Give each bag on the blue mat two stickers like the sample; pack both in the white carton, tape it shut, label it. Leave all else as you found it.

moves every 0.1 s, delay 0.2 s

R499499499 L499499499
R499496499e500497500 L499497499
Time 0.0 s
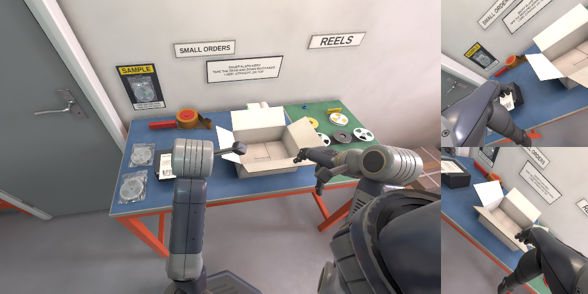C549 R565621326500600500473500596096t515488623i521606624m504606625r487607622l472604602e567630255 L483617328500600500527500404096t515512623i521394624m504394625r487393622l472396602e483619248 E484550

R500490499e500490500 L499490499e500490500
R500483498e499483500 L499483498e500483500
R499480498e499481500 L499480498e500481500
R499484499e499484500 L500484498e499484500
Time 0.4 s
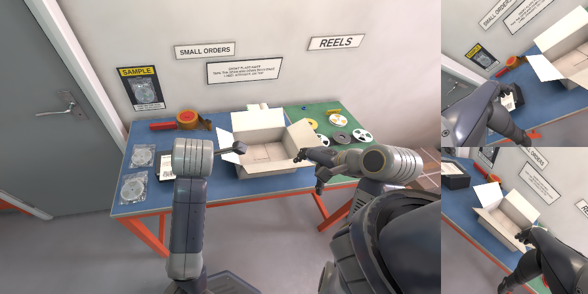C549 R565621326500600500473500596096t515488623i521606624m504606625r487607622l472604602e567631255 L483617328500600500527500404096t515512623i521394624m504394625r487393622l472396602e483620248 E484550

R499492499e499492499 Le499492500
L499498499
hold
hold
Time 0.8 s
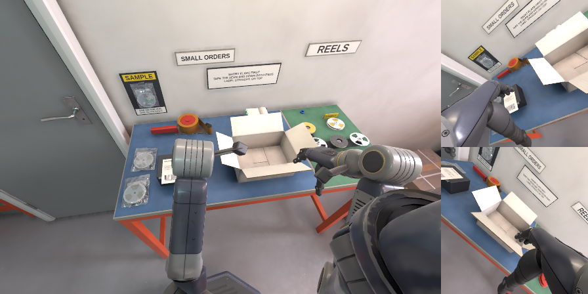C549 R565622326500600500473500596096t515488623i521606624m504606625r487607622l472604602e566630255 L483617328500600500527500404096t515512623i521394624m504394625r487393622l472396602e483619248 E484550

hold
B501498498
B506492489
B513483477
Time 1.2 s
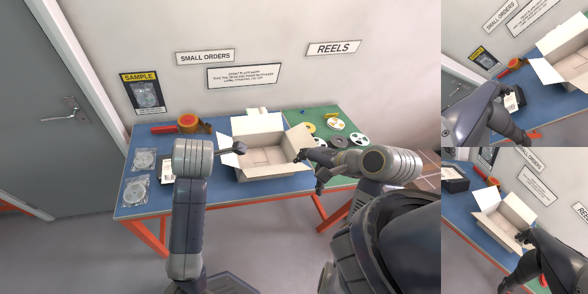C549 R565622326500600500473500596096t515488623i521606624m504606625r487607622l472604602e566630255 L483617328500600500527500404096t515512623i521394624m504394625r487393622l472396602e483619248 E484550

B521473464
B526464454
B531457445
B534451438
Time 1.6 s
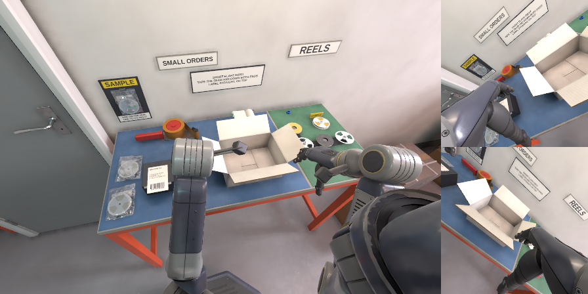C549 R566621327500600500473500596096t515488623i521606624m504606625r487607622l472604602e566630256 L483616329500600500527500404096t515512623i521394624m504394625r487393622l472396602e482619247 E484550

B536448434
B536447432
B535449433
B533451437
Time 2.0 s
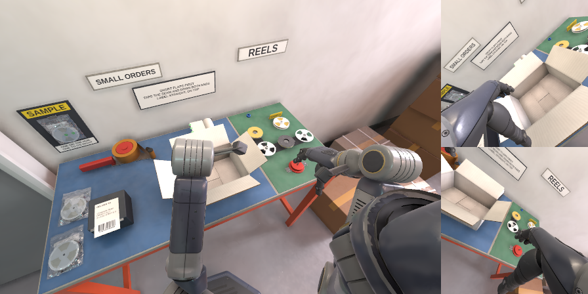C549 R566622326500600500473500596096t515488623i521606624m504606625r487607622l472604602e564630254 L483617328500600500527500404096t515512623i521394624m504394625r487393622l472396602e480619244 E484550

B531456443
B527462451
B521471461
B515480473
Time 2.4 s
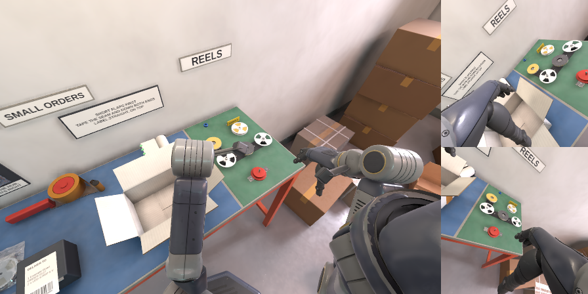C549 R565622325500600500473500596096t515488623i521606624m504606625r487607622l472604602e564630253 L483617328500600500527500404096t515512623i521394624m504394625r487393622l472396602e480619244 E484550

B508490486
hold
hold
hold
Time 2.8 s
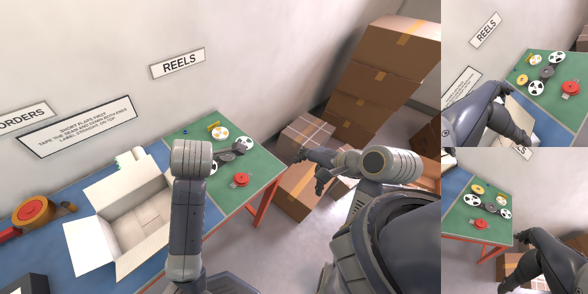C549 R565622325500600500473500596096t515488623i521606624m504606625r487607622l472604602e565630254 L482617327500600500527500404096t515512623i521394624m504394625r487393622l472396602e482619247 E484550

hold
hold
hold
hold
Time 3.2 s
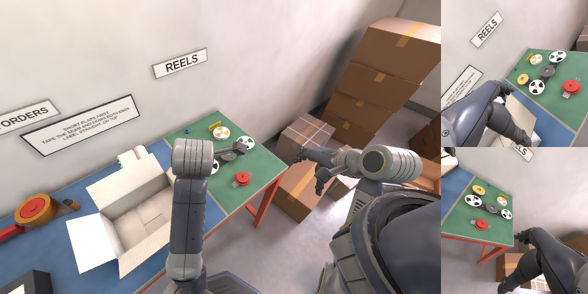C549 R566622326500600500473500596096t515488623i521606624m504606625r487607622l472604602e567630256 L483617328500600500527500404096t515512623i521394624m504394625r487393622l472396602e483619248 E484550

hold
hold
hold
E507501
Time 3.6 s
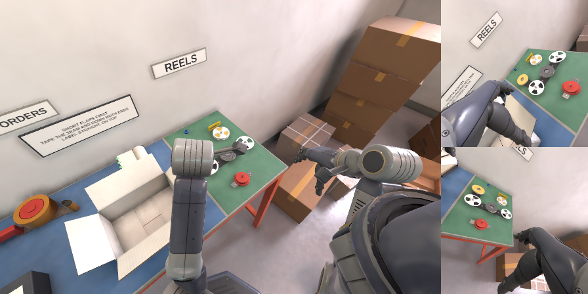C549 R565622326500600500473500596096t515488623i521606624m504606625r487607622l472604602e567630255 L483617328500600500527500404096t515512623i521394624m504394625r487393622l472396602e483619248 E484550

E528503
E560506
E594509
E621511
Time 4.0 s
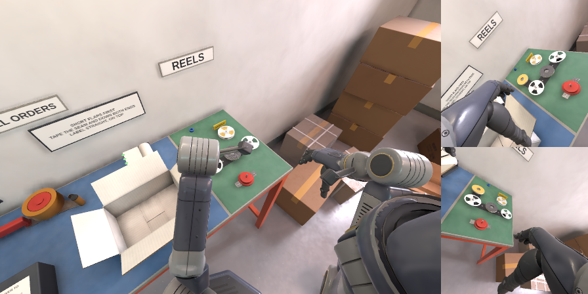C549 R575621319500600500483500599096t515488623i521606624m504606625r487607622l472604602e569630248 L493616329500600500517500401096t515512623i521394624m504394625r487393622l472396602e484619249 E490550

E638513
E642513
E633513
E611511
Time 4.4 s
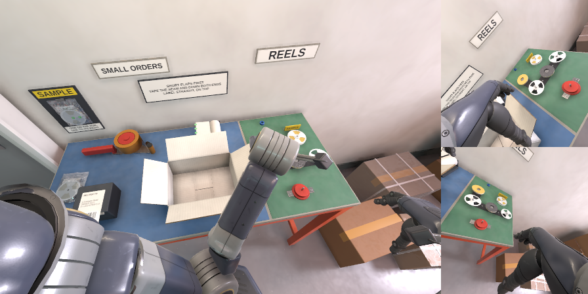C552 R607621275500600500530500595096t515488623i521606624m504606625r487607622l472604602e569629215 L539616322500600500470500405096t515512623i521394624m504394625r487393622l472396602e495618255 E518553

E579508
hold
hold
hold
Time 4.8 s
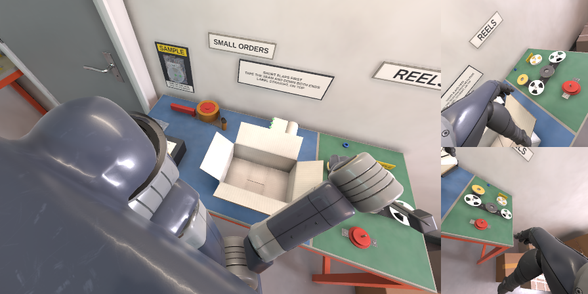C555 R615620221500600500571500571096t515488623i521606624m504606625r487607622l472604602e554628185 L576615294500600500429500429096t515512623i521394624m504394625r487393622l472396602e506617255 E545556

hold
hold
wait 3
Li499500500m500513500r500505501
Li496500500m500539491r500528499l501515506
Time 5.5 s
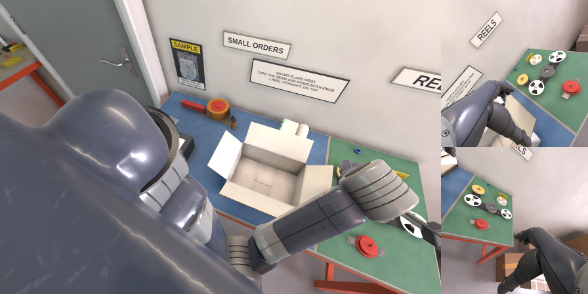C555 R614620218500600500572500569096t515488623i521606624m504606625r487607622l472604602e553628184 L577615292500600500428500431096t515512623i521394624m504394625r487393622l472396602e507617255 E546556

Li495500500m501556468r501560477l505546502
Li496500500m502545454r502557452l507562477
Lm502521461r505531448l506545454
Lr502506470l504516459
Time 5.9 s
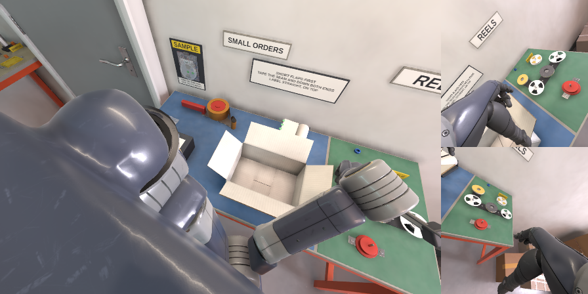C555 R614620218500600500572500569096t515488623i521606624m504606625r487607622l472604602e553628184 L577615292500600500428500431077t515512623i517395624m505446604r486443609l473431608e507617255 E546556

Lr500500490l501501482
Lr500500498
L498499505500497500500t500494501i499511501r500500498l500500497
L497497518499490501500t500488501i499517499r500500499l500499497
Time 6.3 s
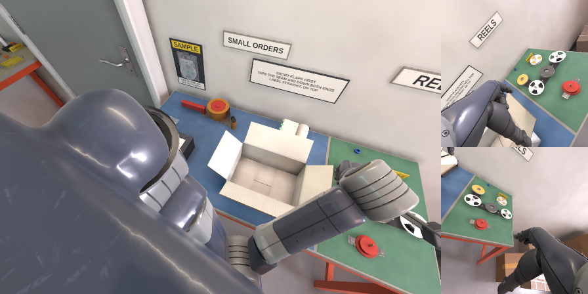C555 R614620218500600500572500569096t515488623i521606624m504606625r487607622l472604602e553628184 L577615292500600500428500431072t515512623i516395624m506457575r490460567l479462563e507617255 E546556

L496495532498483501500t500487501i500515496
L496494542497478501500t500489497i500513485
L495494547497475501500t500489492i501512485
L495495549497474501500t500487483i501510489
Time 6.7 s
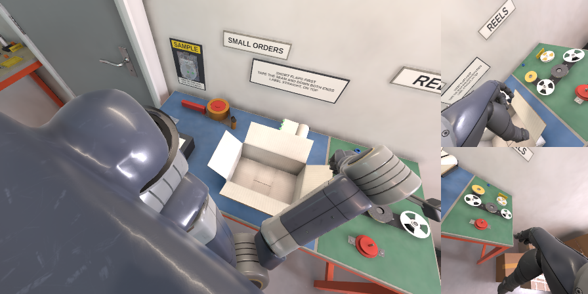C555 R614620218500600500572500569096t515488623i521606624m504606625r487607622l472604602e553628184 L577613302499600498441497419049t515499624i515413621m506457575r490460566l478461560e511615256 E546556

L494497549497474501500i502510496
L494498550497475500500t501489490i502510499
L494499550498475500500t501490497i501512500
L494500549498475500500t501489499i500505500
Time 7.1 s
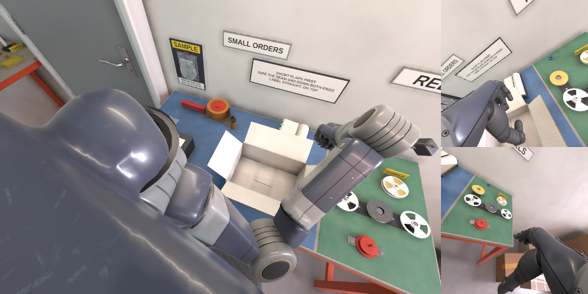C555 R614620218500600500572500569096t515488623i521606624m504606625r487607622l472604602e552628184 L575612323499600492477492403027t516485608i517428608m506457575r490460566l478461560e522608261 E546556

L494502548497475500500t501491500i500505500e521478525
L494506548497476500500t501494500
L494513546498476499500i500501500
L495522542498477499500t500500498i501506497m500500498r500500499l501500498
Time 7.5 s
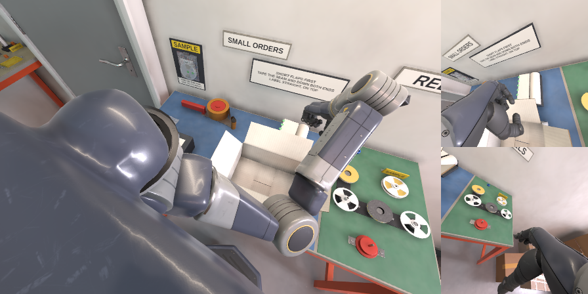C555 R614620218500600500572500569096t515488623i521606624m504606625r487607622l472604602e552628184 L573613344502599487515487402010t517472607i518437608m506457574r490460566l478461560e532600272 E546556

L495531536498479499500t500499500i500501500m499500500r499500500l501500500
L495537530498482499500t500498499i500503499m499500500r500500499l500500499
L495540525499483498500t500500501i500498501m500500501r500500501l500500501
L496541524499484498500t500499501
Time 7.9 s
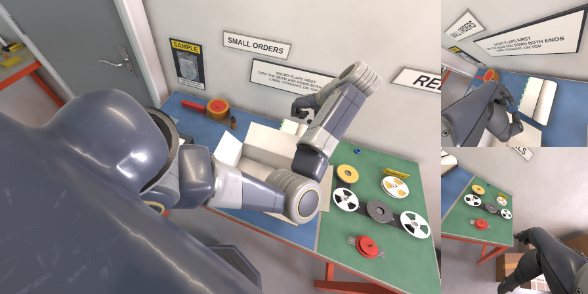C555 R614620218500600500572500569096t515488623i521606624m504606625r487607622l472604602e552628184 L572626363508598485549483414006t518469606i518440607m506457574r490460566l479461559e535594287 E546556

L497540522499485498500t500499501
L497533519499487499500
L497525515499490499500
L497518510500493499500
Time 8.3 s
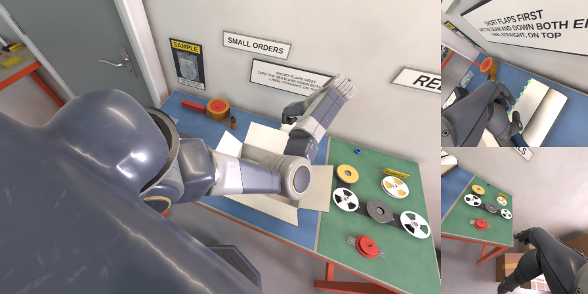C555 R614620218500600500572500569096t515488623i521606624m504606625r487607622l472604602e552628184 L571643373513598485566480428005t517468607i518439607m506457574r490460567l479461560e533593298 E546556

L498512506500495499500
hold
L499500501
hold
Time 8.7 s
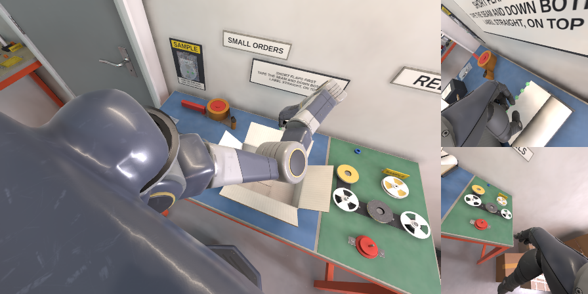C555 R614620218500600500572500569096t515488623i521606624m504606625r487607622l472604602e552628184 L571649376515598486572479433005t517468607i518439607m506457574r490460567l479461560e532591303 E546556

hold
L498499499
hold
hold
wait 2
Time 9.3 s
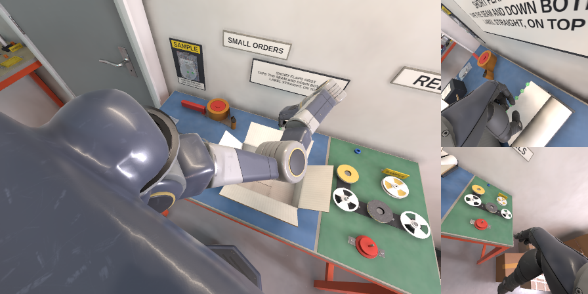C555 R614620218500600500572500569096t515488623i521606624m504606625r487607622l472604602e552628184 L571649376515598486571479433005t517468607i518439607m506457574r490460567l479461560e532591303 E546556

hold
L498504500500501500500
L497510500500503500500
L496514499500504500500
L496516499500504500500
L497515499500503500500
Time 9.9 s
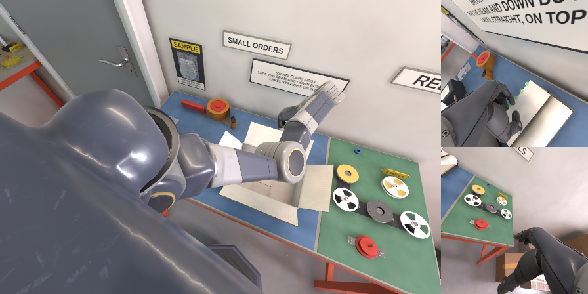C555 R614620218500600500572500569096t515488623i521606624m504606625r487607622l472604602e552628184 L570651376515598485570479432005t517468607i518439607m506457574r490460567l479461560e532592303 E546556

L498511499
L498506499
hold
Li499499501
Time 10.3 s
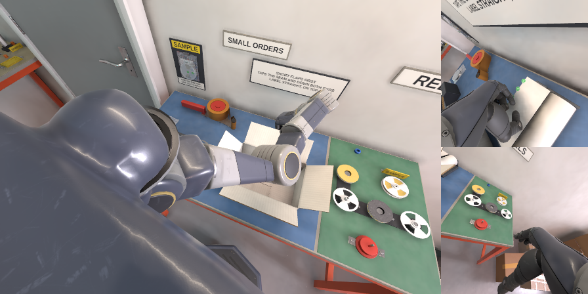C555 R614620218500600500572500569096t515488623i521606624m504606625r487607622l472604602e552628184 L569658376514598485567479429005t517468607i518439607m506457574r490460567l479461560e530595303 E546556

hold
L498500500499500498500
L495492502493498492500e503495501
L493485505488496486500
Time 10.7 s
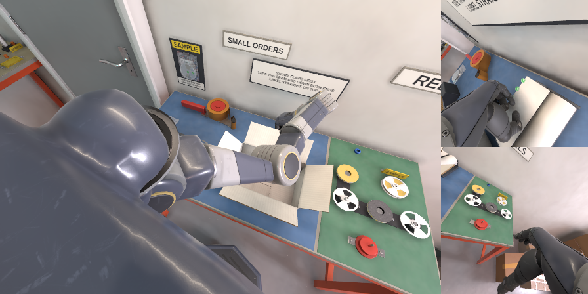C555 R614620218500600500572500569096t515488623i521606624m504606625r487607622l472604602e552628184 L569658376514598485567479429005t517468607i518439608m506457574r490460567l479461560e530595303 E546556

L491485508486490481500
L490490508485485479500
L490494507485482478500
L490496506485481478500
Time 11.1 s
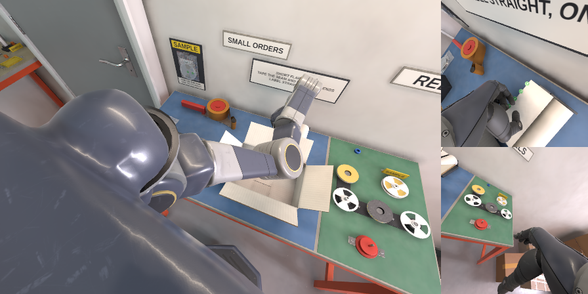C555 R614620218500600500572500569096t515488623i521606624m504606625r487607622l472604602e552628184 L568653378538588472566453442005t517468607i518438608m506457574r490460567l479461560e531593305 E546556

L490498506486482477500
L490499506487483478500
L489503505489489482500
L489506504493495487500
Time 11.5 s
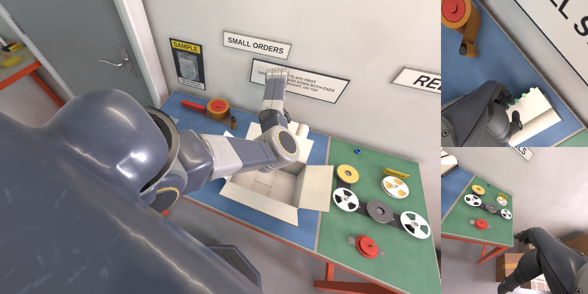C555 R614620218500600500572500569096t515488623i521606624m504606625r487607622l472604602e552628184 L565650381572562470556422473005t517468607i518438608m506457574r490460567l479461560e529591310 E546556

L493505502497498493500
hold
hold
L499499499500500500500
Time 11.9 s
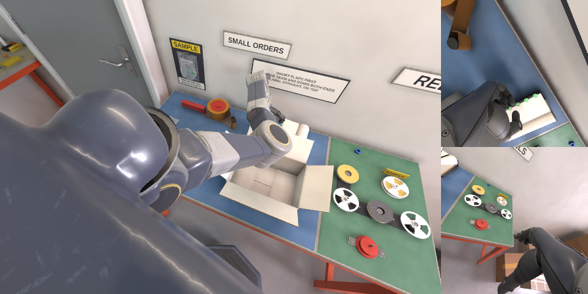C555 R614620218500600500572500569096t515488623i521606624m504606625r487607622l472604602e553628183 L563652382584547472544412485005t517468607i518438608m506457574r490460567l479461560e526592315 E546556

L499499499
hold
hold
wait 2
L501505497
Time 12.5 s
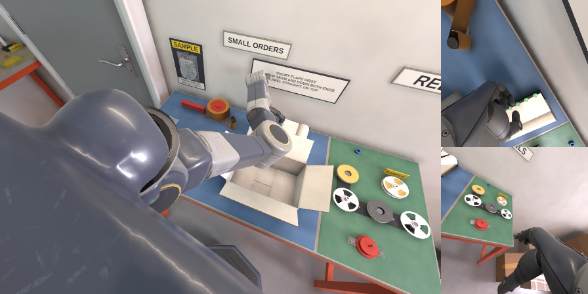C555 R614620218500600500572500569096t515488623i521606624m504606625r487607622l472604602e552628184 L563652382584547472544412485005t517468607i518438608m506457574r490460567l479461560e526592315 E546556

L502511496
L503513496
L502511498e499500501
L502506498
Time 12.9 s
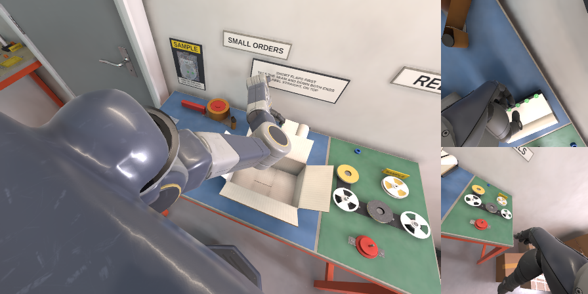C555 R614620218500600500572500569096t515488623i521606624m504606625r487607622l472604602e552628184 L564655382584547471544412485005t517468607i518438608m506457574r490460567l479461560e526593314 E546556

L502501499
hold
hold
hold
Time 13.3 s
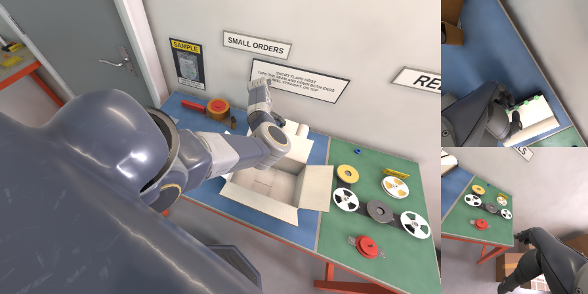C555 R614620218500600500572500569096t515488623i521606624m504606625r487607622l472604602e552628184 L565657381584547472544412485005t517468607i518438608m506457574r490460567l479461560e526593314 E546556

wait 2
L499499499
hold
L498499499
hold
L499499499
hold
L499498500
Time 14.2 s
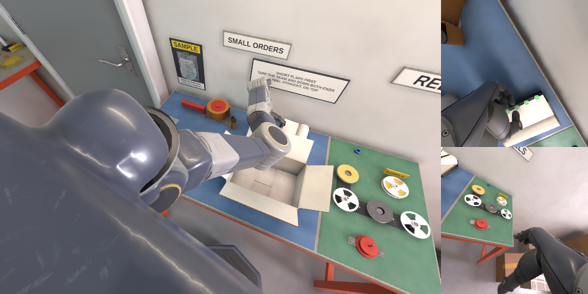C555 R614620218500600500572500569096t515488623i521606624m504606625r487607622l472604602e553628184 L565657381584547472544412485005t517468607i518438608m506457574r490460567l479461560e526593314 E546556

L499496500
L499495499
L499495499
L499495499
L500495499
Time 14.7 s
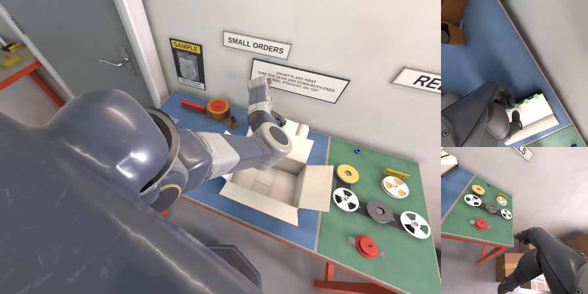C555 R614620218500600500572500569096t515488623i521606624m504606625r487607622l472604602e552628184 L565656381584547472545412485005t517468607i518438608m506457574r490460567l479461560e526592314 E546556

L500493500
L499491500
L496488500
L493487501
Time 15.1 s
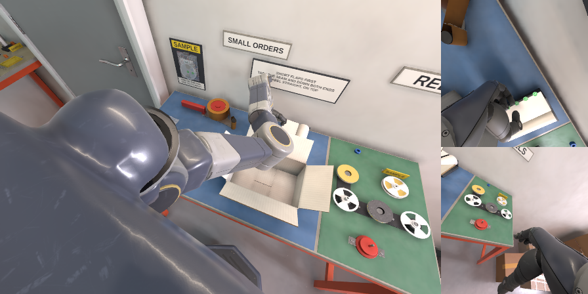C555 R614620218500600500572500569096t515488623i521606624m504606625r487607622l472604602e552628184 L565653381584547472545412485005t517468607i518438608m506457574r490460567l479461560e527591313 E546556

L494491501
hold
hold
hold
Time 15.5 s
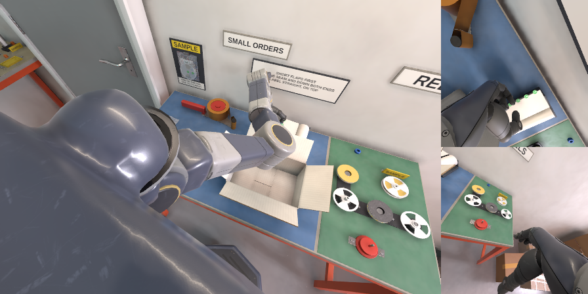C555 R614620218500600500572500569096t515488623i521606624m504606625r487607622l472604602e553628184 L563649381584547472545412485005t517468607i518438608m506457574r490460567l479461560e528591313 E546556

L500509500
L501518500
L502519499
L502513498
L502506498
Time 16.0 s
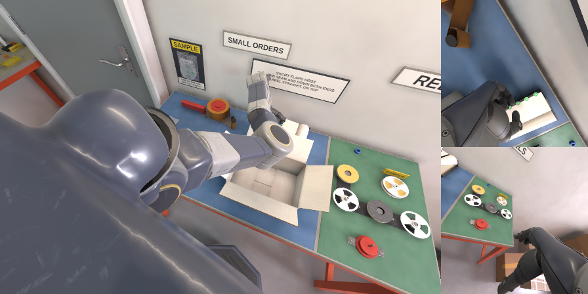C555 R614620218500600500572500569096t515488623i521606624m504606625r487607622l472604602e552628184 L564654382584547471544412485005t517468607i518438608m506457574r490460567l479461560e526592314 E546556

L502501499
L501499499
hold
hold
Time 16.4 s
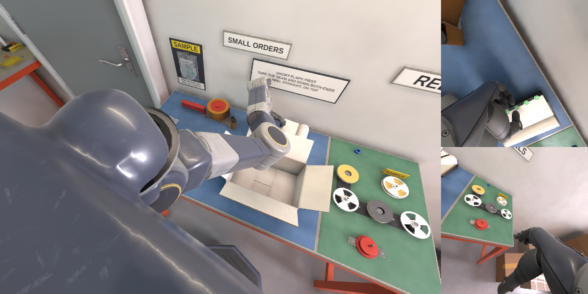C555 R614620218500600500572500569096t515488623i521606624m504606625r487607622l472604602e552628184 L565657381584547472544412485005t517468607i518438608m506457574r490460567l479461560e525593314 E546556

L499498499
L499497499
L499495500
L499495500
L499495499
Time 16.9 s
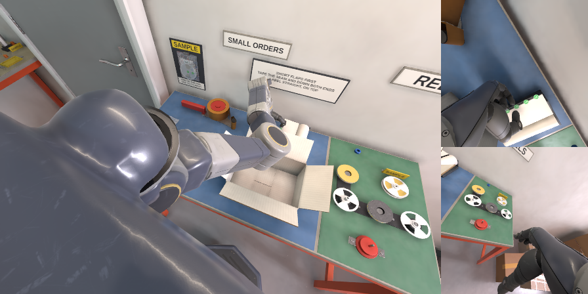C555 R614620218500600500572500569096t515488623i521606624m504606625r487607622l472604602e552628184 L565657381584547472544412485005t517468607i518438608m506457574r490460567l479461560e526593314 E546556

L499494499i500501499
L499493499
L499491500
L496488501
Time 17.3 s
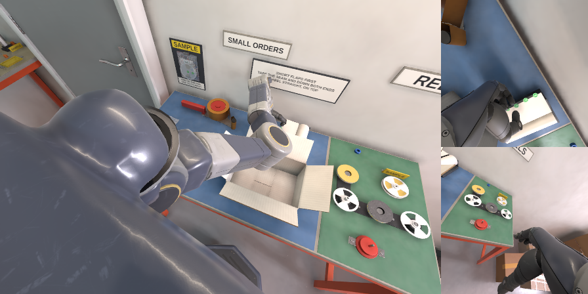C555 R614620218500600500572500569096t515488623i521606624m504606625r487607622l472604602e552628184 L565654381584547472544412485005t517468607i518438608m506457574r490460567l479461560e526592314 E546556

L494487501
L495492500
hold
hold
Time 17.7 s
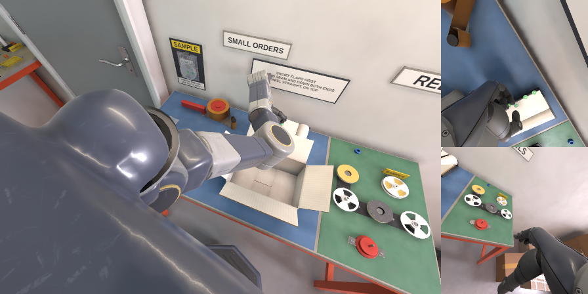C555 R614620218500600500572500569096t515488623i521606624m504606625r487607622l472604602e552628184 L564650381584547472545412485005t518468607i518439608m506457574r490460567l479461560e527591314 E546556

L499499500
hold
hold
hold
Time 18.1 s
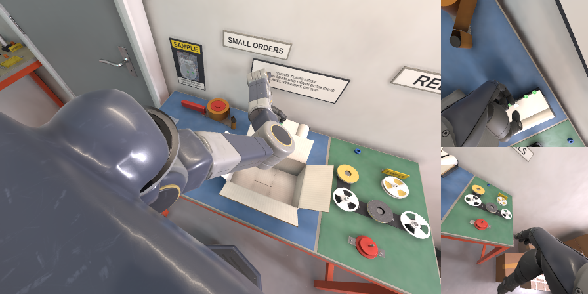C555 R614620218500600500572500569096t515488623i521606624m504606625r487607622l472604602e552628184 L563649382584547472544412485005t518468607i518439608m506457574r490460567l479461560e527591314 E546556

hold
hold
L499500499
hold
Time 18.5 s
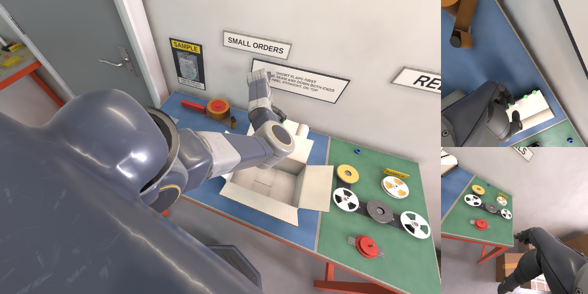C555 R614620218500600500572500569096t515488623i521606624m504606625r487607622l472604602e552628184 L563649382584547472544412485005t518468607i518439608m506457574r490460567l479461560e527591314 E546556

hold
hold
hold
hold
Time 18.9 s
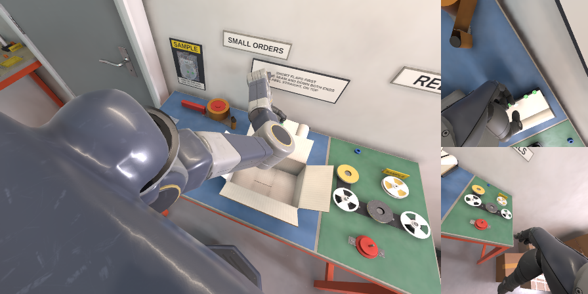C555 R614620218500600500572500569096t515488623i521606624m504606625r487607622l472604602e552628184 L563649382584547472544412485005t518468607i518439608m506457574r490460567l479461560e527591314 E546556

hold
hold
hold
hold
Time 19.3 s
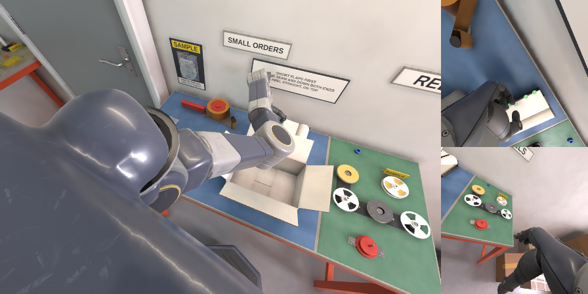C555 R614620218500600500572500569096t515488623i521606624m504606625r487607622l472604602e552628184 L563649382584547472544412485005t518468607i518439608m506457574r490460567l479461560e527591314 E546556

hold
hold
L497500496500502500500
L495502493500505500500
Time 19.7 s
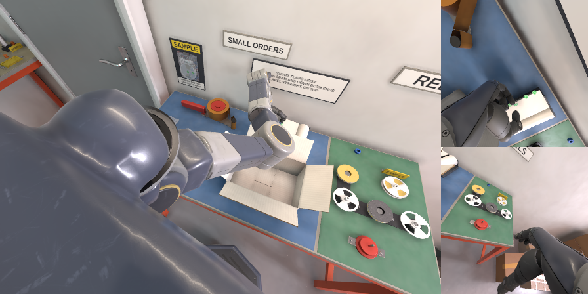C555 R614620218500600500572500569096t515488623i521606624m504606625r487607622l472604602e552628184 L563649382584547472544412485005t518468607i518439608m506457574r490460567l479461560e527591314 E546556

L494503491500507500500
L493502491500507500500
L494502491500506500500
L495502492500505499500
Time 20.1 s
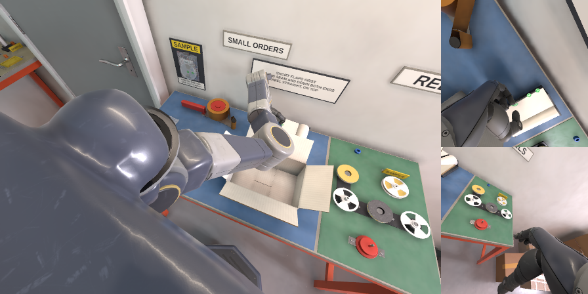C555 R614620218500600500572500569096t515488623i521606624m504606625r487607622l472604602e552628184 L561651379581547465543412482005t518468607i518439608m506457574r490460567l479461560e527592313 E546556

L497501495
L498500498500501500500e502497501
hold
hold
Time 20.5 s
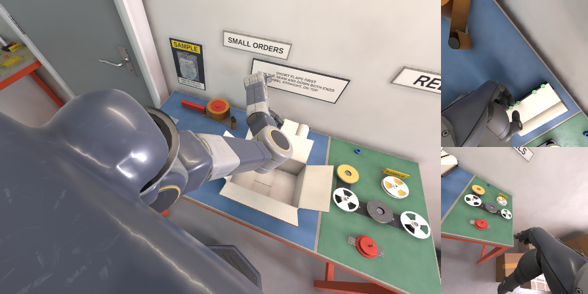C555 R614620218500600500572500569096t515488623i521606624m504606625r487607622l472604602e552628184 L560651376579546461542411479005t518468607i518439608m506457574r490460567l479461560e527593312 E546556

hold
hold
hold
hold
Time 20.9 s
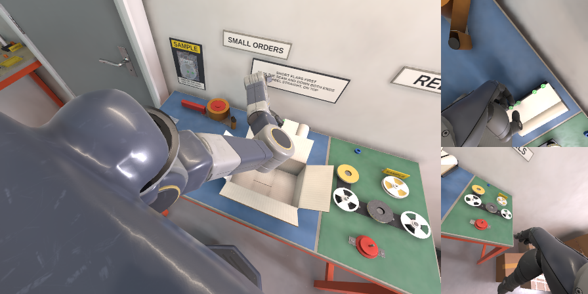C555 R614619218500600500572500569096t515488623i521606624m504606625r487607622l472604602e553628183 L560651376579547460542412479005t518468607i518439608m506457574r490460567l479461560e527592312 E546556

hold
hold
hold
R499495499e500495500 L499495499e499495501
R499489499e500488500 L499488499e499489501
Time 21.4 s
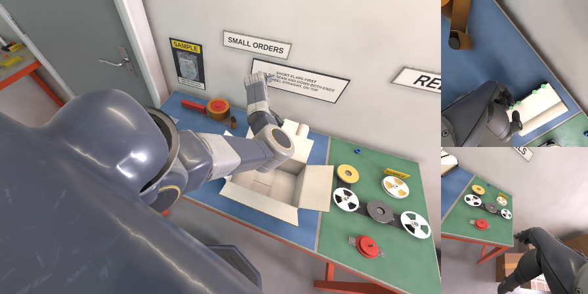C555 R614619218500600500572500569096t515488623i521606624m504606625r487607622l472604602e553628183 L560651376579547460542412479005t518468607i518439608m506457574r490460567l479461560e527592312 E546556

R499485499e500485501 L500485499e499485501
R499487500e500487501 L499488499e499487501
L499494500
hold
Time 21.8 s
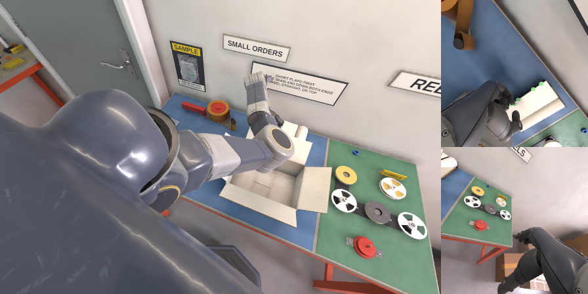C555 R614619218500600500572500569096t515488623i521606624m504606625r487607622l472604602e553627184 L560651376579547460542412479005t518468607i518439608m506457574r490460567l479461560e527592312 E546556

hold
hold
hold
L484496508501504502500t500495499i501505500
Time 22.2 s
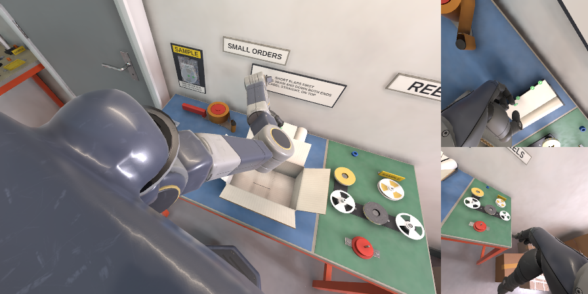C555 R614620218500600500572500569096t515488623i521606624m504606625r487607622l472604602e552628184 L560652376579547460542412479005t518468607i518439608m506457574r490460567l479461560e527593312 E546556

L468494517502508504500t500496498i500503499m500500499r500500499l500500499
L456493521504511505500t500498500i500502500m500499500
L448492518507515506500t500498499i500503499
L444492511509519507500t501492496i502509496m500500497r500500497l500500498
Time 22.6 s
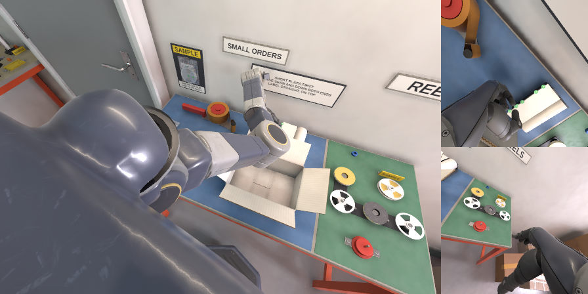C555 R614620218500600500572500569096t515488623i521606624m504606625r487607622l472604602e552628184 L553650380575550457543413475000t518464606i518442607m506457574r490460566l479461560e524592317 E546556

L444493504510521508500t500502500i500501500m500500501r500500501l501500500
L444494498510522508500t501497498i501504498m500500499r500500499l501500499e492511499
L444494496511522508500t500502502i499496502m500500502r500500502l500500501
L444495494511522508500i499497502r500500501l500500501
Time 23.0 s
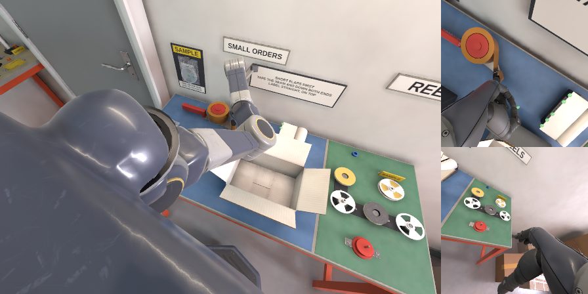C555 R614620218500600500572500569096t515488623i521606624m504606625r487607622l472604602e553628183 L526648385553565445542424450000t518462604i519446606m506456573r490460565l479461559e518596321 E546556

L444496493511522508500t499502502
L444497490510521506500
L444497488510519504500
L444499485509517503500
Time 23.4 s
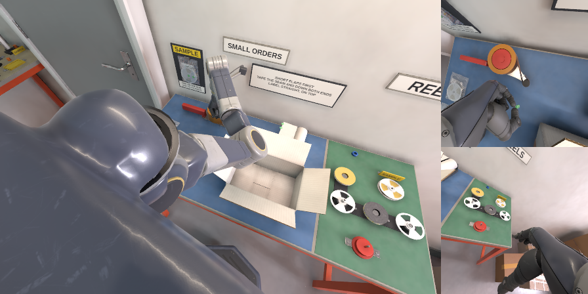C555 R614619218500600500572500569096t515488623i521606624m504606625r487607622l472604602e553628183 L504646383529577444532437429000t518462606i519443608m506456574r490460566l479461559e514603319 E546556

L444500483509516502500
L444501482509515501500e481515493
L444501481508514500500e481513496
L444501480508514500500e478512499
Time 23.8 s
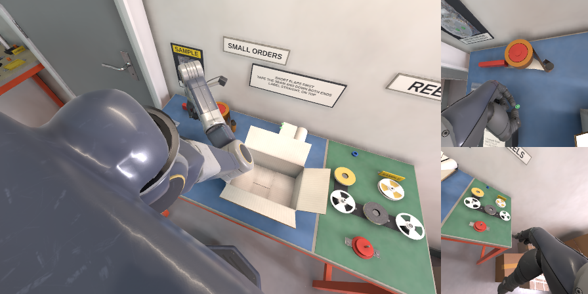C555 R614619218500600500572500569096t515488623i521606624m504606625r487607622l472604602e553628183 L479646377511586450514449415000t517463606i518443608m506456574r490460566l479461559e506612314 E546556

L445502480508514500500e477510501
L445501480508513500500
L444502480508513500500
L444503480508514500500
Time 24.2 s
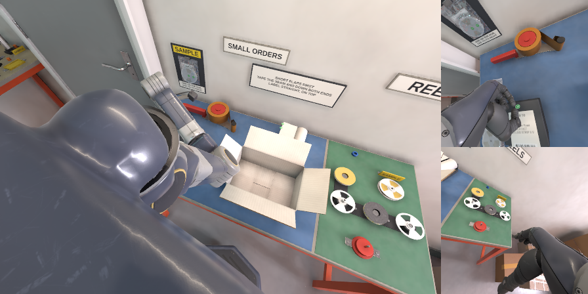C555 R615620218500600500572500569096t515488623i521606624m504606625r487607622l472604602e553628184 L451647368501592462493462408000t517463606i518443608m506456574r490460566l479461559e494618314 E546556

L444504480508514500500
L445508480508514500500
L447515481508514499500e466497511
L453527483508513499500e467498507
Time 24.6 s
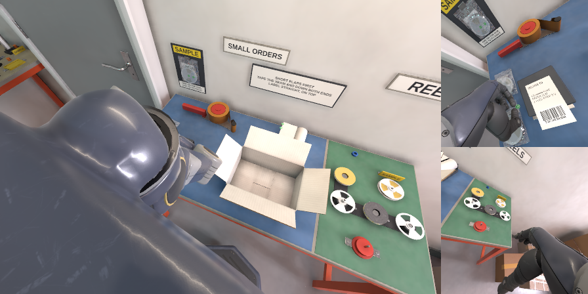C555 R615620218500600500572500569096t515488623i521606624m504606625r487607622l472604602e553628184 L430649361495596472476472407000t517463606i518443608m506456574r490460566l479461559e483619317 E546556

L461536486507511499500
L472534489505509499500
L482525492503506499500
L491513496502503500500
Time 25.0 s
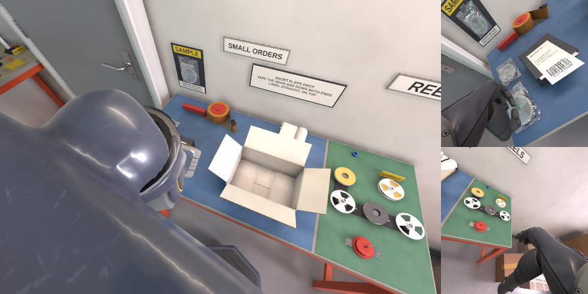C555 R615619218500600500572500569096t515488623i521606624m504606625r487607622l472604602e554628183 L408662354494599485457484411000t517463606i518443608m506456574r490460566l479461559e467618320 E546556

hold
hold
hold
hold
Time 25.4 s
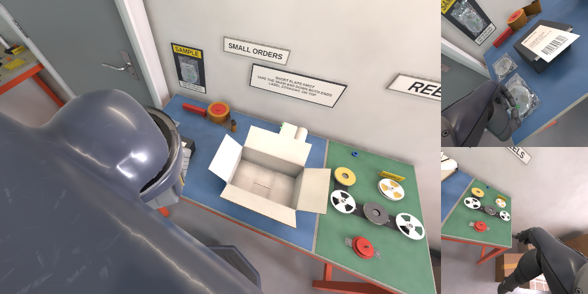C555 R615619218500600500572500569096t515488623i521606624m504606625r487607622l472604602e554628183 L405667353494599488453487413000t517463606i518443608m506456574r490460566l479461559e464618320 E546556

L500500499
hold
hold
hold
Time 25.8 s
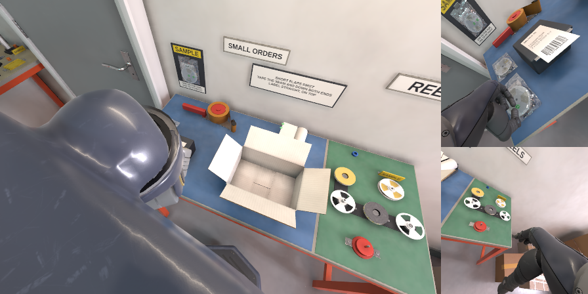C555 R615619218500600500572500569096t515488623i521606624m504606625r487607622l472604602e553628183 L405667353493599488453486413000t517463606i518443608m506456574r490460566l479461559e464618319 E546556

L500499499
hold
hold
hold
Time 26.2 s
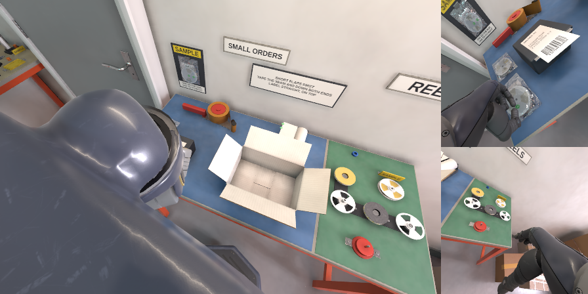C555 R615619218500600500572500569096t515488623i521606624m504606625r487607622l472604602e553628183 L405667353493599488453486413000t517463606i518443608m506456574r490460566l479461559e464618319 E546556

hold
hold
hold
hold
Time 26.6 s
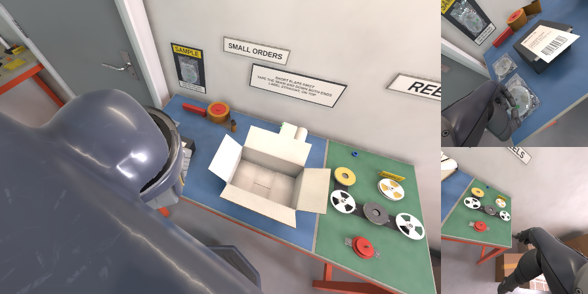C555 R615619218500600500572500569096t515488623i521606624m504606625r487607622l472604602e553628183 L405667353493599488453486413000t517463606i518443608m506456574r490460566l479461559e465618319 E546556

hold
hold
hold
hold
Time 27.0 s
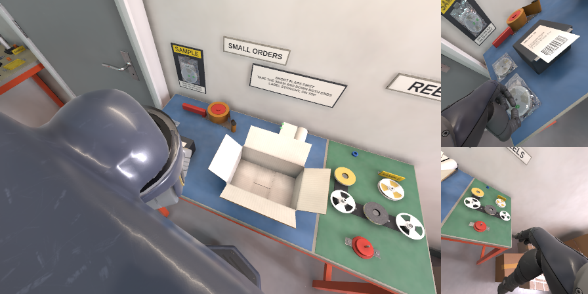C555 R615619218500600500572500569096t515488623i521606624m504606625r487607622l472604602e553628183 L405667353493599488453486413000t517463606i518443608m506456574r490460566l479461559e465618319 E546556

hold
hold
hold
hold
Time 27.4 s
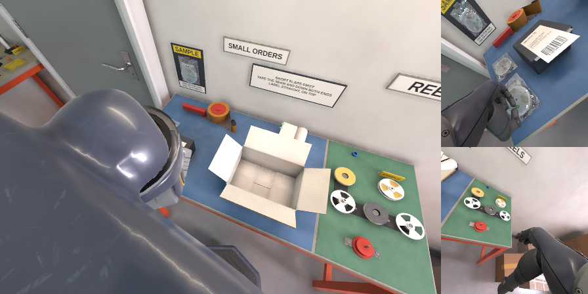C555 R615619218500600500572500569096t515488623i521606624m504606625r487607622l472604602e553628183 L405667353493599488453486413000t517463606i518443608m506456574r490460566l479461559e465618319 E546556

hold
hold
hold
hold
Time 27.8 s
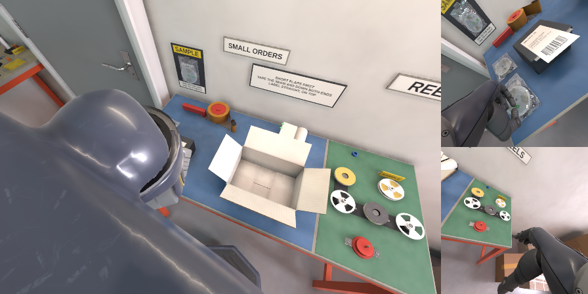C555 R615619218500600500572500569096t515488623i521606624m504606625r487607622l472604602e553628183 L405667353493599488453486413000t517463606i518443608m506456574r490460566l479461559e465618319 E546556

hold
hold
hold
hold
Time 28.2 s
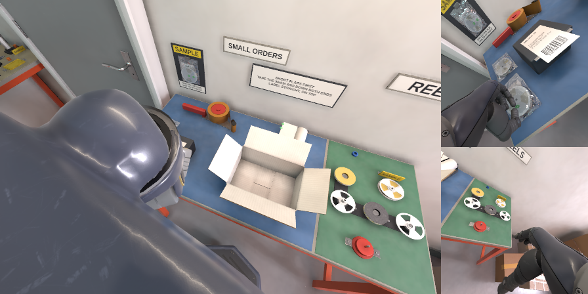C555 R615619218500600500572500569096t515488623i521606624m504606625r487607622l472604602e553628183 L405667353493599488453486413000t517463606i518443608m506456574r490460566l479461559e465618319 E546556

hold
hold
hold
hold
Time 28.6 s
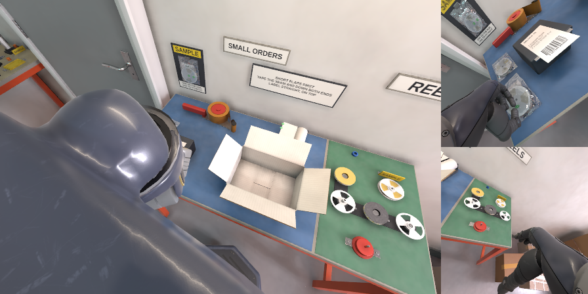C555 R615619218500600500572500569096t515488623i521606624m504606625r487607622l472604602e553628183 L405667353493599488453486413000t517463606i518443608m506456574r490460566l479461559e465618319 E546556

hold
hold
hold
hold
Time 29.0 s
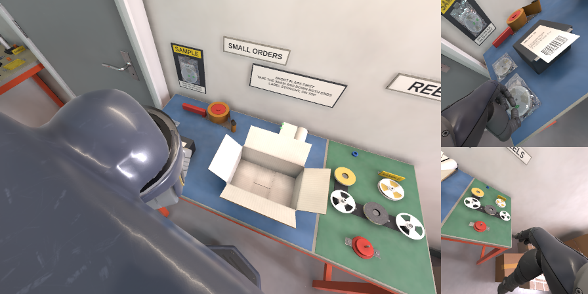C555 R615619218500600500572500569096t515488623i521606624m504606625r487607622l472604602e553628183 L405667353493599488453486413000t517463606i518443608m506456574r490460566l479461559e465618319 E546556

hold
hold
L509508499502500498500t500498500i500502500
L518516500505500497500t500495500i500505500
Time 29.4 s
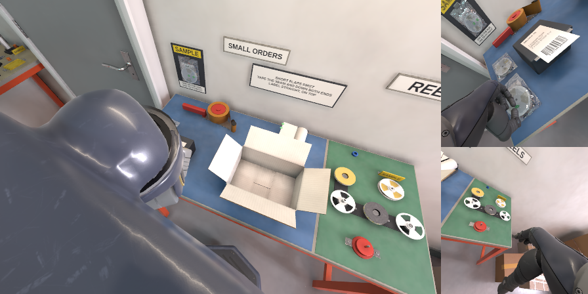C555 R615619218500600500572500569096t515488623i521606624m504606625r487607622l472604602e553628183 L405667353493599488453486413000t517463606i518443608m506456574r490460566l479461559e465618319 E546556

L516514504506500497500
L510508509507500497500t500496500i500504499
L507505511507500497500t500499499m500500499r500500499
L505504510506500496500t501499498i501503498m500500497r500500497l500500498
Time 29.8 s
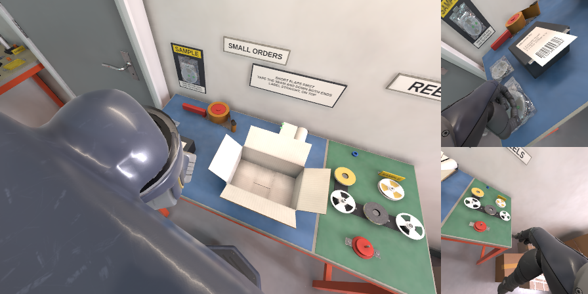C555 R615619218500600500572500569096t515488623i521606624m504606625r487607622l472604602e553628184 L411672355497600495453494412000t517459606i519447608m506457574r490460566l479461559e468621316 E546556

L504504508507500496500m500500497l500500497
L503504506508500496500t500498499m500500497r500500497
L501505502507500496500i500502499m500500497r500499498l500499498
L500505500506500497500r500499498
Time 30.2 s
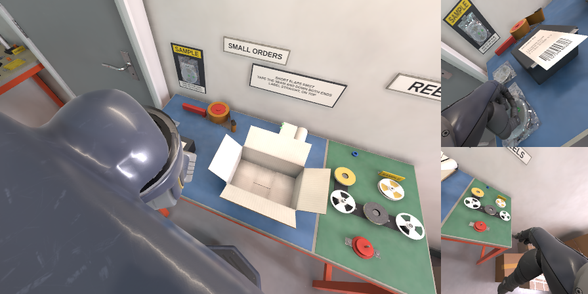C555 R615619218500600500572500569096t515488623i521606624m504606625r487607622l472604602e553628183 L413674359502600504453504412000t518459606i519448608m507456572r490460564l479461558e468620316 E546556

L500503499504500498500
Lm500500499l501500499
hold
hold
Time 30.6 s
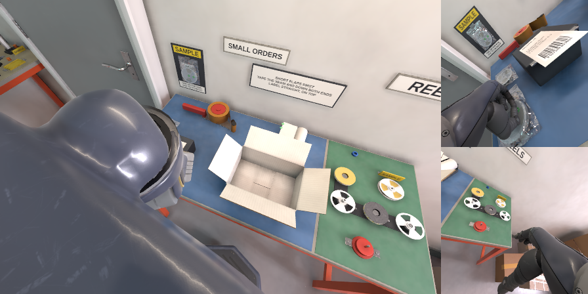C555 R615620218500600500572500569096t515488623i521606624m504606625r487607622l472604602e553628184 L414676361507599513453514413000t517459605i519447608m507456569r490459561l478460556e467620317 E546556

L500501500501500500500t500499500i500501499
L500502501t501503501i500497500m500500502r500500502l500500502
L501502501501500499500t500507501i499493500m500499504r500501503l500500503
L501501501t500509502i499492501r500501503e501498503
Lt500509502i499494501m500500502l500500502e501498503
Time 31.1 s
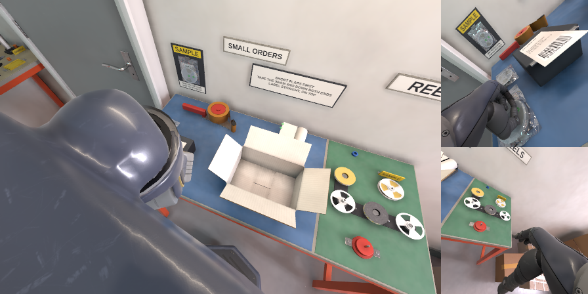C555 R615620218500600500572500569096t515488623i521606624m504606625r487607622l472604602e553628184 L414676361507599514453515413000t517459605i519447607m507456569r490459562l479460555e467620316 E546556

L500501499t501508502m499500502r500500502
L500497498498500501500l500501501
L500492498496500502500t501506502m500500501
L500484499493500504500t500502501m500501501l500501501
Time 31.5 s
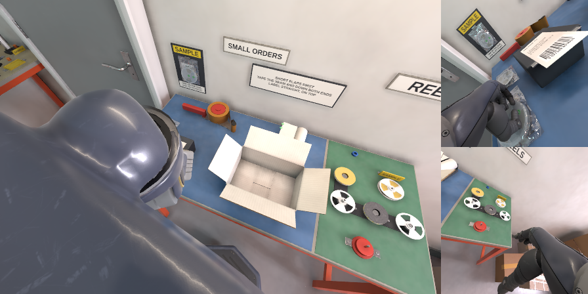C555 R615620218500600500572500569096t515488623i521606624m504606625r487607622l472604602e553628184 L414675362508599514453516413004t517466605i518439608m506456573r490460565l479460559e467620317 E546556

L500479499492500505500t500498500
L500485499495500503500
hold
Lt499499500
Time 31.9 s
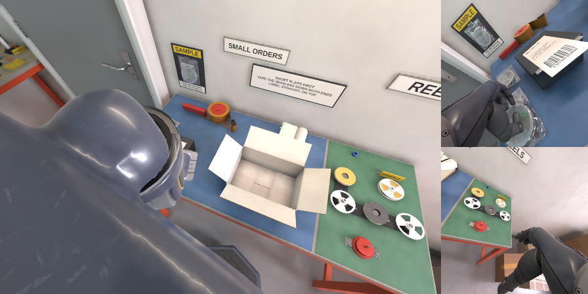C555 R615619218500600500572500569096t515488623i521606624m504606625r487607622l472604602e553628184 L414670361502600505453506412008t518470607i518439608m506457574r490460566l478461560e469620318 E546556

hold
L501497500499499500500
L508485502498497500500
L517470505497495501500
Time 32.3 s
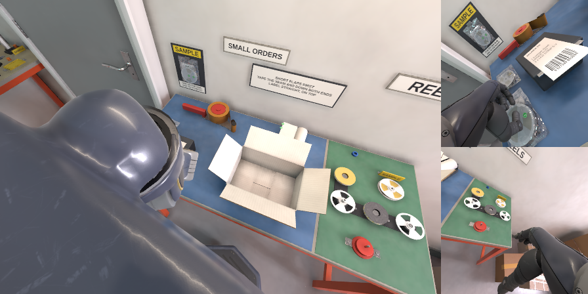C555 R615619218500600500572500569096t515488623i521606624m504606625r487607622l472604602e553628184 L414668361502600504453504412005t517468607i518439608m506457574r490460566l478461560e469620318 E546556

L528462508494492502500e528499500
L537461511492489502500e534498498
L546469513491487502500e537499492
L551480514490486501500e537499488
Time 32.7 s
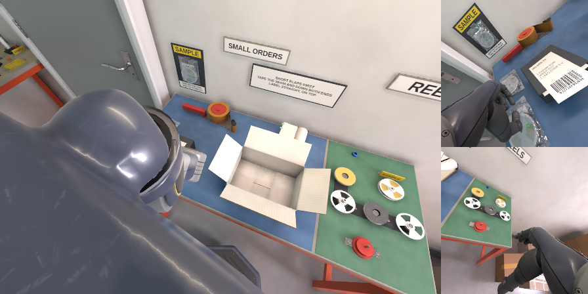C555 R615619218500600500572500569096t515488623i521606624m504606625r487607622l472604602e554628184 L421658363500600498460498408005t517468607i518439608m506457574r490460566l478461560e477620318 E546556

L554489515489485500500e535498486
L556494515489484500500e532496486
L557497515489484500500e530494489
L556497515489485500500e528491494
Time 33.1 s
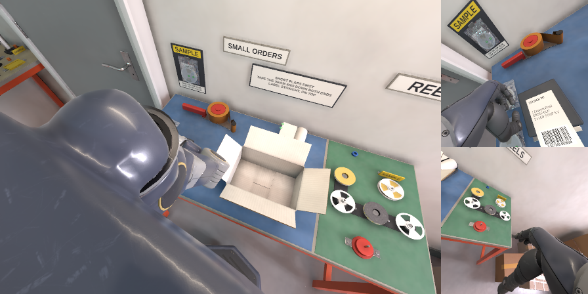C555 R615620218500600500572500569096t515488623i521606624m504606625r487607622l472604602e553628184 L443648369499599483480483404005t517468607i518439608m506457574r490460566l478461560e492619313 E546556

L556497515489485500500e526487498
L556498515489484499500e525484502
L556499514489484499500
L556499514488484498500
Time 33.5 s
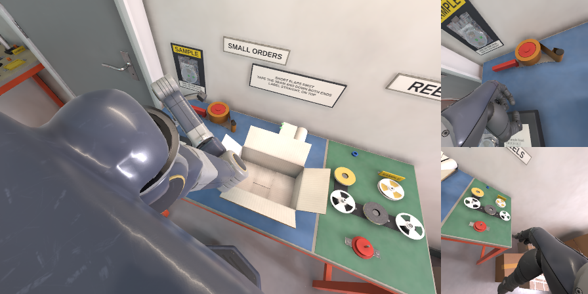C555 R615620218500600500572500569096t515488623i521606624m504606625r487607622l472604602e553628184 L468647375504594467502467406005t517468607i518439608m506457574r490460566l478461560e505615309 E546556

L555499512488482497500
L555500510488481496500
L555501508488480494500
L555503507487479492500
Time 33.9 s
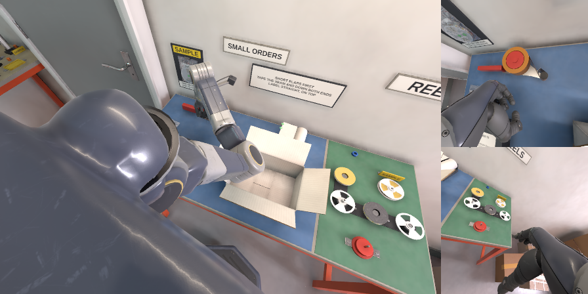C555 R615620218500600500572500569096t515488623i521606624m504606625r487607622l472604602e553628184 L493646381517587453524450417005t517468607i518439608m506457574r490460566l478461560e514607313 E546556

L554504505487478491500
L554504503487477490500
L554506501488477490500e509480509
L554508498489478490500
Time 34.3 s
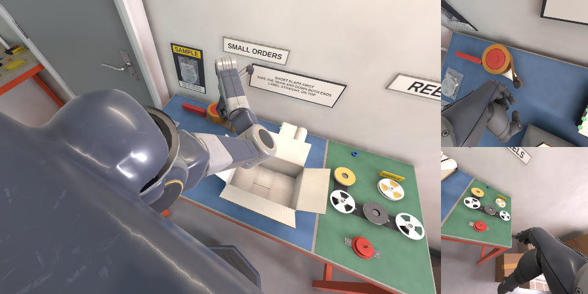C555 R614620218500600500572500569096t515488623i521606624m504606625r487607622l472604602e553628184 L522647384545572446542430442005t517468607i518439608m506457574r490460566l478461560e521595319 E546556

L554511492490481490500
L551514487491483491500
L540515484494487493500
L529514483497491496500
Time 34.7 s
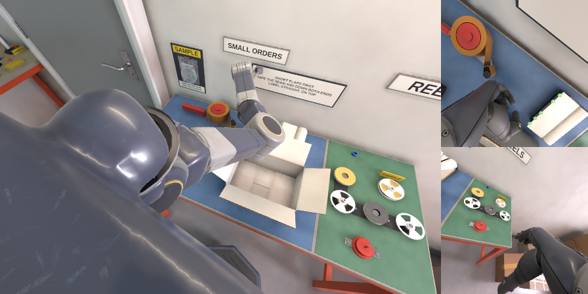C555 R614619218500600500572500569096t515488623i521606624m504606625r487607622l472604602e553628183 L544650383567556452545417466005t517468607i518439608m506457574r490460566l478461560e523590320 E546556

L519510486499494497500
L513506491499497498500
L506503495
L501501498500500499500
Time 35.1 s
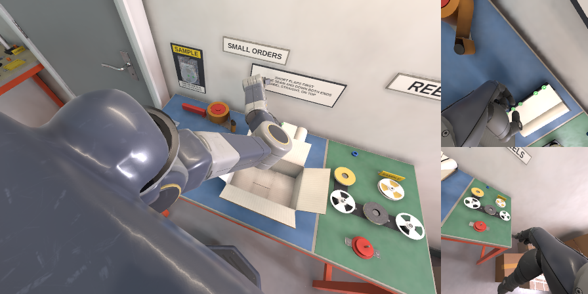C555 R614619218500600500572500569096t515488623i521606624m504606625r487607622l472604602e553628183 L559656377578548459542412478005t517468607i518439608m506457574r490460566l478461560e526592314 E546556

hold
hold
hold
hold
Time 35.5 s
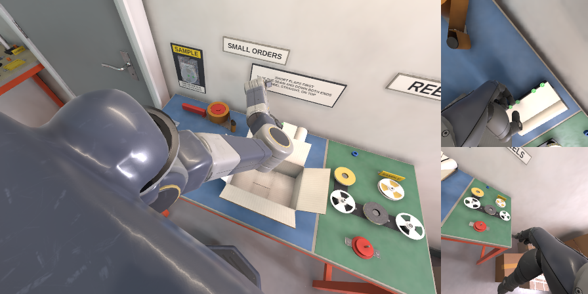C555 R614619218500600500572500569096t515488623i521606624m504606625r487607622l472604602e553628183 L561657375579547460541412479005t517468607i518439608m506457574r490460566l478461560e527593313 E546556

hold
L498499500
hold
hold
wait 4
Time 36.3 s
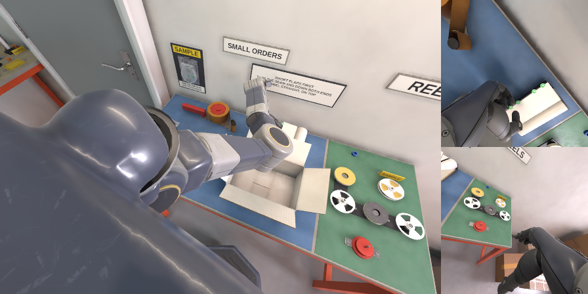C555 R614619218500600500572500569096t515488623i521606624m504606625r487607622l472604602e553628183 L560657376579547460541412479005t517468607i518439608m506457574r490460566l478461560e527593313 E546556

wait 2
L500506500
L501512501
L502514500
L503512499
L502507498
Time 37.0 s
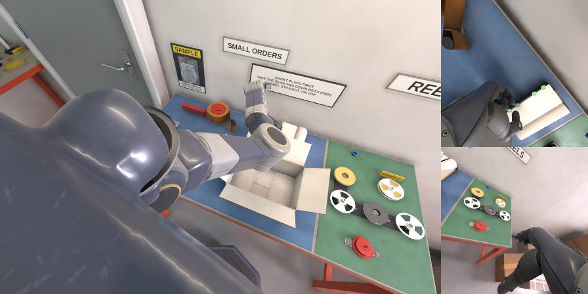C555 R614619218500600500572500569096t515488623i521606624m504606625r487607622l472604602e553628183 L561660376579547460541412479005t517468607i518439608m506457574r490460566l478461560e526593314 E546556

L501502498
hold
L500499499
hold
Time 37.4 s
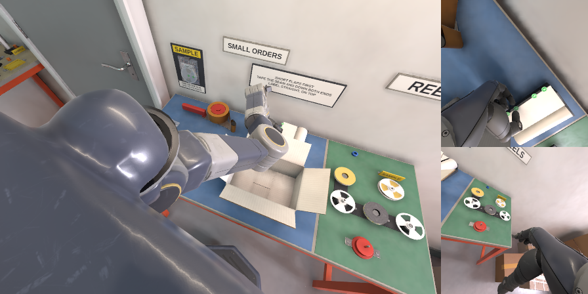C555 R614619218500600500572500569096t515488623i521606624m504606625r487607622l472604602e553628183 L562663376579547460541412479005t517468607i518439608m506457574r490460566l478461560e525594314 E546556

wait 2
L498498499
L498497499
L499496499
L499496500e502495501
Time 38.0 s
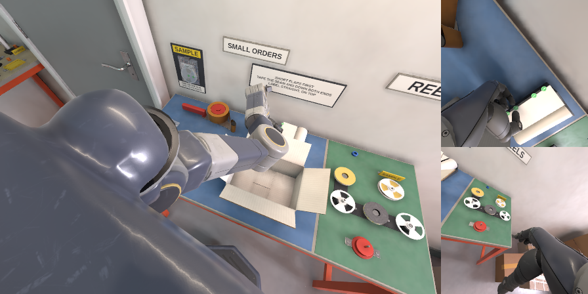C555 R614619218500600500572500569096t515488623i521606624m504606625r487607622l472604602e553628183 L562663375579547460542412479005t517468607i518439608m506457574r490460566l478461560e525594314 E546556

L499495500
L500495499
L499494499
L499492499
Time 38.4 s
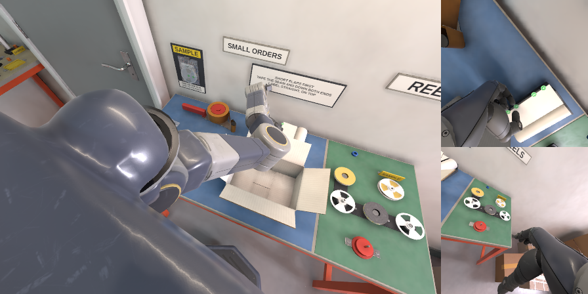C555 R614620218500600500572500569096t515488623i521606624m504606625r487607622l472604602e553628183 L562661376579547460541412479005t517468607i518439608m506457574r490460566l478461560e526593314 E546556

L499491500
L496489501
L493488502
L495492501
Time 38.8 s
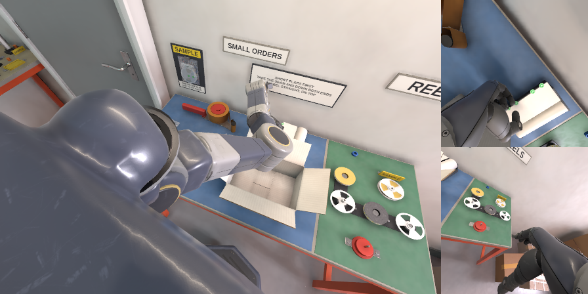C555 R614620218500600500572500569096t515488623i521606624m504606625r487607622l472604602e553628184 L562658376579547460541412478005t517468607i518439608m506457574r490460566l478461560e527592313 E546556

hold
hold
hold
L500508499
L501517499
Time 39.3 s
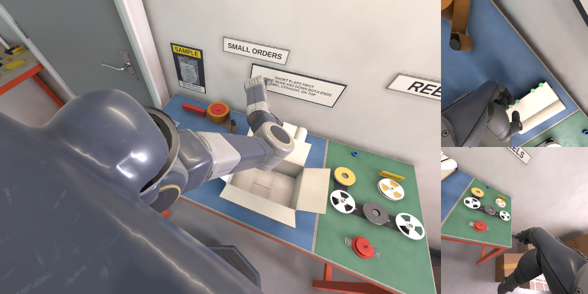C555 R614620218500600500572500569096t515488623i521606624m504606625r487607622l472604602e553628184 L560655376579547460542412478005t517468607i518439608m506457574r490460566l478461560e527591313 E546556

L501518499
L502513498
L502507498
L502502498
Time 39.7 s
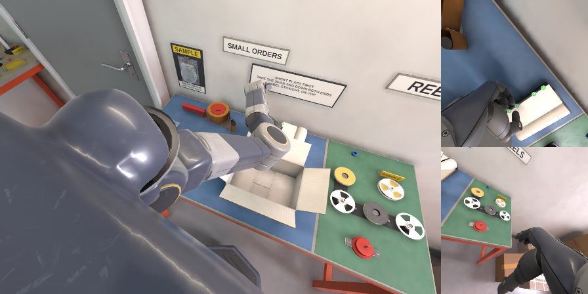C555 R614620218500600500572500569096t515488623i521606624m504606625r487607622l472604602e553628183 L561662376579547460541412479005t517468607i518439608m506457574r490460566l478461560e525594314 E546556

hold
hold
L499499499
hold
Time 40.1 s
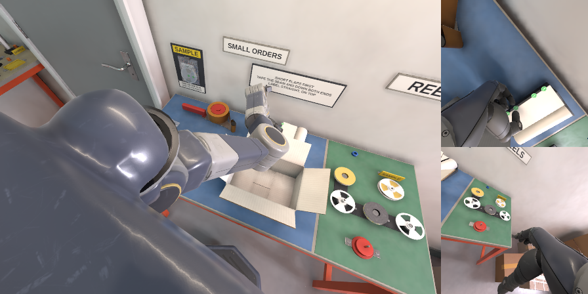C555 R614620218500600500572500569096t515488623i521606624m504606625r487607622l472604602e553628184 L562663376579547460541412478005t517468607i518439608m506457574r490460566l478461560e525594314 E546556

hold
L499498499
L499496500
L499495500
L499495500
L500495499
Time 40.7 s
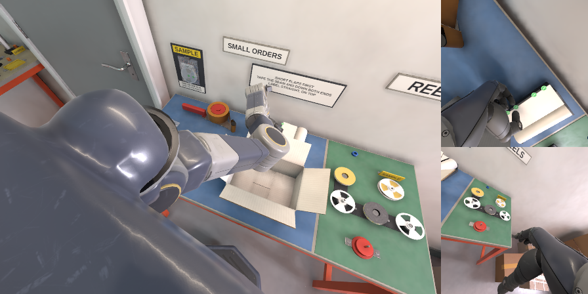C555 R614620218500600500572500569096t515488623i521606624m504606625r487607622l472604602e553628184 L562662376579547460541412479005t517468607i518439608m506457574r490460566l478461560e525594314 E546556

L500494499i500500499
L499493499
L498491499
L496488501
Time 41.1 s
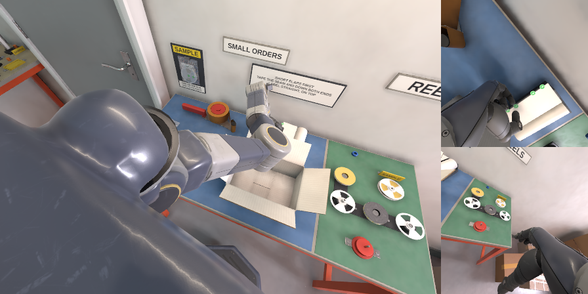C555 R614620218500600500572500569096t515488623i521606624m504606625r487607622l472604602e553628183 L562660375579547460542412479005t517468607i518439608m506457574r490460566l478461560e526593313 E546556

L494487502
L495492502
hold
hold
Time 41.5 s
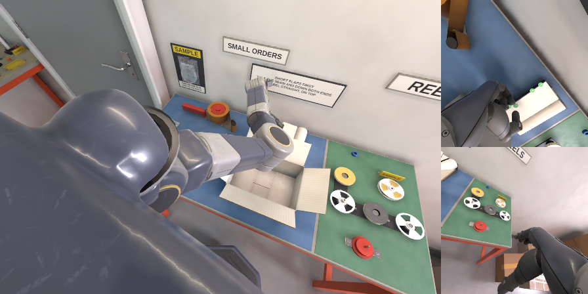C555 R614620218500600500572500569096t515488623i521606624m504606625r487607622l472604602e553628184 L561656376579547460542412479005t517468607i518438608m506457574r490460566l478461560e527592313 E546556

L499499499
hold
hold
hold
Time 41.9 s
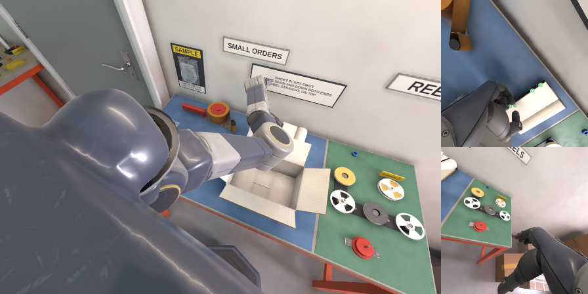C555 R614620218500600500572500569096t515488623i521606624m504606625r487607622l472604602e553628183 L560655376579547460542412479005t517468607i518438608m506457574r490460566l478461560e527592313 E546556

hold
hold
hold
hold
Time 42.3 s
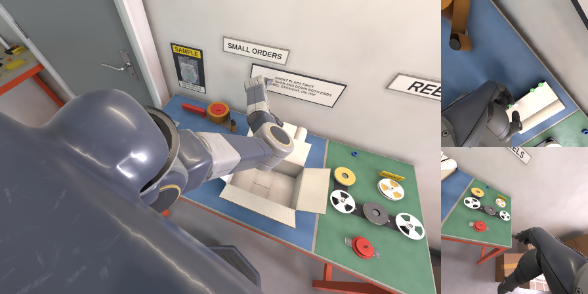C555 R614620218500600500572500569096t515488623i521606624m504606625r487607622l472604602e553628184 L561655376579547460541412479005t517468607i518438608m506457574r490460566l478461560e527592313 E546556

hold
hold
hold
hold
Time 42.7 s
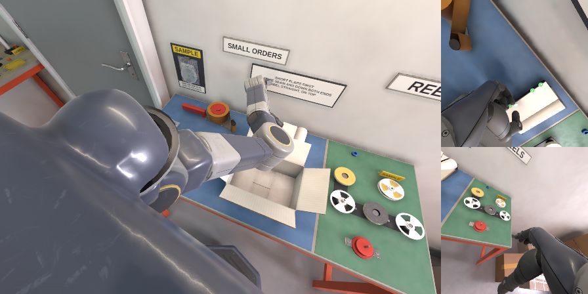C555 R614620218500600500572500569096t515488623i521606624m504606625r487607622l472604602e553628184 L561655376579547460541412479005t517468607i518438608m506457574r490460566l478461560e527592313 E546556

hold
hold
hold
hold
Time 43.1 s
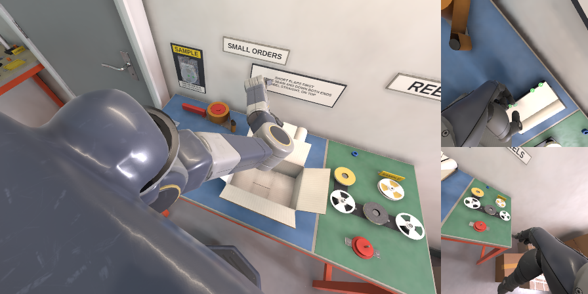C555 R614620218500600500572500569096t515488623i521606624m504606625r487607622l472604602e553628184 L561655376579547460541412479005t517468607i518438608m506457574r490460566l478461560e527592313 E546556

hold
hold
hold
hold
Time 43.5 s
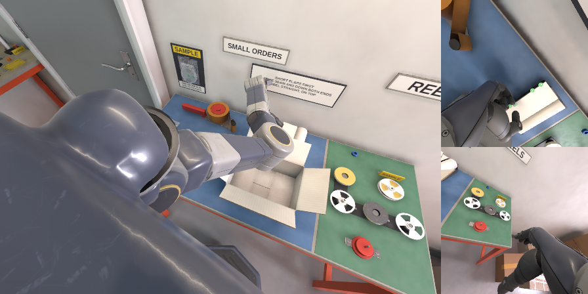C555 R614620218500600500572500569096t515488623i521606624m504606625r487607622l472604602e553628184 L561655376579547460541412479005t517468607i518438608m506457574r490460566l478461560e527592313 E546556

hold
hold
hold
L485494508501503502500t500495499i500505500
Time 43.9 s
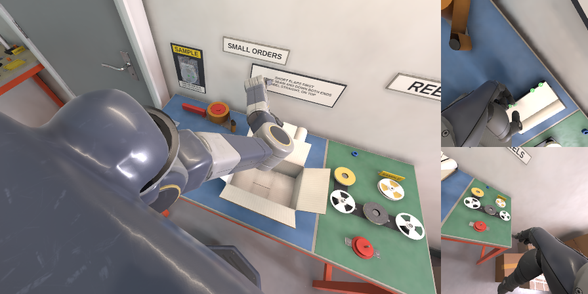C555 R614620218500600500572500569096t515488623i521606624m504606625r487607622l472604602e553628184 L561655376579547460541412479005t517468607i518438608m506457574r490460566l478461560e527592313 E546556

L469488517502507504500e491493519
L456485520504511505500t500499499i500501499e488493522
L448485518506515506500t501495497i501505497m500500498r500499498l501499498e487496519
L443488511508518508500t500501500i500501500m500499500r499500500l501500500
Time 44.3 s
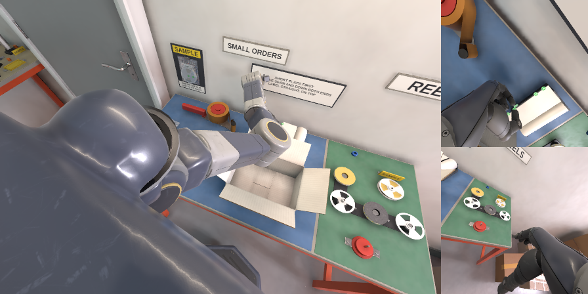C555 R614620218500600500572500569096t515488623i521606624m504606625r487607622l472604602e552628184 L554653380575550457543413475000t517464606i518442608m506457574r490460566l478461560e525591317 E546556

L443490504510521508500t501497498i501506498m500500499r500500499l500500499
L443493499511523508500t500501502i500499502m500500501r500500501l500500501
L443494496511523508500t500498499i500503499l500500499
L443495494511522508500t499501502i499498502l500500501
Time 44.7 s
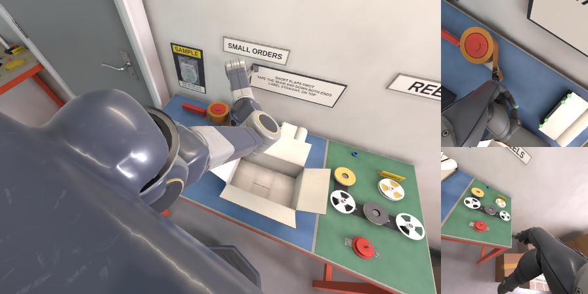C555 R614619218500600500572500569096t515488623i521606624m504606625r487607622l472604602e553628183 L527648385553565445542424450000t518462604i519446606m506457573r490460565l479461559e519593321 E546556

L443496492511522507500t500501501
L443497490511521506500e489519491
L442498488510519505500i500499500
L442499485509517503500
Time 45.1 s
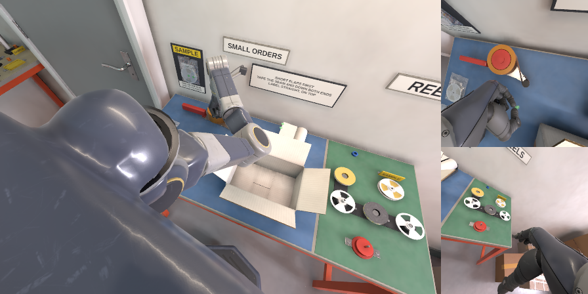C555 R614620218500600500572500569096t515488623i521606624m504606625r487607622l472604602e553628183 L504646383529577444531437429000t517463606i519444608m506457574r490460566l479461560e516600319 E546556

L443500483509516502500
L443501481508515501500
L443501480508514500500
L443501480508513500500e478511502
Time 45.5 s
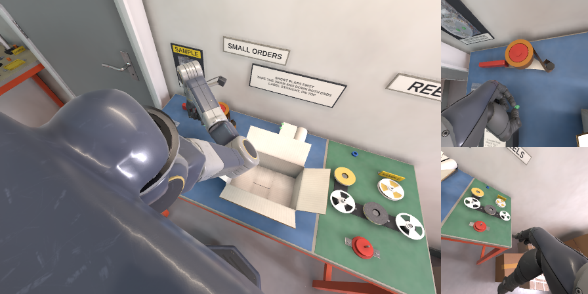C555 R615620218500600500572500569096t515488623i521606624m504606625r487607622l472604602e553628184 L478646377511586451513450415000t518463606i519443608m506457574r490460566l478461560e509609315 E546556

L443502480508513500500e477509505
L443502480508514500500e474507508
L443502480508514500500
L443502480508513500500
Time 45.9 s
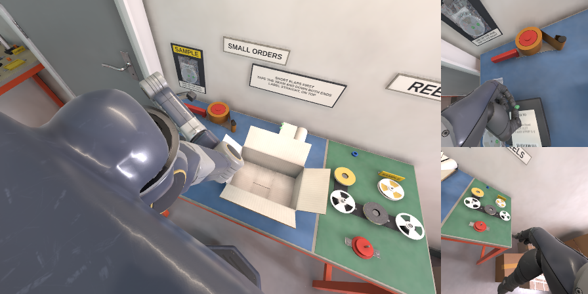C555 R615620218500600500572500569096t515488623i521606624m504606625r487607622l472604602e553628184 L453647369502592460495461408000t518463606i519443608m506457574r490460566l478461560e499615316 E546556

L443504480508513500500
L444508480508514500500
L446515480508514499500
L452527482508513499500e463498506
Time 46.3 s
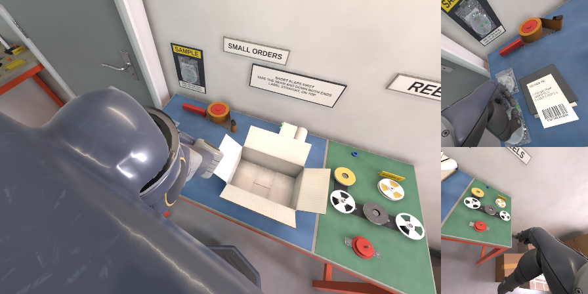C555 R615620218500600500572500569096t515488623i521606624m504606625r487607622l472604602e553628184 L425649360495596474474473407000t518463606i519443608m506457574r490460566l478461560e480616322 E546556

L460536485507512499500
L471534490505509499500
L481526493503506499500
L492513496502503500500
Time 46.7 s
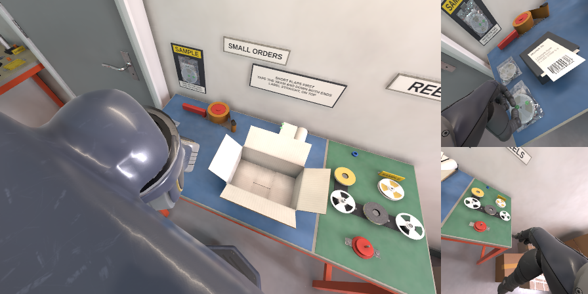C555 R615620218500600500572500569096t515488623i521606624m504606625r487607622l472604602e553628184 L408660355494599484458483411000t518463606i519443608m506457574r490460566l478461560e468616323 E546556

L498503498
hold
hold
hold
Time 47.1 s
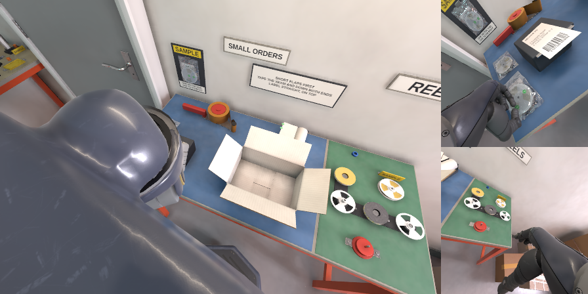C555 R615620218500600500572500569096t515488623i521606624m504606625r487607622l472604602e554628184 L403667353494599488453486413000t518463606i519443608m506457574r490460566l478461560e463616322 E546556

hold
L500500498
hold
hold
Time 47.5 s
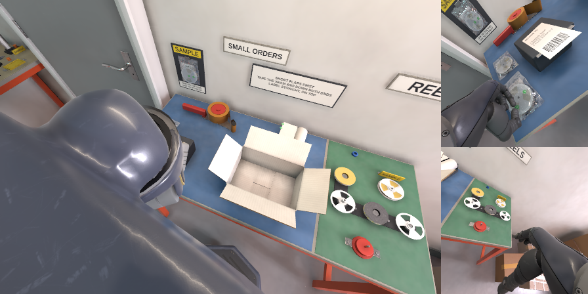C555 R615620218500600500572500569096t515488623i521606624m504606625r487607622l472604602e553628184 L403667353494599488453486413000t518463606i519443608m506457574r490460566l478461560e463616322 E546556

hold
hold
hold
hold
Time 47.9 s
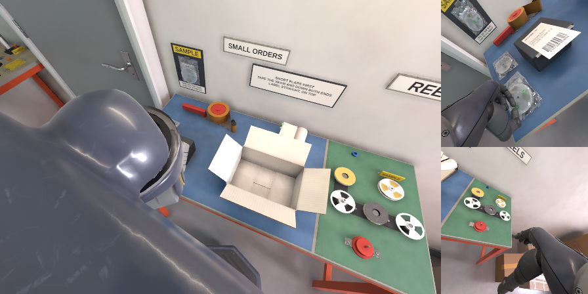C555 R615620218500600500572500569096t515488623i521606624m504606625r487607622l472604602e553628184 L403667353494599488453486413000t518463606i519443608m506457574r490460566l478461560e463616322 E546556

hold
hold
hold
hold
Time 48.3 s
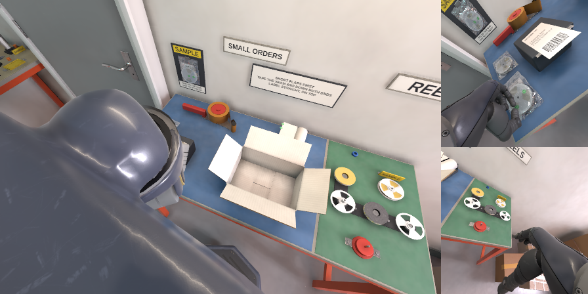C555 R615620218500600500572500569096t515488623i521606624m504606625r487607622l472604602e553628184 L403667353494599488453486413000t518463606i519443608m506457574r490460566l478461560e463616322 E546556

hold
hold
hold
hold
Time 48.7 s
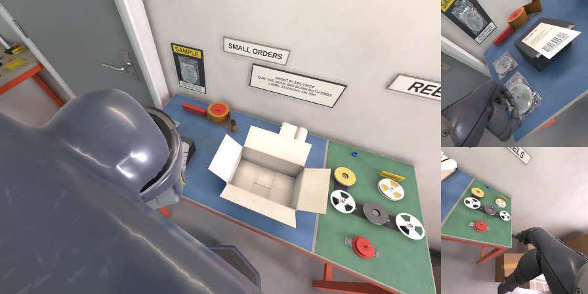C555 R615620218500600500572500569096t515488623i521606624m504606625r487607622l472604602e553628184 L403667353494599488453486413000t518463606i519443608m506457574r490460566l478461560e463616322 E546556

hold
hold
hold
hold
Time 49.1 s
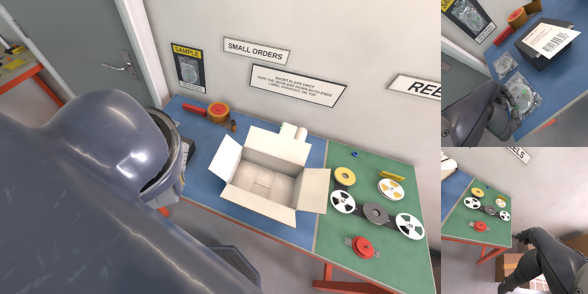C555 R615620218500600500572500569096t515488623i521606624m504606625r487607622l472604602e553628184 L403667353494599488453486413000t518463606i519443608m506457574r490460566l478461560e463616322 E546556

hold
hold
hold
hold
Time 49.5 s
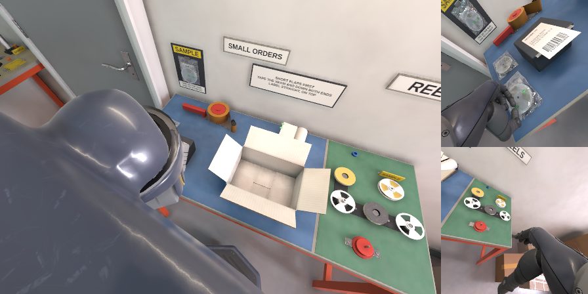C555 R615620218500600500572500569096t515488623i521606624m504606625r487607622l472604602e553628184 L403667353494599488453486413000t518463606i519443608m506457574r490460566l478461560e463616322 E546556

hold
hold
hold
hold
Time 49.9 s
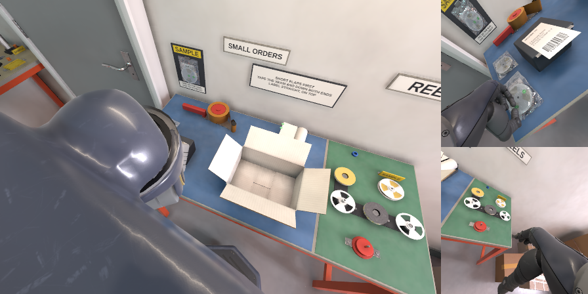C555 R615620218500600500572500569096t515488623i521606624m504606625r487607622l472604602e553628184 L403667353494599488453486413000t518463606i519443608m506457574r490460566l478461560e463616322 E546556

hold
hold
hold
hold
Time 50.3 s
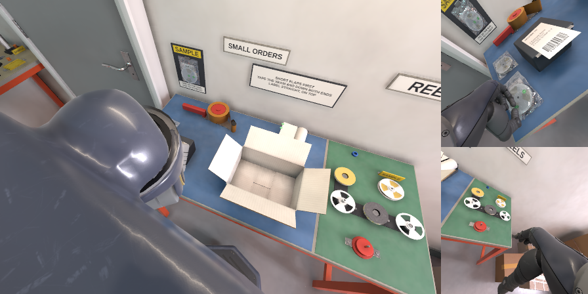C555 R615620218500600500572500569096t515488623i521606624m504606625r487607622l472604602e553628184 L403667353494599488453486413000t518463606i519443608m506457574r490460566l478461560e463616322 E546556

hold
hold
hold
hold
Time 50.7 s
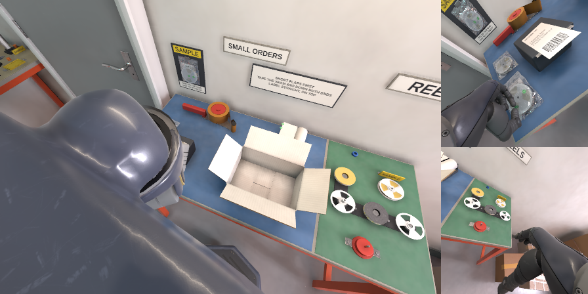C555 R615620218500600500572500569096t515488623i521606624m504606625r487607622l472604602e553628184 L403667353494599488453486413000t518463606i519443608m506457574r490460566l478461560e463616322 E546556

L502508502503500499500t500495500i501505500
L505515505505500497500
L506513509506500496500
L506508512507500497500t500501500i500501499
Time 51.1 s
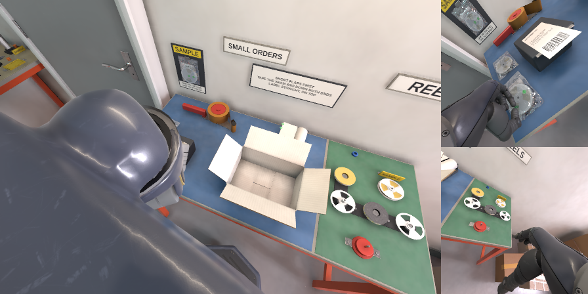C555 R615620218500600500572500569096t515488623i521606624m504606625r487607622l472604602e553628184 L403669354494599489453488413000t518462606i519444608m506457574r490460566l478461560e463616322 E546556

L506505511507500497500t500499499i500503498m500500499r500500499l500500498
L506504509506500497500m500500497r500500497l501500497
L504503507507500496500t500498499m500500497
L503503506508500496500m500500497r500500497l501499498
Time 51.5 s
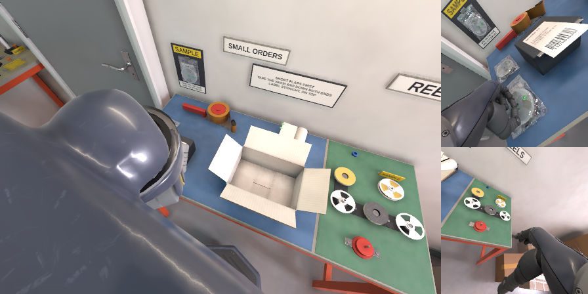C555 R615620218500600500572500569096t515488623i521606624m504606625r487607622l472604602e553628184 L406673359499600499452498412000t518460606i519448608m506457574r490460566l478461559e463617321 E546556

L501504503508500496500m500500497r500499498l500499498
L500505500506499497500
L500504498504499498500r500499499
hold
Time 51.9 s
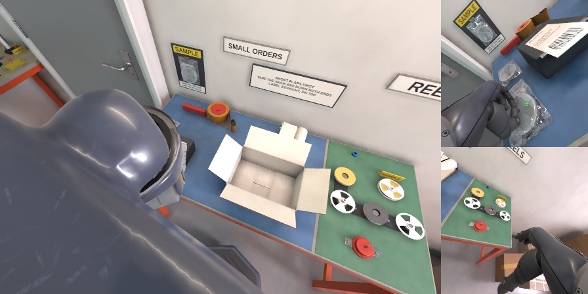C555 R615620218500600500572500569096t515488623i521606624m504606625r487607622l472604602e553628184 L408675362505599509453511413000t517460606i519448608m506457570r490459562l479460556e462616321 E546556

hold
hold
L500502500500501500500
L501502501501501499500t501501500i500499499m500500501r500500501l500500501
L501501501t500505501i499494500m500500502r500501503l500501502
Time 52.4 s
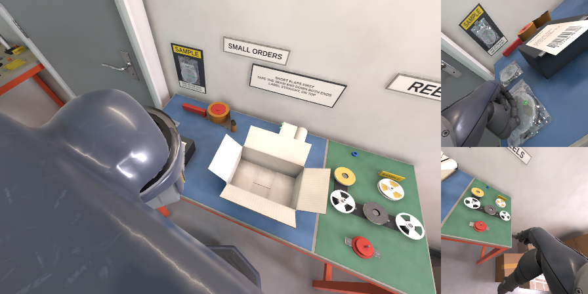C555 R615620218500600500572500569096t515488623i521606624m504606625r487607622l472604602e553628184 L408676362507599513454515413000t517459605i519448608m506457568r490459561l479460555e461617321 E546556

L501501501t500508501i499491500m500500505r500501505l500501504
L501501501t500508502m500500505r500501503
L501500500t500508503m500500502r500500502
L500497499498500501500t501507503m500500501
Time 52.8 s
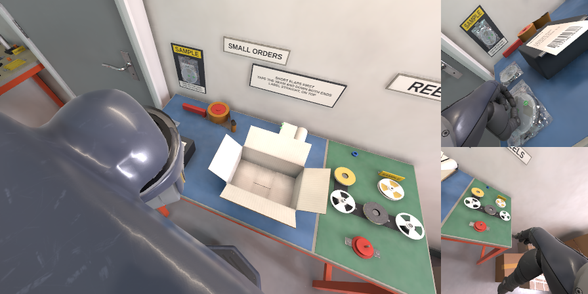C555 R615620218500600500572500569096t515488623i521606624m504606625r487607622l472604602e553628184 L408676363508599514453516413000t517463604i518441607m506457572r491460565l479461558e461616321 E546556

L500492499496500502500e505498504
L500484499494500504500e508497506
L500479499492500505500t500499500
L500486499494500503500t500497499
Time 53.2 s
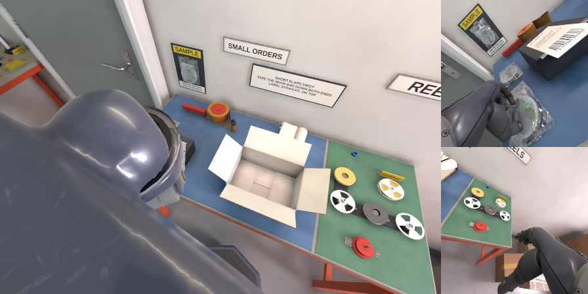C555 R615620218500600500572500569096t515488623i521606624m504606625r487607622l472604602e553628184 L408674363506599511453513413007t518470607i518439607m506457574r491460566l479461559e462616322 E546556

L500495499
hold
L499499499
L501497500500499500500t499500500
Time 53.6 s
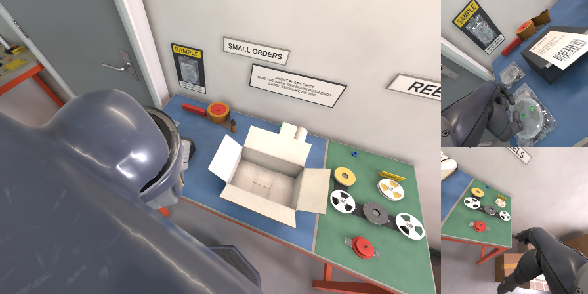C555 R615620218500600500572500569096t515488623i521606624m504606625r487607622l472604602e553628184 L408669362502600503453504412005t518468607i518439607m506457574r491460566l479461559e464615323 E546556

L509483502498496501500
L519468505496493501500
L531460509494489502500
L541461511492485502500e544498499
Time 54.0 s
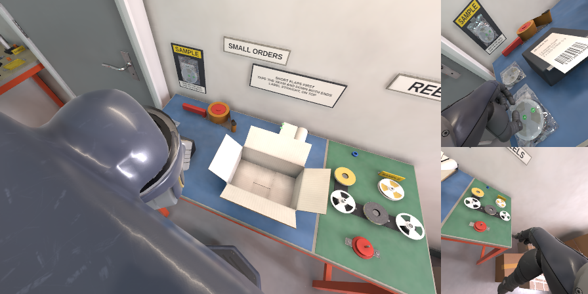C555 R615619218500600500572500569096t515488623i521606624m504606625r487607622l472604602e554628184 L411664363501600501456501410005t517468607i518439607m506457574r491460566l479461559e470616324 E546556

L551470512490483500500e548497494
L557481513489482499500e548498488
L559490514489481499500e546498483
L560495515489481499500e542495482
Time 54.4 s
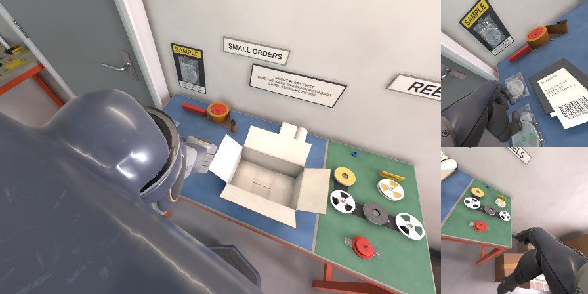C555 R615620218500600500572500569096t515488623i521606624m504606625r487607622l472604602e553628184 L427650367500600491474491404005t517468607i518439607m506457574r491460566l479461559e485615322 E546556

L561497515489481499500e538492484
L561498514489481498500e535489487
L560498514489481498500e531485492
L560497514489481498500
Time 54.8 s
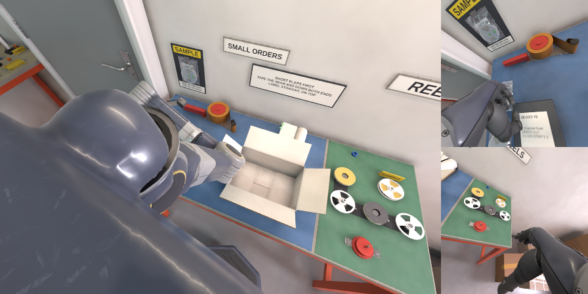C555 R615620218500600500572500569096t515488623i521606624m504606625r487607622l472604602e553628184 L453647373505597475502474403005t517468607i518439607m506457574r491460566l479461559e503613315 E546556

L560498514489481498500
L559499513488480497500
L559500512488478495500
L558500512489477493500
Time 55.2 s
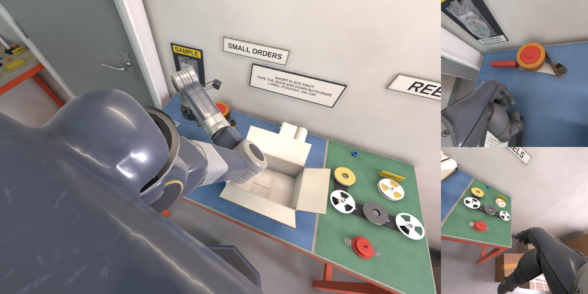C555 R615620218500600500572500569096t515488623i521606624m504606625r487607622l472604602e553628184 L483646380519590460531456415005t517468607i518439607m506457574r491460566l479461559e518604312 E546556

L558502511490475491500e515474510
L557503510490474489500
L558504509490473488500
L557504508490472487500
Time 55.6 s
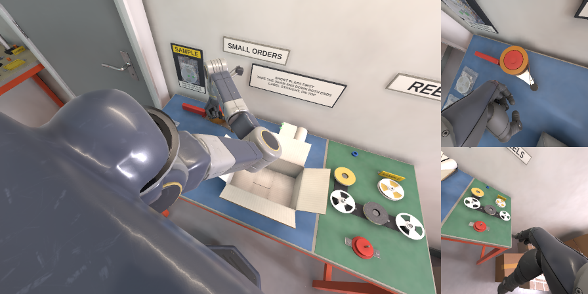C555 R614620218500600500572500569096t515488623i521606624m504606625r487607622l472604602e553628183 L510647385543579457551439439005t517468607i518439607m506457574r491460566l479461559e524593316 E546556

L558505507491472487500
L558507505492473487500
L558512501493476488500
L556514497494479489500e507494494
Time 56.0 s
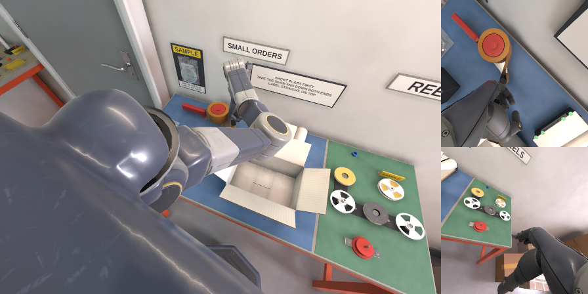C555 R614619218500600500572500569096t515488623i521606624m504606625r487607622l472604602e553628183 L537648389572563470556422472005t517468607i518439607m506457574r491460566l479461559e527587318 E546556

L546514494496484491500
L534513493499489494500
L522511494500493497500
L514507496500496498500
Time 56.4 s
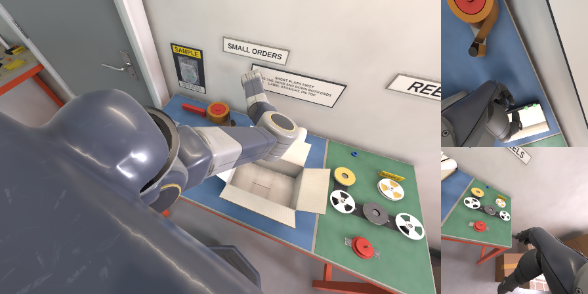C555 R614620218500600500572500569096t515488623i521606624m504606625r487607622l472604602e552628184 L559653388586550486549413492005t517468607i518439607m506457574r491460566l479461559e529586316 E546556

L507503498
hold
hold
hold
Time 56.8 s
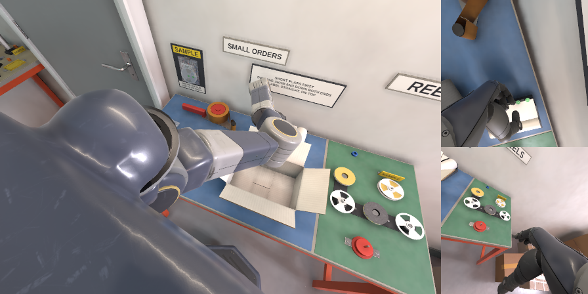C555 R614620218500600500572500569096t515488623i521606624m504606625r487607622l472604602e552628184 L567657387588547492547412496005t517468607i518439607m506457574r491460566l479461559e530587313 E546556

hold
hold
L498499500
hold
L498499500
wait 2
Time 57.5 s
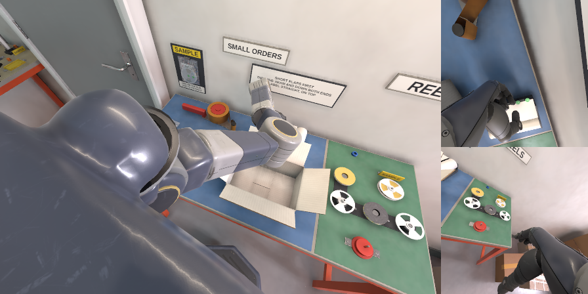C555 R614620218500600500572500569096t515488623i521606624m504606625r487607622l472604602e552628184 L566657387588547492547412496005t517468607i518439607m506457574r491460566l479461559e530587313 E546556

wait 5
L500506500
L501512500
L502514500
L502512500
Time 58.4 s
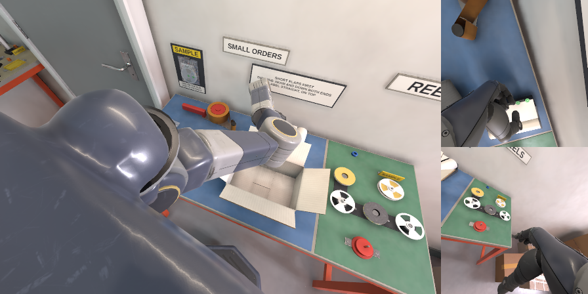C555 R614620218500600500572500569096t515488623i521606624m504606625r487607622l472604602e552628184 L566658387588547492547412496005t517468607i518439607m506457574r491460566l479461559e529587314 E546556

L502506499
L502501499
L501499499
hold
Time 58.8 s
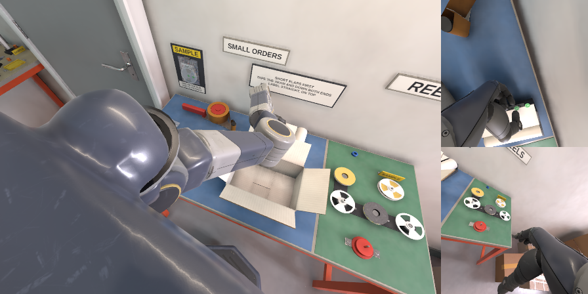C555 R614620218500600500572500569096t515488623i521606624m504606625r487607622l472604602e552628184 L568663387588547492547412496005t517468607i518439607m506457574r491460566l479461559e527589315 E546556

hold
L499498499
L499496499
L499495499
L499495500
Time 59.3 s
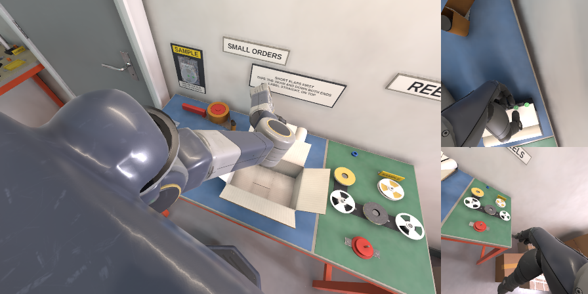C555 R614620218500600500572500569096t515488623i521606624m504606625r487607622l472604602e552628184 L568663387588547492547412496005t517468607i518439607m506457574r491460566l479461559e527589315 E546556

L500495500
L499495500
L499493499
L499490499
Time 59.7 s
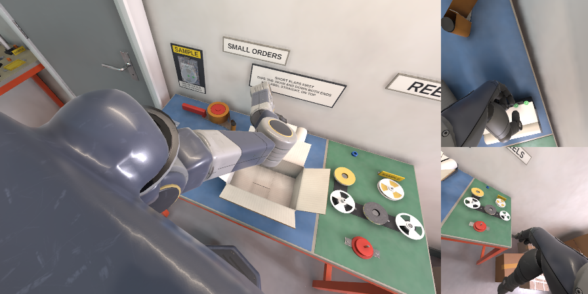C555 R614620218500600500572500569096t515488623i521606624m504606625r487607622l472604602e552628184 L568661387588547493547412496005t517468607i518439607m506457574r491460566l479461559e528588315 E546556

L496488499
L493488500
L494492500
hold
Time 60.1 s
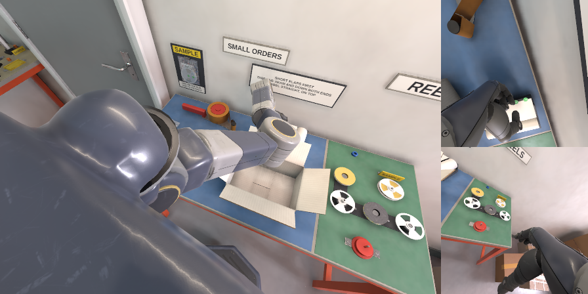C555 R614620218500600500572500569096t515488623i521606624m504606625r487607622l472604602e552628184 L567657387588547493547412496005t517468607i518439607m506457574r491460566l479461559e530587313 E546556

hold
hold
hold
L500509499
L501518499e495504505
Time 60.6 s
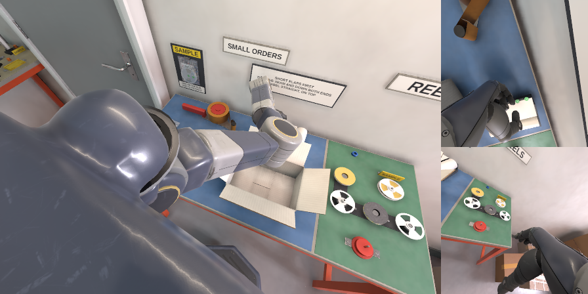C555 R614620218500600500572500569096t515488623i521606624m504606625r487607622l472604602e552628184 L566655387588547492547412496005t517468607i518439607m506457574r491460566l479461559e530587313 E546556

L501518500
L501512500
L502506499
L502501499
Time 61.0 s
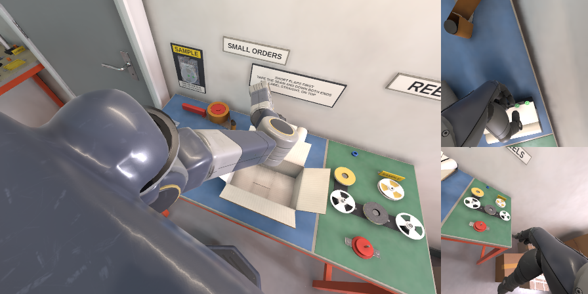C555 R614619218500600500572500569096t515488623i521606624m504606625r487607622l472604602e553628183 L567662387588547492547412496005t517468607i518439607m506457574r491460566l479461559e528588315 E546556

L501499499
hold
hold
hold
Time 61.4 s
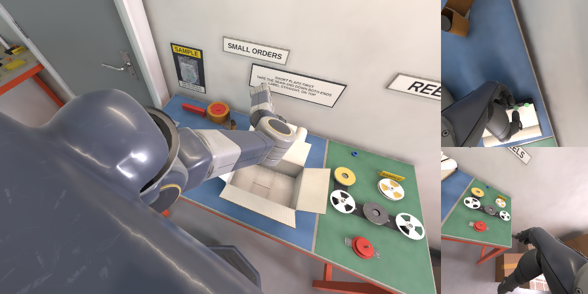C555 R614619218500600500572500569096t515488623i521606624m504606625r487607622l472604602e553628183 L568663387588547492547412496005t517468607i518439607m506457574r491460566l479461559e528589315 E546556

L499498500
L499496499
L499495499
L499495499
L499495500
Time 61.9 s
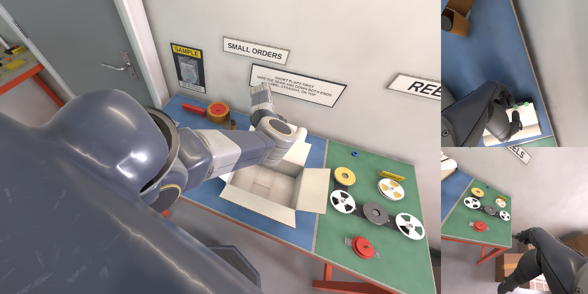C555 R614619218500600500572500569096t515488623i521606624m504606625r487607622l472604602e553628183 L568662387588547492547412496005t517468607i518439607m506457574r491460566l479461559e528588315 E546556

L499495500
L499493499
L498491499
L495488500
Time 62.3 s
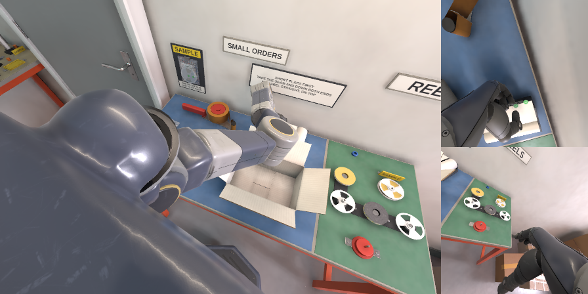C555 R614619218500600500572500569096t515488623i521606624m504606625r487607622l472604602e553628183 L568660387588547493547412496005t517468607i518438607m506457574r491460566l479461559e528588315 E546556

L493487500
hold
L498497499
hold
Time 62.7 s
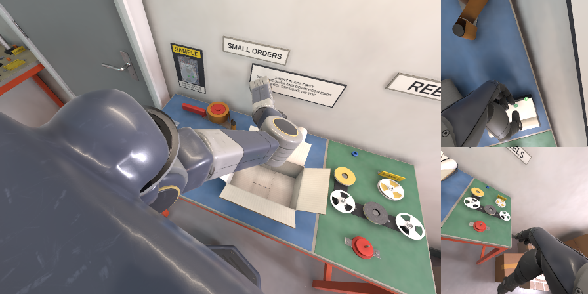C555 R614619218500600500572500569096t515488623i521606624m504606625r487607622l472604602e553628184 L567655387588547493547412496005t517468607i518438607m506457574r491460566l479461559e530586313 E546556

hold
hold
hold
hold
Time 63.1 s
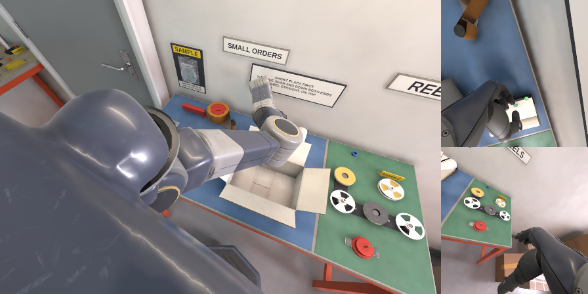C555 R614619218500600500572500569096t515488623i521606624m504606625r487607622l472604602e553628183 L567655387588547492547412496005t517468607i518438607m506457574r491460566l479461559e530586313 E546556

hold
hold
hold
hold
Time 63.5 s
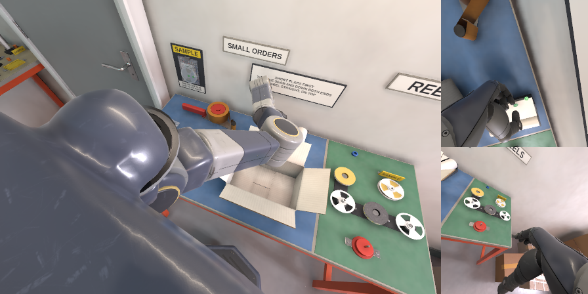C555 R614619218500600500572500569096t515488623i521606624m504606625r487607622l472604602e553628183 L567655387588547492547412496005t517468607i518438607m506457574r491460566l479461559e530586313 E546556

hold
hold
hold
hold
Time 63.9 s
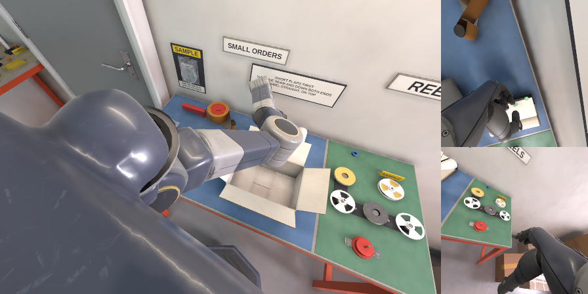C555 R614619218500600500572500569096t515488623i521606624m504606625r487607622l472604602e553628183 L567655387588547492547412496005t517468607i518438607m506457574r491460566l479461559e530586313 E546556

hold
hold
hold
hold
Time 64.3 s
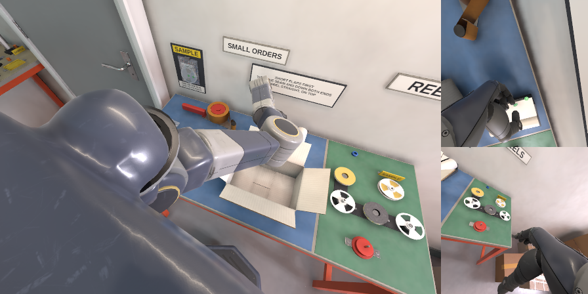C555 R614619218500600500572500569096t515488623i521606624m504606625r487607622l472604602e553628183 L567655387588547492547412496005t517468607i518438607m506457574r491460566l479461559e530586313 E546556

L482493504500504502500t500497500i500503500
L463487508501509504500t500495500i500505501
L448485508502515506500t500499499i500501499
L441486504504520508500t501494497i501505497m500500498r499500498l500500499e490499516
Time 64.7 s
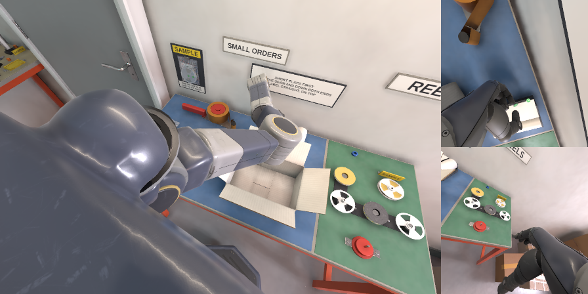C555 R614620218500600500572500569096t515488623i521606624m504606625r487607622l472604602e552628184 L559652389586550487549413492001t517465607i518441608m506457574r491460566l479461559e529586316 E546556

L438488500506523509500t500501500i500501500m500499500r499500500l501500500e490502512
L439491496507526510500t501496498i501507498m500500499r500500499l500500499e490507507
L440494493508528511500t500501502i500500502m500500501r500500501l500500501
R499500499 L441494491509529511500t500497499i500503499r500500499l500500499
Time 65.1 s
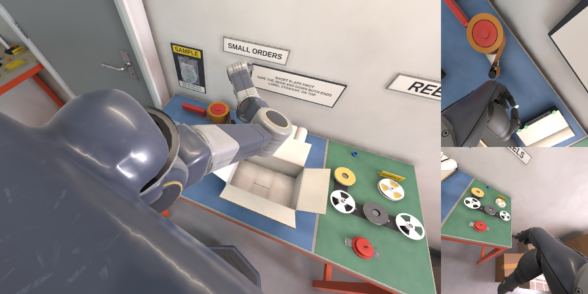C555 R614620218500600500572500569096t515488623i521606624m504606625r487607622l472604602e553628184 L533648388570563465554422468000t518463605i519444607m506456573r490460565l479461559e525587320 E546556

L440495491509529510500t499501501i499497501r500500501l500500501
L440496491509529509500
L440497493510528508500e488517499
L440498495510528507500t500501501i500499501e486516500
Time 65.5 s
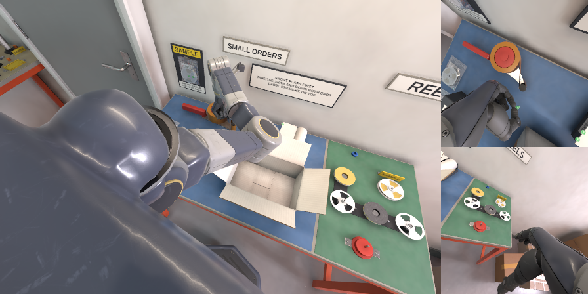C555 R614620218500600500572500569096t515488623i521606624m504606625r487607622l472604602e552628184 L505647385541577451544436436000t517462606i519444607m507457574r490460566l478461560e520595319 E546556

L439499497511527505500l501500500e482516503
L439500498511526503500
L438501499512525502500
L438502500512525501500
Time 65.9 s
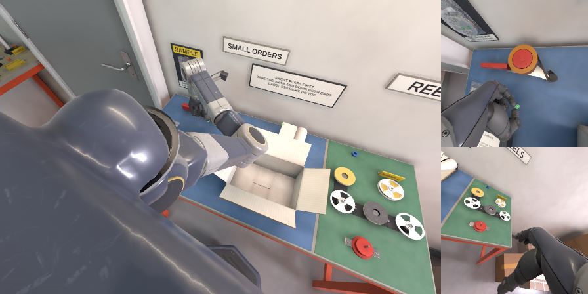C555 R614620218500600500572500569096t515488623i521606624m504606625r487607622l472604602e553628184 L478647384515587453518451415000t517463606i519443608m507457574r490460566l479461560e512602321 E546556

L438502501512525500500
L438503501512525500500
L439508501512525500500e461502518
L441514502512525500500e458500517
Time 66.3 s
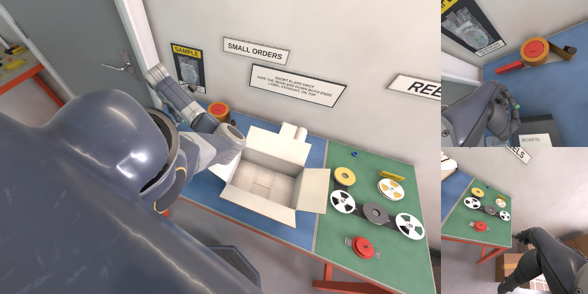C555 R614620218500600500572500569096t515488623i521606624m504606625r487607622l472604602e553628184 L450648385499595467484468407000t517463607i519443608m507457574r490460566l479461560e498606327 E546556

L448527504511523499500e456501513
L458538505509520499500
L472536505507514499500
L484527504504508499500
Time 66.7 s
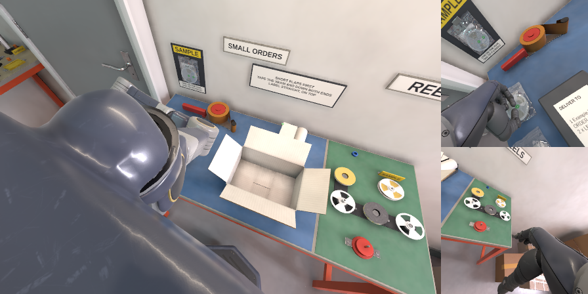C555 R615620218500600500572500569096t515488623i521606624m504606625r487607622l472604602e553628184 L430657387493598482456481412000t517463607i519443608m507457574r490460566l479461560e484606333 E546556

L494515502502504500500
hold
hold
hold
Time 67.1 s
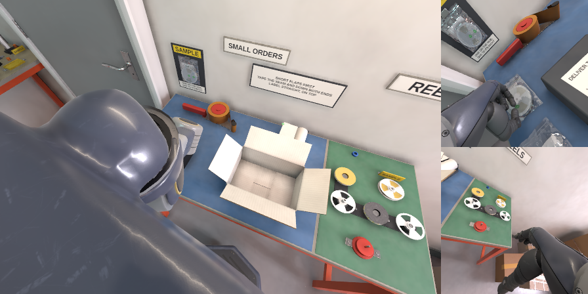C555 R615619218500600500572500569096t515488623i521606624m504606625r487607622l472604602e553628183 L424667389492599488446486417000t517463607i519443608m507457574r490460566l479461560e473607333 E546556

hold
hold
hold
L500499498
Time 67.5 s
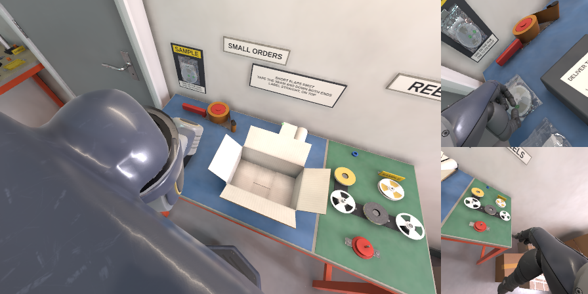C555 R615619218500600500572500569096t515488623i521606624m504606625r487607622l472604602e553628183 L424667389492599488446486417000t517463607i519443608m507457574r490460566l479461560e473607333 E546556

hold
hold
hold
hold
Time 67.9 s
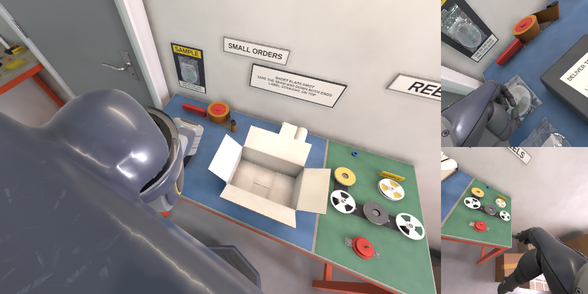C555 R615619218500600500572500569096t515488623i521606624m504606625r487607622l472604602e553628183 L424667389492599488446486417000t517463607i519443608m507457574r490460566l479461560e473607333 E546556

hold
hold
hold
hold
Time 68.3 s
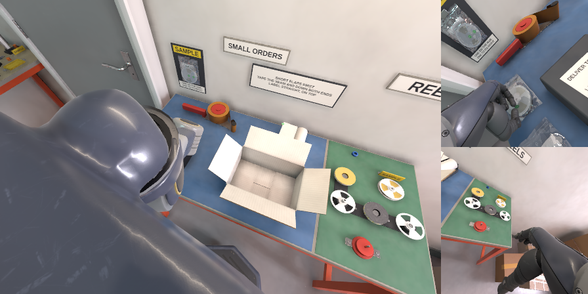C555 R615619218500600500572500569096t515488623i521606624m504606625r487607622l472604602e553628183 L424667389492599488446486417000t517463607i519443608m507457574r490460566l479461560e473607333 E546556

hold
hold
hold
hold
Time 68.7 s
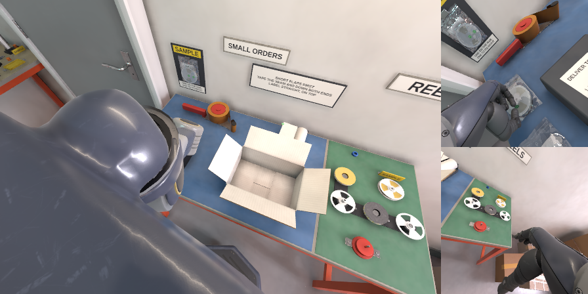C555 R615619218500600500572500569096t515488623i521606624m504606625r487607622l472604602e553628183 L424667389492599488446486417000t517463607i519443608m507457574r490460566l479461560e473607333 E546556

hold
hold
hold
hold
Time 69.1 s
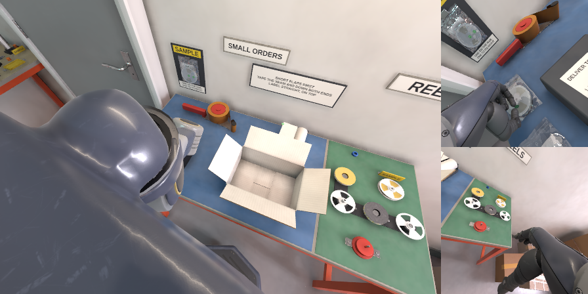C555 R615619218500600500572500569096t515488623i521606624m504606625r487607622l472604602e553628183 L424667389492599488446486417000t517463607i519443608m507457574r490460566l479461560e473607333 E546556

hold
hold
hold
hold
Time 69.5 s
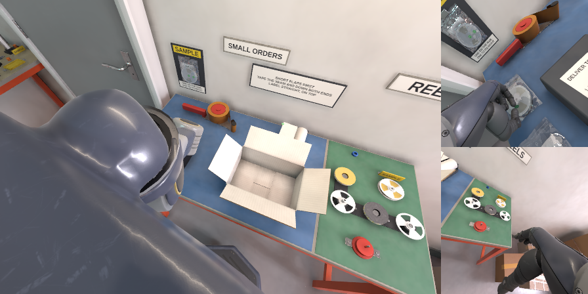C555 R615619218500600500572500569096t515488623i521606624m504606625r487607622l472604602e553628183 L424667389492599488446486417000t517463607i519443608m507457574r490460566l479461560e473607333 E546556

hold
L511508498503500498500t500495500i500505500
L520515498505500496500
L518513503506500496500t500495500i500505500
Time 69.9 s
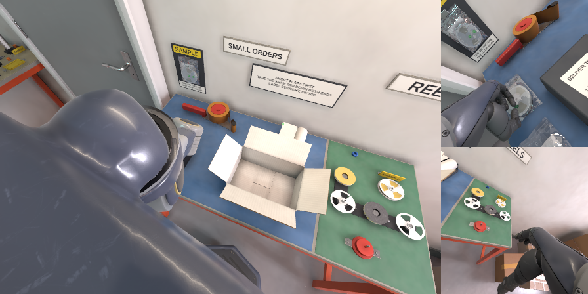C555 R615619218500600500572500569096t515488623i521606624m504606625r487607622l472604602e553628183 L424667389492599489446487417000t517463607i519443608m507457574r490460566l479461560e473607333 E546556

L512508509506500496500t500499499i500502499
L508505510506500496500t501498498i501503498m500500498r500500498l500500498
L505504508506500496500i501504498m500500497r500500497l500500497
L504504507507500496500m500500497r500500497
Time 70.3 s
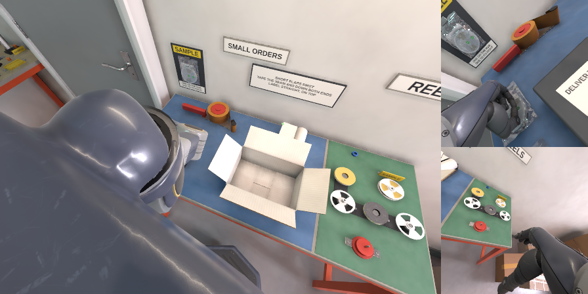C555 R615620218500600500572500569096t515488623i521606624m504606625r487607622l472604602e553628184 L432673392499600497445497416000t517459607i519447609m507457574r490460566l479461560e476610330 E546556

L504503505507500496500m500500497r500500497l500499498
L502504502507500496500r500499498l500499498
L500505500506500496500r500499498
L499503499504500498500m500500499
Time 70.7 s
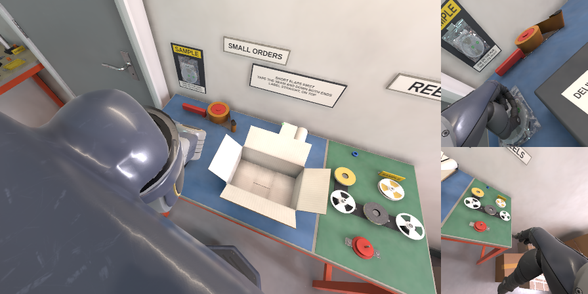C555 R615619218500600500572500569096t515488623i521606624m504606625r487607622l472604602e553628183 L434675395505600507445509417000t518459606i519448608m507457570r490460562l479460556e475610330 E546556

hold
L500502499
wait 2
L500502500500500499500t500501500i500499499m500500501r500500501l501500501
L501502500501500499500t500505501i499494499m500500502r500500502l500500502
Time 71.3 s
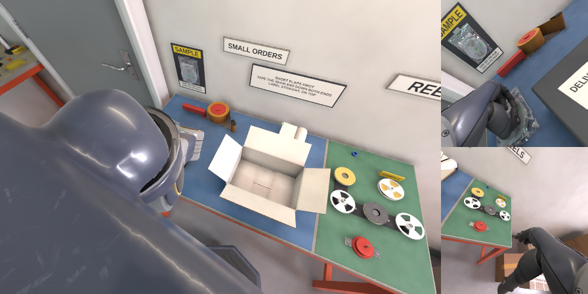C555 R615620218500600500572500569096t515488623i521606624m504606625r487607622l472604602e553628184 L434676396507599512446514417000t518459605i519448608m507457568r490459561l478460555e474610330 E546556

L501501501501500499500t500508503i499491500
L502501501t500509503m500500502r500500502l500500502e500497503
Lt500508503m500500502r500500502l500500502
L500501499t500508502m499500504r500500502
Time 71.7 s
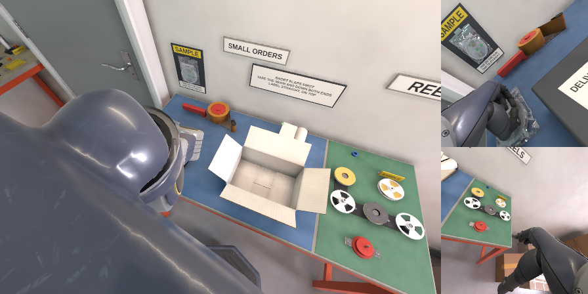C555 R615620218500600500572500569096t515488623i521606624m504606625r487607622l472604602e553628184 L434676396509599513446516417000t518462605i519441608m507457570r490459563l478460557e474610331 E546556

L500498498498500501500t500507502
L500493498496500503500m500500502r500501501l500501501
L500484499494500504500t500504502r500501501
L500478500493500505500t500499500l501501501
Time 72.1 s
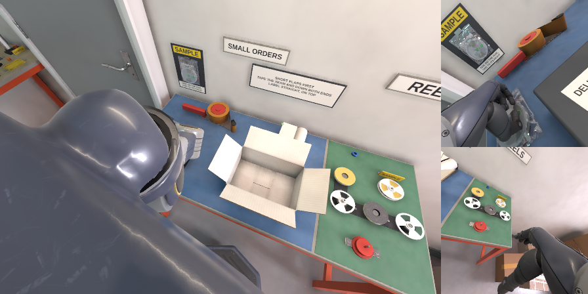C555 R615620218500600500572500569096t515488623i521606624m504606625r487607622l472604602e553628184 L434675396508599512446515417005t518468606i518439608m506457574r490459565l478460559e474609331 E546556

L500484499495500504500t500497500
Lt500497499
Lt500498499
hold
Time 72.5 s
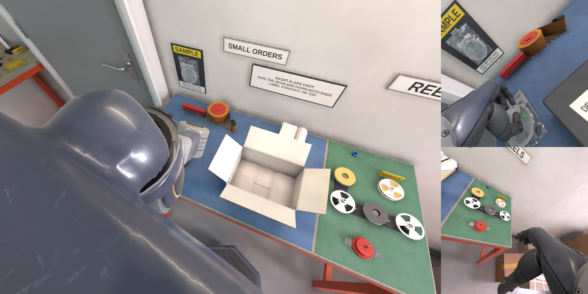C555 R615620218500600500572500569096t515488623i521606624m504606625r487607622l472604602e553628184 L434669396502600504446504416007t518470607i518439608m506457574r490460566l479461560e477608331 E546556

L501497499
L507483497498498501500
L515468494496495502500
L526459492493491503500e536496496
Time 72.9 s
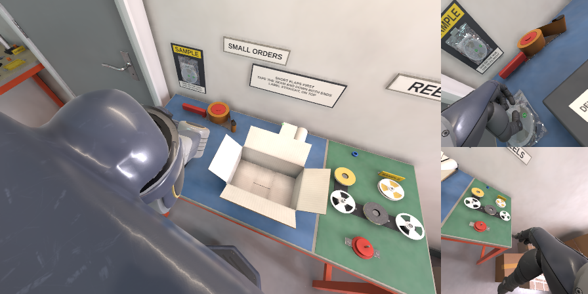C555 R615620218500600500572500569096t515488623i521606624m504606625r487607622l472604602e553628184 L434668396502600503446504416005t518468606i518439608m506457574r490460566l479461560e478608331 E546556

L537459489490488503500e542495493
L548469489488485503500e545496485
L555481489486483503500e544497480
L558490490485482503500e540496479
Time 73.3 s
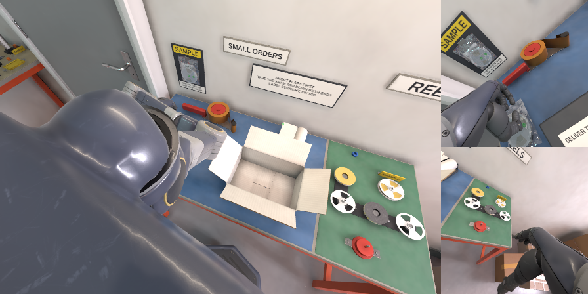C555 R615619218500600500572500569096t515488623i521606624m504606625r487607622l472604602e553628183 L445653392498600493457493410005t518468606i518439608m506457574r490460566l479461560e492607329 E546556

L558495490484482502500e535494480
L558496490484482502500e530491483
L559497491484482502500e526488487
L559499493484482500500e523485492
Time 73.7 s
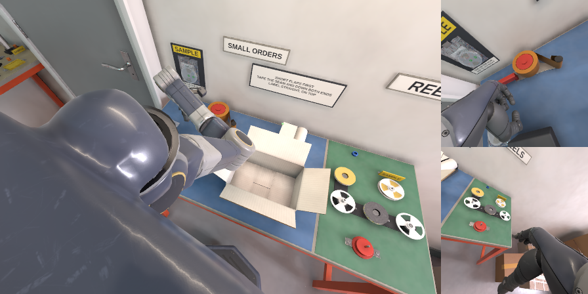C555 R614619218500600500572500569096t515488623i521606624m504606625r487607622l472604602e553628183 L470647387498596471482471406005t518468606i518439608m506457574r490460566l479461560e509605320 E546556

L558500495484481499500e519481499
L557501497484480498500
L557502499484480496500
L557504500484480494500
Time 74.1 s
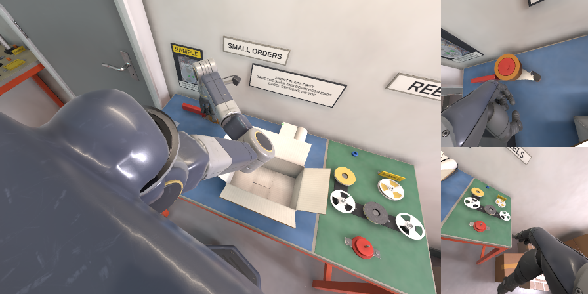C555 R614620218500600500572500569096t515488623i521606624m504606625r487607622l472604602e553628184 L496646383508586450507449414005t518468606i518439608m506457574r490460566l479461560e519599316 E546556

L557505500484479494500
L557506499484479493500
L556508495485480493500
L554512488487482493500
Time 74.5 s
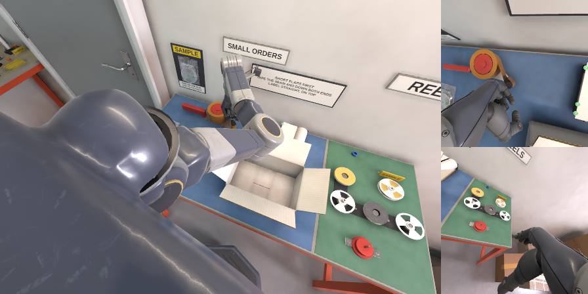C555 R614620218500600500572500569096t515488623i521606624m504606625r487607622l472604602e553628184 L522648382531570436526429435005t518468606i518439608m506457574r490460566l479461560e522590321 E546556

L550515482489485494500
L539515478492489495500e507500491
L528513478496492496500
L518510483498495498500
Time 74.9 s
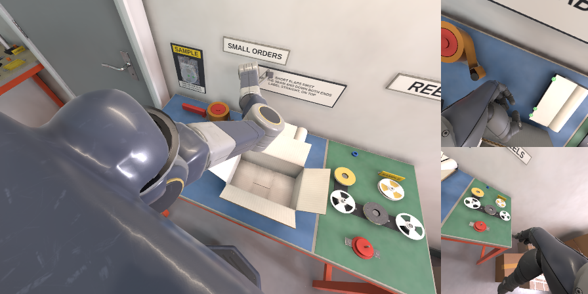C555 R614620218500600500572500569096t515488623i521606624m504606625r487607622l472604602e552628184 L549653377555551434533414461005t518468606i518439608m506457574r490460566l479461560e523587322 E546556

L511507489499497499500
L505503495499499499500
hold
hold
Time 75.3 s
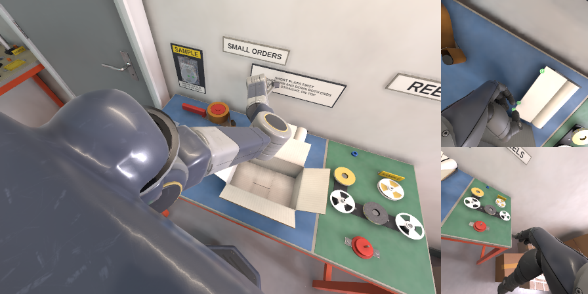C555 R614620218500600500572500569096t515488623i521606624m504606625r487607622l472604602e552628184 L557657371561547437533412466005t518468606i518439608m506457574r490460566l479461560e526588318 E546556

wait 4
L499500499
hold
hold
L500505500
L500511500
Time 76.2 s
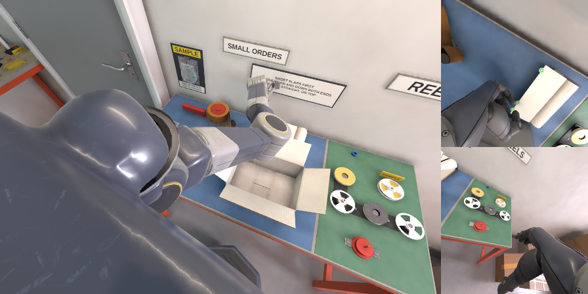C555 R614620218500600500572500569096t515488623i521606624m504606625r487607622l472604602e552628184 L557657370561547436533412466005t518468606i518439608m506457574r490460566l479461560e526588318 E546556

L500513499
L501511498
L501506497
L501501497
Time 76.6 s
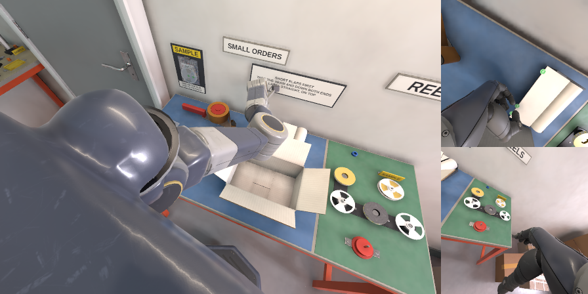C555 R614620218500600500572500569096t515488623i521606624m504606625r487607622l472604602e552628184 L558661371561547436533412466005t518468606i518439608m506457574r490460566l479461560e524590319 E546556

hold
hold
L499500499
hold
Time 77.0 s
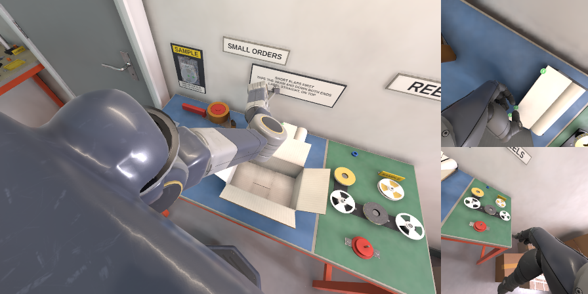C555 R614620218500600500572500569096t515488623i521606624m504606625r487607622l472604602e552628184 L559663370561547436533412466005t518468606i518439608m506457574r490460566l479461560e524590319 E546556

hold
hold
L499497499
L499496499
L499495500
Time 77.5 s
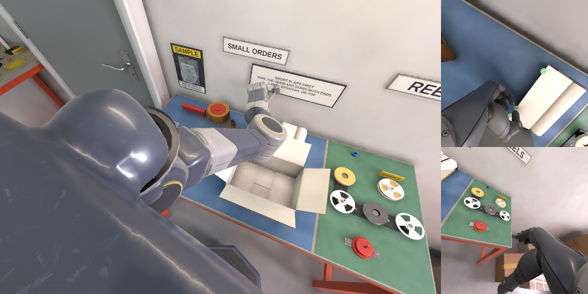C555 R614620218500600500572500569096t515488623i521606624m504606625r487607622l472604602e552628184 L559663370561547436533412466005t518468606i518439608m506457574r490460566l479461560e524590319 E546556

L499495500
L499495499
L499495499
L499493499
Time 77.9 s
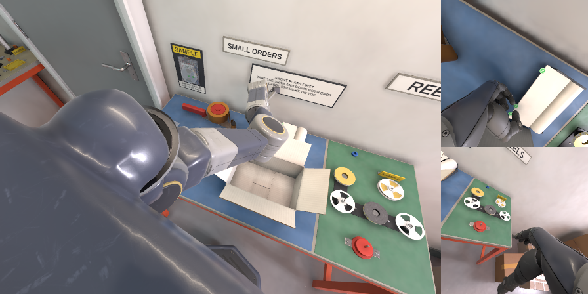C555 R614620218500600500572500569096t515488623i521606624m504606625r487607622l472604602e552628184 L559661370561547436533412466005t518468606i518438608m506457574r490460566l479461560e524590318 E546556

L499490500
L497488502
L495488503
L496492502
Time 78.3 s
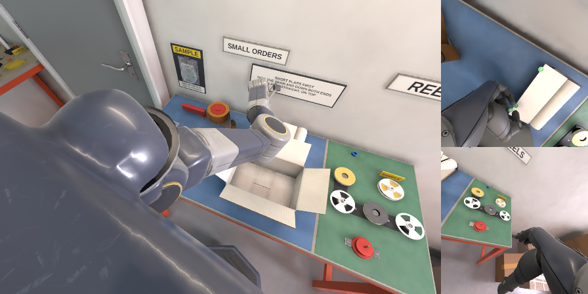C555 R614620218500600500572500569096t515488623i521606624m504606625r487607622l472604602e552628184 L559658370561547436533412466005t518468606i518439608m506457574r490460566l479461560e526589318 E546556

hold
L499499500
hold
hold
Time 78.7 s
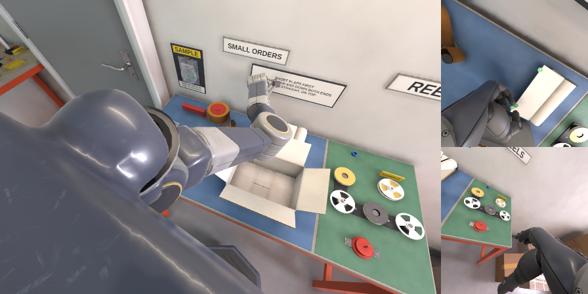C555 R614620218500600500572500569096t515488623i521606624m504606625r487607622l472604602e552628184 L558655371561547437533412466005t518468606i518439608m506457574r490460566l479461560e526588318 E546556

hold
hold
hold
hold
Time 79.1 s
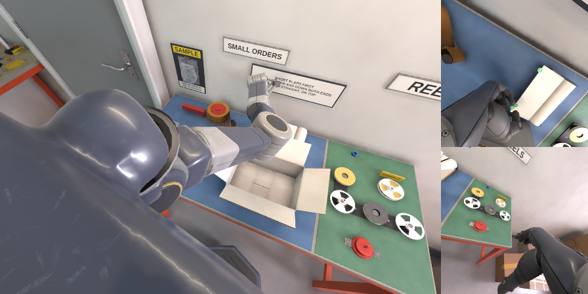C555 R614620218500600500572500569096t515488623i521606624m504606625r487607622l472604602e552628184 L558655371561547436533412466005t518468606i518439608m506457574r490460566l479461560e526588318 E546556

hold
hold
hold
hold
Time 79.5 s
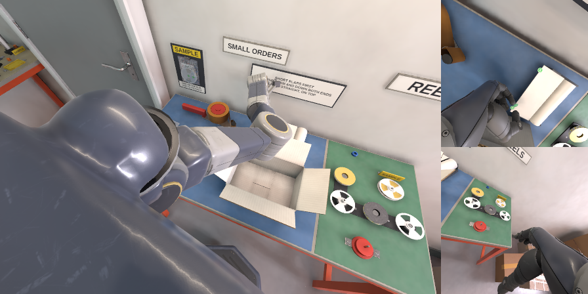C555 R614620218500600500572500569096t515488623i521606624m504606625r487607622l472604602e552628184 L558655371561547436533412466005t518468606i518439608m506457574r490460566l479461560e526588318 E546556

hold
hold
hold
hold
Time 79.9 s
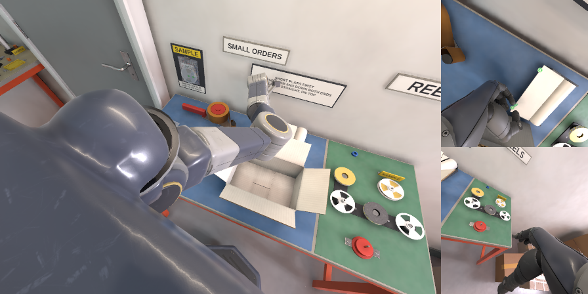C555 R614620218500600500572500569096t515488623i521606624m504606625r487607622l472604602e552628184 L558655371561547436533412466005t518468606i518439608m506457574r490460566l479461560e526588318 E546556

hold
hold
hold
hold
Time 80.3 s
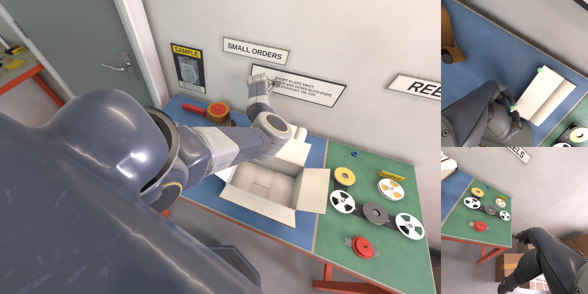C555 R614620218500600500572500569096t515488623i521606624m504606625r487607622l472604602e552628184 L558655371561547436533412466005t518468606i518439608m506457574r490460566l479461560e526588318 E546556

hold
L486494511502502501500t500499500i500502500
L471488522504506502500t500496500i500505500
L458485525506510504500i500504500e488492521
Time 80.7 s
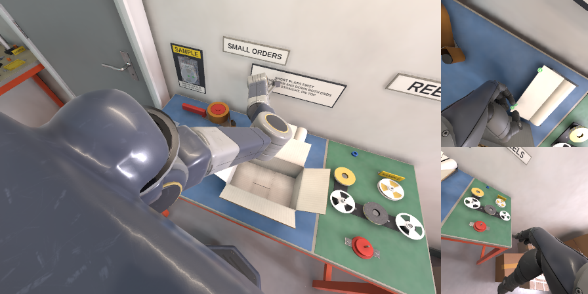C555 R614620218500600500572500569096t515488623i521606624m504606625r487607622l472604602e552628184 L558655371561547436533412466005t518468606i518439608m506457574r490460566l479461560e526588318 E546556

L450485523508513505500t500498500i500501500e490494516
L444487516510516505500t500498499i500503498m500500499r500500499l500500499e493501506
L442490507512519505500t500499500i500501500m500499500r499500500
L441492501513521506500t500500499i500503499
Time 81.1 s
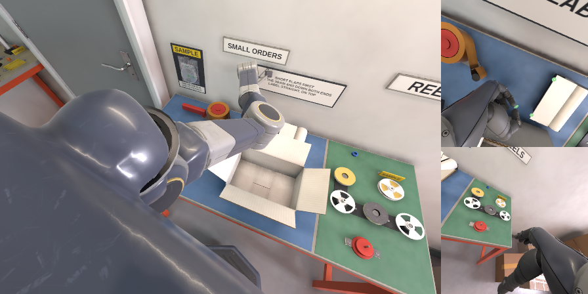C555 R614620218500600500572500569096t515488623i521606624m504606625r487607622l472604602e553628183 L541650381550556433532417454000t518464606i518443608m506457574r490460566l479461560e522585325 E546556

L441493498514521506500t501495497i501506497m500500497r500499498l500499498
L441495497514520505500t500500499i500501500m499500500r501500500l500500501
L441496498513520504500t500500501i500497501m500500501r500500501l500500501e493517493
L440497499512519503500i499496502m500500502e490515498
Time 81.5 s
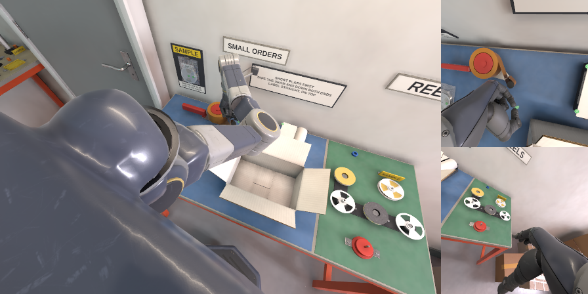C555 R614620218500600500572500569096t515488623i521606624m504606625r487607622l472604602e552628184 L511647383522574436519433429000t518461604i519447606m507456572r490460565l479461558e520594321 E546556

L439499499512518501500t500501502e485515501
L439500500512517500500e481514505
L439501500511516499500e478511509
L439502500511516499500e475509513
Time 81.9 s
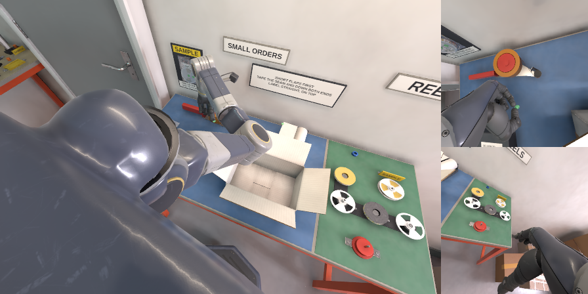C555 R614620218500600500572500569096t515488623i521606624m504606625r487607622l472604602e553628184 L487646383505584446502446416000t518463606i519444608m506456574r490460566l478461560e516599321 E546556

L439502500511516499500
L439502500510515498500
L439503501510515498500
L439507502511515498500
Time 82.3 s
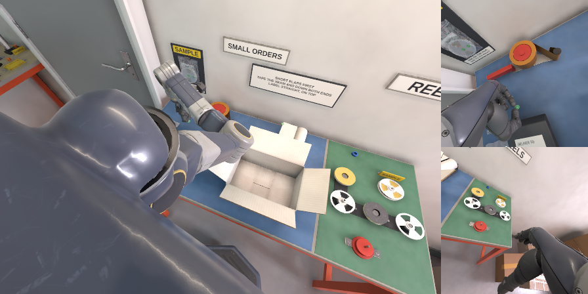C555 R614620218500600500572500569096t515488623i521606624m504606625r487607622l472604602e553628184 L457647384494593463478463410000t518463607i519443608m506456574r490460566l478461560e501603328 E546556

L441514502511515498500
L449527504510514498500e456499512
L460537506509513497500e459500508
L474535506506509498500e467501503
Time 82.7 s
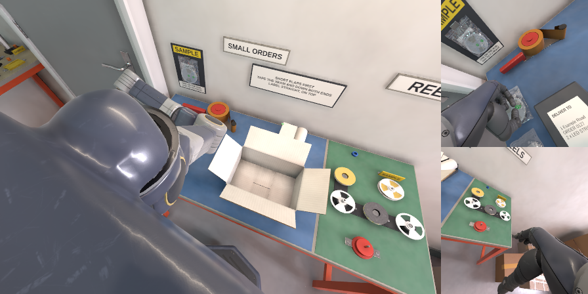C555 R615620218500600500572500569096t515488623i521606624m504606625r487607622l472604602e553628184 L431653386491597479457478413000t518463607i519443608m506456574r490460566l478461560e482604335 E546556

L485527503504505499500e478502500
L494514501
L499504499501501500500
hold
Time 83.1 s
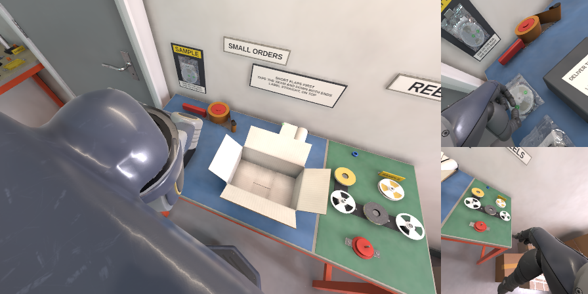C555 R615619218500600500572500569096t515488623i521606624m504606625r487607622l472604602e553628183 L422666389493599487446485417000t518463607i519443608m506456574r490460566l478461560e472604336 E546556

L500499499
hold
hold
hold
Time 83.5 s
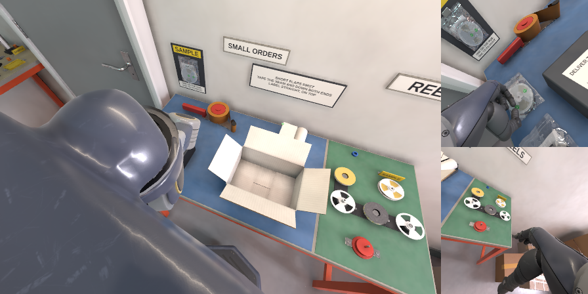C555 R615620218500600500572500569096t515488623i521606624m504606625r487607622l472604602e553628183 L421667389493599488446486417000t518463607i519443608m506456574r490460566l478461560e471604336 E546556

hold
hold
hold
hold
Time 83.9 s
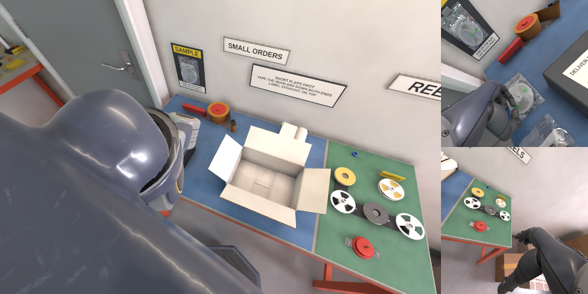C555 R615619218500600500572500569096t515488623i521606624m504606625r487607622l472604602e553628183 L421667389492599488446486417000t518463607i519443608m506456574r490460566l478461560e471604336 E546556

hold
hold
hold
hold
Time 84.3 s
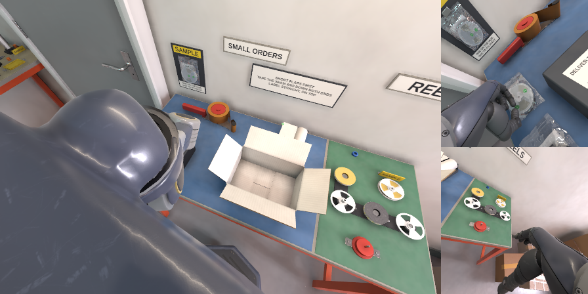C555 R615619218500600500572500569096t515488623i521606624m504606625r487607622l472604602e553628183 L421667389492599488446486417000t518463607i519443608m506456574r490460566l478461560e471604336 E546556

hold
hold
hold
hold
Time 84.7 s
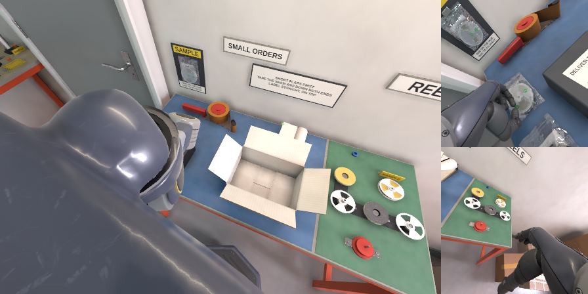C555 R615619218500600500572500569096t515488623i521606624m504606625r487607622l472604602e553628183 L421667389492599488446486417000t518463607i519443608m506456574r490460566l478461560e471604336 E546556

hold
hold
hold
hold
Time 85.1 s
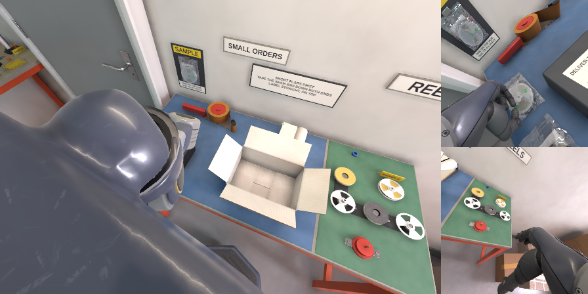C555 R615619218500600500572500569096t515488623i521606624m504606625r487607622l472604602e553628183 L421667389492599488446486417000t518463607i519443608m506456574r490460566l478461560e471604336 E546556

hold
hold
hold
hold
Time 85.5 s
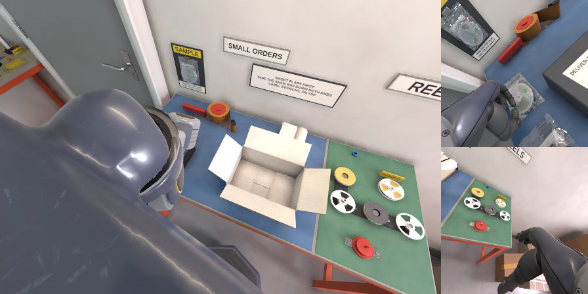C555 R615619218500600500572500569096t515488623i521606624m504606625r487607622l472604602e553628183 L421667389492599488446486417000t518463607i519443608m506456574r490460566l478461560e471604336 E546556

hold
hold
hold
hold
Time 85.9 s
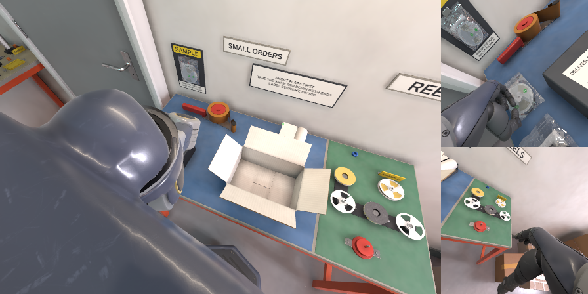C555 R615619218500600500572500569096t515488623i521606624m504606625r487607622l472604602e553628183 L421667389492599488446486417000t518463607i519443608m506456574r490460566l478461560e471604336 E546556

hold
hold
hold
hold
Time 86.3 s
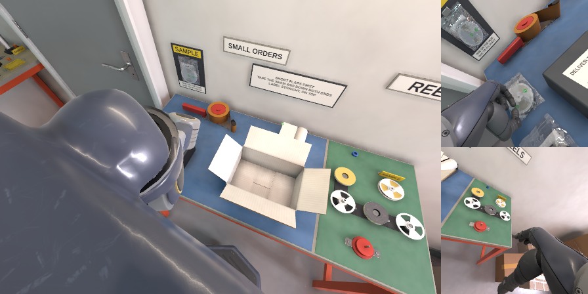C555 R615619218500600500572500569096t515488623i521606624m504606625r487607622l472604602e553628183 L421667389492599488446486417000t518463607i519443608m506456574r490460566l478461560e471604336 E546556

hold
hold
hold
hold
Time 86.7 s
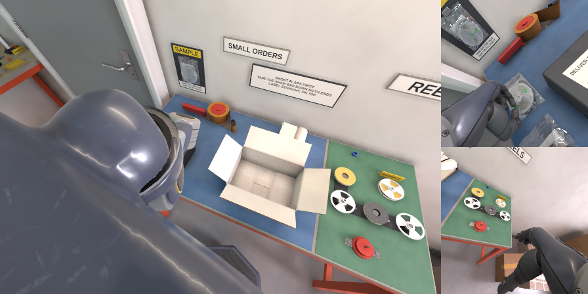C555 R615619218500600500572500569096t515488623i521606624m504606625r487607622l472604602e553628183 L421667389492599488446486417000t518463607i519443608m506456574r490460566l478461560e471604336 E546556

L503508501503500498500t500496500i501503500
L507515504505500497500t500495500i501505500
L509514507506500496500t500495500
L508508510506500496500t500499499i500501499
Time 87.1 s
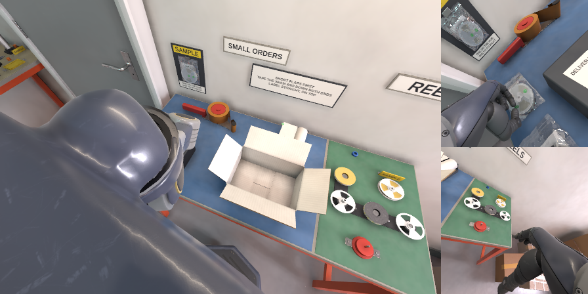C555 R615619218500600500572500569096t515488623i521606624m504606625r487607622l472604602e553628183 L422668390494599490446488417000t518462607i519444608m506456574r490460566l478461560e471604336 E546556

L507505510506500496500t500498498i500503498m500500498r500500498l501500498
L506503509506500496500m500500497r500500497l501500497
L505503507507500496500m500500497r500500497
L504503505508500496500m500500497r500499497l500500498
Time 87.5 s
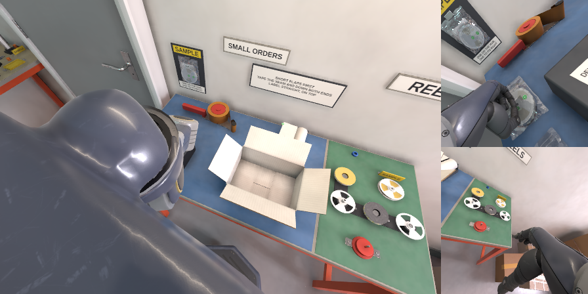C555 R615619218500600500572500569096t515488623i521606624m504606625r487607622l472604602e553628183 L426673394499600498445498416000t518459606i519447608m506456574r490460566l479461559e470605335 E546556

L502505502507500496500m500500497l500499498
L500505500506500496500r500499498
L500503499
hold
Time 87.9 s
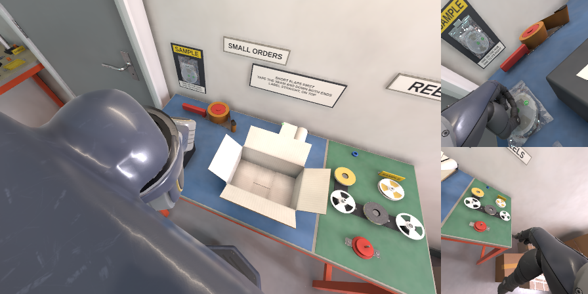C555 R615619218500600500572500569096t515488623i521606624m504606625r487607622l472604602e553628183 L428675397505599509445510417000t518459606i519448608m507456570r490459562l479460556e468606334 E546556

L500501499500500500500
hold
hold
L500502499501500499500t500501500i500499499m500500501r500500501l500500501
L501502500t500505501i499495500m500500502r500501503l500500502
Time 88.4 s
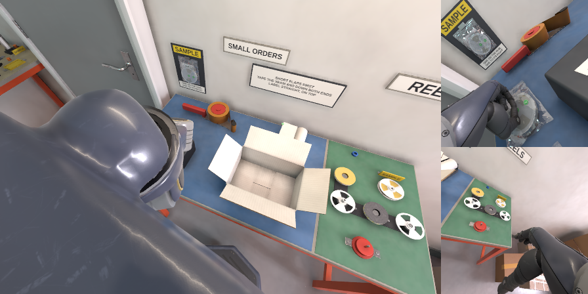C555 R615620218500600500572500569096t515488623i521606624m504606625r487607622l472604602e553628184 L428676398508599512446514417000t518459605i519448608m507456569r490459561l479460555e467606334 E546556

L502501500t500508502i499492500r500502503
L502501501t500509503i499493501m500500502r500501503l500500502
Lt500508503m500500502r500500502
L500501498t501507502m500500502l500500501
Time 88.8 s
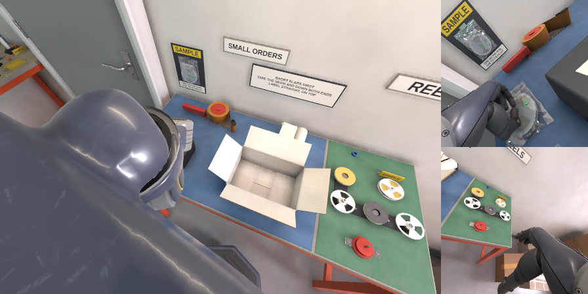C555 R615620218500600500572500569096t515488623i521606624m504606625r487607622l472604602e553628184 L428676398509599513446516417000t517463605i518440607m507456571r490461564l478460557e467606334 E546556

L500498498499500501500t501507502m500500502r500499501
L500493498497500502500m500500502l501501501
L500484499494500504500t500504501
L500478499492500505500t500499500
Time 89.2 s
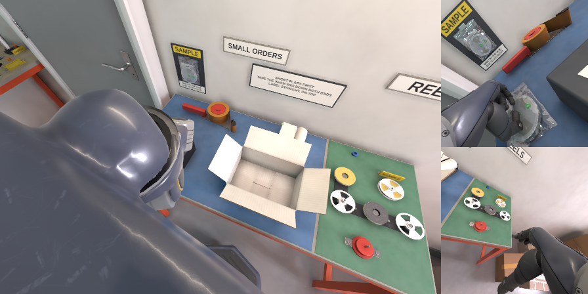C555 R615619218500600500572500569096t515488623i521606624m504606625r487607622l472604602e553628183 L428674398507599511446513417008t518470607i518439608m507456573r490460566l478460559e468606334 E546556

L500484499494500504500t499497500e507493506
hold
Lt500498500
hold
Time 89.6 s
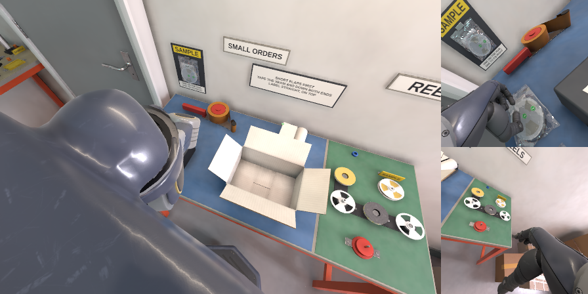C555 R615620218500600500572500569096t515488623i521606624m504606625r487607622l472604602e553628184 L428669398502600503445503416006t517469607i518439608m507456574r490460566l479461559e471604336 E546556

L502500499501500499500
L514505496507500495500
L524510492512500492500
L518512493509500495500
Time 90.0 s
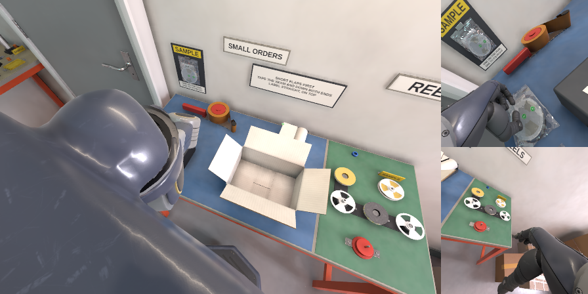C555 R615620218500600500572500569096t515488623i521606624m504606625r487607622l472604602e553628183 L429669398503600505445506416005t518468607i518439608m507456574r490460566l479461559e472604336 E546556

L506511497
L501509499
L499507499
L499504499
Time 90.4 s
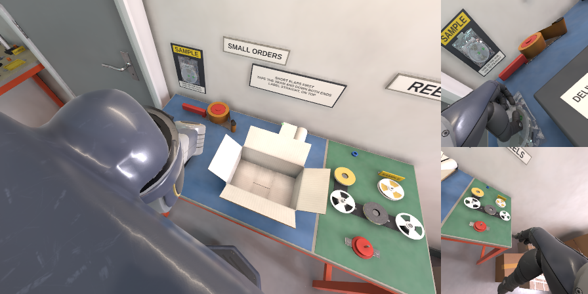C555 R615620218500600500572500569096t515488623i521606624m504606625r487607622l472604602e553628184 L435675396509598515446518418005t518468607i518439608m507456574r490460566l479461559e475608332 E546556

hold
hold
Lt499501501
L500500499
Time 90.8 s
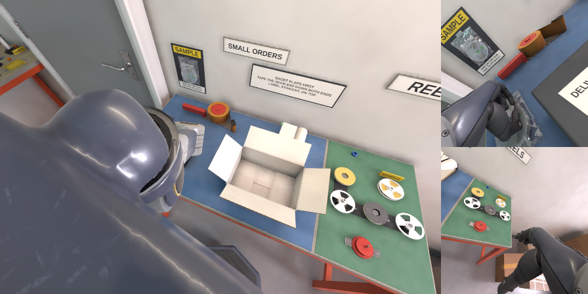C555 R615620218500600500572500569096t515488623i521606624m504606625r487607622l472604602e553628184 L435675397509598515446518418004t518467606i518439608m507456574r490460566l479461559e475608332 E546556

L498491499499500500500
L496482499498500501500
L490476498495500503500
L485476497492500505500e497489510
L482478497492500506500e495488511
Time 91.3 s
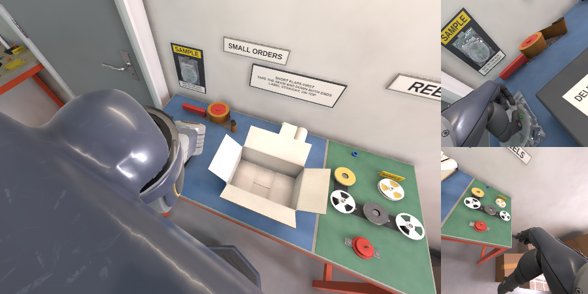C555 R615620218500600500572500569096t515488623i521606624m504606625r487607622l472604602e553628183 L434671396508599512446515417005t517467607i518439608m507456574r490460566l479461559e476607333 E546556

L484482497492500505500
L490489498
Lt501500500
hold
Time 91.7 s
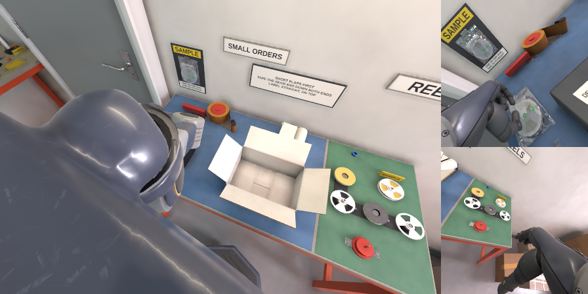C555 R615620218500600500572500569096t515488623i521606624m504606625r487607622l472604602e553628184 L427662395500600501445501416005t517468607i518439608m507456574r490460566l479461559e474603337 E546556

hold
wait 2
Lt500503504i499496505m499500504
Lt500514513i500482515m499496521
Lt499529517i502467516m498475542
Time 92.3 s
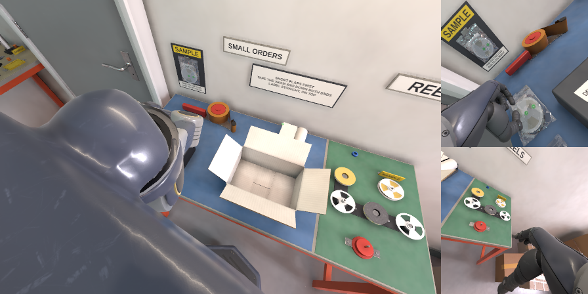C555 R615620218500600500572500569096t515488623i521606624m504606625r487607622l472604602e553628184 L427662395500600500445501416006t518468608i518438610m506457575r490460566l479461559e474603337 E546556

Lt499537511i506463508m499452544
Li505478502m501444527
Lt498515499i504492500m502466507
Lt498507499i502497500m501482500
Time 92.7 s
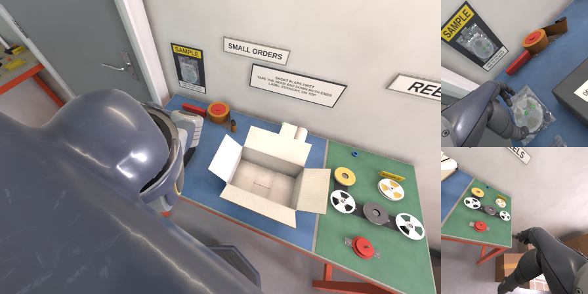C555 R615620218500600500572500569096t515488623i521606624m504606625r487607622l472604602e553628184 L427662395500600500445501416076t517502625i521400625m504422623r490460566l479461559e474603337 E546556

hold
hold
L501513499500494500500t500497501i500501500m500502500
L501525498500489500500t500493502i500503501m500504500r500500499
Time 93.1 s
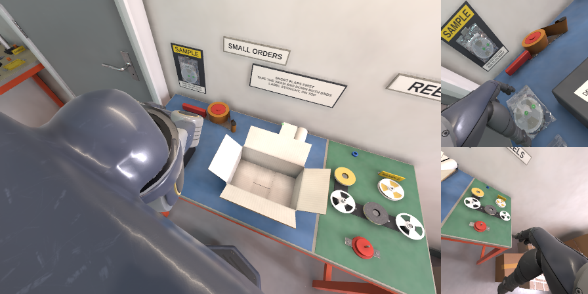C555 R615620218500600500572500569096t515488623i521606624m504606625r487607622l472604602e553628184 L427662395501600500445501416096t515512623i524396625m506394626r490460566l479461559e474603337 E546556

L501525498500492500500t500497501i500499500m500503500r500500501
L500519499i500498499
L500513499500499500500
L500508498
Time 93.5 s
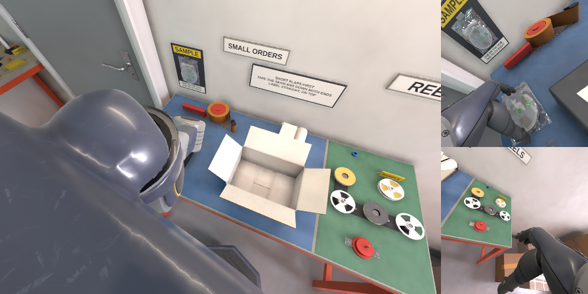C555 R615620218500600500572500569096t515488623i521606624m504606625r487607622l472604602e553628184 L427671395501600500454500411095t515508624i524399626m506397626r490460566l479461559e475606334 E546556

L500503499i500496499
hold
hold
Lm501500500
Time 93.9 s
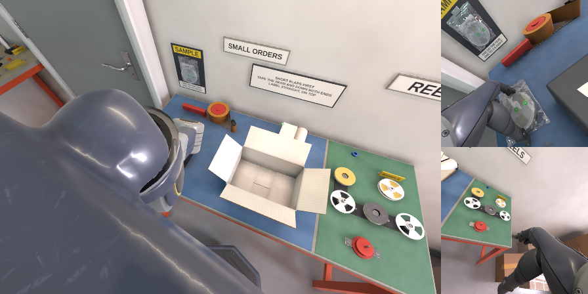C555 R615620218500600500572500569096t515488623i521606624m504606625r487607622l472604602e553628184 L427674395501600500455500411095t515508624i523400626m506398626r490460567l479461559e474607334 E546556

Lt500496500i500502500m501504500
Lt500488500i500510500m500511500
Lt500488500i500511500m500512500
Lt500502500i501510499m500511500
Lt500497501i500498500m500498500r500500499
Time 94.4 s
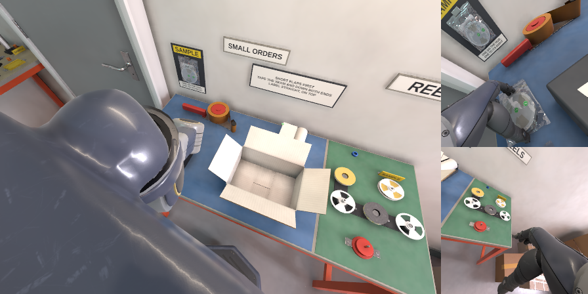C555 R615620218500600500572500569096t515488623i521606624m504606625r487607622l472604602e553628184 L427674395501600500455501411083t515502624i523405626m506403625r490460567l479461559e474607333 E546556

Lt500490502i500498501m500497501r500500497l500500498
Lt500484501i499499501m500498500
Lt500489501i499505501m500503500r500500497l501500497
Li499507501m500506500r500500497
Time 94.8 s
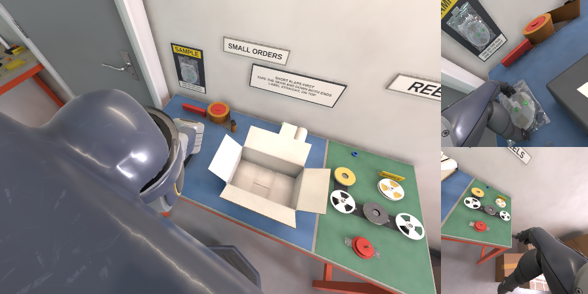C555 R615620218500600500572500569096t515488623i521606624m504606625r487607622l472604602e553628184 L427674395501600500455501411082t515501625i524404626m506405625r490460565l479461559e474607334 E546556

Li499508501m500507500r500500497l501499498
Lr500500497l500500498
Lt501491500r500500497l500500498
hold
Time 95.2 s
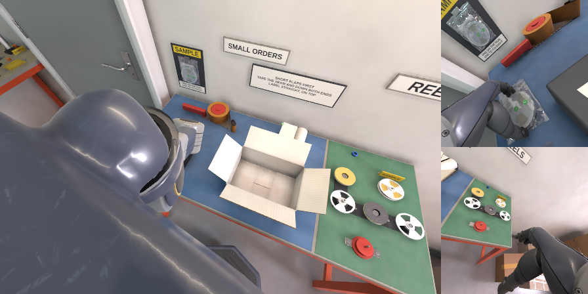C555 R615620218500600500572500569096t515488623i521606624m504606625r487607622l472604602e553628184 L428674395501600500455501411079t515498625i523405626m506405625r490460562l479460555e474607334 E546556

L499497499r500499497l500499498
L499483499500501501500
L500466499t500490500i500507500m500505500l500499498e508492507
L502453498500503500500m500505500r499499499e509488510
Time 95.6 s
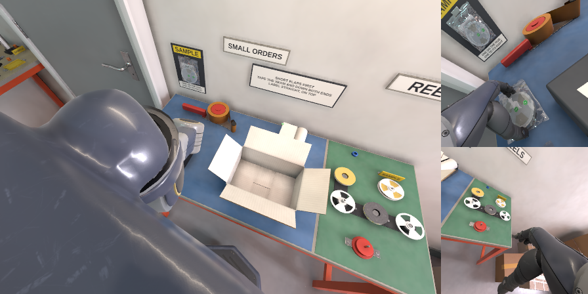C555 R615620218500600500572500569096t515488623i521606624m504606625r487607622l472604602e553628184 L427673395500600500455500411077t516498625i523406626m506406625r490459558l479460553e475606334 E546556

L506447497500505499500e509487510
L515448492500509500500e513489507
L526453488500513500500r500499499l500499500
L537463484500516500500t500488500i499507500m500506500
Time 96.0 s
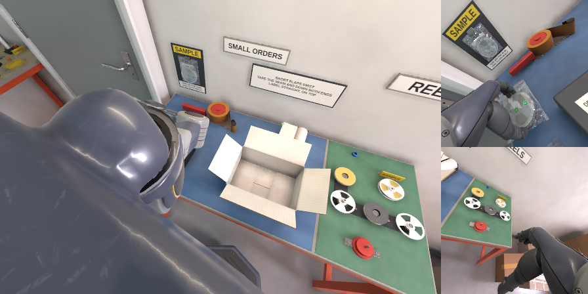C555 R615619218500600500572500569096t515488623i521606624m504606625r487607622l472604602e553628183 L428656394500600500451500413075t515497625i524407626m506407625r490459557l478459551e478602337 E546556

L544471480499519500500
L548476478499520499500e525503491
L548479479500521499500e525502490
L543481481500519500500e532487498
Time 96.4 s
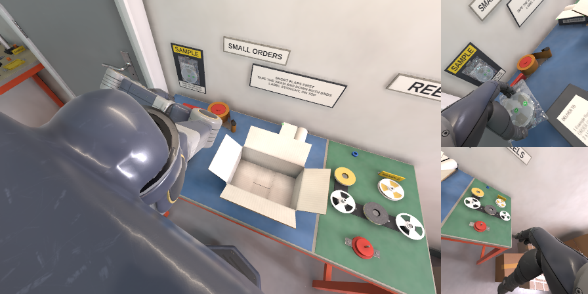C555 R615620218500600500572500569096t515488623i521606624m504606625r487607622l472604602e553628183 L446638387499600500430500429073t515496625i523408625m506408625r490458556l478458551e490602335 E546556

L539483481500517500500e543459509
L541485479499517499500e549445509
L546488474499519499500e547448499
L548491469499520500500e544458488
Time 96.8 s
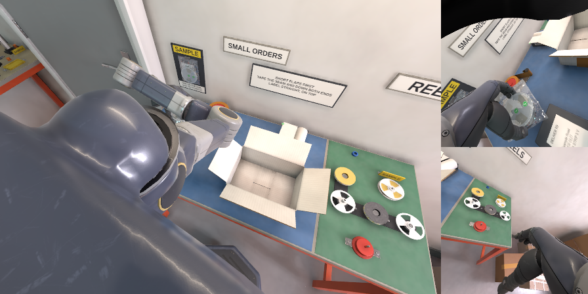C555 R615620218500600500572500569096t515488623i521606624m504606625r487607622l472604602e553628184 L464630379500600501413500450072t515496625i523409625m506409625r490458556l478458551e507588336 E546556

L547494467499519500500e541468479
L545496466499518500500e538471474
L544498465500518500500e535468471
L544499465500518500500t500489500i500508501m501507500r500499500e534463467
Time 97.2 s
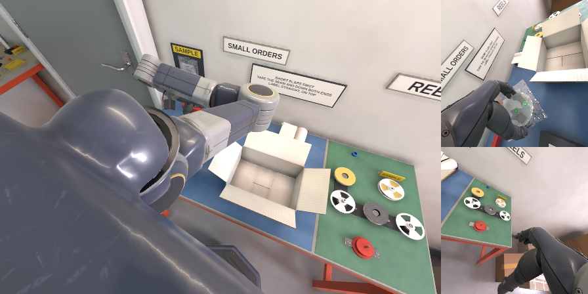C555 R614620218500600500572500569096t515488623i521606624m504606625r487607622l472604602e553628183 L482626367500600501404500473071t515495625i523409625m506409625r490458556l478458551e521576330 E546556

L544499465499517500500e529461465
Re499500501 L544499464499517500500e524458462
L544499464500517500500e521463458
Re502501498 L544498465500517500500e518479453
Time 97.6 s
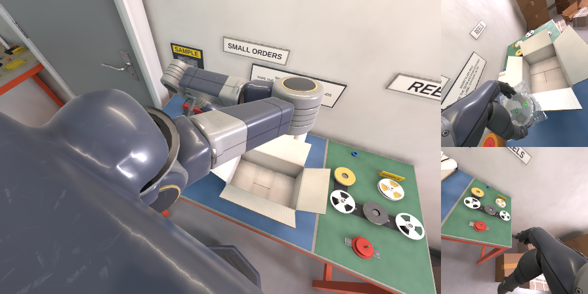C555 R614620218500600500572500569096t515488623i521606624m504606625r487607622l472604602e552628184 L502626352500600500400500499070t515495625i524410626m507410626r490457556l478458551e536561316 E546556

L544499466500517500500e514490451
L542505466499516500500e511495452
L541513468499515499500t501488500i499505500m500505499e507500458
L532527476500512499500
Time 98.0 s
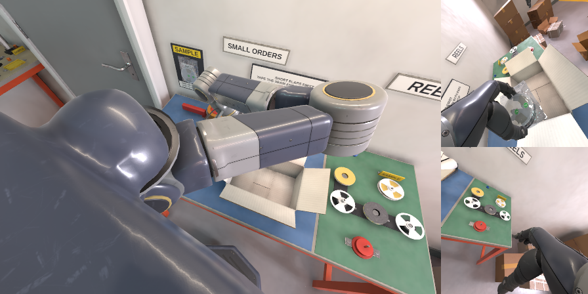C555 R614620218500600500572500569096t515488623i521606624m504606625r487607622l472604602e552628184 L524626335500600501404499528069t515495625i524411626m507411626r490457556l478458551e545550291 E546556

L519542486500506499500
L509552494500502500500
L503556498
L501552500
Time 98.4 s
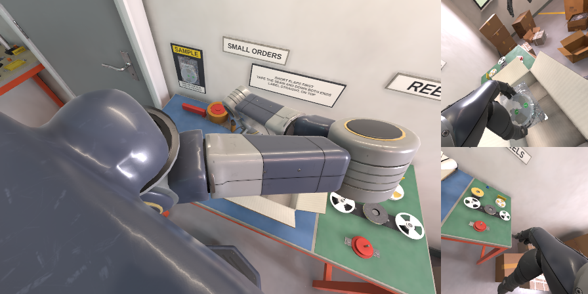C555 R614620218500600500572500569096t515488623i521606624m504606625r487607622l472604602e552628184 L536637327500600500409500542069t515494625i524411626m506411625r490457556l478458551e546555283 E546556

L499546500e494537503
L499538500e492538497
L499531499e491535492
L499523500e492526495
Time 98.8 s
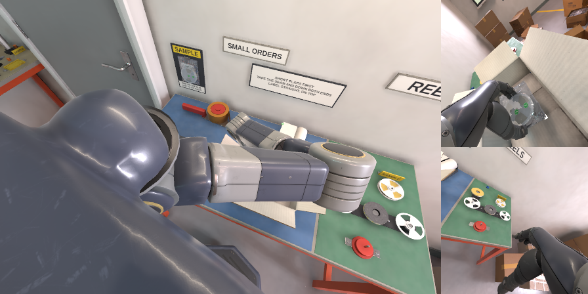C555 R614619218500600500572500569096t515488623i521606624m504606625r487607622l472604602e553628183 L537662326499600500409499542068t515494625i523411626m506411625r490457556l478458551e543575283 E546556

L498516500
L499509500
L499503500
hold
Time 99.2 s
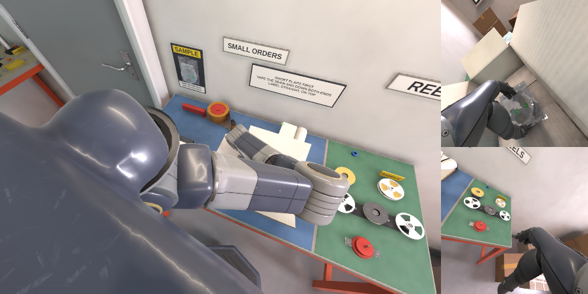C555 R614620218500600500572500569096t515488623i521606624m504606625r487607622l472604602e553628184 L537671326500600500409500542068t515494625i523411626m506411625r490457556l478458551e541582282 E546556

Lt501490500m500504500
Lt501491500
L499500500500500500500t500495500i500502500m500502500
Lt499500500i501500500m501500500
Lt500502500i500498500m500498500
Lt500503500i500497500m500497500
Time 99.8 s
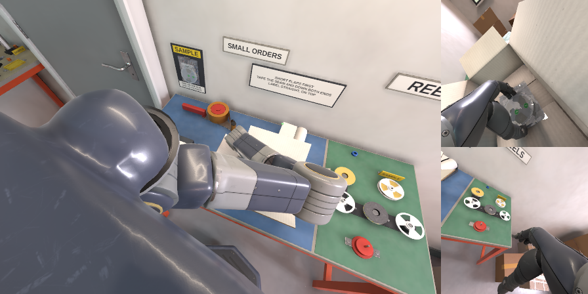C555 R614620218500600500572500569096t515488623i521606624m504606625r487607622l472604602e553628184 L537672326500600500409500542069t515494625i524411626m506411625r490457556l478458551e541583282 E546556

Lt500504500i499496500m500496500
L499499500t500508500i500492500m500491500r500501502l500501501
Lt500511500i500490500m500486500r500500504l501502505
Lt500509499m500490500r500500504l500501503
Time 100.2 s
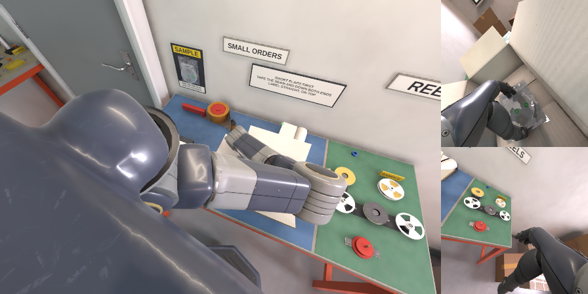C555 R614620218500600500572500569096t515488623i521606624m504606625r487607622l472604602e553628184 L537672326500600500409500542080t515500625i524405626m507405625r490457557l478458551e541583282 E546556

Lm500497500r500501503l501502503
Lr500501502l501502503
L498490499t500501500r500503504
L498473499l500500502
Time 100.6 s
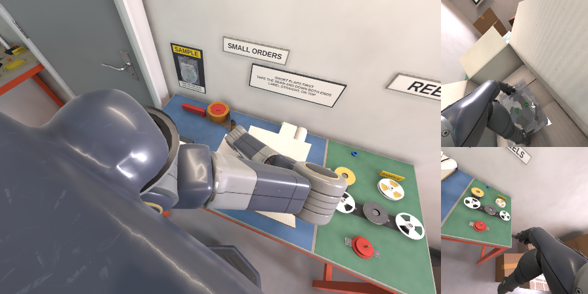C555 R614620218500600500572500569096t515488623i521606624m504606625r487607622l472604602e553628184 L537672326500600500409500542096t515508624i524398625m507396625r490458561l479461556e541583282 E546556

L499456500r500501503e508477493
L499445500l500500501e509470492
L498440501l500500501e508468493
L495439503500499500500e506469496
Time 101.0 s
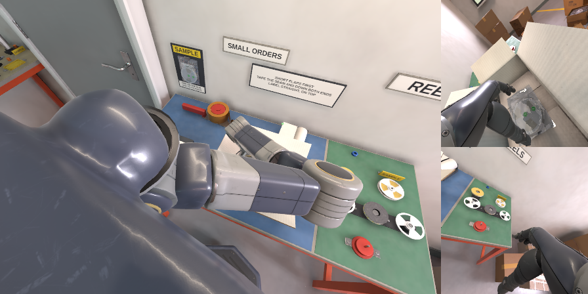C555 R614620218500600500572500569096t515488623i521606624m504606625r487607622l472604602e553628184 L537658326500600500409500542096t515509624i524398625m507397625r490460565l479461558e543577280 E546556

L484447511500495500500l500499501e503477509
L469461523499489500500e502478530
L458477532499485500500e497481550
L452491537499483500500e490479563
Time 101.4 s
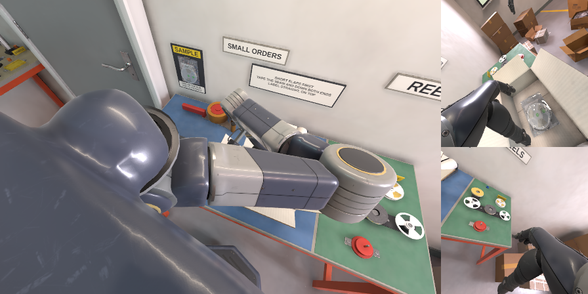C555 R614620218500600500572500569096t515488623i521606624m504606625r487607622l472604602e552628184 L531632331500600501406500534096t515509624i524398625m507397625r490460566l478461559e546562284 E546556

L449499539500483500500e484487564
L449501538500483500500e479501558
L450500537500483501500e475507552
L451500536500482501500e471507548
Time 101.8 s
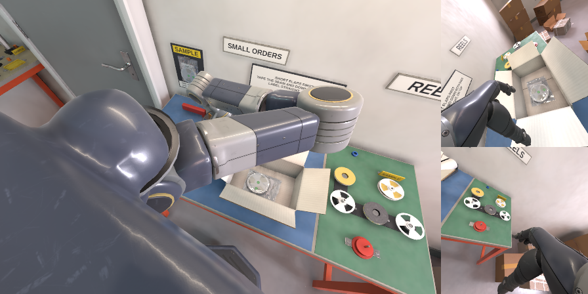C555 R614620218500600500572500569096t515488623i521606624m504606625r487607622l472604602e553628183 L510630347501600500400501509096t515509624i524398625m507397625r490460566l478461560e539558310 E546556

L450501536500482500500e469504545
L450501537501482500500e463503543
L449502535501482500500e464502537
L446504529500482500500e460504534
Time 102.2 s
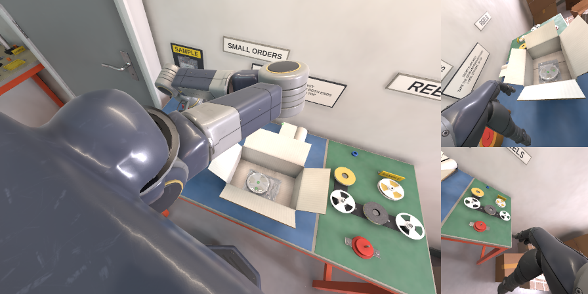C555 R614620218500600500572500569096t515488623i521606624m504606625r487607622l472604602e553628184 L491631361501600499401500485096t515509624i524398625m507397625r490460566l478461560e529559326 E546556

L443506518500481501500e459507529
L441510507501481501500e461507524
L441513497501482500500
L441514490501482500500
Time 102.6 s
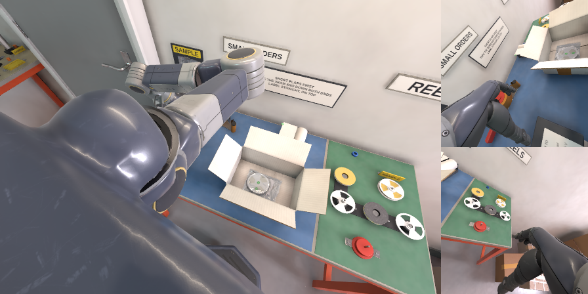C555 R614620218500600500572500569096t515488623i521606624m504606625r487607622l472604602e553628183 L467633372500600499409500458096t515509624i524398625m507397625r490460566l478461560e511562341 E546556

L442515488500482501500e456511514
L442515487500482501500e454510511
L442515487500482500500e452510508
L442515487500483500500e451511504
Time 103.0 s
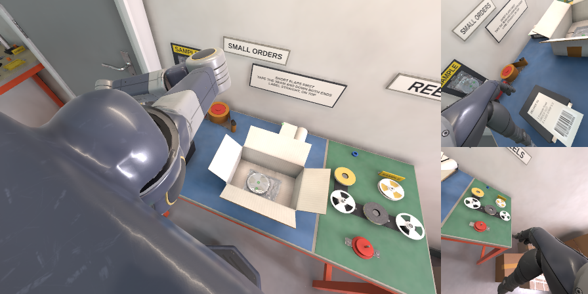C555 R615620218500600500572500569096t515488623i521606624m504606625r487607622l472604602e553628183 L438641368500600500426500432096t515509624i524398625m507397625r490460566l478461560e487567351 E546556

L443518486501483501500e452511500
L446523485501483501500e454512496
L459527487500485500500e466519493
L478529489500490500500
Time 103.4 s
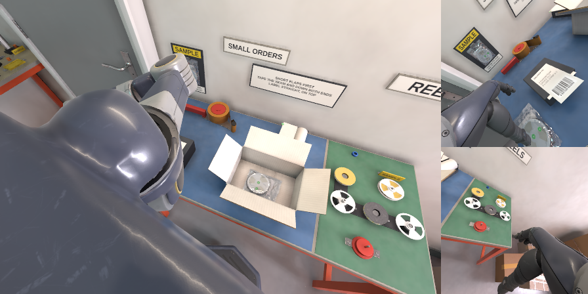C555 R615620218500600500572500569096t515488623i521606624m504606625r487607622l472604602e553628183 L417648363500600500444500417096t515509624i524398625m507397625r490460566l478461560e470571352 E546556

L493523493500495501500
L500510496
hold
L500499499
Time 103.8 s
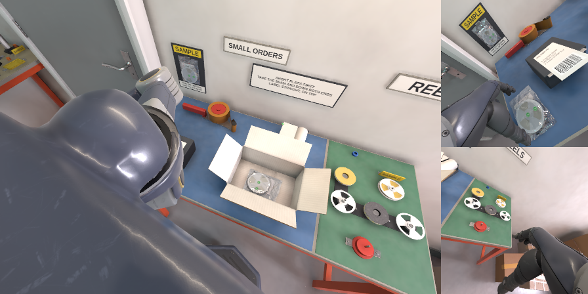C555 R615619218500600500572500569096t515488623i521606624m504606625r487607622l472604602e554628183 L408658360501600500455500411096t515509624i524398625m507397625r490460566l478461560e460579349 E546556

hold
hold
L500508499
L500516499
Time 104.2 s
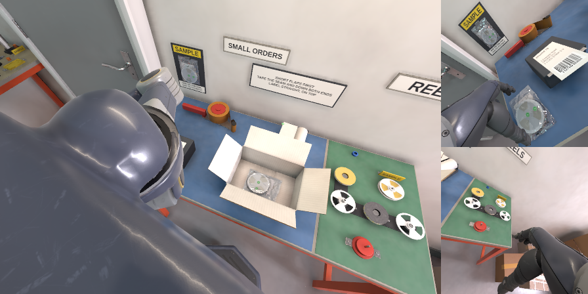C555 R615619218500600500572500569096t515488623i521606624m504606625r487607622l472604602e554628183 L408658360500600500455500411096t515509624i524398625m507397625r490460566l478461560e460579349 E546556

L499522498
L498524499e493511494
L499522498e494509495
L499518498e496509495
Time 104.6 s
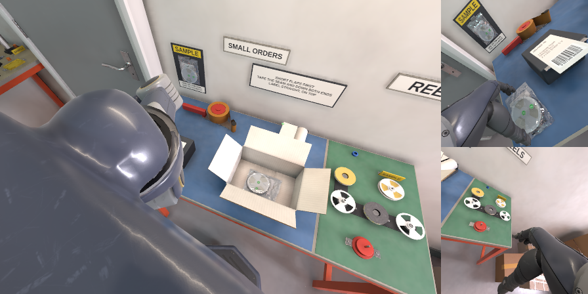C555 R615619218500600500572500569096t515488623i521606624m504606625r487607622l472604602e553628183 L408666359500600500455500411096t515509624i524398625m507397625r490460566l478461560e459583347 E546556

L500513499e497507496
L500507499
L500503499
hold
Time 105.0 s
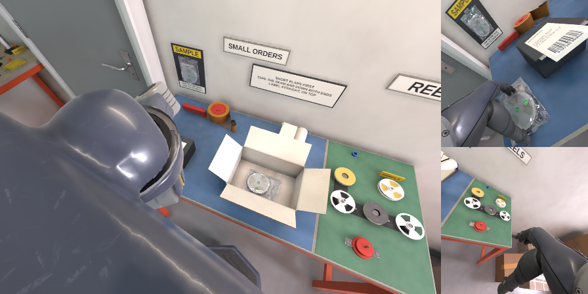C555 R615620218500600500572500569096t515488623i521606624m504606625r487607622l472604602e553628184 L408674359500600500455500411096t515509624i524398625m507397625r490460566l478461560e457587345 E546556

hold
Lt500491500i500507500m500509500
Lt500487500i500511500m500513500
Lt500488500i500510499m500513500
Lt500500501i500497500m500500501
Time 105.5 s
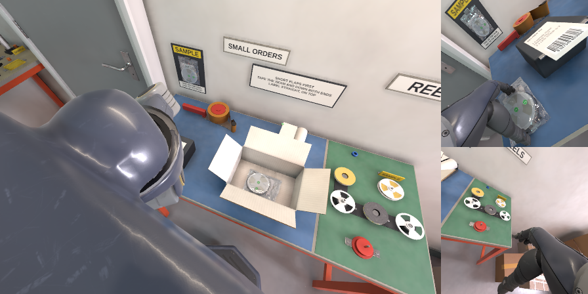C555 R615620218500600500572500569096t515488623i521606624m504606625r487607622l472604602e553628184 L408674360500600500455500411093t515507624i524400626m507398625r490460566l478461560e457587345 E546556

Lt500496502i500499501m500499501r500499499l501500499
Lt500490502i499502502m500501501r500500497l501500497
Lt500489501m500503500
Li500504500m500504500r500500497l501500497
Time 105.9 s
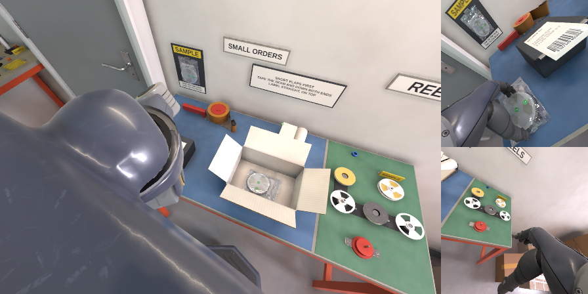C555 R615620218500600500572500569096t515488623i521606624m504606625r487607622l472604602e553628184 L407674360500600500455501411082t515501625i524404626m507405625r490460565l479461559e457587345 E546556

Lt500492500r500500497
Lm500505500r500500497l500500498
Lt500491500i500505500m500506500r500500497l500500498
Ll500500498
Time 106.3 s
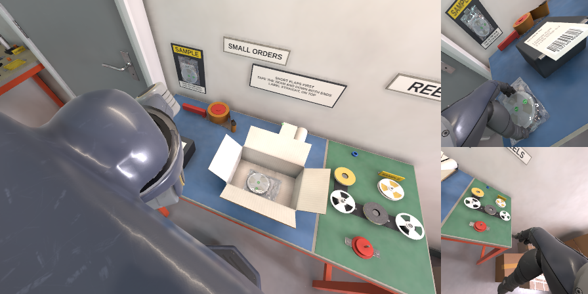C555 R615620218500600500572500569096t515488623i521606624m504606625r487607622l472604602e553628184 L407674360500600500455500411079t515499625i524405626m507405625r490460561l479461556e457587345 E546556

Lt500490500i500505500m500506500r500499498l500499498
L500491500
L501475501500501500500t500489500i500506500m500507500r499499498l500499498
L502459503500503500500e509478511
L505450503500504500500t500488500i499507501m499507500r500499499l500499499e511474512
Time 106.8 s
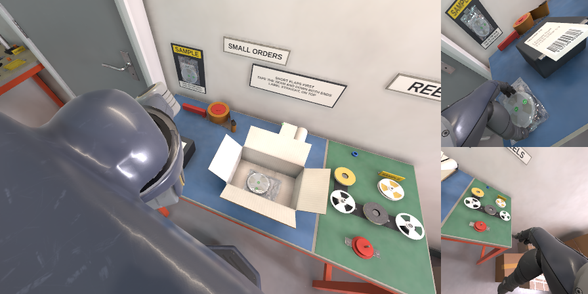C555 R615620218500600500572500569096t515488623i521606624m504606625r487607622l472604602e553628184 L408672360500600500455500411077t515498625i524406625m507407625r491459558l479460553e458585346 E546556

L512448505500506500500e517474511
L524452507500509500500e525478509
L536461509500512499500m500506500r499498499e534481507
L545472510500515499500e539485504
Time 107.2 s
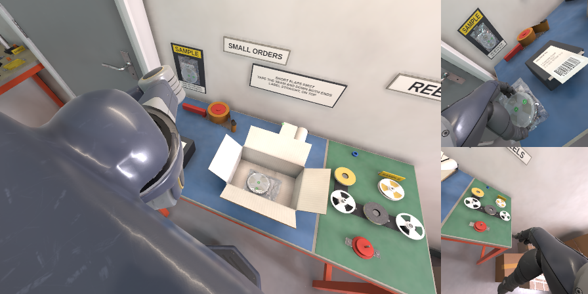C555 R615619218500600500572500569096t515488623i521606624m504606625r487607622l472604602e553628183 L410653362500600500450500414075t515497625i523407626m506408625r490459556l478459551e463576350 E546556

L550479511500516500500e543489500
L551482511500516500500e546492496
L552483511500516499500e544492493
L552484510499516499500t501489500i500506500m500506500e542489491
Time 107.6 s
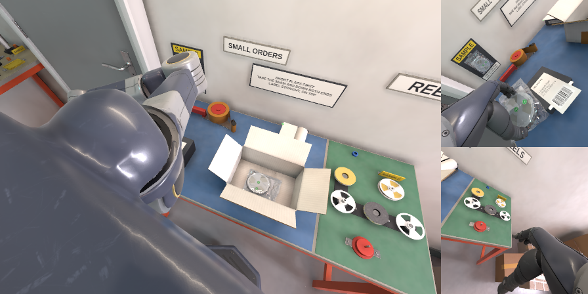C555 R615619218500600500572500569096t515488623i521606624m504606625r487607622l472604602e553628183 L429640366500600501433500426073t515496625i523408626m506409625r490457556l478458551e480569352 E546556

L551484510500516500500e542489488
L551483510500517500500e540488486
L553484505500517499500t500488500i500506500m500507499e535477486
L553486498500518499500e535476483
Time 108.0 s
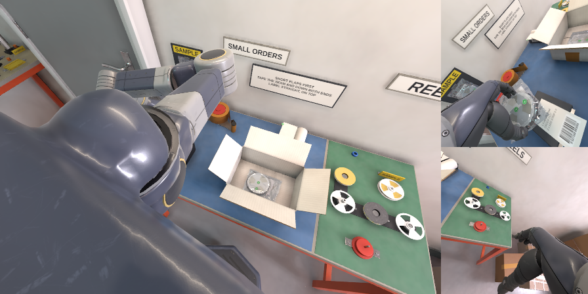C555 R615620218500600500572500569096t515488623i521606624m504606625r487607622l472604602e553628184 L452633371499600500417500444072t515496624i523409626m506409625r490457556l478458551e499565347 E546556

L552490488500518500500e536480479
L549494478500519500500e533482476
L546496471500518499500e533485473
L545497467500518499500t501487500i500506500m500506500e534492468
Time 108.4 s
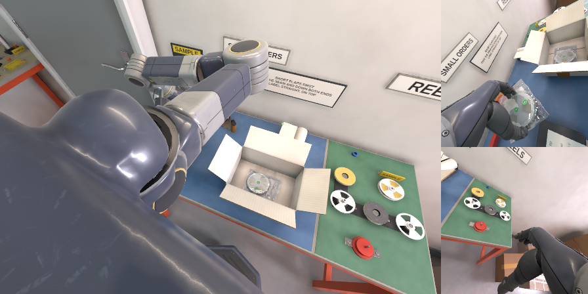C555 R614619218500600500572500569096t515488623i521606624m504606625r487607622l472604602e553628183 L475627371500600500405500469070t515496624i523410625m506411625r490457556l478458551e515556339 E546556

L544498465500518500500e535497462
L543499464499518500500e533498459
L543498465499518499500e529495458
Re501500500 L543499466500518499500e525494455
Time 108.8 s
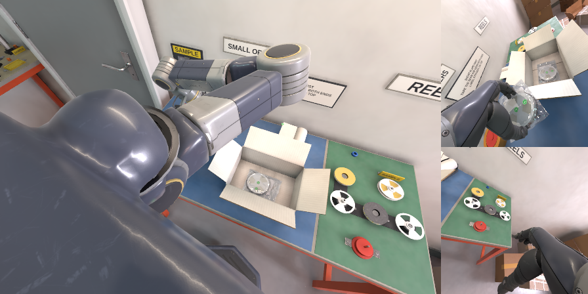C555 R614620218500600500572500569096t515488623i521606624m504606625r487607622l472604602e553628184 L495626357500600501400500496069t515495625i524411625m507411625r490457556l478458551e530552325 E546556

L543499466500517500500t501490500e522495451
L543499465499517500500i500504501e519493449
L543501465500518499500t500491500i500504500m499504500e514492451
L542507467500517499500t500492500e510496454
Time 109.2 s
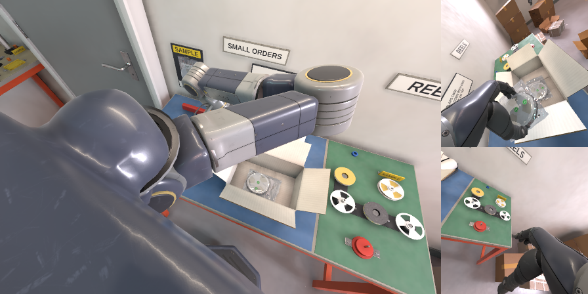C555 R614619218500600500572500569096t515488623i521606624m504606625r487607622l472604602e553628183 L514625342500600501403500523069t515495625i524411625m507411625r490457556l478458551e541550305 E546556

L536519473500514500500t500490500m500505500e506505464
L525536481499509500500e504520479
L514548490499504499500t500492500m500504500e501534493
L506553497500501499500t500493500i500503501e499536504
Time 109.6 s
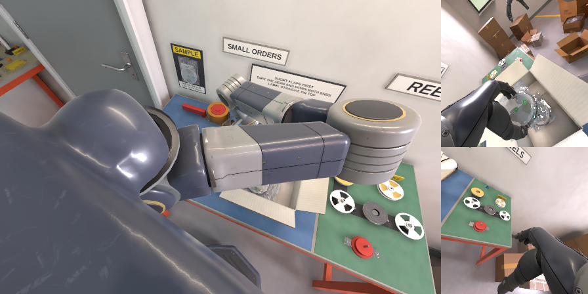C555 R614620218500600500572500569096t515488623i521606624m504606625r487607622l472604602e552628184 L533630329499600501412499547068t515494625i524411625m506411625r490457556l478458551e546549286 E546556

L501551500m500503500r500500501
L499546500t500494500i500502500l500500501e495537503
L499538499t500491500i500504500m500504499e494536499
L499531499t500489500i500505500m500506499e494529498
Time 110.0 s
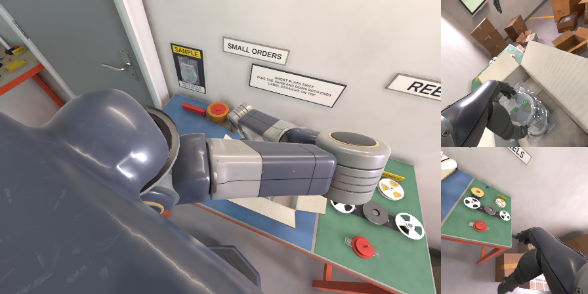C555 R614620218500600500572500569096t515488623i521606624m504606625r487607622l472604602e552628184 L537652326500600500413500550068t515494625i524411626m506411625r490457556l478458551e545564285 E546556

L499523500l501500499e494524498
L498516500m500505500r500500499e495518497
L498509500t501490500e496512497
L499503500t501491500
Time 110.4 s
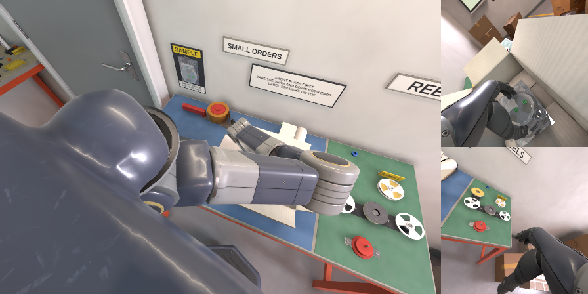C555 R614620218500600500572500569096t515488623i521606624m504606625r487607622l472604602e553628184 L537667326500600500413500550068t515494625i524411626m507412625r490457557l478458552e542579284 E546556

L499500500t501492500i499504500
Lm500504500
Li500503500
Lt500493500
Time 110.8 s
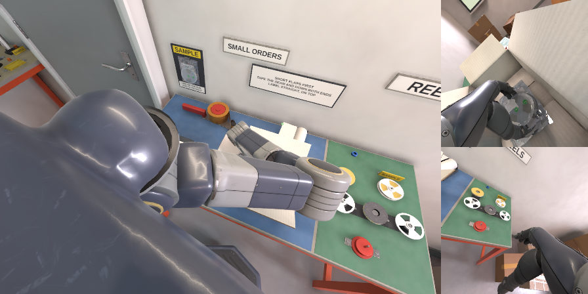C555 R614620218500600500572500569096t515488623i521606624m504606625r487607622l472604602e552628184 L537669326500600500413500550068t515494625i524411626m507412625r490457556l478458551e542580283 E546556

Lm500503500r500500501l500500501
L498500501
hold
Lt500494500
Lr500500501
Ll501501501
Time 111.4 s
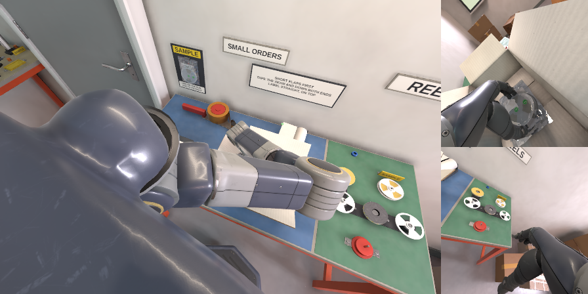C555 R614620218500600500572500569096t515488623i521606624m504606625r487607622l472604602e552628184 L537669326500600500413500550068t515494625i524411626m507412625r490457557l478458552e542580284 E546556

R498499502500498500500 Lt500495500i500502500m500502500
R496497512500491500500 L499499500t500498500i500501500m500501500l500499500
R494494524500482500500 L499496500t500501500i500499500m500499500r500500499l500499499
R493493533500474500500 L499481500t500502500i500498500m500498500
R492493538500470500500 L499465500t500503500i500496500m500496500e507480494
R491494541501468500500 L499451499t500504500i500496500m500496500e508473493
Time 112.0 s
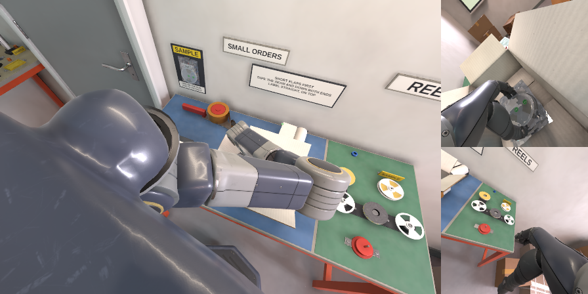C555 R613619224500600500562501578096t515488623i521606624m504606625r487607622l472604602e557627181 L537668326500600500413500550070t515495624i524411626m507411625r490457558l478458552e542580284 E546556

R490496541501468500500 L499442500t500512500i500489500m500488500r500501504l500500502e507470492
R490498541501468500500 L500439504500498500500t500514499m500486500l501502505e506468493
R490499541501468500500 L502442510500495501500i499494499l500501504e504468498
R490499541501468499500 L506453525500489503500i500496499r500500502e502472508
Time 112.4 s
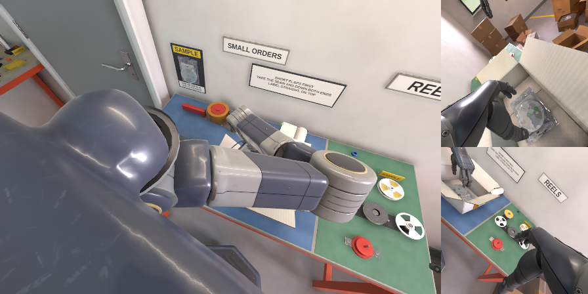C555 R610616241499600499519501598096t515488623i521606624m504606625r487607622l472604602e572620178 L537648326500600501413500550084t515502625i524403626m507404625r490458558l478458552e545569280 E546556

R491499541501469499500 L511465541500481505500r500500502l500500502e500478517
R491500542501469500500 L515478553500476506500e499486522
R491500542501468500500 L516488557501474506500r500500502e498492524
R490500541500468500500 L516493559501473506500r500500502l500500501
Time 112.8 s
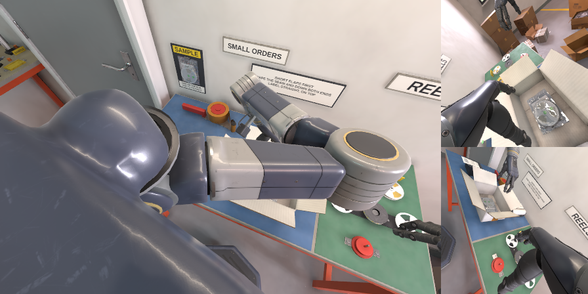C555 R606616259500600500471500596096t515488623i521606624m504606625r487607622l472604602e588613183 L540628337496600501406496534096t515512623i524397625m507394625r490459562l478460557e546557283 E546556

R490500539500470500500 L516493557502473506500
R492500532501475500500 L514494547502478505500r500501501e497500519
R494500523501482500500 L510496534501484503500r500501501l501501501e497500516
R496499511501490500500 L505497518501491502500e499502509
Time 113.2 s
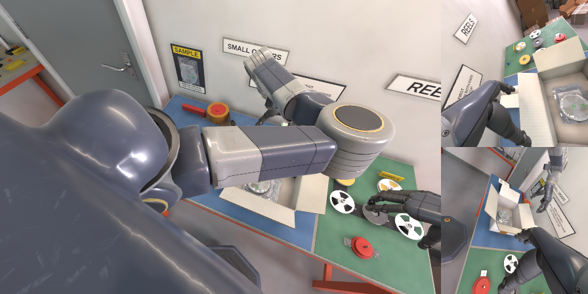C555 R603617277500600499430500571096t515488623i521606624m504606625r487607622l472604602e602603198 L547624361486599498401486495096t515512623i524396625m507394625r490459564l478460558e544556292 E546556

Le499501503
Lr500500501
hold
R499500500
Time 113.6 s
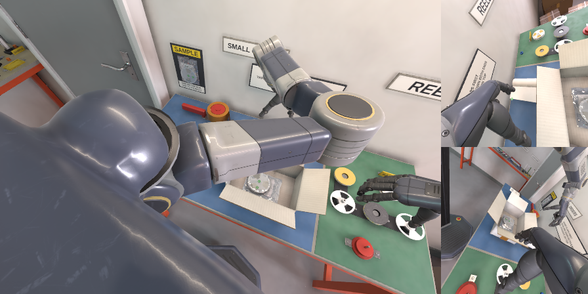C555 R601616283500600500418500558096t515488623i521606624m504606625r487607622l472604602e605598205 L550622370483598496404482480096t515512623i524396625m507394625r490460565l479461559e544555296 E546556

hold
L499501500
hold
hold
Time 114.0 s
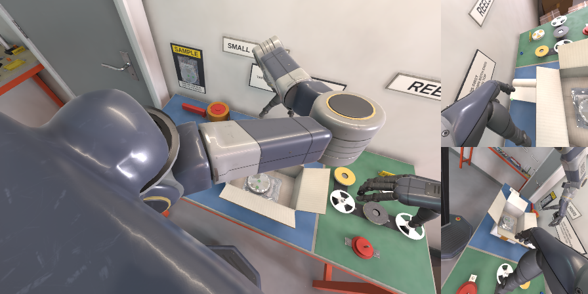C555 R601617283500600500418500558096t515488623i521606624m504606625r487607622l472604602e605598205 L550622370483598497404482480096t515512623i524396625m507394625r490460566l479461559e544555296 E546556

hold
hold
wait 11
Re500500501 Le500511500
Le499528500
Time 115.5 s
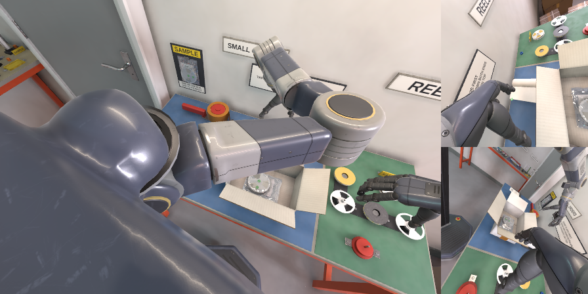C555 R601617283500600500419500558096t515488623i521606624m504606625r487607622l472604602e605599205 L550622370483598497404483480096t515512623i524396625m507394625r490460566l479461559e544555296 E546556

L499500500e497539499
Le494542500
Le491542502
Le488541504
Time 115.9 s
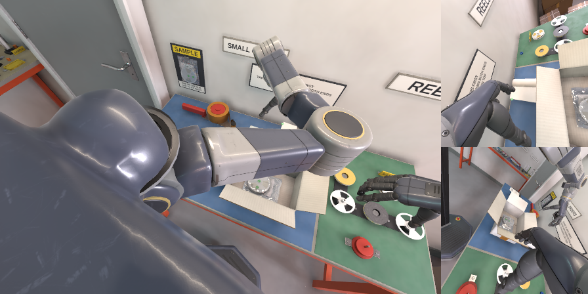C555 R601617283500600500418500558096t515488623i521606624m504606625r487607622l472604602e605599205 L550622371483598497404482480096t515512623i524396625m507394625r490460566l479461559e542570296 E546556

Le485538506
Le483536508
Le481533509
Le480531510
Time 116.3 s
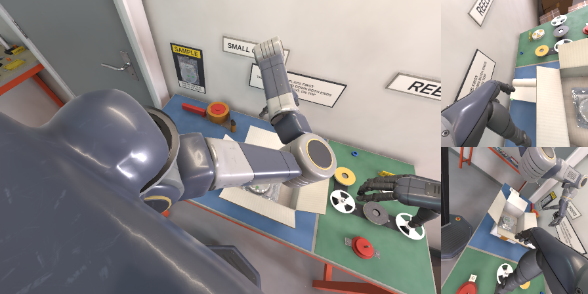C555 R601617283500600500418499558096t515488623i521606624m504606625r487607622l472604602e605599205 L550622370483598497404482480096t515512623i524396625m507394625r490460566l479461559e538583297 E546556

Le478528512
Le477526513
Le476522513
Le476520514
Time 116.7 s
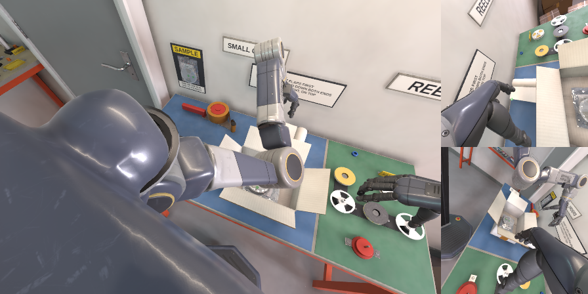C555 R601617283500600500419499558096t515488623i521606624m504606625r487607622l472604602e605599205 L550622370483598497404482480096t515512623i524396625m507394625r490460566l479461559e530597301 E546556

Le475518515
Le475515515
Le475512515
Le475510515
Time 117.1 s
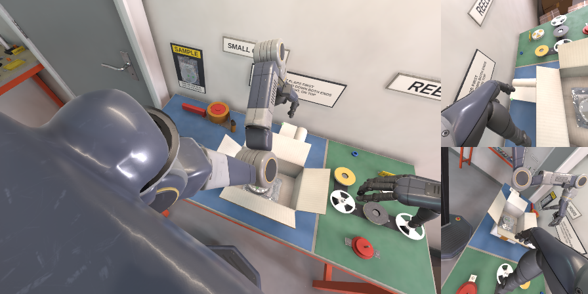C555 R601617283500600500419500558096t515488623i521606624m504606625r487607622l472604602e605599205 L550622370483598497404482480096t515512623i524396625m507394625r490460566l479461559e519606307 E546556

Le475509516
L499499499e476507516
Le483503511
hold
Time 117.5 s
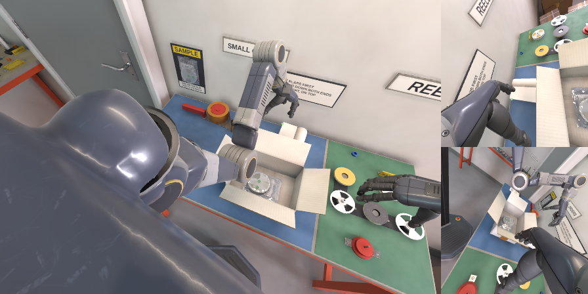C555 R602617283500600500419500558096t515488623i521606624m504606625r487607622l472604602e605599205 L550622370483598497404482480096t515512623i524396625m507394625r490460566l479461559e508611313 E546556

hold
hold
hold
hold
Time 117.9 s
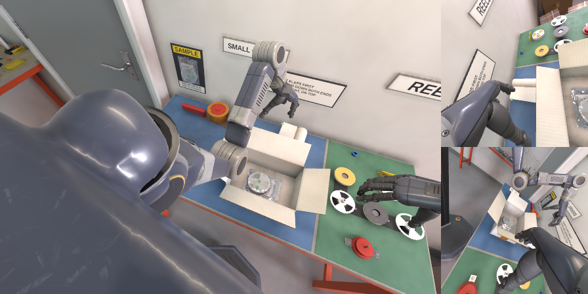C555 R601617283500600500419500558096t515488623i521606624m504606625r487607622l472604602e605599205 L550623370483598496404482480096t515512623i524396625m507394625r490460566l479461559e503612316 E546556

hold
hold
R499499499
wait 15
L499497501501500499500
L500493503503501498500e496499505
L500488506504501496500e492498509
L501483508506502495500e489498512
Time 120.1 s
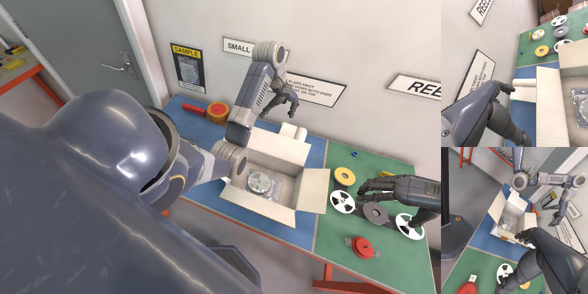C555 R601617283500600500419500558096t515488623i521606624m504606625r487607622l472604602e605599205 L550622371483599497404483480096t515512623i524396625m507394625r490460566l479461559e503612316 E546556

L501479508507502494500e486497514
L500477508508503494500e483496516
L500476507508505493500e479495517
L500477503508506493500e475495518
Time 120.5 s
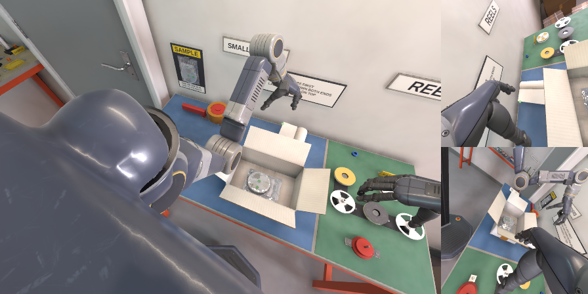C555 R601617283500600500419500558096t515488623i521606624m504606625r487607622l472604602e605599205 L551615374490599506402491481096t515512623i524396625m507394625r490460566l479461559e499611321 E546556

L499479499508506494500e471495517
L498483495507507495500e469494517
L497488491505509495500e466493515
L495494486503509496500e464493513
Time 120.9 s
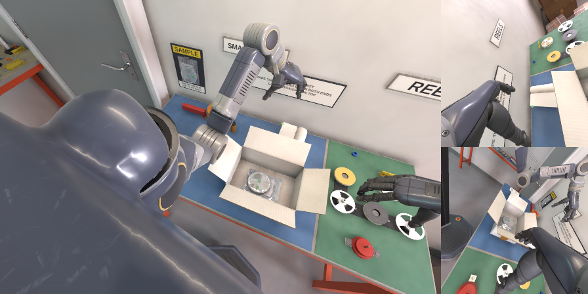C555 R602617283500600500419500558096t515488623i521606624m504606625r487607622l472604602e605599205 L552605376501598520401503491096t515512623i524396625m507394625r490460566l479461559e484608330 E546556

L493500482500509498500e463492510
L491506478498509499500e464492507
L490510475496508499500e464493504
L488514473494508500500e465492503
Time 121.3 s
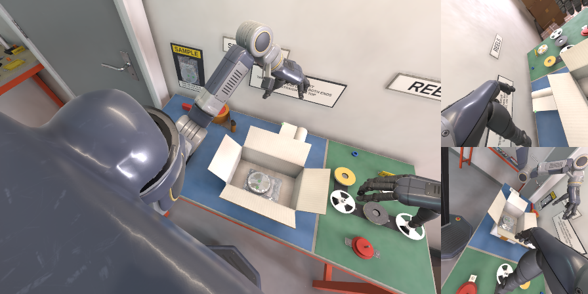C555 R602617283500600500419500558096t515488623i521606624m504606625r487607622l472604602e605599205 L550603371508597523400508503096t515512623i524396625m507394625r490460566l479461559e472606334 E546556

L487516473492507501500e468492501
L486516474491505501500e472493499
L486514475491504501500e475494497
L488512478492503501500e479494497
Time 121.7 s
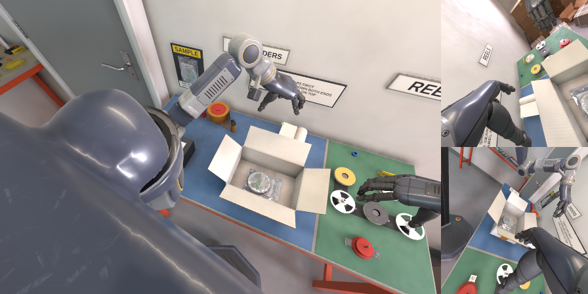C555 R602616283500600500419500558096t515488623i521606624m504606625r487607622l472604602e605599205 L545610359510599512401508514096t515512623i524396625m507394625r490460566l479461559e453602334 E546556

L490510482493502501500e484495497
L492508486494502501500e489496498
L495505491e494498499
Le498499500
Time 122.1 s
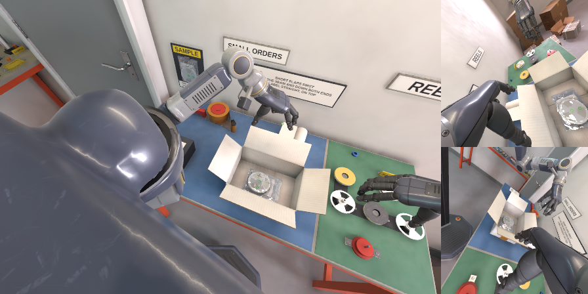C555 R602617283500600500418500558096t515488623i521606624m504606625r487607622l472604602e605599205 L540615350509600501402509517096t515512623i524396625m507394625r490460566l479461559e446600333 E546556

L499499498499500500500
hold
hold
hold
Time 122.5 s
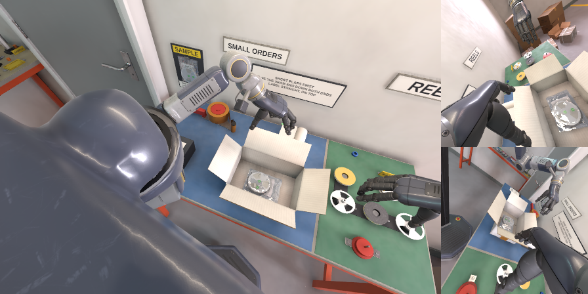C555 R602617283500600500419500558096t515488623i521606624m504606625r487607622l472604602e605599205 L539616348508600498402509518096t515512623i524396625m507394625r490460566l479461559e445600332 E546556

hold
hold
L500499498
hold
hold
L500499499
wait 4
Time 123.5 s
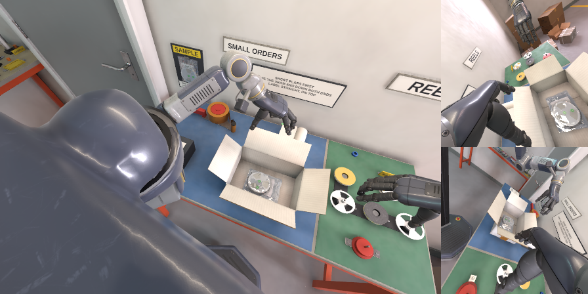C555 R602617283500600500419500558096t515488623i521606624m504606625r487607622l472604602e605599205 L540616348508600498402509518096t515512623i524396625m507394625r490460566l479461559e445600333 E546556

hold
Li499499500
Lm499500500r500502507l500501503
Li498499500m498500500r499495532l501503517
Li498499500m498500500r495465552l498485542
Lr499442544l494450543
Lm499500500r499445521l491439524
Lr499471503l494455501
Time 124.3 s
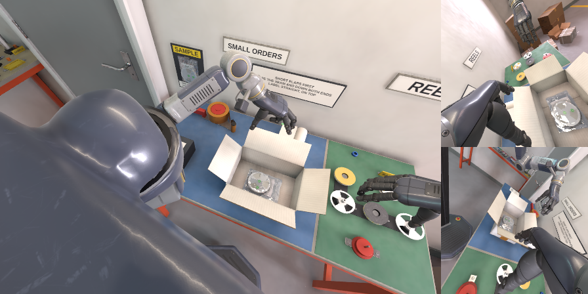C555 R602617283500600500419500558096t515488623i521606624m504606625r487607622l472604602e605599205 L540616348508600498402509518096t515512623i522395624m505394625r490441613l479456594e445600333 E546556

Lr500487498l499480494
Lr500492498l501491495
hold
Lr500497500
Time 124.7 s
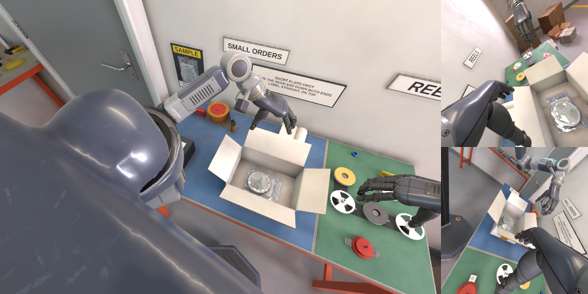C555 R602617283500600500419500558096t515488623i521606624m504606625r487607622l472604602e605599205 L540616348508600498402509518096t515512623i521394624m504394625r488396622l472398604e445600333 E546556

hold
hold
B498502502
B490510511
L498499499 B478520524
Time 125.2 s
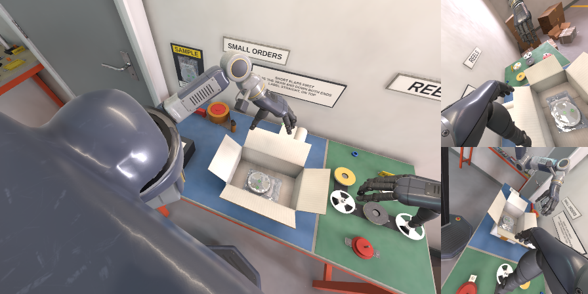C555 R602617283500600500419500558096t515488623i521606624m504606625r487607622l472604602e605599205 L540616348508600498402509518096t515512623i521394624m504394625r488393622l473398604e445600333 E546556

B469528535
B467531537
B471527532
B481517520
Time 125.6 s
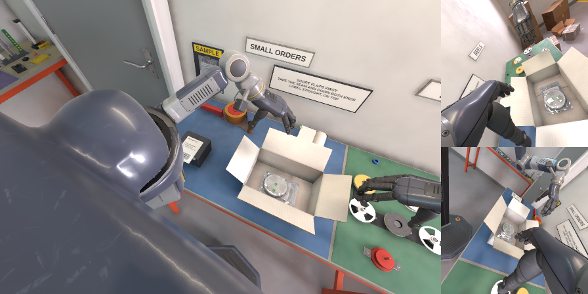C555 R600617283499600500418499558096t515488623i521606624m504606625r487607622l472604602e605599203 L538616348508600498402508518096t515512623i521394624m504394625r488393622l473398604e447600333 E546556

hold
hold
hold
hold
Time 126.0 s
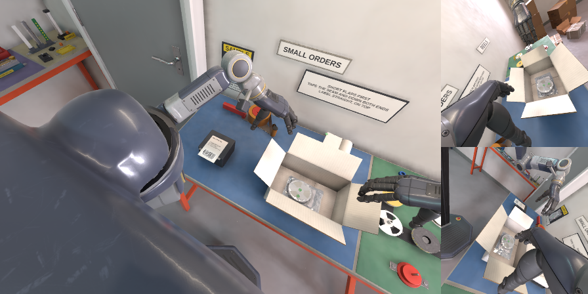C555 R603616283500600500419500558096t515488623i521606624m504606625r487607622l472604602e607599205 L541616347509600498402509518096t515512623i521394624m504394625r488393622l473398604e447600333 E546556

hold
hold
hold
hold
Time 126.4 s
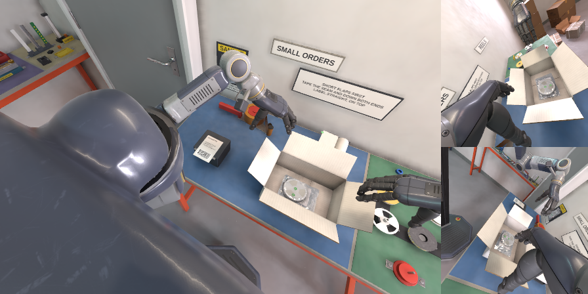C555 R602616283500600500418500558096t515488623i521606624m504606625r487607622l472604602e605599205 L539616348509600498402509518096t515512623i521394624m504394625r488393622l473398604e445600332 E546556

hold
hold
hold
hold
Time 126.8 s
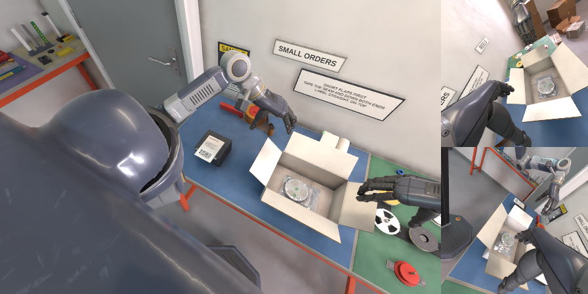C555 R602617283499600500419500558096t515488623i521606624m504606625r487607622l472604602e605599205 L539616348508600498402509518096t515512623i521394624m504394625r488393622l473398604e445600333 E546556

hold
hold
L500500499
R500504499e500504501 L500504499e501504501
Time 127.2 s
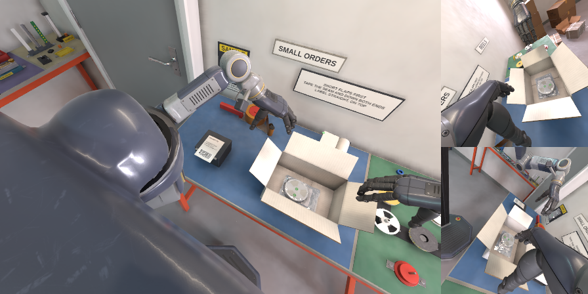C555 R602617283500600500419500558096t515488623i521606624m504606625r487607622l472604602e605599205 L540616348508600498402509518096t515512623i521394624m504394625r488393622l473398604e445600333 E546556

R499512499e500512501 L499512499e501512501
R499518499e500518501 L499517499e501518501
R499518499e501519501 L499518499e501519501
R500513499e501514501 L500514499e501515501
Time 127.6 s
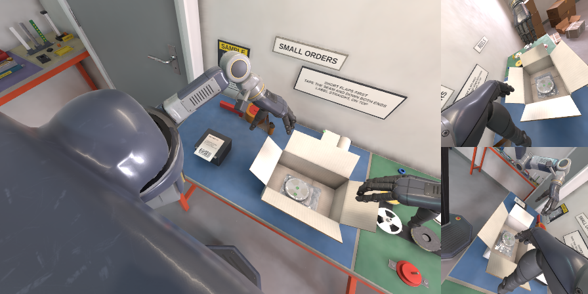C555 R602617283500600500418500558096t515488623i521606624m504606625r487607622l472604602e605599205 L539616348508600498402509518096t515512623i521394624m504394625r488393622l473398604e445600332 E546556

R500506499
hold
hold
hold
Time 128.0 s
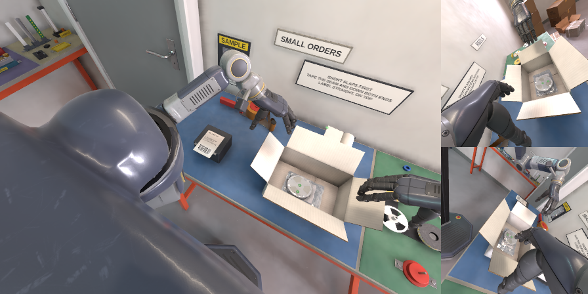C555 R602617283500600500419500558096t515488623i521606624m504606625r487607622l472604602e605599205 L539616348508600498402509518096t515512623i521394624m504394625r488393622l473398604e445600332 E546556

hold
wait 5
E499500
E483500
E455500
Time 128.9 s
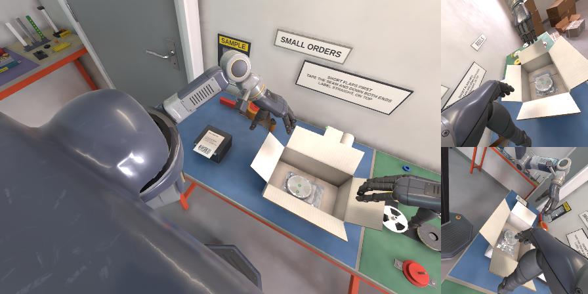C555 R602617283500600500419500558096t515488623i521606624m504606625r487607622l472604602e605599205 L540616348508600498402509518096t515512623i521394624m504394625r488393622l473398604e445600333 E546556

E424500
E404501
E404501
E426501
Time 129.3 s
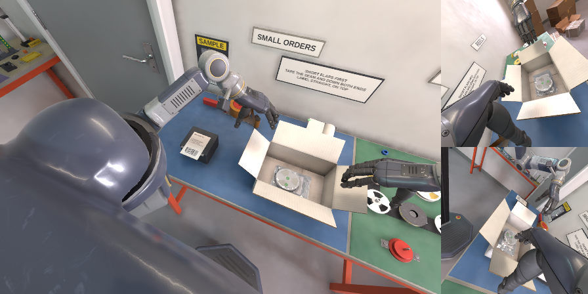C555 R593617298500600500411500545096t515488623i521606624m504606625r487607622l472604602e608599222 L521616353509600499400509503096t515512623i521394624m504394625r488393622l473398604e430600323 E538556

hold
hold
hold
hold
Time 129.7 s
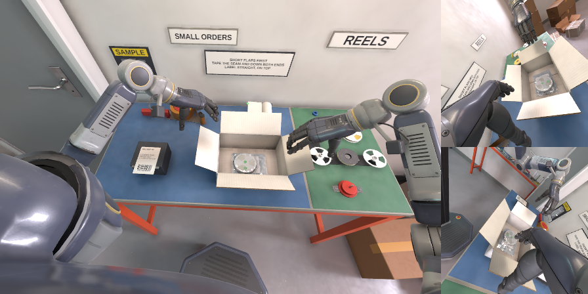C555 R565617326500600500401500512096t515488623i521606624m504606625r487607622l472604602e605599260 L479616353508600502405509469096t515512623i521394624m504394625r488393622l473398604e403600294 E518556

hold
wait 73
R503505498 L502506498t500494501i500505501m500502500r500503500l499503502
R505511498 L504511498t500490501i500509501m500511500r500511500l500505503
R504508498 L504508499m500512500r500512500
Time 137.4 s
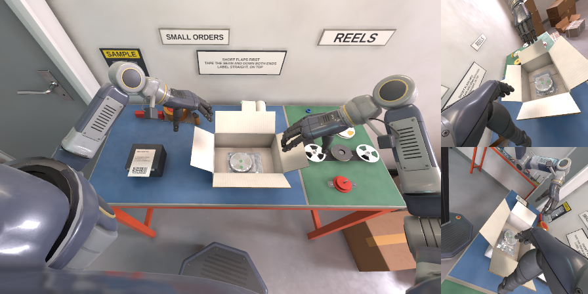C555 R563617328500600500400500510096t515488623i521606624m504606625r487607622l472604602e604599262 L476616353508600502406509467096t515512623i521395624m504394625r488393622l473398604e402601292 E516556

Lt500494500i500506500m500505500r500504500l500504502
R500500499 Li500501500r500503500
Lt500492501i500504501m500502500
Lt500499500i500502500
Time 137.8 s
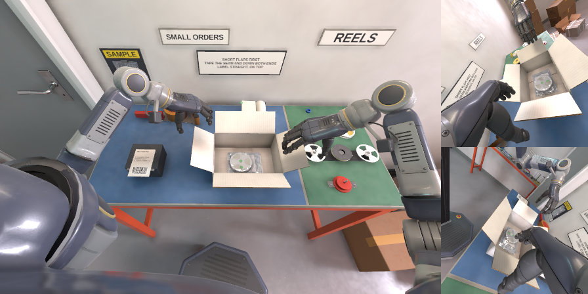C555 R564620327500600500400500510096t515488623i521606624m504606625r487607622l472604602e604600261 L478619353508600502406509467083t515502624i521404625m504405625r488404622l472404606e403602292 E516556

hold
R500499498
hold
R499499498
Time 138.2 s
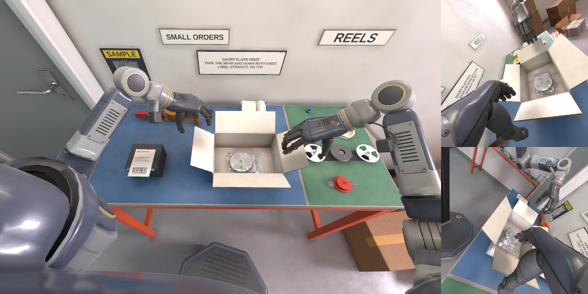C555 R564620328500600500400500510096t515488623i521606624m504606625r487607622l472604602e604600261 L478619353508600502406509467077t515498624i521407625m504406625r488406622l472405607e403602292 E516556

hold
hold
hold
R499514499 L501514498
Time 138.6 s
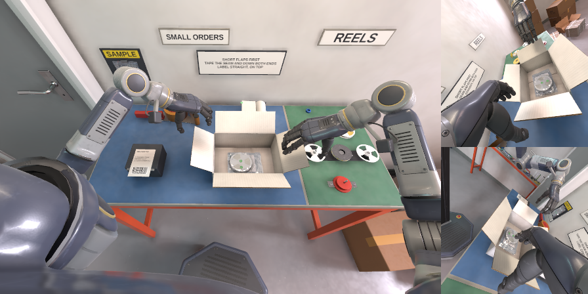C555 R564620327500600500400500510096t515488623i521606624m504606625r487607622l472604602e604600260 L478619353508600502406509467078t515499624i521407625m504406625r488406622l472405607e403602292 E516556

R498529499 L502529498
R498535498 L503535499501500500500
R496532499 L504532499e507512490
R488520499 L511519499
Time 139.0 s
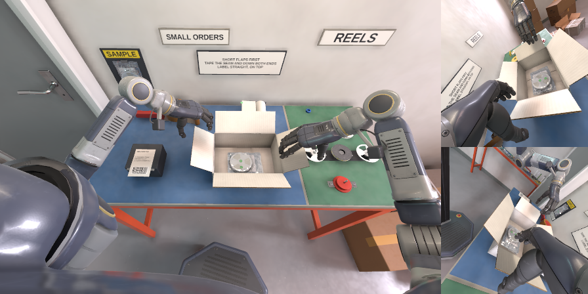C555 R563630327499600500400500510096t515488623i521606624m504606625r487607622l472604602e601605258 L478629353508600503406509467078t515499624i521407625m504406625r488406622l472405607e406607287 E516556

R480504499 L519504499
R475488499 L526488498
R471479499e499494513 L529479498
R467481499500500500500e498494514 L532480498
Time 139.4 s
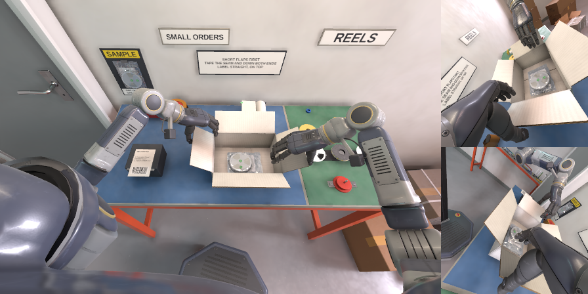C555 R557634327500600500400500510096t515487623i521606624m504606625r487607622l472604602e599607257 L484634353508600503406509467079t515500624i521407625m504406625r488406622l472405607e408609288 E516556

R465488499t500504502e493497514 L535488499t501498501
R464494499t501506502e490499513 L540496499t501497501
R466499499t501508503 L542505499
R473505499 L538515498t501495501
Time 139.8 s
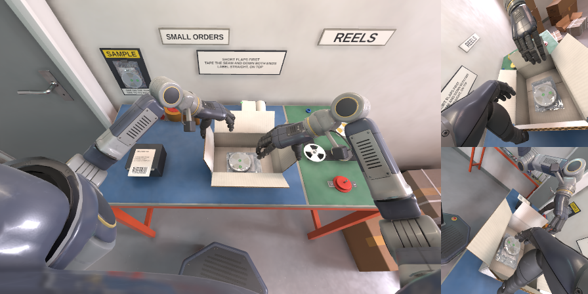C555 R543627328500600500400500510096t514483621i521606624m504606625r487607622l472604602e597605263 L499626353508600503406508467081t514502624i521407625m504406625r488406622l472405607e412605299 E516556

R478509499t501506502 L531522498
R480512499 L522526498t501495501e513507502
R480515499 L514526499t502495501
R481519499 L507521499t502494501
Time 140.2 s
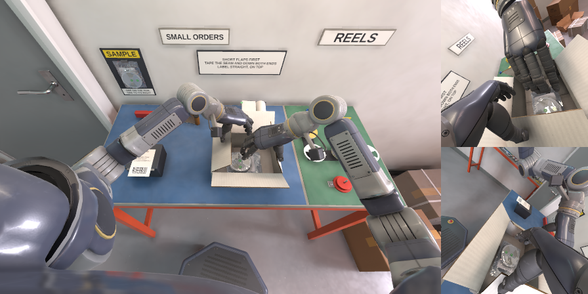C555 R532629328500600500400500510096t515488623i521606624m504606625r487607622l472604602e593606267 L514633352507600503406508467081t514502624i521407625m504406625r488406622l472405607e421606305 E516556

R484523499 L504514499t502493501
R488524499 L501507499
R493523499 Lt502494500
R497514499 L499501499
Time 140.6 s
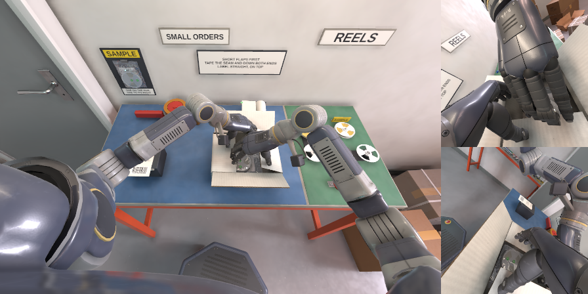C555 R524638328501600500400501510096t515487623i521606624m504606625r487607622l472604602e588610266 L517641352508600503406508467078t515499625i521407625m504406625r488406622l472405607e424608304 E516556

Rt502505502 Lt501497500
Lt500499500
R500501499
L499497500t500501500
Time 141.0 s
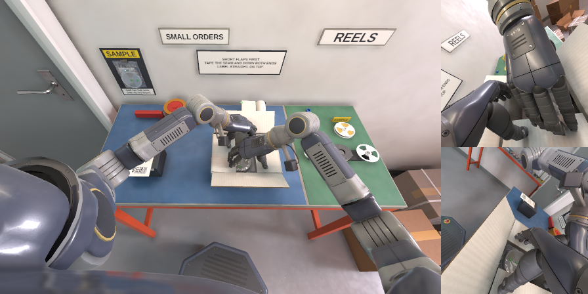C555 R523642328500600500400500510096t515487623i521606624m504606625r487607622l472604602e587611266 L517641352508600503406508467075t516496625i521407625m504406625r488406622l472405607e424608304 E516556

L499484500t500502500
L499467501500499500500t499503500
L498457508497496504500t499503500
L497455518494491508500e509462537
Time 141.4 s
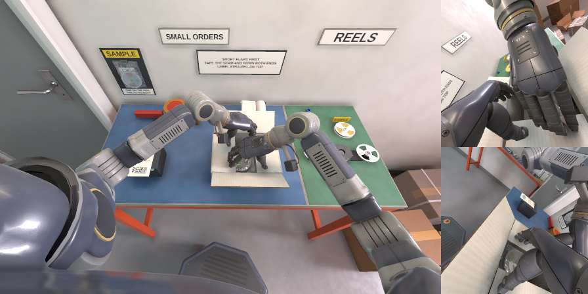C555 R523642328500600500400500510096t515488623i521606624m504606625r487607622l472604602e587611265 L517636352508600503406509467076t516497625i521407625m504406625r488406622l472405607e424607305 E516556

L497465528492485512500e518456540
L497476536490481516500e528455538
L496482539489480517500e535457533
Rm500501500 L496487539490480516500e538460526
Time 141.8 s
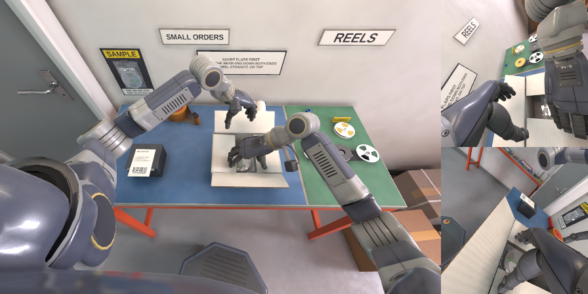C555 R523642328500600500400500510096t515488623i521606624m504606625r487607622l472604602e587611265 L515619364491599491415487448078t515500625i521407625m504406625r488406622l472405607e431589322 E516556

L497506533492481513500
Rt501503501 L498524527494482510500
Rm499501500 L499534516497487506500
L500532506500492502500
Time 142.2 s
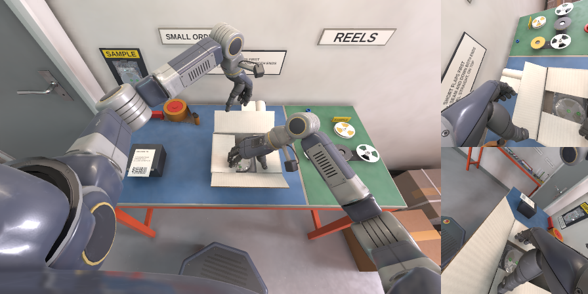C555 R523642328500600500400500510096t516489623i521606624m504606625r487607622l472604602e587611265 L513619377477594474435465432078t515500625i521407625m504406625r488406622l472405607e443577329 E516556

Rt500503501 L499519492
L498503482
L498488477500502499500
L498479475500504500500e487496500
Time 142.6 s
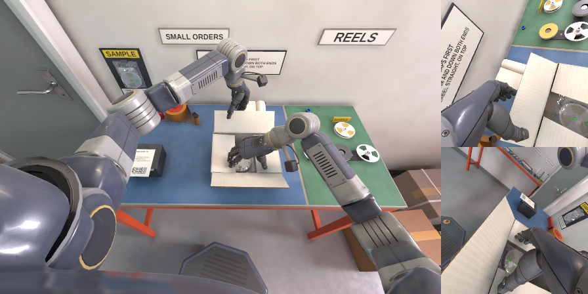C555 R523642327500600500400500510096t515488623i521606624m504606625r487607622l472604602e587611265 L513629377477593470444462426078t515500625i521407625m504406625r488406622l472405607e447581329 E516556

L498478472500507500500e488495500
Rt500502501 L497483469500509500500e488500498
L497489467499511500500i500503501e489503497
Rm500500501 L497495466499512501500e490505496
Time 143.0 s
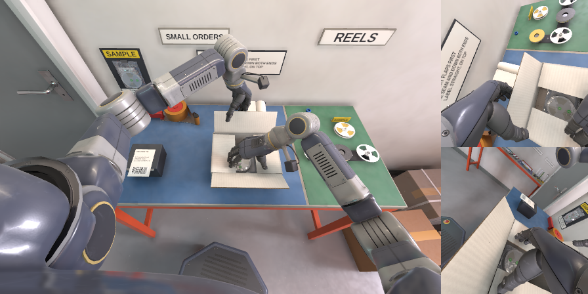C555 R523642327500600500400500510096t516488623i521606624m504607625r487607622l472604602e587611265 L512621365475593473438463431079t515500625i521405625m504406625r488406622l472405607e440581328 E516556

L496503468499513501500i501504501e490508495
L496511471499513500500i501505501e490511493
L496520478499515500500
L497525486500516500500i501505501
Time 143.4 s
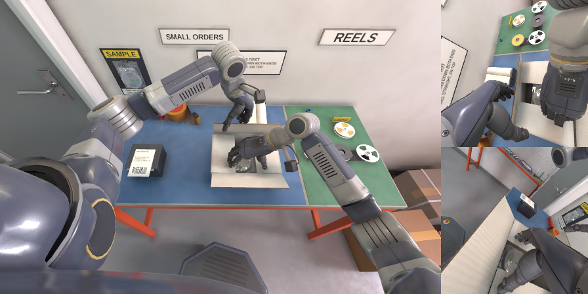C555 R523642327500600500400500510096t515488623i521606624m504607626r487607622l472604602e587611265 L511621353471593477427463442079t515500625i520404625m504406625r488406622l472405607e436583326 E516556

L497527494500513500500i502505500
Rm500499500 L497526500499510501500
L498523503
L498518503
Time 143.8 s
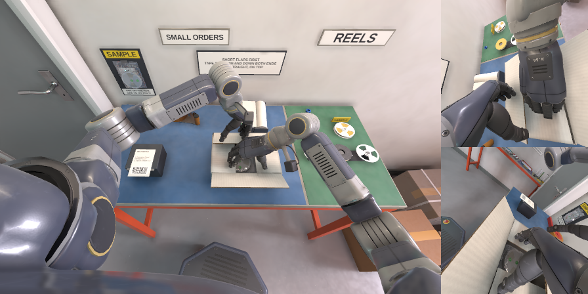C555 R523642328500600500400500510096t515488623i521606624m504607626r487607622l472604602e587611265 L510632349467593484416463460077t515500625i522410625m504406625r488406622l472405607e433590322 E516556

Rm500499500 L498511502500500501500i499498500
Li499497500
Li499496500
Rm500498500 Li499496500
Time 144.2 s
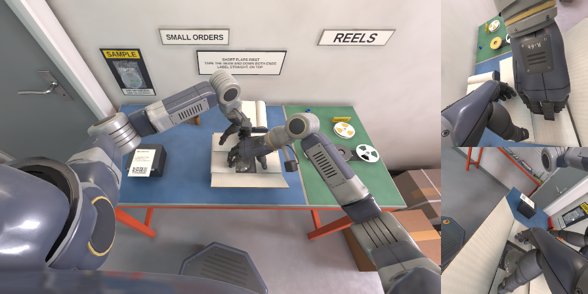C555 R523642328500600500400500510096t515488623i521606624m504607625r487607622l472604602e587611265 L510636350467593484415463462076t515500625i522410626m505407625r488406622l472405607e433592322 E516556

R500499500 Li499496500m499499501
R500487500t500501501 L498503502i499495500m499499501
R502474498e507490508 Li499494499
R506465491500502502500t499500500e511492502
R511463482501504504500t500499500m500501500 Li499493499m499498501
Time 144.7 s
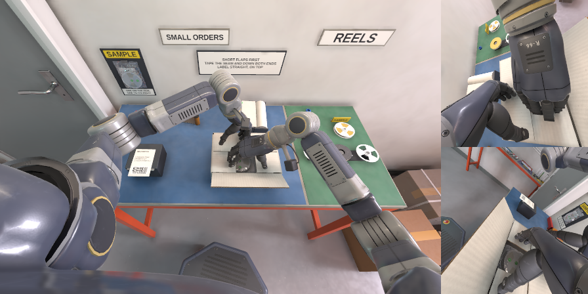C555 R523638328500600500400500510096t515489623i521606624m504606625r487607622l472604602e588609267 L510636350467593485415464462076t515500625i522410626m504407625r488406622l472405607e433592322 E516556

R518470472501505506500 Li499493499
R522480465501506507500 Li499493499
R521487466501507507500 Li499493499
R516491472500505505500
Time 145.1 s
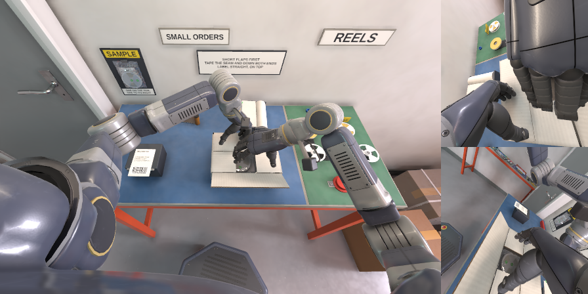C555 R528624318493600502401493516096t515488623i521606624m504606625r487607622l472604602e593613257 L510636350467593485415464462077t515500625i521408626m504407625r488406622l472405607e433592322 E516556

R509495484499503503500
Li500493499m499498500
R500500500
hold
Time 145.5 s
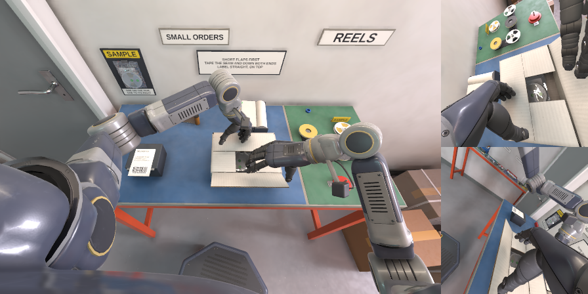C555 R534621309486599503404486522096t515488623i521606624m504606625r487607622l472604602e591617247 L510636350467593485415464462078t515500625i520407626m504407626r488406622l472405607e433592322 E516556

hold
Lm500497500
R500500500 Li500493498
hold
R500501500
hold
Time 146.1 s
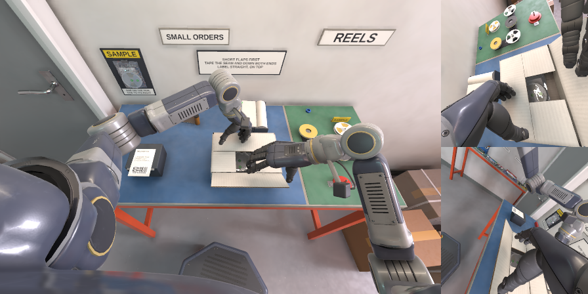C555 R534621309486599503404486522096t515488623i521606624m504606625r487607622l472604602e592617248 L510636350467593484415464462078t515500625i521407625m504407625r488406622l472405607e433592322 E516556

R500500500
Li500494500
Rt505503501i500503499
Rt533524502i501513494m500508499r500503499
Rt556554489i503522488m500522494r499512496l498504497
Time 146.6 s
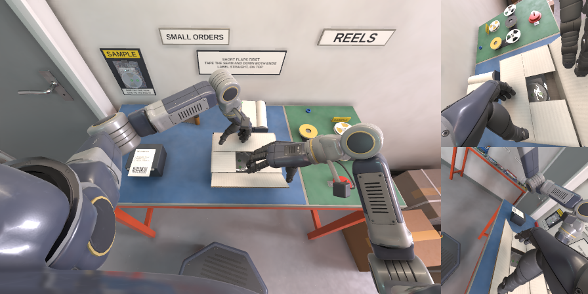C555 R534621309486599503404486522096t516489623i521606624m504606625r487607622l472604602e592617247 L510636350467593485415464462079t515500625i521406625m504406625r488406622l472405607e433592322 E516556

Rt551579469i505531477m501536485r497524488l494507495 Li499494499
Rt514586454i504524480m501531484r496527484l491513489
Rt486563463m501520487l491515486
Rt479533480m500511490r498510492l494511489
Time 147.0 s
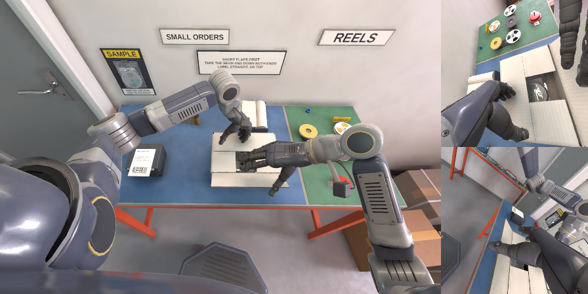C555 R534621309486599503404486522066t579554604i525633608m504637615r485626614l468607600e592617247 L510636350467593484415464462079t515500625i521406626m504406625r488406622l472405607e433592322 E516556

Rt486512493i501504495r499508492
Rt492505498m500503496r499506493l498504496
R500502490l498505494 Lm500499501
R499507474l499504495
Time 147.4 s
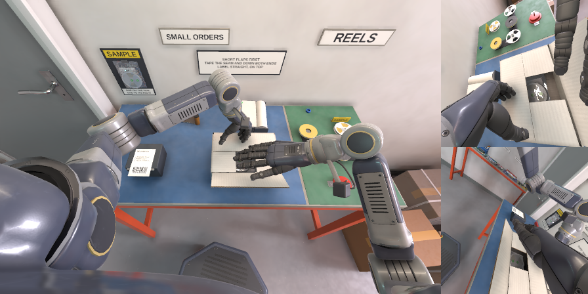C555 R534621309486599503404486522028t558603575i526639602m504653602r483643599l461619591e592617248 L510636350467593484415464462079t515500625i521406626m504406625r488406622l472405607e433592322 E516556

R498511462i500504496e479519462
R498513457t501500500e468521456
R498514458
R498514471t499500500i501503496 Lm500498500
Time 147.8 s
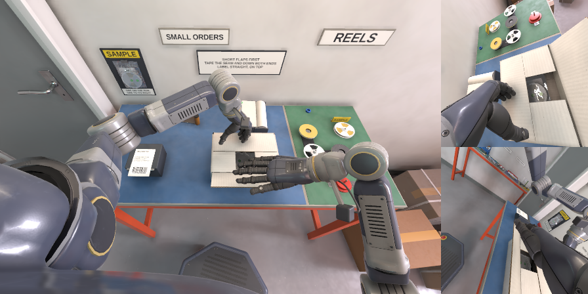C555 R534626295486599503404486522028t556604575i526641600m504653602r482645597l461620589e582625232 L510636350467593485415464462078t515500625i521407626m504407626r488406622l472405607e433592322 E516556

R498512486t497501500
R500513493499499500500e473504489
R500514495t499501500e481502488 Li500495499
R500512496501500501500t501500500i500503496e498499486
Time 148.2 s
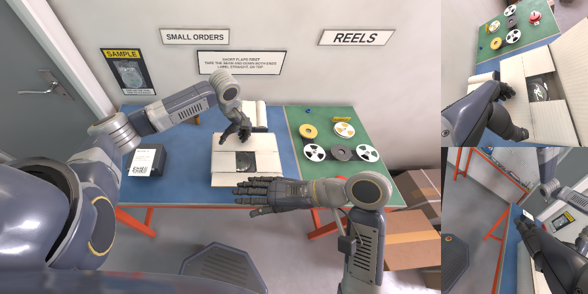C555 R533631287486599503404486522028t554604575i527642599m505653602r482645597l461620589e563630223 L510636350467593485415464462079t515500625i521406626m504406625r488406622l472405607e434592322 E516556

R500511495i500503497e519495482
R500512493t501500500i500502497e528492480
R500513494t502499500i500502497e526491482 Li499495499
R499518495500500501500t499500500i500499500e528488481
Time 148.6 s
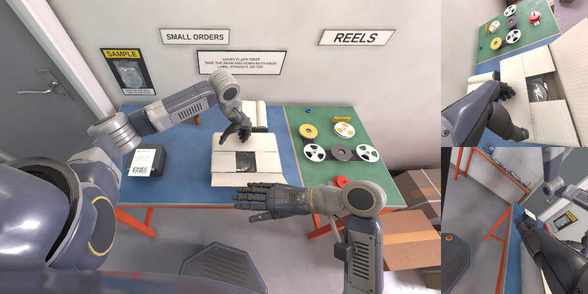C555 R533636285485599504404485522030t556604575i527644597m505653602r482645597l461620589e568628215 L510636350467593485415464462079t515500625i521406625m504406625r488406622l472405607e433592322 E516556

R499526497500500502500i500499501e533484481
R500523503t499500500 Li500496499
R501511514 Lm500499500
R500496520501501501500t501500500e477513522
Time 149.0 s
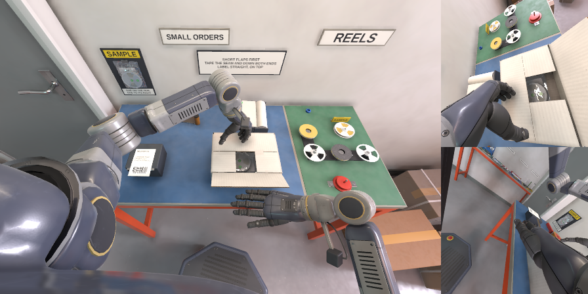C555 R533646284484599504404483522029t555604575i527643597m505653602r482645597l461620589e579623209 L510636350467593485415464462078t515500625i521406625m504407625r488406622l472405607e433592322 E516556

R498483520500503500500e470515526
R498478519500505499500l499503496 Lm500498500
R498482518500505500500
R498486518500506500500t501500500l498503495
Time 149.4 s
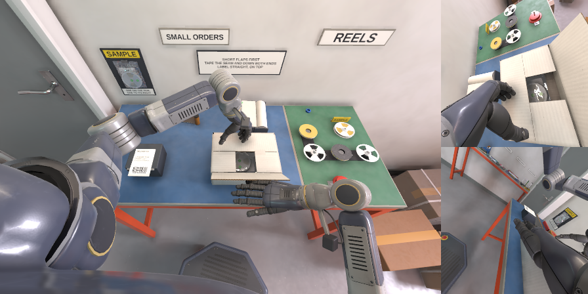C555 R533641293484599505405483526029t556604575i527643597m505653602r482645597l462620589e568629220 L510636350467593485415464461078t515500625i521406625m504407625r488406622l472405607e433592322 E516556

R498488523500508501500l497504494
R497491529501511502500t499500500l497504494
R494496529502514503500l496503493 Li500497500
R492501526502517502500l496503494
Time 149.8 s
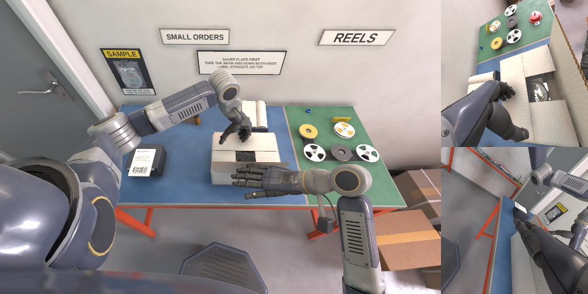C555 R532636301483598506408482534030t557604574i527643597m505653602r482645597l462621588e572628226 L510636350467593485415464461079t515500625i521406625m504406625r488406622l472405607e433592322 E516556

R489510522502520503500l496502495
R488517519503520504500l497500498
R490515513503517503500r498499501l500499501
R491510506502513502500l502499503
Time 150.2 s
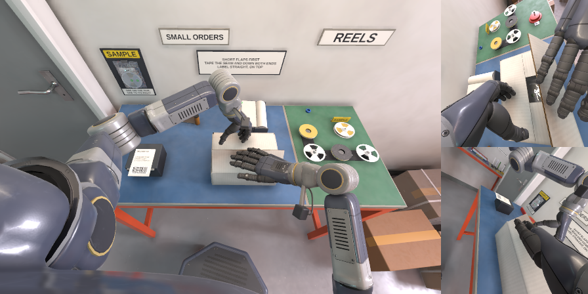C555 R527638312481597513421477556029t555604574i527643597m505653602r485645597l458624582e568629227 L510636350467593484415464461078t515500625i521407625m504407625r488406622l472405607e433592322 E516556

R492508502502511501500r496499502l502499503 Lm500499501
R492510499501510501500r495499502l501498503 Li500497500
R493511499501510501500r494500500l500500501e469488485
R493510499501510501500r494500500e479489484
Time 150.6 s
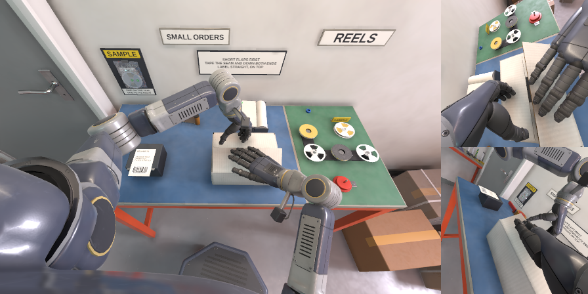C555 R523643316481596522435471571029t555604574i527643597m505653602r485645598l460622585e528626221 L510636350467593485415464461079t515500625i521406625m504406625r488406622l472405607e434592322 E516556

R494511502501510501500e485491484
R494519517504512503500m500499502r495498502e494495491 Lm500499500
R495525531506513504500m499499502
R497522523504508503500m498499502 Li500498500
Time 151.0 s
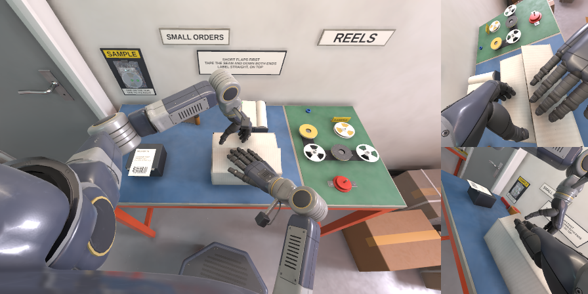C555 R520649319481594529448465578030t555604574i527643597m506654601r481646596l460623585e522622215 L510636350467593485415464461079t515500625i521406626m504406625r488406622l472405607e434592322 E516556

R499516508r501500500l500501499
R500513501m499500500r503501499l501500500
R500511500i498498502m500501499l500500499 Li499497499m499500500
R500507499i498498503l500499501
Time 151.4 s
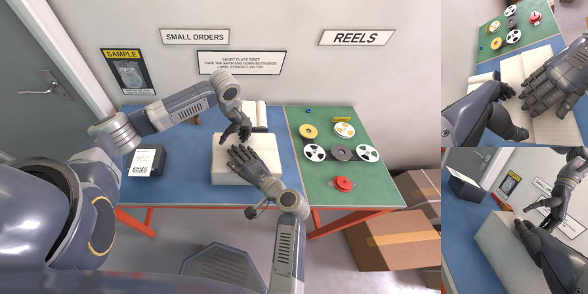C555 R519656325480592535455460580031t555604574i528645595m504654602r480644598l460624584e522623215 L510636350467593485415464461078t515500625i521407626m504407625r488406622l472405607e434592322 E516556

Ri498497504m500500499r502499501
Rt499501500m500498501
Ri497496505m500497503
Rt500501500r502498503
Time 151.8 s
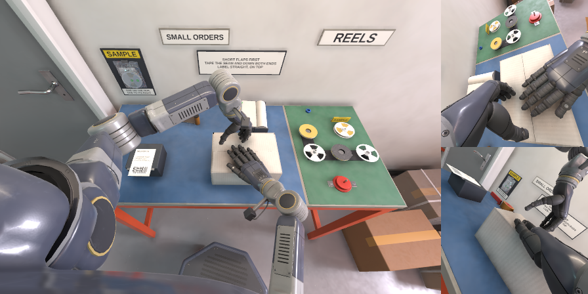C555 R519657325480591536455459580031t555604574i528645595m504655600r482646596l460623585e523623215 L510636350467593485415464462078t515500625i521407625m504407625r488406622l472405607e434592322 E516556

R500504499498500499500t501500500m500498501 L497501502t500497500i500504500m500504500r500504500l500504501
R500507499i498496504m500497502 L493489504500497501500t500489500i500513500m500512500r500512500l500511502e496492503
R500510499t501499500m500498501r501499501 L486475509500495500500t500489500m501512500r500512500l500509502e490487504
R500510498i498497503m499497502 L471474519501490497500t500491500i500505500m500505500r500505500l500506501e478491497
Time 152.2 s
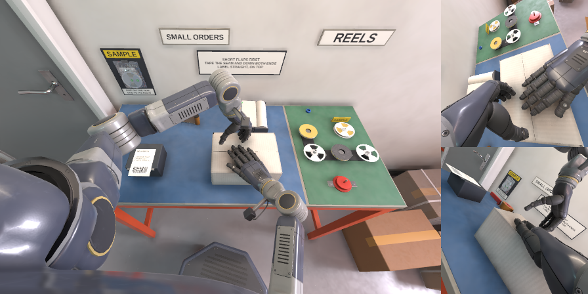C555 R519657326480591536456459580030t556604574i527644596m505655601r483646597l460623585e522623214 L510635350467593484415463461074t515498625i521408625m503409625r488408622l472408608e433592322 E516556

Rt500500501i497496504m499498500l500501499 L455482528502485495500t500497500i500502500m500503500r500503500e468499488
Rt499500501i497495505m499497501r500497503 L447490531502482494500t500502500m500501500e465504482
Rm499498499r500496504l500501499 L447494531502482494500t500495500i500505500m500503500e469505480
Rt500499502i498495506m500496503r501495505 L448496532502482495500t500498500i500501500m500501500e474504481
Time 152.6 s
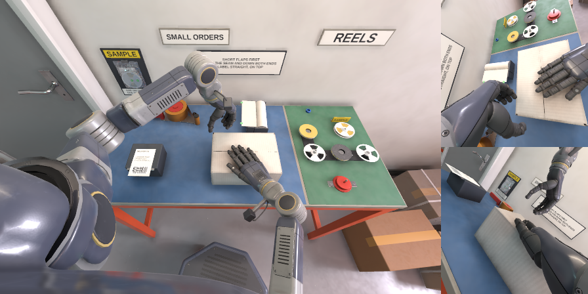C555 R519658326480591537456458579031t555605573i527645594m504656599r483647595l460624584e523623214 L495626360475595481422469446055t515488625i521418625m504418625r488418622l472417610e424589320 E516556

Rt501499502m500497503 L448498532503482495500t500494499i500503500m500502500e477504481
Rr501496505 L447499531504483495500t500501500i500498500m500499500e480504482
Rt500499502i498494507m500497504 L447499531504483495500m500499500e483503484
Rt502498502 L448500530504482495500m500499500e486502486
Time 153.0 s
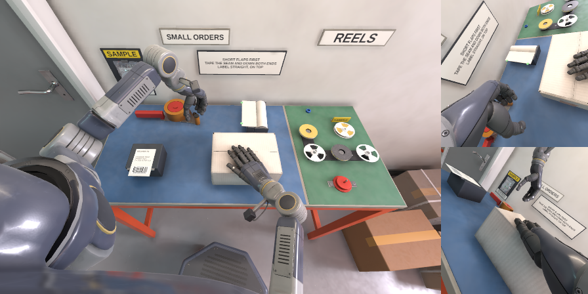C555 R519658326480591537456458579030t556605573i527645594m504655598r482646595l460625583e523623214 L470625375491598480439479424048t515484624i521421625m504420625r488419622l472417610e410591310 E516556

Ri498493508m500497505r501495506 L448501530504482496500t500501500e489502488
Rt502498503i498493508r501494507 L448505530505483496500e492502491
Ri498493508m500496505 L450510530505483496500e495503492
Ri498493508m500496505r501494507 L453519528505484496500e499505494
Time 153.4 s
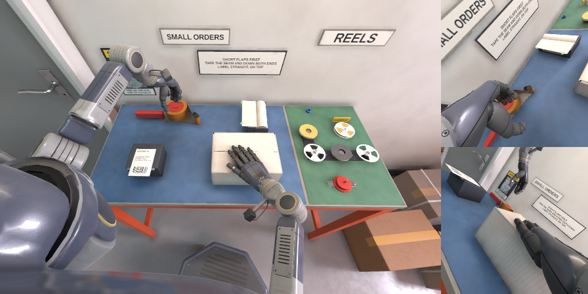C555 R519658326480590537456457579031t556604574i527645595m504655599r482646596l460625583e523623214 L447626389503599485460488409052t515487625i521419625m504419625r488419622l472417610e405592305 E516556

Rt502498502i498493508 L455527526505485497500e502507496
Rt501498502m500496505 L458533524505486497500e504508498
Rm500498504 L461535523505487498500
Rt501499501m500497504 L469531519504489499500
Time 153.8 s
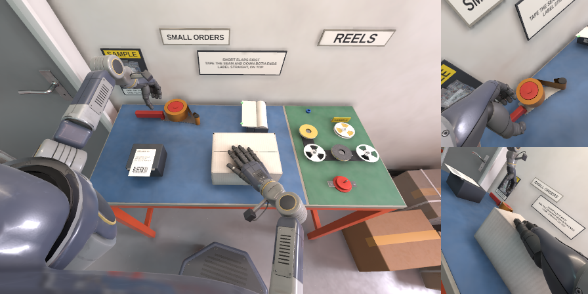C555 R519658326479590538456457579031t556604575i527644596m504654600r483645597l460625583e523623214 L427637401512599493482496402052t515487625i521419625m504419625r488419622l472417610e406595303 E516556

Rt501499501i498493507m500496505 L478523514503492499500
Rm500495505r500494506 L490512507502496500500
Rm500496504 L498503502
Rm500496505
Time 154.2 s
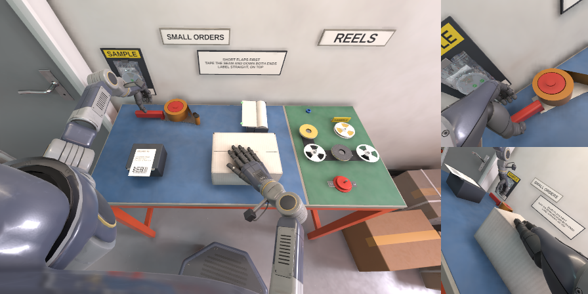C555 R520658326479590538456457579031t556604575i527644596m504655601r483645597l460625583e523623214 L416647407514599499494499400052t515487625i521419625m504419625r488419622l472417610e408596305 E516556

Rm500495505
hold
Ri497493508m500495505
hold
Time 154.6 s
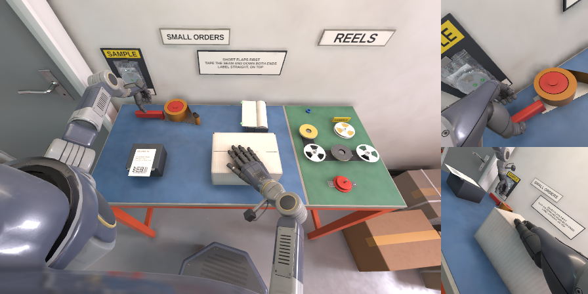C555 R519658326479590538456457579030t555604575i527644596m504654601r482645597l460625583e523623214 L416647408514599499494500400052t515487625i521419625m504419625r488419622l472417610e409596305 E516556

Rt501500501m501495506
hold
Ri498492507r501494507
Rt501500500m501494506
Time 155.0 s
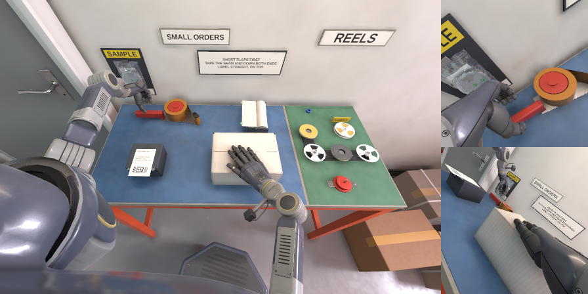C555 R519658326479590538456457579030t556604575i527644597m504654601r482645597l460625583e523623214 L416647408514599499494500400052t515487625i521419625m504419625r488419622l472417610e409596305 E516556

Ri498493507m500494507
Ri498492508r500494506 L502508500500499500500t500495500i500505500m500505500r500505500l500503500
Ri497492508 L502522500
L501530499500499500500t500499500i501500500m500501500r500504500l500505500
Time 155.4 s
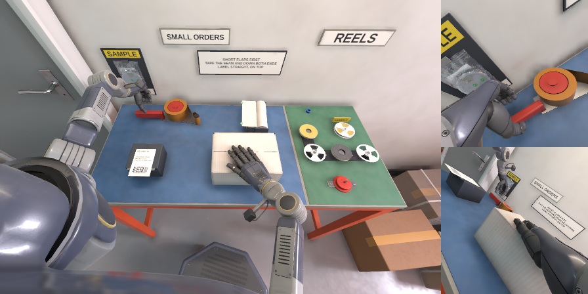C555 R520658326480590538456457579030t556604574i527644596m504654601r483645597l460625583e523623214 L416648408514599499494500400052t515487625i521420625m504420625r488419622l472417610e409596305 E516556

Rt500499501m501495506 L500526499t500494499i500503500m500501500
L501519499t500499500i500502500m500501500l500501500
Ri498492509m501495505 L501513499t500494499i500504500m500502500l500500499
Rt500500501m501494506 L501508500t500501500i500501500
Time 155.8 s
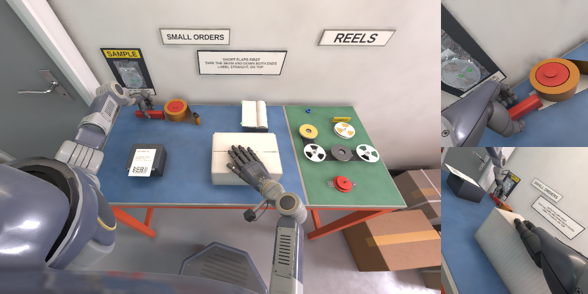C555 R519658326480590538456457579030t556604574i527643596m504654601r482645597l460625583e523623214 L416660408514599499496500400041t515480624i521425625m504424625r488424622l472422610e413599306 E516556

Rt499500501i498492508m501495505 Li500499500
Rm501493507 Li500499500
Rt499500500 L500499499
Ri498492508
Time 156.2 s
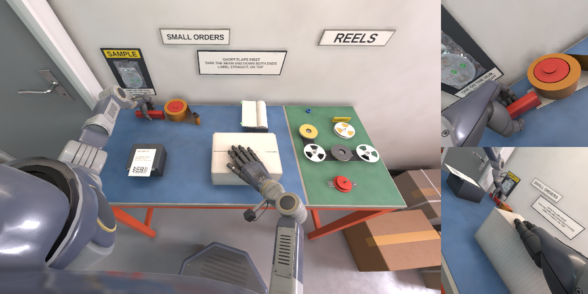C555 R519658326480590538456457579030t556604575i527643597m504654601r482645597l460625583e523623214 L417662408514599499496500400041t515481624i521425625m504425625r488424622l472422609e414599306 E516556

Rr501494506
Rt499500501 Lt501493500i500505500m500505500
Lt500490501i502504501m499504501
Lt502480496i502509498m500509497
Rt500500501 Lt503480495i501509498m500509497
Lt503480494i500509498m501509497
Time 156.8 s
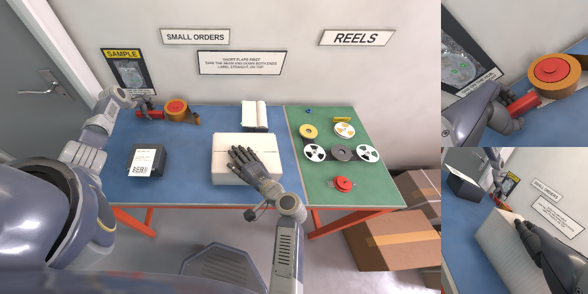C555 R519658326480590538456457579030t555604575i527643597m504654601r482645597l460625583e523623214 L416662408514599500496500400032t516476625i522428626m504428626r488424622l472422609e414600306 E516556

Rt499500500 Lt503481493i499509498m501508497
Rt501500500m501493507 Lt502480492
Rt501500500 Lt502481492i499509497m500509496
Rm501493508
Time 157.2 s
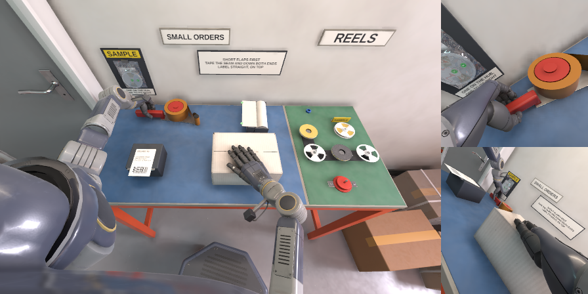C555 R519657326480590538456457579029t555604575i527643597m504654601r482645597l460625583e523623214 L416662408514599499496500400017t517465623i523433625m504433624r488424622l472422609e414600306 E516556

hold
Rr501495506
Rm500492508
hold
L501496500500500499500
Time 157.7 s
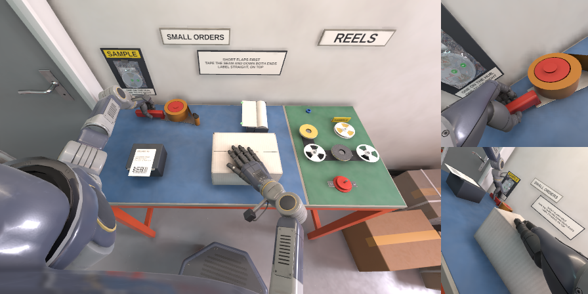C555 R520658326480590538456457579030t556604574i527643597m504654602r482645598l460625583e523623214 L416662408514599499495500400017t516465623i523433624m504433624r488424622l472422609e414600306 E516556

L501484500500500496500
Rr500495505 L503470500499500493500e490491499
L508460500499499492500
L514455499499499493500
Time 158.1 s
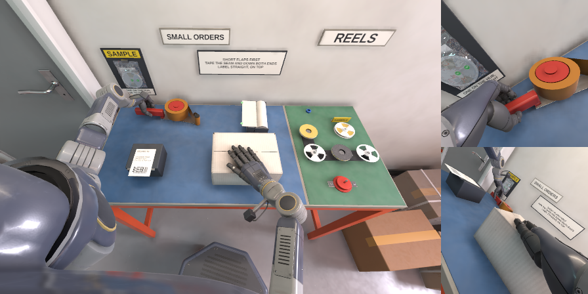C555 R519657326480590538456457579029t556604574i527643597m504654602r483645598l460625583e523623214 L417658408518598499495500400017t517464622i523432625m504433624r488424622l472422609e413599306 E516556

L521453499499500495500
L527453499499500497500
Ri498493509 L535453499
L540456499e498488507
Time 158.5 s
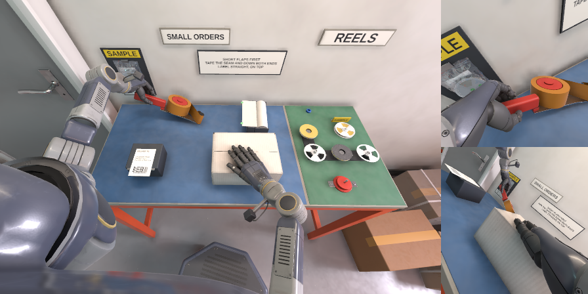C555 R520657326480590538456457579029t556604574i527643597m504654602r482645598l460625583e523623213 L424639408526596497496498400017t518464622i523430625m504434623r488424622l472422609e409595305 E516556

L538465499500500500500e500488509
Ri498490510m501492509 L533474499e503491509
Ri498489511 L530480499500500500500e505493509
Rt500499500i498490510r501495505 L531481499500500500500e506493510
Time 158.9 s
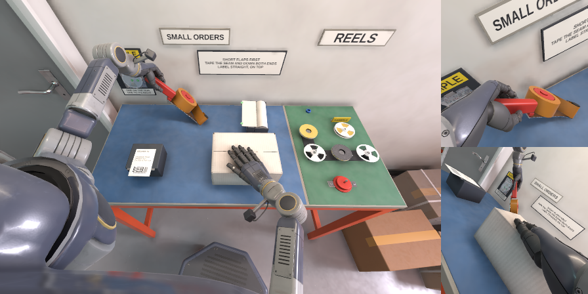C555 R519657326479590538456457579030t556604574i527644597m504654602r482645598l460625583e523623214 L441621407526596497497498400017t519464622i523430625m504435622r488424622l472422609e408590309 E516556

Ri498491509m501493507 L533481500500500501500e508492512
Rt500500501m501492508 L537482500500500501500e511491514
Rt501500500m500493507 L538483499500499502500e512490514
Ri498492508m500492508 L539482499500499502500e514489515
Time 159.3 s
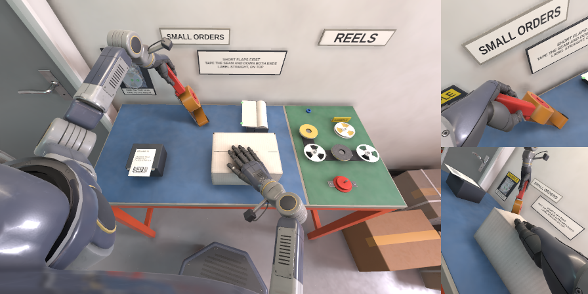C555 R520657326479590539456456579030t555604574i527643597m505653602r483644598l460625583e523623213 L453615407525597496497497400017t518464622i523430625m504435622r488424622l472422609e411587313 E516556

Rt499500500 L538483499500500503500e516488516
Ri498492508 L539484499500500503500e518487516
Rt499501500i498493507r500496505 L539484499501500504500e520486516
Rt501500500i498494506 L538483499500500504500e523484517
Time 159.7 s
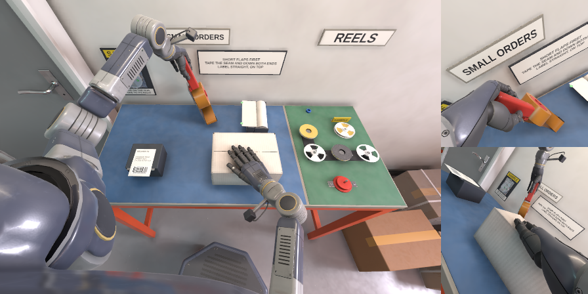C555 R519657326479590538456456579030t555604574i527643597m504653602r483644598l460625583e523623213 L472608407520598496498496400017t518464622i523430625m504435622r488424622l472422609e419581321 E516556

Rt499501500i498493507 L534480499499503505500e524480517
Rt500500501 L531476498497507506500e526475517
Rr500496505 L533470498496511507500e532469518
Rt501499500r500496504 L538466497496513508500e539465517
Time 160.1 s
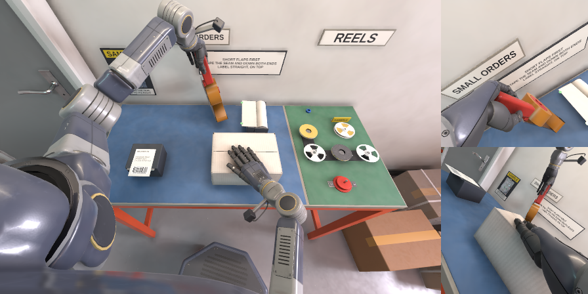C555 R519658326480590538456457579029t555604574i527644597m504654601r482645597l460625583e523623213 L486600407511599493494494400017t518464622i523430625m504435622r488424622l472422609e429572328 E516556

Rr500497504 L542466494496514508500e542467512
Rt501500500r500496504 L544470489497516507500e541472508
Rt499500501r500497503 L544476482498518505500e533479504
Rt499500501m500491509r500496504 L543481477499520503500
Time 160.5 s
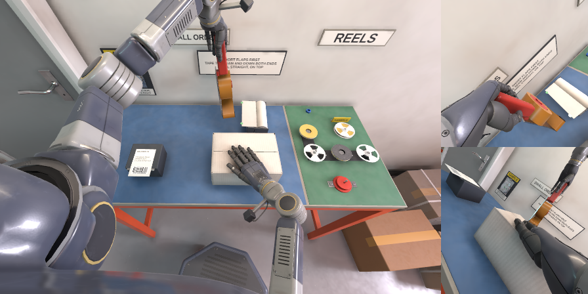C555 R519658326480590538456457579030t555604574i527644597m504654601r482645597l460625583e523623213 L501588405499599486477486404017t518464622i523430625m504435622r488424622l472422609e442561333 E516556

Rt500500501 L541486473500521501500
Rr500495505 L541489470500522500500
Ri498492508 L541491469500522500500
L542491469500522500500
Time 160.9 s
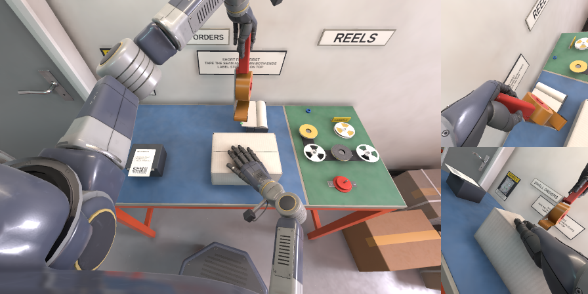C555 R519658326480590538456457579030t556604574i527644597m504654601r482645597l460625583e522623213 L519581395490599487449484415017t518464622i523430625m504435622r488424622l472422609e454555334 E516556

L542491469500522500500e524492498
L542492469500520500500
L541493469500518499500
L541496469499516499500
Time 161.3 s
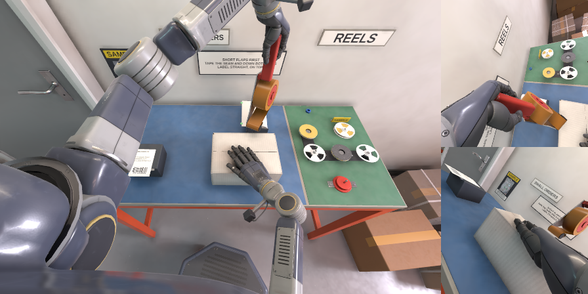C555 R519658326480590538456457579029t555604574i527643597m504654602r482645597l460625583e522623213 L537578381485599491424483437017t518464622i523430625m504435622r488424622l472422609e463555333 E516556

L542497470499513500500
Rm501491509 L543499470500511500500
L542500470500510499500
Rm500491510 L541500471500509499500e531492486
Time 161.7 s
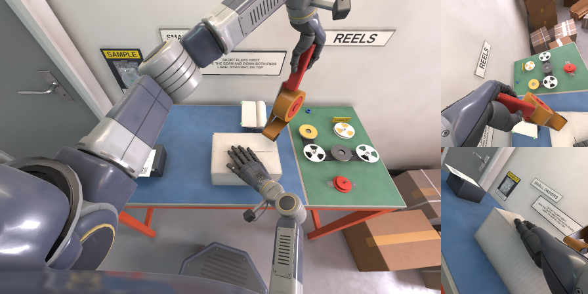C555 R519658326480590538456457579029t555604574i527643597m504654602r482645597l460625583e522623213 L558577367484598494411483458017t518464622i523430625m504435622r488424622l472422609e479553329 E516556

L541500471500509500500e534489482
L541502470500510500500e536492478
Re503501504 L538511470500511499500e530499480
Ri499492508r501496505 L530522473500513499500
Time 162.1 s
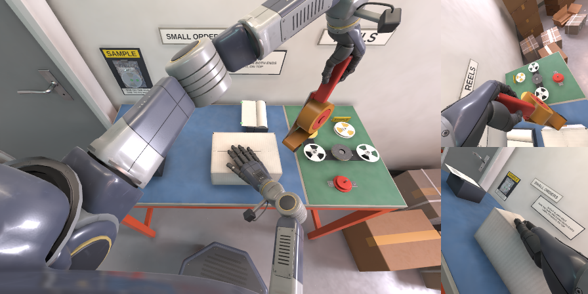C555 R519657326480590538456457579030t555604574i527643597m504654602r482645597l460625583e522623213 L573577356483598496406483469017t518464622i523430625m504435622r488424622l472422609e490550323 E516556

L515534480500514500500
Rt501499501 L503542487500513500500
Rm500490509r500495505 L495540493500511499500
Ri498492508 L493530495500508499500
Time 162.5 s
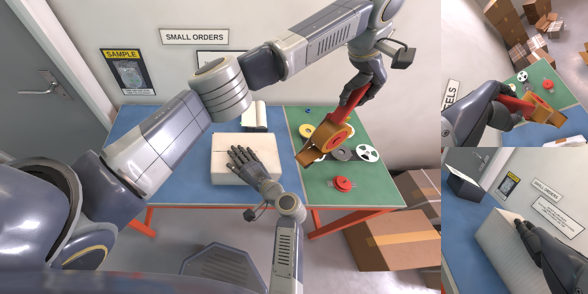C555 R519657326480590538456457579030t556604574i527644596m505654602r483645597l460625583e522623214 L584592345482598500402482490017t518464622i523430625m504435622r488424622l472422609e498557318 E516556

L495515497500504499500
hold
Rm500490510
L500498499
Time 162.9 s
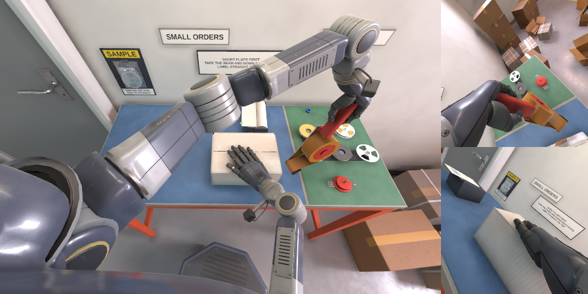C555 R519657326479590538456457579030t556604575i527643597m505653602r483645597l460625583e523623213 L582601344484599502401484498017t518464622i523430625m504435623r488424622l472422609e495564320 E516556

hold
Rt499500500
L498499500
L497499500500501501500
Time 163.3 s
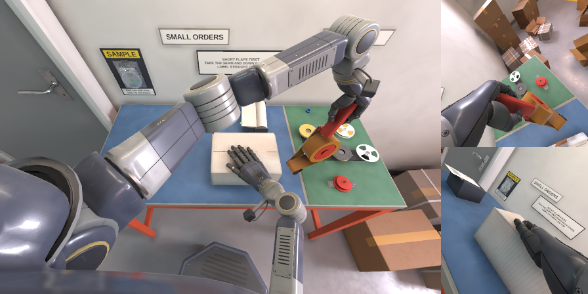C555 R519657326479590538456457579030t556604575i527643597m505653601r483645597l460625583e522623213 L583600344484599502401484498017t518464622i523430625m504435623r488424622l472422609e495564320 E516556

hold
Rt501500500m500489511 L500498499499500500500
hold
Rt499500500
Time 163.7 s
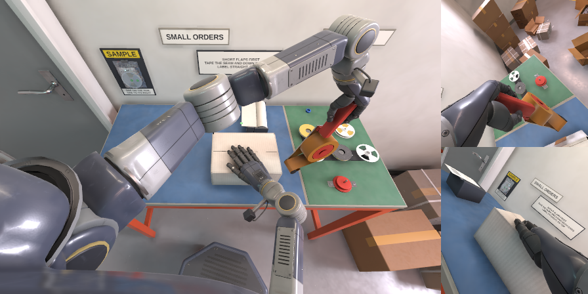C555 R519657326479590538456457579030t555604574i527643597m505653601r483645597l460625583e523623213 L582601344483598502402483499017t518464622i523430625m504435623r488424622l472422609e495564320 E516556

Rt499500500 L499501499500501500500
Rt501500500r499496505 L497507498500502500500
Rt499500500i498493508 L497509498500503500500
Rt501500500 L498505499
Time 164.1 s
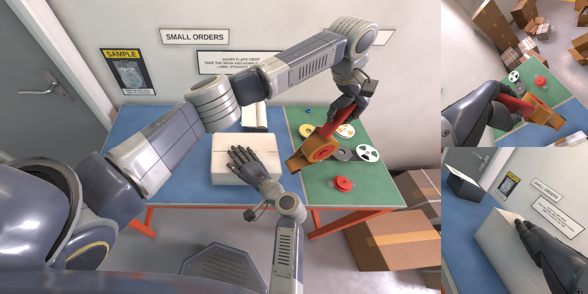C555 R519657326480590538456457579029t554604574i527643597m505653602r483645597l460625583e522623213 L582601344483598501401483499017t518464622i523430625m504435622r488424622l472422609e495564320 E516556

Rm499489511r500496504
Rr500497504
Ri498493507
Rt501499500r500495505 L497501504
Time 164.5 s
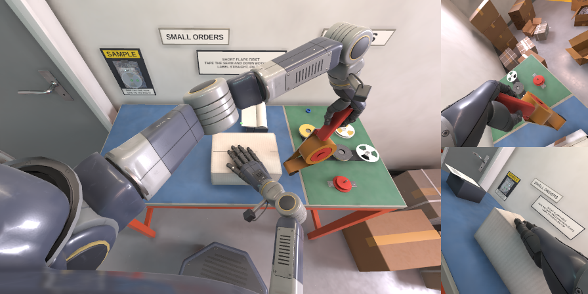C555 R519657326480590538456457579030t556604574i527644597m504654601r482645597l460625583e522623213 L581604344483598502402483502017t518464622i523430625m504435622r488424622l472422609e494566320 E516556

Rt501499501r500492508 L492506513
Rt500499501i498492508m500489512r500493507 L487510520
Rr500496504 L486511522
L489512518e493501503
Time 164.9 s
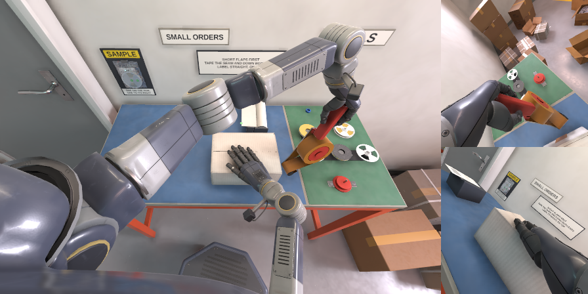C555 R519657326480590538456457579030t556604574i527643597m504653602r482645598l460625583e522623214 L579606348483598502402483502017t518464622i523430625m504435623r488424622l472422609e493566320 E516556

Rt499500500m500488512e499500505 L494512508
Rt501500500m500487512 L495508497500500499500
Rt502500500 L489501484500500498500
Rt501500500m500488511 L482497475500499498500
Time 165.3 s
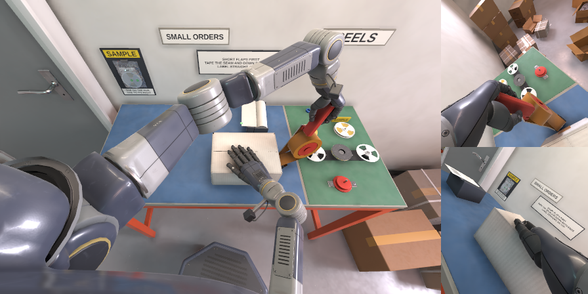C555 R519657326479590538456457579030t555604574i527643597m504653602r482645598l460625583e522623213 L575612353483598502402483502017t518464622i523430625m504435622r488424622l472422609e491568322 E516556

Rt499500500m500490510 L479495472500499498500
Rt500499500i498493507m500489510 L483498477
Rt499500500 L491505488
L497510497499501500500
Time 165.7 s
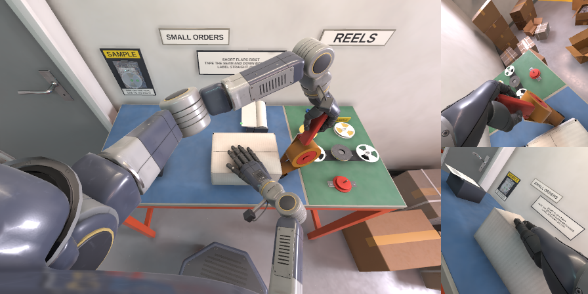C555 R519658326480590538456457579029t556604574i526643597m504653602r482645598l460625583e522623214 L569611344486599502401486500017t518464623i523431625m504435622r488424622l472422609e479576326 E516556

Rt498501501 L499510500
Rt499500500 L499506500
Rt500500501 L500503499
Rm500489511
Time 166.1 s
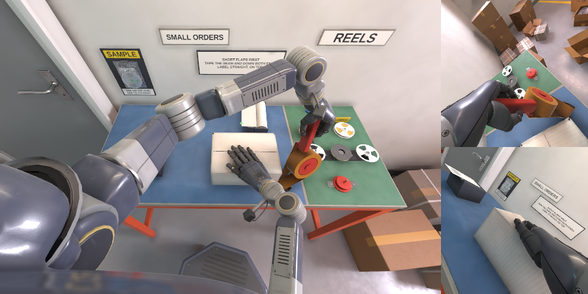C555 R519658326479590538456457579029t556604574i526643597m504653602r482645597l460625583e522623214 L567615342487599501401487501017t519464623i523430625m504435623r488424622l472422609e476580326 E516556

Ri499493508r501496504
L499500499
L499501499
Ri499494507m500489511 L499503499
Ri499494506 L499504499
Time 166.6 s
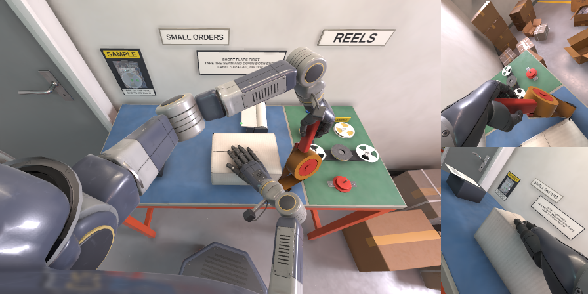C555 R519658326479590538456457579030t556604575i527644597m504653602r483645597l460625583e522623214 L567615342487599501401487501016t519464622i523430625m504435623r488424622l472422609e476580326 E516556

Ri498493507
Rt500500499i498494506m500489512
Rt500500499i498493507r500496505
Rt500499500
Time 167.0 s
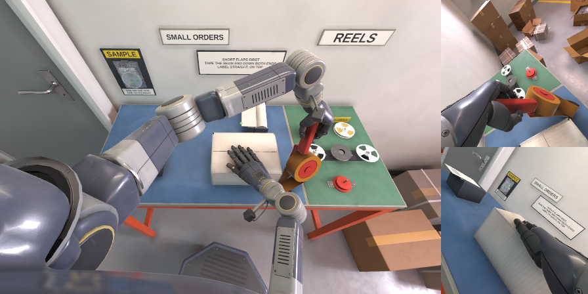C555 R519658326479590538456457579030t556604575i527644597m504654602r483645597l460625583e522623214 L567616342487599501401487501017t519464622i523430625m504435623r488424622l472422609e476581326 E516556

Rt499500501m500487512 L500500500
Rt500500501m500486513 L499502500
Rm500487512 L499502500
Rm500489511r500496504
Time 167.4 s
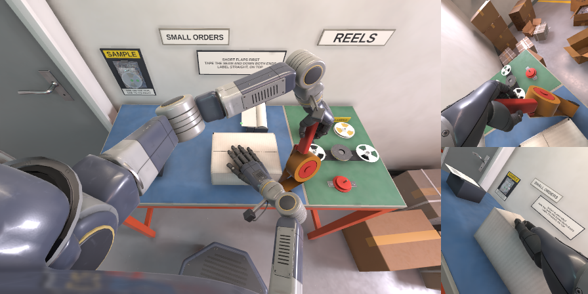C555 R519658326480590538456457579030t555604574i527644597m505654602r483645597l460625583e522623214 L567616342487599501401487501017t519464622i523430625m504435623r488424622l472422609e476581326 E516556

Rt501500500
L500500499
hold
Rt502499500m500489511 L503499500
Rt501499500i498493507 L510498500500500501500
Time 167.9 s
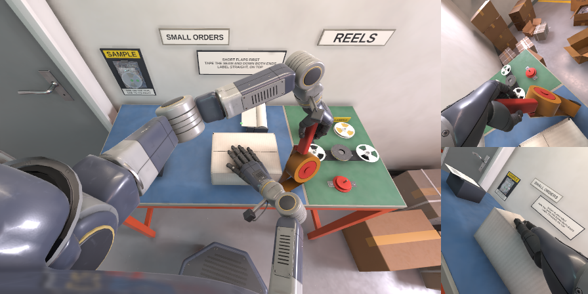C555 R519658326480590538456457579030t556604574i527644597m505654602r482645597l460625583e522623214 L567617342487599501401487501017t519464622i523430625m504435623r488424622l472422609e476581325 E516556

Rt500499501 L517497499500500502500
L521496498500500501500
Rt500500501 L521495496499500500500
L517494495497500500500
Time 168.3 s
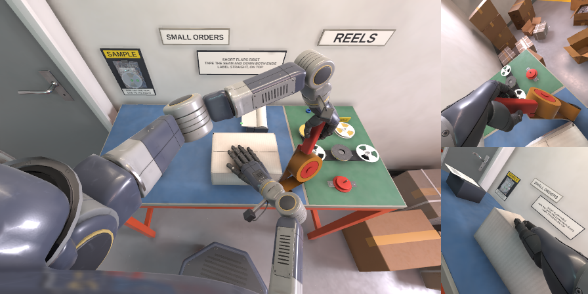C555 R519658326480590538456457579030t556604574i527643597m505654602r483645597l460625583e522623214 L572617342484599501401484501017t519464622i523430625m504435623r488424622l472422609e481579324 E516556

L512492494496499499500
L507491494495499499500
Rm500488510 L504492495495499499500
L501493495495500499500
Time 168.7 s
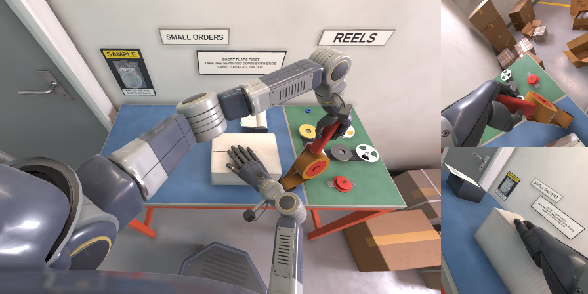C555 R519658326480590538456457579030t556604574i527643597m505654602r482645597l460625583e522623214 L579614340484599496401484501017t519464622i523430625m504435623r488424622l472422609e489575321 E516556

Ri498493508 L500492496495499500500
L499491498496499500500
Rt501500500m500490510 L500491498496500500500
Ri498493507 L500491499496500500500
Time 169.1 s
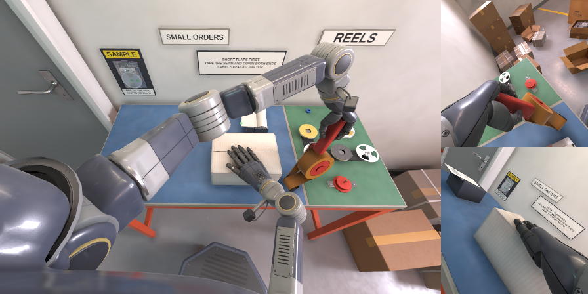C555 R519658326480590538456457579030t556604574i527644597m504653601r482645597l460625583e522623214 L580612338485598489401485501017t519464622i523430625m504435622r488424622l472422609e491573321 E516556

Rt501499500 L500491500
Rt501499500m500490511 L499491502501500500500
Rt499500500 L499491504505500500500
Rm499488512r499496505 L499492506507501500500e497493503
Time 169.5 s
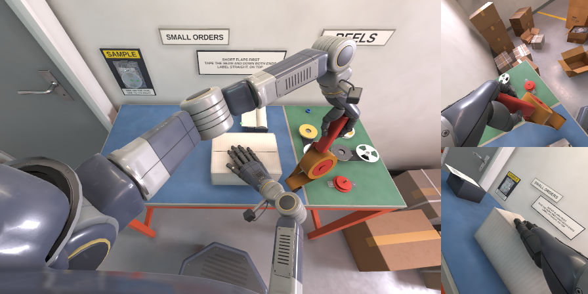C555 R519658326479590538456457579030t556604574i527644597m504653601r482645597l460625583e522623214 L580609338485598485401485501017t519464622i523430625m504435622r488424622l472422609e492571320 E516556

Rt502499501 L500494507508502500500e497492503
Rt502499501i499492508 L500495507509502499500
Rt499500501m500488512r500497504 L500496505507501499500
L499497502503500500500
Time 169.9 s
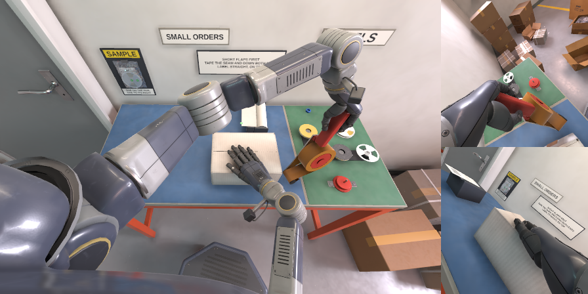C555 R519657326480590538456457579030t557603574i527643597m504653602r482645598l460625583e522623214 L580606341485599499401485502017t519464622i523430625m504435622r488424622l472422609e490568322 E516556

Rr500496504
hold
hold
Rr500496503 L500499500
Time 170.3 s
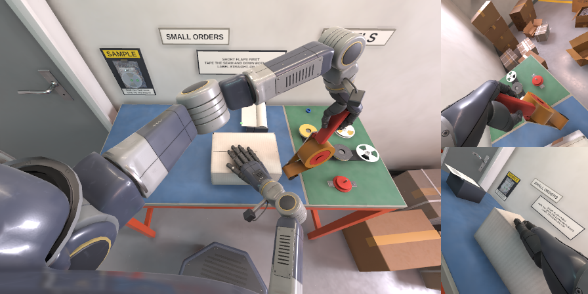C555 R519657326480590538456457579030t556604574i527643597m504653602r482645598l460625583e522622214 L579605342485599502401485501017t519464622i523430625m504435622r488424622l472422609e490568322 E516556

Rt498500500r500496504
hold
Rm500488511r500495505
Rt499501500r500496504
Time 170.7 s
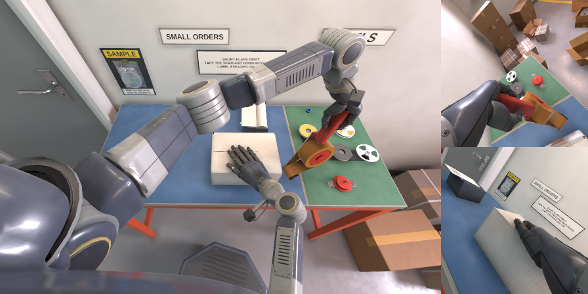C555 R519657326479590538456457579029t555604574i527643597m504653602r482645597l460625583e522623214 L580605342485599502401485501017t519464622i523430625m504435622r488424622l472422609e490568322 E516556

Ri498493507 L499499499501501500500
Rt499501500r500495505 L497500499503503500500
Rt500499500 L495500500505505499500
Rt501500500 L494500500505505499500
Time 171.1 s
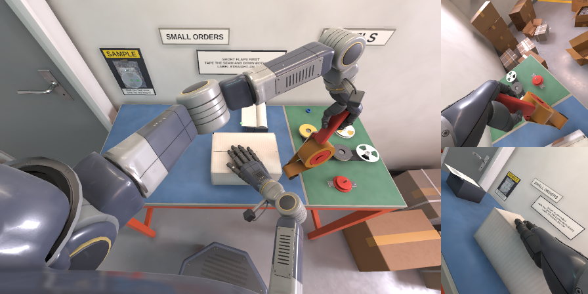C555 R519657326479590538456457579029t554605574i527643597m504653602r482645597l460625583e522623214 L579605342485599503401485502017t519464622i523430625m504435622r488424622l472422609e490568322 E516556

Rt502499500i499493507 L494501500505505499500
Rt501500500r500495506 L495501499505506500500
Rt501500500 L495501499505506500500
Rr500495505 L495500500506505499500
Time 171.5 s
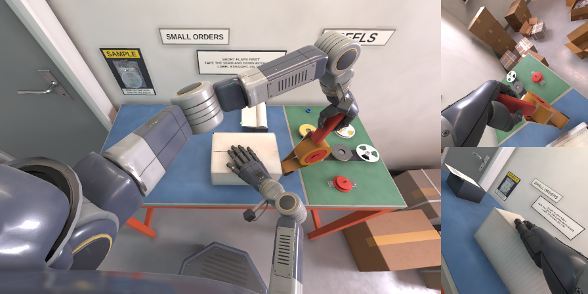C555 R519657326480590538456457579029t555604574i527643597m504653602r482644597l460625583e522623214 L577606343486598513402485510017t519464622i523430625m504435623r488424622l472422609e486571324 E516556

Rr500496505 L496500500505504499500
Rt501499500
L499499499500501500500
Rt500500501r500495505
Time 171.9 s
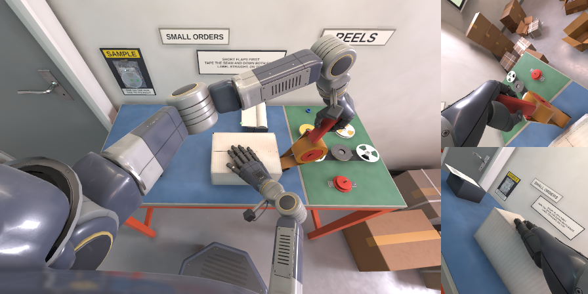C555 R519657326480590538456457579029t556604574i527643597m504653602r482645598l460625583e522623214 L576607343488597521402485514017t519464622i523430625m504435623r488424622l472422609e484572325 E516556

Rt499500500
L499500499501500500500
Rr500496504 L497503498504500500500
Rt501500500i498494507m499489512 L496505498505501499500
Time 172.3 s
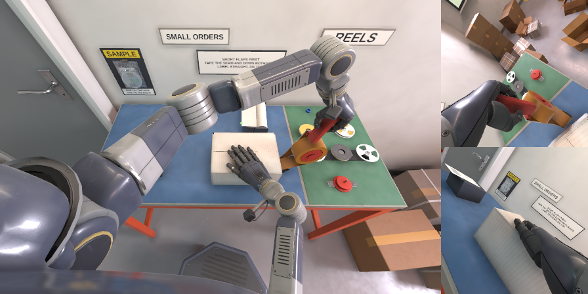C555 R519657326480590538456457579029t555604574i527643597m504653602r482645598l460625583e522622214 L575607343488597521402485515017t519464622i523430625m504435623r488424622l472422609e483572325 E516556

Rt502499501 L497506498
L494505499
Rt499500501m500487512 L482503501500500499500
Rm500487513 L476503503500500498500
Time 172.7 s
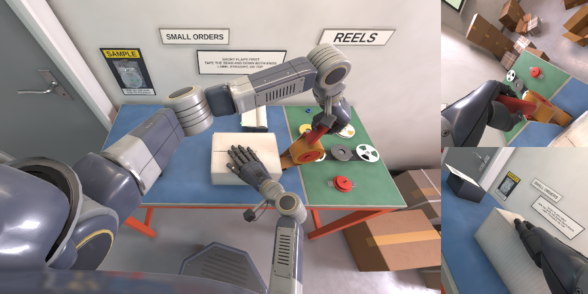C555 R519657326480590538456457579030t556604574i527644597m504654602r482645597l460625583e522623214 L574610343489596525402485515017t519464622i523430625m504435623r488424622l472422609e481574325 E516556

Rm500487512 L483506502
Ri499494506m500489511 L493511500
Rm500488511 L497515500
Rm500490510 L497517501e498504499
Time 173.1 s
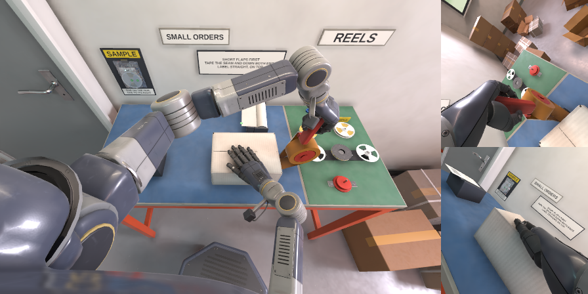C555 R519657326480590538456457579029t555604575i526644597m504653602r482645598l460625583e522623214 L568610344493596526402489515016t518464622i523430625m504435622r488424622l472422609e474578327 E516556

Ri499494507 Le498502500
Rm500489511
hold
Ri499495506r501496505
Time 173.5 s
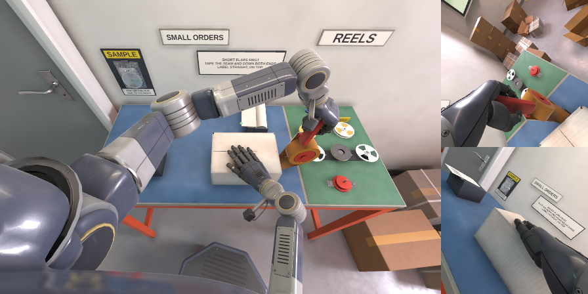C555 R519658326480590538456457579030t555604574i526644596m504654601r482645597l460625583e522623215 L568611344493596526402489515016t518463622i523430625m503434622r488424622l472422609e473578328 E516556

Rt501500500i499494506 Lt498501501i498502500m501497503r500507500l500508501
Ri499493507m500488511 Lt499490497i498508499m501500502r500510500l500510501
Ri499494506r501496504 Lt501479492i498515497m501504500
Rt502499500i499494506r501495505 Lt501478490i499515496m500506498
Ri499493507m500488512r501496504 L495510501501501504500t501478490i499516496m500507498r500502500l501502500
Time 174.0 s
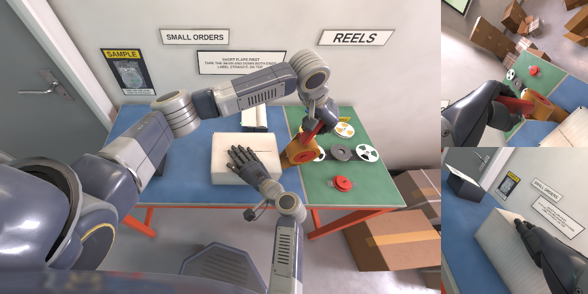C555 R519658326480590538456457579030t556604574i527644596m504654601r482645597l460625583e522623215 L568611344493596526402489515018t517463622i521429625m504432625r488432622l472430610e473579328 E516556

Rt500500501r501495505 L494501497502503509500
Rr500495505 L494492496503504510500i500517496
Ri499493507 L494483499t501480491i500519495
L492475500501501499500t500478490i500519495m500508497r500502500l500501500
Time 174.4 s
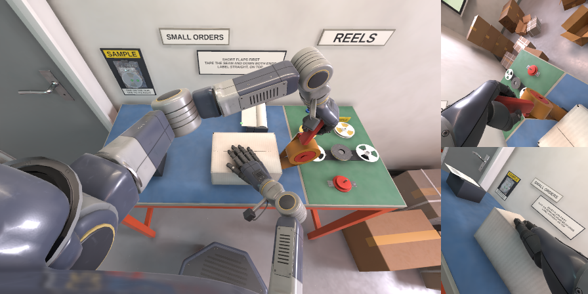C555 R519657326480590538456457579030t557604574i527644596m505654601r483645597l460625583e522623214 L567610342487595527403482517017t518461622i520428625m504432625r488434622l473433610e475575328 E516556

Rr500495505 L486472501501501494500
L485476501500500494500
Ri499493507 L491487500500500497500
Rr500496505
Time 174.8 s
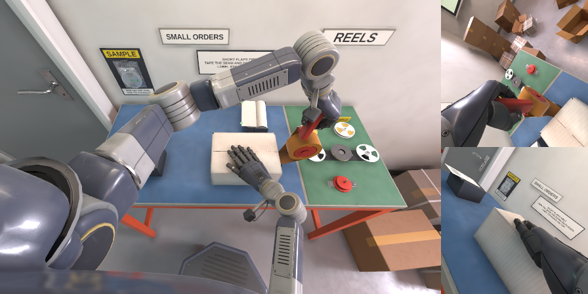C555 R519657326479590538456457579030t556604574i527643597m505653602r483645597l460625583e522623214 L563602343490595529403484519017t517463623i520429625m504433625r488436622l473434610e472574329 E516556

Ri499493507
Rr500495505 L500499500
Rr500495505
Ri498493508 L500499500
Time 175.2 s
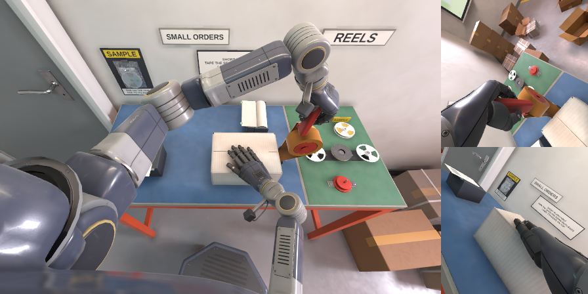C555 R519657326480590538456457579029t556604575i527643597m505653602r483645598l460625583e522623214 L561599343493595529403487519017t517463623i520430625m503433625r488436622l473434610e469574329 E516556

Rt499500500 L511507501498500505500t501476489m501507498
Rr500496505 L524516503497501511500
Ri499493507r500496505 L525522501498501511500
L518522498499500508500e526492491
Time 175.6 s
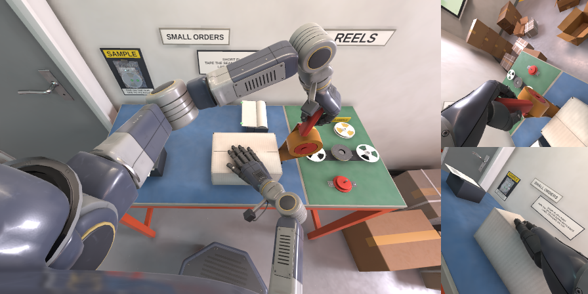C555 R519657326480590538456457579029t555604574i527643597m504653602r482644598l460625583e522623214 L565602344488596527404482520017t517463623i520430625m504433625r488436622l473434610e473573329 E516556

Rt499501500 L508515497500500505500e514497494
Rr500496504 Le505498498
Rt500501500
Rt501500500
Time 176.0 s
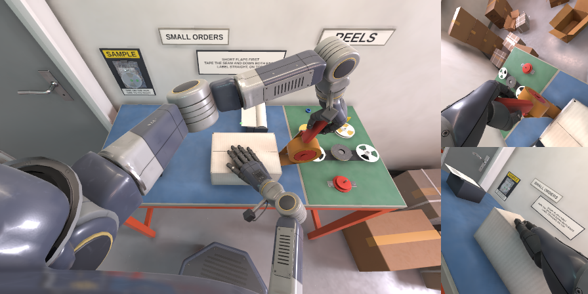C555 R519657326480590538456457579029t555604574i527643597m505653602r483645598l460625583e522622214 L570610343478594526406472521017t517463623i521430625m504433625r488436622l473434610e484570325 E516556

Rt498501500 L499499500t501477490i500516496m500507498
Rt495502500 L495502499500499496500t500482493i500514497m500506499
Rt496501500 L490506498500498491500t500484494i500512497m500505499
Rt499500500r499496504 L490505498499497488500t500486495i500511498m500504499
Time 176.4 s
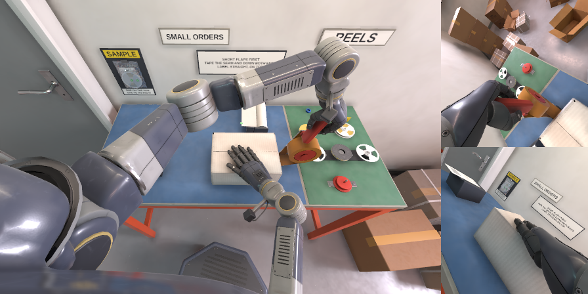C555 R519657326480590538456457579029t555605574i527643597m505653602r483645598l460625583e522622214 L570610343479594526406473520017t517463623i521430625m504433625r488436622l473434610e484570325 E516556

Rt501499500i498493507m499488512 L494504499496497487500t501487495i500509498
Rt504499500 L498505501492496491500t502488495
L500506502487495497500t503489496i499508498
Ri499493507 L500507502484494502500
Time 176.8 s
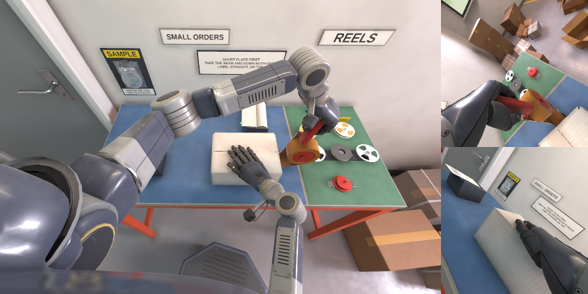C555 R519657326480590538456457579029t554605574i526643597m504653602r482645597l460625583e522623214 L568611343496598520402492516017t514463623i521430626m504431625r488436622l473434610e473579327 E516556

Rr500496504 L499508502484494504500t504490497
L499509500487495505500i500508498
Rr501496504 L497510499491496506500
Rm500488511r501496505 L496510499494498505500t504491497
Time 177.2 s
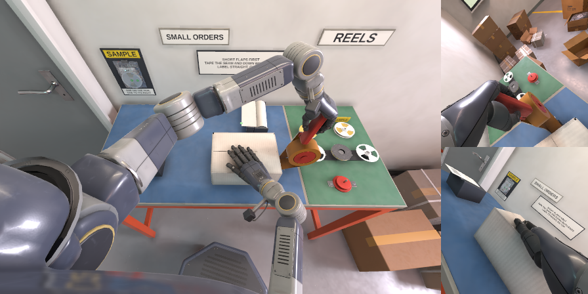C555 R519657326480590538456457579029t556604574i526643597m504654602r482645597l460625583e522623214 L569612343493600502401493510017t514463622i520430625m503431626r488436622l473434610e475579327 E516556

Ri499493507
L497509499499500503500t502492497
Ri499493508
Rm500488512
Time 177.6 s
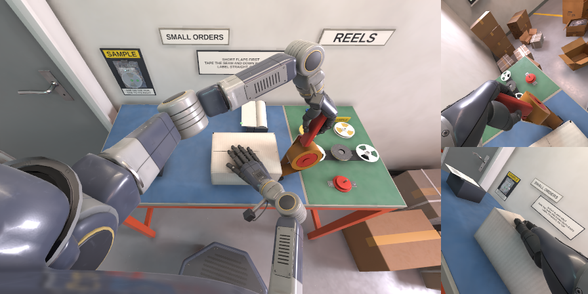C555 R519657326480590538456457579029t556604574i527643596m504653602r482645597l460625583e522623214 L569612343490599495401491508017t517462623i520429625m504431625r488436622l473434610e478578326 E516556

L496508499499500504500
L497509499499500507500
Ri499494507 L497509499500500508500
L497508499500501508500t499493498
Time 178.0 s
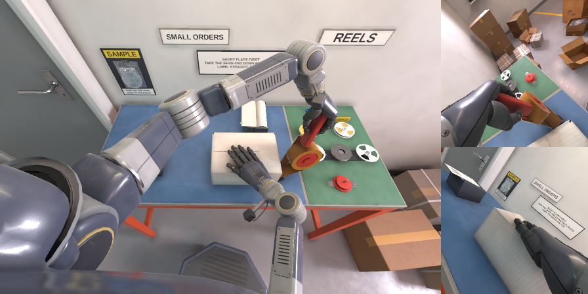C555 R519657326480590538456457579029t556604574i527644597m504654602r482645597l460625583e522623214 L569612343488599495401488507017t518462622i520428626m504432625r488436622l473434610e478577326 E516556

Ri499494506 L497507500500501507500
L496507499t497494498i501512498
Ri499493507
Ri499493507 Lt496494498
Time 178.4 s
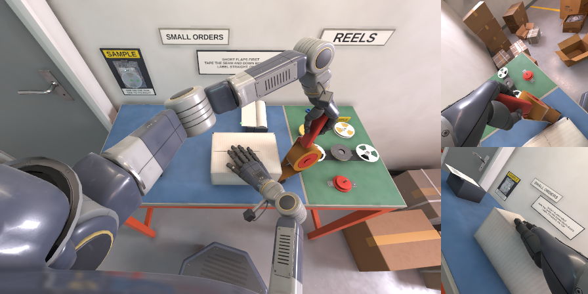C555 R519657326480590538456457579030t556604574i527644597m505654602r483645597l460625583e522623214 L569613343482598495402482508017t519461622i520427626m504432625r488436622l473434610e482574325 E516556

Rm499487512 Lt496493497i500514497
Ri499493507r500495505 Lt498484493i500519496m501507497
Lt498479490i500521494m501509496
Ri499493507
L496506499m500509497
Rr499496504 L498501499i500521495
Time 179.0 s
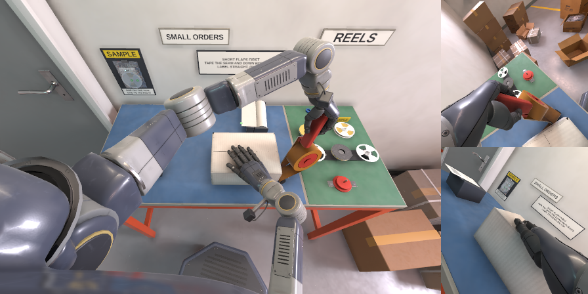C555 R519657326480590538456457579029t556604574i527643597m504653602r483645598l460625583e522623214 L569613343482598495402482507016t519460622i520427625m504432625r488436622l473434610e482574325 E516556

L500494499
L499492498504503502500
Rm499488512 L496492496509505502500
Rr500496505 L493495496512505502500e490497504
L493497497512506501500e490497505
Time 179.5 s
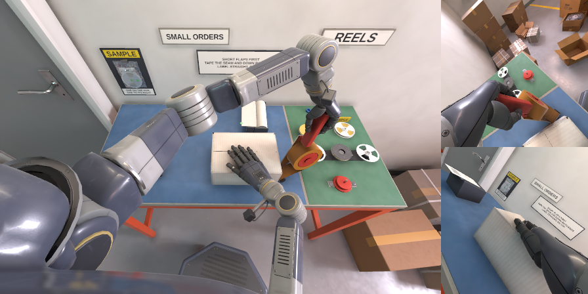C555 R519657326480590538456457579029t556604574i527643597m504653602r482645597l460625583e522623214 L569611343481598497402481508016t518461622i520427626m504432625r488436622l473434610e483573325 E516556

L495498498507506504500
L497499499502504509500t497479490
Ri499493507r500496504 L500497499500503508500
L500496499t500476488i500517495
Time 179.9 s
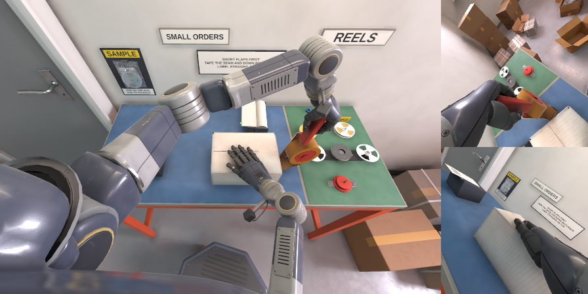C555 R519657326480590538456457579029t556604574i527643597m504653602r482645598l460625583e522622214 L567610342478597514404476514017t517463623i520430625m504433625r488436622l473434610e481571326 E516556

L498495500
hold
Ri498493508
hold
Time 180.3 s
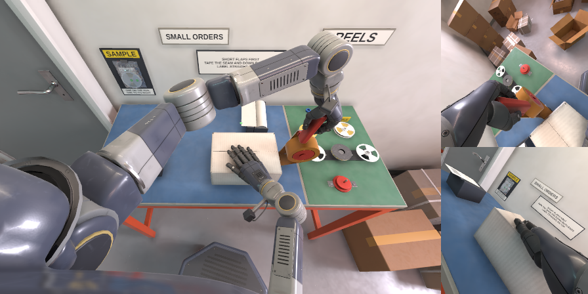C555 R519657326480590538456457579029t556604574i527643597m504654602r482645597l460625583e521622214 L566609342474596514405472516017t516463623i520429625m504432625r488436622l473434610e482570326 E516556

hold
L498499499499499505500
Ri499493507 L497498500499499509500
L496493500
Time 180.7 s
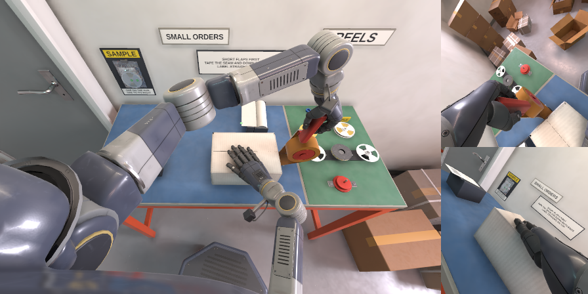C555 R519657326480590538456457579029t556604574i527644597m504653602r482645597l460625583e522623214 L566608342474596514405472516017t516463623i520429625m504432625r488436622l473434610e483569326 E516556

L494487499t501478490m501511497
L494489499500499502500
L495495500
hold
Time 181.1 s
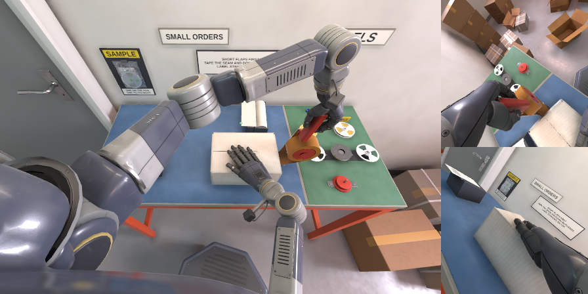C555 R518657326479590538456457579029t556604574i527644597m504654602r482645597l460625583e521622214 L565606342470594514407468516018t516461622i520427625m504430625r488436622l473434610e485567325 E516556

L497500500499500503500
hold
hold
L488487500500500499500
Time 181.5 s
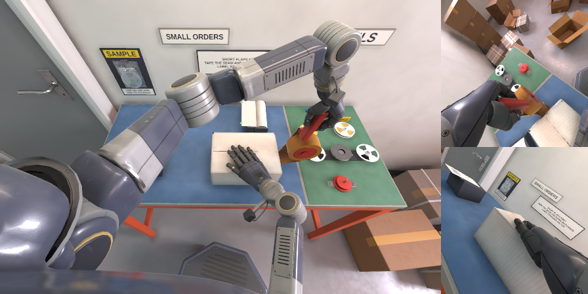C555 R519657326479590538456457579029t556604574i527644597m504653602r482645597l460625583e522623214 L565604342471595513406469516018t516461622i520427625m504430625r488436622l473434610e484567325 E516556

L479475500500500495500
Rm499487512r499496504 L472472500500499491500
L469476500499499489500e459507511
L468479500499499489500
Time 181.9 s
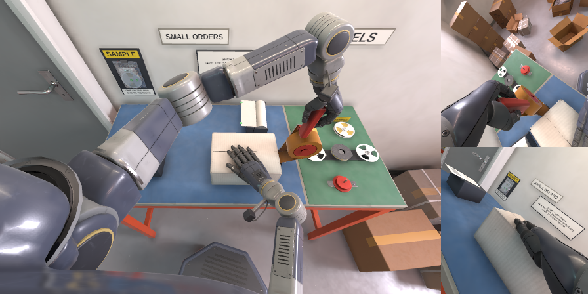C555 R519657326479590538456457579029t556604574i527644597m504653602r482645597l460625583e521623214 L560598342478597514404476516018t516461622i520427625m504430625r488436622l473434610e474569329 E516556

L468482500499499489500
L468484500499500489500
L469487500500500489500
L471491500500500491500
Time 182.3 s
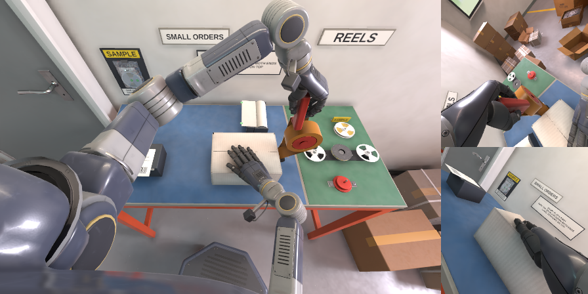C555 R519657326480590538456457579029t556604574i527643597m504653602r482645597l460625583e522623214 L550591342497599513401495516018t516461622i520427625m504430625r488436622l473434610e460574331 E516556

L472495500499499492500
Rm500488512r500497504 L471499500499499492500
R501508497 L470501500499498491500
R501501497 L474502500499499494500e475516487
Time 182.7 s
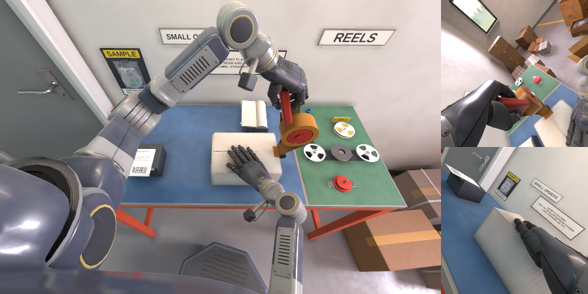C555 R519657326480590538456457579029t556604574i526643597m504653602r482645597l460625583e522623214 L538587343517598513402515515018t516462622i520428625m504430625r488436622l473434610e443587326 E516556

R502493495495498498500 L479502500
R509492483495493498500 L486502499500500501500
R516495469495488497500m500490509r500501499 L491502498
R519496463495486497500i500497503m501494505r500503497e503501498 L492502498500500502500t502478490i500520495
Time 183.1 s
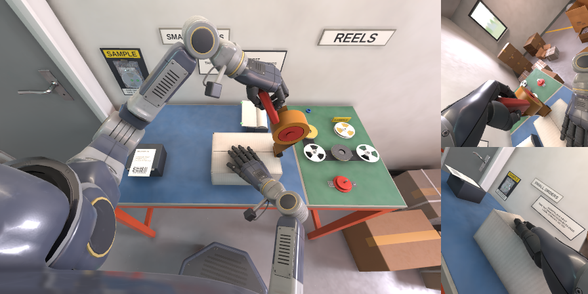C555 R520656325480591537455458579026t556604574i526640600m504650606r482642600l460625583e523623214 L529587343526596512404525514018t516462622i520428625m504430625r488436622l473434610e436592322 E516556

R518498464495486498500i500498502m501495504r500503497 L491502498500500501500
R511504477496491498500m502497503 L485503499
R504511491i501500500m502497503r500502497 L480504499499500501500
R500515497i501500500 L477504499499500500500
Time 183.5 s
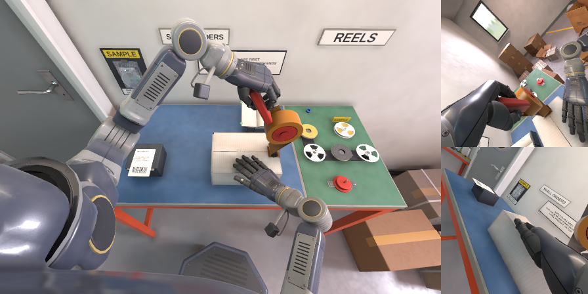C555 R527654310477593528440464571024t556604574i525638603m503648607r482645598l460625583e523623212 L523587343528595513405526514018t517462623i520428625m504431625r488436622l473434610e431595319 E516556

R499515497i502500500m502495505 L478504499500500500500
R499513497i502499501r500501499 L487503499
Rm502492508 L496503500
Rm503491509r500499500
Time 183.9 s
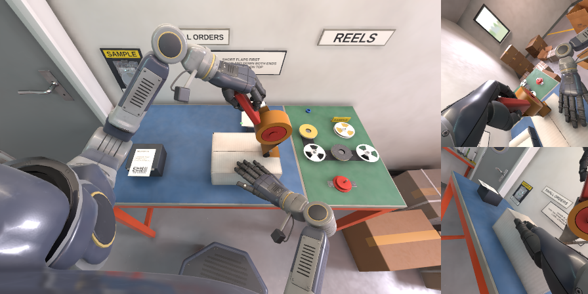C555 R528657310476592529440462570031t556604574i526645595m503655600r482646596l460625583e523622213 L514588343531594513405529514017t517462623i520428625m504431625r488436622l473434610e426599315 E516556

Rm503490511
Ri502495506m503490511r500498502 L498502500
Ri502494506 L487503500500501501500
Ri502494507m503488512r500498502 L473505500500501499500
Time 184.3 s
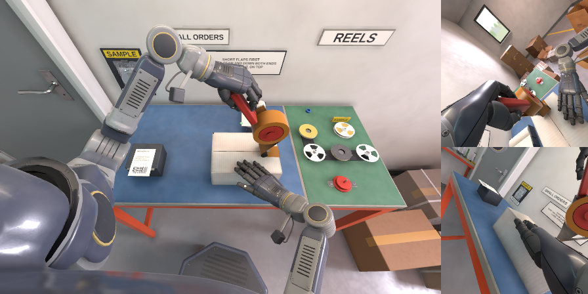C555 R528657310475592530440461570032t556604574i526646594m504656599r482647595l460625583e522622212 L514588343531594513405529514017t517462623i520428625m504431625r488436622l473434610e426599314 E516556

Rr500498502 L462507500500501497500e482513478
Rm502488512r499498501 L456508500500501496500e481515473
Ri502494507m502488512r499498500 L451509500500501496500e484517470
Ri502494507m502488512r499499499 L449510500500500495500e487517469
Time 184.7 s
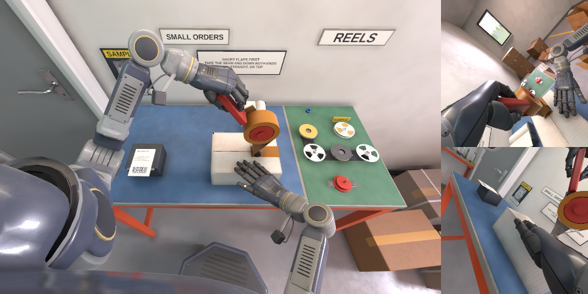C555 R528657310475592530440461570031t556604574i527645595m504655600r483646596l460625583e522622212 L504589343535593513407533515018t517462623i520428625m504431625r488436622l473434610e421604308 E516556

Ri502493507r499500498 L447512500499500494500e489515470
Ri502494507m502487513r500500498 L447513500499501494500e492511473
Ri502493507r500498501 L450512500500501495500e493507479
Rr500500502 L456511500500500497500e493503485
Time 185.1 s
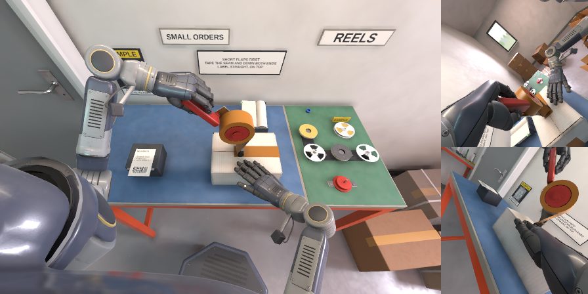C555 R528657310475592530440461570031t556604574i527645595m504655600r482646594l460625583e522622212 L479593343548587513412546516018t517462623i520428625m504431625r488436622l473434610e415613291 E516556

Rm502486514r500501501 L466509500499500498500e490499489
Ri502492508r501499503 L475508500499501499500e487496491
Rm502486515 L486505500e490496495
Ri502492509m502485515r500498503 Le495497499
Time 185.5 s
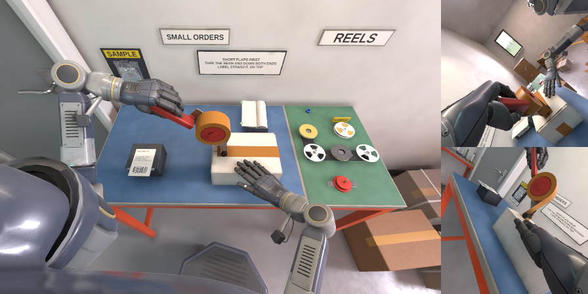C555 R528657310475592530440461570030t556604574i527645595m504655600r482647595l460625583e523622213 L464597344555582513417553516018t517462623i520428625m504431625r488436622l473434610e414614285 E516556

Rr500498503 L501502500499500503500
Rm503486514
Ri501492508r500499501 L499502501
Rr500498502 L489504501499500502500e489494495
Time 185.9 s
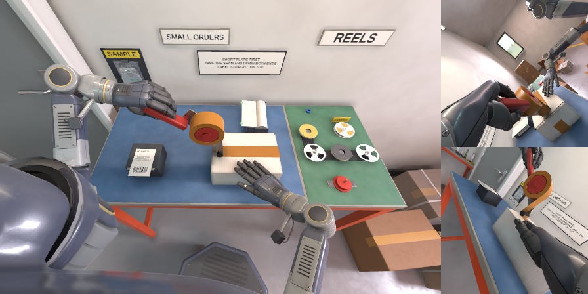C555 R528657310475592530441461570030t556604574i527644596m504654601r482646596l460625583e522622213 L460597343557581513418555516018t517462623i520428625m504431625r488436622l473434610e412614284 E516556

L480506501500500499500e486493491
Rr500498501 L484503500500500495500e494499492
Ri501492508r500498502 L495499500499499491500e504505495
Rr501497503 L500498501499499488500e509508495
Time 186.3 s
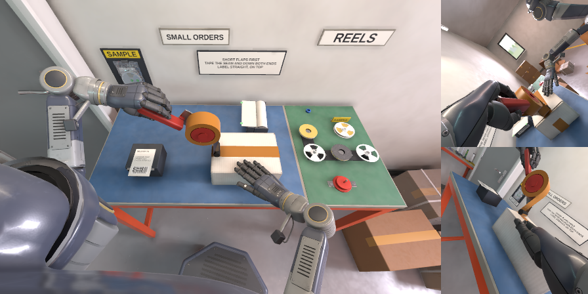C555 R528657310475592530441461570030t556604574i527644596m505654601r482646597l460625583e522622212 L455598344559579513420557517018t517462623i520428625m504431625r488436622l473434610e409613282 E516556

Rm502487513 L500499501500500486500
Ri501492508 L500500499500501485500
Rr500497503 L499501499500500485500t501478490i500517496m500510496
L499501499500500487500
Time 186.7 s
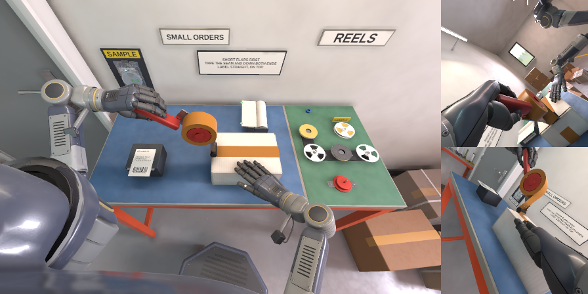C555 R528657310475592530441461570030t556604574i527643597m505654601r483645597l460625583e522622212 L454598344573567513431571515016t516462622i521430626m504431626r488436622l473434610e412616279 E516556

Rm502487512r500497504 L500500499500500489500
Rr501496504 L500499500500500493500t505478490i499515495m500512495
Ri501492508m502486512r501497504 Lt506477490r500503499
Rm502485513
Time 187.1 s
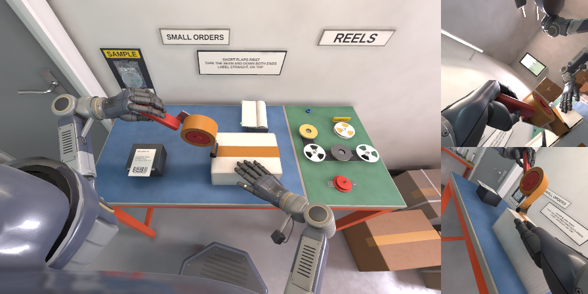C555 R528657310475592530441461570029t556604574i527643597m504654602r482645597l460625583e522622212 L454598344584552513446583516016t513462622i522432626m504431626r488436622l473434610e417619277 E516556

hold
Rm502484514 Lt506476489i499514496r499500500
Ri501492508r500497503 L501498498500500498500
hold
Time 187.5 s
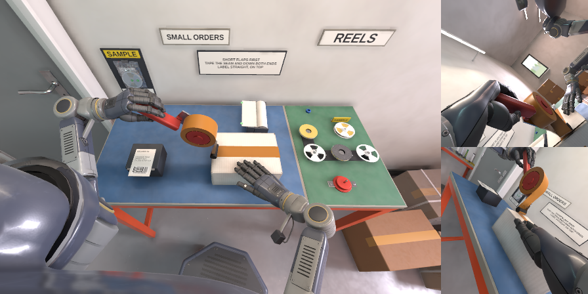C555 R528657310475592530441460570029t556604574i527643597m504653602r482645598l460625583e523622212 L454598344585551513447584516016t514463622i521432625m504431626r488439621l473434610e417619278 E516556

Rm502484514 L500499499499499498500
L497498498498496499500
L493498496497493499500
Ri501493508m502484515 L492498495497491500500
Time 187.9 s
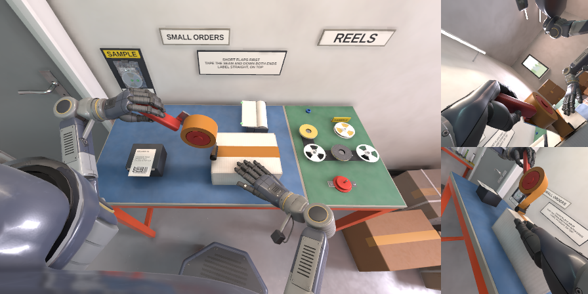C555 R528657310475592531441460570029t556604574i527643597m504653602r482645598l460625583e523622212 L454598344585551513448584515016t516462622i521431626m504432626r487438621l473434610e417619277 E516556

L491498496497491500500
L489499497e498501492
Ri502494507m502485514 L488502498
Ri501493508r501498503 L490506499t506476489r501499500
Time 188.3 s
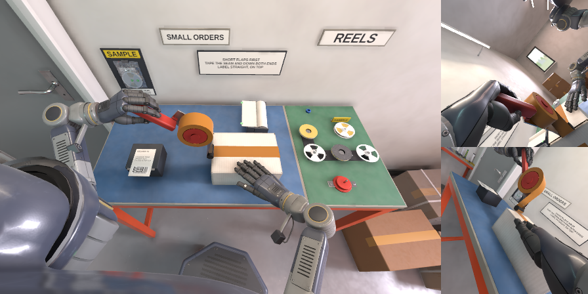C555 R528657310475592531441460570029t556604574i527643597m504653602r482645598l460625583e522622212 L451598343582553521445584505016t516462622i521431626m504432625r487438621l473434610e419622273 E516556

Ri501491509m502485514 L493509500
Ri501489511 L498510500
Ri501493507r500499501 L502510499r500502500
Ri501491508r500499501 L506508499499498497500
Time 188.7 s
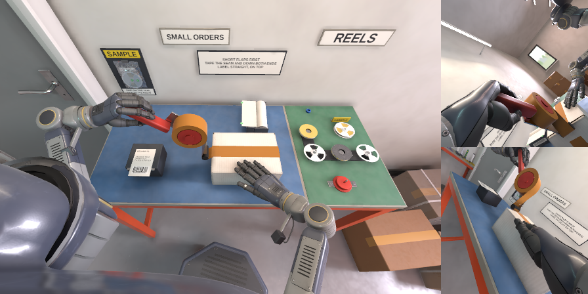C555 R528656310475592531441460570029t556604574i527643598m504653602r482645598l460625583e523622212 L446601343582553521445584504016t517463623i521431626m504432625r488437621l473434610e418621272 E516556

Ri501492508 L507506499498497495500
Ri502494506m502486514 L506504499497497494500r500498501
L504503499497497494500t504476489r500496501
L503504499
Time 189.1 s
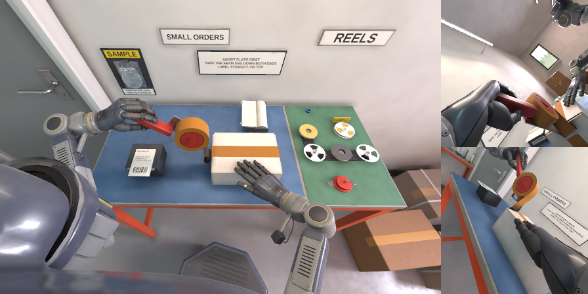C555 R528656310475592531441460570029t556604574i527643597m504653602r482645597l460625583e523622212 L448605343583551523448585501016t517463623i521431626m504432625r488439621l473434610e421623270 E516556

L502505499i499513496m500509496r500502499
Ri501493507m502485514 L502507499r500505498
Rr501498501 L502507499
L502504499m501509496r500502500
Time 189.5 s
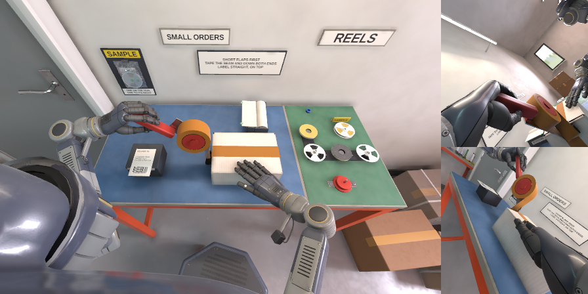C555 R528657310475592531441460570030t556604574i527644597m504654602r482645597l460625583e523622212 L448607343584549523450587498016t517464623i521432625m504433625r488435622l473434610e423624269 E516556

Rm502485513r501497502 Lr500500501
Rm502486513r500498502
Rr500499501
Rm502486513 L501499499501500497500
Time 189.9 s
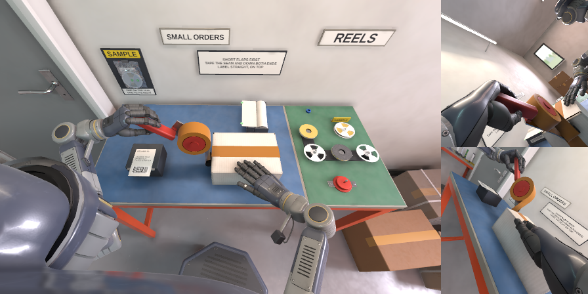C555 R528657310475592531441460570029t556604574i527643597m504653602r483644597l460625583e523622212 L449609343584549523450587498016t517464623i521432625m504433625r487437622l473434610e424625268 E516556

L501500499506501494500
Rr500499501 L501501499511502491500
Rm502485514 L501503499509501493500
Rr500500501 L502505499
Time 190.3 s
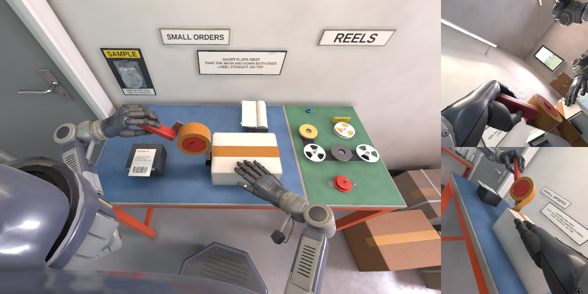C555 R528657310475592530441461570029t556604574i527644597m504654601r482645596l460625583e523622212 L448610343586545525453588503017t517465623i521433625m504434625r487437622l473434610e424625268 E516556

L502508499t503473488i499510497m500507497
Rr500499503 L502511500
Rr500497504 L502511500500500496500
L502509499
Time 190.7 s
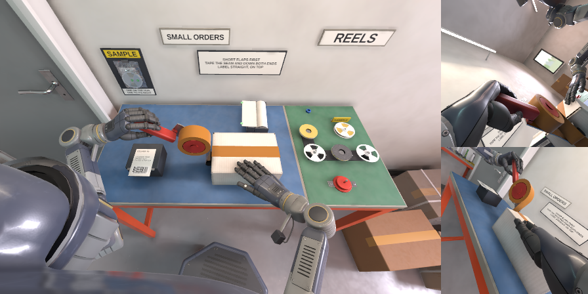C555 R528657310475592530441461570029t556604574i527644597m504654601r482646596l460625583e523622212 L448613343587541527455589509017t517465623i521434625m504434624r487436622l473434610e425625269 E516556

Rr500498502 L502505499
hold
hold
Rr500497503
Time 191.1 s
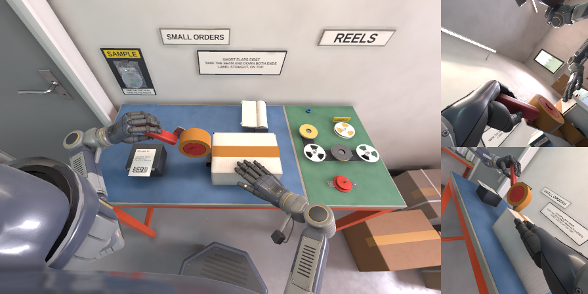C555 R528657310475592530441461570029t556604574i527643597m504654602r482645597l460625583e523622212 L448616343587541527456589509017t517466623i520434625m504434624r487436622l473434610e426625269 E516556

L502499499
L497500500
L492501501500501496500e491496503
Rm502485515 L488500501500501492500t503472487r501501500
L485498500500500489500
Rm502484515r500497504 L486496499501500488500
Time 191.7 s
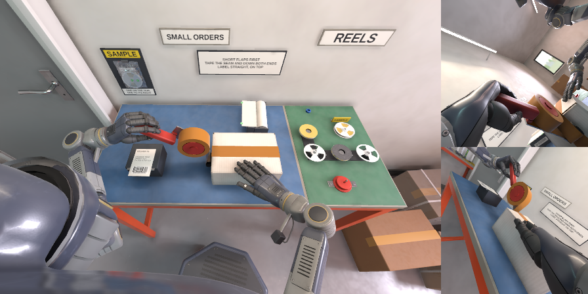C555 R528657310475592530440461570029t556604574i527643597m504654601r482645597l460625583e522622212 L446617343588540526457590509017t517465623i520433625m504434624r487437622l473434610e424624269 E516556

Rm502486513 L488496499501500489500
L492497499500500491500
Rm502485514 L495499500499500494500
L498499499500500496500
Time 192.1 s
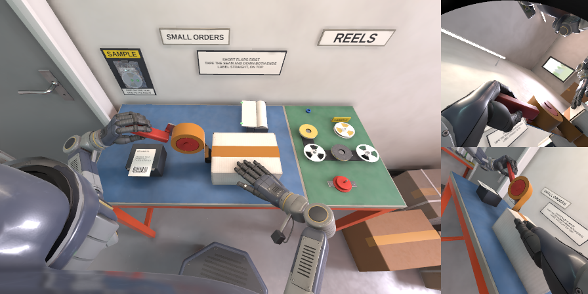C555 R528657310475592531440460570029t556604574i527643597m504654602r482645597l460625583e523622212 L440615343593526526470595510017t518465623i520433625m504433625r488437622l473434610e422623272 E516556

hold
Rm502484514
hold
Rr501497503
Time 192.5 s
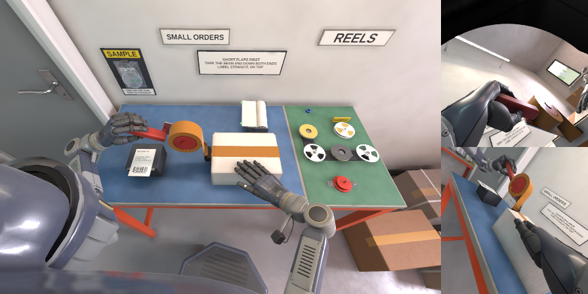C555 R528657310475592531440460570029t556604574i527643597m504653602r482645598l460625583e522622212 L439615343594522526475596509017t518465623i520433625m504433625r488437622l473434610e422623272 E516556

hold
Rm502485514r500497502 L502499499
Rr500497502
L502498499
Rr500498502
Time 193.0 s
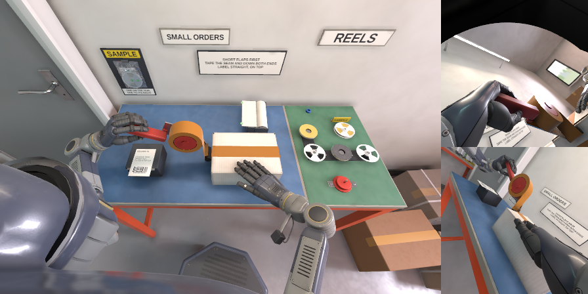C555 R528657310475592531440460570029t556604574i527643597m504653602r482645597l460625583e523622212 L439615343594522526475596509017t518465623i520433625m504433625r488437622l473434610e422623272 E516556

Rr500499502
hold
Rr500498503 L502498499500500497500
Rr500497503 L504496499500500494500
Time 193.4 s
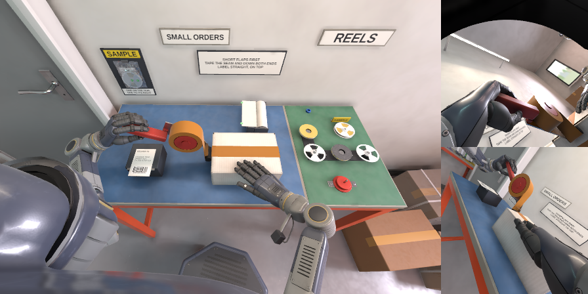C555 R528657310475592530440461570029t556604574i527643597m504653602r482645597l460625583e523622212 L439615343594522526475596509017t518465623i520433625m504433625r488437622l473434610e422623272 E516556

L505496499500500492500
L506497499500500493500
Rr501497504 L506499500t503471488i500508498m500506498r500504499
Rr501496504 L506503500
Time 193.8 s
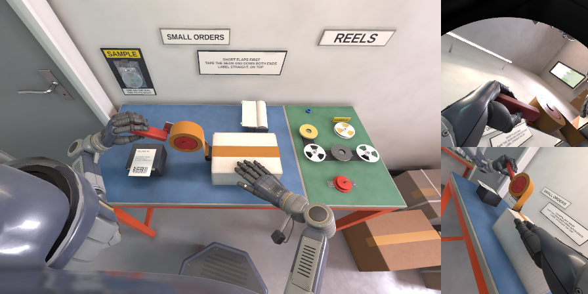C555 R528657310475592531441461570029t556604574i527643597m504653602r482645597l460625583e523622212 L440614343595517526480598509017t516467623i520435625m504434624r488434622l473434610e424624272 E516556

Rr501497504 L506507499
Rm503485515 L506509499
L506510500
L506510500500500497500e498499499
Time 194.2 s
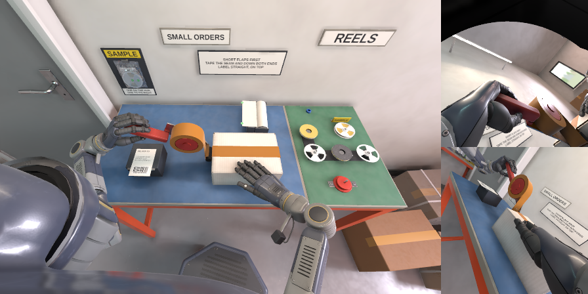C555 R528657310475592531441461570029t556604574i527643597m504653602r482645597l460625583e523622212 L441616343595517526480597509018t516467623i521435625m504434624r488435622l473434610e424624272 E516556

Rm503486513r500497503 L506511499e496499498
L506510499500500497500t505469487i500506498r500503499e497499499
L506508499
Rm502485514
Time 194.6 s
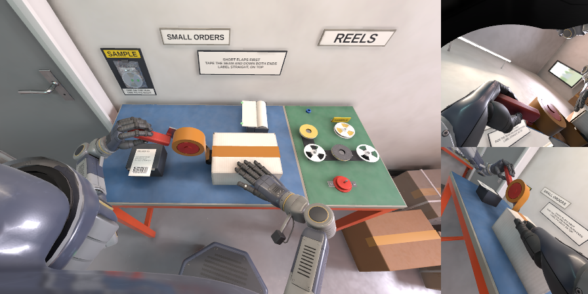C555 R528657310475592531441460570029t556604574i527643597m504654602r482645598l460625583e523622212 L441621343595519526478597509018t515468623i521435625m504435624r488435622l473434610e422623271 E516556

hold
Lt505469486i499506498r501502500
hold
L506498500499500498500
L510495500497499501500
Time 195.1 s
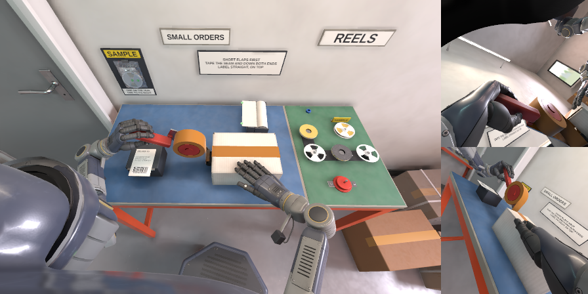C555 R528657310475592531441460570029t556604574i527643597m504654602r482645597l460625583e523622212 L442623343594519527477597509018t516468623i521435625m504435624r488434622l473434610e422623271 E516556

L515489499497498505500
Rm503485513 L521481498499499509500
Ri502494507 L526476498500500512500
L528475499500500513500
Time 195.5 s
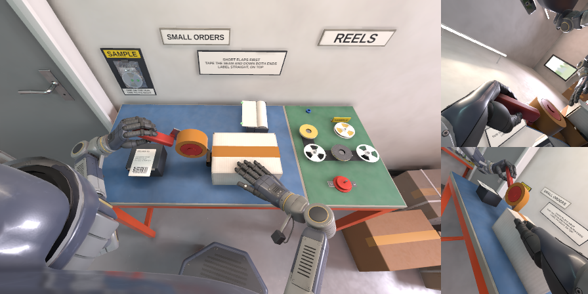C555 R528657310475592531441460570029t556604574i527643597m504654602r482645597l460625583e523622212 L445620343591530528467594506018t516467623i520435625m504434624r488434622l473434610e423624269 E516556

L529476499500500512500
Ri501495506m502484514 L527479499500500511500
L521485499500499507500t506469486e498500498
Ri501494507 Le499500498
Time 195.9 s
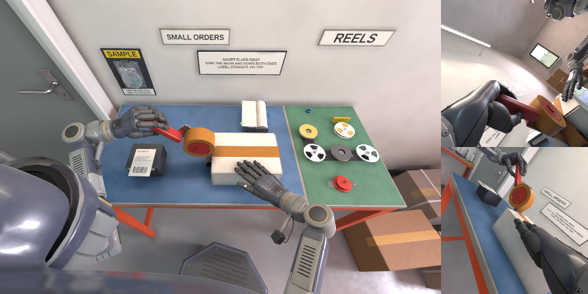C555 R528657310475592530440461570029t556604574i527644597m505653602r482645597l460625583e523622212 L455611343581551527445583506018t516467623i520435625m504434624r488434622l473434610e425625267 E516556

Rm502483515 L504498499500500497500
Ri502494506m503485514
hold
Rm503485515 L500497499500500497500
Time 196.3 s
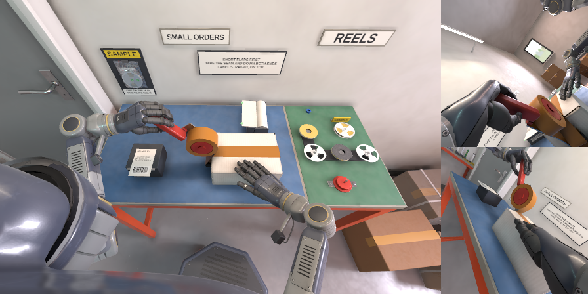C555 R528657310475592531441460570029t556604574i527643597m504653602r482645598l460625583e523622212 L459608343577557528440579506018t516467623i520435625m504434625r488434622l473434610e424625266 E516556

Ri502495505m503484515 L495493500501501499500
R500502497m503485514 L489485502502501501500
R500489497i501495504 L485478503501501502500t505468485i500508498r500502500
R509478498i501496503r500499501 L485473503501500501500t504470485i500511497
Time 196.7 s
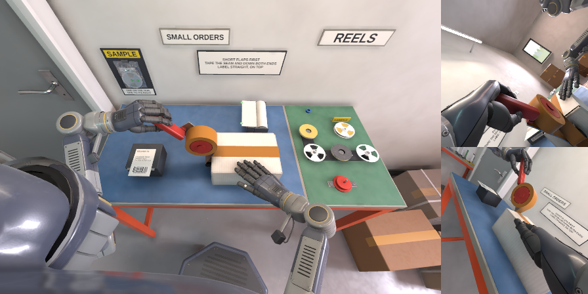C555 R528656310475592530440461570027t556604574i527642599m505652604r482643599l460625583e523622212 L456605344576559527437578508017t518465623i520433625m504433625r488436621l473434610e420623268 E516556

R524472500497500497500i501499500m501490508r500502498 L489469502501500500500
R537472501i499505495m499499501 L493466501
R543477502499501500500i499506493m498511490r500502498 L495465501
R546482504499502500500m498513488 L496469502e483486510
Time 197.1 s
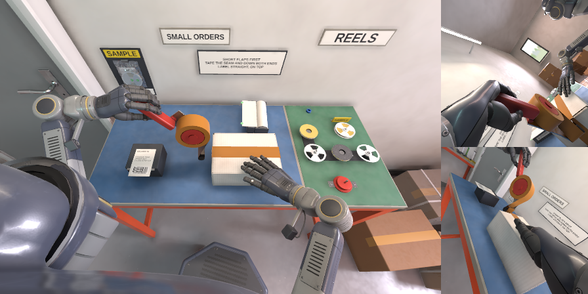C555 R537645310478594527439465571019t556604574i528636605m506639615r483644599l460625583e532626216 L451593345575561527435576509017t519464623i521432625m504433625r488436622l473434610e413618273 E516556

R546485504500503500500i500504496 L496475502t502471485m501507497r500501500e486487508
R545485504m499505495 L497483500e492492506
R545484504500502500500 Le498497504
R546485503500503500500i500503496
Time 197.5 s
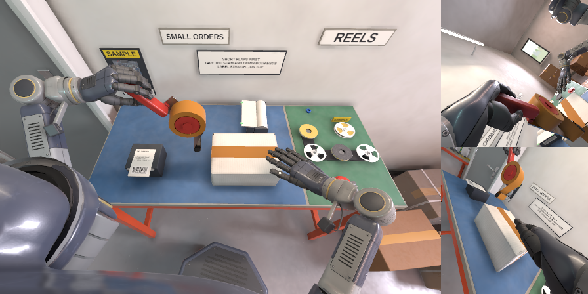C555 R557638313479594527442466574027t556604574i527641600m505652603r482645598l460625583e548630224 L449582346575561527435576509016t519464623i521432625m504433625r488437622l473434610e406612276 E516556

R547485503500503500500i500504495
R546485504500502500500i500503496
R545485504500502500500i500502498e543491508 Lt501471486i499512497r500500501
R541486504500503500500i500502497
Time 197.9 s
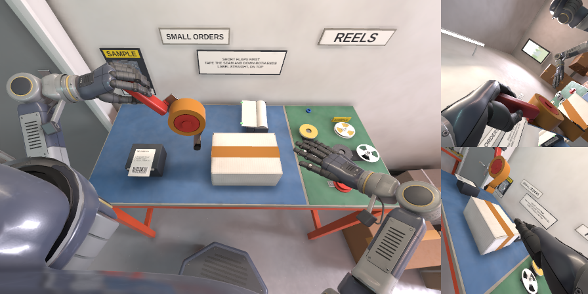C555 R574632314479594527444466576029t556604574i527643598m504654602r482645598l460625583e561630228 L449582346575560528435576509016t519464623i521432625m504433625r488437622l473434610e406612276 E516556

R533489502i500502497 L500498499500500500500r500499500
R521492501i500500499 Lt501471485r500498500
R509497500501501499500i500499501
Lr500503499
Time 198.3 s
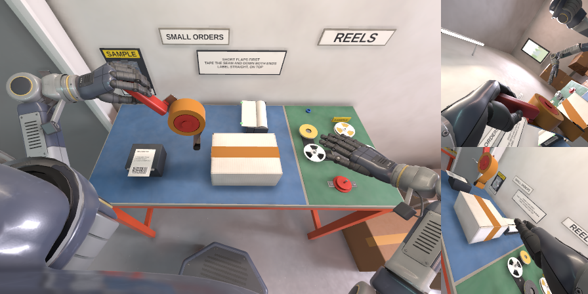C555 R590627316480594528447466577030t556604574i527645595m504654602r482645598l460625583e577627231 L448582346574561528435575509017t519464623i520432625m504433625r488436622l473434610e406612276 E516556

hold
hold
L500499498
Lt501471485r500500501
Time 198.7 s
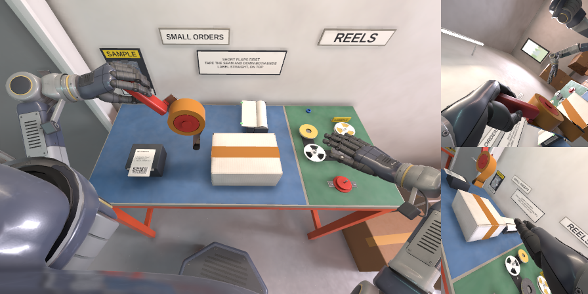C555 R591626317481594529447466578029t556604574i527644597m504654602r482645598l460625583e579626231 L449582346574561528435575509017t518464623i520432625m504433625r488437622l473434610e406612276 E516556

R500500498 L500499497
hold
Lt500471485r500499500
hold
hold
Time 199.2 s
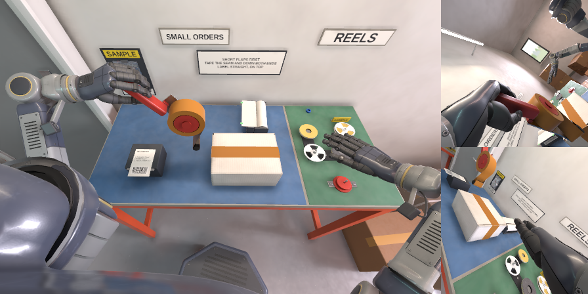C555 R591626316481594529447466577029t556604574i527644597m504654602r482645598l460625583e578626231 L448582346574561528435575509017t518464623i520432625m504433625r488436623l473434610e406612276 E516556

L499500509496494499500i500511497r500503499
L499501520491487500500
L499501528488481500500
L499501531486478500500
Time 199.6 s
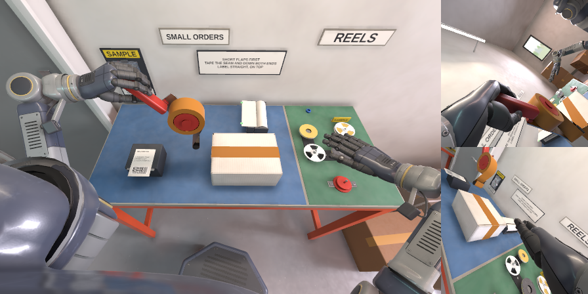C555 R591626316481594529447466577029t556604574i527644597m504654602r482645598l460625583e578626231 L448583351571564530434575497017t517464623i520432625m504433625r488436622l473434610e406612276 E516556

L499502533486477501500
L499502534486477501500
L499503535486477501500e492491507
L499505535485477501500
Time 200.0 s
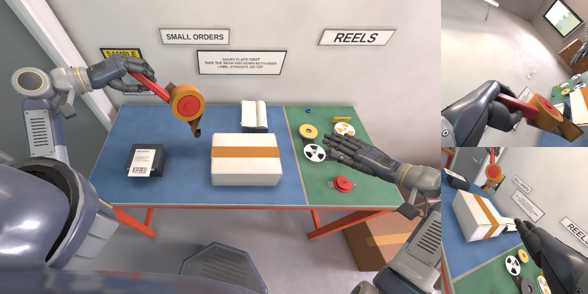C555 R591626316481594528447466578029t556604574i527644597m504654602r482645598l460625583e578626231 L447585364559572536437570465017t517464623i521432625m504433625r488436622l473434610e405611277 E516556

L500508536486477501500
L502510537486477500500
L504512537486476501500
L505515537486476501500
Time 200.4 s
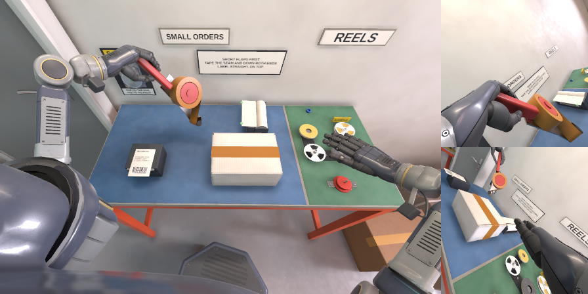C555 R591626316481594529447466578029t556604574i527644597m504654602r482645598l460625583e579626231 L446589380545582536454556431017t517464623i520432625m504433625r488437622l473434610e402607281 E516556

L505518538486477501500
L506521538487477501500i500512497r501500500
L505526535488478501500e512485532
L504530530489481501500
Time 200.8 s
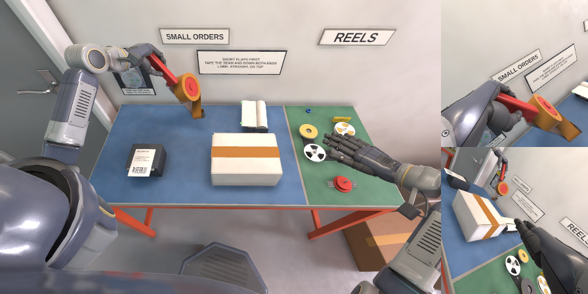C555 R591626316481594529447466578029t556604574i527644597m504654602r482645598l460625583e578626231 L448597397531590530480537409017t517464623i520432625m504433625r488437622l473434610e402600292 E516556

L502528518493488501500
L501523506
L500516499
L500508498
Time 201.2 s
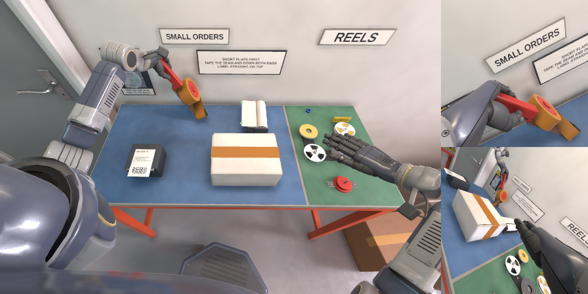C555 R591626316481594528447466578029t556604574i527644597m504654602r482645598l460625583e578626231 L449611407523595523501523403016t517463622i520431625m504433625r489436622l473434610e408597302 E516556

L500503498
hold
hold
L500499499r500492500l500492500
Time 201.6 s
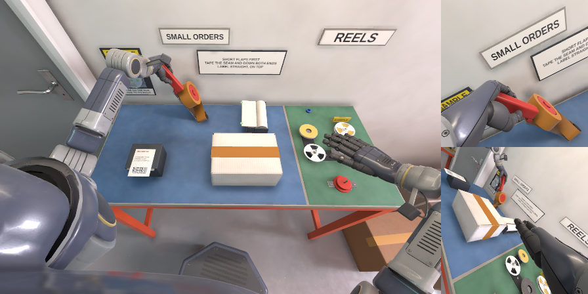C555 R591626316481594529447466578029t556604574i527644597m504654602r482645598l460625583e578626231 L449614408523594523501524403016t517463622i520431625m504433625r489436622l473434610e409599302 E516556

Lr501490501l501490500
Lt500472486r502487502l501488500
Lr502487501l502488499
Lr501487501l501489498
Lr500487500l501491498
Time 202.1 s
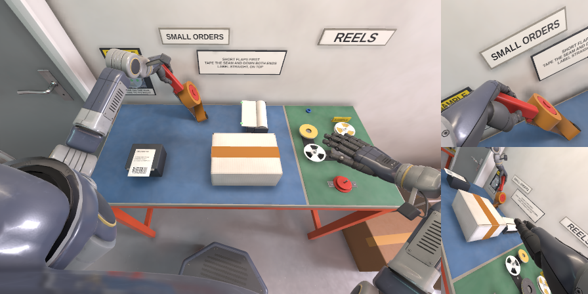C555 R591626316481594528447466577029t556604574i527644597m504654602r482645598l460625583e578626231 L449614408523594523501524403016t517463622i520431625m504432625r489426623l473424610e409599302 E516556

Lm500509497r500487499l500494499
Lr500489498
hold
hold
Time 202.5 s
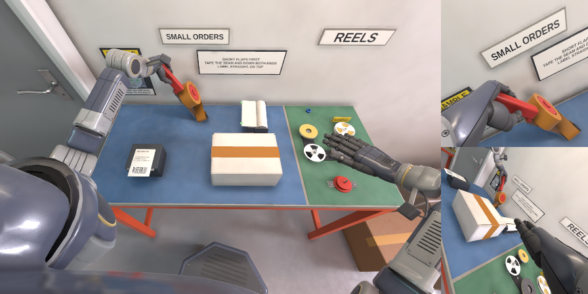C555 R591626316481594529447466577029t556604574i527644597m504654602r482645598l460625583e578626231 L449614408523594523501524403016t517463622i520431625m504432625r490409624l475411608e409599302 E516556

L483508500497498499500
L466518501495496497500
L458526501494495499500e494499494
L459532499495496503500e494499495
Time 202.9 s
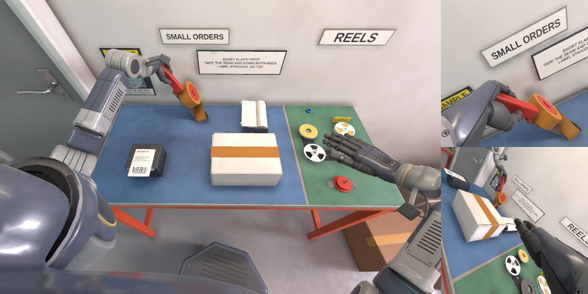C555 R591626316481594529447466577029t556604574i527644597m504654602r482645598l460625583e578626231 L446616408524595522502522402016t517463622i520431625m504432625r490402622l474410608e408599301 E516556

L462537498495497504500r499498500l499496499
L467539498495498503500t498476488i500517496
L471543498495499503500t497478489m501511496r500497500
L476544498496500503500m501512495l500498499
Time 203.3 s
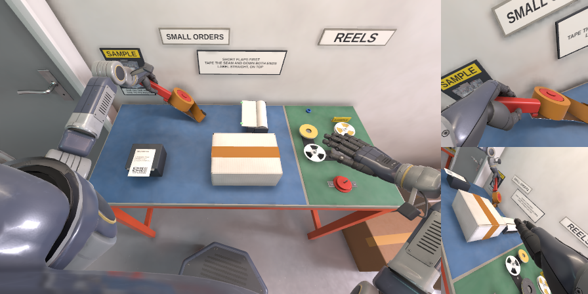C555 R591626316481594529447466578029t556604574i527644597m504654602r482645598l460625583e579626231 L429629408523596514508513401015t519459621i520428626m503431626r490402622l474409608e406599299 E516556

L481544498496500503500r500499500l501499500
L486542499496501504500r500501500l503502501
L491537499497502504500e508498509
L495530499498502505500
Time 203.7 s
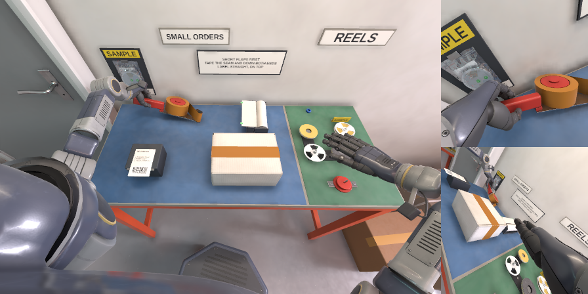C555 R591626316481594529447466577029t556604574i527644597m504654602r482645598l460625583e578626231 L417649407520598506509505401016t518459621i520428626m504429626r490399622l473405606e409601300 E516556

L498517499
L500504499500500503500
hold
L500501499
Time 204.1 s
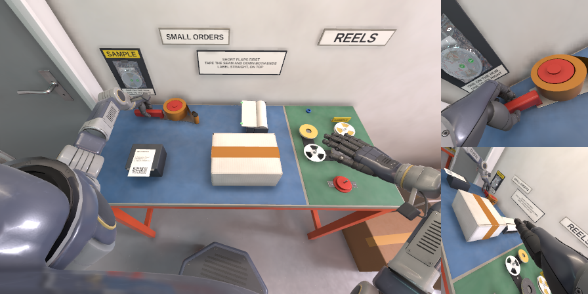C555 R591626316481594529447466577029t556604574i527644597m504654602r482645598l460625583e578626231 L414662407515599503506502400016t515461622i521431625m504429626r490400622l474407607e412601303 E516556

Lt501482492i500511498m500510497l498495498
Lt500494498i500504499m500503499l499498499
Lt500501500i500499500m500499500r500499500l501500500
Lt500502500i500498500m500498500r500497500
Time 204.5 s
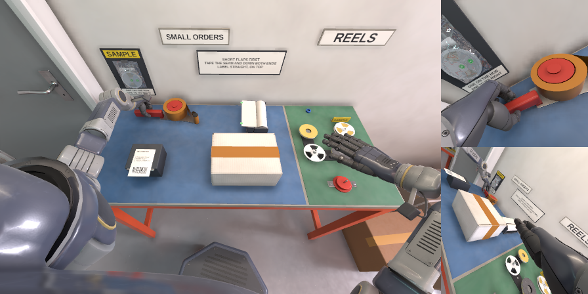C555 R591627316481594529447466577029t556604574i527644597m504654602r482645598l460625583e578626231 L414662408514599503506502400017t515462622i521431626m504429626r490400622l473404606e412601303 E516556

Lt500503500i500497500m500497500r500496500l501499499
Lt500504500i500496500m500496500r500496500l500497499
Lt500512502i500495500m500495500r499497500l499498499
Lt500513502i500498500m500499500l498502501
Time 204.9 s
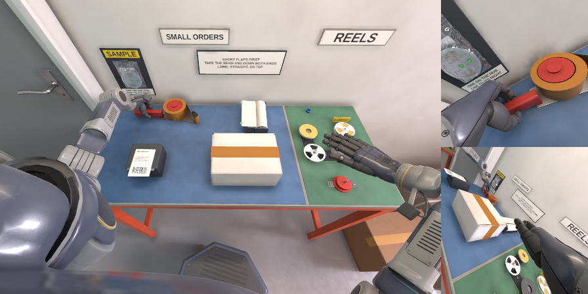C555 R591626316481594528447466578029t556604574i527644597m504654602r482645598l460625583e578626231 L414663407514599502506502400023t515465622i521428626m504426626r490396622l475405606e412601303 E516556

Lt500511502r498501500l498505502
Lt500506501r499504500l499506503
Lt500504500m500501499r499505500l500507502
Lr500505500l500507501
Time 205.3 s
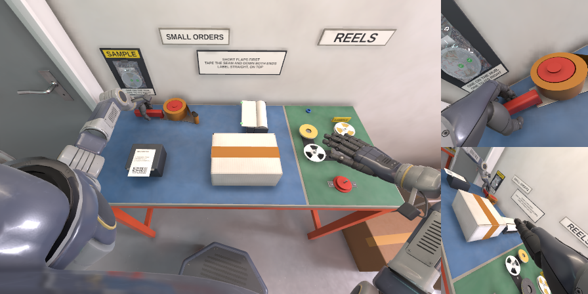C555 R591626316481594529447466577029t556604574i527644597m504654602r482645598l460625583e578626231 L414663407514599502506502400039t514478624i521425626m504424626r488395622l472407607e412601303 E516556

L501497499r500506500l500506500
L501489499r500507500l500506500
L500479499t501500500r500507500l500506500
L500467498r500506500l500506500
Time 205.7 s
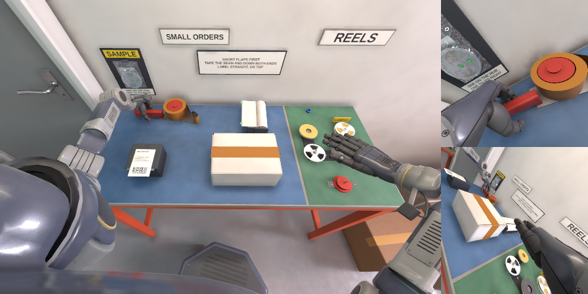C555 R591626316481594529447466577029t556604574i527644597m504654602r482645598l460625583e578626231 L414662407514599502506502400041t514481624i521425626m504425625r488402622l473415609e412601303 E516556

L500457498r500506500
L500451498r500506500e487485501
L500450499r500507500e487482504
L501458499r500507500
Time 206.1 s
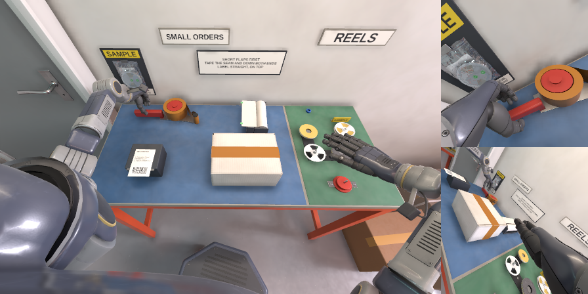C555 R591626316481594529447466577029t556604574i527644597m504654602r482645598l460625583e578626231 L414649407513599503506502400041t515481624i521425626m504425625r488410622l472422609e408598301 E516556

L501469499r500507500
L500483499r500506500
L500493499r500505500
hold
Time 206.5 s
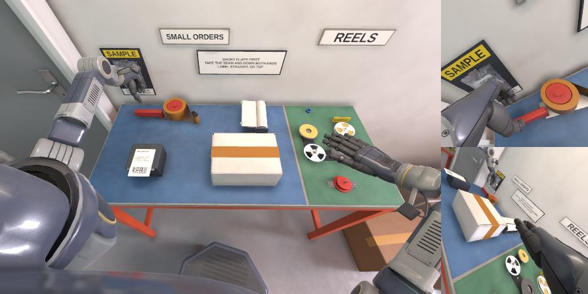C555 R591626316481594529447466578029t556604574i527644597m504654602r482645598l460625583e578626231 L414630407513599503506502400041t515481624i521425626m504425625r488420622l472422609e403592303 E516556

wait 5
L500499499
hold
hold
hold
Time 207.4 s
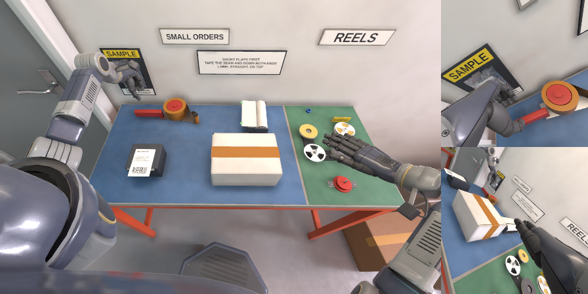C555 R591626316481594529447466577029t556604574i527644597m504654602r482645598l460625583e578626231 L414630407514599502506502400041t515481624i521425626m504425625r488424622l472422609e403592303 E516556

Lt500504501i500496501m500504498r500502499
Lt500513502i498486502m501517488r500515493l501506500
Lt500523500i496478500m502529468r501531477l505526491
Lt500524498i495479497m502524459r502532458l506536473
Lt500518497i496484496m502512469r502517456l504528457
Lm501503483r501504471l502511463
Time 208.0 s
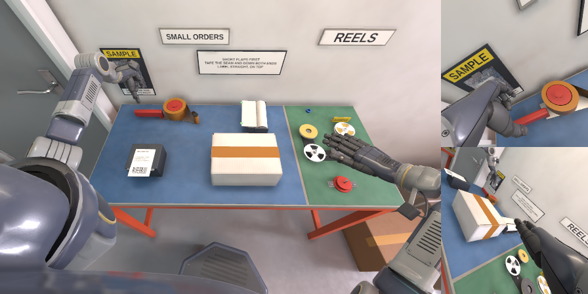C555 R591626316481594529447466577029t556604574i527644597m504654602r482645598l460625583e578626231 L414630407514599502506502400059t515503625i517403626m505454593r489456596l477450598e403592303 E516556

Lm500501492l500501480
Li500499500r500500496l501500496
Lm500500498l500500498
hold
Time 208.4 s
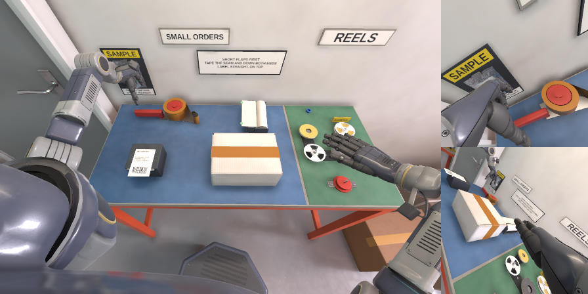C555 R591626316481594529447466577029t556604574i527644597m504654602r482645598l460625583e578626231 L414630407514599502506502400071t515512623i515394623m506457575r490460568l478461561e403592303 E516556

L499499496t500491501i500504501
L493499483503499501500t500484502i500512502
L485500467507497502500t500485501i500512501
L479500453510496503500t500488500i500513500e488531445
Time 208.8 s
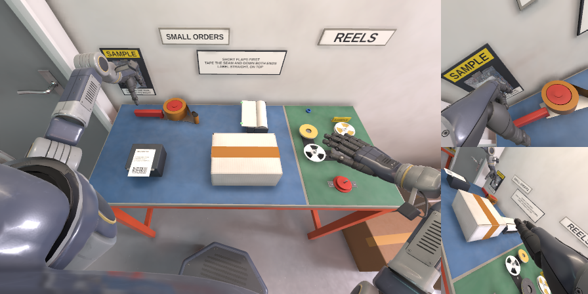C555 R591626316481594528447466578029t556604574i527644597m504654602r482645598l460625583e578626231 L413630404513599504507503400060t515503624i515400625m506457574r490460566l478461560e402594299 E516556

L476500446511496504500t500490500i500512500e495533437
L476501444512496504500t500487500i500513500e507534436
R501500499 L476501445512496504500t500488500i500513500e521535438
L477501446511496505500t500490500i500512500e543541448
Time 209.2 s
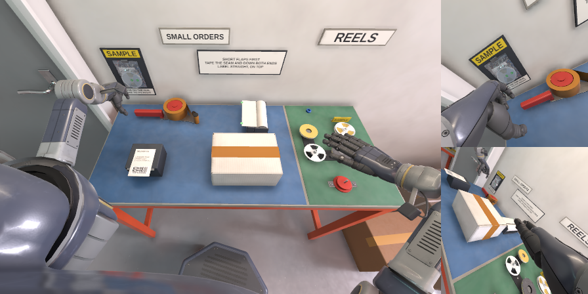C555 R591626316481594529447466577029t556604574i527644597m504654602r482645598l460625583e579626231 L404630387507598519512518402039t515490625i515415625m506457574r490460566l478461560e399604280 E516556

L476501446511496505500t500492500i500512500e565544462
L475501445511496505500t500491500i500505500e577538477
L474502444511496504500t500497500i500505500e577527492
L474503444511496504500i500501500e569516502
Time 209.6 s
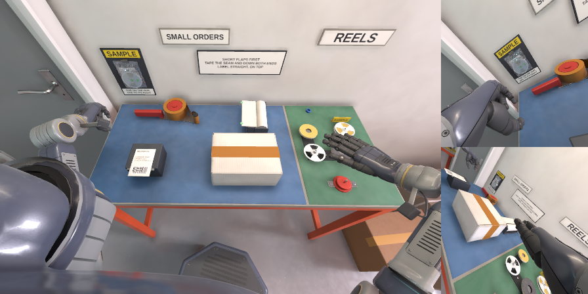C555 R591626316481594528447466577029t556604574i527644597m504654602r482645598l460625583e579626232 L393630364499593537517537408019t515477625i515430625m506457574r490460566l478461560e418622257 E516556

L474504445511496505500t501493498i501508498m500500499r500500499l501500499e554508506
L474505445511496505500t500497500i500502500m500499500r500500499e539503506
L475504446511497504500t500493499i500506499m500500499e525501506
L479503454509497504500t500488497i501511497m500500497r500500497l500500497
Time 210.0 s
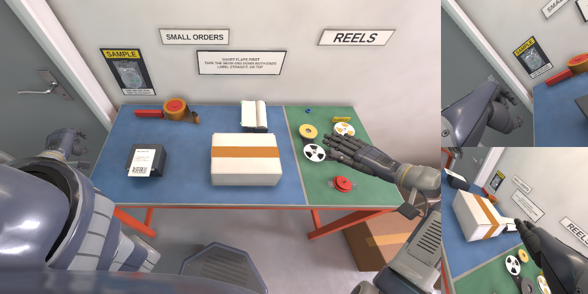C555 R591627316481594529447466577029t556604574i527644597m504654602r482645598l460625583e578626232 L381630341490585552520553418010t516471624i516436624m506457574r490460566l479461560e447631256 E516556

L485503466507498503500t499502500i499498500m500500501r500500501l500500501
L491502481504499501500t500506501l500500501
Lr500500502
hold
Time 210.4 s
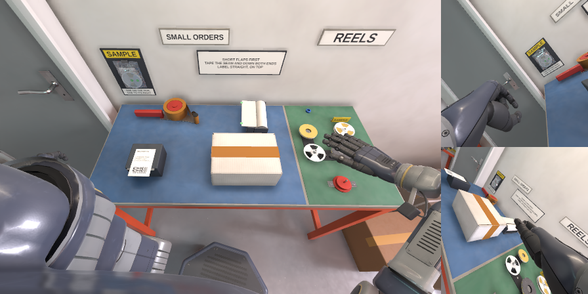C555 R591627317481594529447466577029t556604574i527644597m504654602r482645598l460625583e578626232 L373631324483576562520564426007t515469624i515437624m507457574r490460566l479461560e455631258 E516556

hold
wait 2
L499500499
hold
hold
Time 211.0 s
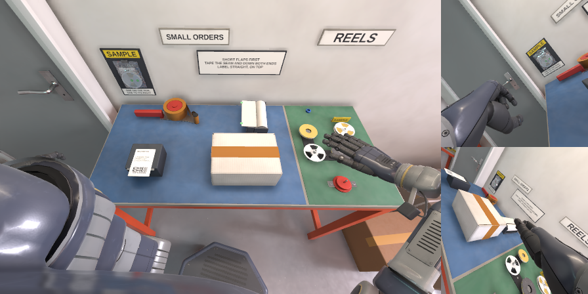C555 R591627317481594529447466577029t556604574i527644597m504654602r482645598l460625583e578626232 L373631324483577562520564426011t515472624i515435625m507456575r490460566l479461560e455631258 E516556

hold
L500500499 B498497496
B492488486
B483476471
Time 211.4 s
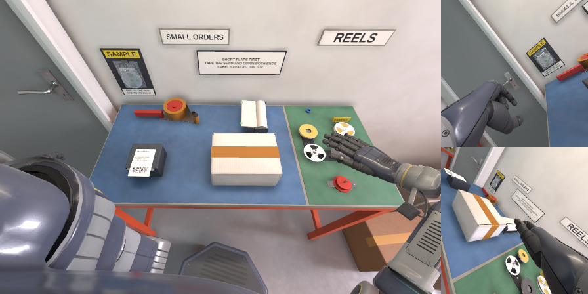C555 R591627316481594529447466577029t556604574i527644597m504654602r482645598l460625583e578626232 L373632324483577562520564426011t515472624i515435625m507456575r490460566l479461560e455631258 E516556

R504500495500500501500 B475464458
B470457449
B468454445
B468455446
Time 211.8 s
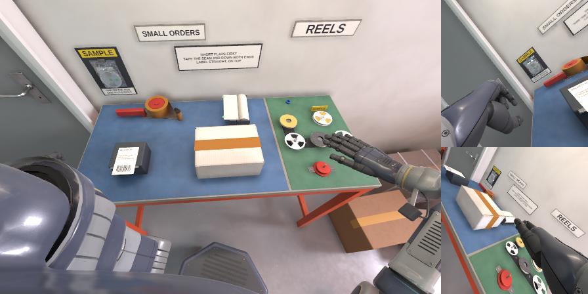C555 R592627315481594528447466578029t556604574i527644597m504654602r482645598l460625583e578626234 L374632322484577562520564426011t515472624i515434625m507456575r490460566l479461560e454631258 E516556

B472461453
B479470463
B488482477
R496499503
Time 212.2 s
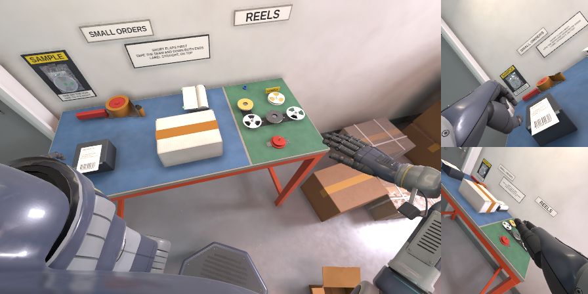C555 R591627317480594528447465578029t556604574i527644597m504654602r482645598l460625583e577626233 L372631324483576562520565426011t515472624i515434625m507456575r490460566l479461560e453631259 E516556

hold
hold
hold
hold
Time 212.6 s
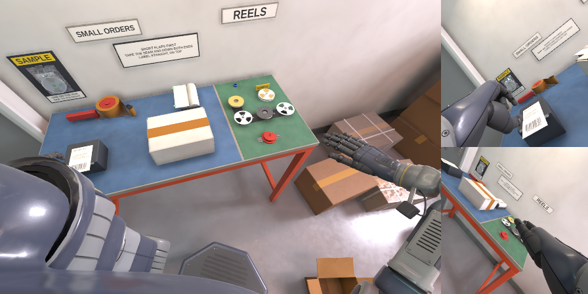C555 R591626317481594528447466578029t556604574i527644597m504654602r482645598l460625583e579626232 L372632324483577562520564426011t515472624i515434625m507456575r490460566l479461560e454631258 E516556

hold
hold
hold
hold
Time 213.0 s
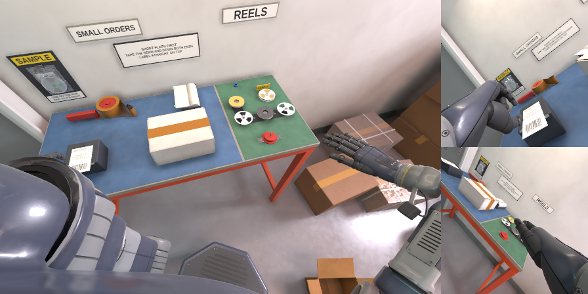C555 R591626317480594528447466578029t556604574i527644597m504654602r482645598l460625583e578626232 L373631324483577562520564426011t515472624i515434625m507456575r490460566l479461560e454631258 E516556

hold
L500507499
L499514498
L499520499
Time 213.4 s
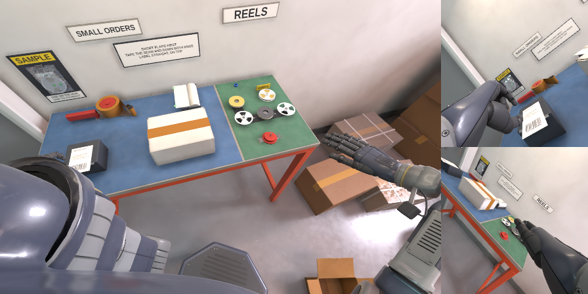C555 R591627317481594528447466578029t556604574i527644597m504654602r482645598l460625583e579626232 L373633324483577562520564426011t515472624i515434625m507456575r490460566l479461560e455631258 E516556

L499523500
L499524500
L499523500
L500521499
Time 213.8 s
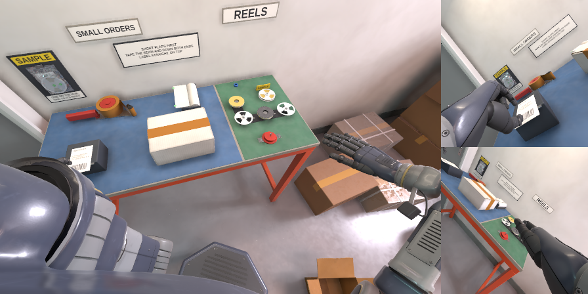C555 R591627317481594528447466578029t556604574i527644597m504654602r482645598l460625583e579626232 L372641324483577562520564426011t515472624i515434625m507456575r490460566l479461560e456631258 E516556

L500516499
L499509502
L498503505
L498501507
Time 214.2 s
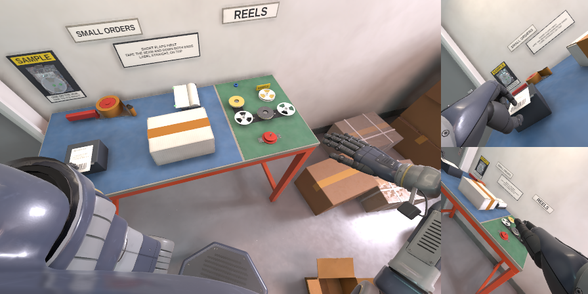C555 R591627317481594528447466578029t556604574i527644597m504654602r482645598l460625583e579626232 L372650324483577562520564426011t515472624i515434625m507456575r490460566l479461560e457631258 E516556

L498500506
L498499503
hold
hold
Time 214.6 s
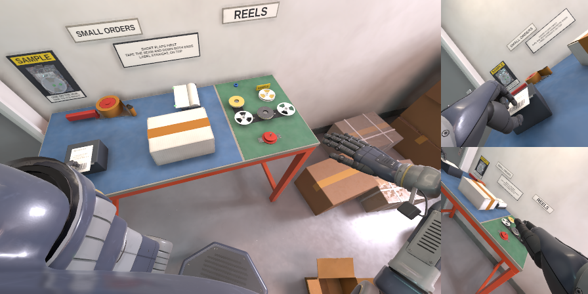C555 R591627317481594528447466578029t556604574i527644597m504654602r482645598l460625583e579626232 L371650327483577562520564426011t515472624i515434625m507456575r490460566l479461560e456631258 E516556

hold
hold
hold
L501499499
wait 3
Lt500495500i501503500
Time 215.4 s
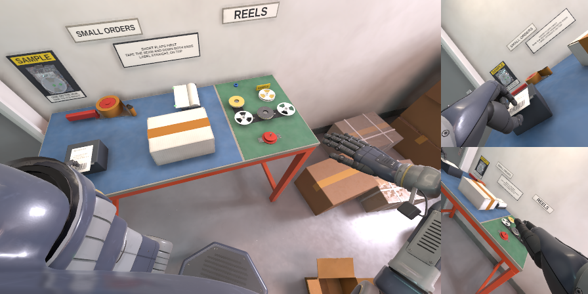C555 R591627317481594528447466578029t556604574i527644597m504654602r482645598l460625583e579626232 L372650327483577562520564426011t515472624i515434625m507456575r490460566l479461560e456631258 E516556

hold
Lt500495500i500503500
Lt500496500i500503500
Lt500496500
Lt499496500i500503500
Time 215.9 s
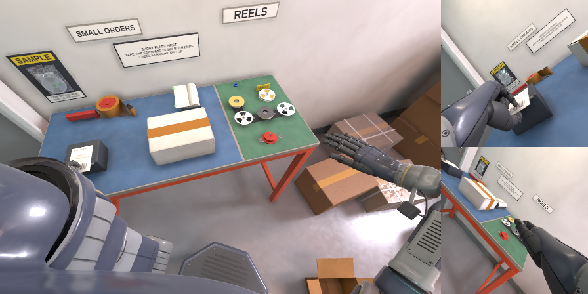C555 R591627317481594528447466578029t556604574i527644597m504654602r482645598l460625583e579626232 L372650327483577562520564426004t515466624i516438625m507456575r490460566l479461560e456631258 E516556

Lt499496500i500503500
Lt500496500i500499500
Lt500495500
Lt500498499i500502500
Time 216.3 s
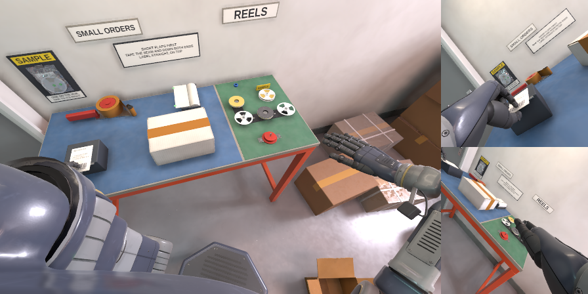C555 R591627317480594528447466578029t556604574i527644597m504654602r482645598l460625583e579626232 L371650327483577562520564426000t515463625i516439625m507456575r490460566l479461560e456631258 E516556

Lt501494498i501507499m500500498r500500499l500500499
Lt500492497i501509498m500500497r500500497l501500497
Lt501493498i501507498m500500497
Li501506498m500500497r500500497l501499497
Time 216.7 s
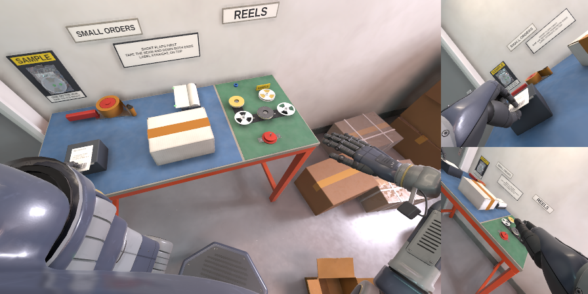C555 R591627317480594528447466578029t556604574i527644597m504654602r482645598l460625583e579626232 L371649327483576562520564426000t515461624i516441625m507456573r490460565l479461558e456631258 E516556

Lt501495498m500500497r500500497
Li501507498m500500497r500500497l500500498
Lt500495498i501508497m500500497r500500497l500500498
L500500500m500500497l500500498
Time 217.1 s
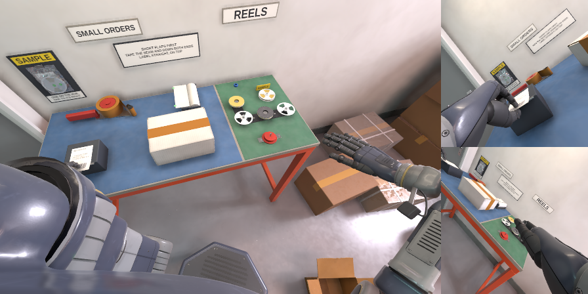C555 R591627317480594528447466578029t556604574i527644597m504654602r482645598l460625583e579626232 L371649327483576562520565426000t515459624i516441625m507456570r490460561l479460556e456631258 E516556

L500497500m500500497r500499497l500499498
L500492500i501507498m500500497l500499498
L499487500t501496499m500500497
L499482500r500499499l500499499
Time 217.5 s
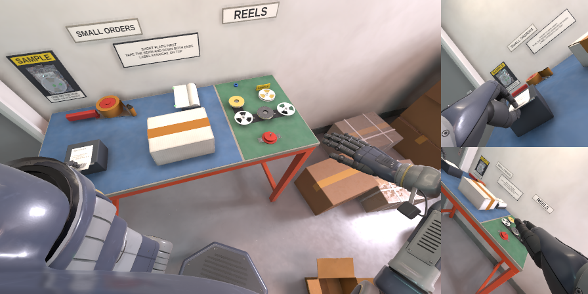C555 R591627317480594528447466578029t556604574i527644597m504654602r482645598l460625583e579626232 L371648327483576562520564426000t515458623i516443624m507456566r490459558l479460553e456631258 E516556

L500476501m500499498l500499499
L500471500499500500500t501496499r499499499
L500466499496500499500r499499499
L501460499494500498500e484500507
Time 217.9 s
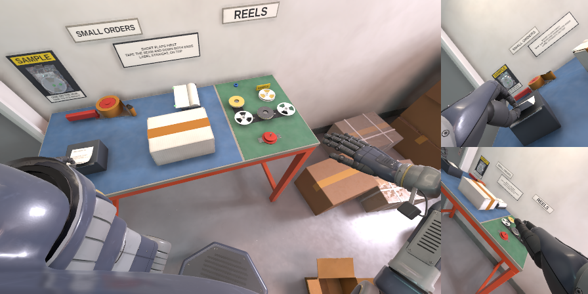C555 R591626317481594528447466578029t556604574i527644597m504654602r482645598l460625583e579626232 L371638328483577561520564425000t515457623i516445624m507455563r490458557l478458551e454631258 E516556

L504453500492501498500r500499499
L514454505490507497500
L525461509489513498500
L536473514490517499500
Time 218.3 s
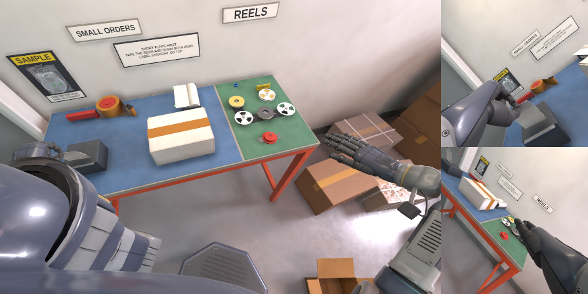C555 R591626317480594528447466578029t556604574i527644597m504654602r482645598l460625583e579626232 L373622328486583554520555419000t516457623i516445624m507455563r490457556l478458551e448631260 E516556

L543484516493520499500
L546492517496521499500
L547495518498520499500
L548497518499520500500e498499500
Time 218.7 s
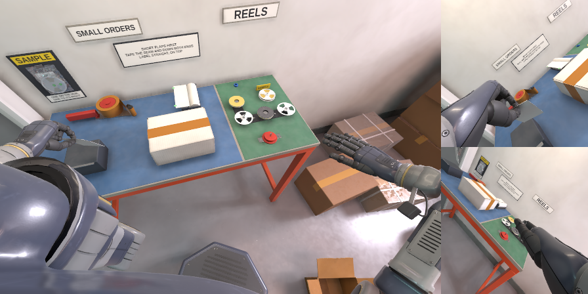C555 R591626317481594528447466578029t556604574i527644597m504654602r482645598l460625583e579626232 L390612334501590544498544410000t516457623i516445624m507455563r490457556l478458551e437629265 E516556

L548499517500520500500
L546500517500519500500i501504499
L547500518500519499500
L547499518500519499500
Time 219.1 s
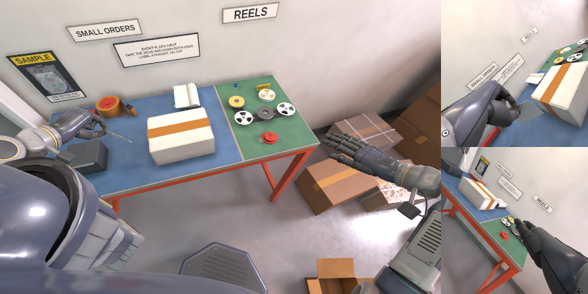C555 R591627316481594528447466578029t556604574i527644597m504654602r482645598l460625583e579626232 L414611343514591539468542415000t516457623i516445624m507455563r490457556l478458551e436629266 E516556

L547499518501519500500
L547500518501519500500
L548500518501519499500
L547501517501521498500
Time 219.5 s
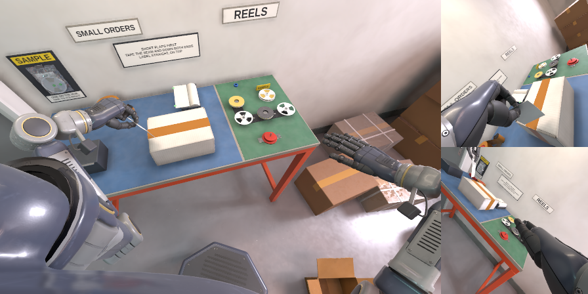C555 R591627316481594528447466578029t556604574i527644597m504654602r482645598l460625583e579626232 L433611350524591535447542426000t516457623i517445624m507455563r490457556l478458551e435628269 E516556

L546501517502523497500
L538503515504523494500
L526505511506523490500i500505498
L514506506506521488500
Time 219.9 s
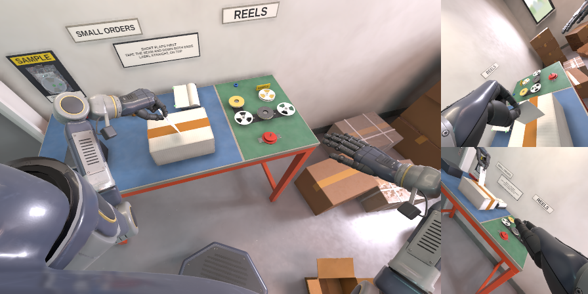C555 R591627316481594528447466578029t556604574i527644597m504654602r482645598l460625583e578626231 L455612359540588525426547451000t516457623i517445624m507455563r490457556l478458551e431625278 E516556

L504506502506516489500
L499505500505511491500
L498504499503508494500
L499502499501505496500t501496499
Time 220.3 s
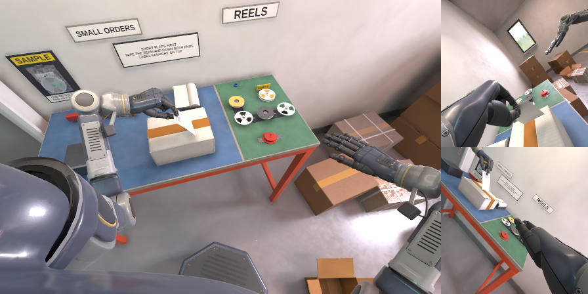C555 R591627316481594528447466578029t556604574i527644597m504654602r482645598l460625583e578626231 L460614360559579520425562475000t516457623i516445624m507455563r490457556l478458551e430623282 E516556

hold
hold
hold
L503508499
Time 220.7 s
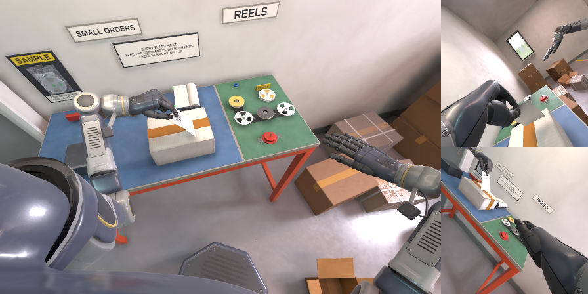C555 R591627316481594528447466578029t556604574i527644597m504654602r482645598l460625583e578626231 L460615360562576518427565479000t516457623i516445624m507455563r490457556l478458551e429623283 E516556

L504515500
L497516498
L487514496
L482515494e494499496
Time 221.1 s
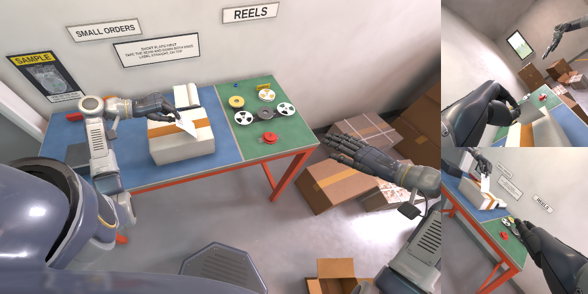C555 R591627316481594528447466578029t556604574i527644597m504654602r482645598l460625583e578626231 L461619361562576517427565479000t516457623i516445624m507455563r490457556l478458551e430623282 E516556

L482517494
L484520494
L486522495500501501500
L489522496
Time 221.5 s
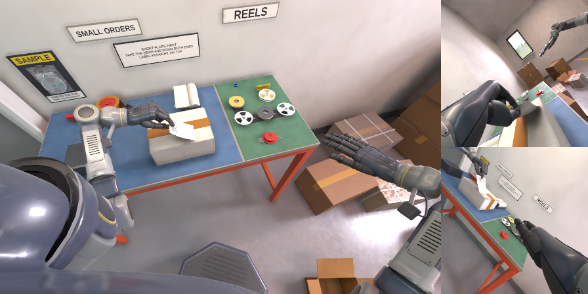C555 R591627316481594528447466578029t556604574i527644597m504654602r482645598l460625583e579626231 L453628358562576518427565479000t516457623i516445624m507455563r490457556l478458551e429624280 E516556

L492520497
L496512498
hold
hold
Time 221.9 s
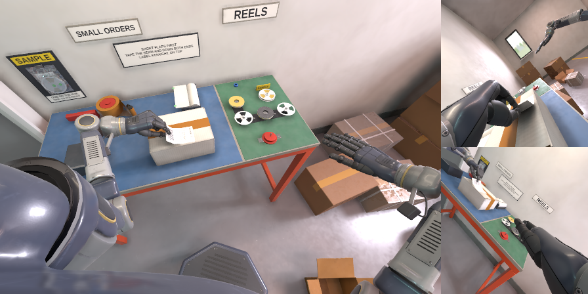C555 R591627316480594528447466578029t556604574i527644597m504654602r482645598l460625583e578626231 L449636357562577517426564479000t516457623i516445624m507455563r490457556l478458551e429624279 E516556

hold
hold
L503500500498500507500t501497499i500504499
L505501501496500515500t500499500i500501500
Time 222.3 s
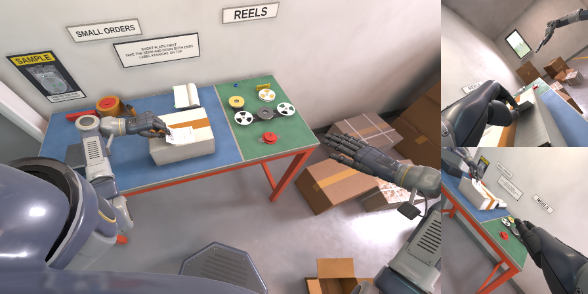C555 R591627316481594528447466578029t556604574i527644597m504654602r482645598l460625583e578626231 L449636357562577517426564479000t516457623i516445624m507455563r490457556l478458551e429624279 E516556

L507500501496500518500t500501500i500499500
L507499501496500518500t500502500i500498500
L508500501495500517500t500504500i500497500
L508501501495500517500t500506501i499496500
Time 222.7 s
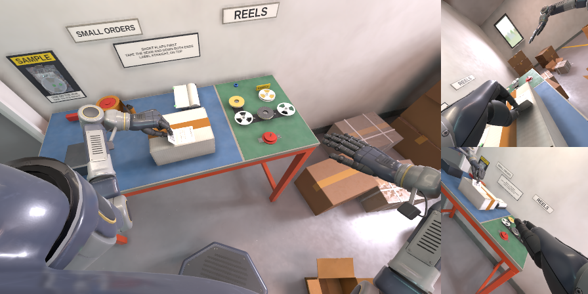C555 R591627316481594528447466578029t556604574i527644597m504654602r482645598l460625583e578626232 L451637358541590512413543476000t516457623i516444624m507455563r490457556l478458551e428623280 E516556

L508502501495500518500t500520501i499487500m500501505r500502504l501502502
L509503501495500518500t499524502i499490501m500501504r500501504l501503503
L509504501494500518500t500523501i499493501m499501507r500502507l500502505
L508503501495500517500t501514500i500498501m499500506
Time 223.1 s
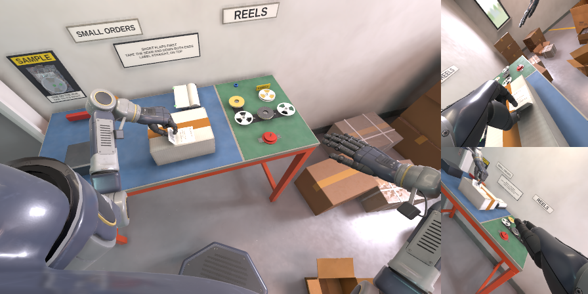C555 R591627316481594528447466578029t556604574i527644597m504654602r482645598l460625583e579626232 L453637359519598506406520474008t515468623i515435625m507456565r490459558l478460552e427622283 E516556

L506500500496500516500t500508500i500499500m500500503r500500504l501500503e494493512
L504499500496500514500t500503500m500500502r500500502l501500502
L503503500497500510500t500499500m500500502r500500502
L502506499498500507500t500496500l500500502
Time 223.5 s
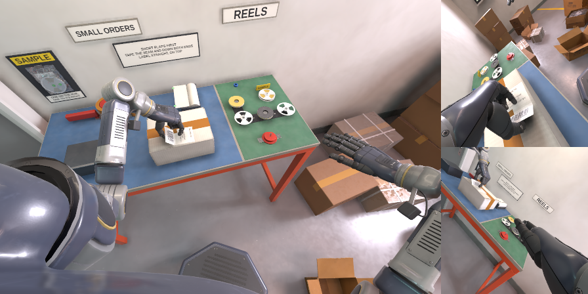C555 R591626316481594528447466578029t556604574i527644597m504654602r482645598l460625583e578626231 L455638359491600498404491473028t515486624i515431625m506456571r490459564l479461557e425618289 E516556

L501505499t500494500m500500502r500500501
Lt501490499i501509498m500500501
Lt502478496i503520494m500500498r500500497l500499498
L500504499500500500500t503467492i505528489m500500497l501500497
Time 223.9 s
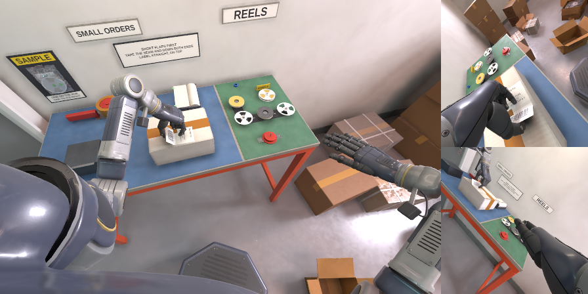C555 R591627316480594528447466578029t556604574i527644597m504654602r482645598l460625583e578626232 L455639359485599496405485473026t515485624i515432625m506457573r490460566l479461559e425618291 E516556

Lt502475494i503518493m500500497r500500497l501499497
Lt500490498i499506498m500500497r500500497l501499498
L499504498t500500501i497501500m500500497l500500498
L497504499t500507502i498494502m500500499r500500499l501500500
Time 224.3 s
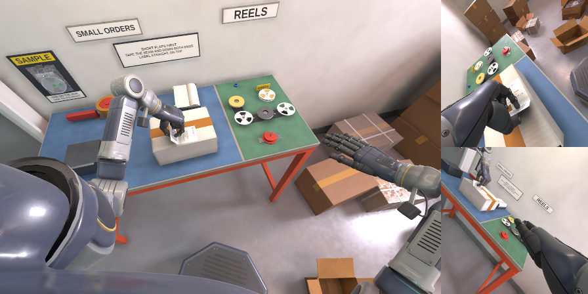C555 R591627316480594528447466578029t556604574i527644597m504654602r482645598l460625583e578626232 L455639359485599496405485473000t516464620i520448621m506457570r490460562l479460556e425618291 E516556

L495503499t500516504i497480505m500500502r500500502l501501502
L495502498t499520503i497472504l500502503
L495499497t499520502i498473503m500500502r500500502l500501503
L495499497t500521500i498471502m500500502r500500502
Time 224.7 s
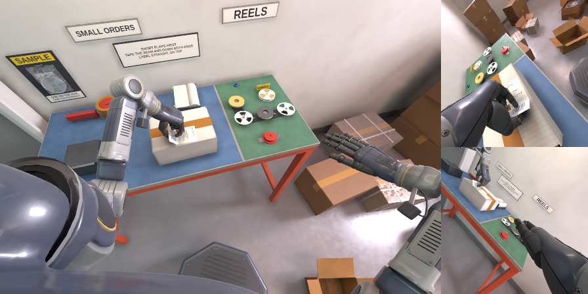C555 R591627316480594528447466578029t556604574i527644597m504654602r482645598l460625583e578626231 L454640359485599496405485473009t516473623i517441623m506457570r490460562l479461556e425618290 E516556

L495501498t500512500i498473501m500500504r500500502
L496503498t500502500i499478499r500500502l500499501
L497503499t500498500i499481499
L498503499i499484499
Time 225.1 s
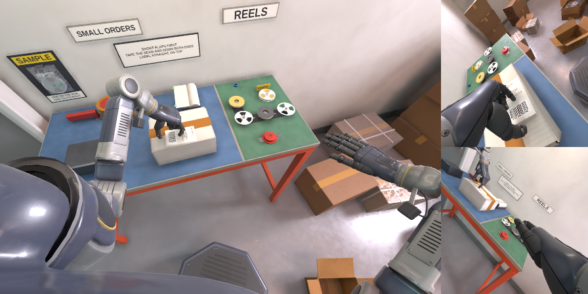C555 R591626317481594528447466578029t556604574i527644597m504654602r482645598l460625583e579626232 L452638359486599497405485473040t515493624i515420625m506457573r490460565l479461559e425618290 E516556

L499502499t500499500
L500497499t500499500i499491499
L498492498i500495500
L485491495i500507501
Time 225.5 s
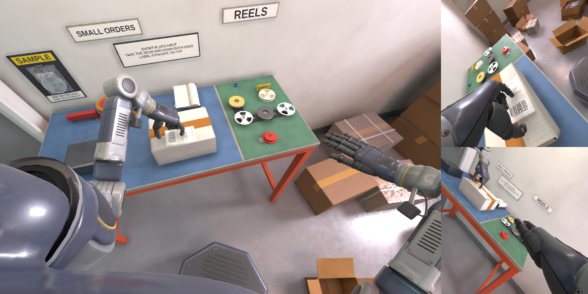C555 R591627317480594528447466578029t556604574i527644597m504654602r482645598l460625583e579626232 L451638358486599496405485473044t515491624i514406625m506457574r490460566l479461559e424618290 E516556

L472495491i501512501
L478501492i501511501
L492507496
L500508500
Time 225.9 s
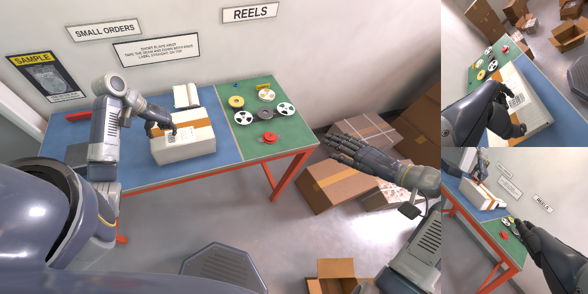C555 R591626316481594528447466578029t556604574i527644597m504654602r482645598l460625583e579626231 L443636356485599496405485473040t515490624i515414625m506457574r490460566l479461559e422618288 E516556

L501507500i500501500
hold
L500502499
L499496499
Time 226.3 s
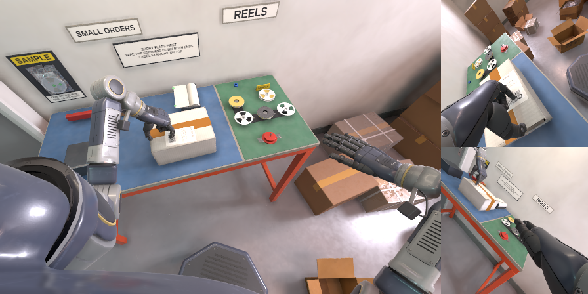C555 R591627316480594528447466578029t556604574i527644597m504654602r482645598l460625583e578626232 L443638356486599496405485473038t515490624i515417625m506457574r490460566l479461559e422618287 E516556

L502491500
L518491504
L534495508
L542498510
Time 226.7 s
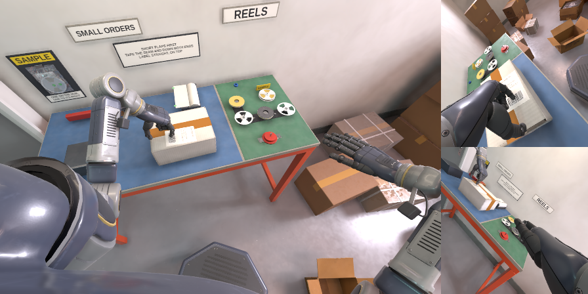C555 R591626316481594528447466578029t556604574i527644597m504654602r482645598l460625583e579626231 L445636356485599496405485473038t515490624i515417626m506457574r490460566l479461559e422618288 E516556

L540500510
L524504506
L507507501
L499508499
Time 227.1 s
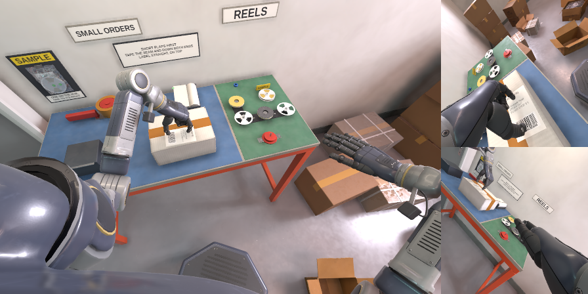C555 R591626316481594528447466578029t556604574i527644597m504654602r482645598l460625583e578626231 L461636361485599496405484474038t515490624i515417626m506457574r490460566l479461559e426617294 E516556

L498507498
hold
L500502499
L500496499
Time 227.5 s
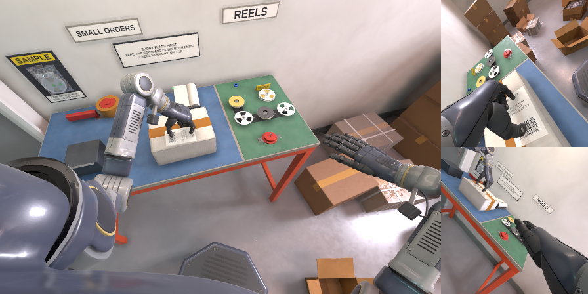C555 R591626316481594528447466578029t556604574i527644597m504654602r482645598l460625583e578626232 L462638361486599497405485473038t515490624i515417625m506457574r490460566l479461559e427618293 E516556

L499491499
L499491499
hold
hold
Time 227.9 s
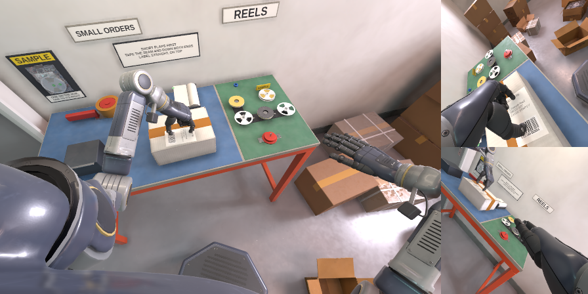C555 R591626316481594528447466578029t556604574i527644597m504654602r482645598l460625583e578626231 L462636361485599496405485473038t515490624i515417626m506457574r490460566l479461559e427617294 E516556

hold
L499485499e494493507
L496469498
L486461495
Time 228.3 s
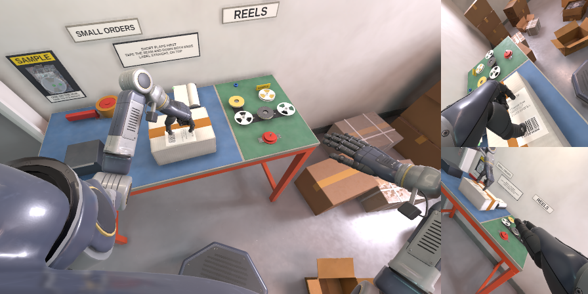C555 R591626316481594528447466578029t556604574i527644597m504654602r482645598l460625583e578626231 L462635361485599496405485473038t515490624i515417626m506457574r490460566l479461559e427617294 E516556

L476461492e477481509
L466466490e463476501
L459472488e458475494
L456476487e458474488
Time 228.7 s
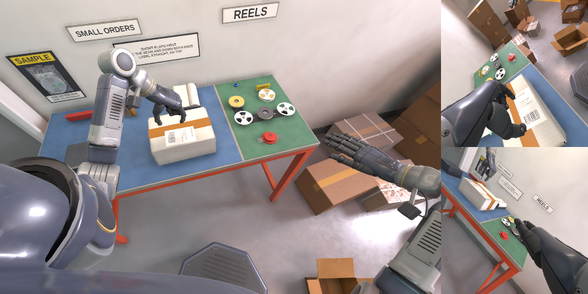C555 R591627316480594528447466578029t556604574i527644597m504654602r482645598l460625583e578626231 L454619359485599497405485473038t515490624i515417626m506457574r490460566l479461559e420611299 E516556

L457478487e460473485
L464482489e468476486
L474487491e478481489
L487493495e489489494
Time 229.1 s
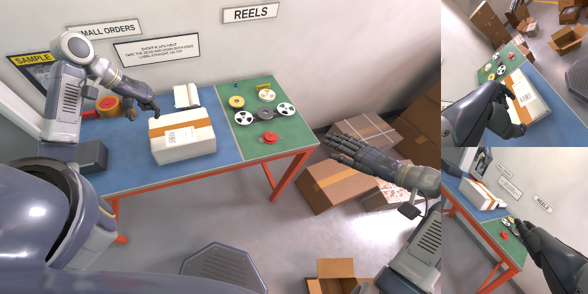C555 R591626316481594528447466578029t556604574i527644597m504654602r482645598l460625583e579626231 L436609354485599496405485473038t515490624i515417626m506457574r490460566l479461559e403599294 E516556

hold
hold
hold
hold
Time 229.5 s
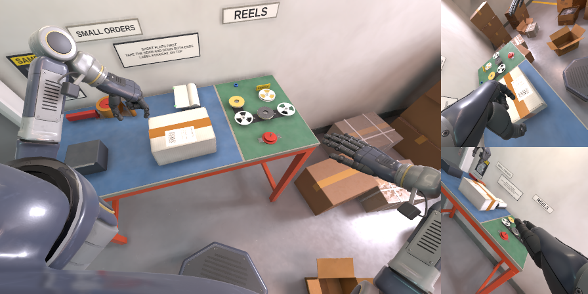C555 R591627316481594528447466578029t556604574i527644597m504654602r482645598l460625583e579626231 L431606352485599496405485474038t515490624i515417626m506457574r490460566l479461559e396595290 E516556

hold
hold
hold
hold
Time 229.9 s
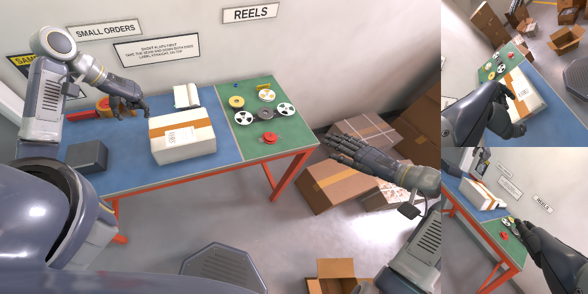C555 R591627316481594528447466578029t556604574i527644597m504654602r482645598l460625583e579626231 L431606352485599496405485473038t515490624i515417626m506457574r490460566l479461559e396595290 E516556

hold
hold
hold
hold
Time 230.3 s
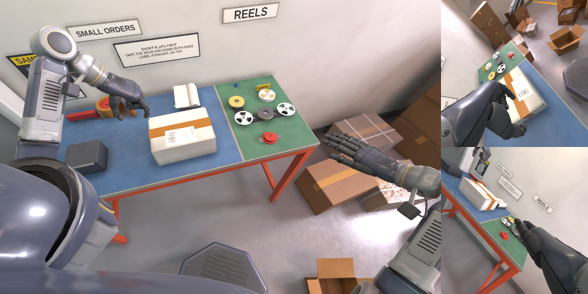C555 R591627316481594528447466578029t556604574i527644597m504654602r482645598l460625583e578626231 L431606352485599496405485473038t515490624i515417626m506457574r490460566l479461559e396595290 E516556

done
